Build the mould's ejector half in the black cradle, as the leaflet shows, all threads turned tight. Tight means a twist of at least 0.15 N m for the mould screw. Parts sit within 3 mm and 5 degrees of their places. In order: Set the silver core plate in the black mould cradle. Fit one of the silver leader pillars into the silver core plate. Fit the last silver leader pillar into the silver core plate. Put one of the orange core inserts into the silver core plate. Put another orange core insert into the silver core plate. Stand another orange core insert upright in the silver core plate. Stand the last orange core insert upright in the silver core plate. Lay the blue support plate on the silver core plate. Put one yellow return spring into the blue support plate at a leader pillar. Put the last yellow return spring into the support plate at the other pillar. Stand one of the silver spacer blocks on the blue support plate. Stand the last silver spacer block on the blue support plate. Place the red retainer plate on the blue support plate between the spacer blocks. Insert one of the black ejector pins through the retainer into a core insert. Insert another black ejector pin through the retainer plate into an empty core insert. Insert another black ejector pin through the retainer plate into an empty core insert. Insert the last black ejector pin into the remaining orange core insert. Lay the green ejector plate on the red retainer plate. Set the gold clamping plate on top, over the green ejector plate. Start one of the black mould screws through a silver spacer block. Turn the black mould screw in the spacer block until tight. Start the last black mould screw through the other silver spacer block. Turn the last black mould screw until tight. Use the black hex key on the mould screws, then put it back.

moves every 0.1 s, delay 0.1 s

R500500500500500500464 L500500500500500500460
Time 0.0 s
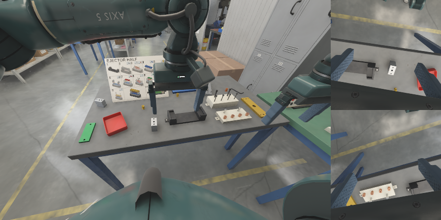C543 R588561306500600501400500491110e634535254 L509556312500600499400500490110e435507301

R499502503 L497501500500498500460
R497504508501501500500 L492502499500496500460
R493509518502502500500 L483505499500492500460
R489515529504503500500e495482514 L473507499500487500460
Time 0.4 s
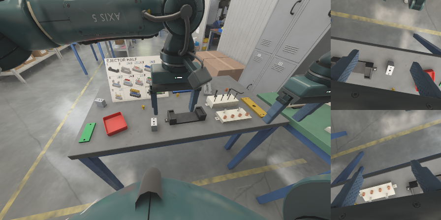C543 R587563310500600502400500492077e633531256 L506557312500600499401500484083e431507301

R486520539505505500500e492480522 L466509499500483500460
R483523545505505500500e490483529 L463510498500482500460
R482524548506505500500e487487534 L463510498500482500467
R482525549507506501500 L463510498500482500500
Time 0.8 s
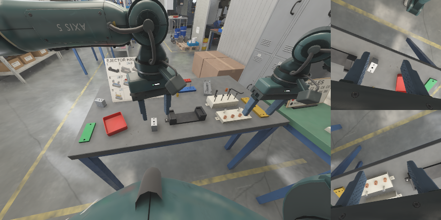C543 R581571327501600509400501500074e629524268 L491561311500600500408500460047e417508297

R482525549507506501500 L463510498500482500500
R482525548507506500500 L463510497500482500500
R482524548507506499500 L463511497500481500500e468504481
R483524549507506499500 L463511498500481500500
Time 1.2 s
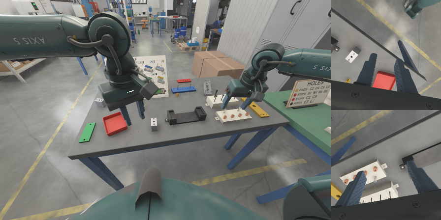C543 R573581348502598517400500509074e621519283 L475566310500600500423500437032e402511290

R483524549506505500500 L463510498500482500500
R483524548506505500500e469502536 L463510498499482500500
R482523548507506499500e467503534 L463510498499482500500
R482523548507506499500e465508533 L463510498500481501500
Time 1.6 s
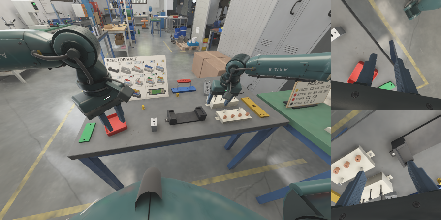C543 R566592368505597525401500517074e608520298 L459570309501600499443500418032e389515281

R483524548507506499500e464513531 L463510497500481501500
R483524549507506499500e461516529 L463510497500482500500
R483522546506505499500 L462510498500482500500
R485519541505505499500 L462510498500482500500
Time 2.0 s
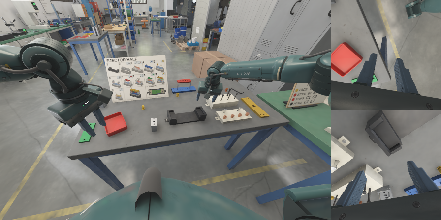C543 R559602388509594532403501525074e591527311 L444574308501600500467500406032e379520269

R489514532505504499500 L463510498500482500500
R493509522 L463510497500481501500
R496504512502501500500 L464510497500482501500
L466509498500483500500e489509473
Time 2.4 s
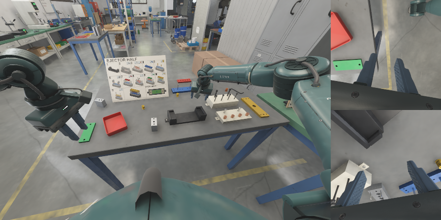C543 R556606398511593535404500529074e582533316 L428579307500600500493500400032e371526257

R500500501501501500500 L471508499500486500500
L480505499500490500500
L490503499500495500500
L496501500500498501500
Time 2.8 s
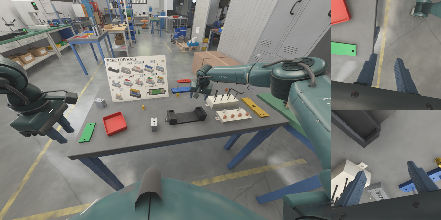C543 R556606399511593536405500530074e582533316 L419581307501600500509500400032e369529250

hold
hold
hold
B503497501
B507492502
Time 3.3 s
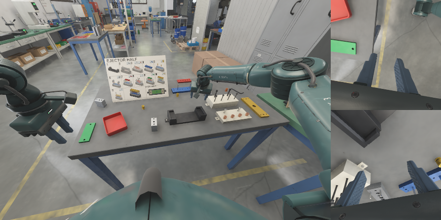C543 R556606399511593536405500530074e582533316 L419581307500600500509500400032e369529250

B512487503
B516482503
R500501500 B520477504
B524473506
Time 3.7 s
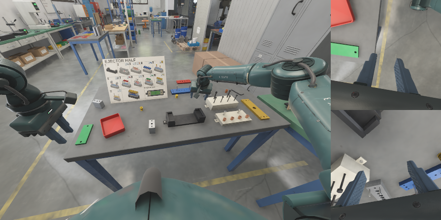C543 R556606399511593536405500530074e583533317 L419581307500600500509500400032e370529251

B527470507
B530467507
B532464507
B533463507
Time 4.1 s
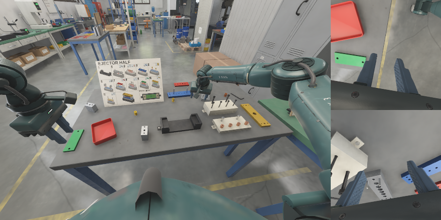C543 R556606398511593536405500530074e583533318 L419581307500600500509500400032e371529252

B533463508
B533463508
B533464508
B532465507
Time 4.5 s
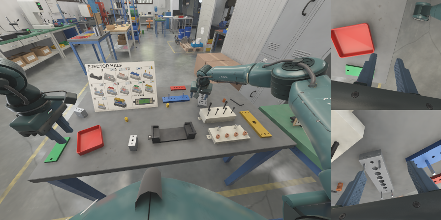C543 R556606398511593536405500530074e583533318 L419581307500600500509500400032e371529252

B529467507
B526470506
L500500499 B523474505
B520479504
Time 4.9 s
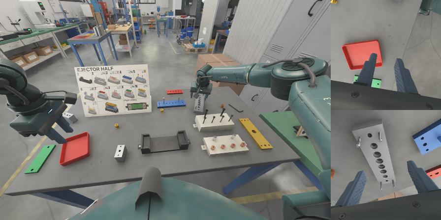C543 R556606398511593536405500530074e582533317 L419581307500600500509500400032e370529251

B515483504
B511488503
B506493502
hold
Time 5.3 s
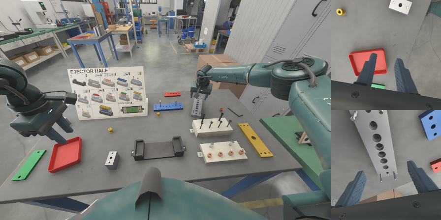C543 R556606398511593536405500530074e581533316 L419581307500600500509500400032e369529250

hold
hold
hold
hold
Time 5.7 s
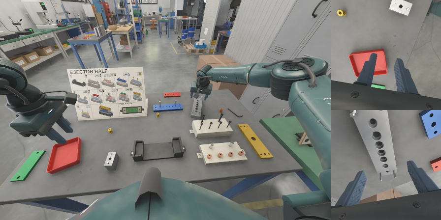C543 R556606398511593536405500530074e582533316 L419581307500600500509500400032e369529250

R501504500
R501509500
R502518500500501500500
R503524500500501501500
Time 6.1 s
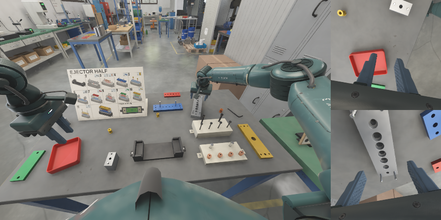C543 R556609399511593536405500530074e581535316 L419581307500600500509500400032e369529250

R504529499500502501500
R504528500
R502525500
R501519500
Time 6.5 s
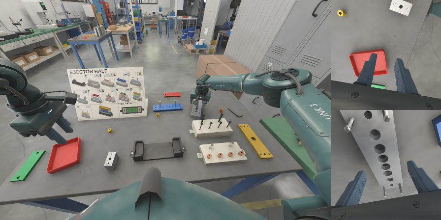C543 R558620399511593535405499532074e580542317 L419581307500600500509500400032e369529250

R500514499
R499510499
R500506500
hold
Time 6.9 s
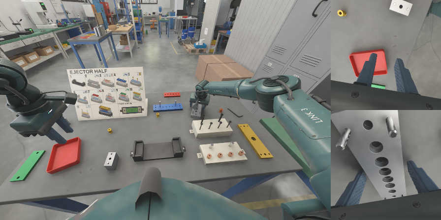C543 R558626398511593535405499532074e578545317 L419581307500600500509500400032e369529250

hold
R499499500500500501460
R500499500500500500460
R500500500500500500460
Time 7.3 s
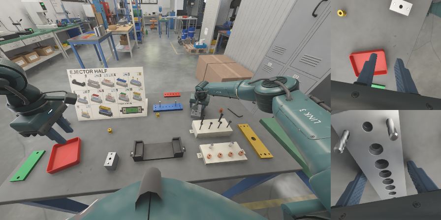C543 R558626398511593536405499532064e579545317 L419581307500600500509500400032e369529250

R500500500500500500460
R500500500500500500490
R500500500500500500490
R500499500500500500490
R500494500
R500486499
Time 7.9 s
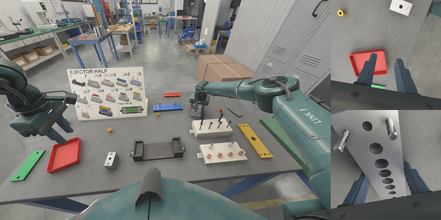C543 R558626398511593535405499532058e579545317 L419581307500600500509500400032e369529250

R497471497500502500500
R492461491500505500500
R483462480500509500500
R476471468500513500500
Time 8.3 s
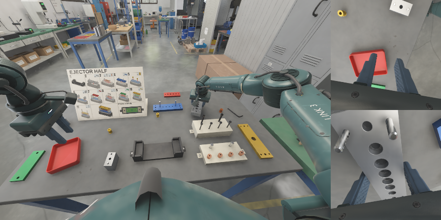C543 R556615395513593534407499537058e582535316 L419581307500600500509500400032e369529250

R469482460500517500500e500480498
R466489456500518500500e496488500
R464492455500519500500e490491502
R464492455500519500500e484488503
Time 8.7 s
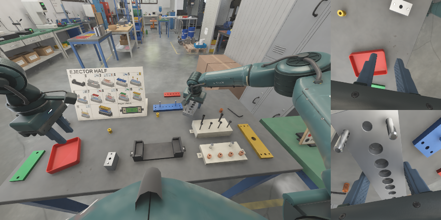C543 R543609379521593530419499558058e580529315 L419581307500600500509500400032e369529250

R464492454500519500500e479489504
R464492454500519500500e477491504
R464492454499519500500e474494504
R464492454499518500500e473493503
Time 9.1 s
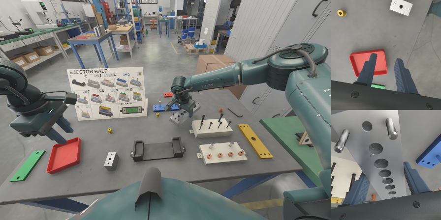C543 R528606360529593523438499579058e571525317 L419582307500600500509500400032e369529250

R464493454500518500500
R464492453500519500500
R464492453500519500500
R464492454500519500500
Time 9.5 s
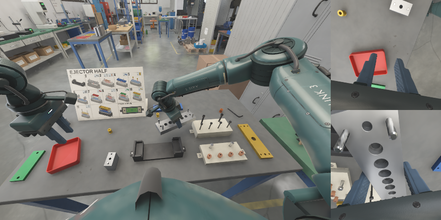C543 R513604341534593514462500592058e559523318 L419581307500600500509500400032e369529250

R465493456499518500500
R467496459499517500500
R474505467500513500500
R482514477500509500500
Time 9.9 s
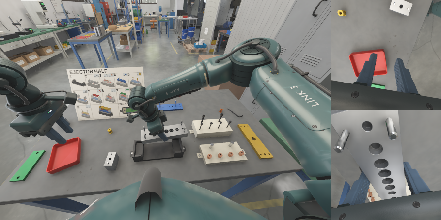C543 R499602323536593505487500599058e546525318 L419581307500600500509500400032e369529250

R491517487500505500500
R497514495
R500507499
hold
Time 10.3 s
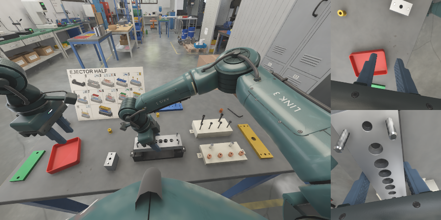C543 R495609319537593503493500600058e543529318 L419581307500600500509500400032e369529250

hold
hold
R498501502
R497504504
R498506503500500499500
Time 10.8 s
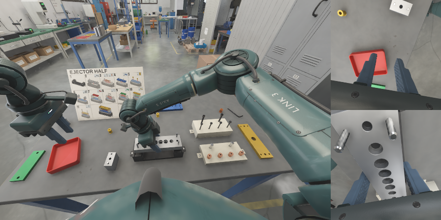C543 R495610319537593503493500600058e542530318 L419581307500600500509500400032e369529250

R500506501
R500505500
R500505500
R499506500
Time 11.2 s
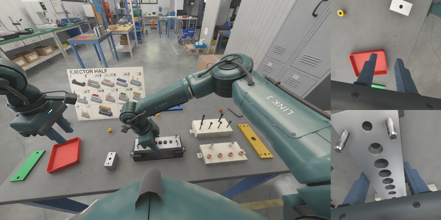C543 R495613320537593503493500600058e541532318 L419581307500600500509500400032e369529250

R499507499
hold
R500500500
hold
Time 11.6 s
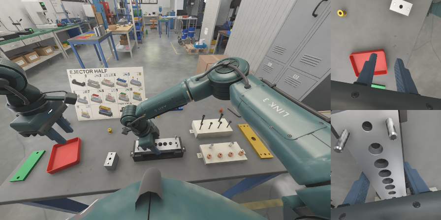C543 R495616320538593503493500600058e541533318 L419581307500600500509500400032e369529250

hold
R500500500500500500510
R500500500500500500507
hold
hold
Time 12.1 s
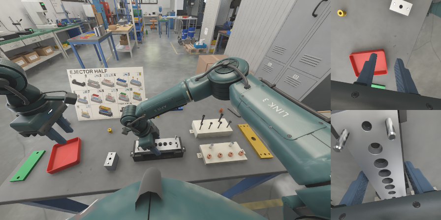C543 R495616320538593503493500600065e541534318 L419581307500600500509500400032e369529250

R500497500
R500490500
R500479500e503484499
R500467500
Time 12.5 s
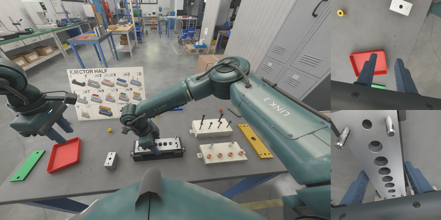C543 R495613320538593503493500600065e541530318 L419581307500600500509500400032e369529250

R504462500500500501500
R511465501500500502500
R524478501500500504500
R538494502499500506500
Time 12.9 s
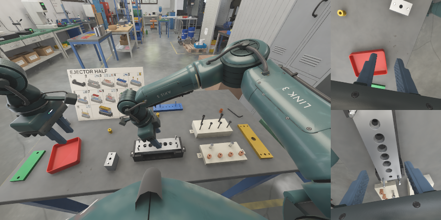C543 R498599320535594504492499600065e550521317 L419582307500600500509500400032e369529250

R549505502498500508462
R553510502498500509500
R555511502499501510500
R556511502499501510500e572504479
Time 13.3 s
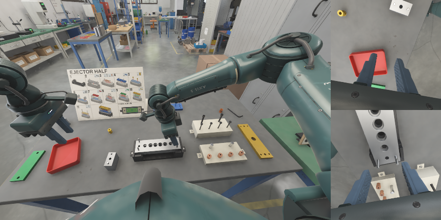C543 R518601321523597502492500600046e578522315 L419582307500600500509500400032e369529250

R556510503499500509500
R556510503499500509500
R554510502499500509500
R550510501499500508500
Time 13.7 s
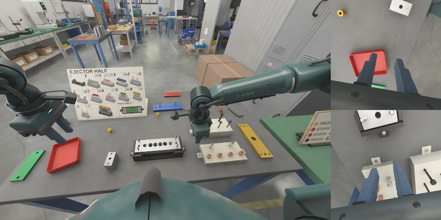C543 R542605321509600501493500600027e607526300 L419581307500600500509500400032e369529250

R540508501499500507500
R527505501500501504500
R515502501500501502500
R506501501
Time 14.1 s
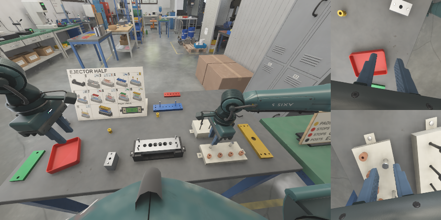C543 R556608321500600500493500600027e619530288 L419581307500600500509500400032e369529250

hold
hold
hold
R499503500e497497503
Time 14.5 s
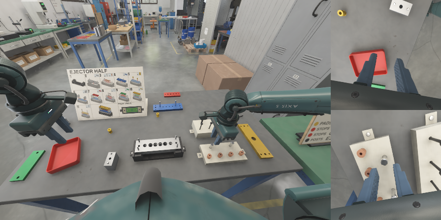C543 R557608322499600500493500600027e620530288 L419581307500600500509500400032e369529250

R499507499
R499514498
R499518497
R499516498
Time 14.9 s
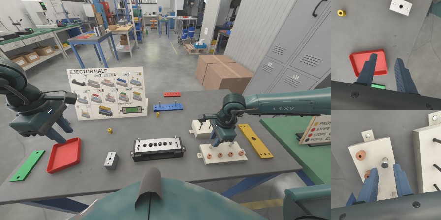C543 R557613321499600500493500600027e618531290 L419581307500600500509500400032e369529250

R500511499
R500505500
hold
hold
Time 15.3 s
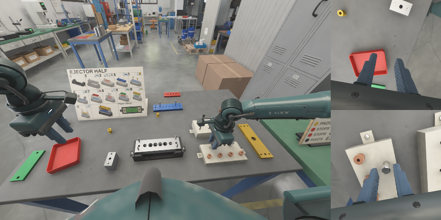C543 R557616321499600500493500600027e618532291 L419581307500600500509500400032e369529250

R500500500500500499473
hold
hold
hold
hold
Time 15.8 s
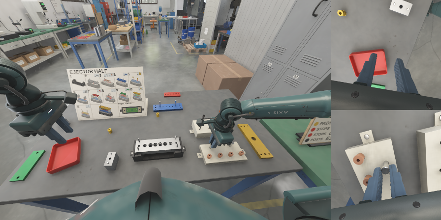C543 R557616321500600500493500600014e618532291 L419581307500600500509500400032e369529250

hold
R500497500
R500490500
R498478500
R496464501
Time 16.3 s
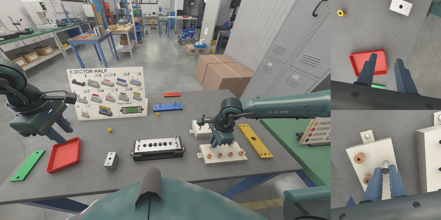C543 R557613321500600500493500600013e618531290 L419581307500600500509500400032e369529250

R487456501
R474456500e487479511
R460466498500500500500e474476523
R449480498e463480532
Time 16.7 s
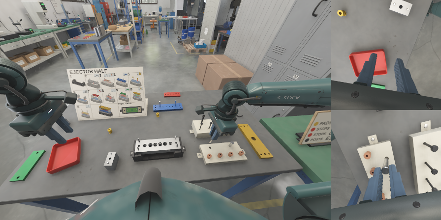C543 R549596321500600500493500600013e613523294 L419581307500600500509500400032e369529250

R443491498e456486535
R441496498e450490534
R441498497500500501500e448494530
R441498497e447495525
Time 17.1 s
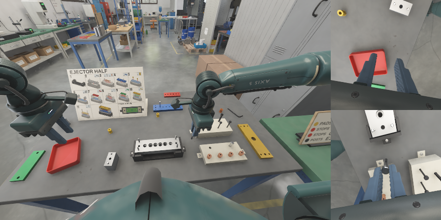C543 R525592320501600500493500600013e592518308 L419581307500600500509500400032e369529250

R441498497e445497521
R441498498e445497516
R442498498
R443498498
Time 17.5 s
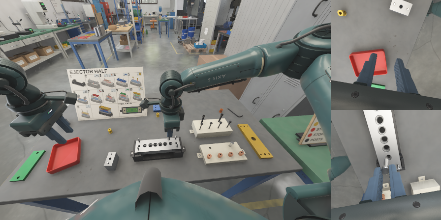C543 R501591319500600500493500600013e568517316 L419581307500600500509500400032e369529250

R450504498
R462513498
R477519499
R490519500
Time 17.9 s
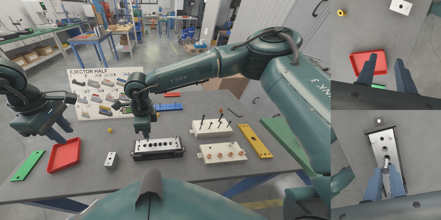C543 R482594319500600500493500600013e552521317 L419581307500600500509500400032e369529250

R498513500
R501506500
hold
R500500500
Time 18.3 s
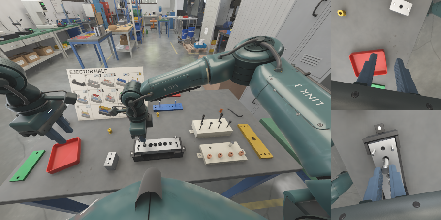C543 R480599319500600500493500600013e551523318 L419581307500600500509500400032e369529250

hold
R500501500499500500500
R501502500498500500500
R501504500498500500500
R501504500
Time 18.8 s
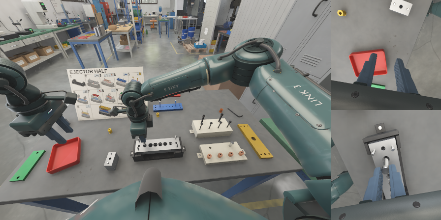C543 R480600319500600498493502600013e551524318 L419581307500600500509500400032e369529250

R500505500
R500505500
R500507500
R500508500
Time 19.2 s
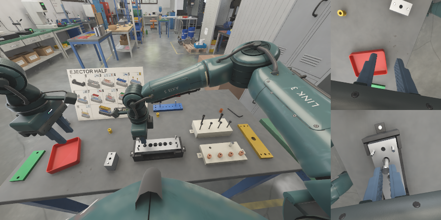C543 R480602319500600498493502600013e551525318 L419581307500600500509500400032e369529250

R500507500
hold
hold
hold
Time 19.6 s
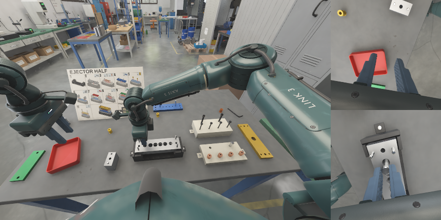C543 R480604319500600498493502600013e550526318 L419581307500600500509500400032e369529250

R500503500
R500507500
R500513500
R500516500
R500514499
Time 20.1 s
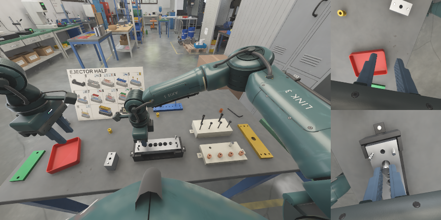C543 R480608319500600498493502600013e550529319 L419581307500600500509500400032e369529250

R500510499500500500510
R500505500500500500508
hold
hold
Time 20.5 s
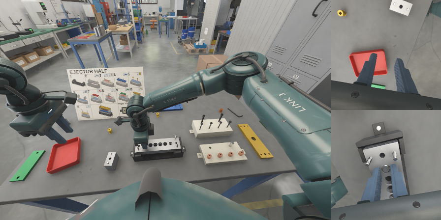C543 R480612319500600498493502600021e549531319 L419581307500600500509500400032e369529250

R500499500
R500493500
R502485500
R507475501e508481498
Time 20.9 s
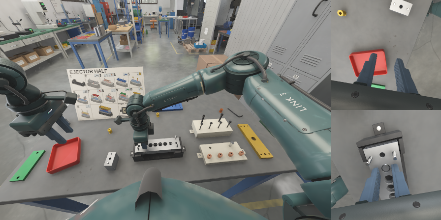C543 R481609319500600498493502600021e550529319 L419581307500600500509500400032e369529250

R515469502e518479498
R530476502e532482498
R545488503500500500505
R554498503
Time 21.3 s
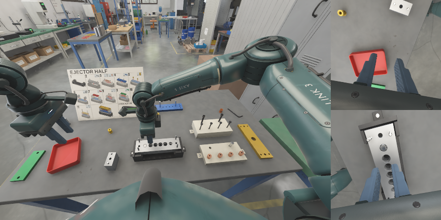C543 R493600319500600499493501600021e563522318 L419582307500600500509500400032e369529250

R557504503
R558507503
R558507503500500499500
R558506503
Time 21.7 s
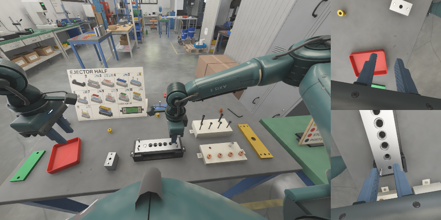C543 R517602320500600499493501600026e586522312 L419582307500600500509500400032e369529250

R558506503e550502475
R558507503501500500500e549503470
R558507503e547505466
R558507504
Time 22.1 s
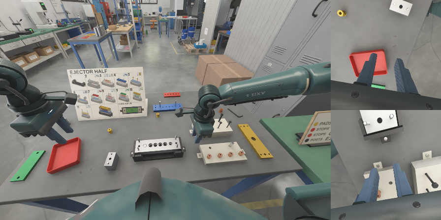C543 R541604321499600500493500600026e608524300 L419581307500600500509500400032e369529250

R558506504500500499500
R558507503e540520457
R557507503
R554506503501500499500
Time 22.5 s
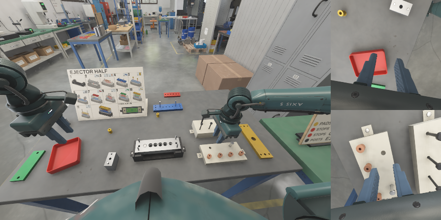C543 R565608322499600500493500600026e624531282 L419582307500600500509500400032e369529250

R548505502
R535504502
R521503501
R509501501
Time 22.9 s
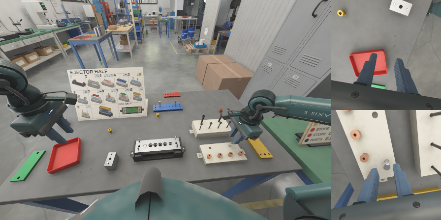C543 R581609323499600500493500600026e630535270 L419582307500600500509500400032e369529250

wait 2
R500500500
hold
R500502500
R499505500
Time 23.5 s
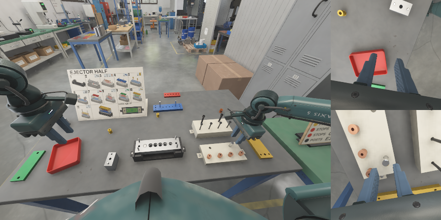C543 R581610323500600500493500600026e630535270 L419582307500600500509500400032e369529250

R499510500
R499515500
R500516500
R500513500
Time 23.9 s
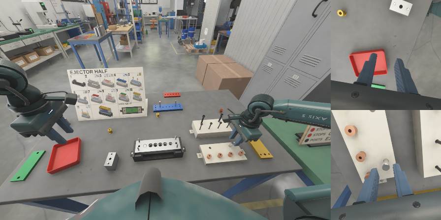C543 R581615323500600500493500600026e629536272 L419582307500600500509500400032e369529250

R500508500
hold
hold
R500500499500500500473
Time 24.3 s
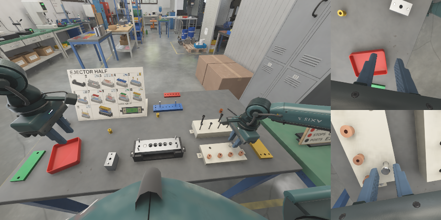C543 R581617323500600500493500600026e629537272 L419582307500600500509500400032e369529250

hold
hold
hold
R500499500
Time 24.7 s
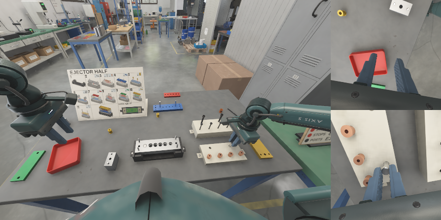C543 R581617323500600500493500600013e629537272 L419582307500600500509500400032e369529250

R500494500
R499486501
R497476501
R492468500
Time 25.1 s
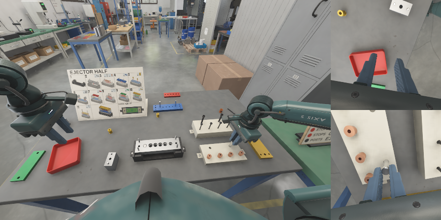C543 R581611323500600501493499600013e630536271 L419582307500600500509500400032e369529250

R479471499
R464478499
R453485499
R447489499
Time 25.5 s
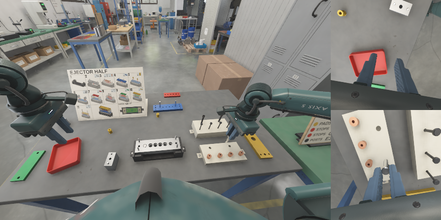C543 R567601323500600501493499600014e626532279 L419582307500600500509500400032e369529250

R445491498500500501500
R444491498
R445491498e463485538
R445490498
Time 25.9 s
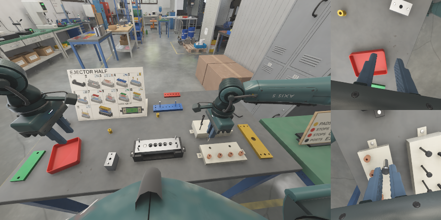C543 R544597322500600501493499600014e612527296 L419581307500600500509500400032e369529250

R445490498
R445490497
R447492498
R450494498
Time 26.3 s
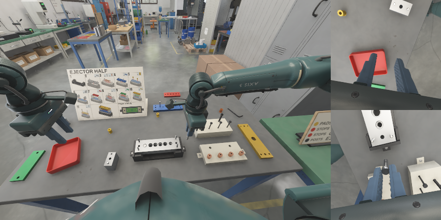C543 R521593321500600501493499600014e592523309 L419581307500600500509500400032e369529250

R461504499e462499516
R473513499e473503511
R487518499e487506506
R496515500
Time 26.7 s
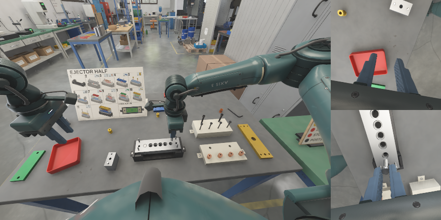C543 R509597321500600501493499600014e580524315 L419581307500600500509500400032e369529250

R500509500
hold
hold
hold
R500503500
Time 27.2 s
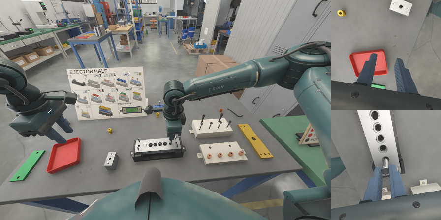C543 R509599321500600501493499600014e580525315 L419581307500600500509500400032e369529250

R501506500499500501500
R501507500
R501507500
R500508500
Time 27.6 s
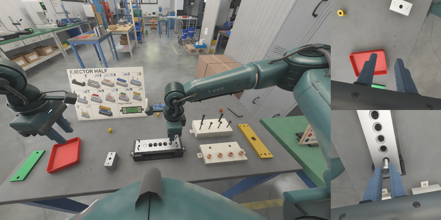C543 R509602321499600500493500600014e580526315 L419581307500600500509500400032e369529250

R500508500
R500505500
hold
hold
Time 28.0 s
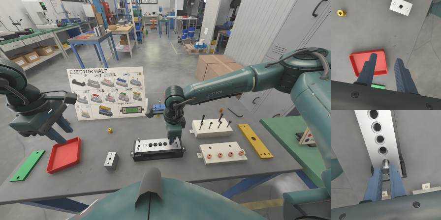C543 R509604321499600500493500600014e580528316 L419581307500600500509500400032e369529250

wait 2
R500503500
R500508500
R500513500
R500515500
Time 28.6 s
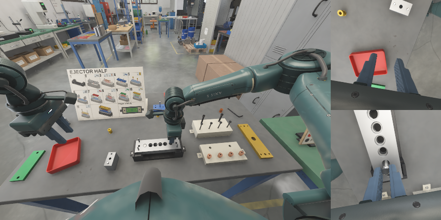C543 R509606321499600500493500600014e579529316 L419581307500600500509500400032e369529250

R500514500
R500510499501500500510
R500505500501500500508
hold
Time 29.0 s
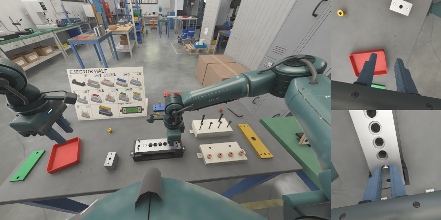C543 R509611321499600501493499600023e579532316 L419581307500600500509500400032e369529250

hold
R500499500
R500494500
R501487500
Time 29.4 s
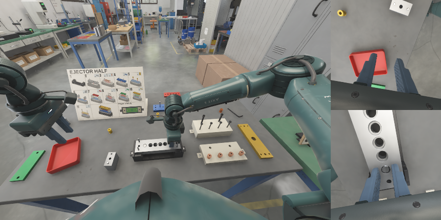C543 R509611321499600501493499600022e579531316 L419581307500600500509500400032e369529250

R505478499
R511473497
R522479494
R534491491
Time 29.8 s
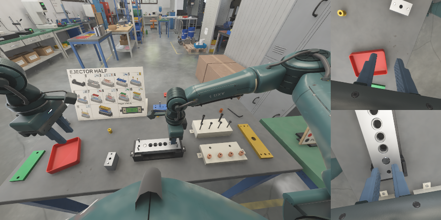C543 R512602320499600501493499600022e585526314 L419581307500600500509500400032e369529250

R544505489499500499500e539499482
R548514488499500499508e542504478
R549517487e543508474
R549517487e545510469
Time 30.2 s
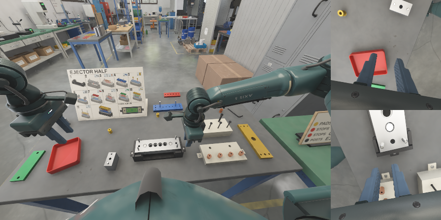C543 R530605315499600500493500600027e603528304 L419581307500600500509500400032e369529250

R546516488e539510468
R540515489
R528510492
R517506495
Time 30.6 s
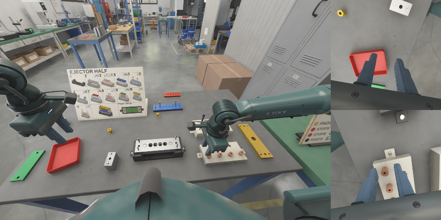C543 R548611310499600500493500600030e617532291 L419581307500600500509500400032e369529250

R508503498
hold
hold
hold
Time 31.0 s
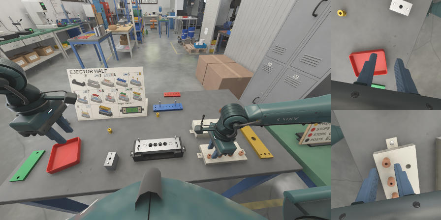C543 R551612309499600500493500600030e619533290 L419581307500600500509500400032e369529250

R500503500
R500507500
R500513500
R500517501501500499500
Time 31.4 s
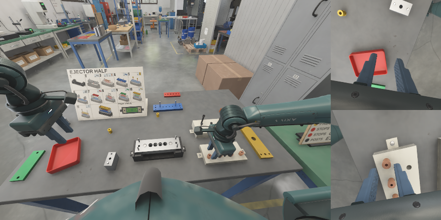C543 R551615309500600500493500600030e618534290 L419581307500600500509500400032e369529250

R500515500
R500510500
hold
hold
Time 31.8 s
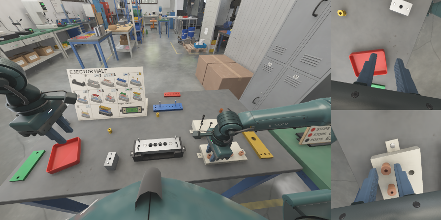C543 R551620309501600501493499600030e617536292 L419581307500600500509500400032e369529250

R500500500
R500500500500500500470
hold
hold
hold
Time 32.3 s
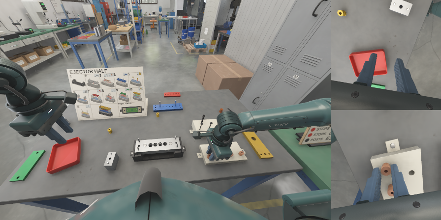C543 R551620309501600501493499600017e617536292 L419581307500600500509500400032e369529250

hold
hold
R500497500
R500492500
R499481501
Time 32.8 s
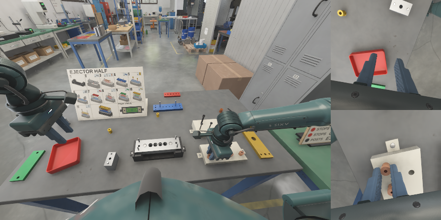C543 R551619309501600501493499600017e617535291 L419581307500600500509500400032e369529250

R498469501e505484494
R492461501e499480499
R482458503e490479508
R469463505e479480520
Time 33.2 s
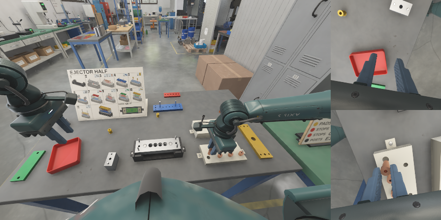C543 R548604310500600501493499600017e616528292 L419582307500600500509500400032e369529250

R457474506e465482531
R450486507e456487536
R448494507500500501500e451492534
R447498507e451495530
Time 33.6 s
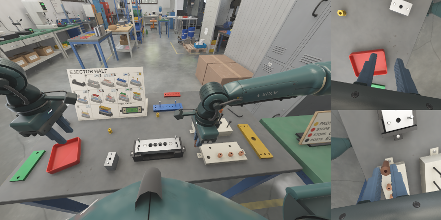C543 R529596313501600501493499600017e599522305 L419581307500600500509500400032e369529250

R447498507e450495525
R447498507
R447498508
R448499507
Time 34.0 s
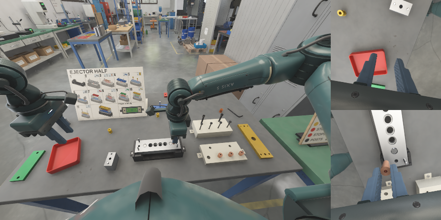C543 R506595316501600501493499600017e577521315 L419581307500600500509500400032e369529250

R450499507
R458505506500500501500
R470514505
R482519503
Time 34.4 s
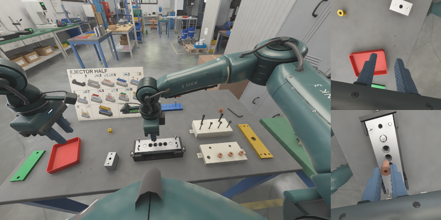C543 R488597319500600500493500600017e560525318 L419581307500600500509500400032e369529250

R493518501e489506501
R499512500e495502500
Re499500500
hold
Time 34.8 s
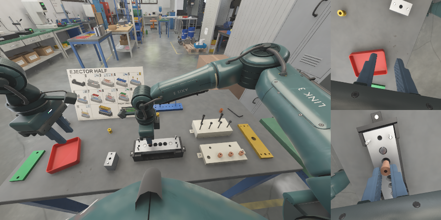C543 R486602319500600500493500600017e557526319 L419581307500600500509500400032e369529250

hold
hold
R501502500498500499500
R501503500497500499500
R500504500
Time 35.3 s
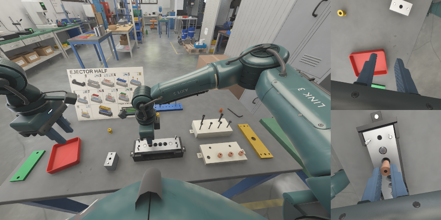C543 R487603319501600499493501600017e557527319 L419581307500600500509500400032e369529250

R500504500
R500505500
R500506500
R500507500
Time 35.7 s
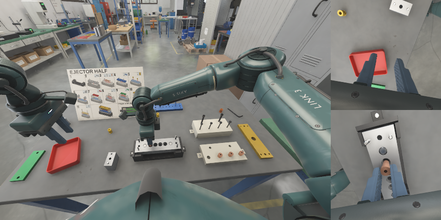C543 R487605319501600498493502600017e556529319 L419581307500600500509500400032e369529250

R500507500
R500507500499500501500
R500506500498500502500
R500505500497500502500
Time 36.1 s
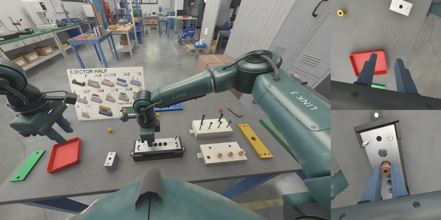C543 R486608319500600497493503600017e557531319 L419581307500600500509500400032e369529250

R500504500497500502500
hold
R500501500
R501501501
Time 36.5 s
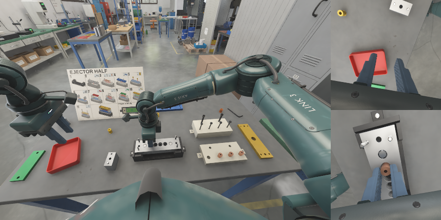C543 R487610319498600494493506600017e558532320 L419581307500600500509500400032e369529250

hold
R501501501
R501500501501500499500
R500501500502500498500
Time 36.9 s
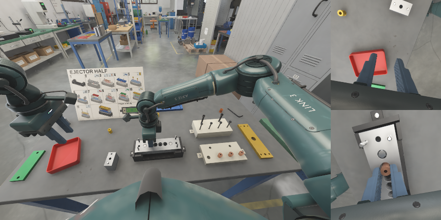C543 R487610320497600493493506600017e558532320 L419581307500600500509500400032e369529250

R499502499503500498500
R499501499502500498500
R500500500501500499500
hold
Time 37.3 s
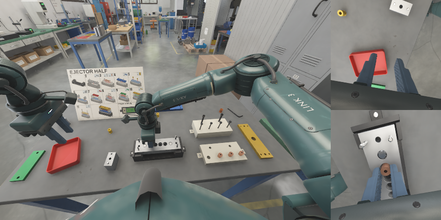C543 R487610319501600497493504600017e556532319 L419581307500600500509500400032e369529250

hold
R500501500
R500503500
R500504499501500499500
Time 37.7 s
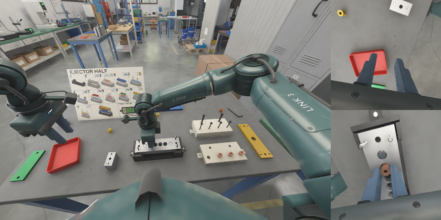C543 R487611320500600497493503600017e556532319 L419581307500600500509500400032e369529250

R499503499501500499510
R500501500500500500508
R500501500500500500500
hold
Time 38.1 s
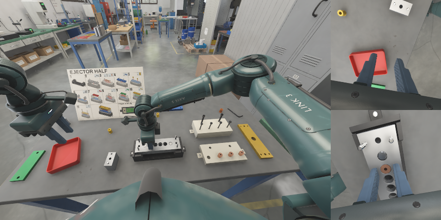C543 R487612319501600497493503600025e555532319 L419581307500600500509500400032e369529250

R499499500
R500494500
R501488500
R505478500
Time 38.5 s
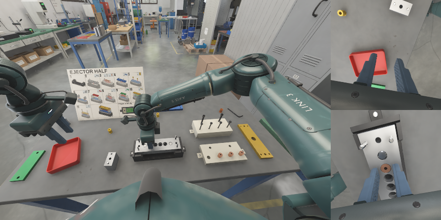C543 R487609319501600498493502600025e556531319 L419581307500600500509500400032e369529250

R511472500
R524476502
R536486502500500500500
R546498502
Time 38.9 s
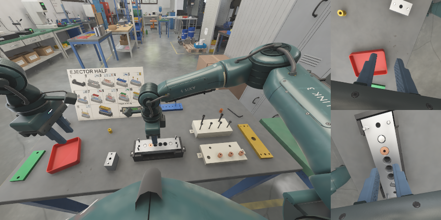C543 R496600320501600498493502600025e567525318 L419581307500600500509500400032e369529250

R551506502501500500505
R552510501
R552511499e548501484
R553511497500500500500
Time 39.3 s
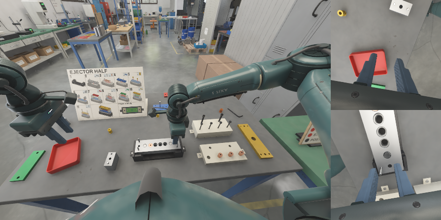C543 R518603320500600499493501600030e587526313 L419581307500600500509500400032e369529250

R553510496
R553510494
R552510492501500499500
R552510490
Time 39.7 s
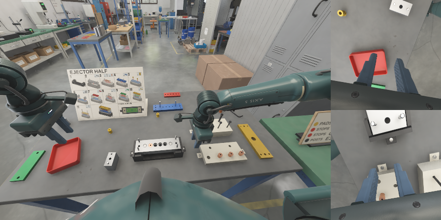C543 R540608317500600500493500600030e608529300 L419581307500600500509500400032e369529250

R551509488e540507460
R546508488500500500500e535507459
R539507489e529512461
R528506492e522512469
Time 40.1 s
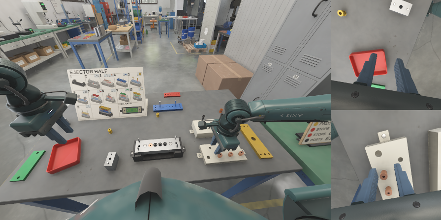C543 R559612312500600500493500600030e623533283 L419581307500600500509500400032e369529250

R518504495e514509479
R508502497e505506491
hold
hold
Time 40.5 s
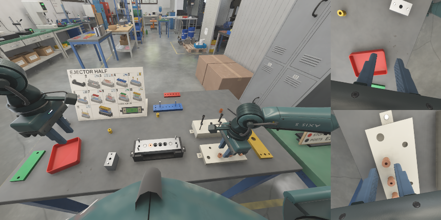C543 R564613310500600500493500600030e627536277 L419581307500600500509500400032e369529250

hold
R500503501
R500507501
R500513500
R500517500501500500500
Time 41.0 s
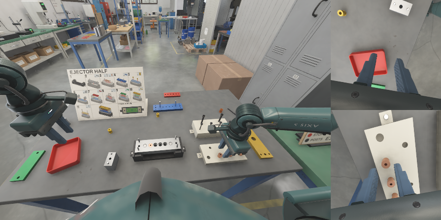C543 R564615310500600500493500600030e626536278 L419581307500600500509500400032e369529250

R500516500
R500510500
R500505500
hold
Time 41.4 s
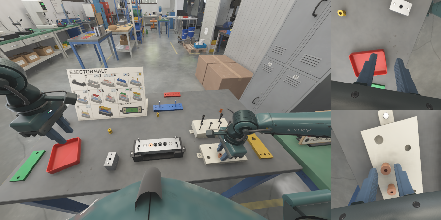C543 R564620310500600501493499600030e626538280 L419581307500600500509500400032e369529250

hold
R500499500500500500470
hold
R500500500
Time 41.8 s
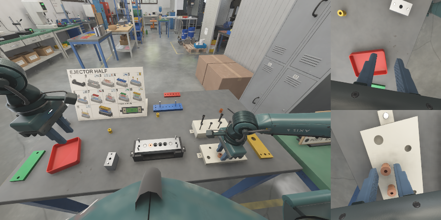C543 R564620310500600501493499600020e626538280 L419581307500600500509500400032e369529250

hold
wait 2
R500499500
R500494500
R500486500
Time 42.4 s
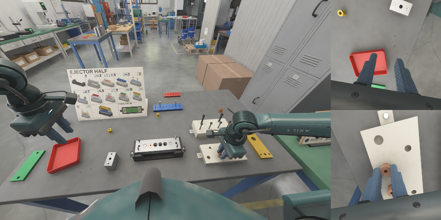C543 R564620310500600501493499600017e626538279 L419581307500600500509500400032e369529250

R497476501
R492468503
R479471507e490485517
R467479511e477483534
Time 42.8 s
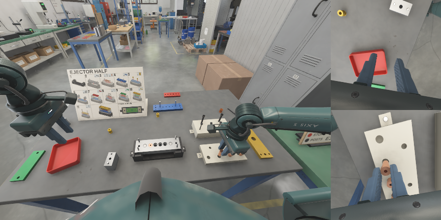C543 R561609311500600502493498600017e625534281 L419581307500600500509500400032e369529250

R456486515499500500500e467484544
R450489516
R446490514
R445490511
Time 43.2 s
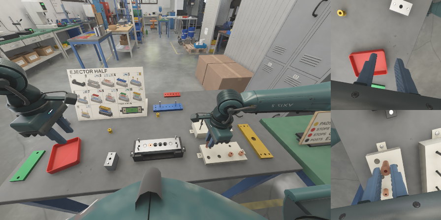C543 R543603317500600500493500600017e609528300 L419581307500600500509500400032e369529250

R444491508e450492534
R444491505e449491529
R444491501
R444490498
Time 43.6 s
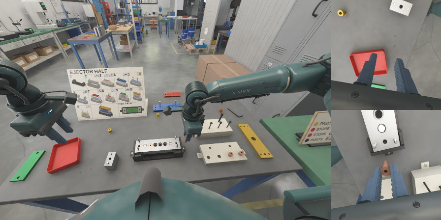C543 R519599321501600500493500600017e587525313 L419582307500600500509500400032e369529250

R446491497
R450494498
R460504498
R472514499
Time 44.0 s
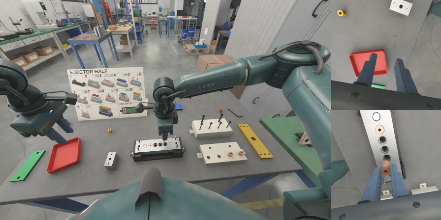C543 R497596320501600500493500600017e567526318 L419582307500600500509500400032e369529250

R486518499e484508503
R495515500e493504501
R500508500
R500503500
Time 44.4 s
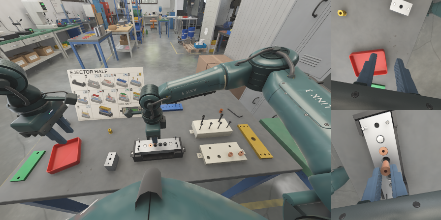C543 R492603320500600500493500600017e563528319 L419581307500600500509500400032e369529250

hold
hold
R501503500
R501506500
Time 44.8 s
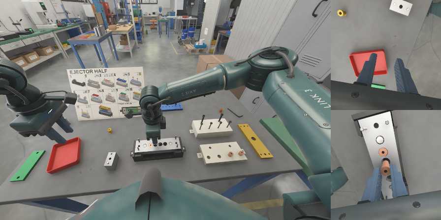C543 R492603320500600501493499600017e563528319 L419581307500600500509500400032e369529250

R500507500
R500507500
R500507500
R500507500499500500500
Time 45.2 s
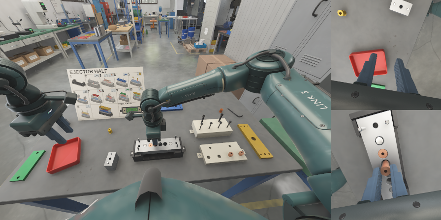C543 R492606320500600500493500600017e562530319 L419581307500600500509500400032e369529250

R500506500498500501500
R500505500498500502500
R500505500498500502500
R500504500498500502500
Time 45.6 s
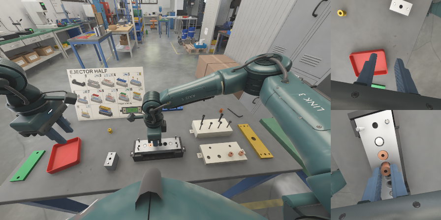C543 R492609320498600498493502600017e563532319 L419581307500600500509500400032e369529250

hold
R501501501
hold
R501501501
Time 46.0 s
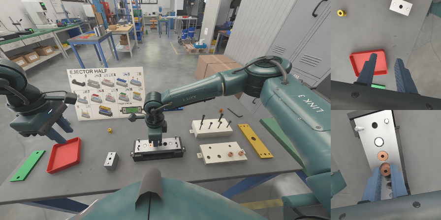C543 R492610320497600497493503600017e564533319 L419581307500600500509500400032e369529250

R501501501
R501501501500500499500
R500501501502500498500
R500502500503500497500
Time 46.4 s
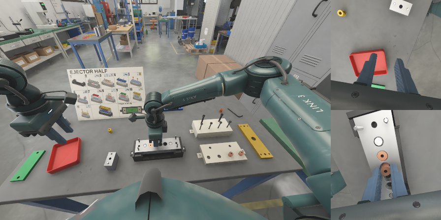C543 R492610320498600497493503600017e563533319 L419581307500600500509500400032e369529250

R499501500
hold
R500500500
hold
hold
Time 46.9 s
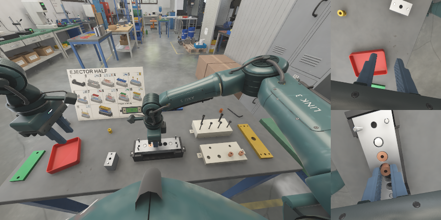C543 R492610320500600499493501600017e562532319 L419581307500600500509500400032e369529250

R500501500501500500500
R500503500
R500503500
R500503499500500499510
R499502499500500499508
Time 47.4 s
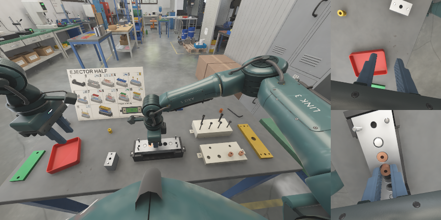C543 R492611320500600500493500600017e562533319 L419581307500600500509500400032e369529250

hold
hold
R501499500
R501494500
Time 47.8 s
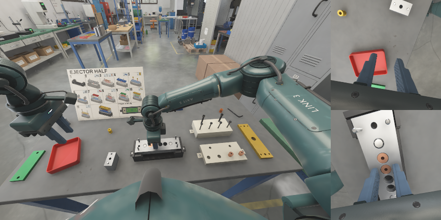C543 R492612320501600500493500600025e561533319 L419581307500600500509500400032e369529250

R501487500
R506477500
R513470500
R528476498
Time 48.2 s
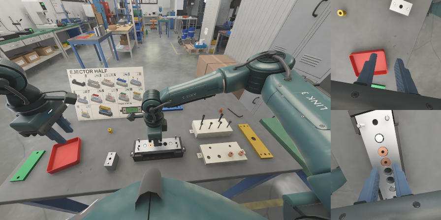C543 R495603320501600500493500600025e565528319 L419581307500600500509500400032e369529250

R541489496500500500505
R550500496
R554507495e552498484
R555510495
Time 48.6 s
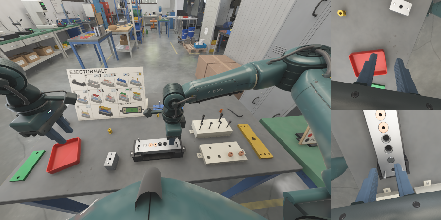C543 R514601318500600500493500600030e585526314 L419581307500600500509500400032e369529250

R556510495
R556510495500500500500
R556510495
R555510495
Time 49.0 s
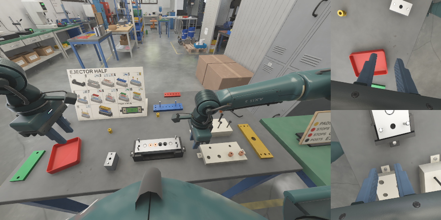C543 R538606315499600500493499600030e607529301 L419581307500600500509500400032e369529250

R556510495500500499500e542507458
R556509495
R555509496
R551509495
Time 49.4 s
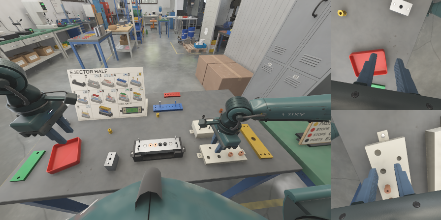C543 R561610313500600500493500600030e625533281 L419582307500600500509500400032e369529250

R545508496
R532506497
R520504498
R509502499
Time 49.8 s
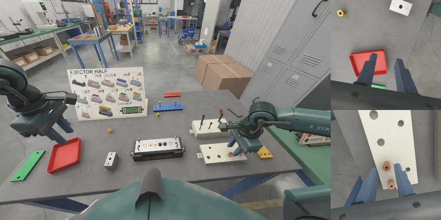C543 R575613311500600500493500600030e631538267 L419582307500600500509500400032e369529250

R503501500501500500500
hold
R500500500500500500500
hold
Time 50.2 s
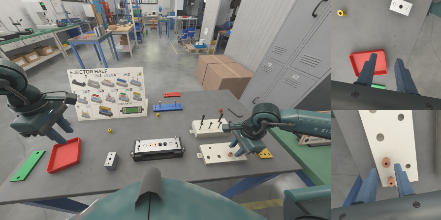C543 R576613311500600501493499600030e632538265 L419582307500600500509500400032e369529250

R500503501
R500507501
R500513500
R500517500
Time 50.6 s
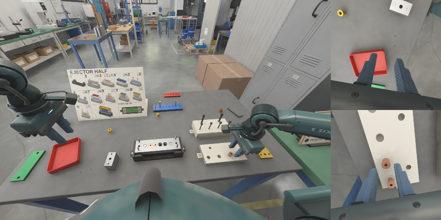C543 R576616311500600501493499600030e631538267 L419582307500600500509500400032e369529250

R500515500
R500510500
hold
R500501500
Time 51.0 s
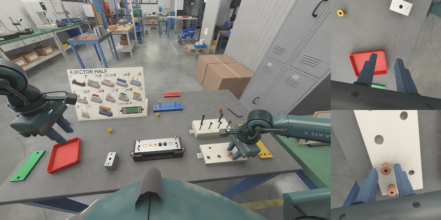C543 R576620311500600501493499600030e631539268 L419582307500600500509500400032e369529250

hold
R500500500500500500470
hold
hold
hold
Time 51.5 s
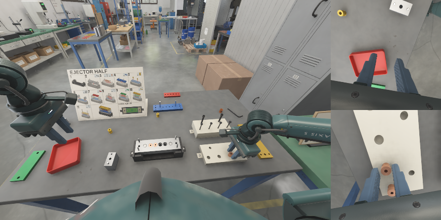C543 R576620311500600501493499600018e631539268 L419582307500600500509500400032e369529250

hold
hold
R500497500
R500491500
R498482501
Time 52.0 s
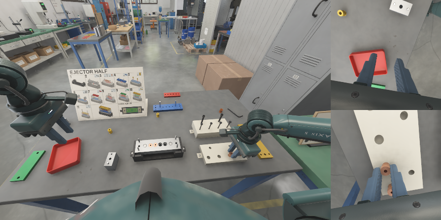C543 R576619311500600501493499600017e631539267 L419582307500600500509500400032e369529250

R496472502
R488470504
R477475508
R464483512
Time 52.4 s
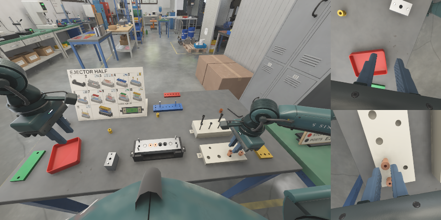C543 R571608313500600501493499600011e630536270 L419582307500600500509500400032e369529250

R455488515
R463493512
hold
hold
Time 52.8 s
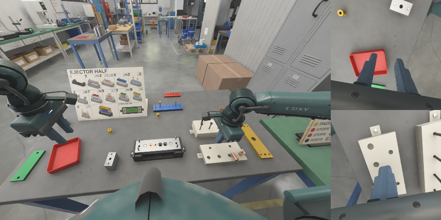C543 R558604318500600501493499600000e622533285 L419582307500600500509500400032e369529250

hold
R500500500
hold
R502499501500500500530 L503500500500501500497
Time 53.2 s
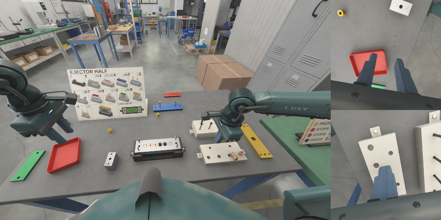C543 R558604318500600501493499600000e622533285 L419582307500600500509500400032e369529250

R506498504 L508501501500503501500
R512495510 L518502504500506503500
R520491517 L530503507500510504500
R528487523 L541503508500513505500
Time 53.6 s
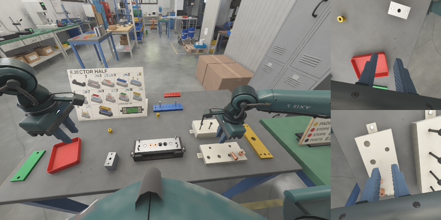C543 R563602322500600501493499600030e624533282 L426582308496600500500500400029e372526258

R534485527 L549504510500516507500
R536485527 L553505511501517507500e537481555
R533486526 L555505512502518507500e544481553
R526488521 L554505511502518507500
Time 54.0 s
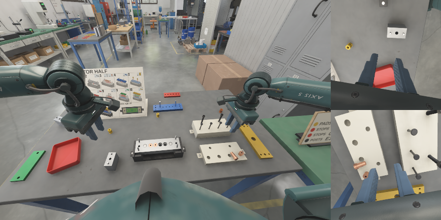C543 R577596332499600500493500600030e626532278 L448584313486599503476500403029e387519280

R517492514 L554505511502518507500
R510496508 L555505512502517506500
L555505512503518506500
R501499500501500500500 L555505512504518506500
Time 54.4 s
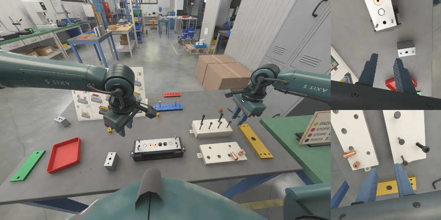C543 R582593336500600500493500600030e626532277 L471587317478597511452499412029e410516298

L555505512504518506500
L556505513505518505500e560498516
L556505513505518505500
L555504513505518505500
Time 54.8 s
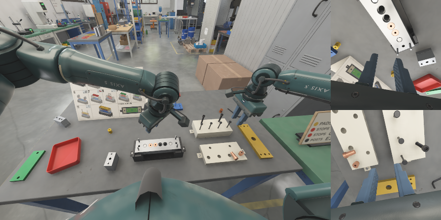C543 R582593336500600501493499600030e627532277 L494589322474594524431499428029e436516305

L555504513506518505500
L555506513506518504500
L554509513506517503500
L546516511505514503500
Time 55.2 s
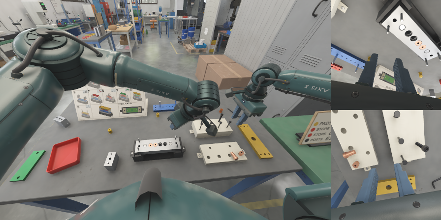C543 R582593336500600501493499600030e627532277 L518591327476590537415499448029e459519305

L532527508504510502500
L518530506503506500500
L507524503
L501515501501501500500
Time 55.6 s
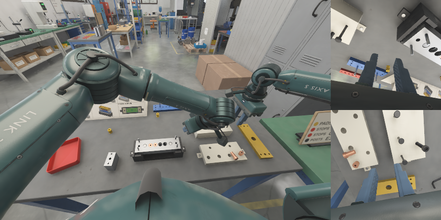C543 R582593336500600501493499600030e627532277 L528602329479588543410500456029e469526304

L499507501
hold
hold
hold
B499496495
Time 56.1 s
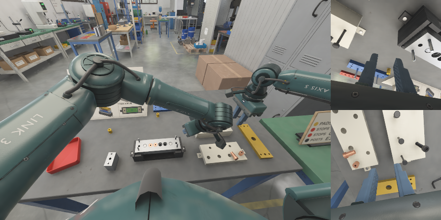C543 R582593336500600501493499600030e627532277 L527604330479587544410500457029e469527304

B496490486
R501501500 B492482475
B489475467
B487470460
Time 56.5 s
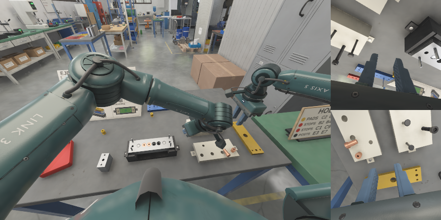C543 R582593336500600501493499600030e627532277 L527604330479587544410500457029e469527304

B485468456
B485468456
B486470458
B488473463
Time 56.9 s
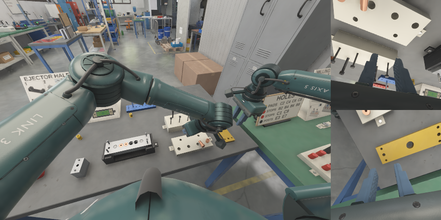C543 R582593336499600501493499600030e626532277 L527604330479587544410500457029e469527304

B491478470
B494485479
hold
hold
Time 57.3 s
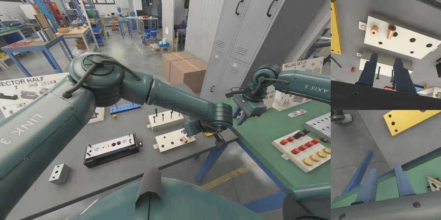C543 R582593336499600501493499600030e626532277 L527604330478587544410499457029e468527304

hold
hold
hold
hold
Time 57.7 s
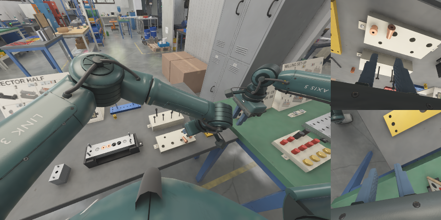C543 R582593336500600501493499600030e627532277 L527604330479587544410500457029e469527304

hold
R500496500
R500490500
R500483500
R500479500
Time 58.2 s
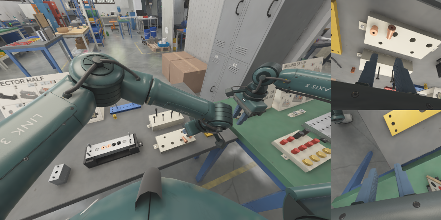C543 R582590336500600501493499600030e627532277 L527604330479587544410500457029e469527304

R500481500
R500487500
R500494500
hold
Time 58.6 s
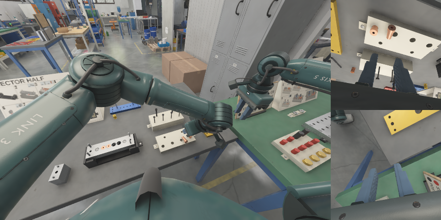C543 R582584336500600501493499600030e627530276 L527604330479587544410500457029e469527304

hold
hold
R500500500 L500504499
L500509499e499511502
L500517498e499521503
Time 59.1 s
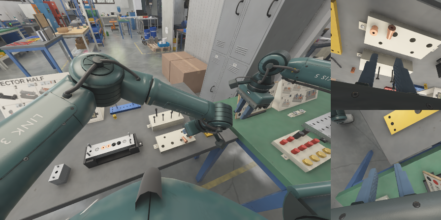C543 R582583336500600501493499600030e627530276 L527605329479587544410500457029e469529304

L500523497500499499500e496529504
L500528496e498531503
L500529496e498532501
Re499500501 L501526498e500528499
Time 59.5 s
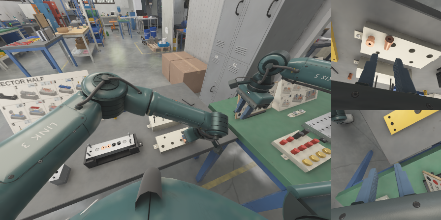C543 R582583336500600501493499600030e627531276 L527615328479588543410500456029e468542305

L500520499e499520499
L500514500
L500511499
L500505501
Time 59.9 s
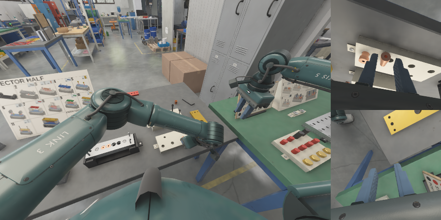C543 R582583336500600501493499600030e627530276 L528622327479588544410500456029e469547305

L500502500
hold
L500500500500500500471
L500500500
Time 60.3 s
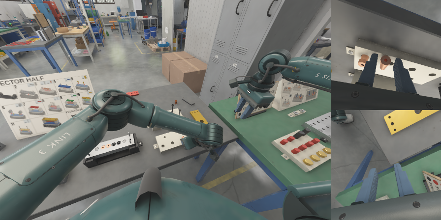C543 R582583336500600501493499600030e627530276 L528623327479588544410500456029e468547305

hold
hold
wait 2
L500499500
L500493500
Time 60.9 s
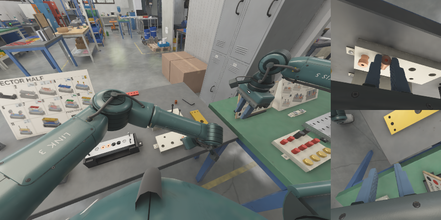C543 R582583336500600501493499600030e627530276 L528623327479588544410500456017e468547305

L499485500
L495475499498497499500
L489469497495494497500
L480474496492491495500
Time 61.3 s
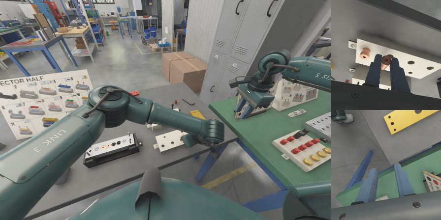C543 R582583336500600501493499600030e627530276 L526616327479589541411501454017e464542306

L473484495490488494500
L471491495488486493500
L471494494488486492500
L471495494489486491500
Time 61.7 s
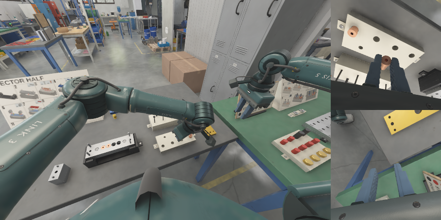C543 R582583336500600501493499600030e627530276 L515609325482596524421500439017e449541309

L471494494490486490500
L472494495490487490500
L472494495491487490500
L472494495491486489500
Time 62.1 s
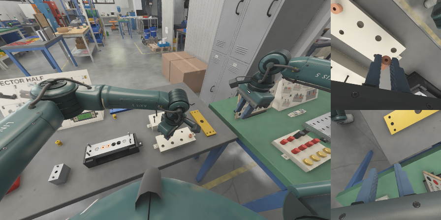C543 R582583336500600501493499600030e627530276 L503606323493600506435501424017e430543308

L473494495492486488500
L473494496492486488500
L473493496493487488500
L473493497494487488500
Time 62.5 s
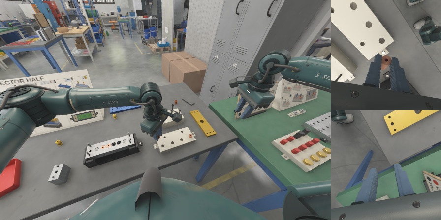C543 R582583336499600501493499600030e627530276 L491604321511599495452501412017e411546301

L473493497494486488500
L473493497495486487500
L473493497496486486500
L473492498496487486500
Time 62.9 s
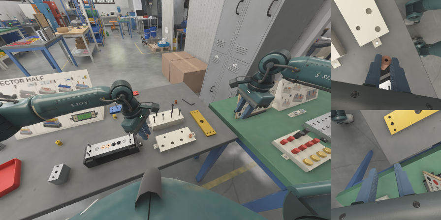C543 R582583336499600501493499600030e627530276 L480601320531595492471501404017e393549290

L473492499497487486500
L474492499498487486500
L473492498499486486500
L473491498499486486500
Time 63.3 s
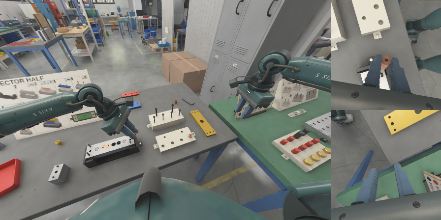C543 R582583336499600501493499600030e627530276 L469597319551586496491501400017e379551273

L472491500500487486500
L473491500501487486500
L472492500501486486500
L472496500502487486500
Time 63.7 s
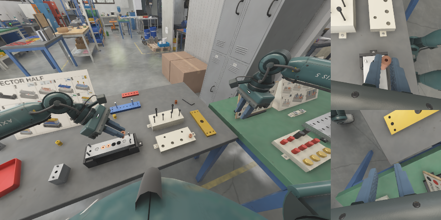C543 R582583336500600501493499600030e627530276 L457593319567574508511501401017e370550255

L473501501503487487500
L476513501503489489500
L482523501502491491500
L490525501501495495500
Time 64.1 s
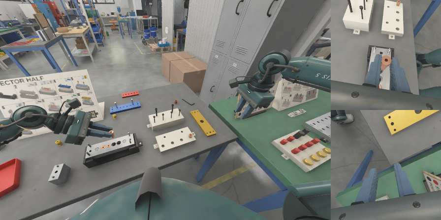C543 R582583336500600501493499600030e627530276 L446596320576560524529501404017e367549242

L496519500
L500510500
hold
hold
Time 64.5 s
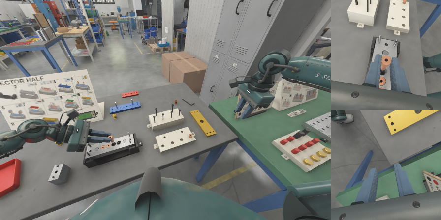C543 R582583336500600501493499600030e627530276 L445603320577558526532500405017e367550242

hold
L503502500
L506504501500500499500
L508505502499500499500
L508504502
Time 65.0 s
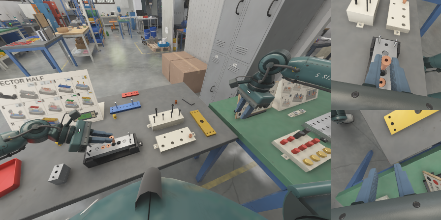C543 R582583336500600501493499600030e627530276 L446604320578557526532500405017e368551243

L508504502499500500500
L507504502499500499500
L504504501
L501505500
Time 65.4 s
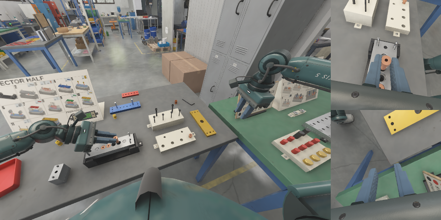C543 R582583336500600501493499600030e627530276 L449606321578557525532498405017e368553245

L500506500
L500507500
L500507500
L500507500
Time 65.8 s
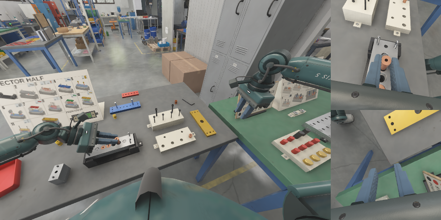C543 R582583336500600501493499600030e627530276 L449608321578557525532498405017e369554246

L500506500498500501500
L500506500497500502500
L500505500497500502500
L500504500497500501500
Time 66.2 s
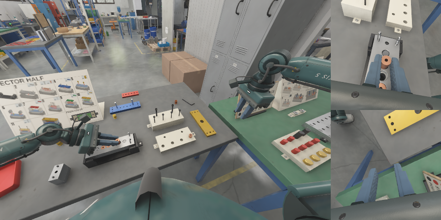C543 R582583336500600501493499600030e627530276 L449611321577559523532496405017e369555247

L500502500
L500501500
L501502501
hold
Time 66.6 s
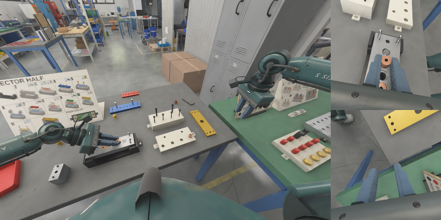C543 R582583336500600501493499600030e627530276 L449612321577560522532494405017e369555248

hold
L500500501501500500500
L500501500503500499500
L499501499504499499500
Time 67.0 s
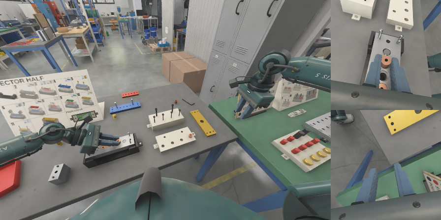C543 R582583336500600501493499600030e627530276 L450612321577560523532495405017e369556248

hold
L499501500500500500500
L500501500
hold
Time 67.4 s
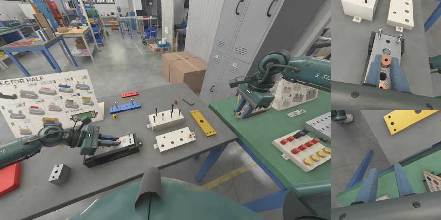C543 R582583336500600501493499600030e627530276 L449612321578558525532497405017e369556247

L500501500500500500500
L500498499502500499500
L500496499504500498500
L500497500504500498500
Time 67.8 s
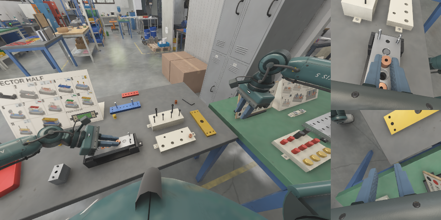C543 R582583336500600501493499600030e627530276 L449612321578556526532499405017e369555245

L500500500503500499500
L500502500502500499500
hold
L500501499
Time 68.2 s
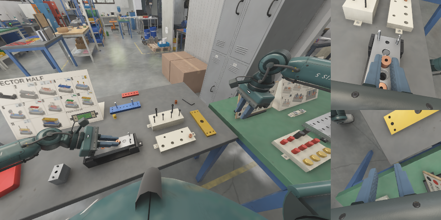C543 R582583336500600501493499600030e627530276 L449612321579554528532502405017e369556245

L500500498
L499500498
L499501499499500501500
L500502500497500501500
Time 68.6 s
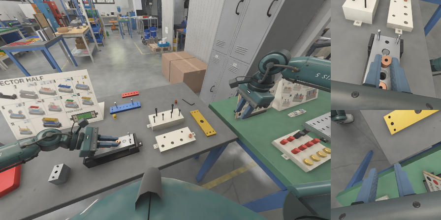C543 R582583336500600501493499600030e627530276 L449612320579554528532502405017e369556244

L500502501496500502500e501498506
hold
hold
R500500500
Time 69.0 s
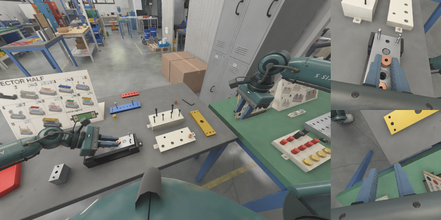C543 R582583336500600501493499600030e627530277 L449613321578557526532499405017e369555246

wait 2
L500498500500500502500
L500496501500500503500
L500497501501500504500
L500500500
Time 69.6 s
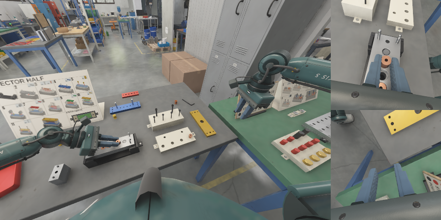C543 R582583336500600501493499600030e627530276 L449612321577559526532500405017e369554246

L500502500
L501502500500500501500
hold
L502502499
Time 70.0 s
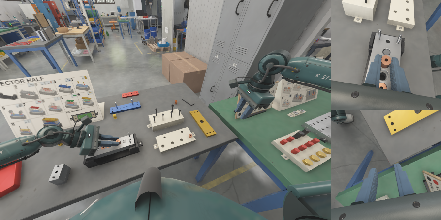C543 R582583336500600501493499600030e627530277 L449612321575561527532502405017e369554246

L502502499500500499500
L502502499
L500501500499500497500
L499501500498500496500
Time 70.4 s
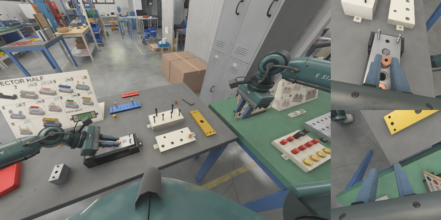C543 R582583336500600501493499600030e627530276 L450613321576560527532501405017e369555246

hold
hold
hold
L500501500500500500510
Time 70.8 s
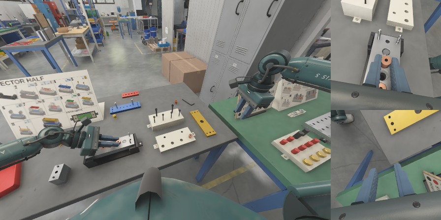C543 R582583336500600501493499600030e627530276 L450613321578558526533499405017e369555246

L500501500500500500508
L500501500
hold
R497502500 L499498500
R493504500500499500500 L499493500500500501500
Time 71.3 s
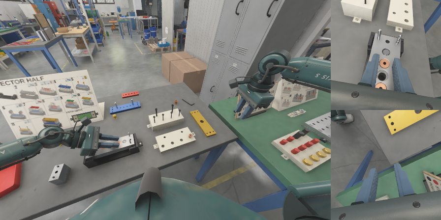C543 R582583336500600501493499600030e627530277 L450613321578557526532499405025e369555246

R485509500500497500500 L498487501499501504500
R476515500500496500500 L495485501497503509500
R467521499500495500500 L492486501496504513500
R460525499500494500500 L491490501495504515500
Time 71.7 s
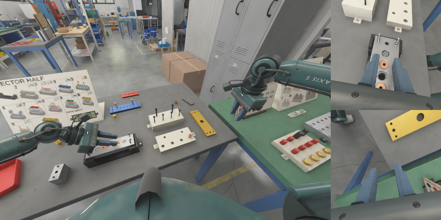C543 R574588336500600501489499599030e623530282 L448608321573565522530499405025e369552248

R456527499500493500500 L490493501495504516507
R455528500500493500500e475501532 L489493501495504517500
R455528499500493501500e473502531 L489493501495504517500
R455527499500493501500e471504530 L489493501496505517500
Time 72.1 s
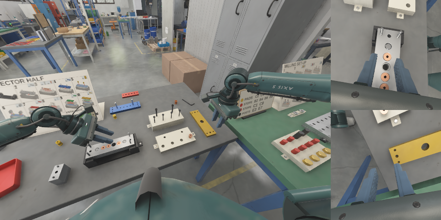C543 R556600336500600501479499598030e613531296 L444604321556582513524499403032e370550254

R458526499500493501500 L489493501496505517500e505492519
R463523499500494500500 L489492501496504517500
R471518499501496500500 L489492502497504517500
R481512500501497501500 L489492501497504516500
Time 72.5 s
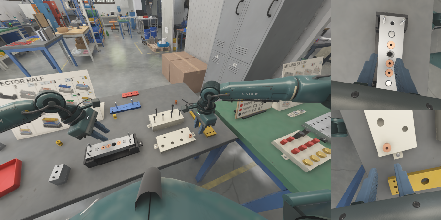C543 R539610336500600500470500595030e602534306 L439601322535594505518499402032e372547261

R490506500 L489492501497504516500
R496502500 L489491501497505517500
R499500500500500500500 L490492502498504516500
L491493502499503513500
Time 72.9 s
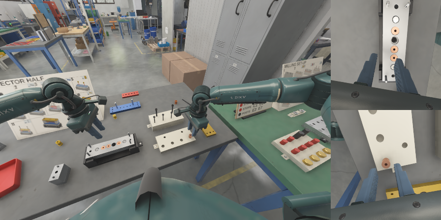C543 R535612336499600501468499595030e600535307 L434597322511599500511498401032e376544269

L494495501499502508500
L497498500499501504500
hold
hold
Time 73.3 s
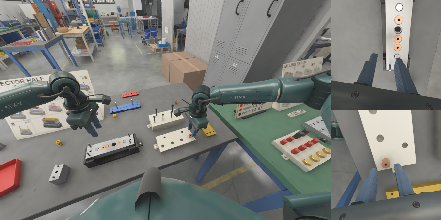C543 R535612336500600501468499595030e600535307 L432596323501600499509498400032e377543271

hold
R500503500
R501508500
R501514500
R501517500500499500500
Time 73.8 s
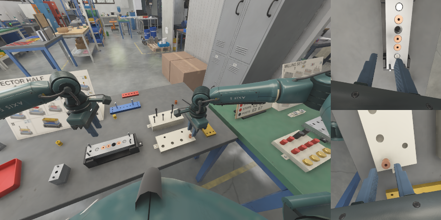C543 R535614336500600501468499595030e599537308 L432596323501600499509499400032e377543271

R501515500
R500510500
R500504500
hold
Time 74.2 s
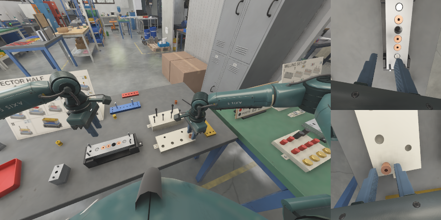C543 R535620336500600501467499594030e599539308 L432596323501600499509498400032e377543271

hold
R500500500500500500470
hold
hold
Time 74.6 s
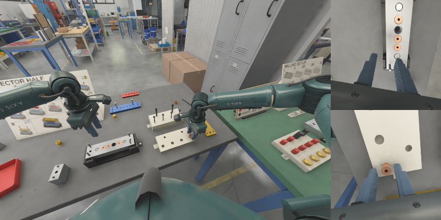C543 R536620336500600501467499594021e599539308 L432596323501600499509498400032e377543271

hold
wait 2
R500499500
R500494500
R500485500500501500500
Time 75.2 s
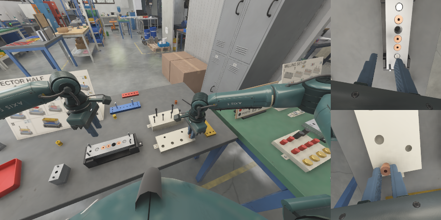C543 R536619336500600501467499594017e599539308 L432596323501600499509498400032e377543271

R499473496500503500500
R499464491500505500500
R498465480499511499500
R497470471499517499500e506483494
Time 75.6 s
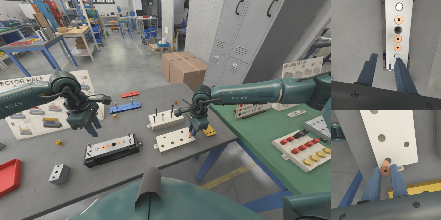C543 R535608334500600501473499596018e602533306 L432596323501600499509498400032e377543271

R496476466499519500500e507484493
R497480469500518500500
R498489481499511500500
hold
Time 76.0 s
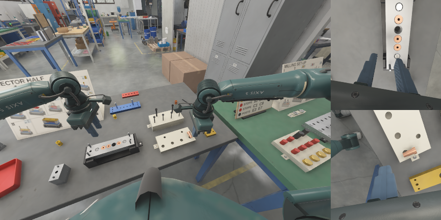C543 R534598320500600501498499600000e604528303 L432596323501600499509498400032e377543271

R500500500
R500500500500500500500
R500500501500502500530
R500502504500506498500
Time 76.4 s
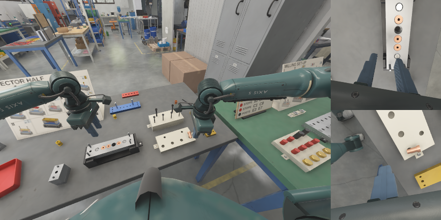C543 R534598320500600501500499600000e604528303 L432596323501600499509498400032e377543271

R501504506500510496500
R501505509500515495500
R502506510499518495500
R502506511499519495500
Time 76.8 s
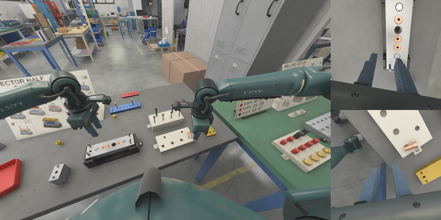C543 R534599323505600500517499599030e600528306 L432596323501600499509499400032e377543271

R502506511498519494500
R501506511498519494500
R501506510498519495500
R501506510498519495500
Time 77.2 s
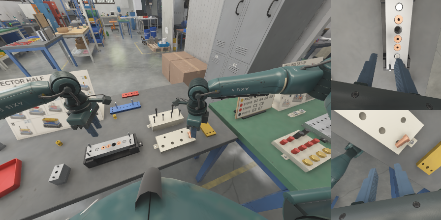C543 R535602328512599494544500590030e596529309 L432596323501600499509499400032e377543271

R501506510497519495500e489500506
R501506510497518495500
R500505510497518496500
R500506509496519496500
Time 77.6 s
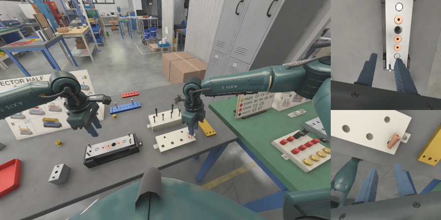C543 R535604332516598486567500575030e591530312 L432596323501600499509498400032e377543271

R500506510496519496500
R501506510496519497500
R500505510496519497500
R500505509496519497500
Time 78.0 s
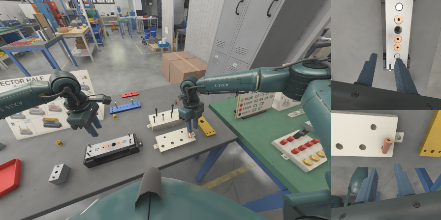C543 R535606336515596475585500553030e587533314 L432596323501600499509499400032e377543271

R499506509495519497500
R499506510495519498500
R499506509495518499500
R499504508496515499500
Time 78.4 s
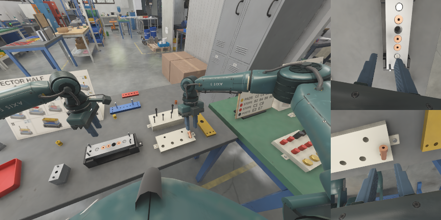C543 R535609340510593464596500527030e584537315 L432596323501600499509499400032e377543271

R499503506497511499500
hold
R500501501500502500500
hold
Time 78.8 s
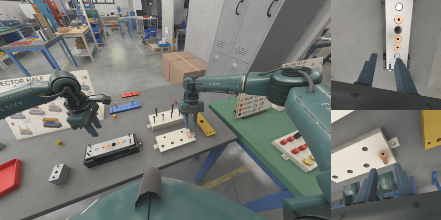C543 R535610342506591460599500514030e583538316 L432596323501600499509498400032e377543271

hold
R500503500
R500507499
R499513498
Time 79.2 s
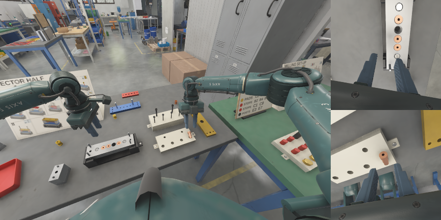C543 R535611342505591460599500514030e583539316 L432596323501600499509498400032e377543271

R499518498499499500500
R500519498
R500517499
R500512500
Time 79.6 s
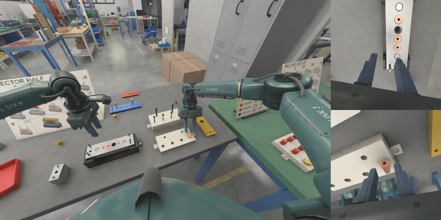C543 R534619341506591459599500514030e581543316 L432596323501600499509498400032e377543271

R500509500
hold
hold
hold
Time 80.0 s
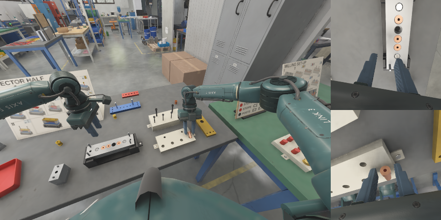C543 R534621341506591459599500514030e581544316 L432596323501600499509498400032e377543271

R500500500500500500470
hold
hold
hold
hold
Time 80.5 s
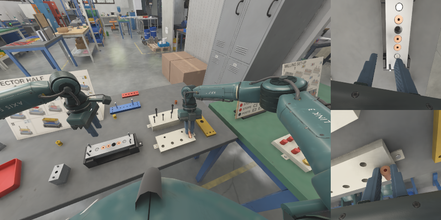C543 R535621341506591459599500514017e581544316 L432596323501600499509498400032e377543271

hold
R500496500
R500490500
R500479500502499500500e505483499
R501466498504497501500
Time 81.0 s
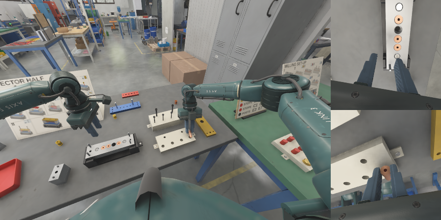C543 R535617341506591460599500515018e582541316 L432596323501600499509498400032e377543271

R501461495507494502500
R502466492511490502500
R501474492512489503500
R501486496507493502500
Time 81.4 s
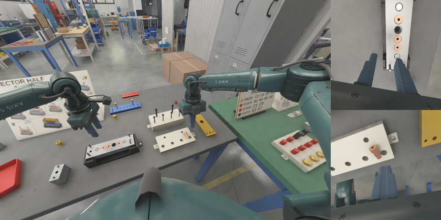C543 R535603338507597475596500527000e590531312 L432596323501600499509498400032e377544271

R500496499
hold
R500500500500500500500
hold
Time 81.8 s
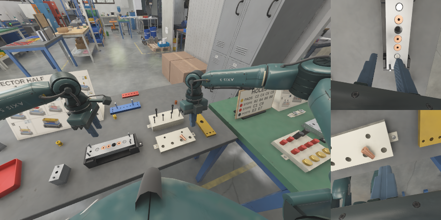C543 R535602338507597477596500529000e591530312 L432596323501600499509498400032e377544271

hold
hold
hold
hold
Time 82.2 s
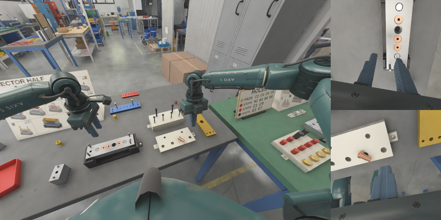C543 R535602338507597477596500529000e591530312 L432596323501600499509498400032e377544271

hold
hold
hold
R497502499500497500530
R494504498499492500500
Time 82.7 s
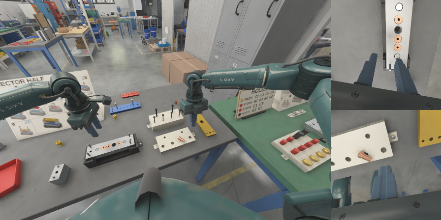C543 R535602338507597477596500530000e591530312 L432596323501600499509498400032e377544271

R490506497498488499500
R487507497498485499500
R485508496498483499500
R486508496498483499500
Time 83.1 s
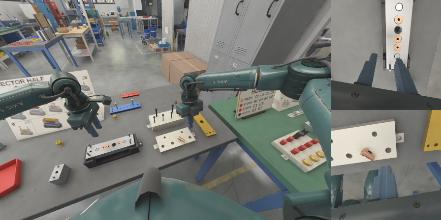C543 R531605337513596476588500547004e584532315 L432596323501600499509498400032e377544271

R486509496498483499500
R486509497498482498500
R486508497498483498500
R486508496499484499500
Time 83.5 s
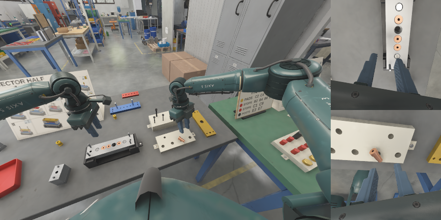C543 R525608336521595478573500568030e575534318 L432596323501600499509498400032e377544271

R489507497499486499500
R493505498499490499500
R496502499500495499500
hold
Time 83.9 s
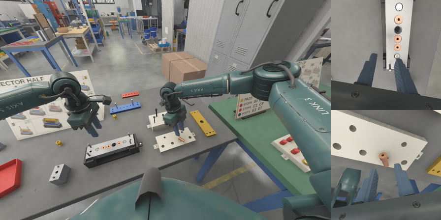C543 R520611335527594480560500580030e570535319 L432596323501600499509498400032e377544271

R500500500
hold
hold
R500503500
R500507500
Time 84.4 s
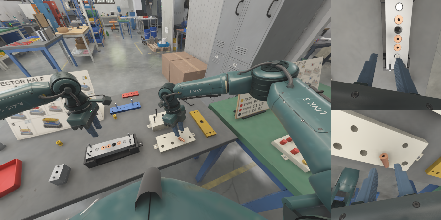C543 R520611335527594481560499580030e570536319 L432596323501600499509498400032e377544271

R500513499
R500518499
R500518499
R500516500
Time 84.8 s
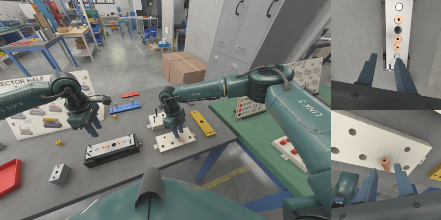C543 R520617334527594481560499580030e569539319 L432596323501600499509498400032e377544271

R500512500
R500509500
hold
hold
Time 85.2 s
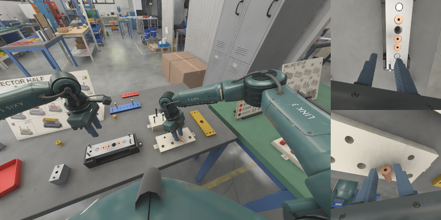C543 R520622334527594481560499580030e568542319 L432596323501600499509498400032e377544271

hold
R500500500500500500470
hold
hold
hold
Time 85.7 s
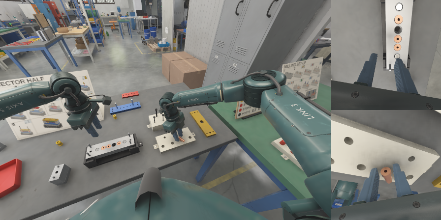C543 R520622334527594481560499580017e568542319 L432596323501600499509498400032e377544271

hold
hold
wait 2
R500493500
R500486500500499501500
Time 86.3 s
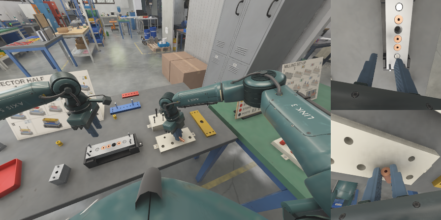C543 R520621334527594481560499580017e569541319 L432596323501600499509498400032e377544271

R501478499502497504500
R502474498503493506500
R503476497505490509500e524480494
R503484496506488511500
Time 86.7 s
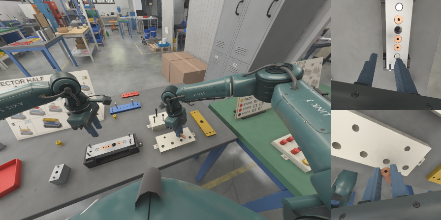C543 R521611333520597488552500585017e576534317 L432596323501600499509498400032e377544271

R503490496506487512500
R503492495505487513500
R503493495505487513500
R503494495505487513500
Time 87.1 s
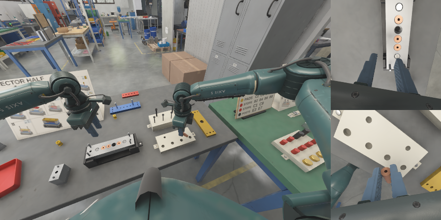C543 R522607331503600499535500594017e589532313 L432596323501600499509498400032e377543271

R503495494504487513500
R503495493503487514500
R503494493502487514500
R503494493502487514500
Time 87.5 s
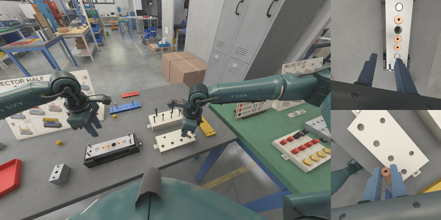C543 R523605329484599503516500599017e601534306 L432596323501600499509498400032e377543271

R503494493501487514500
R503494493500487514500
R503494493500487514500
R503494492499487514500
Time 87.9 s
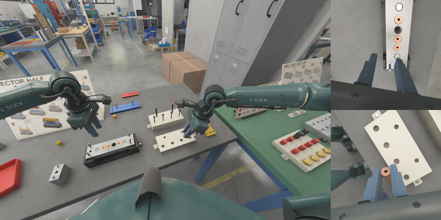C543 R525602325463593499496499600017e612538298 L432596323501600499509498400032e377543271

R503494491498487514500
R503493492498487514500
R503493492497487514500
R504493491497487514500
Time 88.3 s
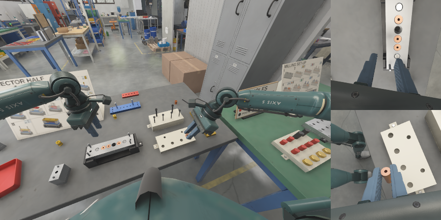C543 R526600322447584487477500597017e618542291 L432596323501600499509498400032e377543271

R504493490496486514500
R505493490495486513500e504506494
R505493490495487513500e501506497
R505492490494487513500e500506499
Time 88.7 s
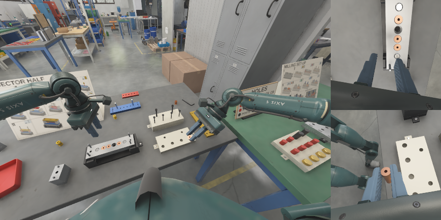C543 R528597317435570471458500591017e620546288 L432597323501600499509499400032e377544271

R505493490493486512500
R505492490493486512500
R505492489492487512500
R506492489492487511500
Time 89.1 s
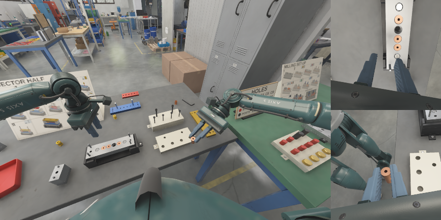C543 R530594313432554451441500581017e619549289 L432596323501600499509498400032e377544271

R505494491493489509500
R504495493494491507500
R502497496496495504500
hold
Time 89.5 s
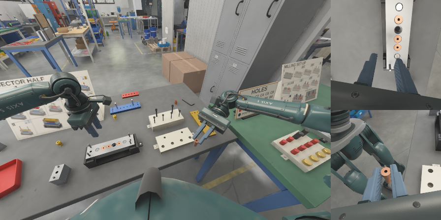C543 R532591310434542437431499572017e617551291 L432596323501600499509498400032e377544271

hold
hold
B501501503
B503506511
R500500500 B506513524
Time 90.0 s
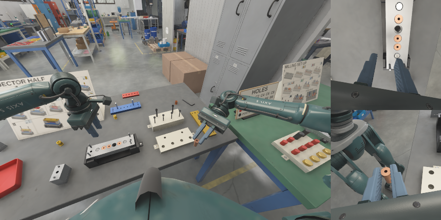C543 R532591310434542438431499572017e616551291 L432596323501600499509499400032e376544271

B509520537
B512525548
R499500500500499500500 B514530556
B515533562
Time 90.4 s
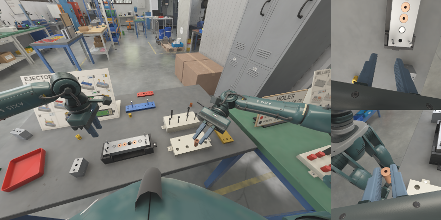C543 R532591310434542437431499572017e616551291 L432596323501600499509499400032e377544271

B515536567
B516536569
B516536568
B515534564
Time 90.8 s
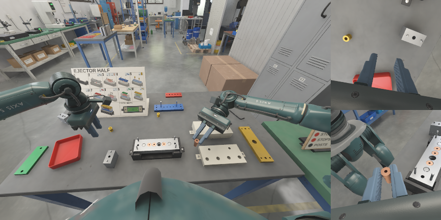C543 R532591310435542437430499572017e616552291 L432596323501600499509499400032e377544271

B513531558
B512526549
B510520539
B507514528
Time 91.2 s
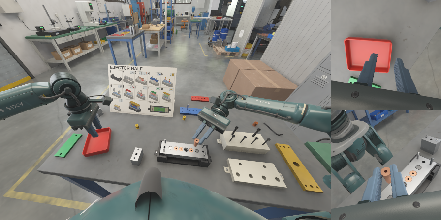C543 R532591310435542437430499572017e617552291 L432597323501600499509498400032e377544271

B503508515
hold
hold
hold
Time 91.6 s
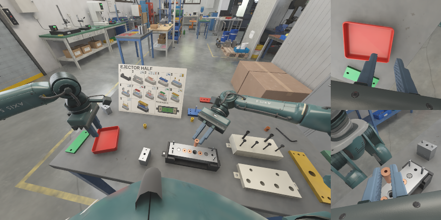C543 R532591310435542437430499572017e616552291 L432596323501600499509499400032e377544271

hold
hold
hold
hold
R501505500
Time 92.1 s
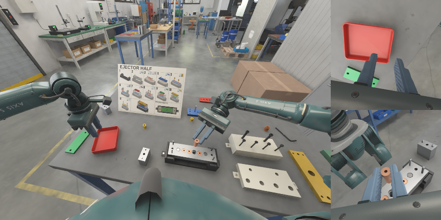C543 R532591310435542437430499572017e616552291 L432596323501600499509498400032e377544271

R502511500
R503520500
R504525501
R503522501
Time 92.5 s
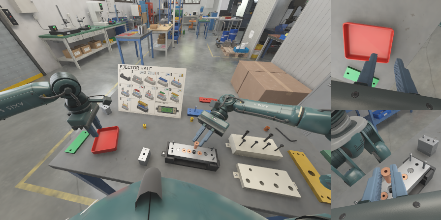C543 R533599310435542437430499572017e616554291 L432596323501600499509498400032e377544271

R502515500
R501508500
hold
hold
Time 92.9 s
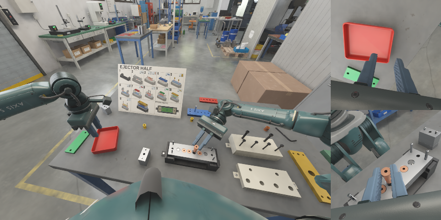C543 R534603310435542437430499572017e615556292 L432596323501600499509498400032e377544271

hold
R499501499501500499500
R498502498502500499500
R499503498
R500504499
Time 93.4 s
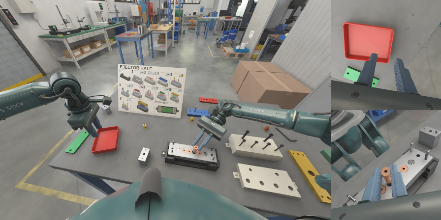C543 R533604310435544438430499572017e615556291 L432596323501600499509498400032e377544271

R500505500
R500506500
R500507500
R500508500
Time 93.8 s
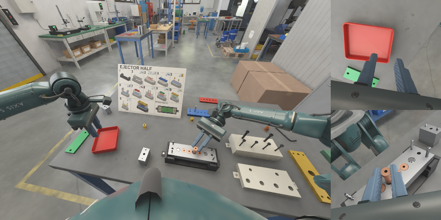C543 R533606310435544438430499572017e615557292 L432596323501600499509498400032e377544271

R500507500499500501500
R500506500498500502500
R500505500498500503500
R500504500
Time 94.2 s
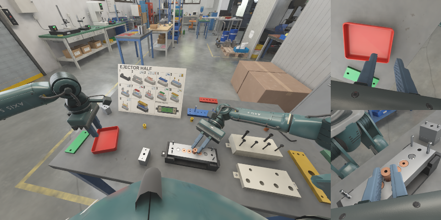C543 R533609310434541437430498572017e614559292 L432596323501600499509498400032e377544271

R500502500499500501500
R501501500
R501501501
hold
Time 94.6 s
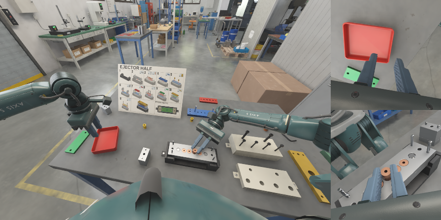C543 R534609310433539436430498572017e613560292 L432596323501600499509499400032e377544271

R501502501
R501501500501500499500
R500501500502500498500
R500501499502500497500
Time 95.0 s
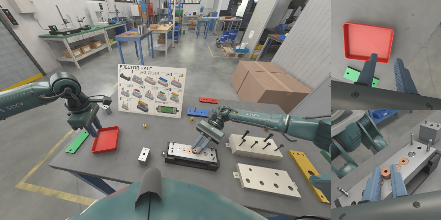C543 R534610310434541437431498572017e614560292 L432596323501600499509498400032e377544271

hold
R500501500
hold
R500500500
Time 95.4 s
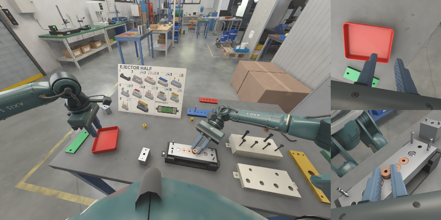C543 R533610310435543437430499572017e614559292 L432596323501600499509498400032e377544271

hold
R500500500501500499500
R500501500501500499510
R500501500501500499508
hold
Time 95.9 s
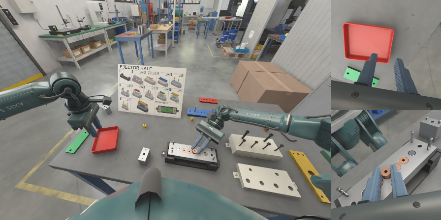C543 R533610310435544438431499572026e614559292 L432596323501600499509498400032e377544271

R500501500500500500500
R500500499
R500495499
R500488501e503491500
R502481508502502498500
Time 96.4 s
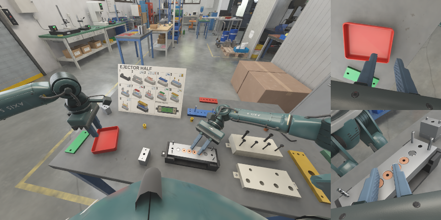C543 R533609310435544438431499572025e614557292 L432596323501600499509498400032e377544271

R504479515504505495500
R507486524506509493500
R510496530508511491540
R512503534508512489540
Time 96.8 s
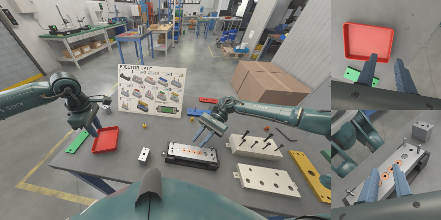C543 R536602317434553448438499578025e617552291 L432596323501600499509498400032e377544271

R512505534508512488540
R512506533508512488537
R512505533507512488500
R513505533506512488500
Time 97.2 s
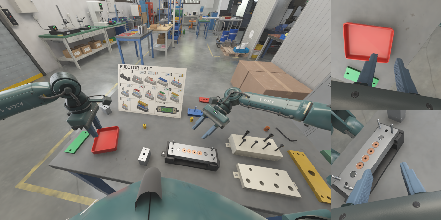C543 R541604331436569466452499588059e617549291 L432596323501600499509498400032e377544271

R513505533506512487500
R513504533506512487500e494488509
R513504533505511487500e492490510
R514504533504511486500e491492510
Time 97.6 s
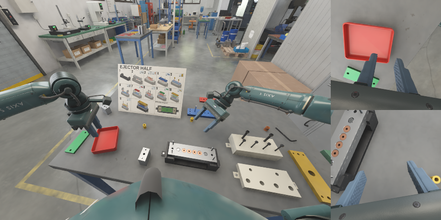C543 R546606345446582483468499595074e615545295 L432596323501600499509498400032e377543271

R514504532504512486500e489493512
R514504532503512486500e487492513
R514504532503512486500
R515504531502512486500
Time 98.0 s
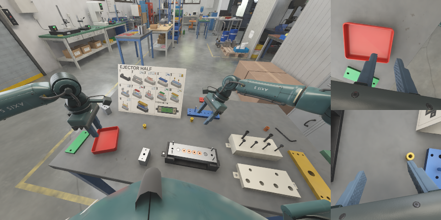C543 R553608359462592495486500599074e609543300 L432597323501600499509499400032e377544271

R515503531502512486500
R515503531501512486500
R514503530500512486500
R514502530500511486500
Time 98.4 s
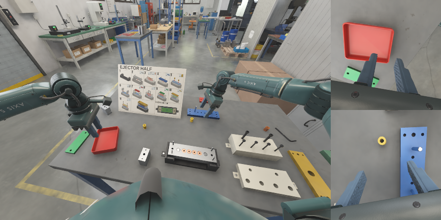C543 R559610372481598501503500600074e600541307 L432597323501600499509499400032e377544271

R514502528500510487500
R511502522499508489500
R507501514499506493500
R503500506
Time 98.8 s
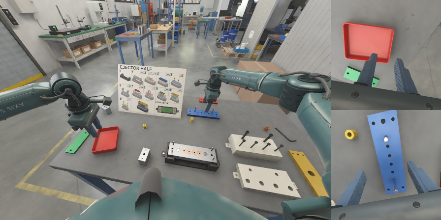C543 R564610383498600501517500599074e588541314 L432597323501600499509498400032e377544271

R502500502500501499500
hold
hold
R499505500
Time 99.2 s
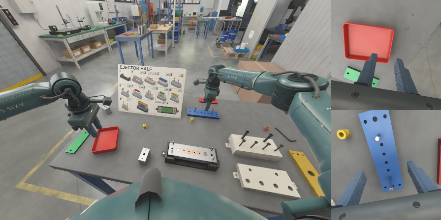C543 R565610384499600500519500598074e587541314 L432597323501600499509498400032e377544271

R499511499
R499521499
R500529499
R500531499
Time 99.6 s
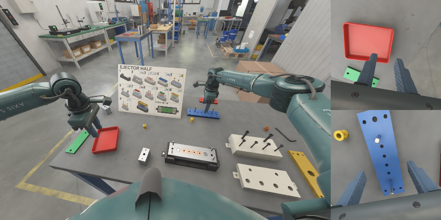C543 R565617383499600500519500598074e586546314 L432597323501600499509499400032e377544271

R499527499
R499520499
R500513499
R500507500
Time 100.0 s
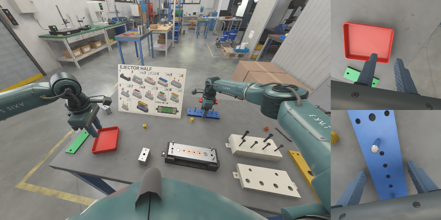C543 R564627383499600500519500598074e584551314 L432597323501600499509498400032e377544271

hold
hold
R500499500499500500460
R501500500499500500460
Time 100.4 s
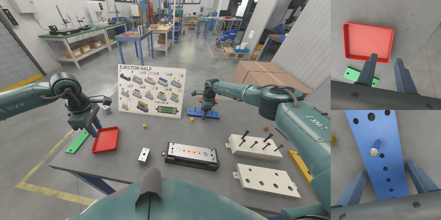C543 R564628383499600500519500598074e583551315 L432597323501600499509498400032e377544271

R500500500500500500460
R500500500500500500460
R500500500500500500490
R500500500500500500490
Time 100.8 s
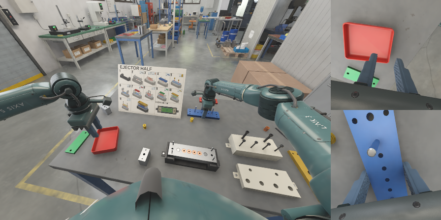C543 R564628383499600500519500598058e583551315 L432597323501600499509498400032e377544271

R500499500500500500490
R500494500
R500488499
R499476495
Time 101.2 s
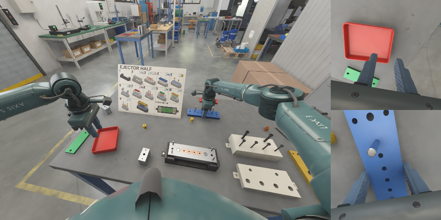C543 R564626383499600500519500598058e584550314 L432597323501600498509498400032e377544271

R498469487
R496470475e531473488
R494477463
R492482454499499500500
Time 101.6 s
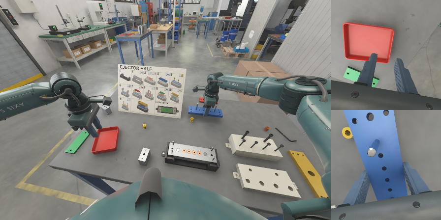C543 R563615373500600501519500598058e596540310 L432597323501600498509498400032e377544271

R490484450
R486484450
R482484451
R479483453
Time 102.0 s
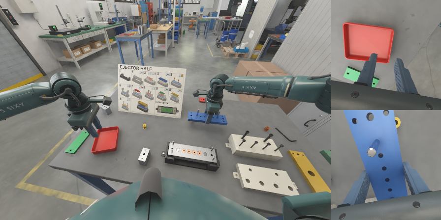C543 R557609352500600501518499598058e607535302 L432597323501600498509498400032e377544271

R476483454
R473483456e503490496
R471483456e498490500
R471484456e496491502
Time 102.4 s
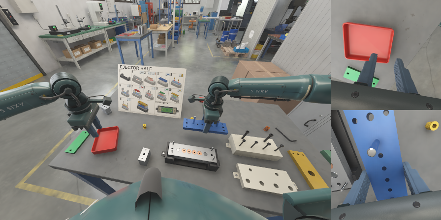C543 R546603334500600501518499598058e610531299 L432597323501600498509498400032e377544271

R471484456e492490505
R472485459499501500500e490489507
R474488463e487491509
R480499471e489497509
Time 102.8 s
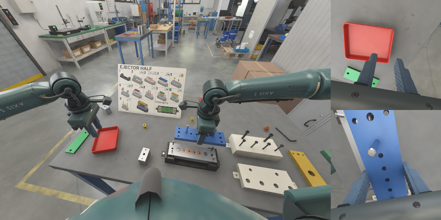C543 R535597316501600501519499598058e606527302 L432596323501600498509498400032e377544271

R486510479e490504509
R493516489e493507507
R497514496e497506504
R500507500e499503501
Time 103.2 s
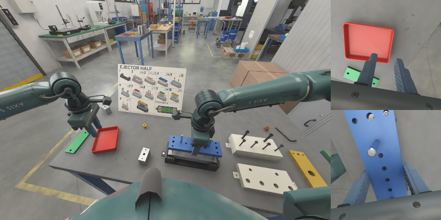C543 R531603311501600500519500598058e602529305 L432597323501600499509498400032e377544271

hold
R500498500
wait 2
R499501500
R499504500501501501500
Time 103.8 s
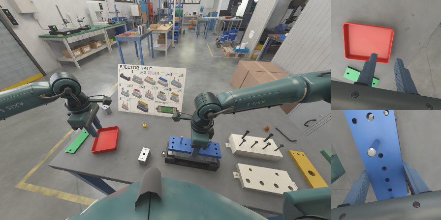C543 R531604311501600500519500598058e602529305 L432596323501600499509498400032e377544271

R499506500
R500506499
hold
hold
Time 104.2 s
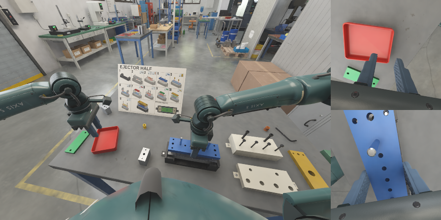C543 R531606311500600501520499598058e602531305 L432596323501600499509498400032e377544271

hold
R500501500
R500504500
R500509500
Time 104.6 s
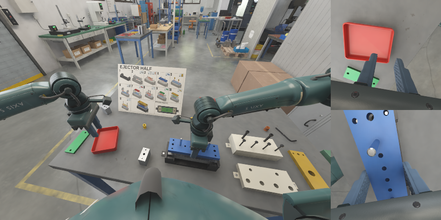C543 R531608311500600501520499598058e602531305 L432596323501600499509498400032e377544271

R500511500
R500509499
R500507500500500500510
R500504500500500500507
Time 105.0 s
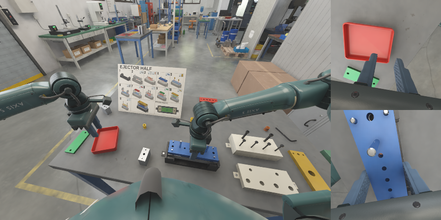C543 R531612311500600501520499598064e601534306 L432596323501600499509498400032e377544271

hold
hold
R500499500
R500493500
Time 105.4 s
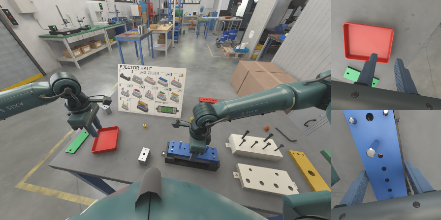C543 R531612311500600501520499598065e601534306 L432596323501600499509498400032e377544271

R500486500
R501477504
R502473510
R504483523e501488497
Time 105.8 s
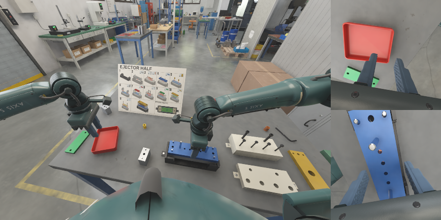C543 R531604313500600501520499598065e603530305 L432596323501600499509498400032e377544271

R507497535500500500467
R510508547
R512513552
R512515555
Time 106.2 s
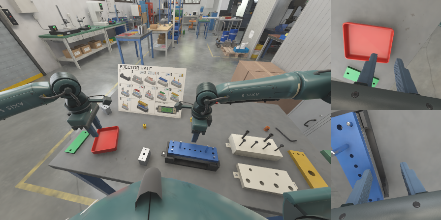C543 R535605331499600500520500598042e602531305 L432596323501600499509499400032e377544271

R512516555
R511516555
R511515555501499500500
R510514552e479510512
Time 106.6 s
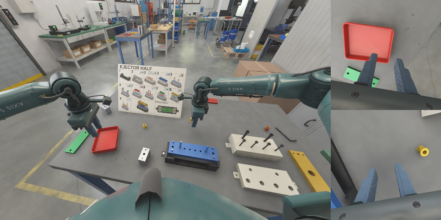C543 R540611354499600500519500598032e596536309 L432596323501600499509499400032e377544271

R509513546e477508512
R507509533e483508509
R504505520
R502503509
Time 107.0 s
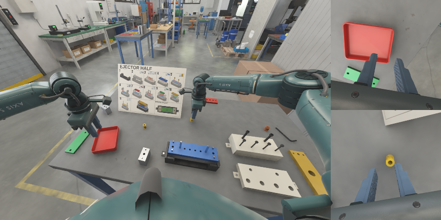C543 R544615369499600500519500598032e589540313 L432596323501600499509499400032e377544271

R500502503
hold
hold
R500503500
R500507500
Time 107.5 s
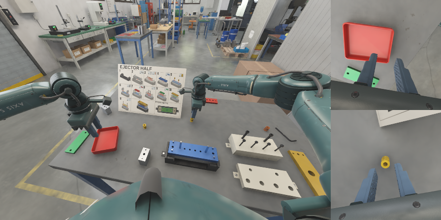C543 R544615369499600500519500598032e588540314 L432597323501600499509498400032e377544271

R500514499
R500518498500500499500
R500519499
R500516500
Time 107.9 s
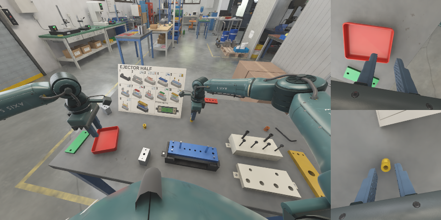C543 R544621369500600500519500598032e587543314 L432597323501600499509498400032e377544271

R500513500
R499509500
hold
R500501500
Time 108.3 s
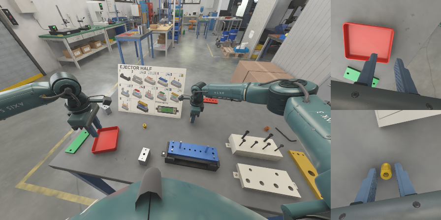C543 R544627369500600500519500598032e586546314 L432597323501600499509498400032e377544271

R500500500
R500500500500500500468
hold
hold
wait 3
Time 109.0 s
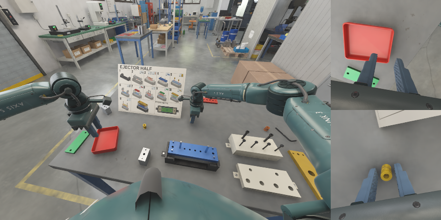C543 R544627369500600500519500598021e586546314 L432597323501600499509498400032e377544271

hold
hold
R500496500
R500490500
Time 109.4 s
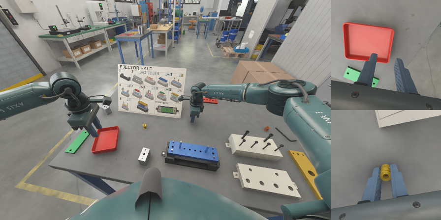C543 R544626369500600500519500598017e586546314 L432597323501600499509498400032e377544271

R500480496
R501469489500498500500
R501464478500496500500
R501465464499494500500
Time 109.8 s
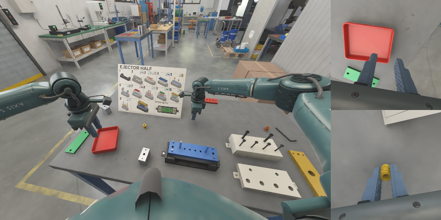C543 R544615364500600501516499599017e592539312 L432597323501600499509498400032e377544271

R501468455499493500500
R501469451499492500500e528479481
R501470450499492500500e525482481
R501471451499492500500e522483481
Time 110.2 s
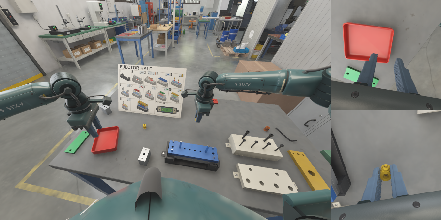C543 R544601344500600501505499600017e604530304 L432596323501600498509498400032e377544271

R501472454499492500500
R500474457499493500500
R500479465499495500500
R500486476499496500500
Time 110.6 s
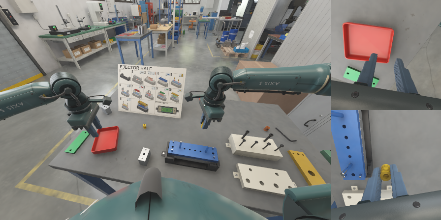C543 R544591327500600501495499600017e611526297 L432596323501600499509498400032e377544271

R500492487
hold
hold
hold
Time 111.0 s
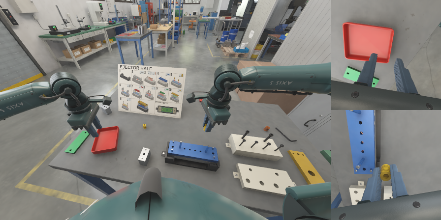C543 R544589323500600501493499600017e612525296 L432597323501600499509498400032e377544271

B500502497
B499507488
B499515475
B499523462
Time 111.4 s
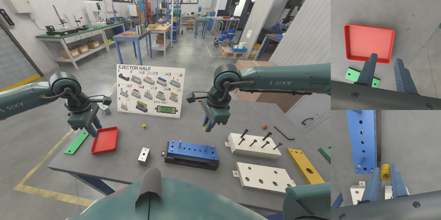C543 R544589323500600500493500600017e612525296 L432596323501600499509498400032e377544271

B499529453
B499532449
B499532449
B500529454
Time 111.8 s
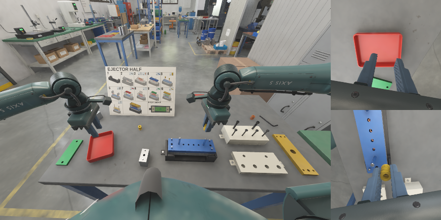C543 R544589323500600501493499600017e612525296 L432596323501600499509498400032e377544271

B500524461
B500517472
B499509485
hold
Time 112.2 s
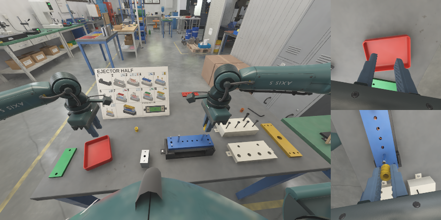C543 R544589323500600501493499600017e612525296 L432597323501600498509498400032e377544271

hold
hold
hold
hold
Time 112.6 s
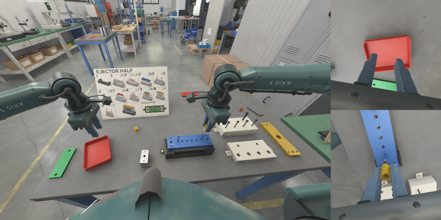C543 R544589323500600500493500600017e612525296 L432597323501600499509498400032e377544271

R498505499
R497510498
R498513498
R499513499
R500511500
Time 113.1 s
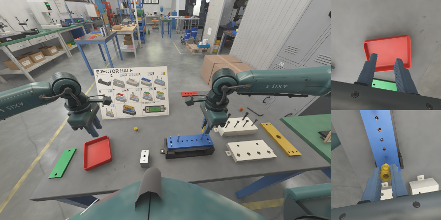C543 R543593323500600500493500600017e611527297 L432597323501600499509498400032e377544271

R500509500
R500505500
R500502500
hold
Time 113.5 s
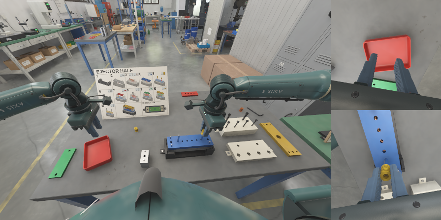C543 R543596323500600501493499600017e611528297 L432596323501600499509498400032e377544271

hold
R500503500
R500507500
R500513500
R500516500
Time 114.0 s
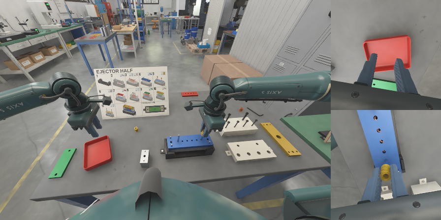C543 R543598323500600500493500600017e611529298 L432596323501600499509498400032e377544271

R500517500
R500517500
R500514500
R500510500501500500510
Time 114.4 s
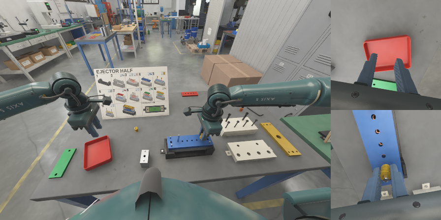C543 R543606323500600500493500600017e610533299 L432596323501600499509498400032e377544271

R500505499500500500508
hold
hold
R500498500 L501500501
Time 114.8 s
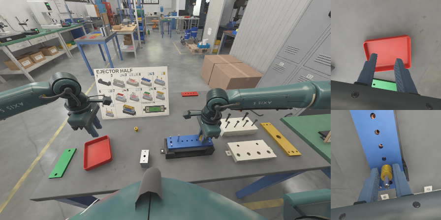C543 R543608323500600500493500600025e610533299 L432596323501600499509498400032e377544271

R500494501 L504503503
R501488501 L508506507
R502479500e502489496 L515511515
R505473500e505487493 L522516522
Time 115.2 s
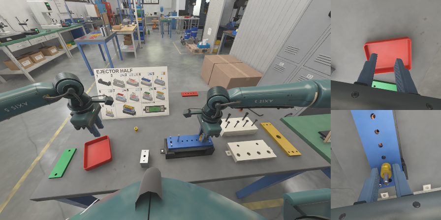C543 R543604323500600500493500600025e611531298 L434598325501600499509498400032e380545275

R515478500e512491486 L528521527
R526489500500500500540 L532524531
R538501499500500500540 L534525532
R547508499500500500540 L533524532
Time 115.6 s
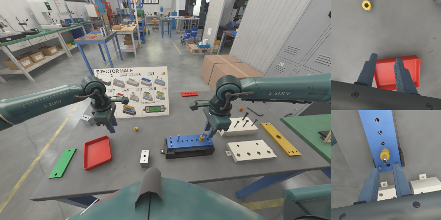C543 R551596323500600501493499600030e619530289 L447607337501600498509498400032e392550289

R552512499500500500540 L530522529
R551513499 L526519525
R546512499 L518514518
R540510499 L511509511
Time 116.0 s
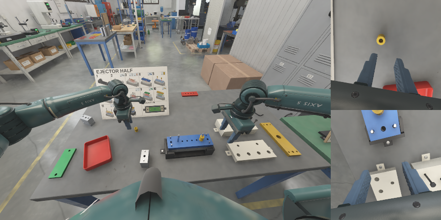C543 R572601322500600501493499600066e629535273 L459616348501600498509498400032e405554297

R528506499501500500500 L505504505
R517504500
R508502500
hold
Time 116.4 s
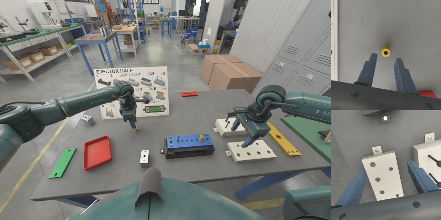C543 R583604322499600502493498600074e632537266 L461618350501600499509499400032e407554298

hold
hold
hold
L500503500
L500508500
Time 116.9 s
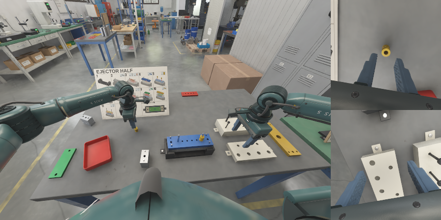C543 R583604321499600501493499600074e632537266 L461618350501600499509499400032e407554298

L501515500
L501519500501500501500
L501519500
L501517500
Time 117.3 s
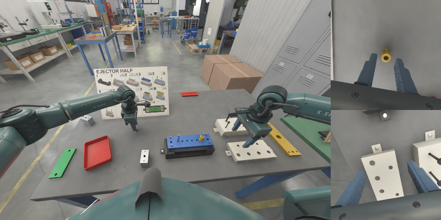C543 R583604321499600501493499600074e632537266 L461625350500600500509500400032e408558298

L500513500
L500510500
hold
hold
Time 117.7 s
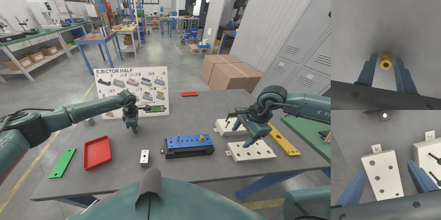C543 R583604322499600501493499600074e632537266 L461630350500600500509500400032e409560298

hold
L500500500500500500468
hold
hold
hold
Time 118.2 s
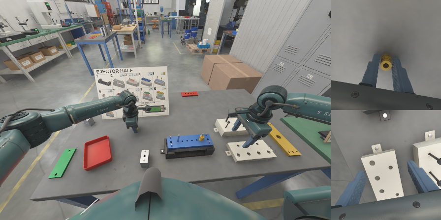C543 R583604322499600501493499600074e632537266 L461630350500600500509500400018e409560298

hold
hold
L500496500
L500490500
L504480498
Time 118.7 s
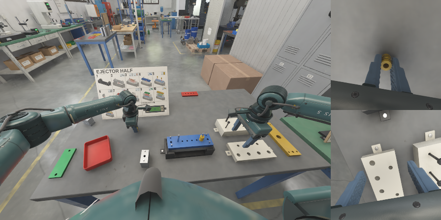C543 R583604321499600501493499600074e632537266 L461628350500600500509500400017e408559298

L511469494
L522464489
L534467482
L543471477
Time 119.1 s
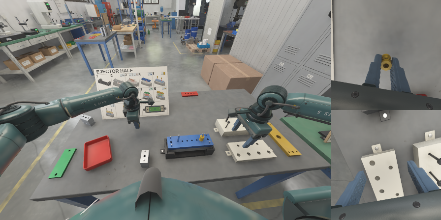C543 R583604322499600501493499600074e632537266 L470614345500600500509500400017e410553300

L545472475
L545473475499501499500
L545473475
L546473475
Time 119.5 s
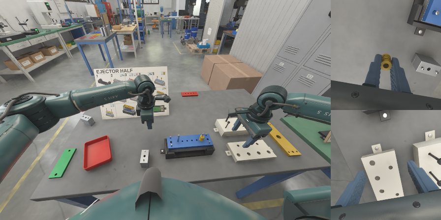C543 R583604322500600501493499600074e632537266 L489603334500600499508499400017e419549305

L546473476
L545474476
L542475477
L536484480
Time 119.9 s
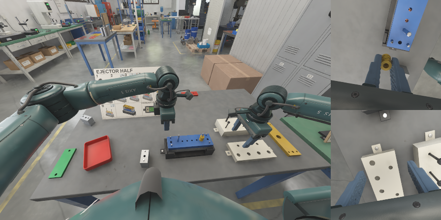C543 R583604322500600501493499600074e632537266 L508591324500600499508499400017e434544308

L528498485
L517509491
L508515496
L502513499
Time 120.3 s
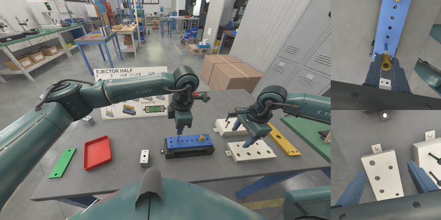C543 R583604322499600501493499600074e631537266 L516593319500600499508499400017e441545309

hold
L500501500
L500500500
hold
L500502500
L499505501501500499500
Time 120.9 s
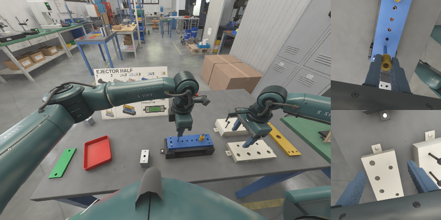C543 R583604322499600501493499600074e632537266 L516595319501600499508499400017e441546309

L499507501
L500508501
L500507501
L500504500
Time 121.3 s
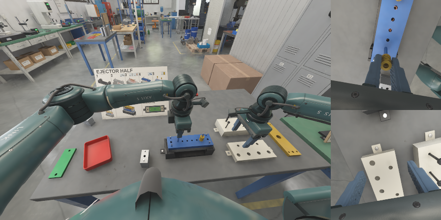C543 R583604322499600501493499600074e632537266 L516598320501600500508500400017e440548309

hold
hold
L500503500
L500507500
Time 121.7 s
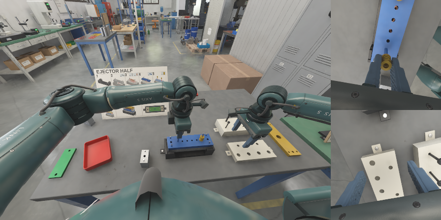C543 R583604322499600501493499600074e632537266 L516599320501600500508500400017e440548309

L500513500
L500516500
L500518500
L500517500
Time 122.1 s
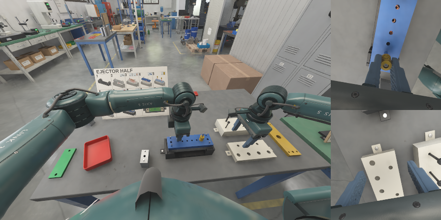C543 R583604322499600501493499600074e632537266 L516605320501600500508500400017e440551308

L500514500
L500509500500500500510
L500504500500500500508
hold
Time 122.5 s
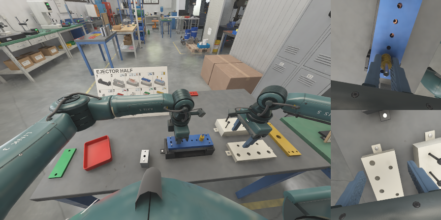C543 R583604322499600501493499600074e632537266 L516609320501600500508500400026e440553308

hold
hold
L500494500
L500487500
L498474501500499500500
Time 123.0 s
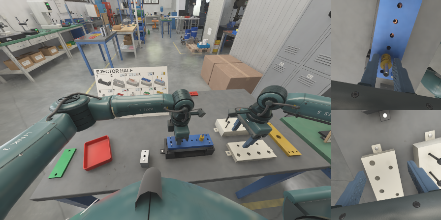C543 R583604321499600501493499600074e632537266 L516608320501600500508500400025e440552308

L493465502500498500500
L483467505500496499500
L472476509500493499500
L460490514500490498500
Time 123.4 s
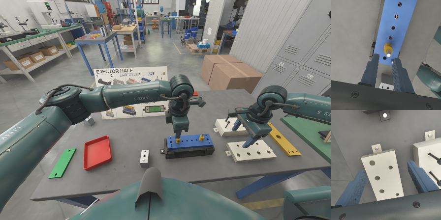C543 R583604322499600501493499600074e631537266 L511595321502600500513500401025e434546308

L452501516500488498540
L449507517500487498540
L449508518500487498540
L449508518501487498540
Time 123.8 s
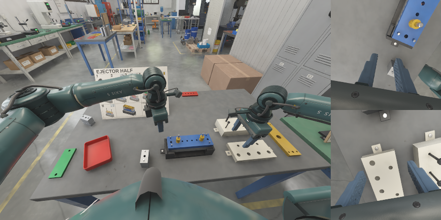C543 R583604321499600501493499600074e632537266 L491595328505600501530499405039e415547303

L448508517501487498500
L448508517501487498500
L449508518501487498500
L449508518501487499500
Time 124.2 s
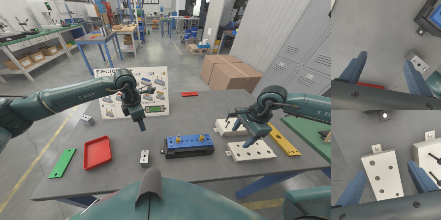C543 R583604322499600501493499600074e632537266 L469599336508600503548499412074e399549294

L448508518501488499500
L449507518501488498500
L449507518502487498500
L449508518502487499500
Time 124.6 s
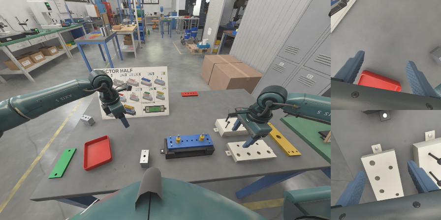C543 R583604322499600501493499600074e632537266 L448602344510599506563499422074e388550285

L448508518502487499500
L448508518501487498500
L448508517502487498500
L449507518502487499500
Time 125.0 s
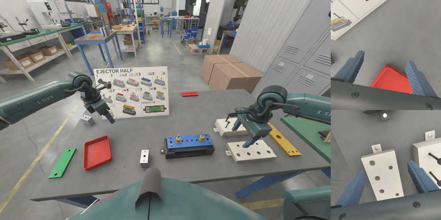C543 R583604322499600501493499600074e632537266 L426606352511599510577498436074e383551279

L449507518502487499500
L449508518502487499500
L449508517502487499500
L453507516502488500500
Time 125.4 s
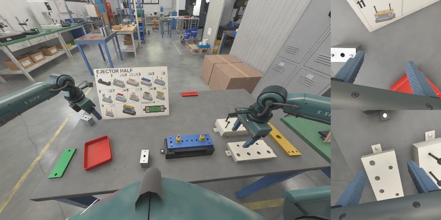C543 R583604322499600501493499600074e632537266 L404609360510598515588498452074e382552278

L460506514502490500500
L472504510502493500500
L482502506501496500500
L492501503
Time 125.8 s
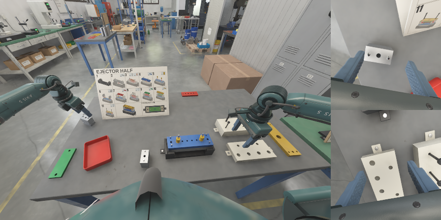C543 R583604321499600501493499600074e632537266 L389611365509598519593498463074e384552279

L498500502
hold
hold
L500504500500499500500
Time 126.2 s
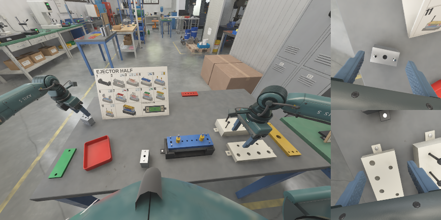C543 R583604322499600501493499600074e632537266 L388611366509598519593499464074e384552280

L500510499
L500518499
L501523499500499500500
L501523499
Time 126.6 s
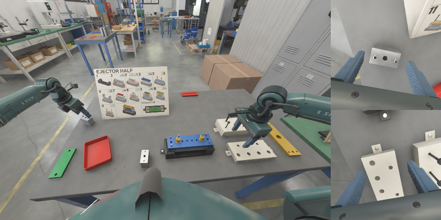C543 R583604322499600501493499600074e632537266 L388616365509598519594499465074e385555280

L500519499
L499515500
L500512500
L501507500
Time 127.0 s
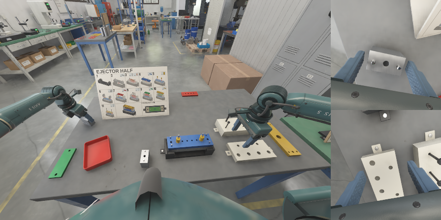C543 R583604322499600501493499600074e632537266 L388624365508598519594499466074e386558280

L500502500
hold
L500500500500500501460
L500500500500500500460
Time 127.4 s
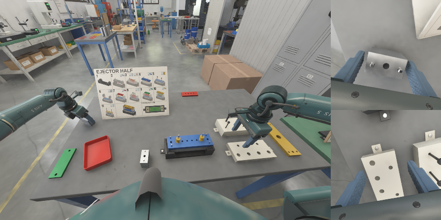C543 R583604322499600501493499600074e632537266 L388625365508598519594499466071e386558280

L500499500500500500460
L499499500500500500460
L500500500500500500490
L500500500500500500490
L500499500500500500490
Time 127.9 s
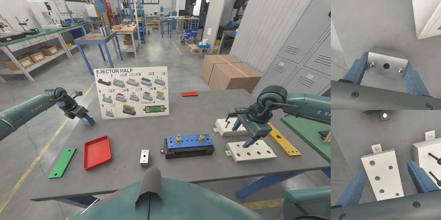C543 R583604322499600501493499600074e632537266 L388625365508598519594499466058e386558280

L500493500
L501486500
L508476498500502500500
L517470494500505500500
L531473489500509500500e489486489
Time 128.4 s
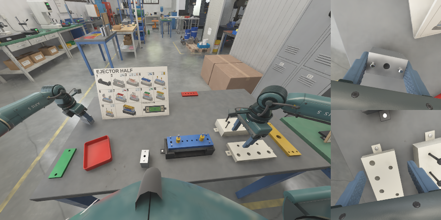C543 R583604321499600501493499600074e632537266 L390619364508598519593499464058e384555279

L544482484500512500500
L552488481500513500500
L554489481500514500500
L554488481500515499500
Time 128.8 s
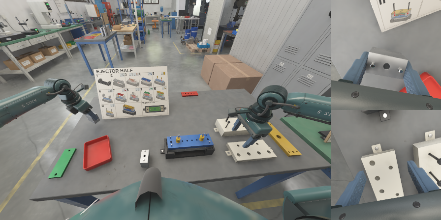C543 R583604321499600501493499600074e632537266 L408611357511598517586500449058e381552275

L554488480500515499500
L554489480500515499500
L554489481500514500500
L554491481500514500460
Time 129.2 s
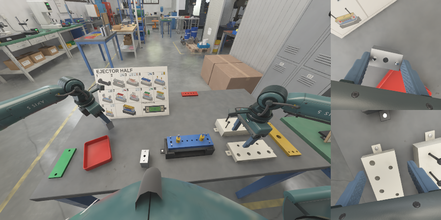C543 R583604322499600501493499600074e632537266 L431606349515598515572499431048e382551278

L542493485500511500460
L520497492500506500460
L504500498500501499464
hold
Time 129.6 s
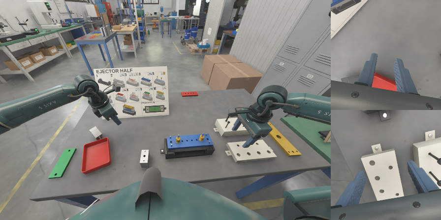C543 R583604322499600501493499600074e631537266 L445603344516598513563500422022e384551280

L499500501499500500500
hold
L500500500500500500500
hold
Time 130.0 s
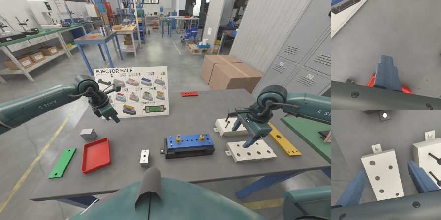C543 R583604321499600501493499600074e631537266 L445603344517598513563499422000e385551281

hold
L495501499498502502540
L489502498496505505540
L482503496494508508540
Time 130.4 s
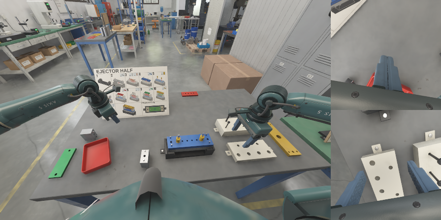C543 R583604322499600501493499600074e632537266 L443604343515598511562499421008e385551281

L476504495492510511535
L473505495491511513500
L473505495492511513500
L473504496493511514500
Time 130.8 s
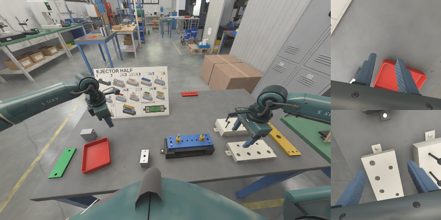C543 R583604321499600501493499600074e632537266 L433606341500600499550499413044e386549283

L472504496493511514500
L472504496493511514500
L472504497494511515500
L473503497495511515500
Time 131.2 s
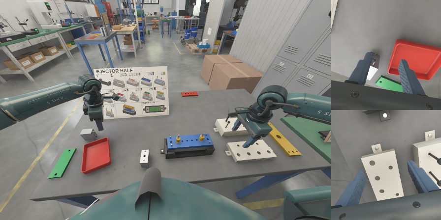C543 R583604321499600501493499600074e632537266 L421607340479597491535499406048e388548285

L473503497496511515500
L472503497496511515500
L473503498497510514500
L479502499498508511500
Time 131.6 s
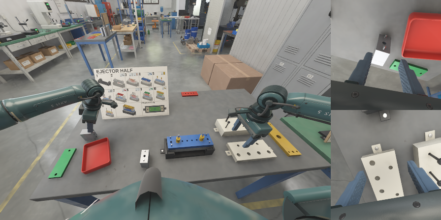C543 R583604322499600501493499600074e632537266 L410609339457590490519499402048e388547285

L485501499498506509500
L492501499499504505500
hold
hold
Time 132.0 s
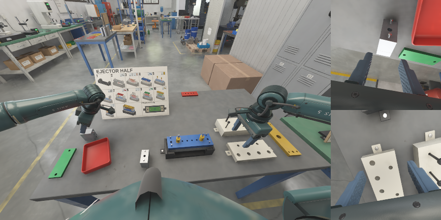C543 R583604321499600501493499600074e632537266 L404609339447584493511499401048e387546285

hold
L500503500
L499508501
L498514501
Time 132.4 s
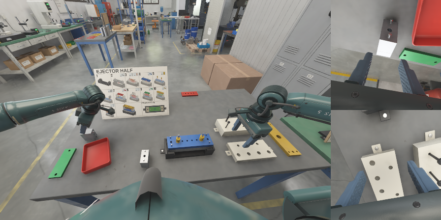C543 R583604322499600501493499600074e632537266 L404611339447584493511499401048e387547285

L498518501
L499519501
L500516501
L500512500
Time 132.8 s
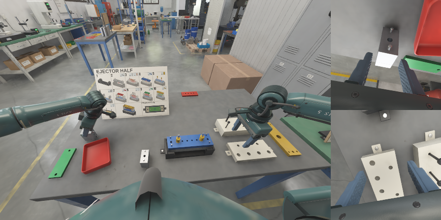C543 R583604321499600501493499600074e632537266 L403618339447584493511499401048e389550285

L500509500
hold
L500502500
hold
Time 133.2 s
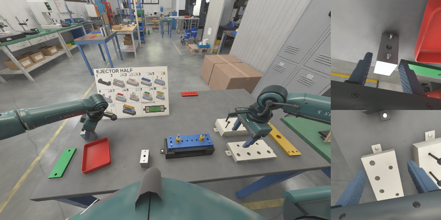C543 R583604322499600501493499600074e632537266 L403621339447584493511499401048e389551285

L500500500500500500460
L500500500500500500460
L500500500500500500460
L500500500500500500464
hold
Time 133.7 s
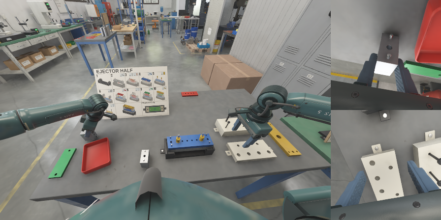C543 R583604322499600501493499600074e632537266 L403621339447584493511499401032e389551285

hold
L500496500
L500490500
L503480500501501498500
L508470499501503495500
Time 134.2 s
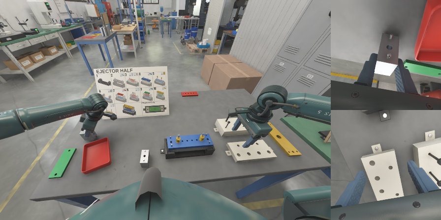C543 R583604321499600501493499600074e632537266 L403618339447585493511499401032e388550285

L514468499501506491500
L520477498500509487500
L523486498500511485500
L524492497500511484500
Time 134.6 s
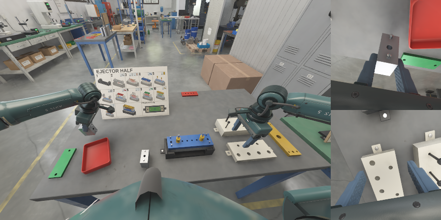C543 R583604322499600501493499600074e632537266 L410607338461592498501499400032e384545281

L524493497500511484500
L524494496499511484500
L524493496498511484500
L524493495497511484500
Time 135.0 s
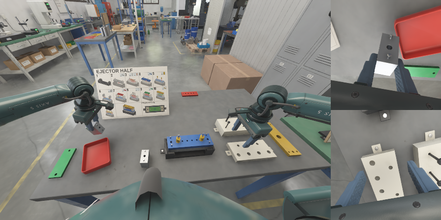C543 R583604321499600501493499600074e632537266 L420605337483599502484499401032e381545277

L524493495496512484500
L524493495496512484500
L524492495495511485500
L524492494495511485500e502499503
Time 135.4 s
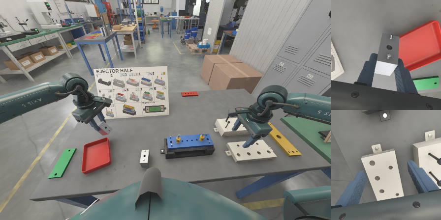C543 R583604321499600501493499600074e632537266 L431602335507600497468499405032e381546276

L524491494494511485500
L524491494493511485500
L524491493493511485500
L523491493492511486500
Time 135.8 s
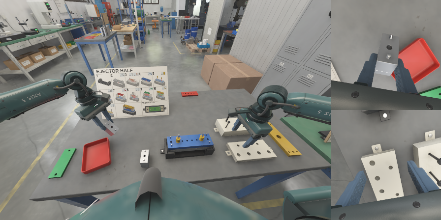C543 R583604321499600501493499600074e632537266 L441598332527595485453499412032e382547279

L522491493492511486500
L522491493491511486500
L522491492490511487500
L522490492490511487500
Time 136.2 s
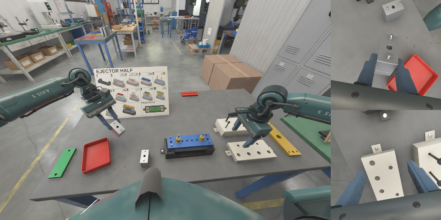C543 R583604321499600501493499600074e632537266 L450595329542585468439500421032e387550284

L522490492489511488500
L521490492489511488500
L521489493489511488500
L520489493488511489500
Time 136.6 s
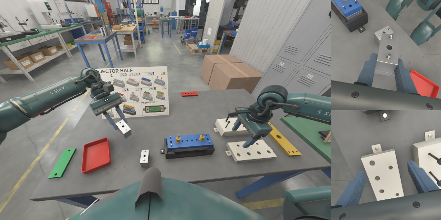C543 R583604321499600501493499600074e632537266 L459590325549570448427500432032e395554290

L518491493488510491500
L515493494491508493500
L509495496494505495500
L504497498
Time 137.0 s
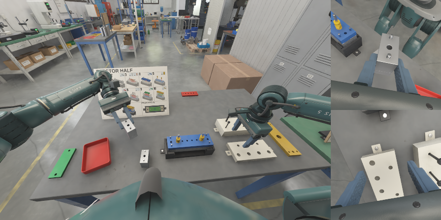C543 R583604321499600501493499600074e632537266 L467587323549555432418500442032e402557295

hold
hold
hold
B500501497
B499502487
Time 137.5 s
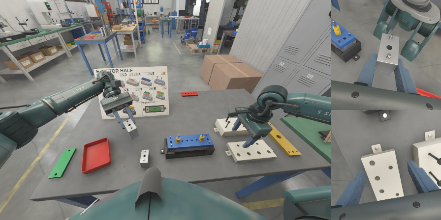C543 R583604321499600501493499600074e632537265 L467587322549553431418500443032e402557295

B498504472
L500499500 B497507457
B496509445
B496511436
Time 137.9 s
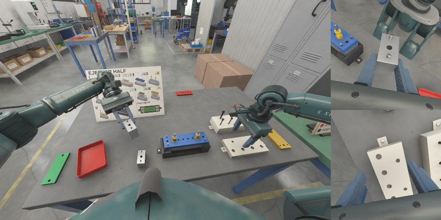C543 R583604321499600501493499600074e632537262 L467587322549553431418500443032e403557297

B496512430
B495512426
B495512425
B496512429
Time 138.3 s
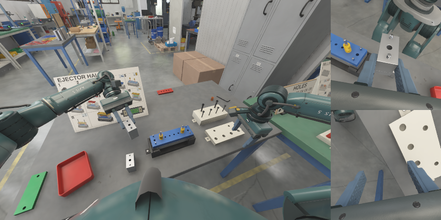C543 R583604321499600501493499600074e632537262 L467587323549553431418500443032e404557297

B496511436
B496509445
B497507457
B498505470
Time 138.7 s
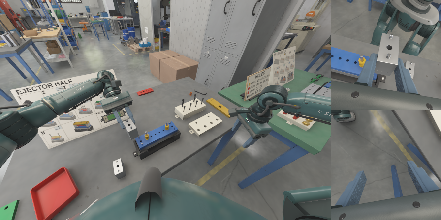C543 R583604322499600502493498600074e632537264 L467587323549553431418500443032e403557296

B499502485
hold
hold
hold
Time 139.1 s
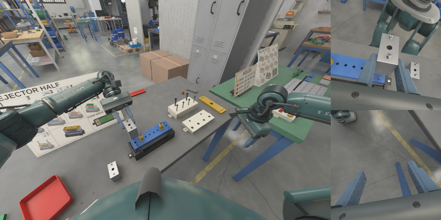C543 R583604321499600502493498600074e632537266 L467587323549554431418500443032e402557295

hold
hold
L500503500
L499508500
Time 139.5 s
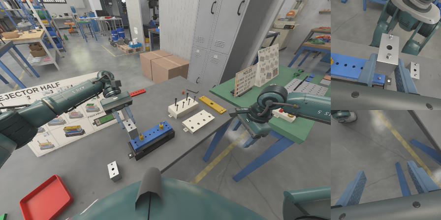C543 R583604321499600501493499600074e632537266 L467587323549554431418500443032e402557295

L499516499
L498520499
L499517499
L499511500
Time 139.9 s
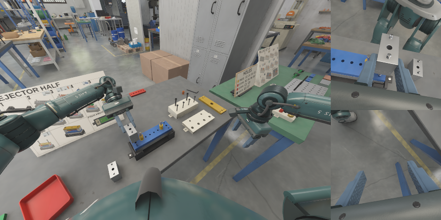C543 R583604321499600501493499600074e632537266 L466594322549553431418500443032e403560294

L500505500
hold
hold
hold
L501504499499500500500
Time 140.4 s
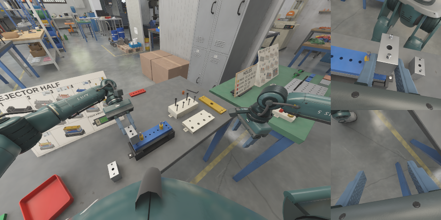C543 R583604321499600501493499600074e632537266 L466596322549553431418500443032e403561294

L503508499499500501500
L503510499
L501509500
L500508500
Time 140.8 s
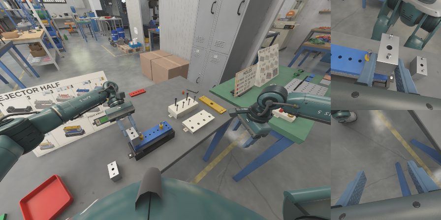C543 R583604321499600501493499600074e632537266 L467600322548553430418499443032e404562294

L500507500
L500507500
L500508499
L500505499
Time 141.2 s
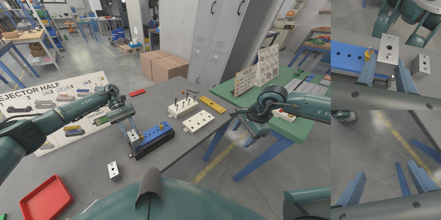C543 R583604321499600501493499600074e632537266 L467603322548554431418499443032e405564294

hold
hold
L500500500500500500510
L500500499500500500507
hold
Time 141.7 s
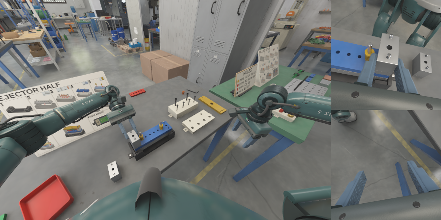C543 R583604321499600501493499600074e632537266 L467603322548554431418499443036e405564294

hold
L500499501
L500494501
L500485500
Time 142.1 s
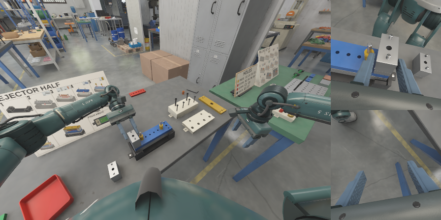C543 R583604321499600501493499600074e632537266 L467603322548554431418499443039e405564294

L500472500
L499462500501499501500
L498463497503494503500
L497470494505489505500
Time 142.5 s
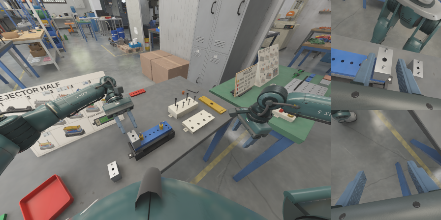C543 R583604321499600501493499600074e631537266 L467589321549556433420499440039e400558293

L497483492507486506500e471485481
L496493492507484508500
L496502491506484508500
L495506491506484508500
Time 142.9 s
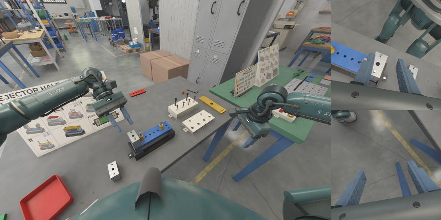C543 R583604322499600501493499600074e632537266 L465585318555568451436498424039e389553285

L495509491507484509500
L495511491506484509500
L494512491506484509500
L494513491505483509535
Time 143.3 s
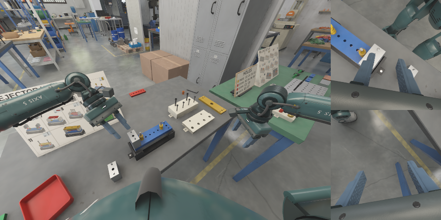C543 R583604321499600501493499600074e632537266 L463589314555579471456498410039e380551275

L494513491504483510500
L493514491503484510500
L493513491503484510500
L493514490502484511500
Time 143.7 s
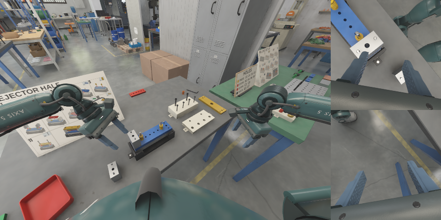C543 R583604321499600501493499600074e632537266 L460595310548587489479499402071e376549268

L493513490501484511500
L492513489500484511500
L492513489500483511500
L492513488500483511500
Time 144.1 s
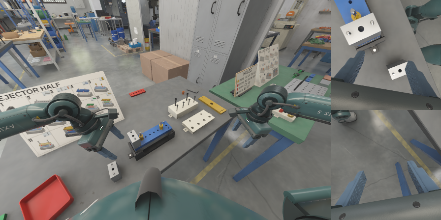C543 R583604322499600501493499600074e632537266 L457601305534594499503498400074e374548265

L492513488499484510500e502497502
L492513488498484510500
L493513488497484510500
L493513487496484511500
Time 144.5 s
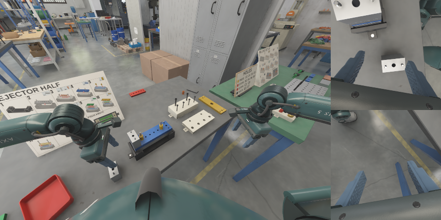C543 R583604322499600501493499600074e632537266 L454606300519598504527498404074e375548266

L492512487496483511500
L492512487496484510500
L494510489496486508500
L495508492496490506500
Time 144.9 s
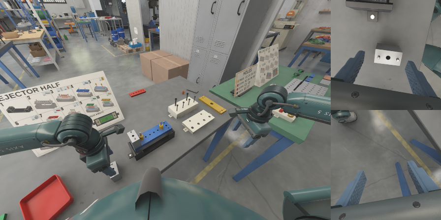C543 R583604322499600501493499600074e632537266 L451611295504600501548499412074e377550270

L497504495498494503500
L499501498499498501500
hold
hold
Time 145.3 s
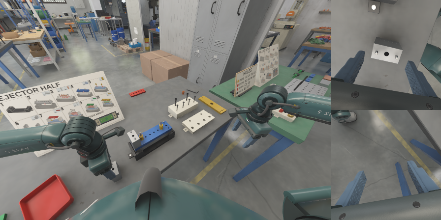C543 R583604322499600501493499600074e632537266 L450612294501600498552498415074e378551271

L500504500
L501509500
L501516499500501500500
L501520499
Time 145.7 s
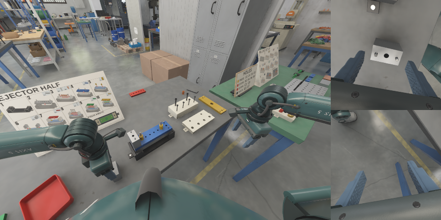C543 R583604322499600501493499600074e632537266 L450616294501600498552498415074e378553271

L501520499
L500518500
L500514500
L500511500
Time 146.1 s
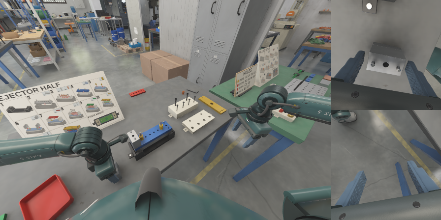C543 R583604321499600501493499600074e632537266 L450623293501600498552498414074e379556271

L500506500
hold
hold
L500500500500500500460
L500500500500500500460
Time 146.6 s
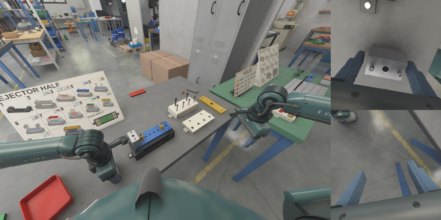C543 R583604322499600501493499600074e632537266 L450625293501600498552498414073e379557271

L500500500500500500460
L500500500500500500460
L500500500500500500490
L500500500500500500490
L500499500500500500490
L500494500
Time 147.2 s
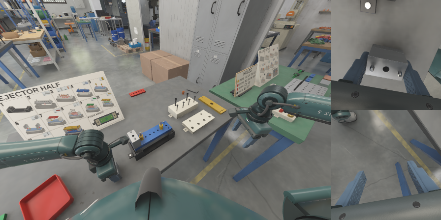C543 R583604322499600501493499600074e632537266 L450625293501600499551498414058e379557271

L500486500
L500474500
L500463500e497482502
L500458500e496478502
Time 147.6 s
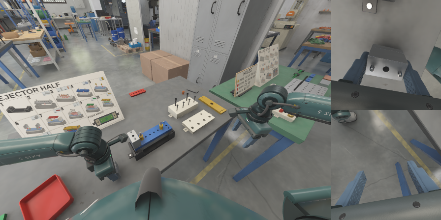C543 R583604321499600501493499600074e632537266 L450617293501600498552498414058e378553271

L500456500
L500456500
L499456500500500500500
L499456501
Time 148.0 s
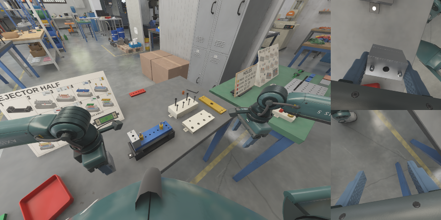C543 R583604322499600501493499600074e632537266 L450599293501600499551498414058e377544272

L501456502
L506455506
L512456511e512477518
L521467520500499500500
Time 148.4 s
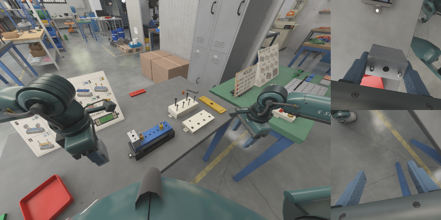C543 R583604322500600501493499600074e632538266 L451580295501600499552498414058e380535276

L530481529
L536495535500499500500
L539505537500499500500
L540510537501498499500
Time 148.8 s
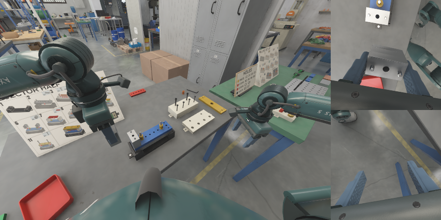C543 R583604321500600501493499600074e632537266 L464573307500600498553498415058e394532291

L540511537501498499500
L539511537
L539511537501499500500
L539511537501498500500
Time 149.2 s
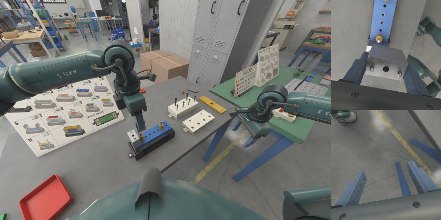C543 R583604321500600501493499600074e632537266 L481578323501600498555498416058e412534302

L539511537
L537516536501499500500
L534522533501499500500
L525530524
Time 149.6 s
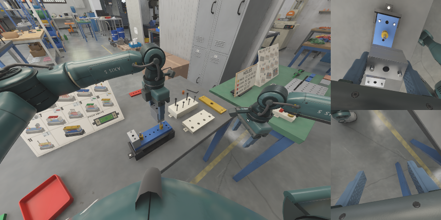C543 R583604321500600501493499600074e632537266 L497584338500600499556499417058e431536308

L515534514
L506528507
L501519503
L500509500500499500500
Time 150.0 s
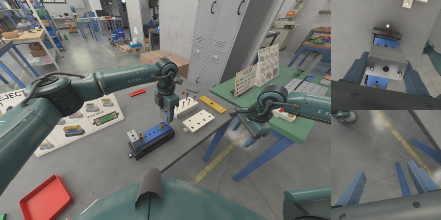C543 R583604321500600501493499600074e632537266 L503596343501600499557499418058e436542309

hold
hold
hold
L499504500
L499508499
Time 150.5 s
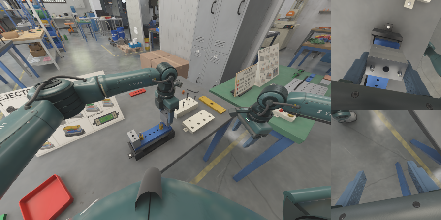C543 R583604321499600501493499600074e632537266 L503597343501600499557499418058e436542309

L499510499
L499509499
L500508500
L500506500
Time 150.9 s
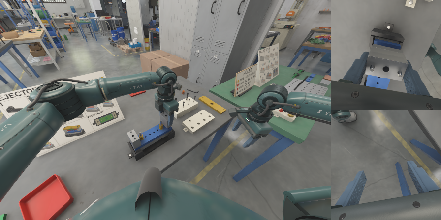C543 R583604321499600501493499600074e632537266 L503602342500600499557499418058e435545309

L500507500
L500508500
L500505500
hold
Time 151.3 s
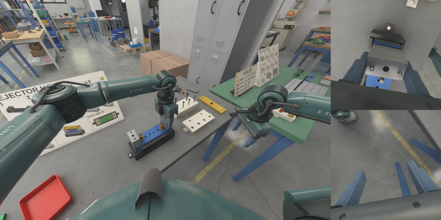C543 R583604321499600501493499600074e632537266 L503605343501600499557499418058e436546308

hold
L500500500500500500510
L500500500499500500507
hold
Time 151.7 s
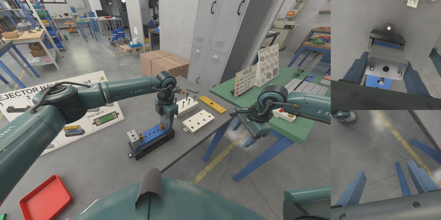C543 R583604321499600501493499600074e632537266 L503605343500600499557499418066e436546309

hold
L500497499
L500491499
L500481500
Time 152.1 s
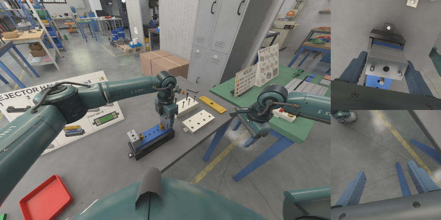C543 R583604321499600501493499600074e632537266 L503604342500600498557498418065e436545309

L499471500
L494467499500501501500
L485470495499503502500
L471480491498506503500
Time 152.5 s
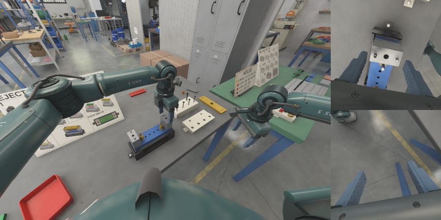C543 R583604322499600501493499600074e631537266 L501592342499600498556499417065e433539309

L457492486497509505500
L448500483497512506460
L445503482497513506460
L443503482497513507463
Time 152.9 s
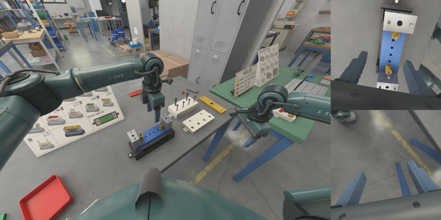C543 R583604321499600501493499600074e632537266 L483589336492600496544499410056e417537304

L443503482497513507500
L443503482497513508500
L443504482497512508500e463493477
L443503483498512508500e463483473
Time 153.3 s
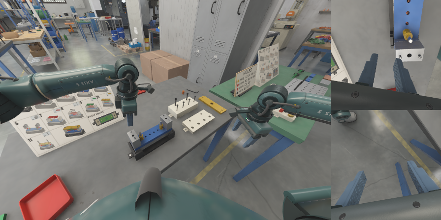C543 R583604321499600501493499600074e632537266 L459590329481598494526500404024e400536296

L443503483498513507500e464486470
L444503483498513507500e466493468
L444503483499512508500
L444502483500512508500
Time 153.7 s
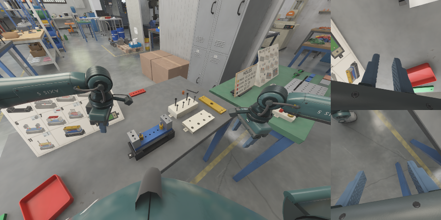C543 R583604321499600501493499600074e632537266 L435592322470595497508499400024e385532282

L443503483500513508500
L443503484500513508500
L443503484500512508500
L447502484501512507500
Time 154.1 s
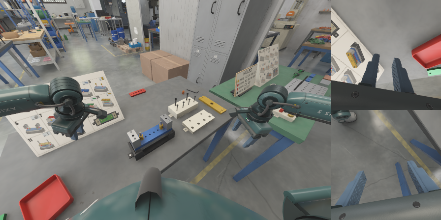C543 R583604321499600501493499600074e632537266 L410593315460592504489500401024e373534263

L451502485501511506500
L461501489501509506500
L474501493500506504500
L486501496500503502500
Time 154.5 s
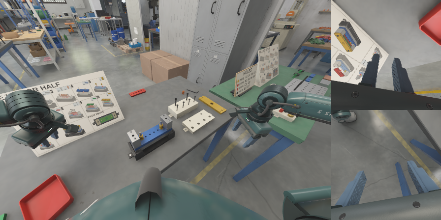C543 R583604322499600501493498600074e632537266 L392594310454588512475500403024e367537246

hold
hold
hold
B500498497
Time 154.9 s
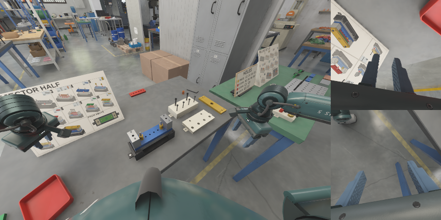C543 R583604321499600501493499600074e632537266 L389594309453587513473500404024e367537244

B501493486
B502486470
B503478455
B504472443
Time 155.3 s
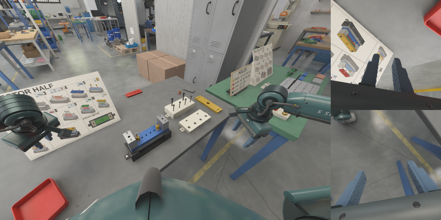C543 R583603321500600501493499600074e634537264 L390594309453588513473500404024e369537247

B504468435
B504466430
B504466429
B504468433
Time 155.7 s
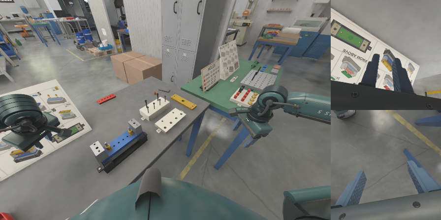C543 R583604321499600501493499600074e634537263 L389594309453588513473500404024e369537248

B503472442
B503477453
B502484465
B501491480
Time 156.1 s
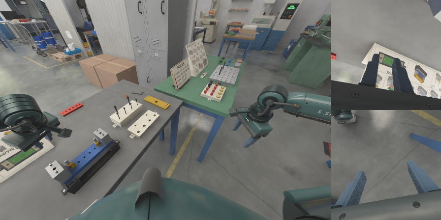C543 R583604322499600502493498600074e632537264 L389594309453587512473499404024e368537246

B502498490
B508503486
B516506470
B525507453
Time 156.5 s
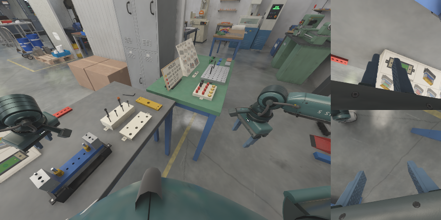C543 R583603322499600502493498600074e632537265 L389594309453587513473500404024e367537248

B531507440
B535508433
B536508429
B536508430
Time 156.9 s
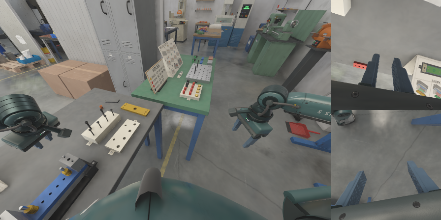C543 R583604322499600502493498600074e632537264 L389594309453587513473500404024e367537250

B533508436
B528507445
B521505459
B513503475
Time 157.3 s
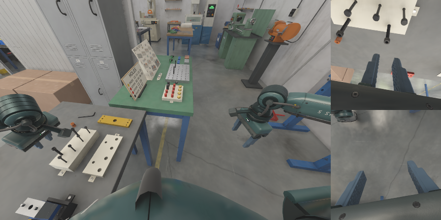C543 R583604321499600501493499600074e632537265 L389594309453588512473499404024e367537247

hold
hold
hold
hold
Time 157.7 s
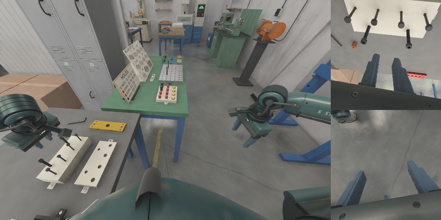C543 R583604322499600501493498600074e632537266 L389594309453587513473500404024e367537245

hold
hold
hold
L494502498500499500500
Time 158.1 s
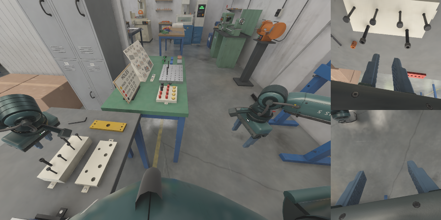C543 R583604322499600501493499600074e632537266 L389594309453587513473500404024e367537244

L486504495500497500500
L473507490500494500500
L462510486500492500500
L453513483500490500500
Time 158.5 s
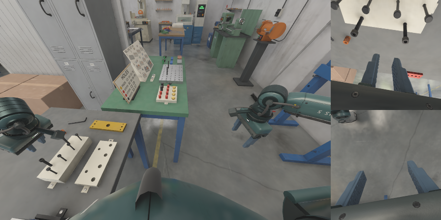C543 R583604321499600501493499600074e632537266 L379597306452587509481500402024e366539236

L448514482500489500500
L446514481500489500500
L446515481500489501500
L447515481500489501500
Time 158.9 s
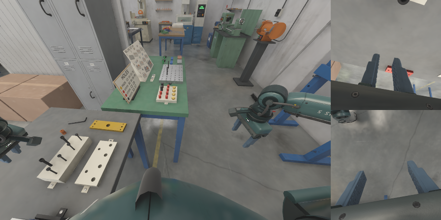C543 R583604322499600501493499600074e632537266 L356603298451587501497499400024e366540225

L447515481499489500500
L447514481500489500500
L447514481500489500500
L448514481500489500500
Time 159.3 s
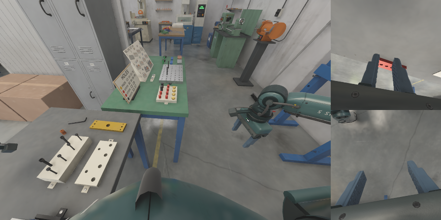C543 R583604322499600501493499600074e632537266 L333609290452587492513499401024e367541222

L448515482500489501500
L448515482500489501500
L448514482500489500500
L452513483500490500500
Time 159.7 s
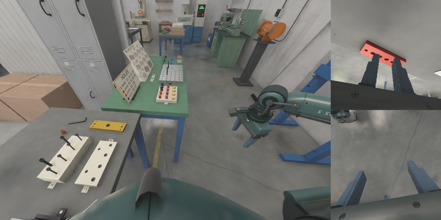C543 R583604322499600501493498600074e632537266 L311615282454587484530499405024e366541227

L458512486500491500500
L470509490500493500500
L481505495500496501500
L492502498
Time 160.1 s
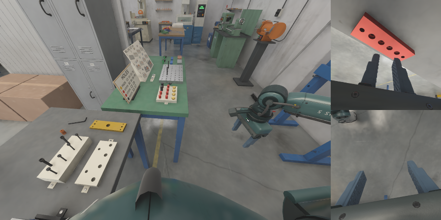C543 R583604321499600501493499600074e632537266 L297619277455587479540498408024e366543235

L498501500500500500500
hold
hold
L500503501
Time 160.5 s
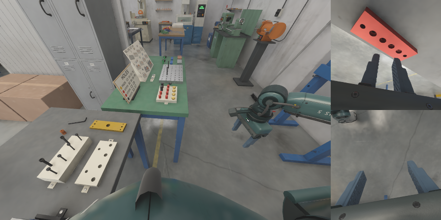C543 R583604321499600501493499600074e632537266 L296620277455587479540498408024e366543235

L499507501500500501500
L499512501
L499515501500499501500
L499513500
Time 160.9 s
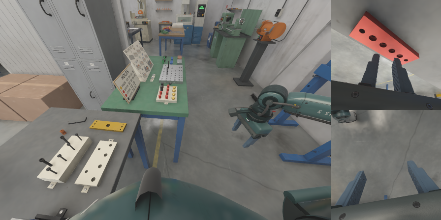C543 R583604322499600501493499600074e632537266 L296624278454587479540499408024e366544238

L500510500
L501507500
L502505500
L506504500
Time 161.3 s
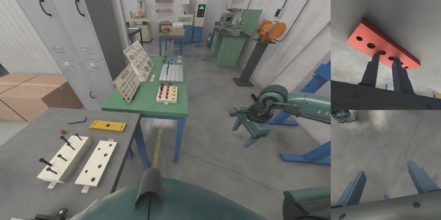C543 R583604322499600501493498600074e631537266 L296627278454586479541500409024e366545239

L511503500500501500500
L514503499
L514503499500500499500
L514504499
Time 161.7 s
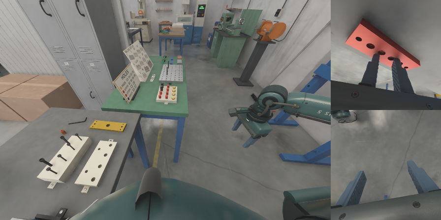C543 R583604322499600501493499600074e631537266 L301627277453586479540500408024e366544235

L514503499
L514503499
L513503499
L512504499
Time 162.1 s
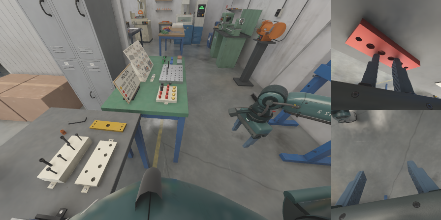C543 R583604322499600501493499600074e631537266 L306627277453586479540500408024e366543232

L510503499
L506498499
L503492500
L500487500
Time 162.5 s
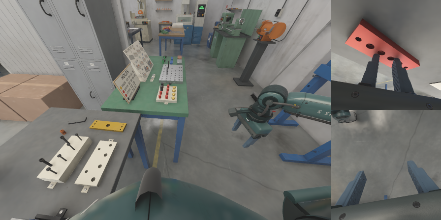C543 R583604321500600501493499600074e632537266 L309625276454586479540499408024e366542229

L500486500
L500491500
hold
hold
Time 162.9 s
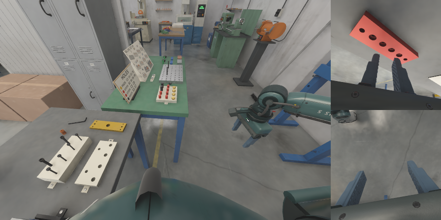C543 R583604322499600501493499600074e632537266 L309622277454586479540499408024e366541228

hold
L501500499501495498540
L501501499502490496540
L501501499503487494539
L502501499504485493500
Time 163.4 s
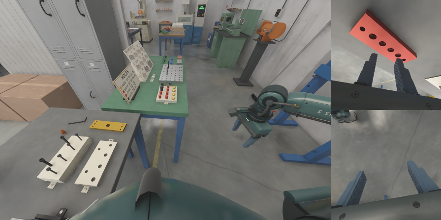C543 R583604322499600501493499600074e632537266 L309622276459588477548499413041e366542230

L502501499505483493500
L501501499505483493500
L501501499506483494500
L501500500506483494500
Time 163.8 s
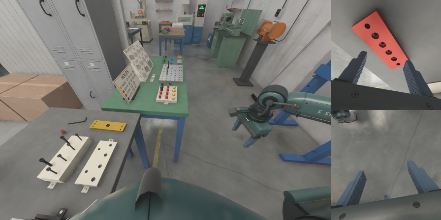C543 R583604321499600501493499600074e632537266 L309622276475594475568499427066e366542234

L501500500506483494500
L501501500507483495500
L501501501507483496500
L501500501507483496500
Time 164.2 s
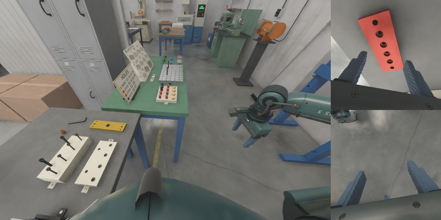C543 R583604321499600501493499600074e632537266 L310622276488597480584499446066e366543236

L501500501507484496500
L500500501508484496500
L499500501508483497500
L499500501508483498500
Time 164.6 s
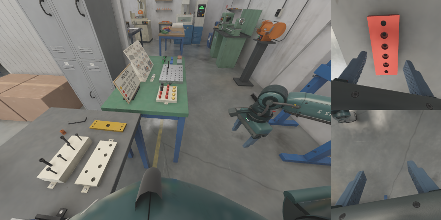C543 R583604321499600501493499600074e632537266 L310622276498599489595499468066e366544236

L500500501507486499500
L500500501506489499500
L500500501503493499500
hold
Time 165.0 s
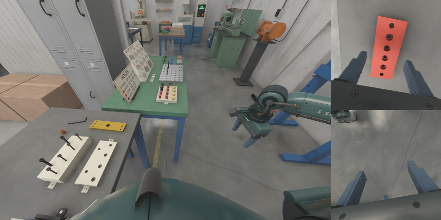C543 R583604322499600501493499600074e632537266 L310622277501600498599499487066e366543234

L500500500500500500500
hold
hold
L500504500
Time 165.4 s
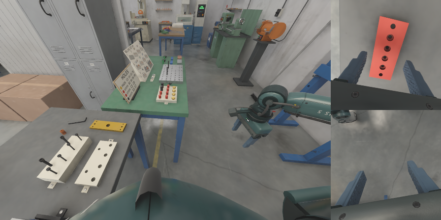C543 R583604322499600501493499600074e632537266 L310622277501600498599499488066e366543234

L500508501
L500514501501499500500
L501517502
L501515501
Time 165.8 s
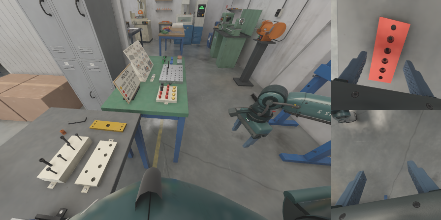C543 R583604321499600501493499600074e632537266 L310627277501600499599499489066e366545236

L500511501
hold
L500502500
hold
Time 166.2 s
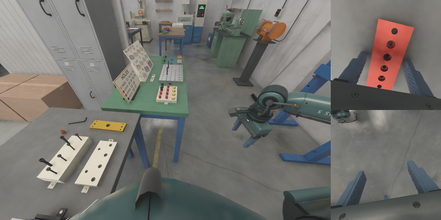C543 R583604321499600501493499600074e632537266 L310630277501600499599499489066e366546238

L500500499500500500460
L500500500500500500460
L500500500500500500460
L500500500500500500460
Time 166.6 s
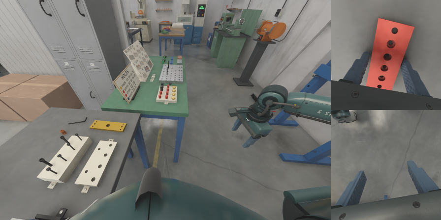C543 R583604322499600501493499600074e632537266 L310630277501600499599499489050e366546238

L500500500500500500490
L500500500500500500490
L500496500500500500490
L500490500
L501479500
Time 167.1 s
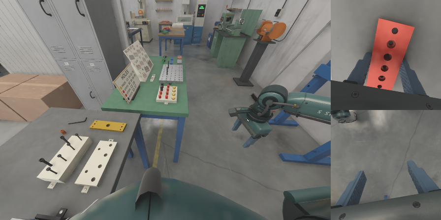C543 R583604321500600501493499600074e632537266 L310630277501600499599499489050e366545237

L502466501
L508455502500502500500
L518452504500504500500
L530458507500506500500
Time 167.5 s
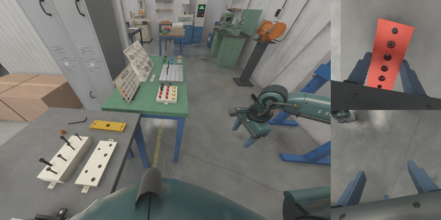C543 R583604321500600501493499600074e632537266 L312615278501600499599499487050e366540227

Re501500500 L542470510500509500500e503498471
L551482512500511500500
L555490513500512499500
L556493513500512499500
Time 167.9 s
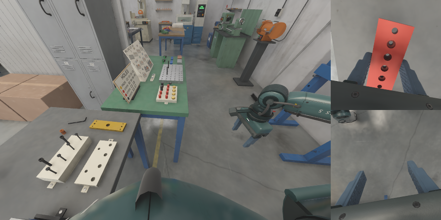C543 R583603321499600501493499600074e632537266 L331602282500600499597500474050e368538216

L556495513500512499500
L556495513500512499500e500501496
L556495513500513499500e499502501
L557495513500513499500e498501505
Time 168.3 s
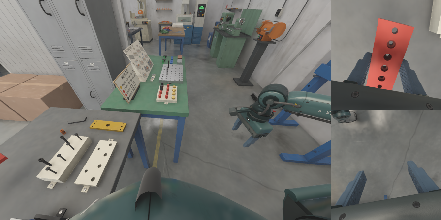C543 R583603321499600501493499600074e632537266 L354600287500600499590500457050e368538213

L557495513499512499500e497500510
L557495513499512499500e497501515
L556495514500512499500
L556494514500512499500
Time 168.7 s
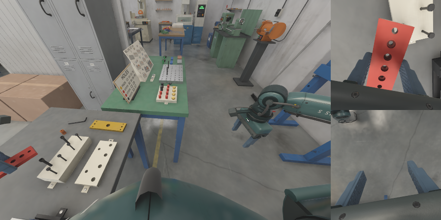C543 R583604321499600501493499600074e632537266 L378598292500600499581499442050e367539219

L555494513500512499500
L555494513500512499500
L555494512500512500500
L556494513500512500500
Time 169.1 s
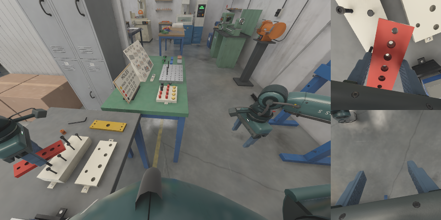C543 R583603321499600501493499600074e632537266 L401596298501600499570499428050e366540233

L556494513500512499500e504498549
Re500502500 L555494513500512499500e509495551
L555494513500512499500
L555494513500512500500
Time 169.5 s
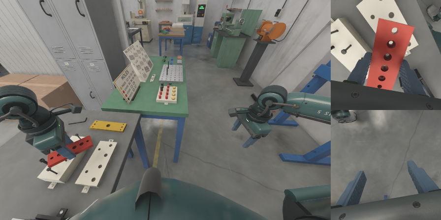C543 R583604322500600501493499600074e632538266 L425594303500600499556499417050e370539255

L556493513500512500500
L556494513500512499500
L555494512500512499500e534495551
L555494512500512499500e538494548
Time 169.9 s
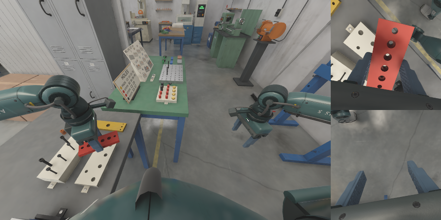C543 R583603321500600501493499600074e632537266 L449591308500600498540498409050e382538279

L555493513501512499500e542493544
L555493513501512499500
L555493512500512500500
L553493512500512500500
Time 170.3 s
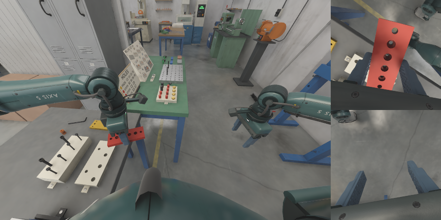C543 R583603321500600501493499600074e632537266 L472588313500600498524498403050e401535296

L548495511500511500500
L538496509500508499500
L526497506500505499500
L514498503501503499500
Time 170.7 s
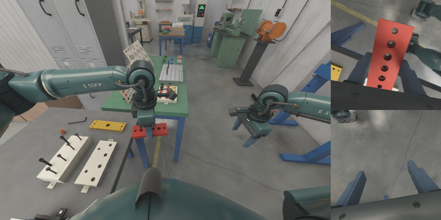C543 R583603321499600501493499600074e631537266 L490586317500600498510498401050e417534304

hold
hold
L499499501
hold
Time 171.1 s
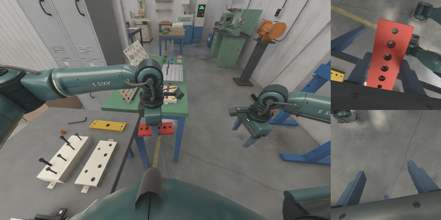C543 R583603321499600501493499600074e632537266 L493586317501600499508499400050e418534305

L500499500 B499499504
B498497514
B497495528
B496492543
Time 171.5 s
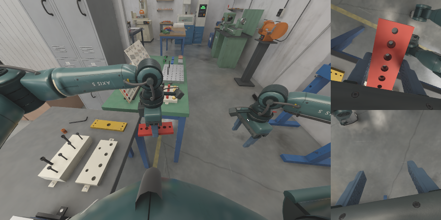C543 R583603321499600501493499600074e631537267 L493586317501600499508499400050e417534303

B495489555
B494487565
B493487571
B493486574
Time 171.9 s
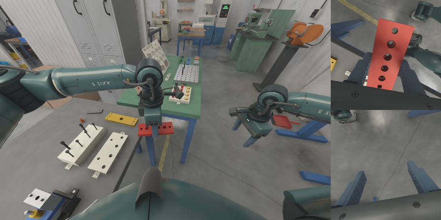C543 R583603321499600501493499600074e631537269 L493586317501600499508499400050e416534302

B493486573
B494487569
B494488562
B495490553
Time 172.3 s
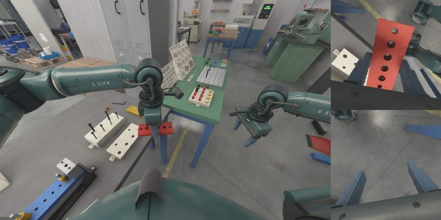C543 R583603322499600501493499600074e631537268 L493586317501600499508499400050e417534303

B496492540
B498495525
B499498511
B500500507
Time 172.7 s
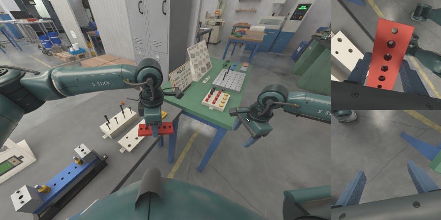C543 R583603321500600501493499600074e631537266 L493586317501600499508499400050e418534305

B501501513
B503501525
B504502536
B504502546
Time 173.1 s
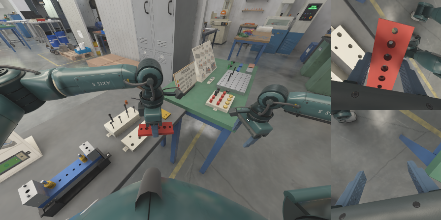C543 R583603322499600501493498600074e631537268 L493586317500600499508499400050e417534304

B505502554
B506502562
B506503569
B506503574
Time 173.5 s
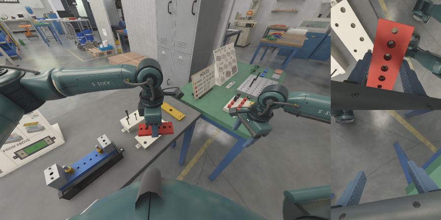C543 R583603321499600501493499600074e630537269 L493586317501600499508499400050e415534303

B507504578
B508504581
B508504582
B507503581
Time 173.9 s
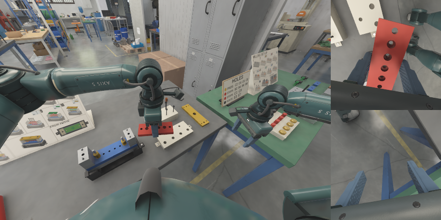C543 R583603321499600501493499600074e630537270 L493586317501600499508499400050e415534302

B507503580
B507503576
B507503571
B506503565
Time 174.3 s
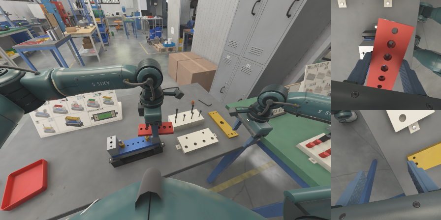C543 R583603321500600501493499600074e630537269 L493586317501600499508499400050e416534303

B505503559
B504502551
B504501542
B503501531
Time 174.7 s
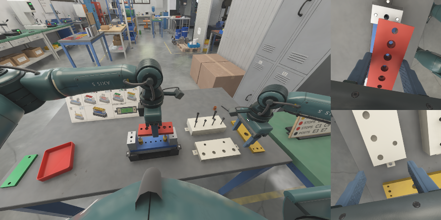C543 R583603321500600501493499600074e631537268 L493586317501600499508499400050e417534304

B502501521
B501501510
hold
hold
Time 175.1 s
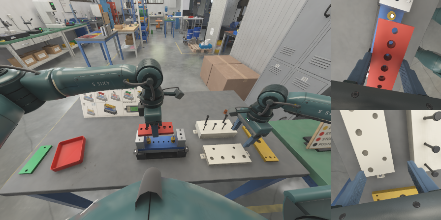C543 R583603321500600501493499600074e632537266 L493586317501600499508499400050e418534305

hold
hold
L502503501
L505508502500501500500
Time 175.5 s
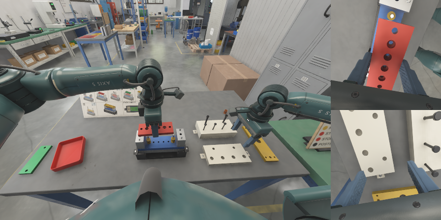C543 R583603321499600501493499600074e632537266 L493586317501600499508499400050e418534305

L509515503500503500500
L511518503500503500500
L509517502500502500500
L504512501
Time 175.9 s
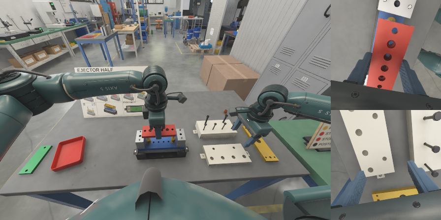C543 R583603321499600501493499600074e632537266 L497593318500600498505498400050e422538306

L501506500
hold
hold
L500504501
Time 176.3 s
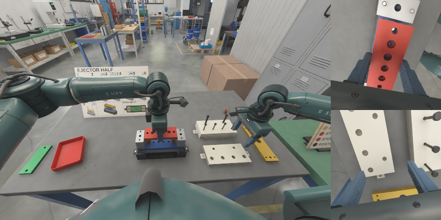C543 R583603321499600501493499600074e632537266 L497595319501600499505499400050e422539306

L499508502
L499510501
L500507500501500500500
L500504500
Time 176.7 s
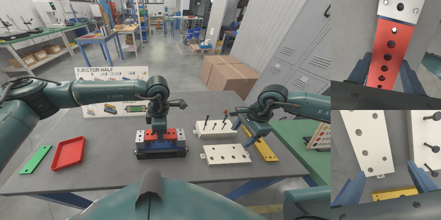C543 R583603321499600501493499600074e632537266 L497599319501600499505499400050e422541306

hold
hold
hold
L500504500
L500508500
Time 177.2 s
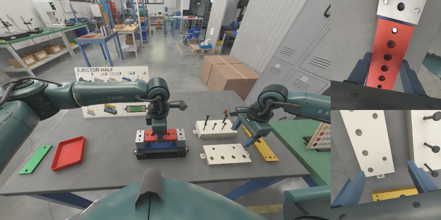C543 R583603321499600501493499600074e632537266 L497600319500600499505499400050e422541306

L500511500
L501510500500500500510
L501506500500500500507
hold
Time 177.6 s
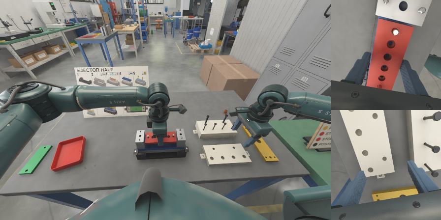C543 R583603321499600501493499600074e632537266 L497604319500600499505499400057e423543306

hold
R499500501500500500460 L499499500
R495499503500500500460 L499494500
R489498507500500500460 L499486500
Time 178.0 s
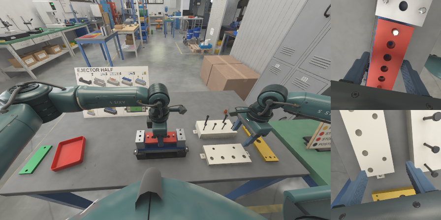C543 R582603322499600501493499600059e631537267 L497603319500600499505499400057e422543306

R478497515500501500464 L495475500500499500500
R468495523 L488468499500496500500
R459494528500502500500 L475475498500492500500
R456494529 L462488497500488500500
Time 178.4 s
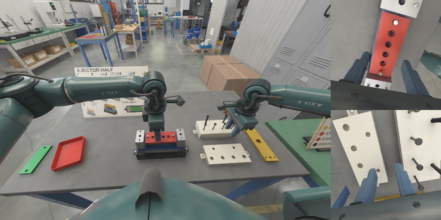C543 R570601331500600501495499600024e624534281 L492592319500600499510499401057e417537305

R458493528500501500500e468490543 L451501496499485500500
R463494525500501500500e469491536 L447509495499483500509
R473496519500501500500 L445514494500482500500
R484498511 L444514495500482500500
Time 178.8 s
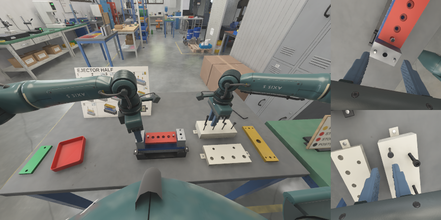C543 R555599341500600501496499600023e612531296 L470595317501600499534499406066e398539294

R493498505 L444514495499482501500
L444514495499482501500
R500500500 L445514495500483500500e466503458
L445513495500483500500e470502457
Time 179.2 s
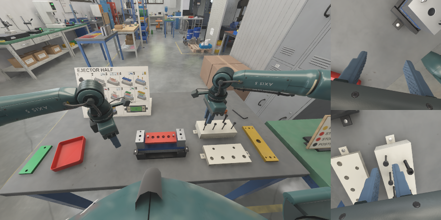C543 R553598343500600501496499600023e611531298 L446601315501600499557498418066e381542277

L444513496500483500500e474502456
L444514496500482501500e479500459
L444514497500482501500e483499461
L445513497500482500500
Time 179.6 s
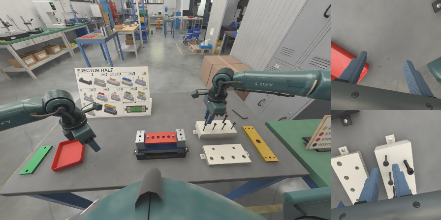C543 R553598343500600501496499600023e611531298 L423606314501600499577499436066e371542259

L445513497500483500500
L444514496500483500500
L444513497500483500500
L444513497499482501500
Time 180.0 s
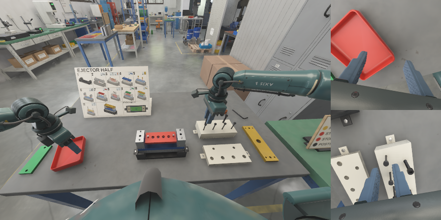C543 R553598343500600501496499600023e611531298 L399612313502600499590498457066e367542245

L445513497499482501500
L445514498500482500500
L444514497500482500500
L446513497500483500500
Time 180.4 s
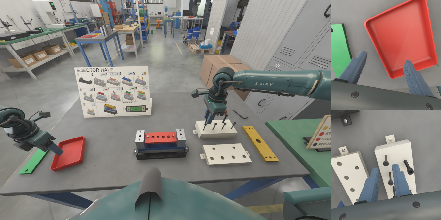C543 R553598343500600501496499600023e611531298 L375618312502600499598498483066e366543240

L449512497500485501500
L456510498500487501500
L469508499500490501500
L481505500501493500500
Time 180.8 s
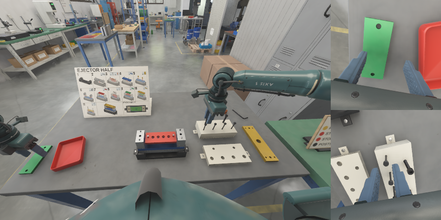C543 R553598343500600501496499600023e611531298 L357622311502600499600498502066e367544240

L491502500
hold
hold
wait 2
R500503500
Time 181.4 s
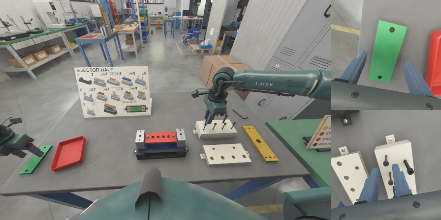C543 R553598343500600501496499600023e611531298 L354623311502600500600498505066e367544241

R500507500
R501513500
R501517500
R500515500
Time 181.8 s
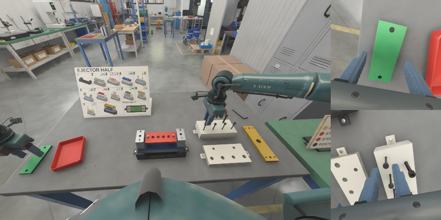C543 R553603343500600501496499600023e611533298 L354623311502600500600498505066e367544241

R500510500
R500505500
hold
hold
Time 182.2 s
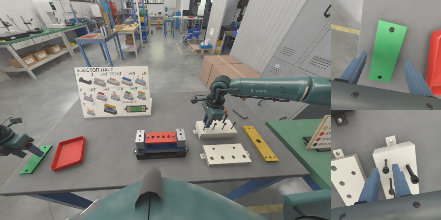C543 R553606343500600501496499600023e610534299 L354623311502600500600498505066e367544241

R500500500500500500476
hold
hold
hold
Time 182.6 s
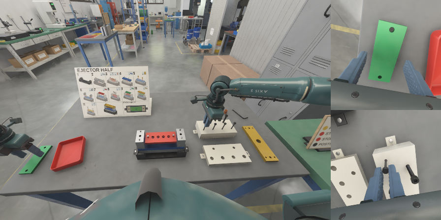C543 R553606343500600501496499600011e610534299 L354623311502600500600498505066e367544241

R500498500
R500493500
R500485500
R500473500
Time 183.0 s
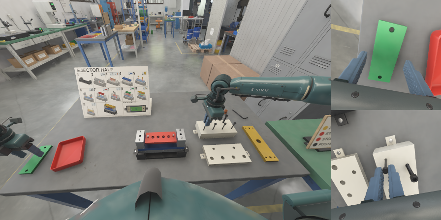C543 R553603343500600501496499600010e611533298 L354623311502600500600498505066e367544241

R499461500
R493453498e497479499
R486450496499501499500
R473455491
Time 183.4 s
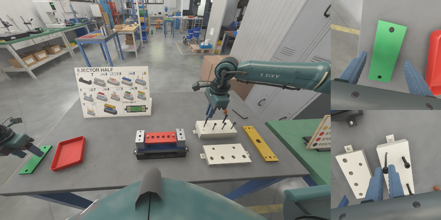C543 R550585342500600501497499600010e610525298 L354623311502600500600498505066e366544241

R461465486
R451477482
R447486480e466485519
R445491480500500501500e464486518
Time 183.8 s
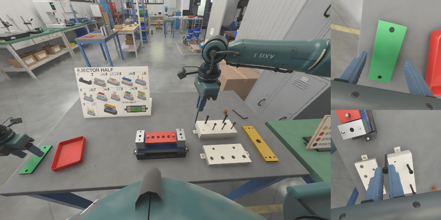C543 R532573335501600500497500600010e599518305 L354623311502600500600498505066e367544241

R446492480e461487517
R446492480e458489516
R446492480e455490514
R447493480e453491511
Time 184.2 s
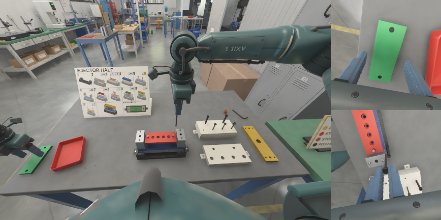C543 R509570327501600501497499600010e581513312 L354623311502600500600498505066e367544241

R450495481e455492508
R460504485499501501500e463498506
R472513490
R486518495
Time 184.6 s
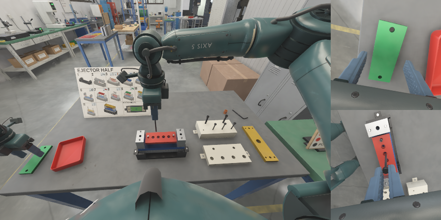C543 R492571321500600500498500600010e565512315 L355623311502600500600498505066e367544241

R495516498
R499510499
hold
hold
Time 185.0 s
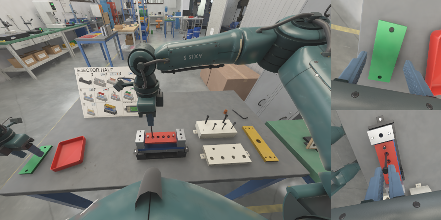C543 R490576320500600500498500600010e563514315 L354623311502600500600498505066e367544241

hold
R501502501501500500500
R501505501
R501507500
R500507500
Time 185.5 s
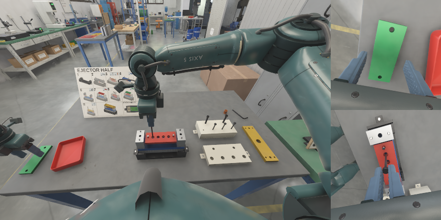C543 R490578320500600501498499600010e564515316 L354623311502600500600498505066e367544241

R500507500
R500506500
R500504500
hold
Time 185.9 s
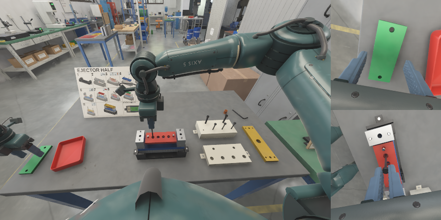C543 R490580320500600501498499600010e563516316 L354623311502600500600498505066e367544241

hold
hold
R500505500
R500510499
R500515499
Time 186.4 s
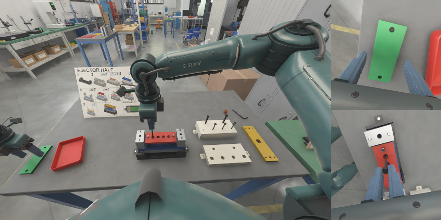C543 R490582320500600501498499600010e563517316 L354623311502600500600498505066e367544241

R500517500
R500518500
R500517500
R500514500
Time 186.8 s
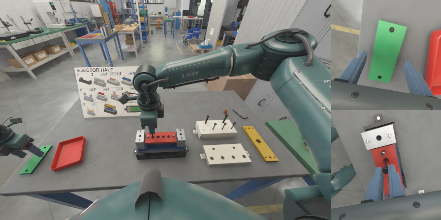C543 R490590320500600501498499600010e563521317 L354623311502600500600498505066e367544241

R500510500
hold
hold
R500500500
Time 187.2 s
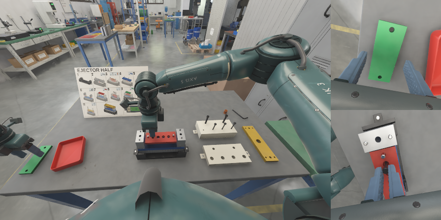C543 R490592320500600501498499600010e562522318 L354623311502600500600498505066e367544241

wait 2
R500503500
R500507500
R500511500
R500513501
R500511500
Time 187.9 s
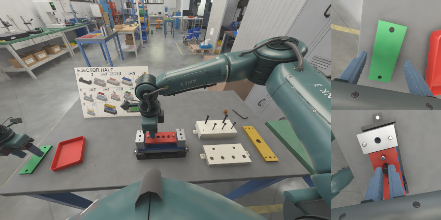C543 R490596320500600501498499600010e562524318 L354623311502600500600498505066e367544241

R500508500
hold
hold
hold
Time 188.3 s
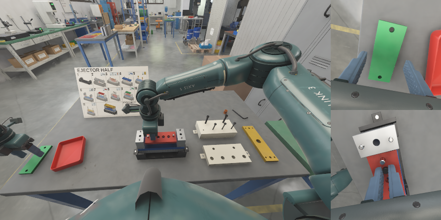C543 R490598320500600501498499600010e562525318 L354623311502600500600498505066e367544241

R500500500500500499510
R500500500500500499509
hold
hold
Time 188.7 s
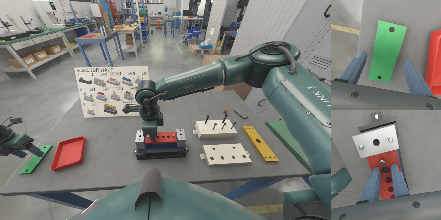C543 R490598320501600501498499600019e561525318 L354623311502600500600498505066e367544241

R500497500
R500491500
R503483501
R507474503
R517473506e519483494
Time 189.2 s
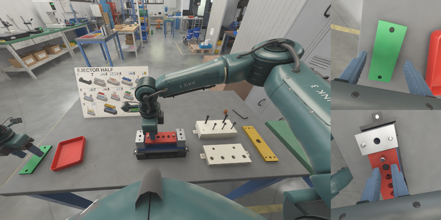C543 R491593321501600501498499600019e563522318 L354623311502600500600498505066e367544241

R529481510
R540493513
R547503515
R550508516500500500504
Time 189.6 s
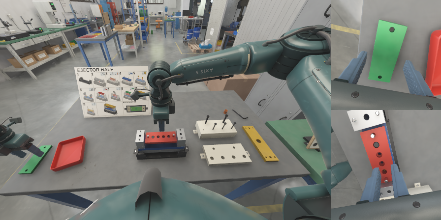C543 R504587325500600501498499600019e579519314 L354623311502600500600498505066e367544241

R550510516
R551510516
R551510515e540506481
R551509515500499500500
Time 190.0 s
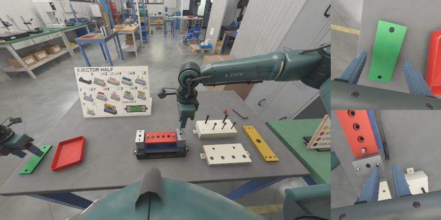C543 R526591331500600501498499600023e597523307 L354623311502600500600498505066e367544240

R550509516
R550510517
R550510517
R548509515
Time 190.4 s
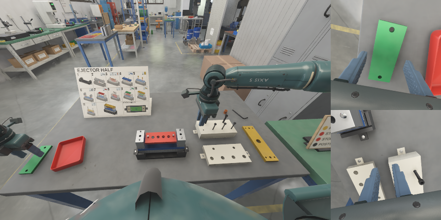C543 R547595338500600500497500600023e610528298 L354623311502600500600498505066e367544241

R544508513
R534506510e512501487
R522504507e507500492
R512502504
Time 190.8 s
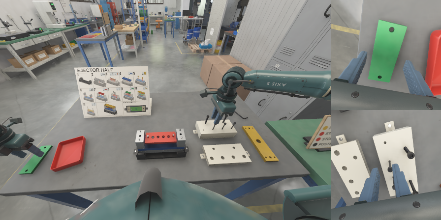C543 R563598342499600500497500600023e616529292 L354623311502600500600498505066e366544241

R505501502
hold
hold
hold
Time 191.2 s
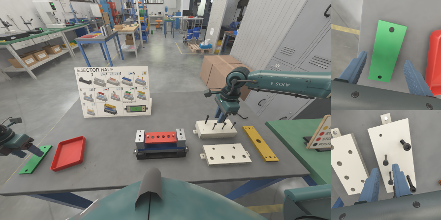C543 R566598343500600500497500600023e617530291 L354623311502600500600498505066e367544241

R500503500
R500507500
R500513500500499500500
R500517499
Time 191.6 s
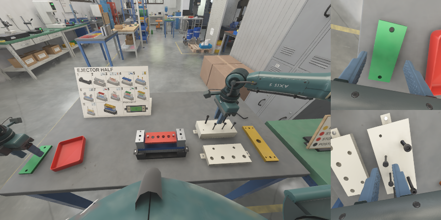C543 R566601343500600500497500600023e617531292 L354623311502600500600498505066e367544241

R500515500
R500510500
hold
R499501500
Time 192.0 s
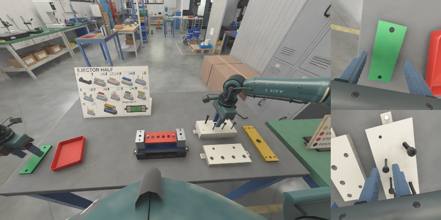C543 R566606343500600500496500600023e616532292 L354623311502600500600498505066e367544241

R499500500501500500477
hold
hold
hold
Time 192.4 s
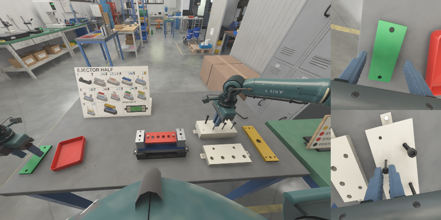C543 R565606343500600501496499600011e616532292 L354623311502600500600498505066e367544241

R500499500
R500494500
R500486500
R500474501
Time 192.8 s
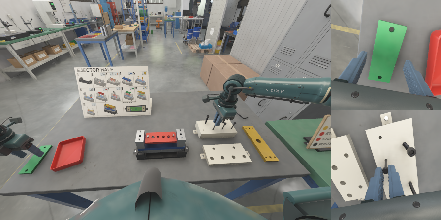C543 R565603343500600501496499600010e617531292 L354623311502600500600498505066e367544240

R499464500
R494457499e498484499
R486455496e493480503
R472462494
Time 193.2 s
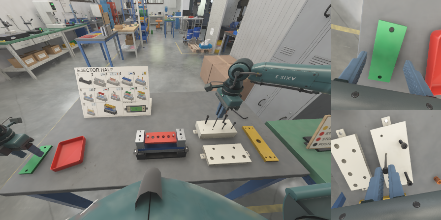C543 R563586342500600501496499600010e616525291 L354623311502600500600498505066e366544241

R461473491
R453482489
R450487488499501500500
R448490486e469485521
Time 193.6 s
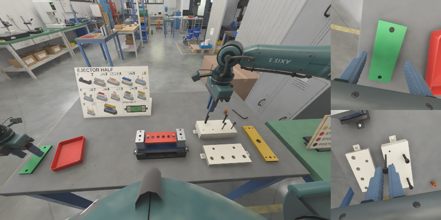C543 R544577338501600501497499600010e607520299 L354623311502600500600498505066e367544241

R448490485
R448489483
R448489481
R449489480
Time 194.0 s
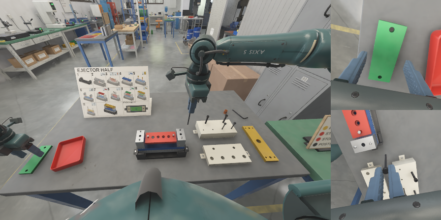C543 R522573331501600501497499600010e592514307 L354623311502600500600498505066e367544241

R450490479e460487512
R452491479e459486509
R455493480
R465503484
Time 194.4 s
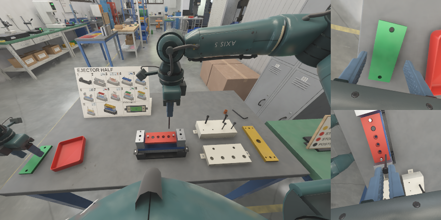C543 R502569323501600501497499600010e574509312 L354623311502600500600498505066e367544241

R477514489
R489517495
R496515498
R499509499
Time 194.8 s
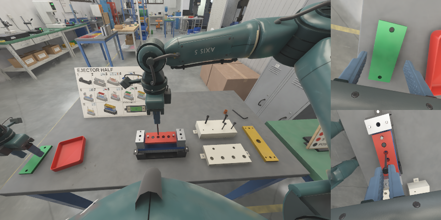C543 R495575320500600501497499600010e568511314 L354623311502600500600498505066e367544241

R500503500
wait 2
R500503501
R500506501
R500507500
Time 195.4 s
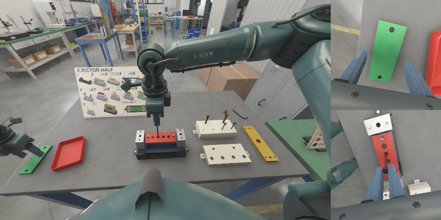C543 R495576320500600501497499600010e568512314 L354623311502600500600498505066e367544241

R500507500
R501508500
R501507500
R500504500
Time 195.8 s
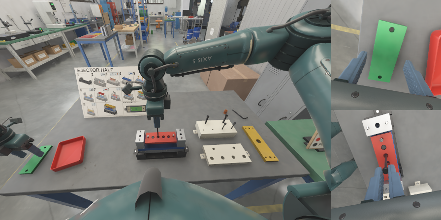C543 R496580320500600501497499600010e568513315 L354623311502600500600498505066e367544241

hold
hold
hold
R500504500
R500510499
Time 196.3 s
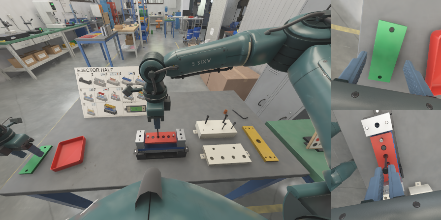C543 R495580320500600501497499600010e568514315 L354623311502600500600498505066e367544241

R500515499
R500517500501500500500
R500518500
R500517500
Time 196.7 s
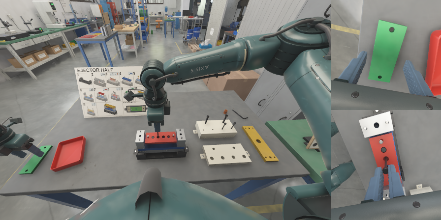C543 R495587320501600501497499600010e567517316 L354623311502600500600498505066e367544241

R500514500
R501510500
R500505500
R500502500
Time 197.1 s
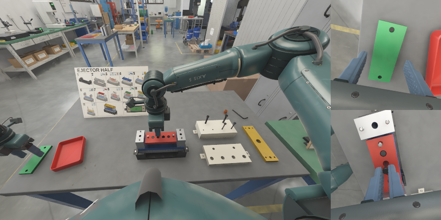C543 R495592320500600502497498600010e567519317 L354623311502600500600498505066e367544241

hold
hold
R500503500
R500506500
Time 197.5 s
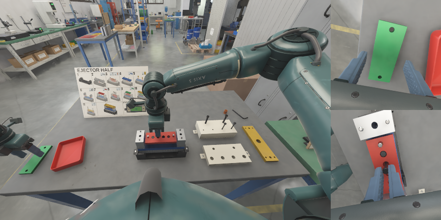C543 R495593320500600502497498600010e567519317 L354623311502600500600498505066e367544241

R500511501
R500513501e498503501
R500511500
R500507500
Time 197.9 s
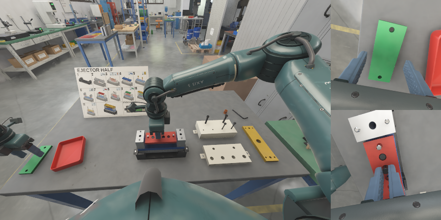C543 R495597321500600501497499600010e566521317 L354623311502600500600498505066e367544241

hold
hold
hold
R500500500500500500510
R500500500500500500509
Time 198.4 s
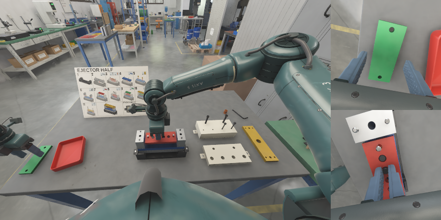C543 R495598321500600502497498600010e566521317 L354623311502600500600498505066e367544241

hold
hold
R500497500
R500491500
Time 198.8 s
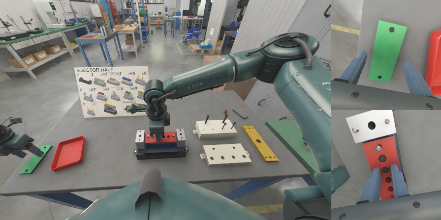C543 R495598321500600501497499600019e566521317 L354623311502600500600498505066e367544241

R503481501
R509471503
R521473507
R535484510
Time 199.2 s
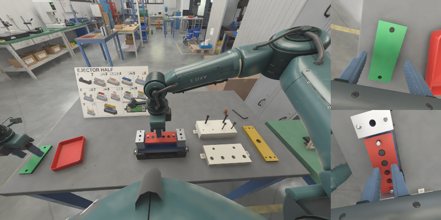C543 R498589321500600502497498600019e571517315 L355623311502600500600498505066e367544241

R546496513499500500505
R552504515
R553508516e546506483
R554509516e542507481
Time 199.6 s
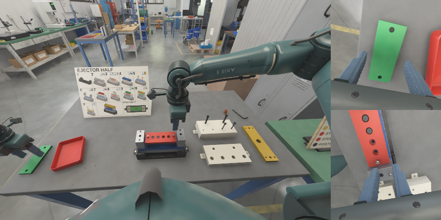C543 R518588327500600501497499600024e591518309 L354623311502600500600498505066e367544241

R553509516e541509479
R554510516e539511477
R554510516e536512476
R554509517e533511475
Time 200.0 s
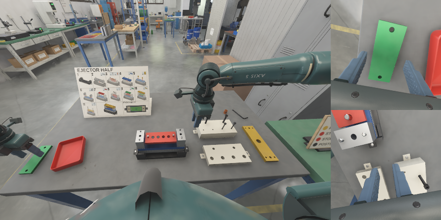C543 R540592333500600501497499600024e607523299 L354623311502600500600498505066e367544241

R555509516e528511476
R554509516e525509476
R552509515
R547508514
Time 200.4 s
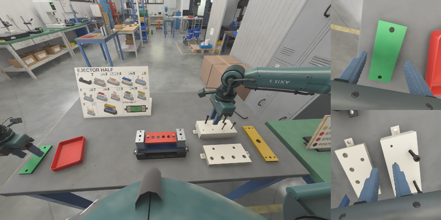C543 R563596340499600500497500600024e618527289 L354623311502600500600498505066e367544241

R538507511
R525504507
R514502504
hold
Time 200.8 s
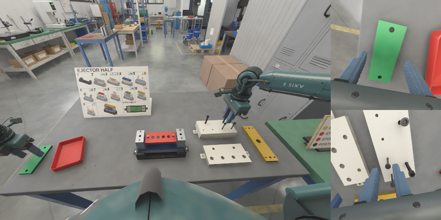C543 R577598343499600500497500600024e621530285 L354623311502600500600498505066e366544241

R501500501
hold
hold
R500503500
R500508500
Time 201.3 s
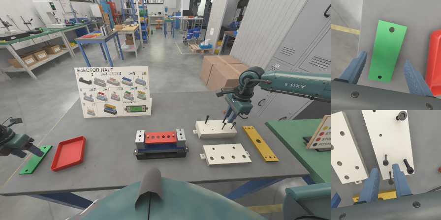C543 R578598344500600500497500600024e621530285 L354623311502600500600498505066e367544241

R500514500500499500500
R500517500
R500515499
R500510500500500500476
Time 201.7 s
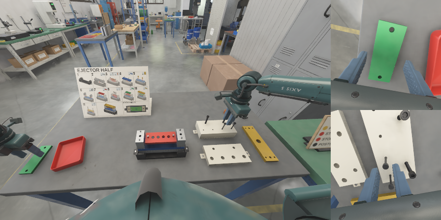C543 R578604344500600500496500600024e621532286 L354623311502600500600498505066e367544241

hold
R499501500
hold
R500499500
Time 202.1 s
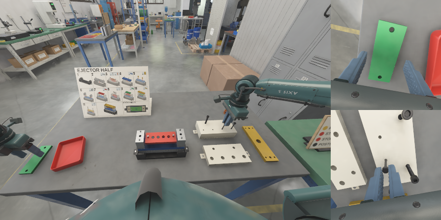C543 R578606344500600500497500600010e621532286 L354623311502600500600498505066e367544241

R500493500
R500485500
R500472500e501488496
R498461500
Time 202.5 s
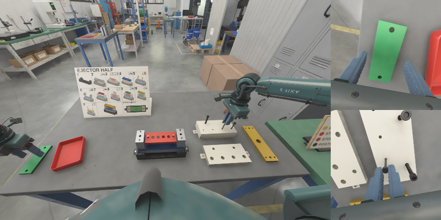C543 R578602344500600500496500600010e621530285 L354623311502600500600498505066e367544241

R489458497
R477463493
R463471488
R451478485
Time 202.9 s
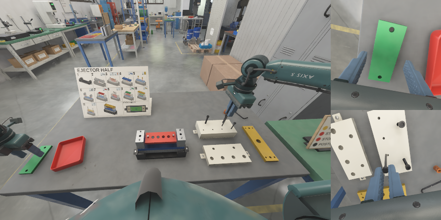C543 R571585342500600501496499600010e619524287 L354623311502600500600498505066e366544241

R446482483e479483520
R446483483e475481521
R445483483e472480521
R446483483
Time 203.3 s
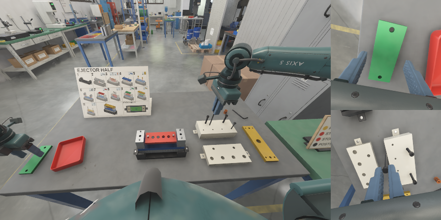C543 R549577335501600501496499600010e609516296 L354623311502600500600498505066e367544241

R446483484
R446483483500501501500
R445482483
R446483483e456481515
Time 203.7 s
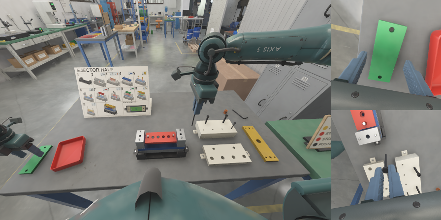C543 R526570328500600501497499600010e593510304 L354623311502600500600498505066e367544241

R448487484
R453494485500500500500
R465510488
R477523493
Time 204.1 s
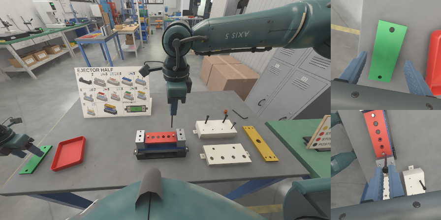C543 R505566321501600501497499600010e576505309 L355623311502600500600498505066e367544241

R489525497
R497519499
R500510499
hold
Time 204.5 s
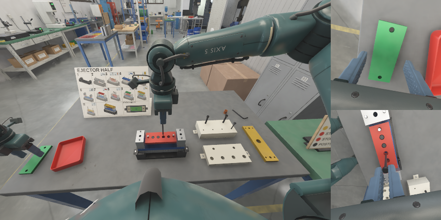C543 R501575320500600501497499600010e573508312 L354623311502600500600498505066e367544241

hold
R501503501
R502507501500500501500
R501508500
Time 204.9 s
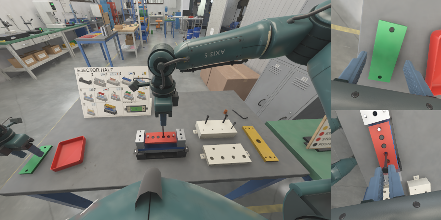C543 R501577320500600501497499600010e574509312 L354623311502600500600498505066e367544241

R500507500
R500507500
R500507500
hold
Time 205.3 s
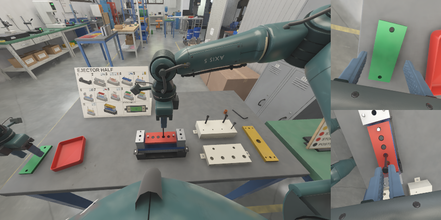C543 R501580320500600501497499600010e574511313 L354623311502600500600498505066e367544241

hold
hold
R500505500
R500510500e498501501
R500515499
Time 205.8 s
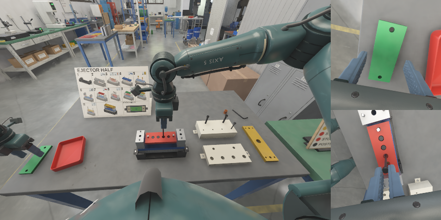C543 R501582320499600501497499600010e573511313 L354623311502600500600498505066e367544241

R500517499
R501518499
R501517500
R500514500
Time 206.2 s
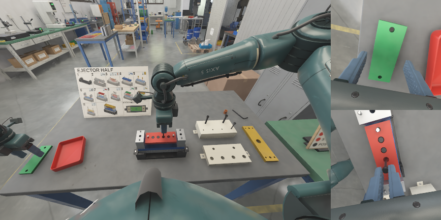C543 R501589320500600501497499600010e572514314 L354623311502600500600498505066e367544241

R500510500
R500505500
hold
hold
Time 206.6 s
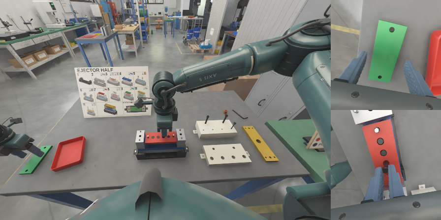C543 R501592320500600501497499600010e572516315 L354623311502600500600498505066e367544241

R499503501
R499507501
R500511501
R500513501
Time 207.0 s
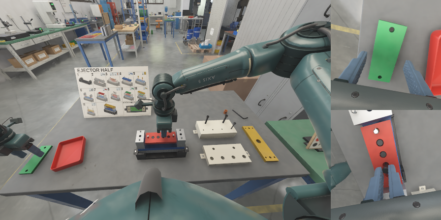C543 R501595321500600501497499600010e571517315 L354623311502600500600498505066e367544241

R500511500
R500507500
R500503500
hold
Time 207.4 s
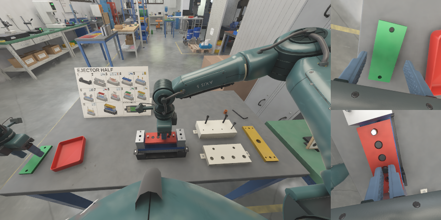C543 R501598321499600501497499600010e571519316 L354623311502600500600498505066e367544241

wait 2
R501501500
hold
R500501501
R499501501
hold
R498501500
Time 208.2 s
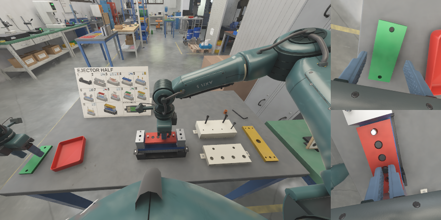C543 R501598321500600501497499600010e571519316 L354623311502600500600498505066e367544241

R499501499
hold
R501501499
hold
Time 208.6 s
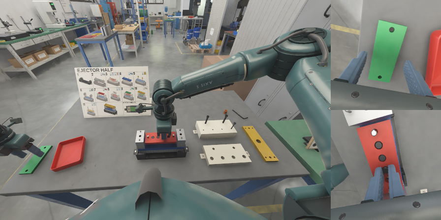C543 R501598321500600501497499600010e571519316 L354623311502600500600498505066e367544241

R501500501
hold
R499500500
R499500500
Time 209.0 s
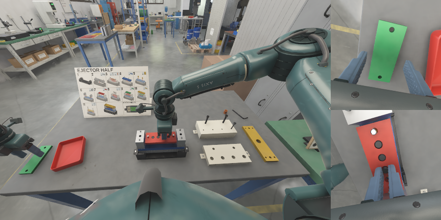C543 R501599321499600501497499600010e571519316 L354623311502600500600498505066e367544241

hold
hold
hold
R500500500500500500510
R500500500500500500509
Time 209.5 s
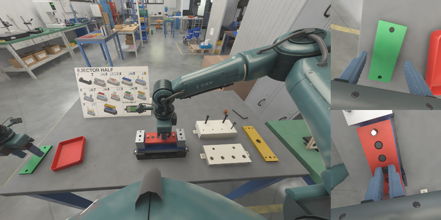C543 R501599321500600501497499600012e571519316 L354623311502600500600498505066e367544241

hold
hold
R500497500
R500491500
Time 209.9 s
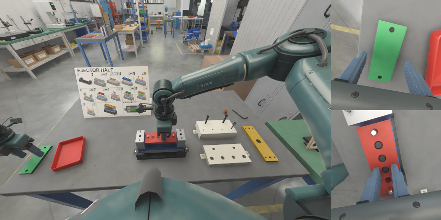C543 R501598321500600501497499600019e571519316 L354623311502600500600498505066e367544241

R503482501
R508473502
R518473505e520485490
R531481509
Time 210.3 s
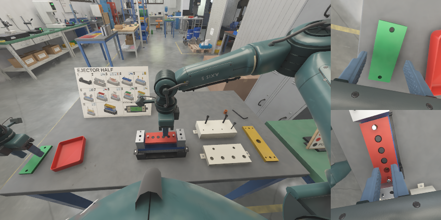C543 R505588322499600501497499600019e576514313 L355623311502600500600498505066e367544241

R542493512
R549502514
R552507515500500499505
R553509515
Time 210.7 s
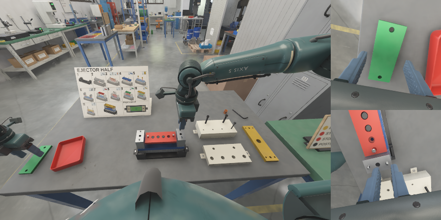C543 R524588327499600501497499600022e594516307 L354623311502600500600498505066e367544241

R552509514e537509479
R552508514e535508477
R552507515e533510476
R552508515e529511476
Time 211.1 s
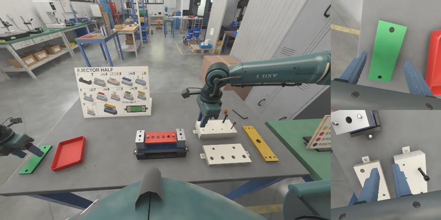C543 R546591333499600501497499600024e609521297 L354623311502600500600498505066e367544241

R552509514
R552508514 L500500500
R552508514
R552508515
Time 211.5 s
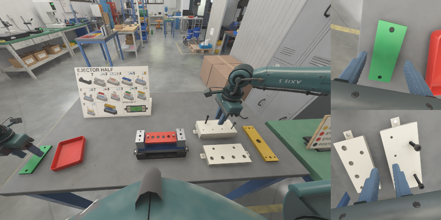C543 R568595338499600501497499600024e620526287 L354623311502600500600498505066e367544241

R550508514500499499500
R545507512
R535506509e506503491
R523504507
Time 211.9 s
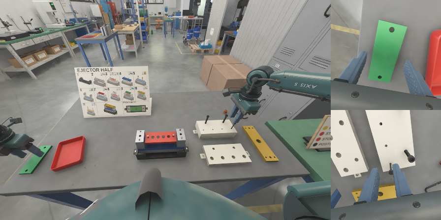C543 R587598343499600500496500600024e624529281 L354623311502600500600498505066e366544241

R512501504
R505501501
R501500500
hold
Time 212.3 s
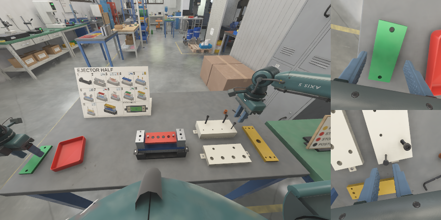C543 R590599344500600500497500600024e625530280 L354623311502600500600498505066e367544241

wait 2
R500503500
R500507500
R500514500
R499517501
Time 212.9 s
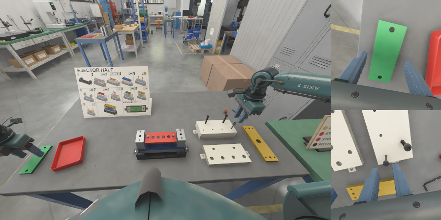C543 R590601344500600500497500600024e625530280 L354623311502600500600498505066e367544241

R499515500
R500510500
R500505500
hold
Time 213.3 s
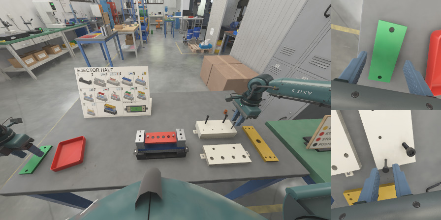C543 R590606344500600500497500600024e624531282 L354623311502600500600498505066e367544241

hold
R500500500500500500476
hold
hold
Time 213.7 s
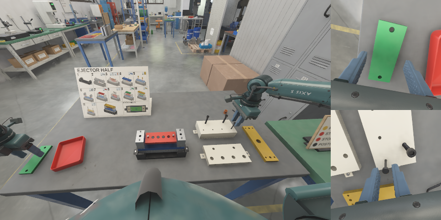C543 R590606344500600500497500600013e624532282 L354623311502600500600498505066e367544241

hold
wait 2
R500499499
R500494500
R500486500
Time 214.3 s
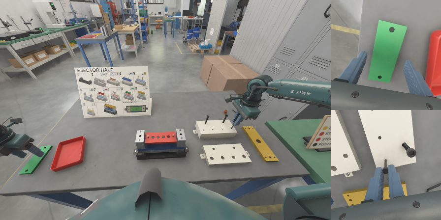C543 R590606344500600500497500600010e624531281 L354623311502600500600498505066e367544241

R500474500
R499464500
R493457499e500487496
R485455496e497484500
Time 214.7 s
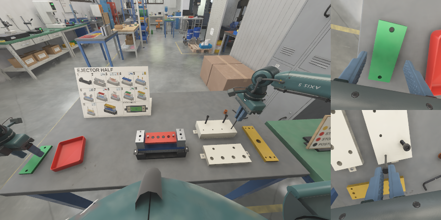C543 R590594344500600501497499600010e625528279 L354623311502600500600498505066e367544241

R471463492
R459474488
R452484486
R448489485
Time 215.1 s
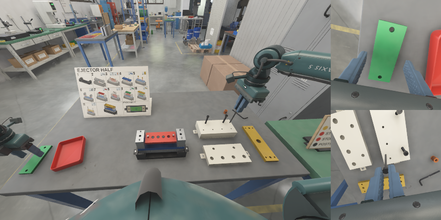C543 R576580340500600501496499600010e621522283 L354623311502600500600498505066e367544241

R447491485e482484519
R447491485e478481520
R447490484
R447491484
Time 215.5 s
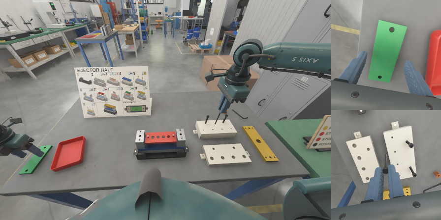C543 R554576334501600501496499600010e612515292 L354623311502600500600498505066e367544241

R447491484
R447491485e465482521
R447491485
R448491485
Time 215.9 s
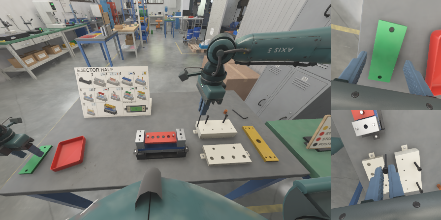C543 R532572328501600501496499600010e597508301 L354623311502600500600498505066e367544241

R449491485500501501500
R453494486
R463504488e467494511
R475514492e477499508
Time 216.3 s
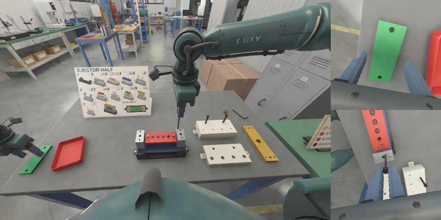C543 R511569322501600501497499600010e581504307 L354623311502600500600498505066e367544241

R487518496
R496515499
R500509500
hold
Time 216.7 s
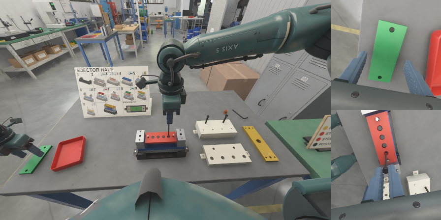C543 R506575320500600501497499600010e578506309 L355623311502600500600498505066e367544241

hold
hold
R500502500
R500506501
R500508500
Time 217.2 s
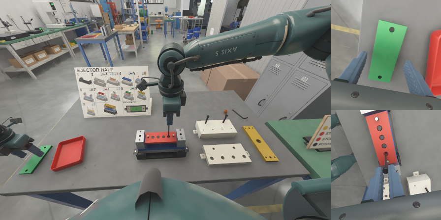C543 R506576320500600501497499600010e578506310 L354623311502600500600498505066e367544241

R500508500
R500507500
R500506500
R500504500
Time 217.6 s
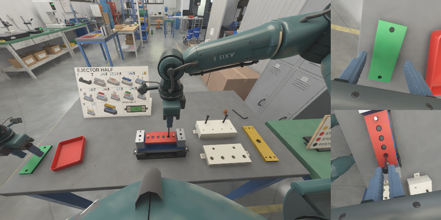C543 R506579321500600501497499600010e577508310 L354623311502600500600498505066e367544241

hold
hold
hold
R500504500
R500510500
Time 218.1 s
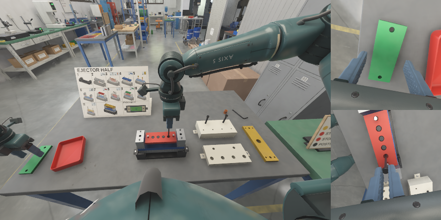C543 R506580321500600501497499600010e577508311 L354623311502600500600498505066e367544241

R500515499
R500517499
R500518500
R501517500
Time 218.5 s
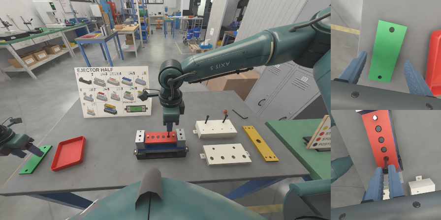C543 R506587320500600501497499600010e576511312 L354623311502600500600498505066e367544241

R500514500
R500510500
R500505500
hold
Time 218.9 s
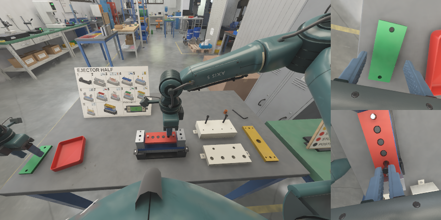C543 R506592321500600501497499600010e576514313 L354623311502600500600498505066e367544241

hold
R500503500
R500507500
R500511500
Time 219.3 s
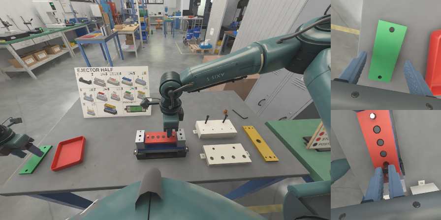C543 R506594321500600501497499600010e576514313 L354623311502600500600498505066e367544241

R499513501e494503502
R499511501
R500507500
hold
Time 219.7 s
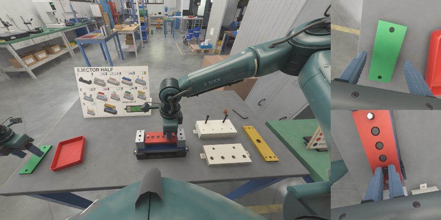C543 R506598321500600501497499600010e574515314 L355623311502600500600498505066e367544240

R501501500
hold
hold
R500500500500500499510
R500500500500500499509
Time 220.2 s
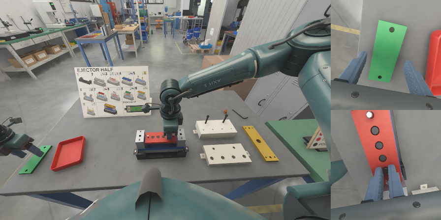C543 R506598321501600501497499600011e574516314 L354623311502600500600498505066e367544240

hold
hold
R500497500
R500491500
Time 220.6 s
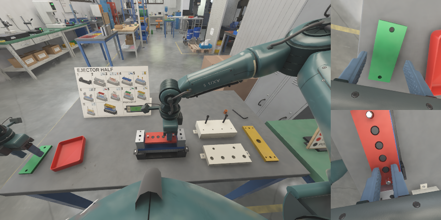C543 R506598321501600501497499600019e574515314 L354623311502600500600498505066e367544240

R503482500500502500500
R509473501500504500500
R519475502500508500500
R532486503500512500500
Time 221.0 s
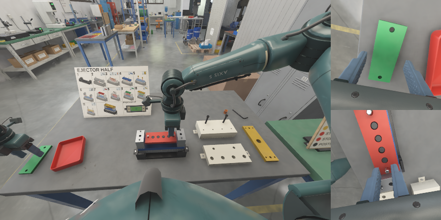C543 R510589321501600501503499600019e580511311 L355623311502600500600498505066e367544241

R542499504500516500540
R547508505500518500540
R548513505500519500540e539506481
R548514504500519500540e538507479
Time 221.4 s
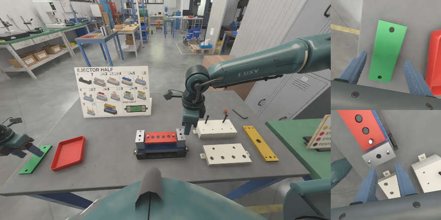C543 R529591323500600501529499596042e597513304 L354623311502600500600498505066e367544240

R548514504500519499532e537511478
R548514504500519499500
R548514504499519500500e537522473
R548514504500519500500e535525471
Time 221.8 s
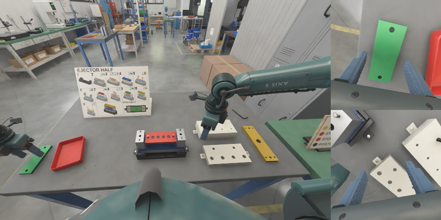C543 R549597324500600500554500584074e613519293 L355623311502600500600498505066e367544241

R549514504500519499500e533528469
R549514504500518499500
R548514505500519500500
R547514505500519500500e521520468
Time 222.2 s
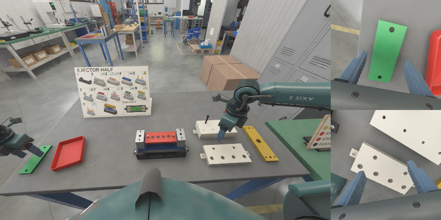C543 R570603326500600500575500566074e625529279 L354623311502600500600498505066e367544240

R548514504500519499500
R549514504500519499500
R549514504500519499500
R548514504500518500500
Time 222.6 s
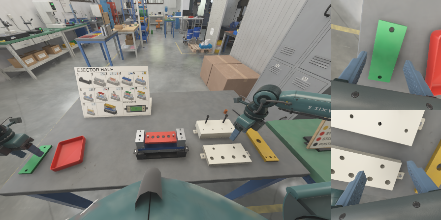C543 R590608327500600500591500542074e631536268 L354623311502600500600498505066e367544240

R548514505501518500500
R548513505501519499500
R546513504500519499500
R543512504500517499500
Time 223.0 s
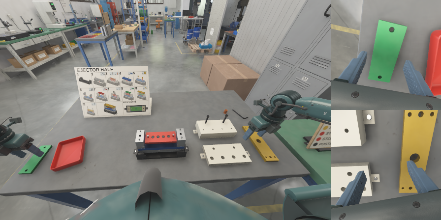C543 R610614329500600500599500515074e633539261 L354623311502600500600498505066e367544240

R535510503501513500500
R523507502501509500500
R513503501500505499500
R505501501500502499500
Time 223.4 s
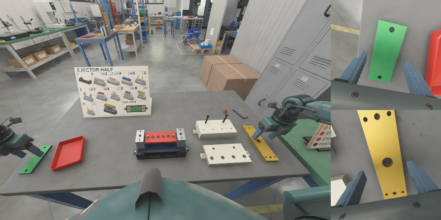C543 R621617330500600501600500501074e633540260 L354623311502600500600498505066e366544240

hold
hold
L500503499
L500507499
L500513498499500501500e500499504
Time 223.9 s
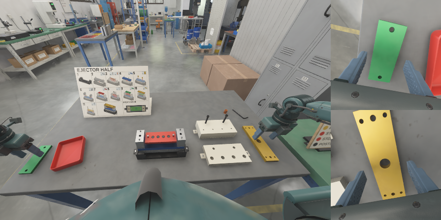C543 R621618330500600501600500500074e633540260 L354624311502600500600498505066e367544241

L500516498
L500513499500499500500
L500510499
L500505500
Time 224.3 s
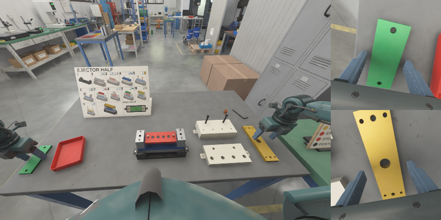C543 R621618330500600501600500501074e633540260 L355629310501600499600499506066e367544242

hold
hold
L500500500500500500460
L500500500500500500460
L500500500500500500460
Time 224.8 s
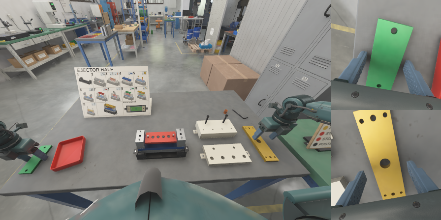C543 R621618330500600501600500501074e633540260 L355630310501600499600499506060e367545242

L500500500500500500460
L500500500500500500490
L500500500500500500490
L500499500500500500490
L500493500
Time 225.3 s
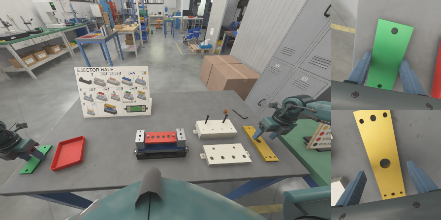C543 R621618330500600501600500501074e633540260 L355630310501600499600499506050e367545242

L501486500
L507476501500502500500
L516470501500505500500
L531472503500510500500
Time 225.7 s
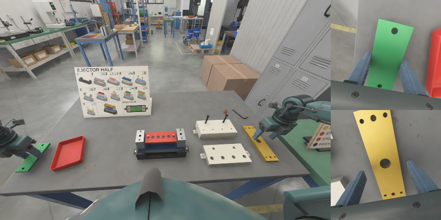C543 R621618330500600501600500501074e633540260 L358621310501600499600499502050e366543239

L543479503500514500500
L552484504500517500500
L554485504500517500500
L554485505500517500500
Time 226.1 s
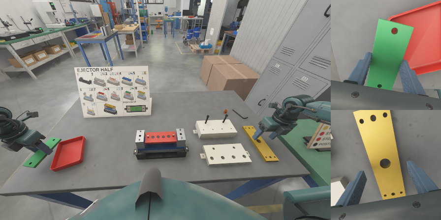C543 R621618330500600501600500501074e633540260 L378614312500600499598500480050e366542239

L554485504500517499500
L554485504500517499500
L554485504500517500500e503496523
L554486504500517500500
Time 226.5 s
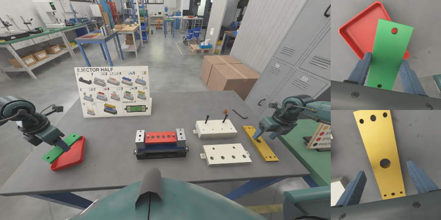C543 R621618330500600501600500501074e633540260 L401607313500600499590499456050e367542246

L554485504500517500500
L554485504500517499500
L554485505500517499500
L555485505500518499500
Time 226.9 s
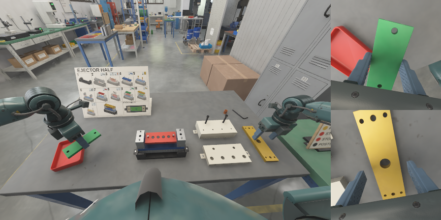C543 R621618330500600501600500501074e633540260 L424601315501600499576499435050e372541260

L554485504500517500500
L554485504500517500500e523494542
L554485504500517500500e528493543
L554486504500517499500e531493540
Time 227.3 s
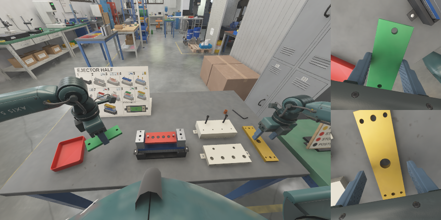C543 R621618330500600501600500501074e633540260 L447595316500600499557499418050e382539278

L554485504500517499500e535493539
L554485504500517499500e539491537
L555485504500517500500
L554485504500517500500
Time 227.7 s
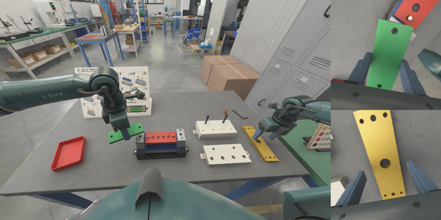C543 R621618330500600501600500501074e633540260 L470589317500600499534499406050e398536294

L554485504500517499500
L550491504500516499500
L545498503500515499500
L533512502501511500500
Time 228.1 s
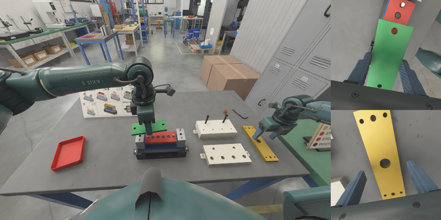C543 R621618330500600501600500501074e633540260 L491585319500600498511498401050e417534304

L521524501501506500500
L510525501500503499500
L503518501
L500508500
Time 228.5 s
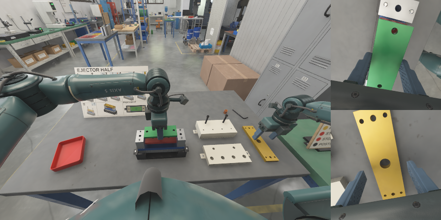C543 R621618330500600501600500501074e633540260 L497594319501600499505498400050e422539306

hold
hold
L500500500
L500501500
L500504500500500501500
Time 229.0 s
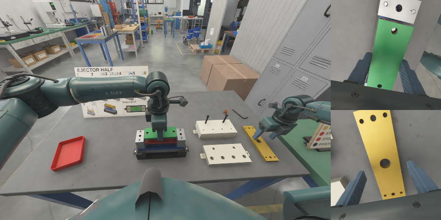C543 R621618330500600501600500501074e633540260 L497595319501600499505499400050e422539306

L500507499500500502500
L500508499
L500507500
L500507500
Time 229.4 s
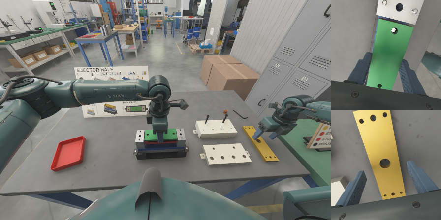C543 R621618330500600501600500501074e633540260 L497598319499600499505499400050e423540306

L500509500
L500506500
hold
hold
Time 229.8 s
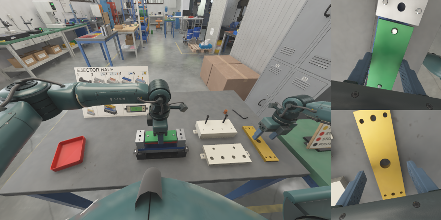C543 R621618330500600501600500501074e633540260 L497601319499600499505499400050e423542306

L500501500500500500510
L500501500500500500507
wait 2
L500499500
L500495500
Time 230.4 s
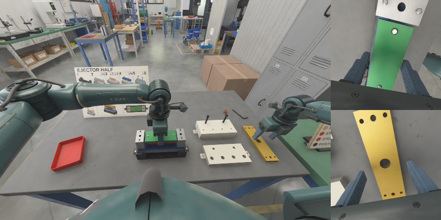C543 R621618330500600501600500501074e633540260 L497601319499600499505499400057e423542306

L499488500
L496478499
L491470498
L480474497
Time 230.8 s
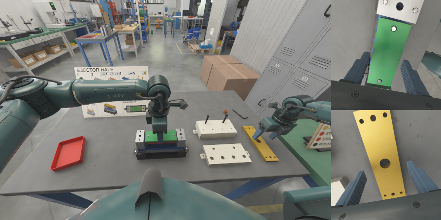C543 R621618330500600501600500501074e633540260 L496594319499600499505499400057e421537306

L467485495500499500500
L456499493
L450508491
L447513490
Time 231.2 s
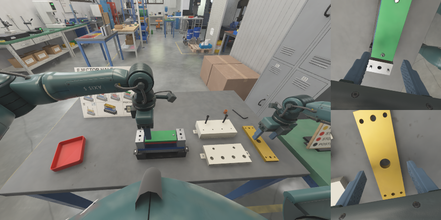C543 R621618330500600501600500501074e633540260 L481590317499600499506499400057e405537299

L447514491500499500500e453504467
L447514491
L448514491500499500500
L447514491499499500500
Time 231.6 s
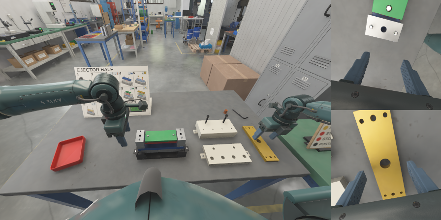C543 R621617330500600501600500501074e633540260 L459595313500600499507499400057e386539284

L447514491
L447513491500499500500
L448513490
L451513491
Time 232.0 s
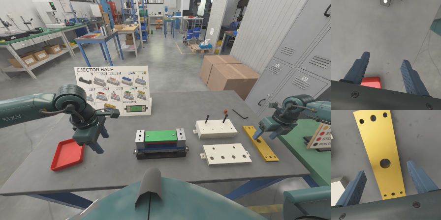C543 R621617330500600501600500501074e633540260 L436601309501600499508499400057e373541264

L456512493
L467508495500499500500
L479505496
L490503498
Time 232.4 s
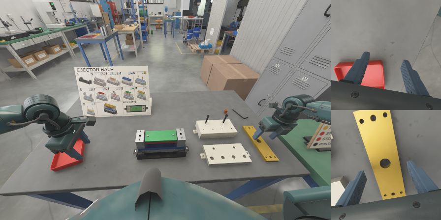C543 R621617330500600501600500501074e633540260 L420605306501600499509499400057e368542251

hold
hold
hold
hold
R500504500
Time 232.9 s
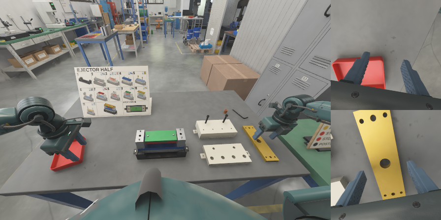C543 R621617330500600501600500501074e633540260 L418606306501600499509499400057e368542250

R499510500
R499517500
R499521500
R499519499
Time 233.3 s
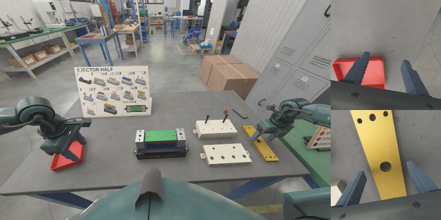C543 R621624330500600501600500501074e633540262 L418606306501600499509499400057e368542250

R500513499
R500506500
hold
hold
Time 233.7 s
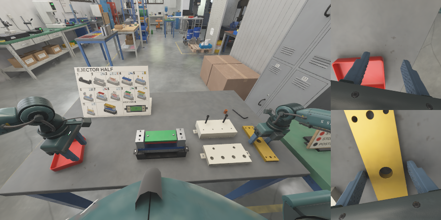C543 R621627330500600501600500500074e632540263 L418606306501600499509499400057e368542250

R500500500500500500460
R500500500500500500460
R500500500500500500460
R500500500500500500460
R499500500500500501490
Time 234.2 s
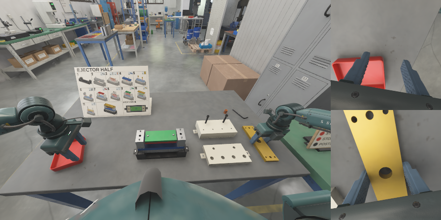C543 R621627330500600501600500500058e632540263 L418606306501600499509499400057e368542250

R499500500500500501490
R500499500500500500490
R500494500
R499485501
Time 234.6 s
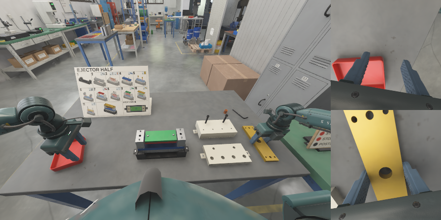C543 R621627329500600501600500500058e632540263 L418606306501600499509499400057e368542250

R498469501
R496456500500499500500
R487450500500495500500
R475451499500490500500
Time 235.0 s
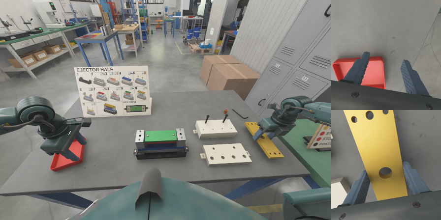C543 R620614329500600501600500502058e633539258 L418606306501600499509499400057e368542250

R461461497500486500500
R452473496500483501500
R447483496499481501500
R447488496499480500500e493490522
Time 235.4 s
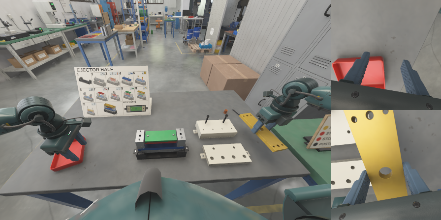C543 R603599328500600501597500523058e633538261 L418606306501600499509499400057e368542250

R446490495500480500500e492488524
R446490495500481501500e489487528
R446491495500481501500
R447491496500480501500
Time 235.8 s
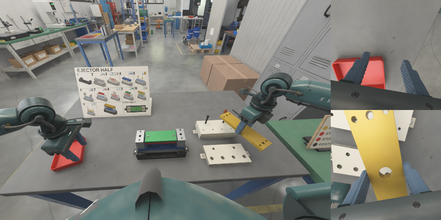C543 R580596326500600500586500550058e629533273 L418606306501600499509499400057e368542250

R447490495500480501500
R447489495500481500500e478486535
R447490495500481500500e472484537
R447490496500480500500e470486536
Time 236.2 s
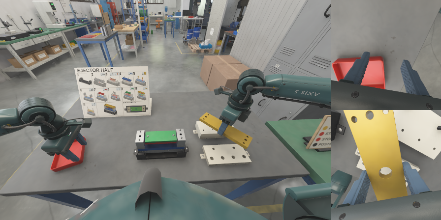C543 R558592325500600501568499573058e619528288 L418606306501600499509499400057e368542250

R447490496500480501500e465487535
R447490495500481501500
R447490495500481501500
R448490495500481500500
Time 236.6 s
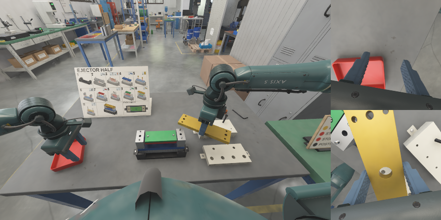C543 R536588323500600501544499590058e603523303 L418606306501600499509499400057e368542250

R448490496500481500500
R447490495500481501500e453491522
R448490495500481501500e453492518
R451492496501482500500e454495515
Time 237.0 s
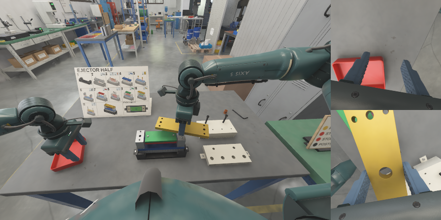C543 R514585321501600500517500598058e583520313 L418606306501600499509499400057e368542250

R461502496500485500500e463501511
R472512497500489501500
R486517499500494501500
R495514500
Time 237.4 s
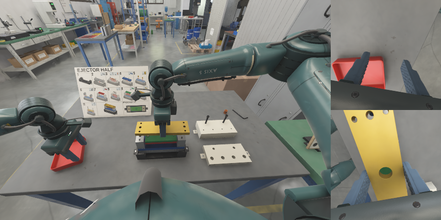C543 R499587320501600500497500600058e571521317 L418606306501600499509499400057e368542250

R499508500
hold
hold
hold
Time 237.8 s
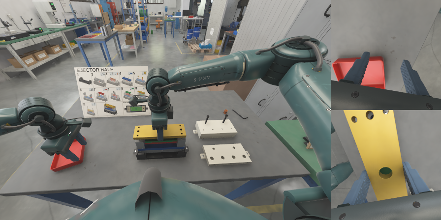C543 R498590320500600501497499600058e570523317 L418606306501600499509499400057e368542250

R502502500501500500500
R502504500
R501505500
R500505500
R500506500
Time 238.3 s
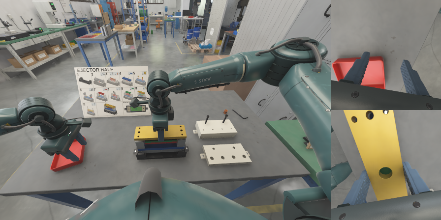C543 R498592321500600501497499600058e571524317 L418606306501600499509499400057e368542250

R500505500
R500502500
R500500500501500500500
hold
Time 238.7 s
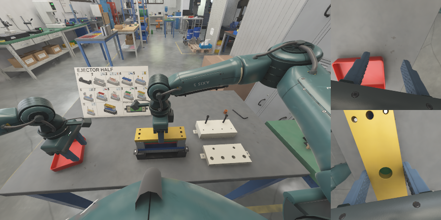C543 R498594321500600501497499600058e571525317 L418606306501600499509499400057e368542250

hold
R500500500500500500510
R500500500500500500507
hold
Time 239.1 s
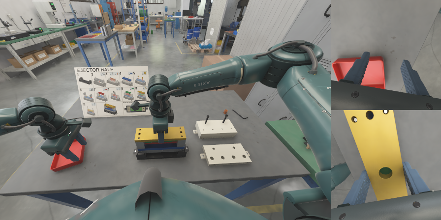C543 R498594321500600502497498600065e571525317 L418606306501600499509499400057e368542250

hold
R500499499
R500494499
R501488500
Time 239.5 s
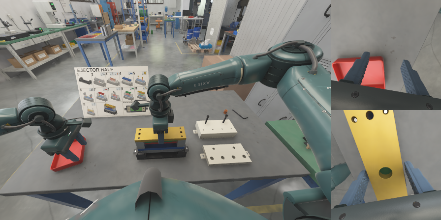C543 R498594320500600502497498600065e571524317 L418606306501600499509499400057e368542250

R504480503
R509475506
R521483513
R532495518499500500460
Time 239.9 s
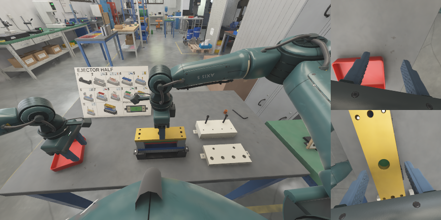C543 R501585322500600502497498600065e576521315 L418606306501600499509499400057e368542250

R541505523
R545509526e537505488
R547510527
R547510527
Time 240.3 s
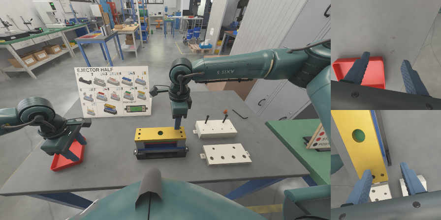C543 R519588332500600501497499600042e591523310 L418606306501600499509499400057e368542250

R548511528 L500500500
R547510527
R547510527
R546510527
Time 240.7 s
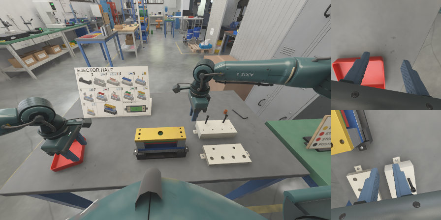C543 R539592343500600501497499600025e603528304 L418606306501600499509499400057e368542250

R543509525
R538508521
R527506515e506500495
R516503510e502498498
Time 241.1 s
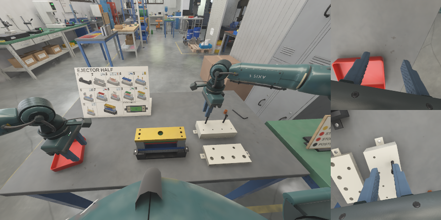C543 R556596352500600500497500600025e608531300 L418606306501600499509499400057e368542250

R507500505
hold
hold
hold
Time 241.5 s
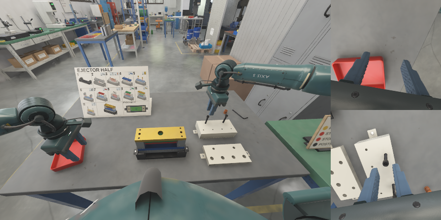C543 R559596354500600501497499600025e608530300 L418606306501600499509499400057e368542250

R500504500
R500508500
R500514500
R500518500
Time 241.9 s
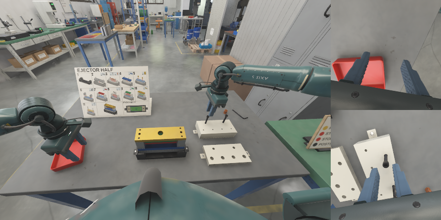C543 R559599354500600501497499600025e608532300 L418606306501600499509499400057e368542250

R500516500
R500511500
hold
hold
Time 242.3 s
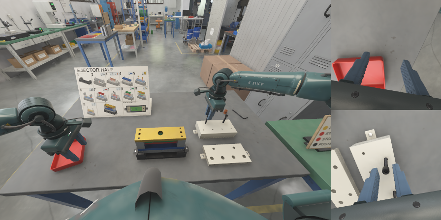C543 R559604354500600501497499600025e608534301 L418606306501600499509499400057e368542250

R500500500
R500500500500499500475
hold
hold
hold
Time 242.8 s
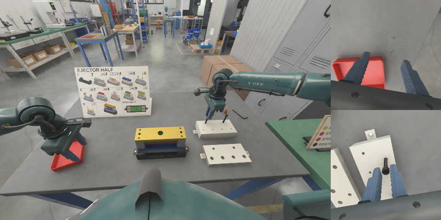C543 R559604354500600501496499600013e608534301 L418606306501600499509499400057e368542250

hold
hold
R500497500
R500491500
R500479500
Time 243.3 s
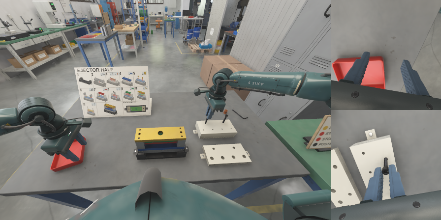C543 R559603354500600501496499600012e608533301 L418606306501600499509499400057e368542250

R500467500
R495461498499499500500
R487460495499497500500
R475466490500493500500
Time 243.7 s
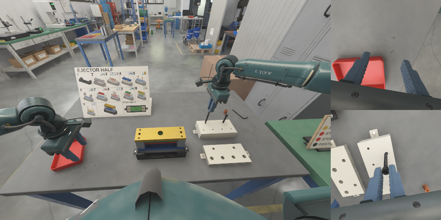C543 R556587353500600500494500600012e608528300 L418606306501600499509499400057e368542250

R462475484500489500500e486485508
R453481480500486500500e480486512
R450483478499485500500e476487514
R450484478499485500500e472488515
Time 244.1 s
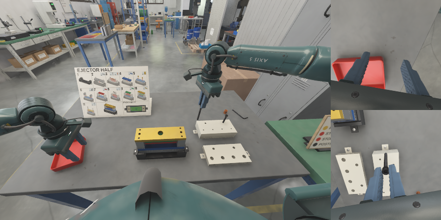C543 R539578345500600500475500597012e600522305 L418606306501600499509499400057e368542250

R450484478500485500500
R450484478500485501500
R450483478500485501500
R450483479500485500500
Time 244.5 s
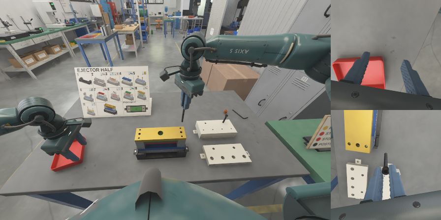C543 R517571336500600501455500589012e587517311 L418606306501600499509499400057e368542250

R450484478500485500500
R450484478500485501500e458487507
R451484478500485501500
R452484479500485500500
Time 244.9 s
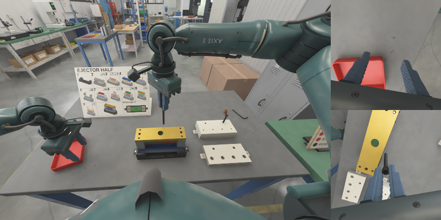C543 R496565327500600501436500577012e569512314 L418606306501600499509499400057e368542250

R453485480500486500500
R460493483500488501500
R471505487500491501500
R483514492500494500500
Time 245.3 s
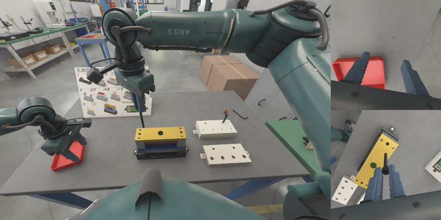C543 R480562320501600501423500564012e553511315 L418606306501600499509499400057e368542250

R492516497
R498512499
R500506500
hold
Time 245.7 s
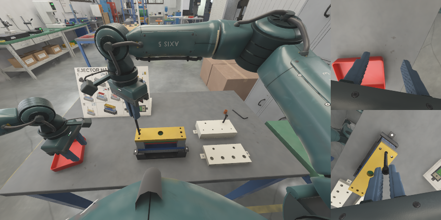C543 R477567320501600501422500562012e551514315 L418606306501600499509499400057e368542250

R500500500
hold
R500502500
R500505501
R500507500
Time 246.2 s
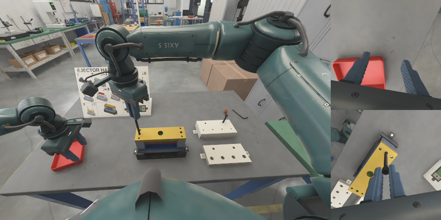C543 R477568320501600501422500563012e551514315 L418606306501600499509499400057e368542250

R500507500
R500505500
hold
hold
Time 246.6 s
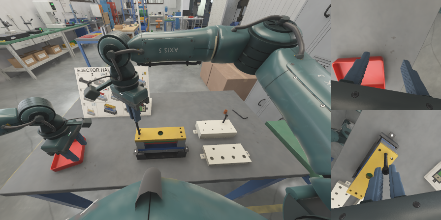C543 R477570320501600501422500563012e551515316 L418606306501600499509499400057e368542250

hold
R500504500
R500508500
R501514500
R501517500
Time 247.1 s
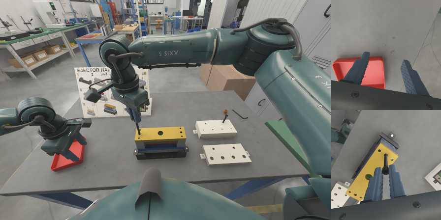C543 R477573320501600501422500563012e551517316 L418606306501600499509499400057e368542250

R500520500
R500521500e499505501
R500521500e499505501
R500518500e500508502
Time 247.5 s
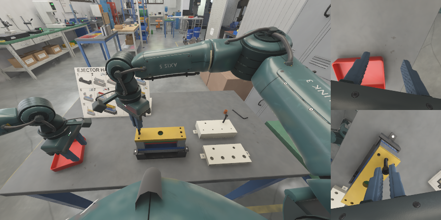C543 R477582320501600501422500563012e551519317 L418606306501600499509499400057e368542250

R500516499
R500514499
R500511500
R500507500
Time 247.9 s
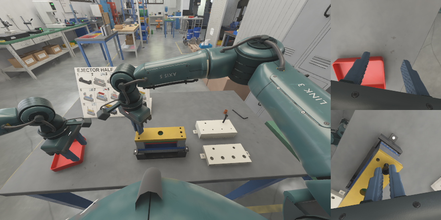C543 R477588320501600501422500563012e550523318 L418606306501600499509499400057e368542250

R500503500
R500501500
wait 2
R500501500
R500502500
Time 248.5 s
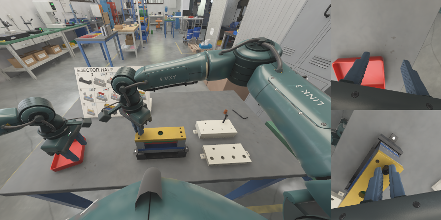C543 R477589320501600501422500563012e550524318 L418606306501600499509499400057e368542250

R500503500
R501503500500504500500
R501501500500523500500
R501501500500544499500
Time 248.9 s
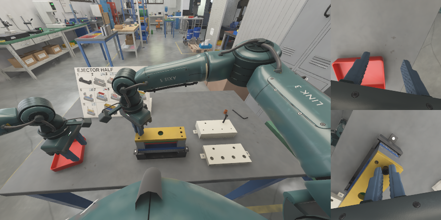C543 R477590320500600501426499567012e550524318 L418606306501600499509499400057e368542250

R501501500500555499500
R501501501501558500500
R501501501501558500500e498489497
R501501501500558500500
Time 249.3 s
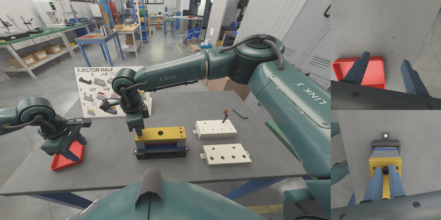C543 R477590320500600501495499600012e549520317 L418606306501600499509499400057e368542250

R501501501500558499500
R501501502500557499500
R502501502501558499500
R502501502501558500500
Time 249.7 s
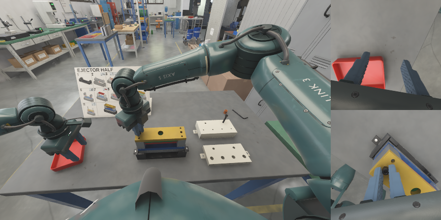C543 R477590320501600500571499570012e548517316 L418606306501600499509499400057e368542250

R502501502501558500500e496486495
R502501502501558499500
R502501502501558499500
R503501502500558499500
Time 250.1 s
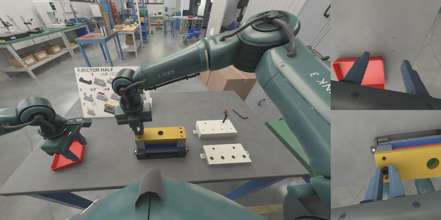C543 R477590320500600501600500493012e547511314 L418606306501600499509499400057e368542250

R503501502500557499500
R503501502500557499500
R503501502501558499500
R503501502501555499510
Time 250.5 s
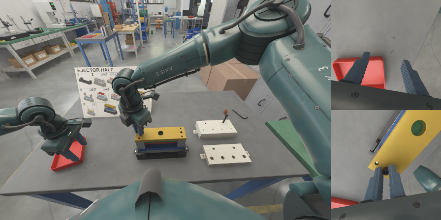C543 R477590320500600500562500422012e545506311 L418606306501600499509499400057e368542250

R503501502501535499506
R501500501
R500499500500502500500
hold
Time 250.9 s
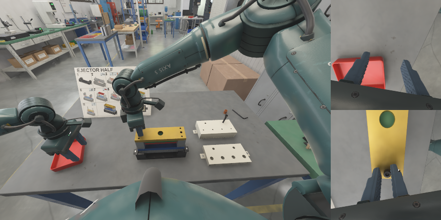C543 R478590320501600501525501403018e543504310 L418606306501600499509499400057e368542250

hold
hold
R498500500500475500500
R497501500499450500500
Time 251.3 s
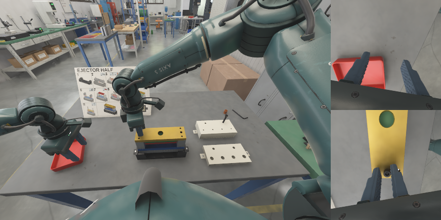C543 R478590320501600501537501407018e544505310 L418606306501600499509499400057e368542250

R498501500499440500500e504514507
R498500499500440500500
R498500498500440500500
R499500498500439500500
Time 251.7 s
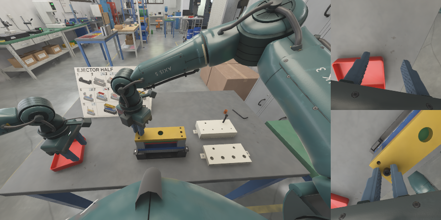C543 R477590320501600501595499469018e545511313 L418606306501600499509499400057e368542250

R500500499499439500500
R500500498499439501500
R500500499500440501500
R500500499500439501500
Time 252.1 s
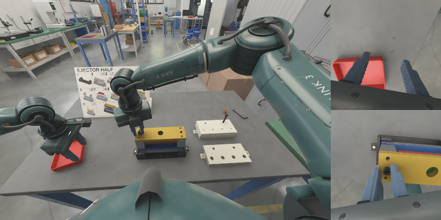C543 R477590319500600500584499554018e548516316 L418606306501600499509499400057e368542250

R500500500500439500500
R500501500500439500500e502509503
R500501500500440501500
R499500500500440501500
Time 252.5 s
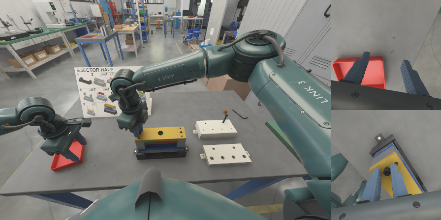C543 R477590319501600500511499599018e549521317 L418606306501600499509499400057e368542250

R500500500500439500500
R500500500500439500500
R500500499499440501500
R500500500499440501500e501505501
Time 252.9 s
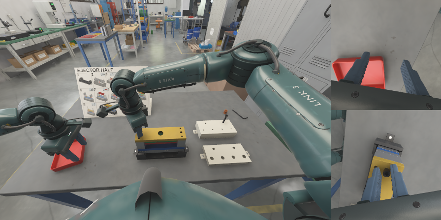C543 R477590319501600500431500572018e550525318 L418606306501600499509499400057e368542250

R500500500500439500500
R500500500500439500500
R500500499500440501500
R500500500500440501500
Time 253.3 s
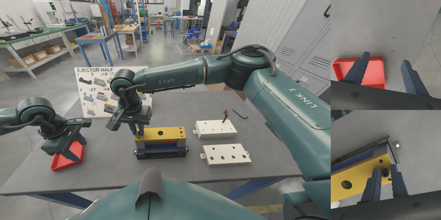C543 R477590319501600500400501492018e550528319 L418606306501600499509499400057e368542250

R500500500500439501500
R499500500500439500500
R499500500500439501500
R499500500500443501482
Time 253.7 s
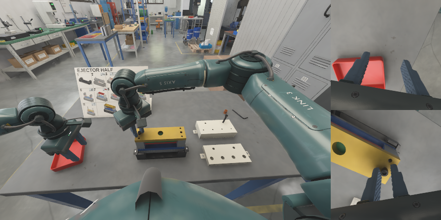C543 R477590319501600500443501418018e550531319 L418606306501600499509499400057e368542250

R499500499500464500500
R499500499500486500500
hold
R498500498499504500500e499495499
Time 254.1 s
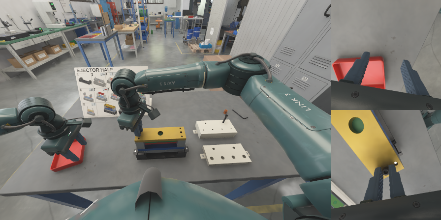C543 R477590320501600501473501404012e550531319 L418606306501600499509499400057e368542250

R498500498499524500500e499495499 Le501498500
R498500498500545500500
R498500497500556500500
R498500497500558500500
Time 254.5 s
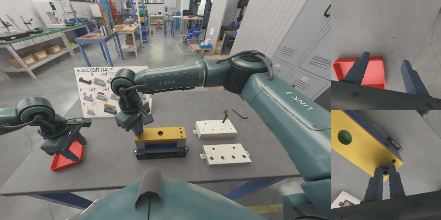C543 R477590320501600501428501431012e550529319 L418606306501600499509499400057e368542250

R498500497500558500500
R498500497500558500500
R498500497500559500500e500493499
R498500497500559500500
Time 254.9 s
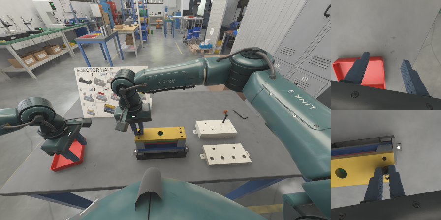C543 R477590320501600501400501507012e550527318 L418606306501600499509499400057e368542250

R498500497500558500500
R498500497499558500500e499492498
R498500498499559501500
R498500498500559500500
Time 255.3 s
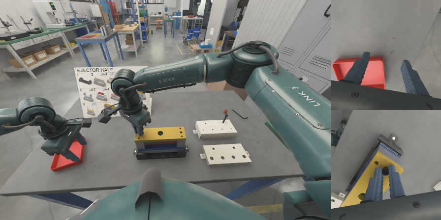C543 R477590320501600500439500579012e549524318 L418606306501600499509499400057e368542250

R498500498500559500500
R498500498500559500500
R498500498500559500500
R498500498500559500500e497489497
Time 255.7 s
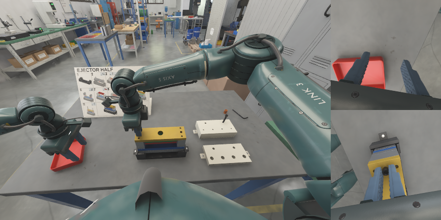C543 R477590320501600500517499598012e549521317 L418606306501600499509499400057e368542250

R498500499500559500500
R498500499500558500500
R498500499500558500500
R498500499501558500500
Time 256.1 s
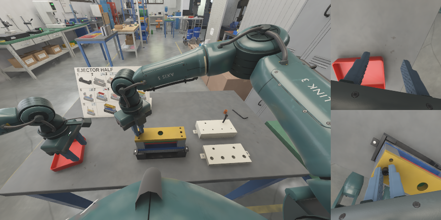C543 R477590320501600500585499553012e548517316 L418606306501600499509499400057e368542250

R498500499501559500500
R498500499500559500500e494485494
R499500500500559500500
R499500500500559500500
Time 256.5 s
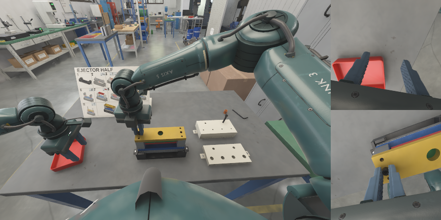C543 R477590319501600500596499473012e546511314 L418606306501600499509499400057e368542250

R499500500500559500500
R499500500500559500500
R499500500500559500500
R499500500500554499510
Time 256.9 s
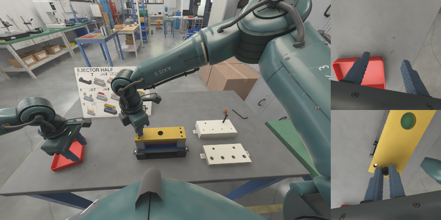C543 R477590319500600500543500410012e544506311 L418606306501600499509499400057e368542250

R499500500500534499506
R499500500500513500500
hold
hold
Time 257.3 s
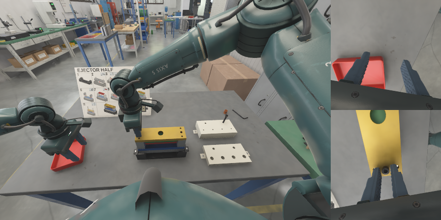C543 R477590319501600500513500401018e542504310 L418606306501600499509499400057e368542250

hold
hold
R500500500500477500500
R500500500500454500500
R500500500500444500500
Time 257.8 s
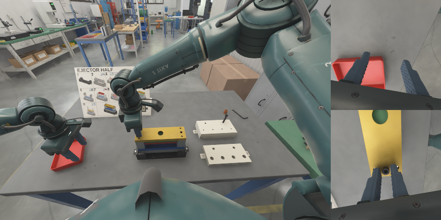C543 R477590319501600500535500406018e543506311 L418606306501600499509499400057e368542250

R500500500500443501500
R500500500499442501500
R501500500499442500500
R500500500500443500500
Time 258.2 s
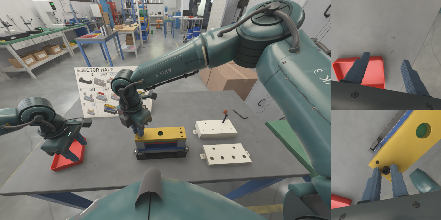C543 R477590319501600499593499463018e546513314 L418606306501600499509499400057e368542250

R500500499500443501500
R500500499500443501500
R500500500500443501500e502508503
R499500500500443501500
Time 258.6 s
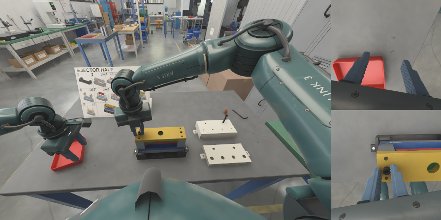C543 R477590319501600500590499544018e548517316 L418606306501600499509499400057e368542250

R500500500500442501500
R500501500500442500500
R500500499500442500500
R499500499500443501500
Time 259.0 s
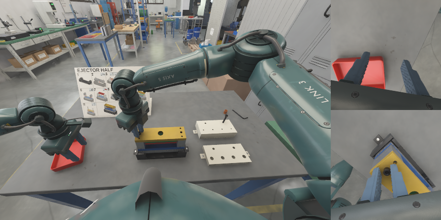C543 R477591319501600500527500596018e548521317 L418606306501600499509499400057e368542250

R500500500499443501500
R500500500499443501500
R500500500500443501500
R500500500500443501500e502505501
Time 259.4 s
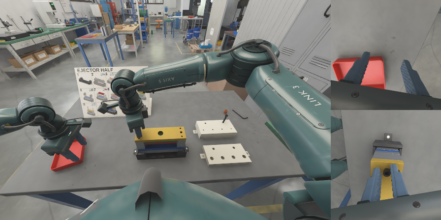C543 R477590319501600500447501585018e550526318 L418606306501600499509499400057e368542250

R500500500500442500500
R500500500500442500500
R500500500500443501500
R500500500499443501500
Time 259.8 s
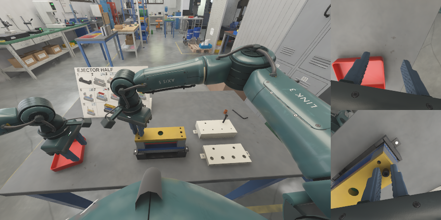C543 R477590319501600500402501518018e550528319 L418606306501600499509499400057e368542250

R500500499499442501500
R500500499500443501500
R500500500500443501500e500501500
R499500500500443501500
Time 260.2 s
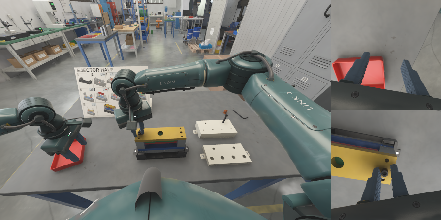C543 R477590319501600500421500439018e550530319 L418606306501600499509499400057e368542250

R499500500500446501482
R499500500500465501500
R499500499500487500500
hold
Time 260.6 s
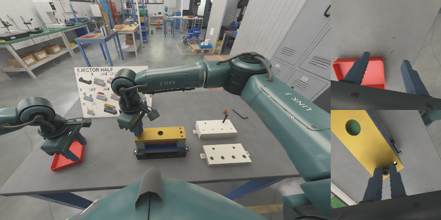C543 R477590320501600500471500404013e550531319 L418606306501600499509499400057e368542250

R498500498500504500500
R498500498500523500500
R498500498500545500500
R498500498500556500500
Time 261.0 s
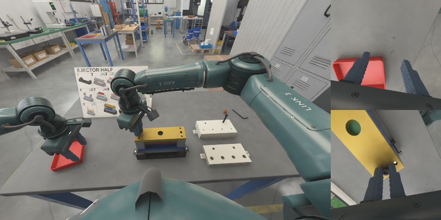C543 R477590320502600500451501413012e550530319 L418606306501600499509499400057e368542250

R499500498500558500500
R499500498500559500500
R498500498500559500500e499493499
R498500498500559500500
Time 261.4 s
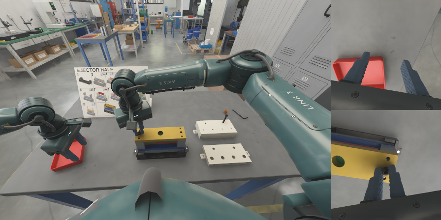C543 R477590320501600500403501477012e550528319 L418606306501600499509499400057e368542250

R498500498500558500500
R498500498500558500500
R498500498500559500500e497491498
R498500498500559500500
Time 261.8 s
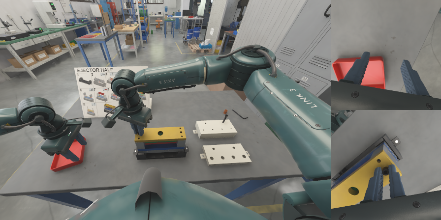C543 R477590320501600500418501557012e549526318 L418606306501600499509499400057e368542250

R499500498500559500500
R499500499500559500500
R499500499500559500500
R499500499500559500500
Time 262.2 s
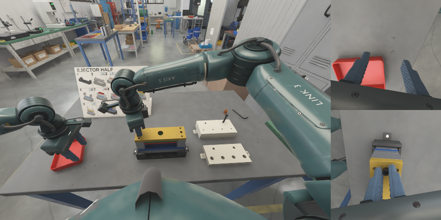C543 R477590320501600500487500599012e549522317 L418606306501600499509499400057e368542250

R499500499500559499500e497489497
R499500499500558499500
R499500499500558500500
R499500499500558500500
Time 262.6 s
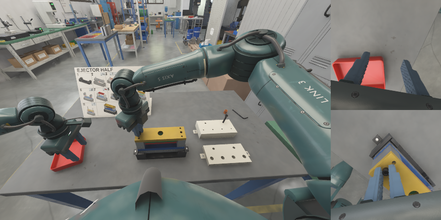C543 R477590320501600500565499576012e548519316 L418606306501600499509499400057e368542250

R499500499500559500500
R499500499500559499500
R499500499500558499500e495487495
R499500499500558500500
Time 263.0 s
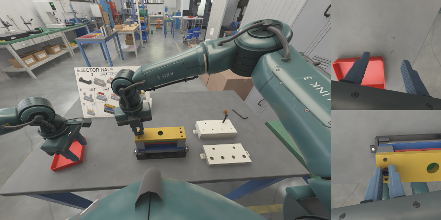C543 R477590320501600500600499502012e547514315 L418606306501600499509499400057e368542250

R499500499500558500500
R499500499500558499500
R499500499500558499500
R499500499501558500500
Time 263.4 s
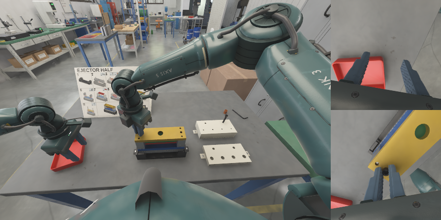C543 R477591319501600500569499427012e544509312 L418606306501600499509499400057e368542250

R499500500501555500510e492484491
R499500500500536500506
hold
hold
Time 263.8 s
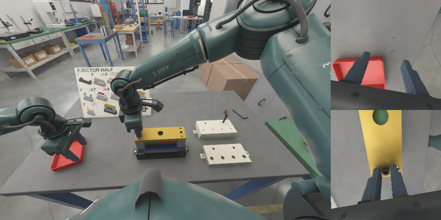C543 R477591319501600500513500401018e543505310 L418606306501600499509499400057e368542250

R500500500500500500500
hold
hold
R500500500500477500500
R500500500500453500500
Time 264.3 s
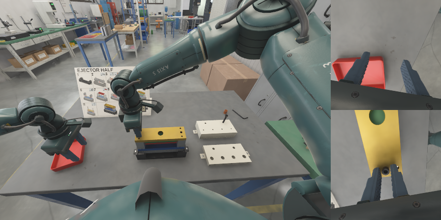C543 R477591319501600500516500401018e543506311 L418606306501600499509499400057e368542250

R500500500499443500500
R500500500499443501500
R500500499500443501500
R500500499500442501500
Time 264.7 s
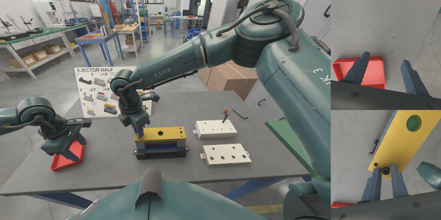C543 R477591319501600499583499444018e546512314 L418606306501600499509499400057e368542250

R500500500500443500500
R500501500500443500500
R500500500500443501500
R500500499499442501500
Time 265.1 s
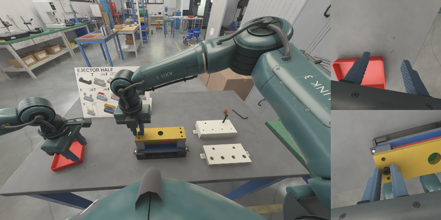C543 R477591319501600500597499523018e547517316 L418606306501600499509499400057e368542250

R500500500499442500500
R500500500500442501500e501507502
R500500500500443501500
R500500499500443501500
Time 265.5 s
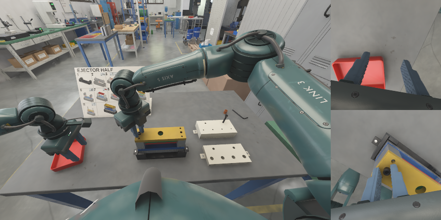C543 R477590319501600500547500588018e549521317 L418606306501600499509499400057e368542250

R500500500500443501500
R500500500499442500500
R500500500499442500500
R500500500500442501500
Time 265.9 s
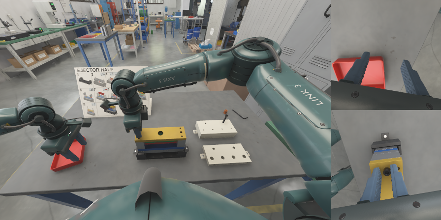C543 R477590319501600500466501594018e549525318 L418606306501600499509499400057e368542250

R500500500500443501500
R500500500500443500500e501505501
R499501500500443500500
R499500500499443501500
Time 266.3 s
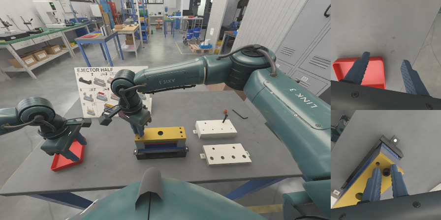C543 R477591319501600501407501538018e549528319 L418606306501600499509499400057e368542250

R500500499499442501500
R501500500500442501500
R500500500500442501500
R500500500500443500500e499502500
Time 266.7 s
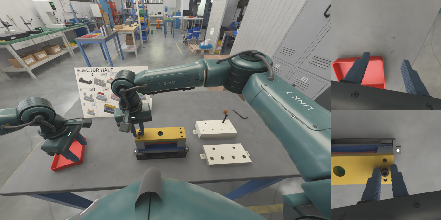C543 R477591319501600500410501456018e550531319 L418606306501600499509499400057e368542250

R500500500500443500500
R500500500500446500482
R500500500499465501500
hold
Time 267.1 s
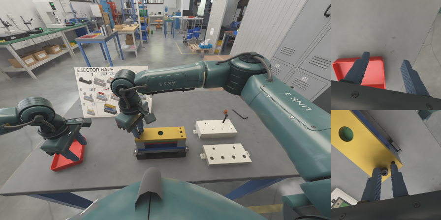C543 R477590320501600501467501406013e550531319 L418606306501600499509499400057e368542250

R498500498500498500500
R498500498500504500500
R498500498500524500500
R498500498500545500500
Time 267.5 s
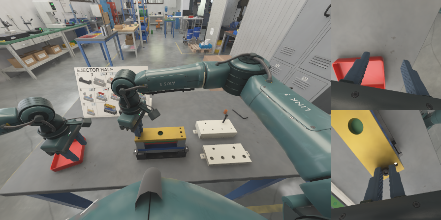C543 R477590320501600500467501406012e550531319 L418606306501600499509499400057e368542250

R498500498500556500500
R498500498500558500500e499493499
R498500498500558500500
R498500498500558500500
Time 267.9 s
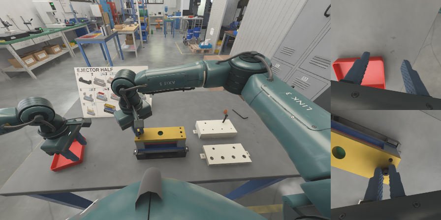C543 R477590320501600500410501457012e550529319 L418606306501600499509499400057e368542250

R498500498500559500500
R498500498500559499500
R499500498500559499500
R499500498500559500500e497490498
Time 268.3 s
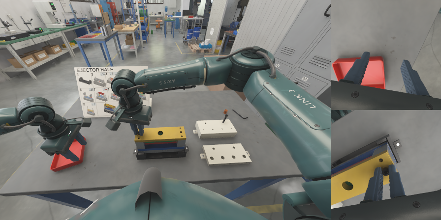C543 R477590320502600500408501538012e549527318 L418606306501600499509499400057e368542250

R499500498500558500500
R499500498500558500500
R499500499500558500500
R499500499500559499500
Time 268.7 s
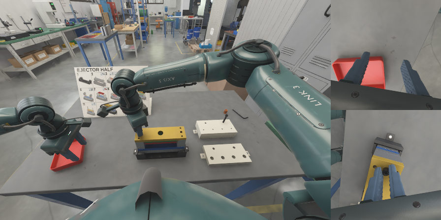C543 R477590319501600500466500594012e549523318 L418606306501600499509499400057e368542250

R499500499500559499500
R499500499501559499500
R499500498501558500500
R499500498501558500500
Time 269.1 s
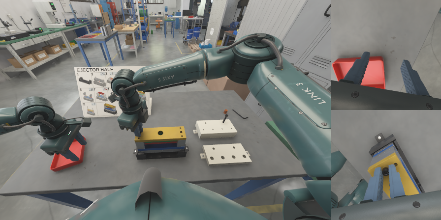C543 R477590320501600500548499588012e548520317 L418606306501600499509499400057e368542250

R499500499500558500500e497488497
R499500499500559499500
R499500499500559499500
R499500499500558500500
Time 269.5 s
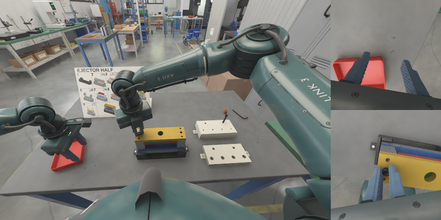C543 R477591320501600500597498523012e547516316 L418606306501600499509499400057e368542250

R499500499500558500500
R499500499500558500500
R499500499501558500500
R499500499501559499500e492484492
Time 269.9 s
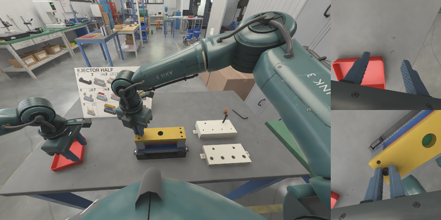C543 R477591319501600500582499443012e546512314 L418606306501600499509499400057e368542250

R499500499500559500500
R499500500500554500510
R499500500500535500506
hold
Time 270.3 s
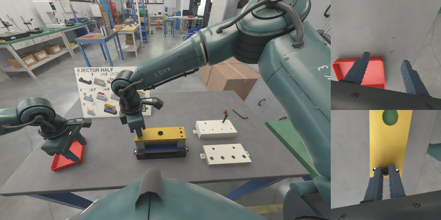C543 R477591319501600500518500402018e543506311 L418606306501600499509499400057e368542250

hold
R500500500500500500500
R500500500
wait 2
R500500500500477500500
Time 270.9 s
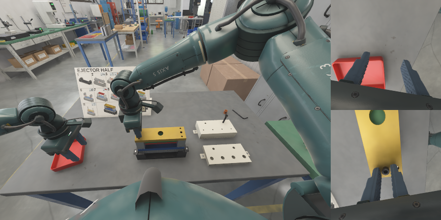C543 R477591319501600500513500401018e543506311 L418606306501600499509499400057e368542250

R500500500500453500500
R500500500499443501500
R500500499499443501500
R500500499500443501500
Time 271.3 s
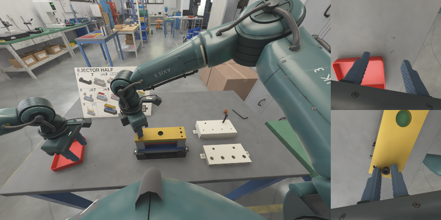C543 R477591319501600500569499428018e546511314 L418606306501600499509499400057e368542250

R500500500500442500500
R500500500500442500500
R500500500500442501500
R500500499499442501500
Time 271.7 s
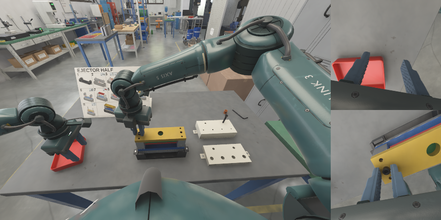C543 R477591319501600500600499504018e547517316 L418606306501600499509499400057e368542250

R500500500500443500500e501507502
R500500500500443500500
R500500499500442501500
R500500500499442501500
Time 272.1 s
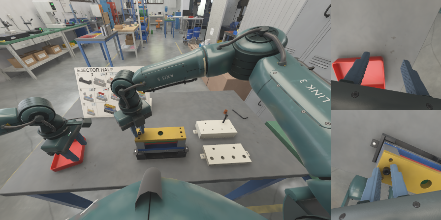C543 R477591319501600500564499577018e549520317 L418606306501600499509499400057e368542250

R500500500499442501500
R499501500500443500500
R500501500500443501500
R500500500500442501500
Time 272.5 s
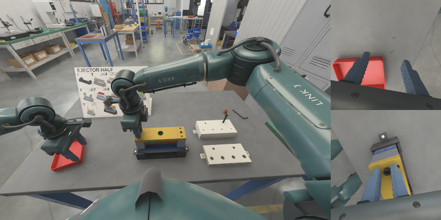C543 R477591319501600500485500599018e549525318 L418606306501600499509499400057e368542250

R500500500500442501500
R500500499500442500500e501505501
R500500500499442500500
R500500500499443500500
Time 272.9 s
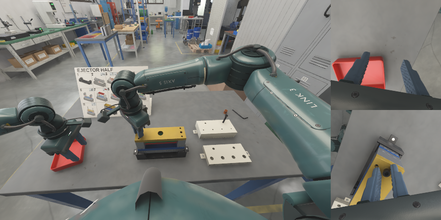C543 R477591319501600500416501555018e550528319 L418606306501600499509499400057e368542250

R500500500500443501500
R500500500500442501500
R500500500500442501500e499501500
R499500500499442501500
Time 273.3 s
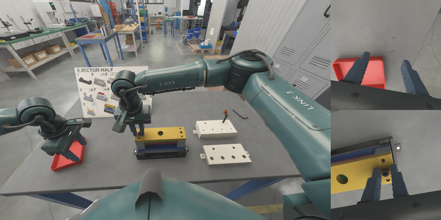C543 R477591319501600500403501474018e550530319 L418606306501600499509499400057e368542250

R500500500500442501500
R500500500500443501500
R500500499500446500482
R500500500500466500500
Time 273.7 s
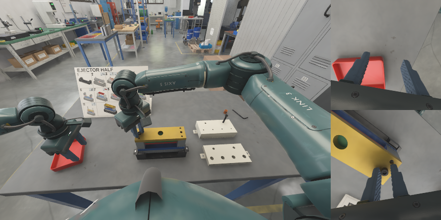C543 R477591319501600500454500411018e550531319 L418606306501600499509499400057e368542250

R499500499500487500500
hold
R498500498499504500500
R498500498499523500500
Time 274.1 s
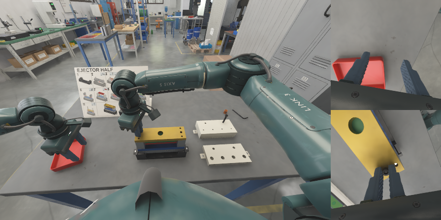C543 R477591320502600501473501404012e550532319 L418606306501600499509499400057e368542250

R498500498500544500500
R498500498500556500500
R498500498500558500500
R499500498500558500500
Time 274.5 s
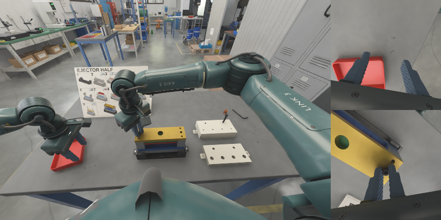C543 R477591320501600500422501438012e550531319 L418606306501600499509499400057e368542250

R499500498500559500500e499492499
R499500498500559499500
R499500499500559499500
R499500499500558499500
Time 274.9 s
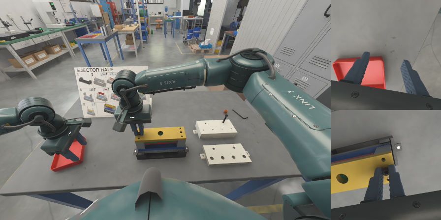C543 R477591320501600500401501516012e550528319 L418606306501600499509499400057e368542250

R499500499500558500500
R499500499500558500500
R499500499500558499500
R499500499500558499500e498490498
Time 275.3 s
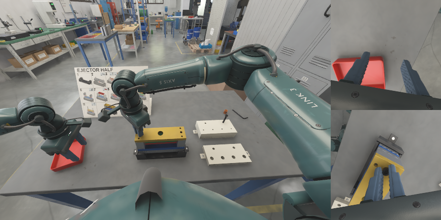C543 R477591319501600500446500584012e549526318 L418606306501600499509499400057e368542250

R499500499500558499500
R499500499501558499500
R499500499501558499500
R499500499501558500500
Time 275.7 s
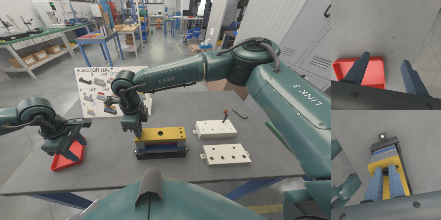C543 R477591319502600500527499596012e548522317 L418606306501600499509499400057e368542250

R499500499500558500500
R499500499500558500500e497487496
R499500499500558500500
R499500499500557499500
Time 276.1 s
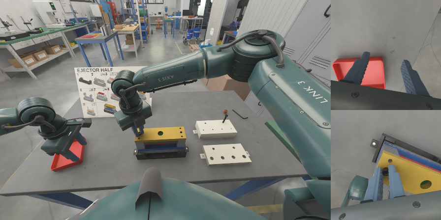C543 R477591319501600500590499544012e548517316 L418606306501600499509499400057e368542250

R499500499500557499500
R499500499501557499500
R499500499501558500500
R499500499500558500500
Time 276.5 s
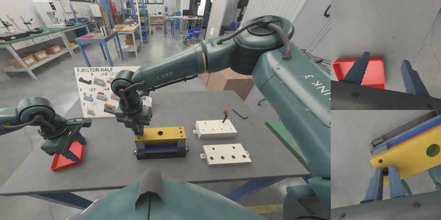C543 R477591319501600500593499463012e546513314 L418606306501600499509499400057e368542250

R499500500500558500500
R499500500500557500500
R499500500500554500510
R499500500500534500506
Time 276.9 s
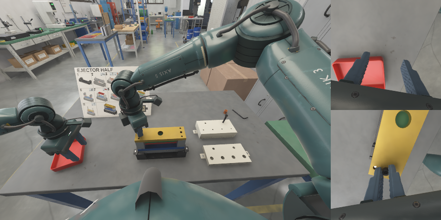C543 R477591319501600500535500406012e544508312 L418606306501600499509499400057e368542250

R500500500500514500500
hold
hold
hold
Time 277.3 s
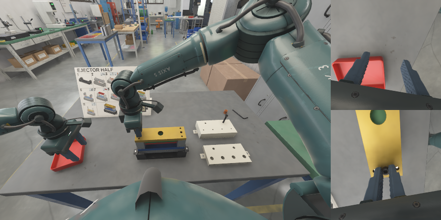C543 R477591319501600500514500401018e544507311 L418606306501600499509499400057e368542250

hold
hold
R500500500500475500500
R500500500500451500500
R500500500500441500500
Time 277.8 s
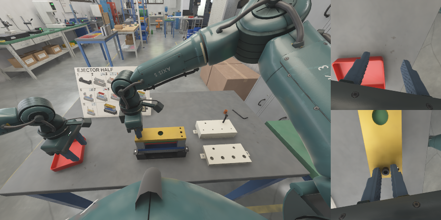C543 R477591319501600500537500407018e545510313 L418606306501600499509499400057e368542250

R500500500500440500500
R500500500500440500500
R500500500500444501482
R500500500500464501500
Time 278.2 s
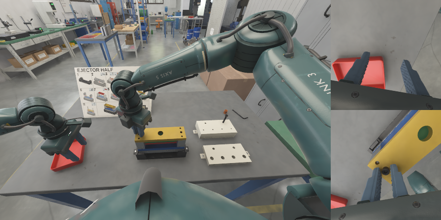C543 R477591319501600500595499468018e547515315 L418606306501600499509499400057e368542250

R500501500500486500500
hold
R499500500500504500500
R499500500500524500500e497492497
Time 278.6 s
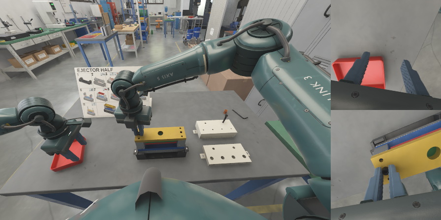C543 R477591319501600501599499489012e547516315 L418606306501600499509499400057e368542250

R499500500500546500500
R499500500500558500500
R500500500500560500500
R500500501501560499500
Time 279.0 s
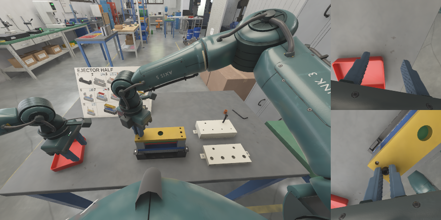C543 R477591319501600500572500431013e545511313 L418606306501600499509499400057e368542250

R500500501501556499510
R500500501500536500506
R500500500
R500500500500502500500
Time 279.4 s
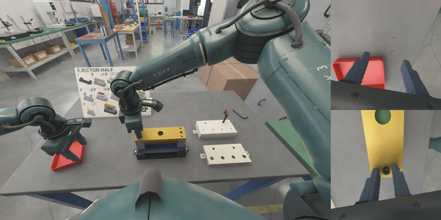C543 R477591319501600500516500401022e544507312 L418606306501600499509499400057e368542250

hold
hold
hold
hold
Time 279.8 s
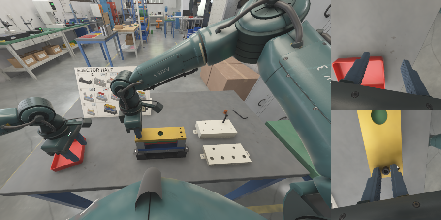C543 R477591319501600500516500401018e543507311 L418606306501600499509499400057e368542250

hold
R500500500500476500500
R501500499499452500500
R501500499499441500500
R500500500499441501500
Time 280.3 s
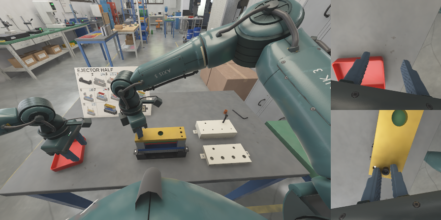C543 R477591319501600500565499424018e545511313 L418606306501600499509499400057e368542250

R500500500499440501500
R500500500500445500482
R500500500500465500500
R500500500500486500500
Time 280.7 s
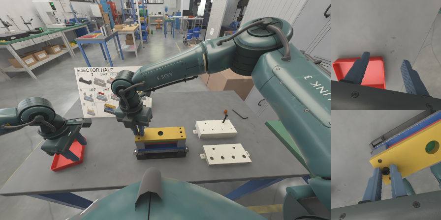C543 R477591319501600500599499487012e547516315 L418606306501600499509499400057e368542250

hold
R499500500500504500500
R499500500500524500500
R500500500501546500500e496487495
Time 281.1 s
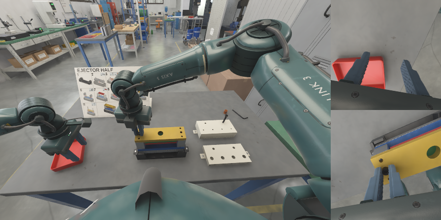C543 R477591319501600500597499476012e547515315 L418606306501600499509499400057e368542250

R500500500501558500500
R500500500500560499500
R500500500500560499500
R500500501500556500510
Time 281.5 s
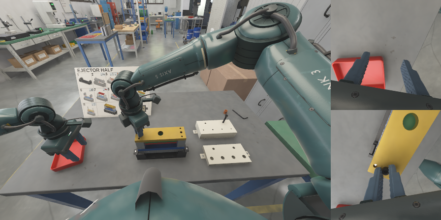C543 R477591319502600500546499411012e544510313 L418606306501600499509499400057e368542250

R500500500501535500506
R500500500500514500500
R500500500
R500500501500500500500
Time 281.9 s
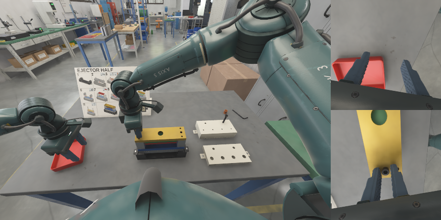C543 R477591319501600500516500401018e544507312 L418606306501600499509499400057e368542250

hold
hold
R500500500500476500500
R500500499500452500500
R500500499499442501500
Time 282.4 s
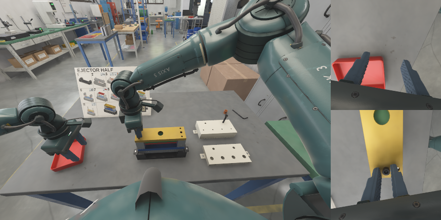C543 R477591319501600500538500407018e545510313 L418606306501600499509499400057e368542250

R500500500499441501500
R500500500500441500500
R500500500500445500482
R500500500500464500500
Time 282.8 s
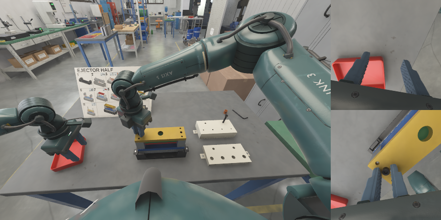C543 R477591319501600500595499468018e547515315 L418606306501600499509499400057e368542250

R500500500
hold
R500500500500504500500
R500500500500524500500
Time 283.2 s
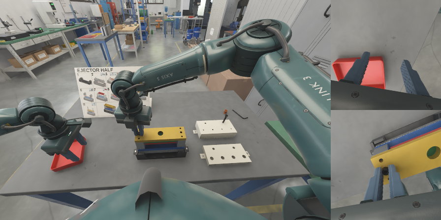C543 R477591319501600500599499488012e547516315 L418606306501600499509499400057e368542250

R500500500500546500500e496488495
R500500500500557500500
R500500500500559499500
R500500500500559499500
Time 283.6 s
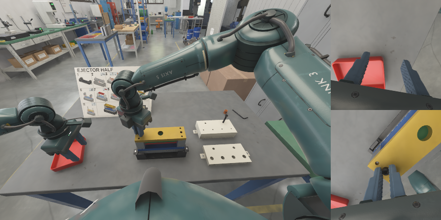C543 R477591319501600500572500431013e545511313 L418606306501600499509499400057e368542250

R500500501501555499510
R500500501501536500506
R500499500500514500500
hold
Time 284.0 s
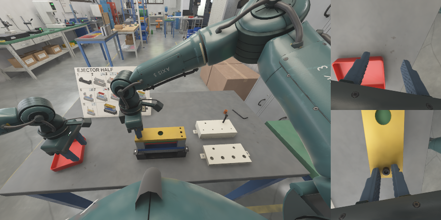C543 R477591319501600500517500401019e543507311 L418606306501600499509499400057e368542250

hold
R500500500
hold
hold
R500500500500477500500
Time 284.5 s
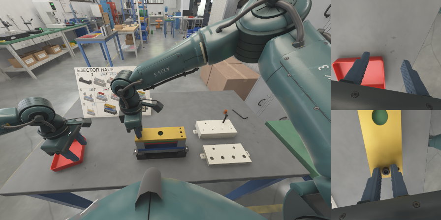C543 R477591319501600500517500401018e544507311 L418606306501600499509499400057e368542250

R500500500500453501500
R500501499499442501500
R500501499500442500500
R499500500500442501500
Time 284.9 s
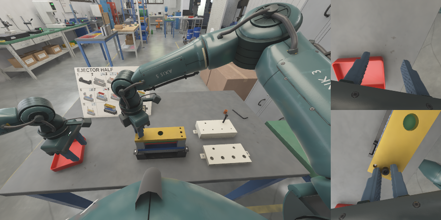C543 R477591319501600500579499439018e546512314 L418606306501600499509499400057e368542250

R500500500500445501482
R500500500500465500500
R500500500500486500500
hold
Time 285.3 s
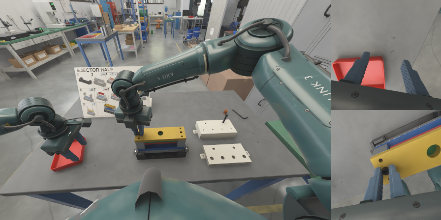C543 R477591319501600500599499488012e547516315 L418606306501600499509499400057e368542250

R500500500500504500500
R500500500500524500500
R500500500500546500500
R500500500500557499500
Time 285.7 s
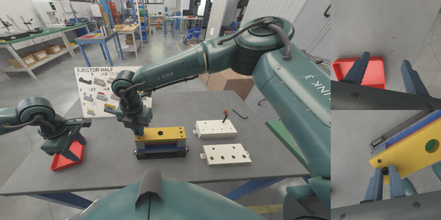C543 R477591319500600500590500456013e547514315 L418606306501600499509499400057e368542250

R500500501500559499500e493484493
R500500500500559499500
R500500500500555500510
R500499500500536500506
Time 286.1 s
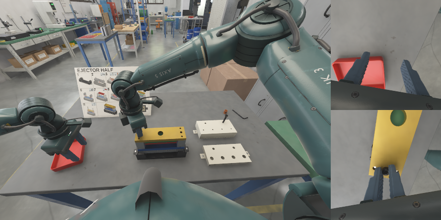C543 R477591319501600500528500404016e544508312 L418606306501600499509499400057e368542250

hold
R500500500
hold
R500500500500500500500
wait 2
R500500500500476500500
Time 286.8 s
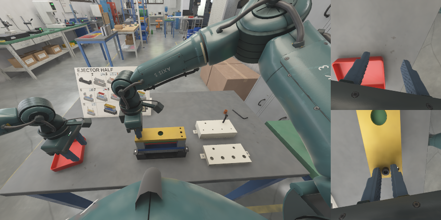C543 R477591319501600500515500401018e544507312 L418606306501600499509499400057e368542250

R500500500500452500500
R500501500500442500500
R500500500500441500500
R500500500500441500500
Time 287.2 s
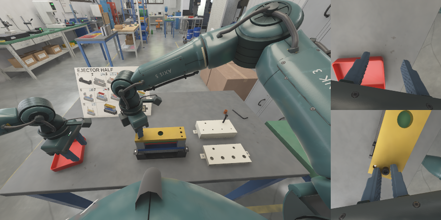C543 R477591319501600500573500431018e546512314 L418606306501600499509499400057e368542250

R500500500500445500482
R500500500499465500500
R500501500499487500500
hold
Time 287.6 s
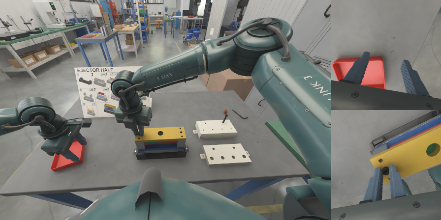C543 R477591319501600500599499487012e547516315 L418606306501600499509499400057e368542250

R500500500501504500500
R500500500501524500500
R500500500500546500500
R500500500500557500500
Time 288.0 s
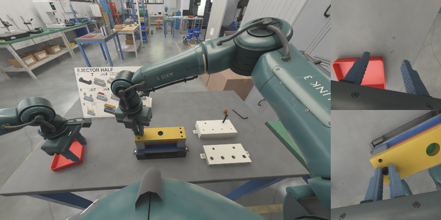C543 R477591319501600501594499466012e547514315 L418606306501600499509499400057e368542250

R500500501501559500500
R500500500500558499500
R500500500500555499510e493485492
R500500500500536500506
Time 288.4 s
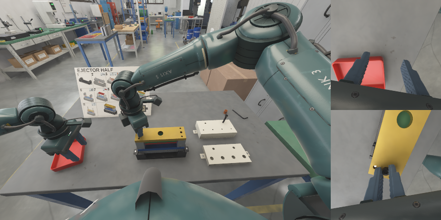C543 R477591319501600500537500407012e544509312 L418606306501600499509499400057e368542250

hold
R500500500500502500500
hold
hold
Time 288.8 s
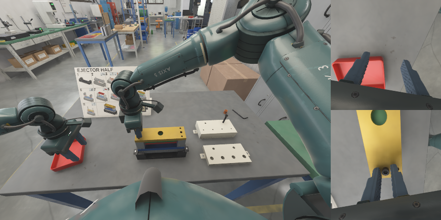C543 R477591319501600500516500401018e544507312 L418606306501600499509499400057e368542250

hold
R500494500
R501487501500499500500
R507480503500495500500
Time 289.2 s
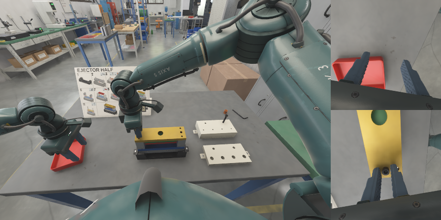C543 R477589319501600500516500401018e544506311 L418606306501600499509499400057e368542250

R514478505500489500500
R525486509500480500500
R535496512500472500507
R542504515499466500500
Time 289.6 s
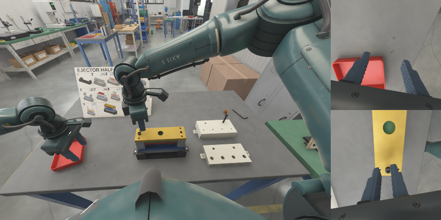C543 R485583322501600501537500407018e556505312 L418606306501600499509499400057e368542250

R544506516500464500500
R545507516500464500500
R544506515500464500500
R544506516500463500500
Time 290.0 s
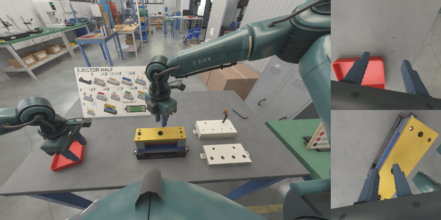C543 R503585328500600501578500438025e574510312 L418606306501600499509499400057e368542250

R545507516500463500500
R546507516500463500500
R545507515500463500500
R545506516500463500500e533510487
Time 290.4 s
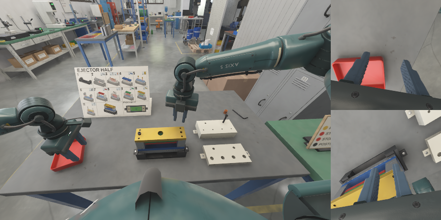C543 R522588335500600501599500487025e591516308 L418606306501600499509499400057e368542250

R544506516500463500500
R544506516501463500500
R545507516501463500500
R545506516500463499500
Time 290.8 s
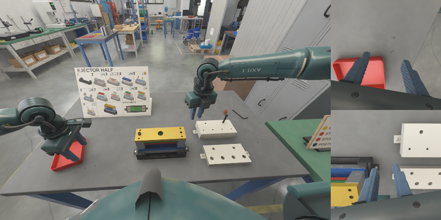C543 R541591341499600501592500539025e604521302 L418606306501600499509499400057e368542250

R544506516500463499500
R544506516500463500500
R545506516500463500500e517507485
R545506516500463500500e514506487
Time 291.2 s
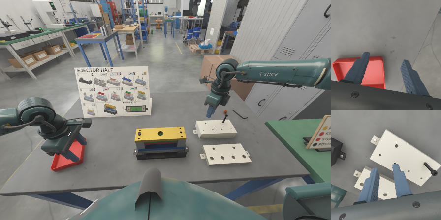C543 R560593348499600500559500581025e613526295 L418606306501600499509499400057e368542250

R544506516501464500500e512507489
R540505514501467500500
R534505512500471499500
R524503509500479499500
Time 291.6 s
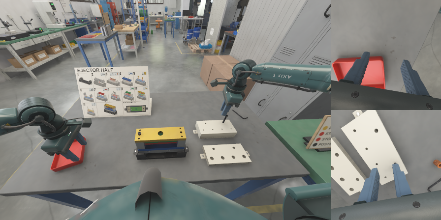C543 R578596354499600500513500599025e617529291 L418606306501600499509499400057e368542250

R515502505500487500500
R507501502500494500500
hold
hold
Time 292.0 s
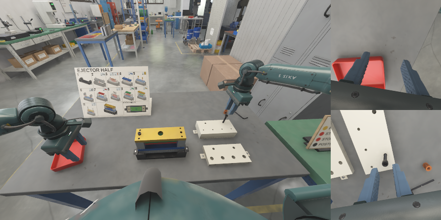C543 R584596356499600500496500600025e617529291 L418606306501600499509499400057e368542250

hold
R500503500
R500507499
R500514499
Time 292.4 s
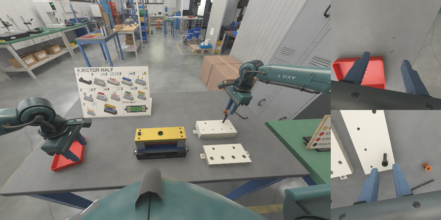C543 R584597356500600500497500600025e617530291 L418606306501600499509499400057e368542250

R500518499
R500516499
R500510500
R500505500500500501500
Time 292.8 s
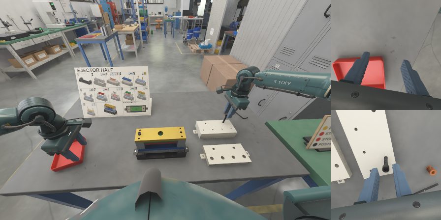C543 R583603355500600500497500600025e617532291 L418606306501600499509499400057e368542250

hold
hold
R500499500500500500475
hold
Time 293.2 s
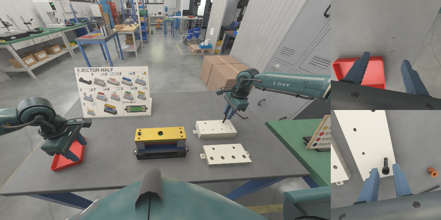C543 R584604355499600500497500600025e617532291 L418606306501600499509499400057e368542250

hold
hold
hold
hold
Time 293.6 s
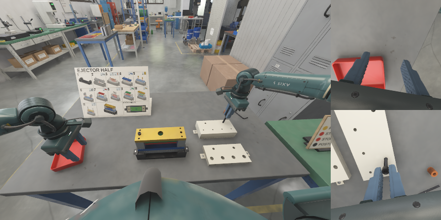C543 R584604355499600500497500600012e617532291 L418606306501600499509499400057e368542250

R500499500
R500495500
R500487500
R500476500
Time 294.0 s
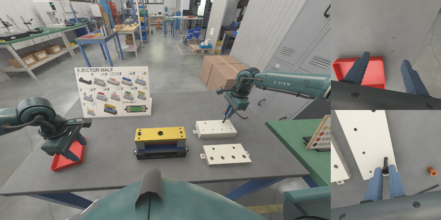C543 R584602355499600500497500600012e617531291 L418606306501600499509499400057e368542250

R499466500
R494460498500497500500e500483496
R487461493500494500500
R475469487500489500500
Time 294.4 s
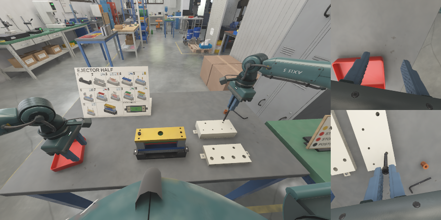C543 R581586354499600500492499600012e618526289 L418606306501600499509499400057e368542250

R466477482499485500500
R461482479499482500500
R460483479500482500500
R460484478500482500500
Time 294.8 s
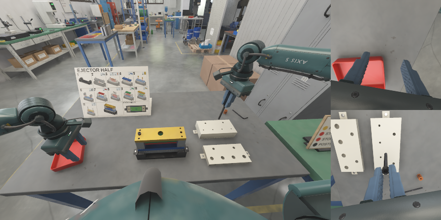C543 R566578346500600500469500595012e616522291 L418606306501600499509499400057e368542250

R460483478500482500500
R460483478499482500500e486486510
R459483479499482500500e483484511
R460484479500482501500e482486511
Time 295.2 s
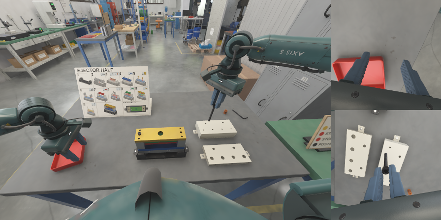C543 R549571337501600500445500583012e610517295 L418606306501600499509499400057e368542250

R460484478500482501500
R460484478500482500500
R460484479500482500500
R462485479500482500500
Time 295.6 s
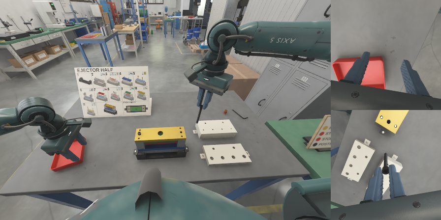C543 R532564328501600501424500565012e600511301 L418606306501600499509499400057e368542250

R465488480499484501500e476488510
R472499485499487501500e480493509
R481511490500491500500
R490516494
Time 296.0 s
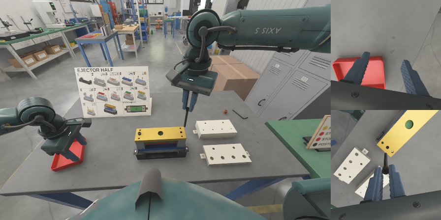C543 R520563321501600500413500549012e592509305 L418606306501600499509499400057e368542250

R497514498
R500508500500500501500
hold
hold
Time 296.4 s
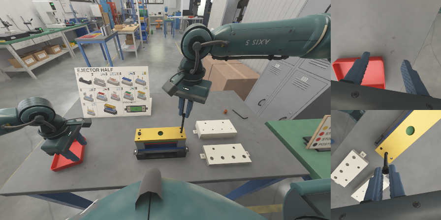C543 R519567321500600500413500549012e591510306 L418606306501600499509499400057e368542250

hold
R500501501
R500503503
R500504502
R500504501
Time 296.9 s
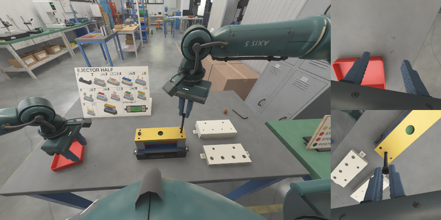C543 R519568321500600500413500549012e591511306 L418606306501600499509499400057e368542250

R500505500
R500506500
hold
hold
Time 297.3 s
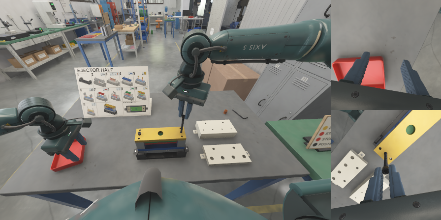C543 R519570321500600500413500549012e591512306 L418606306501600499509499400057e368542250

hold
R500504499
R501509499
R501514500
R500517500
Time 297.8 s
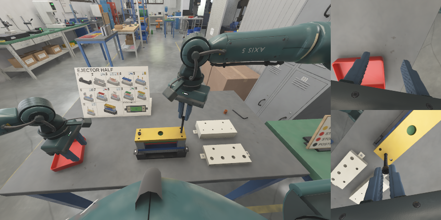C543 R519572321500600501413500549012e592513307 L418606306501600499509499400057e368542250

R500520500
R500521500e499506503
R501520500
R500519499
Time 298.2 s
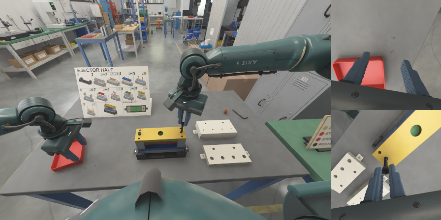C543 R519581322500600500413500549012e591516308 L418606306501600499509499400057e368542250

R500517500
R500514500
R500510500
R500507500
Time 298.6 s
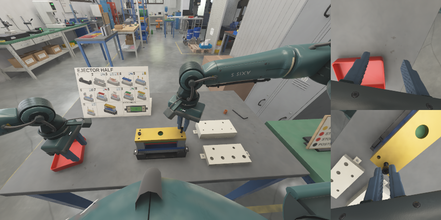C543 R519588321500600500413500549012e591519309 L418606306501600499509499400057e368542250

hold
hold
R500500500
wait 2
R500501500
R500502500
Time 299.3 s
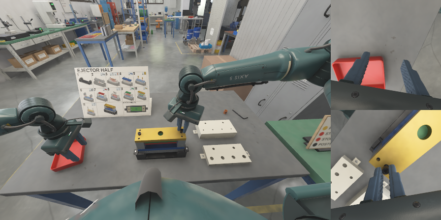C543 R519589322500600500413500549012e591520310 L418606306501600499509499400057e368542250

R500503500
R501503500500504500500
R501503500500523500500
R501503500500543500500e498496499
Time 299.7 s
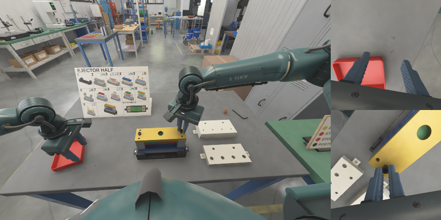C543 R519590322500600501416500554011e591520310 L418606306501600499509499400057e368542250

R501503500500554500500
R501503500500556500500
R501503500500557500500e497494499
R501503501500557499500
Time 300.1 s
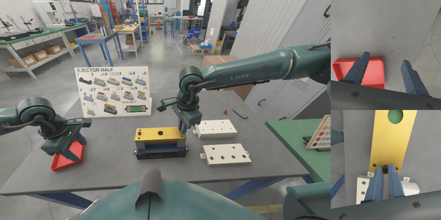C543 R519589321500600501476499597011e590517309 L418606306501600499509499400057e368542250

R501503501501557499500
R501503501501557500500e497491498
R501503502501557500500
R501503502501557499500
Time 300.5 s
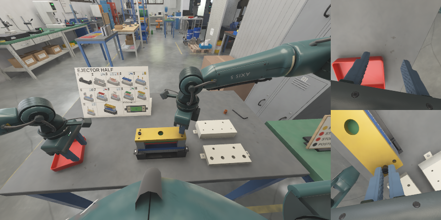C543 R519590321500600501555499584011e589514309 L418606306501600499509499400057e368542251

R501503502501557499500
R502503503501557499500e495491499
R502503503501557500500
R502502503501557499500
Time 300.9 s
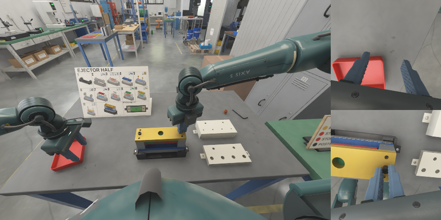C543 R519590321501600501598499517011e588511308 L418606306501600499509499400057e368542251

R503502503501557499500e494490498
R503502503501557499500
R503502503501557499500
R503502503500557499500e493489497
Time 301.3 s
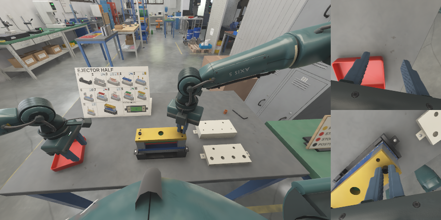C543 R519590321501600501580500440011e585507307 L418606306501600499509499400057e368542251

R504502503500557499500
R504502503501554499510
R504502502501535499507
hold
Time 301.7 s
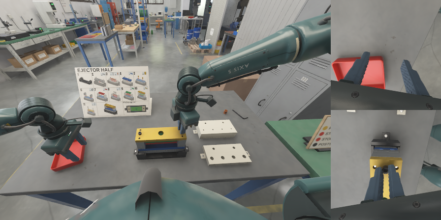C543 R519590321501600501516501401017e583503306 L418606306501600499509499400057e368542250

R500500500500502499500
hold
hold
hold
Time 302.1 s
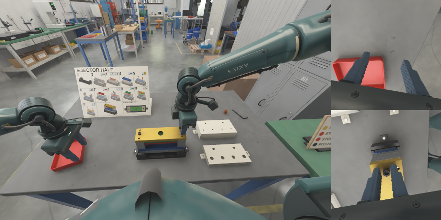C543 R519590321502600501511500401018e583503306 L418606306501600499509499400057e368542250

R500500501500477501500
R499500501500454501500
R498501500500444501500
R498500499500444501500e504509503
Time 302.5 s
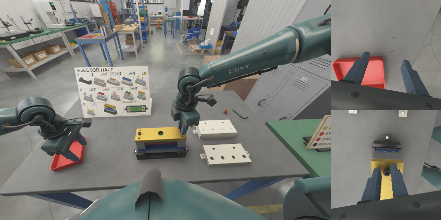C543 R519590322501600501551501414018e585506307 L418606306501600499509499400057e368542250

R499500499500443500500
R499500499500443500500
R499501499499443501500
R500501499499443501500e503510502
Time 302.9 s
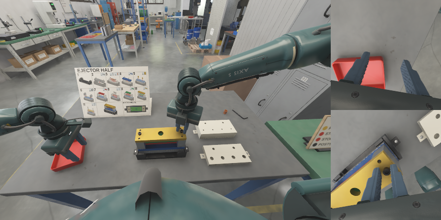C543 R518590321500600501598500479018e587511308 L418606306501600499509499400057e368542250

R500500499500443500500
R499500499501443500500
R500500500500443501500
R500500500500443501500e503507501
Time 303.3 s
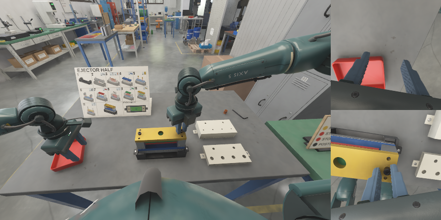C543 R518590321500600501581500558018e589515309 L418606306501600499509499400057e368542250

R500500500500444500500
R499500500501443500500
R500500500500443501500e503507501
R501500500500443501500
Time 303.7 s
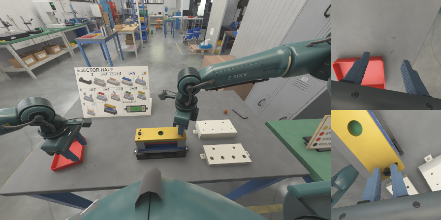C543 R518590321500600501512499599018e589517310 L418606306501600499509499400057e368542250

R500500500500443501500
R499501499501444500500e501504501
R500500500501443500500
R500500500500443500500
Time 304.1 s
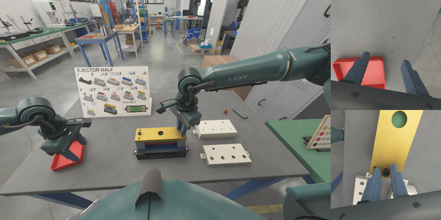C543 R518590321500600501435499576018e590520310 L418606306501600499509499400057e368542250

R500500500500443500500
R500500500500443501500e500505501
R500500500500443501500
R500500500500444501500
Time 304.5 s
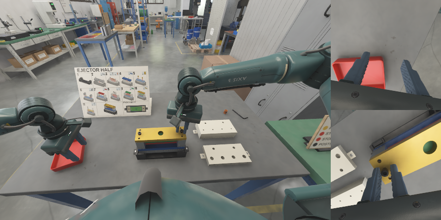C543 R518590321500600500400499503018e591523310 L418606306501600499509499400057e368542250

R500500500501443500500e499504501
R499500500501443500500
R499500500501443500500
R499501500500447501482e502503500
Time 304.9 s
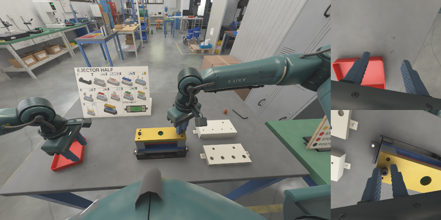C543 R519590321500600501430501428018e591525311 L418606306501600499509499400057e368542250

R500501500500466501500
R499500498
R499500498500498500500
R499500498500504500500
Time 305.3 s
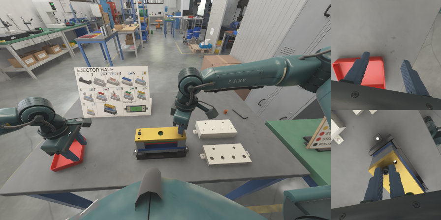C543 R519590321500600501464501407012e591525310 L418606306501600499509499400057e368542250

R499500498499524500500
R499500498499545500500
R499500498499555500500
R499500498499558500500e497495500
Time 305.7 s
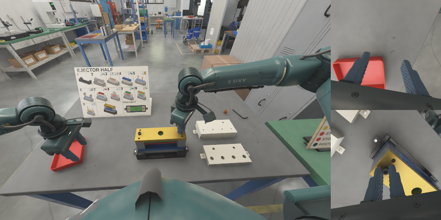C543 R519590321500600501429501430012e591524310 L418606306501600499509499400057e368542250

R499500497499559500500
R498500497499559500500e499492499
R498500497499558500500
R498500498499558500500
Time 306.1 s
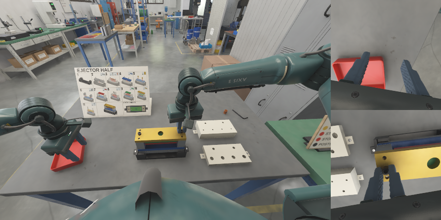C543 R519590321500600501400500505012e590522310 L418606306501600499509499400057e368542250

R498500498499559501500e498494499
R497500498499559501500
R497500498499559501500
R497500498499559501500
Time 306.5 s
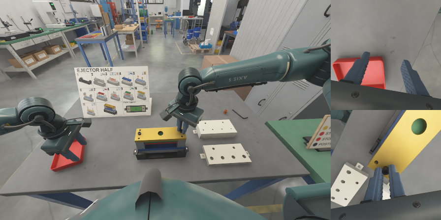C543 R519590321501600501437500578012e590519310 L418606306501600499509499400057e368542250

R497500499499559501500e497493499
R497500499500559500500
R497500499500558500500
R497500500500558501500e497491498
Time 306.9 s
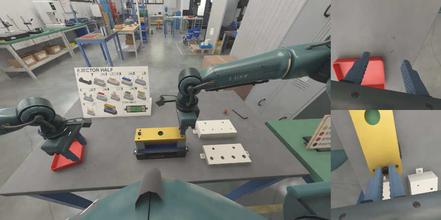C543 R519591321501600501516499599012e589517309 L418606306501600499509499400057e368542250

R497500500500559501500
R497500501500559500500
R497500501500559500500
R498500501500559501500
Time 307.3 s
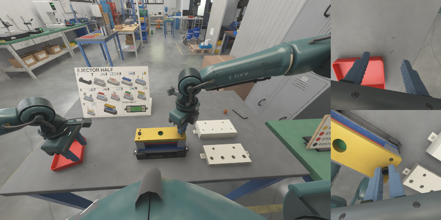C543 R519590321501600500584499554012e588513309 L418606306501600499509499400057e368542250

R498500501501559501500e497490497
R498500501500559500500
R498500502500558500500
R499500502500559500500e495489497
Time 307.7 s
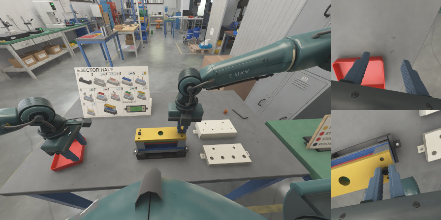C543 R519590321500600500597500474012e587510308 L418606306501600499509499400057e368542250

R499500502500559500500
R499500502500559500500
R500500502500559500500
R500500502500555499510
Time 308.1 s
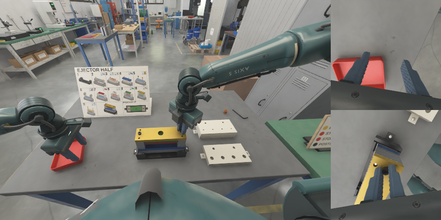C543 R518590321499600500545500411012e585505307 L418606306501600499509499400057e368542250

R500499501500536499506
hold
hold
hold
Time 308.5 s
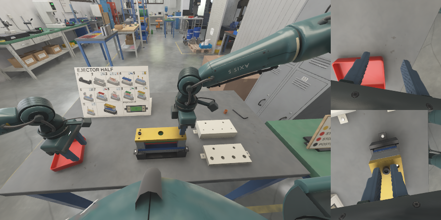C543 R518590321500600500505500400018e583504306 L418606306501600499509499400057e368542250

hold
R500501500501477500500e501502501
R500501500501454500500
R500500499500444500500
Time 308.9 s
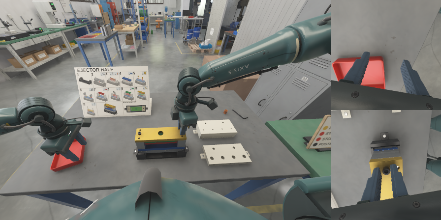C543 R518591321500600501537501407018e584505307 L418606306501600499509499400057e368542250

R500500500500443500500
R500500500500442500500e505510503
R500500500500442500500
R500500499500442500500
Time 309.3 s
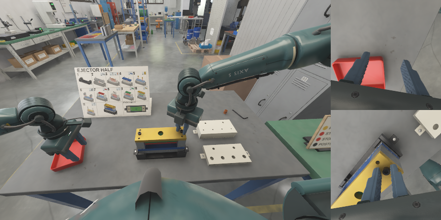C543 R519590321500600501594500465018e586510308 L418606306501600499509499400057e368542250

R500500499500443501500e504508501
R500500500500443501500
R499500500501443500500
R500500500501442500500
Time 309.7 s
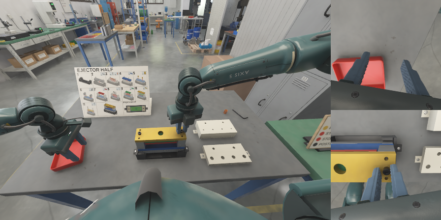C543 R518590321500600501589500546018e588513309 L418606306501600499509499400057e368542250

R500500500500442500500e502507502
R500500500500442500500
R500500500500443500500
R500501499500443500500e502506501
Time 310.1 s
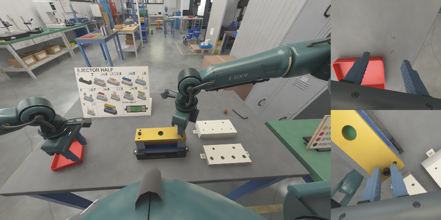C543 R519591321500600501526499597018e589517310 L418606306501600499509499400057e368542250

R500500500500442500500
R499500500500442501500
R500500500500443501500e502504500
R500500500501443500500
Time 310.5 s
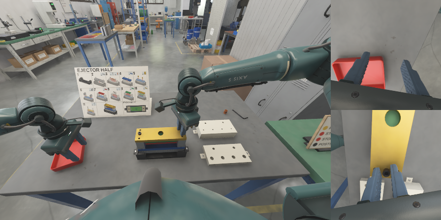C543 R519590321499600501445499584018e590519310 L418606306501600499509499400057e368542250

R500500500501443500500
R500500500500442500500
R500500500500442500500e501505501
R500500500500443500500
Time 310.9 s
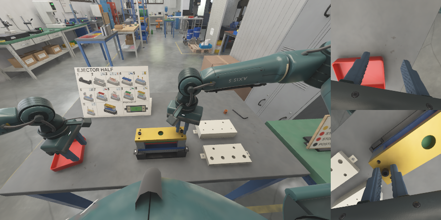C543 R519590321500600501401499515018e591522310 L418606306501600499509499400057e368542250

R500500499500443500500
R500500500500443500500e500504501
R500500500501443500500
R500501500501442500500
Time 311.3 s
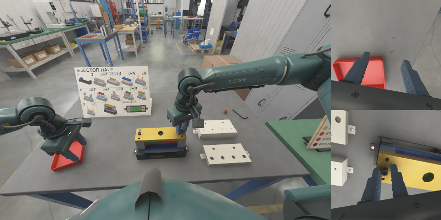C543 R519590321500600501422501437018e591524311 L418606306501600499509499400057e368542250

R500501500500446500482
R499500500500466500500e501500500
hold
hold
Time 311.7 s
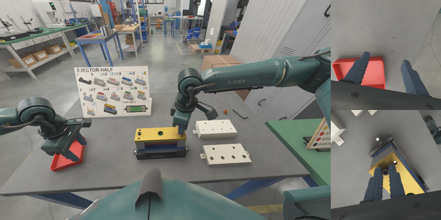C543 R519590321500600502463502407012e591525311 L418606306501600499509499400057e368542250

R499500498499504501500
R499500498499523501500
R499500498499544500500
R499500498499556500500e497495500
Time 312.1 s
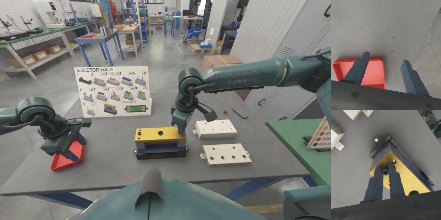C543 R519590321500600501437501423012e591525310 L418606306501600499509499400057e368542250

R498500498499559500500
R498500498499559500500
R498500498499558500500e498495500
R498500498499558501500
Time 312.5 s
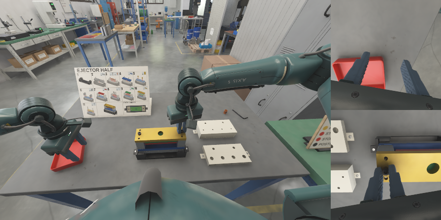C543 R519591321500600501400501495012e590523310 L418606306501600499509499400057e368542250

R498500498500558501500e498494499
R498500498500559501500
R498500498499559500500e498492499
R498500498499559501500
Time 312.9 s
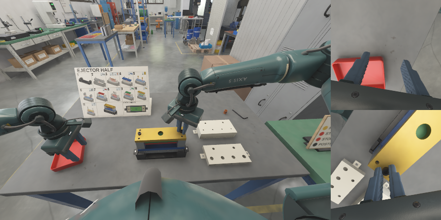C543 R519591321500600501430499571012e590520310 L418606306501600499509499400057e368542250

R498500499499558501500
R498500499499559501500
R498500499499559500500e497491499
R498500499500559500500
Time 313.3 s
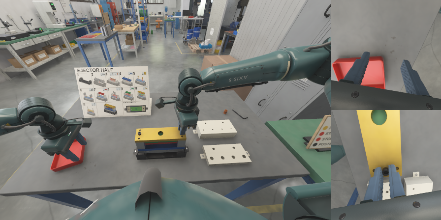C543 R519591321500600501505499600012e589518310 L418606306501600499509499400057e368542250

R499500499500559500500
R499500499500559500500
R499500499499559500500e497491498
R499500499499558501500
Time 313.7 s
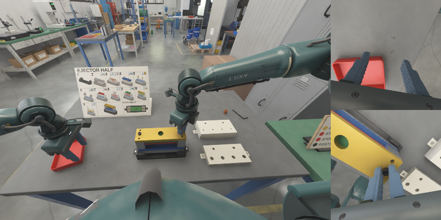C543 R519591321500600501578499563012e588515309 L418606306501600499509499400057e368542250

R499500499500559500500
R499500499500558500500
R499499499500558500500e495490498
R499500499500558500500
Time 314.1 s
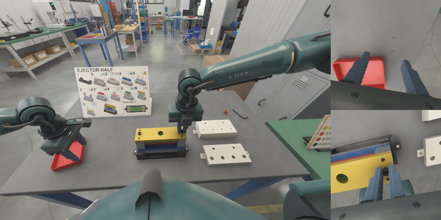C543 R519591321500600501599500484012e587511308 L418606306501600499509499400057e368542250

R499500500500559501500e495488497
R499499500499558501500
R499499500499558501500
R499499500500558500500
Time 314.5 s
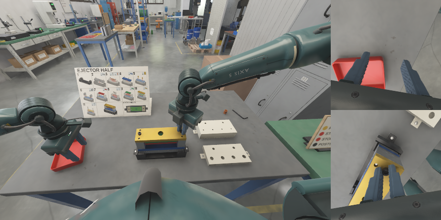C543 R519591321500600501553501415012e585507307 L418606306501600499509499400057e368542250

R499499500500553500510
R499499500500534500506e495491497
R500500500500513500500
hold
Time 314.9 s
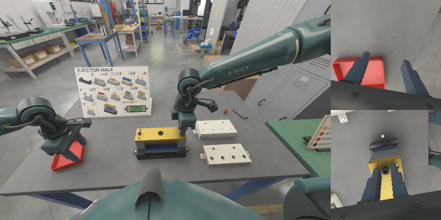C543 R518591321500600501505501400018e584504306 L418606306501600499509499400057e368542250

R501500500500500500500
hold
R500500500
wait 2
R500500500500477500500
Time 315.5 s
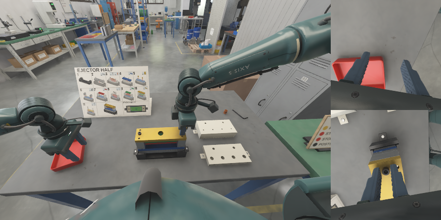C543 R519591321500600501505501400018e584504306 L418606306501600499509499400057e368542250

R500500500500453500500
R500500500500443500500
R500500500500443500500e504510503
R500500500500442500500
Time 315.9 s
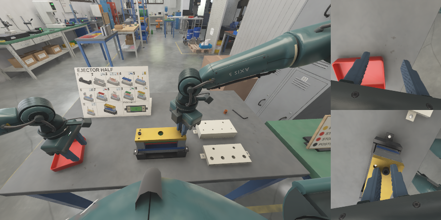C543 R519591321500600501571501430018e586508307 L418606306501600499509499400057e368542250

R500500500500442500500
R500500500500442500500
R500500500500442500500e503507502
R499500500500443501500
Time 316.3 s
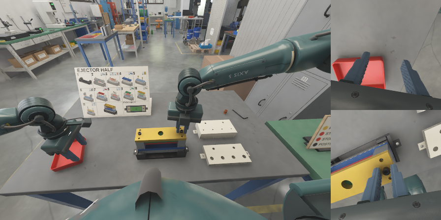C543 R519591321500600500600500506018e588512309 L418606306501600499509499400057e368542250

R499500500500443501500
R500500500501442500500e503507501
R500500500501442500500
R500500499500443500500
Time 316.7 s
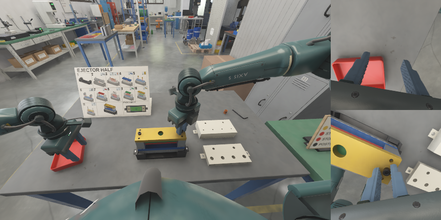C543 R519590321500600501562499579018e589515309 L418606306501600499509499400057e368542250

R500500499500443500500e503505501
R500500500500442501500
R500500500500442501500
R500501500500442500500e502505501
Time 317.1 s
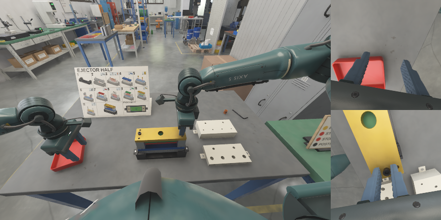C543 R519591321500600501483499599018e590519310 L418606306501600499509499400057e368542250

R500500500501442500500
R499500500501443500500
R500500500500443500500
R500500500500442500500e501505501
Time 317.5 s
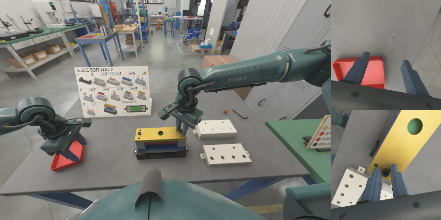C543 R519591321500600501415499553018e590521310 L418606306501600499509499400057e368542250

R500500500500442501500
R500500499500443500500
R500500500500443500500e500504501
R499500500500442500500
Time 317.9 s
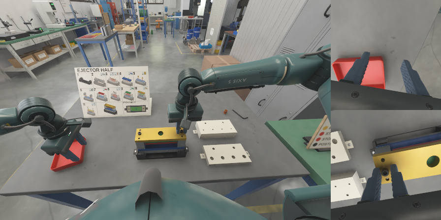C543 R519591321500600501404500473018e591524311 L418606306501600499509499400057e368542250

R500501500500442500500
R500500500501442501500e501504500
R500500500501446501482
R500500500500466500500
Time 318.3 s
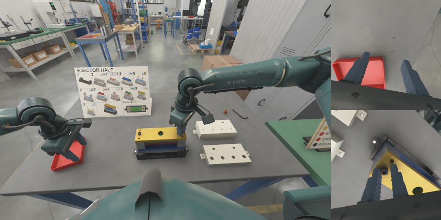C543 R519591321500600501455501411018e591525311 L418606306501600499509499400057e368542250

hold
hold
R499500498500504500500
R499500498500523500500
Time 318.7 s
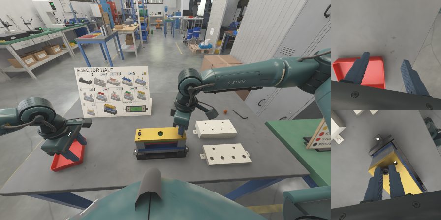C543 R519591321500600501464501407012e591526311 L418606306501600499509499400057e368542250

R499500498499544500500e500494499
R499500498499556500500
R499500498499559500500
R499500498499558500500
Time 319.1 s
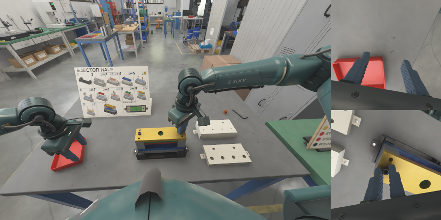C543 R519591321500600501411501454012e591524310 L418606306501600499509499400057e368542250

R499500498499558500500e499493499
R498500498499558500500
R498500498499559500500
R498500498499559500500
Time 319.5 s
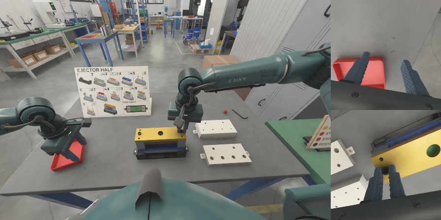C543 R519591321500600501406500534012e590522310 L418606306501600499509499400057e368542250

R498500498499559500500e498493499
R498500498500559501500
R498500498500559501500
R498500499499559501500
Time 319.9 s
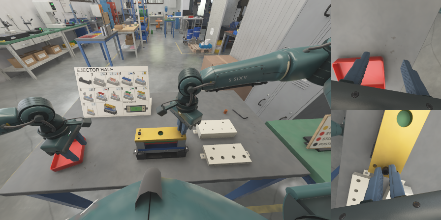C543 R519591321500600501463499593012e590519310 L418606306501600499509499400057e368542250

R498500499499558500500e498491499
R498500499499558500500
R498500499500559500500
R498500500500559500500
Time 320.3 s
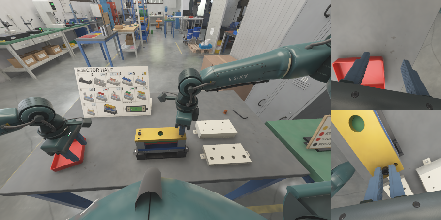C543 R519591321500600501544499590012e589517309 L418606306501600499509499400057e368542250

R498500500500559500500e496491499
R498500500500559500500
R498500500500558500500
R498500500500559500500
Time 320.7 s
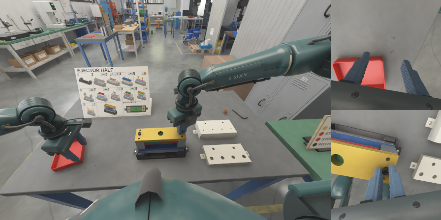C543 R519591321500600501596500527012e588514309 L418606306501600499509499400057e368542250

R499500500500559500500e496489497
R499500501500559500500
R499500501500558500500
R499500501500558500500
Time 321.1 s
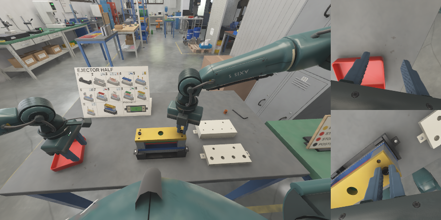C543 R519591321500600501584500446012e587510308 L418606306501600499509499400057e368542250

R500500501500558500500e494488497
R500500501500558500500
R500500501500554500510
R500500501500534500506
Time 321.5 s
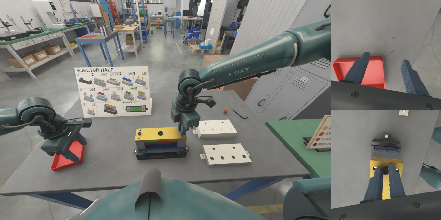C543 R519591321499600501518501402016e584505307 L418606306501600499509499400057e368542250

R500500500500513500500
hold
hold
hold
R500500500500477500500
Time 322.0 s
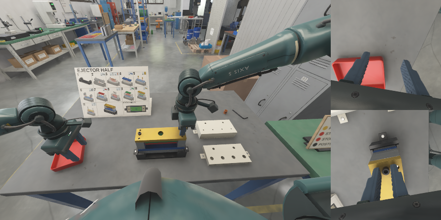C543 R518591321499600501506501400018e584505306 L418606306501600499509499400057e368542250

R500500500500453500500
R500500500500443500500
R500500500500443500500e503508502
R500500499501443500500
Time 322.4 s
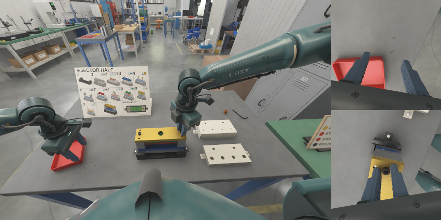C543 R519591321500600500565501424018e586509308 L418606306501600499509499400057e368542250

R499500499501442500500
R500501500500442500500
R500501500500443500500
R500500500500443500500e502507502
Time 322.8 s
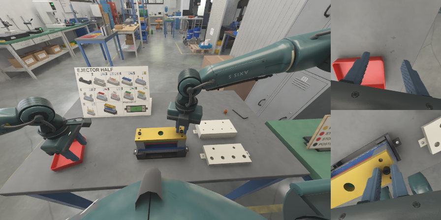C543 R519591321500600501600500497018e588513309 L418606306501600499509499400057e368542250

R500500500501442500500
R500500500501443500500
R500500499500443500500e502506501
R500500500500442500500
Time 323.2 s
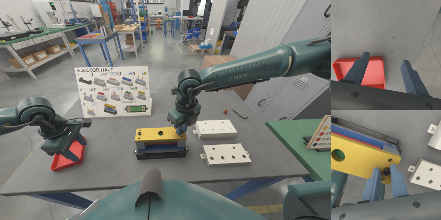C543 R519591321500600501569499572018e589516309 L418606306501600499509499400057e368542250

R499500500500442500500
R500500500500443500500e502506501
R500500500500443500500
R500500500500442500500
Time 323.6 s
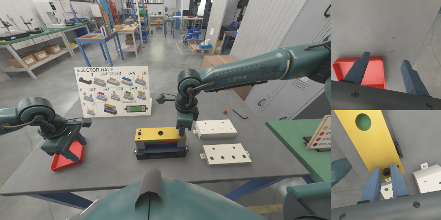C543 R519591321500600501493499600018e590519310 L418606306501600499509499400057e368542250

R500500500500442500500e502505501
R500500500500442500500
R500500500500443500500
R500501500500443501500e502505500
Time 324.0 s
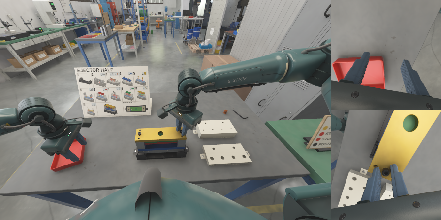C543 R519591321500600501421499561018e590522310 L418606306501600499509499400057e368542250

R500500500500443501500
R500500499500442500500
R500500499500442500500
R499500500501443500500e499502501
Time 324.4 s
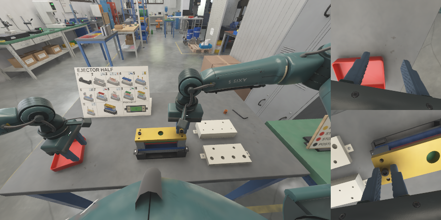C543 R519591321500600501402500482018e591524311 L418606306501600499509499400057e368542250

R500500500501443500500
R500500500501442500500
R500500500500446500482
R500500500500465500500
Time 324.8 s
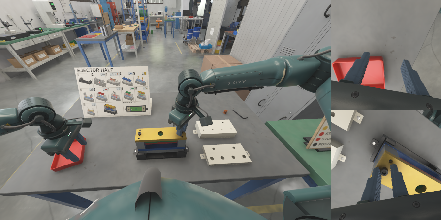C543 R519591321500600501447501415018e591526311 L418606306501600499509499400057e368542250

hold
hold
R498500498500504500500e499496500
R498500498499524500500e498495500
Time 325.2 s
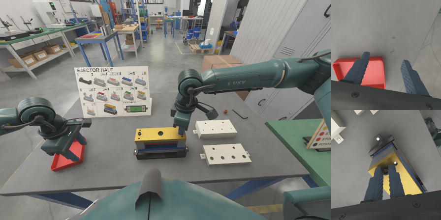C543 R519591321500600501465501406012e591526311 L418606306501600499509499400057e368542250

R498500498499545500500
R498500498499555501500
R498500498499558501500e500495499
R498500498499559501500
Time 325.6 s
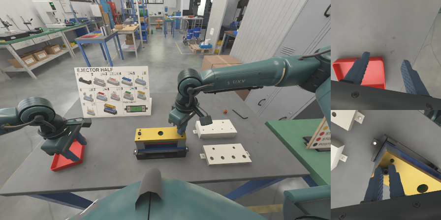C543 R519591321500600501417501444012e591524310 L418606306501600499509499400057e368542250

R498500498499559500500
R498500498499558500500e498495500
R498500498499559501500
R498500498500559501500
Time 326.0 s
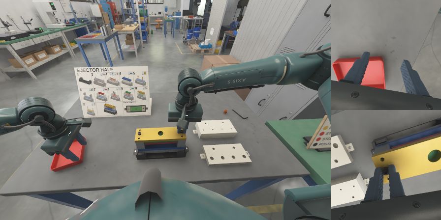C543 R519591321501600501403500524012e590522310 L418606306501600499509499400057e368542250

R498500498500559501500e498494499
R498500498499558500500
R498500498499558501500
R498500499499559501500e497494499
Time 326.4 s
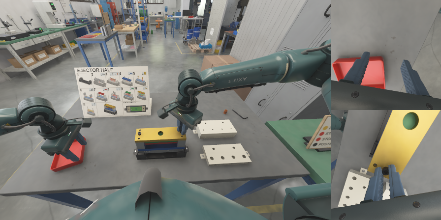C543 R519591321501600501453499588012e590520310 L418606306501600499509499400057e368542250

R498500499500559501500
R498500499500559500500
R498500499500559500500e497492499
R498500499500559501500
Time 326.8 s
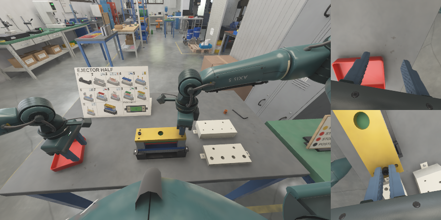C543 R519591321501600501534499594012e589517309 L418606306501600499509499400057e368542250

R498500499500559501500
R498500500500558501500e497490498
R498500500499559501500
R498500500499559500500
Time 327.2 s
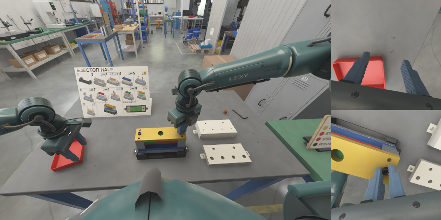C543 R519591321500600501593499538012e588514309 L418606306501600499509499400057e368542250

R499500500500558500500
R499500500500558500500e496490498
R499500500500558500500
R499500500500558500500
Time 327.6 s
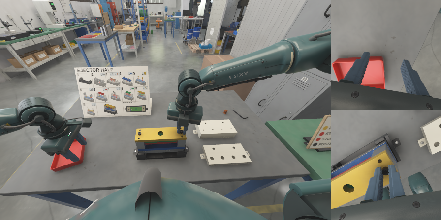C543 R519591321500600501590500456012e586510308 L418606306501600499509499400057e368542250

R499500500500558500500
R500500501500558500500e495488496
R500500501500554500510
R500500500500535500505
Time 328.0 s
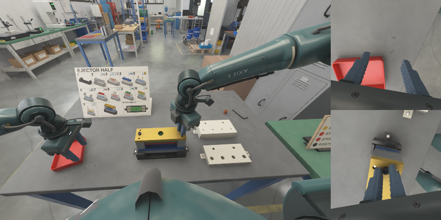C543 R519591321500600501528501404013e584506307 L418606306501600499509499400057e368542250

R500500500
R501500500500502500500
hold
hold
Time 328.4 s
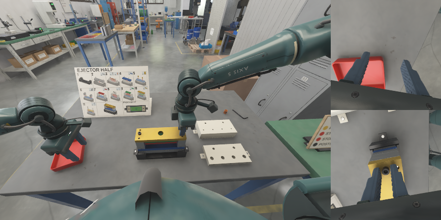C543 R519591321500600501507501400018e584505307 L418606306501600499509499400057e368542250

hold
R500500500500479500500
R500500500500457500500
R499500500500448500500
R499500500500447500500
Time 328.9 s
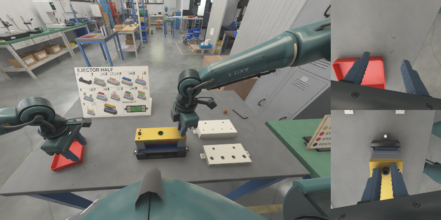C543 R519591321500600501545501411018e586508308 L418606306501600499509499400057e368542250

R500500500500447500500e503507502
R500500500500447500500
R500500500500447500500
R500500500500448500500
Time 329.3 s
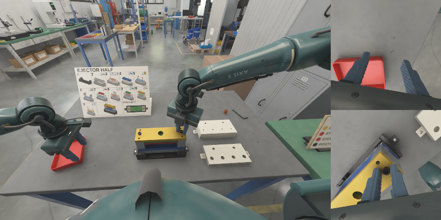C543 R518591321500600501594500467018e587512309 L418606306501600499509499400057e368542250

R500501500500448501500e503506501
R500500500501450501482
R500500499501468500500
hold
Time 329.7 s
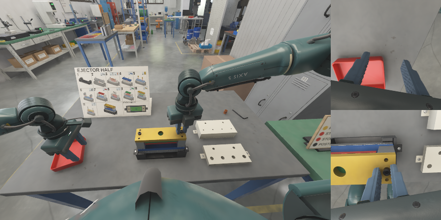C543 R519591321500600501593500537013e588514309 L418606306501600499509499400057e368542250

hold
R499500499499503500500
R499500499499521501500
R499500500500541501500
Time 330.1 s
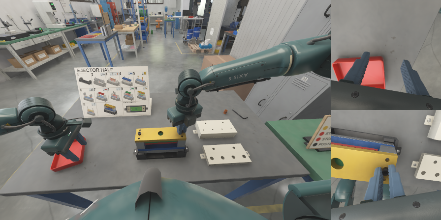C543 R519591321500600501593499537012e588514309 L418606306501600499509499400057e368542250

R499500500500552500500
R499500499499554500500e495490498
R499500500500554500500
R499500500500553500500
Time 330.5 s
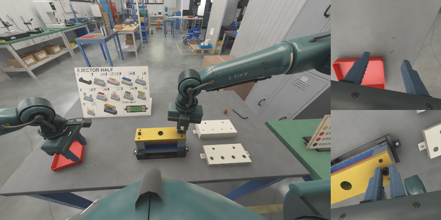C543 R519591321500600501594501466012e587511308 L418606306501600499509499400057e368542250

R499500500500553500500
R500500501500553500500
R500500501500553500500e495489497
R500500500500550500510
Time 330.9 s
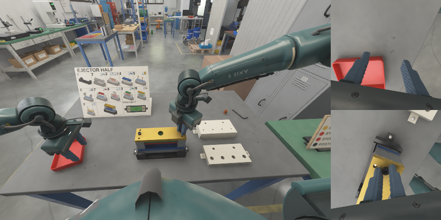C543 R519591321500600501544501410013e585507307 L418606306501600499509499400057e368542250

R500499500500532500505
hold
R500500500500502500500
hold
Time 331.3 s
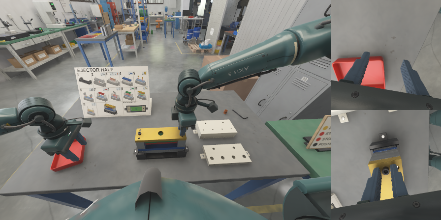C543 R519591321500600501507501400018e584505307 L418606306501600499509499400057e368542250

hold
hold
R500494500
R501487500
R507478499
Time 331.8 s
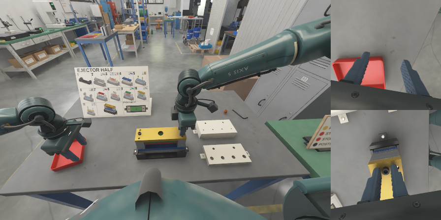C543 R519590321500600501507501400018e585504306 L418606306501600499509499400057e368542250

R516473497
R530474493
R541479491
R545483490
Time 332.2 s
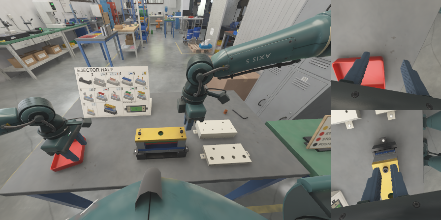C543 R528579318500600501508501400018e598502297 L418606306501600499509499400057e368542250

R540486491
R529490493
R518495496
R509498498
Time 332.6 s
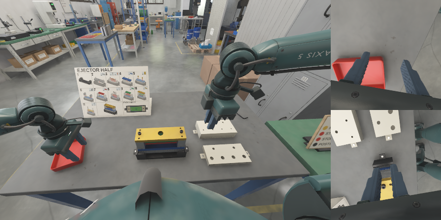C543 R542574315499600502508502400018e610505287 L418606306501600499509499400057e368542250

hold
hold
hold
R505502502500498500500
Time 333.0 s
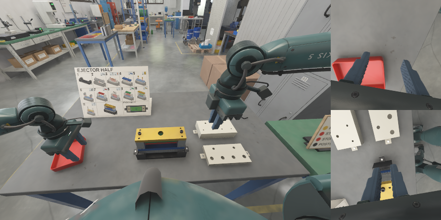C543 R544574314500600501508501400018e611505287 L418606306501600499509499400057e368542250

R512506504500495500500
R523511508500489500500e515512490
R531515510499485500500e521523488
R536517512500482500500e524531485
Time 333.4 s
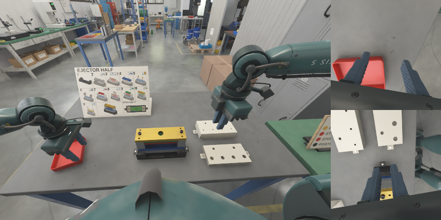C543 R552578317500600501522501402018e617511283 L418606306501600499509499400057e368542250

R539519513500481500500e523535484
R539519514500480500500e521531482
R540519513500480500500
R540519513501480499500
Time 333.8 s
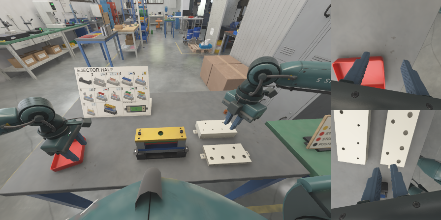C543 R569586323499600500548501412018e626524276 L418606306501600499509499400057e368542250

R539519513501481499500e511521484
R539520513500480500500
R539520513500480500500
R539519514500480499500
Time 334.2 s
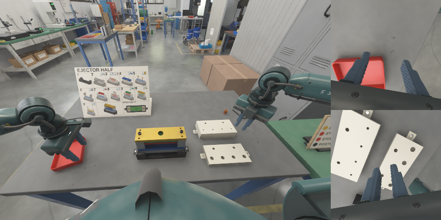C543 R585594328499600500571501430018e630532269 L418606306501600499509499400057e368542250

R540518514501480499500
R540519513501480500500
R539519513500481500500
R539519513500481499500
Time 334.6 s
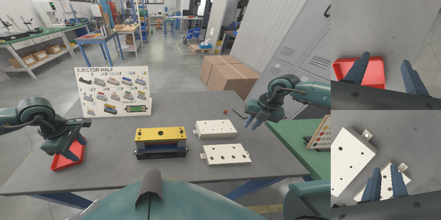C543 R602602334499600500588501452018e631535267 L418606306501600499509499400057e368542250

R539519513500480499500
R539519513500480500500
R539518514501480500500
R539519514501480499500
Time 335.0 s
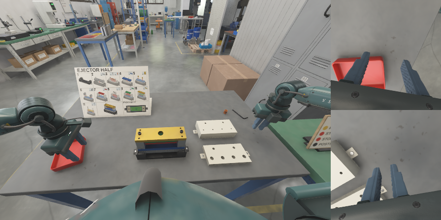C543 R619610339499600500598501479018e630536269 L418606306501600499509499400057e368542250

R539519513500480499500
R537518513500481500500
R534516512501483500500
R526512508501487499500
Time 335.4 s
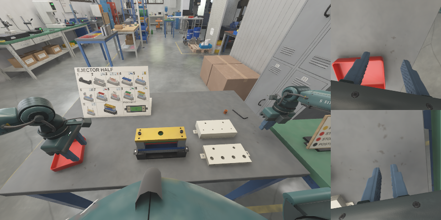C543 R634618345499600500600501506018e628538275 L418606306501600499509499400057e368542250

R516507505500491499500
R508503503
hold
hold
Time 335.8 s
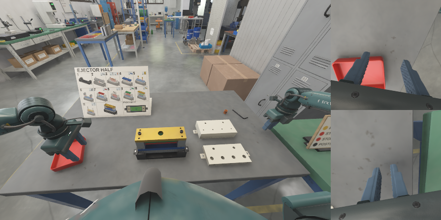C543 R639620346500600500599500514018e627539278 L418606306501600499509499400057e368542250

hold
B501498505
B503492518
B505483537
B507476552
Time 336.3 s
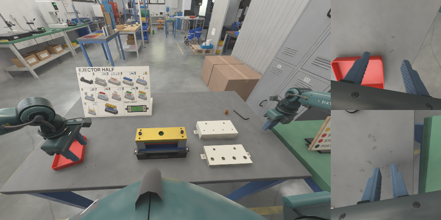C543 R639620346500600500599500514018e627539280 L418606306501600499509499400057e369542248

B509474559
B509475556
B507479546
B504487529
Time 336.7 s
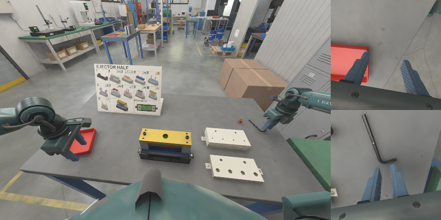C543 R639620346500600500599500514018e627539280 L418606306501600499509499400057e369542248

hold
hold
hold
hold
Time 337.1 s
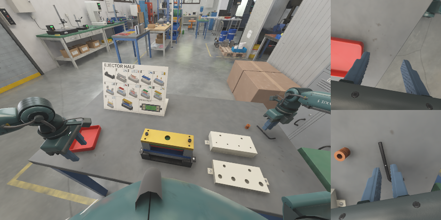C543 R639620346500600500599500514018e627539278 L418606306501600499509499400057e368542250

hold
hold
R500503499
R500508499
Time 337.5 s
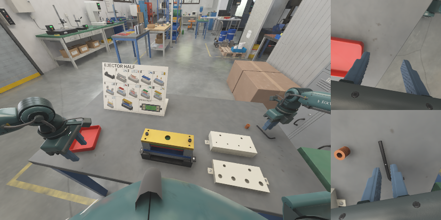C543 R639620346500600500599500514018e627539278 L418606306501600499509499400057e368542250

R500515498
R499518498501501500500
R499516499
R500510500500500500482
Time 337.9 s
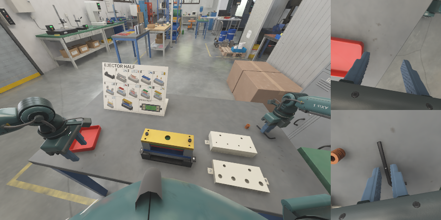C543 R639627345500600501599500513018e626541279 L418606306501600499509499400057e368542250

R500505500
hold
hold
R500499500
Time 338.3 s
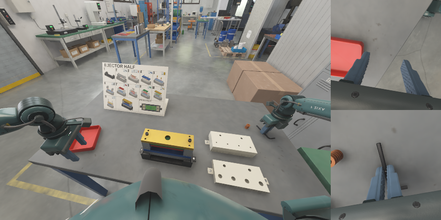C543 R639628345500600500599500513006e626542279 L418606306501600499509499400057e368542250

R500495500
R497490500500500501500
R487485497499500505500
R474483494497499510500
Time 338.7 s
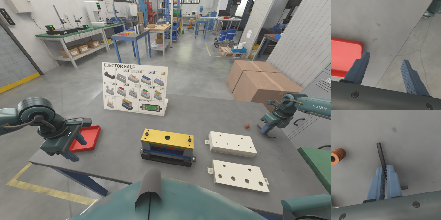C543 R636624345497600500599503513006e627540278 L418606306501600499509499400057e368542250

R459481491496499515500
R447478489495499519500
R442476487494499522500
R439475487494498523500
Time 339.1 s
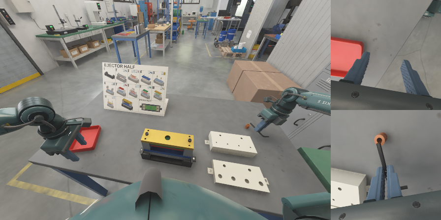C543 R616615341472596493595528514006e628539274 L418606306501600499509499400057e368542250

R438476487494498523500e501497498 Le500500501
R437476487494498523500e500497500
R437475487494498524500
R438475486494499524500
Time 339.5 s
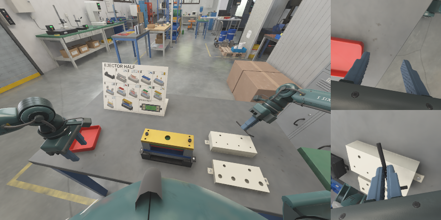C543 R590605335443581485580559514006e629539273 L418606306501600499509499400057e368542250

R438475486494499524500
R438476487495499523500
R438476488495499523500
R439475488495499524500e496503509
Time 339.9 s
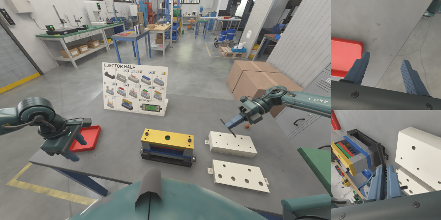C543 R564594330421557478556582511006e628541274 L418606306501600499509499400057e368542250

R440475487495500524500e495503511
R439476487495500524500
R441477487495500523500
R443478489495500522500
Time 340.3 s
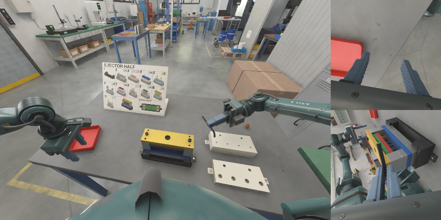C543 R539584324407525473525597505006e626543279 L418606306501600499509499400057e368542250

R452482490496500519500
R463488492497501515500
R477496495498501510500
R488502498499501505500e494503508
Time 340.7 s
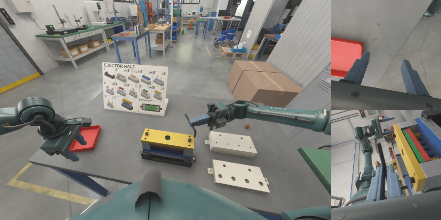C543 R523578321404503473502600501006e622548285 L418606306501600499509499400057e368542250

R495503500500500502500e497501504
Re499502501
hold
hold
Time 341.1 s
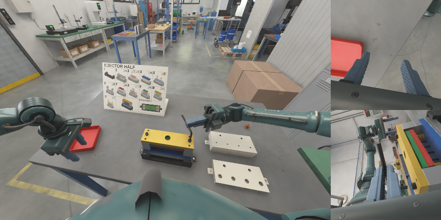C543 R522579321404501473501600501006e621549286 L418606306501600499509499400057e368542250

R500500499
R500501498500499501500
R499502498500498501500
R499502498
hold
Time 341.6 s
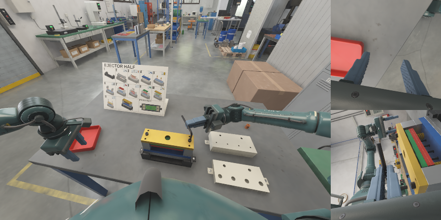C543 R522579320404500471500600501006e620550286 L418606306501600499509499400057e368542250

hold
hold
R500501501
hold
R500501500
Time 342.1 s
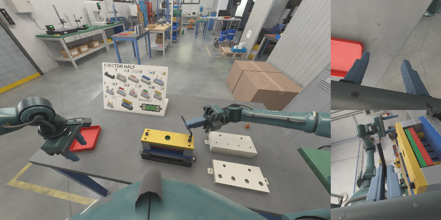C543 R522580320404500471500600501006e620550287 L418606306501600499509499400057e368542250

hold
R499501500
R500502500
R500503500500501500500
R501503500500502500500
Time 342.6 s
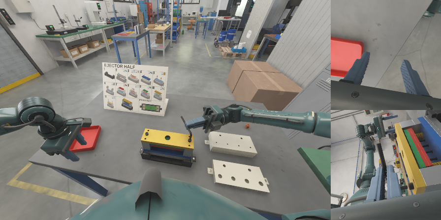C543 R522580320404500471500600501006e620550287 L418606306501600499509499400057e368542250

R501502500500503500500
R502502500500504500500
R502502500500504499500
R501502500500503499500
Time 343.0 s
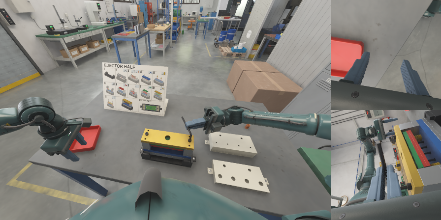C543 R522581320403500476500600501006e622550284 L418606306501600499509499400057e368542250

R501501500
hold
hold
R501501500502500495500
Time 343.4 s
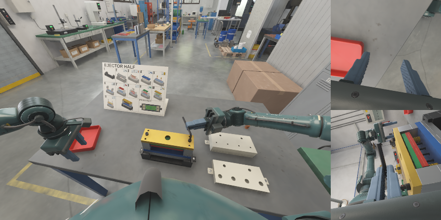C543 R522582320402500478500600501006e622550284 L418606306501600499509499400057e368542250

R501502500503500489500
R501501500503499484500
R501500500504499482500
R501500500504500482500
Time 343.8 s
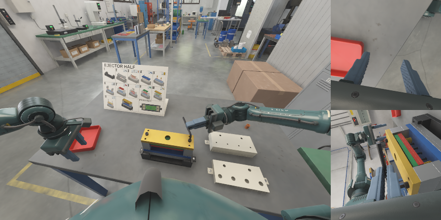C543 R523582320405522478521598506006e623544283 L418606306501600499509499400057e368542250

R500499500504500483500e501480501
R500499500504500483500
R501499501504501484500
R504500501502505490500
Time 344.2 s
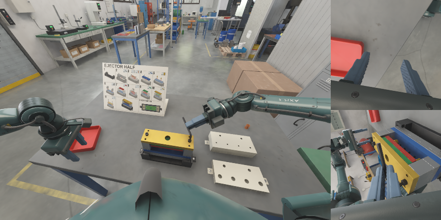C543 R523583320413546481545589511005e623537283 L418606306501600499509499400057e368542250

R506500502500509497500
R508500502500511500500
R508500502500511500500
R508499501500511500500
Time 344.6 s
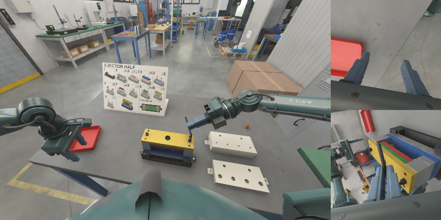C543 R524583321413549494549587504005e627536278 L418606306501600499509499400057e368542250

R508499501500511500500
R509499501500511500500
R509499501499511500500
hold
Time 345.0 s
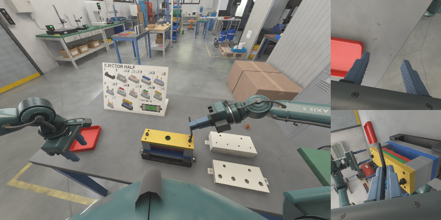C543 R526583320413549508549587496005e630537271 L418606306501600499509499400057e369542250

R505499501500503500500
hold
hold
R500499501499499500500
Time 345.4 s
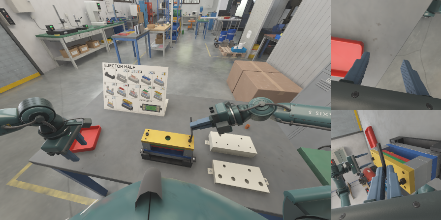C543 R527583320413549509549587495005e630537270 L418606306501600499509499400057e368542250

R497500500499497499500
R497499500
R498498500
R499496500
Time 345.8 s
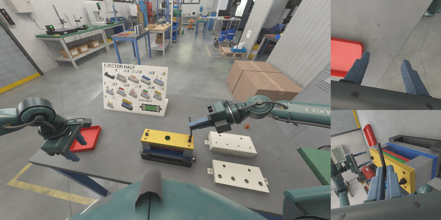C543 R526583320414550507550587496005e629536272 L418606306501600499509499400057e368542250

R500495500
R499492500
R496491500500498500500
R487492501500493499500
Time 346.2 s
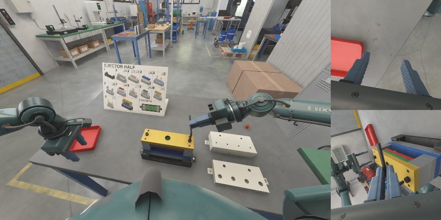C543 R525580320414550506550587496005e629535272 L418606306501600499509499400057e368542250

R478494502500488498500
R466495504501483497500e473486545
R458496504501478497500e461486554
R456496504501477497500
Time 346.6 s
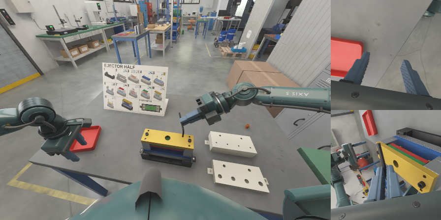C543 R512577322417553486553585510005e618530290 L418606306501600499509499400057e368542250

R459498503500478498500
R462498503500480500500
R462499503500480501500
R458500504500477501500
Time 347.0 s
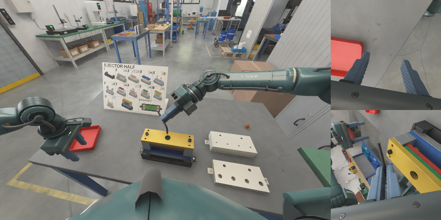C543 R496576324426555461548584526005e598531308 L418606306501600499509499400057e368542250

R454501504499475502500
R458502503498478502500
R468504502499483502500
R481506502500489502500
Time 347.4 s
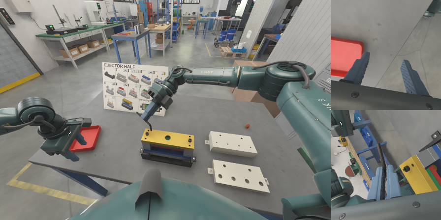C543 R479577325442552438536585538005e572537318 L418606306501600499509499400057e368542250

R491507502500495501500
R497505501
R500502500500500500500e498496500
Re500497500
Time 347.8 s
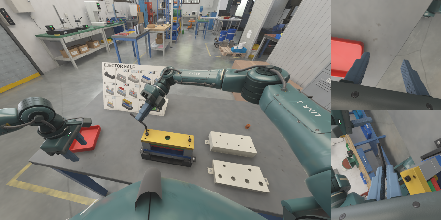C543 R477579326444552435533586539005e567538319 L418606306501600499509499400057e368542250

hold
hold
R500501499
R499503499499499499500
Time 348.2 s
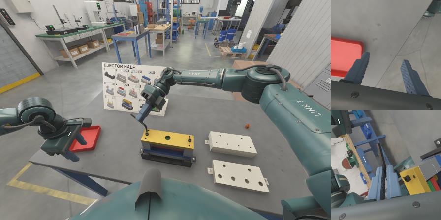C543 R477579326444552435533586539005e567538319 L418606306501600499509499400057e368542250

R500504498
R500503498
R500501499500499500500
hold
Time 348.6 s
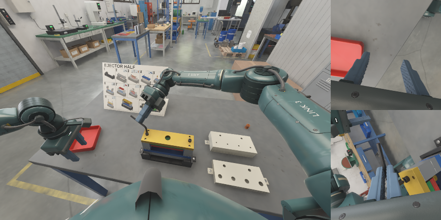C543 R477580325446551434533586539005e566539319 L418606306501600499509499400057e368542250

hold
hold
R500501501
hold
R500501500
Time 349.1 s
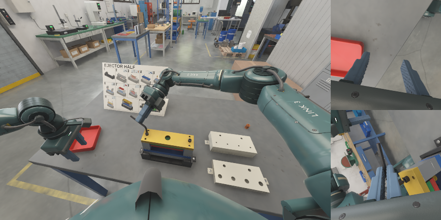C543 R477581325446551434533586539005e565539319 L418606306501600499509499400057e368542250

hold
R500501500
R500502500
R500503500500501500500
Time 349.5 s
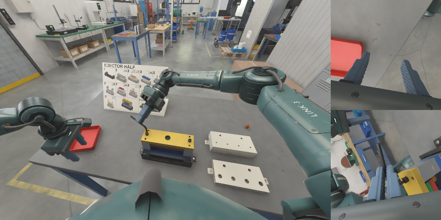C543 R477581325446551434533586539005e565539319 L418606306501600499509499400057e368542250

R500503500500502500500
R501502501500504500500
R502502502500505500500
R501501502500504500500
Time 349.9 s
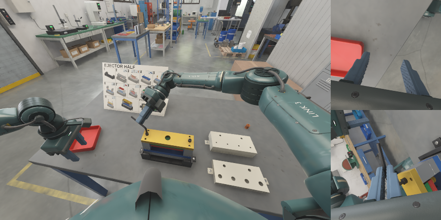C543 R477582326442551436535586537005e568540319 L418606306501600499509499400057e368542250

R501501501
R501501501500501500500
hold
hold
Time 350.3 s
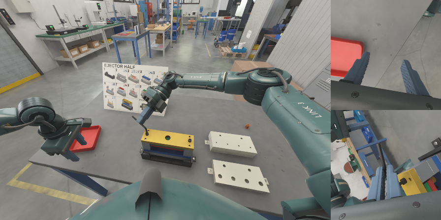C543 R477582326441551438536586536005e569540319 L418606306501600499509499400057e368542250

R500500500
hold
R502501502501504499500
R505501504501509499500
R506501505500511500500
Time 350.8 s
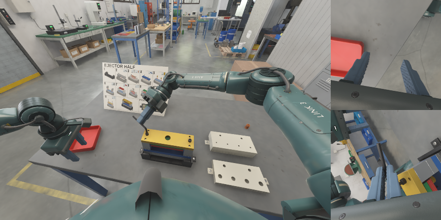C543 R478583326437552442539586535005e572539318 L418606306501600499509499400057e368542250

R506501505500511500500
R507501505500511499500
R507501506501511499500
R508501505500511499500
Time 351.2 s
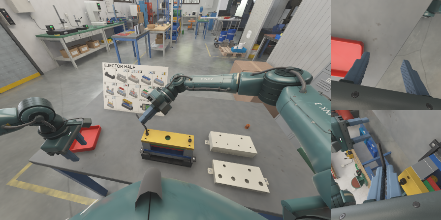C543 R479583327428551453543586528005e580538317 L418606306501600499509499400057e368542250

R508501505500511499500
hold
hold
R505501502500500499500
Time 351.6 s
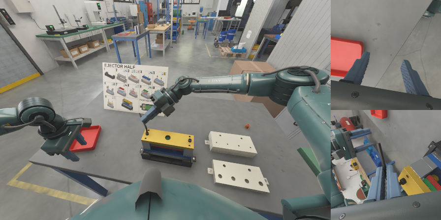C543 R480583328424551460546586523005e585537315 L418606306501600499509499400057e368542250

hold
hold
R502500500501498499500
R499499498502497498500
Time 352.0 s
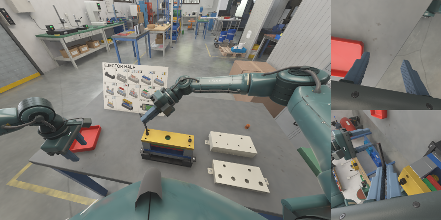C543 R480583328424552460546586523005e584537315 L418606306501600499509499400057e368542250

R499498498
hold
R500497499
R500495499
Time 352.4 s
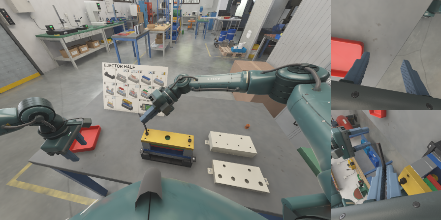C543 R479582328426553460547585526005e583536315 L418606306501600499509499400057e368542250

R502493500
R505493501500500498500
R516496503500500496500e508488496
R529501504501500493500e514485493
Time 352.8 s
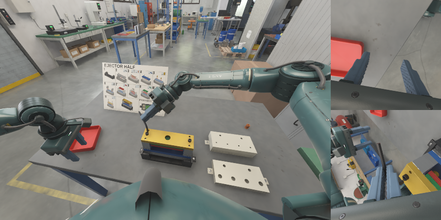C543 R482579328427556459549583526005e585533315 L418606306501600499509499400057e368542250

R543505505501500490500e522485489
R554508506502500487500e525483486
R560511507502500486500
R562512507502501485500
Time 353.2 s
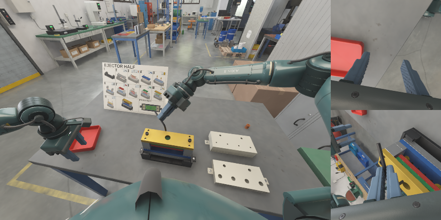C543 R503582330437568462563573527005e595526309 L418606306501600499509499400057e368542250

R562512507502501485500
R562512507502501485500
R562513507503501485500
R563513508503501485500
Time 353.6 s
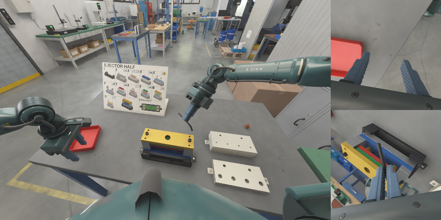C543 R529587333452581465577557528005e605523301 L418606306501600499509499400057e368542250

R562513507503501485500
R562513507503502486500
R562513508504502486500e520510483
R562514508504502486500e519512483
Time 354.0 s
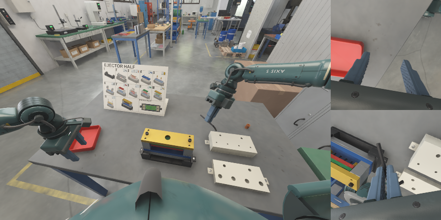C543 R556593336469590471588539527005e614524294 L418606306501600499509499400057e368542250

R562514508504502485500e516510484
R562514508504501486500e514510485
R562514508504502486500
R562515507505502486500
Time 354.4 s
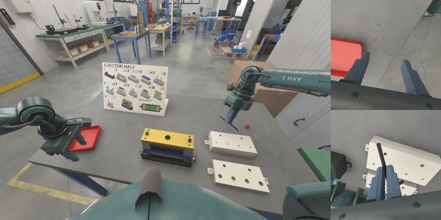C543 R582599339487596477595519526005e620528287 L418606306501600499509499400057e368542250

R561514508505502486500e510508487
R560515508505502486500e509510488
R560516508505502487500
R561517508506502487500
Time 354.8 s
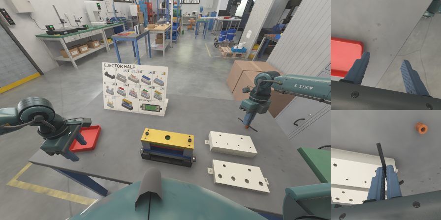C543 R607606342505599484597499523005e624532282 L418606306501600499509499400057e368542250

R560518508506502487500
R557520507506502487500e504512495
R551521507506501488500
R542522506505501491500
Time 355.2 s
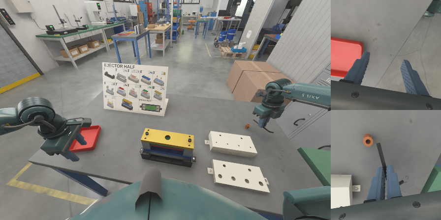C543 R632614344523597491596479519005e625536280 L418606306501600499509499400057e368542250

R527521504504501494500
R513520502
R503517501
R500514501
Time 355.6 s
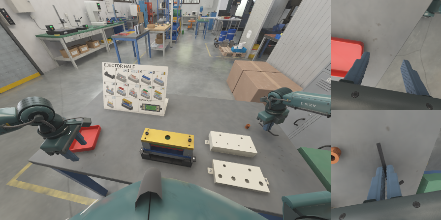C543 R639622345528596494595474517005e625539281 L418606306501600499509499400057e368542250

R499512500
R499510500
R499506500
R500502500
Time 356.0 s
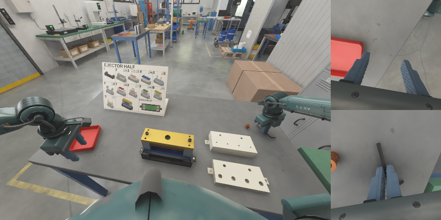C543 R639626346528596494595474517005e624541283 L418606306501600499509499400057e368542250

hold
hold
R500500500500500500510
hold
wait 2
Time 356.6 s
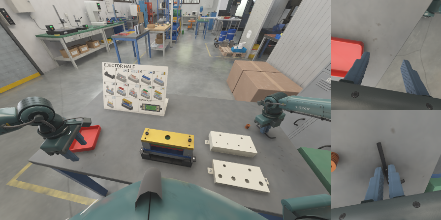C543 R639626346528596494595474517015e624541283 L418606306501600499509499400057e368542250

R500497500
R500492500
R499482499
R497471497
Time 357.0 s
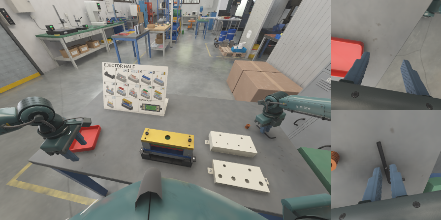C543 R639624345528596494595474517015e625539281 L418606306501600499509499400057e368542250

R496461494500500500540
R494454492500500500540
R493453491500500500540
R493458491499501500533
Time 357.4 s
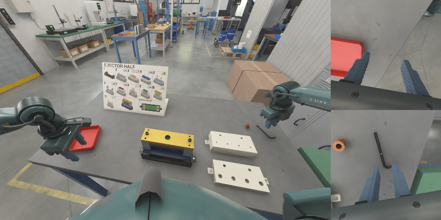C543 R637607343528596495595474517031e629536273 L418606306501600499509499400057e368542250

R495467493e503492491
R497478496
R498488498
R499496499
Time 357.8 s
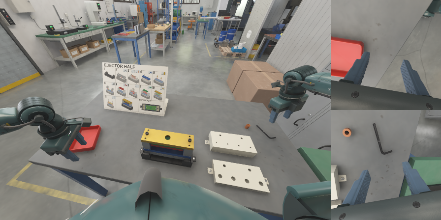C543 R635595340528596494595474517060e630533270 L418606306501600499509499400057e368542250

hold
hold
hold
hold
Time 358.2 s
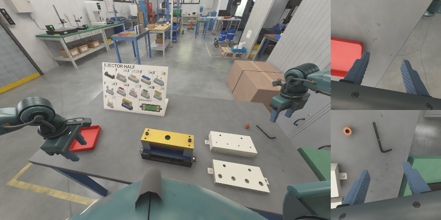C543 R635594340528596493595474517060e630533270 L418606306501600499509499400057e368542250

hold
hold
hold
hold
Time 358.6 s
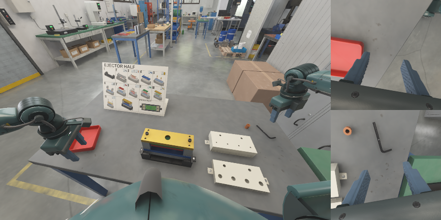C543 R635594340528596493595474517060e630533271 L418606306501600499509499400057e368542250

hold
hold
hold
hold
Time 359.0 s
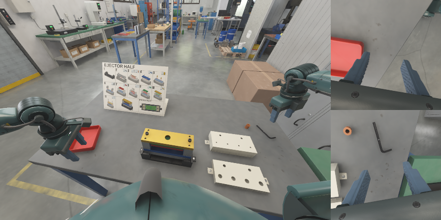C543 R635594340528596493595474517060e630533271 L418606306501600499509499400057e368542250

done
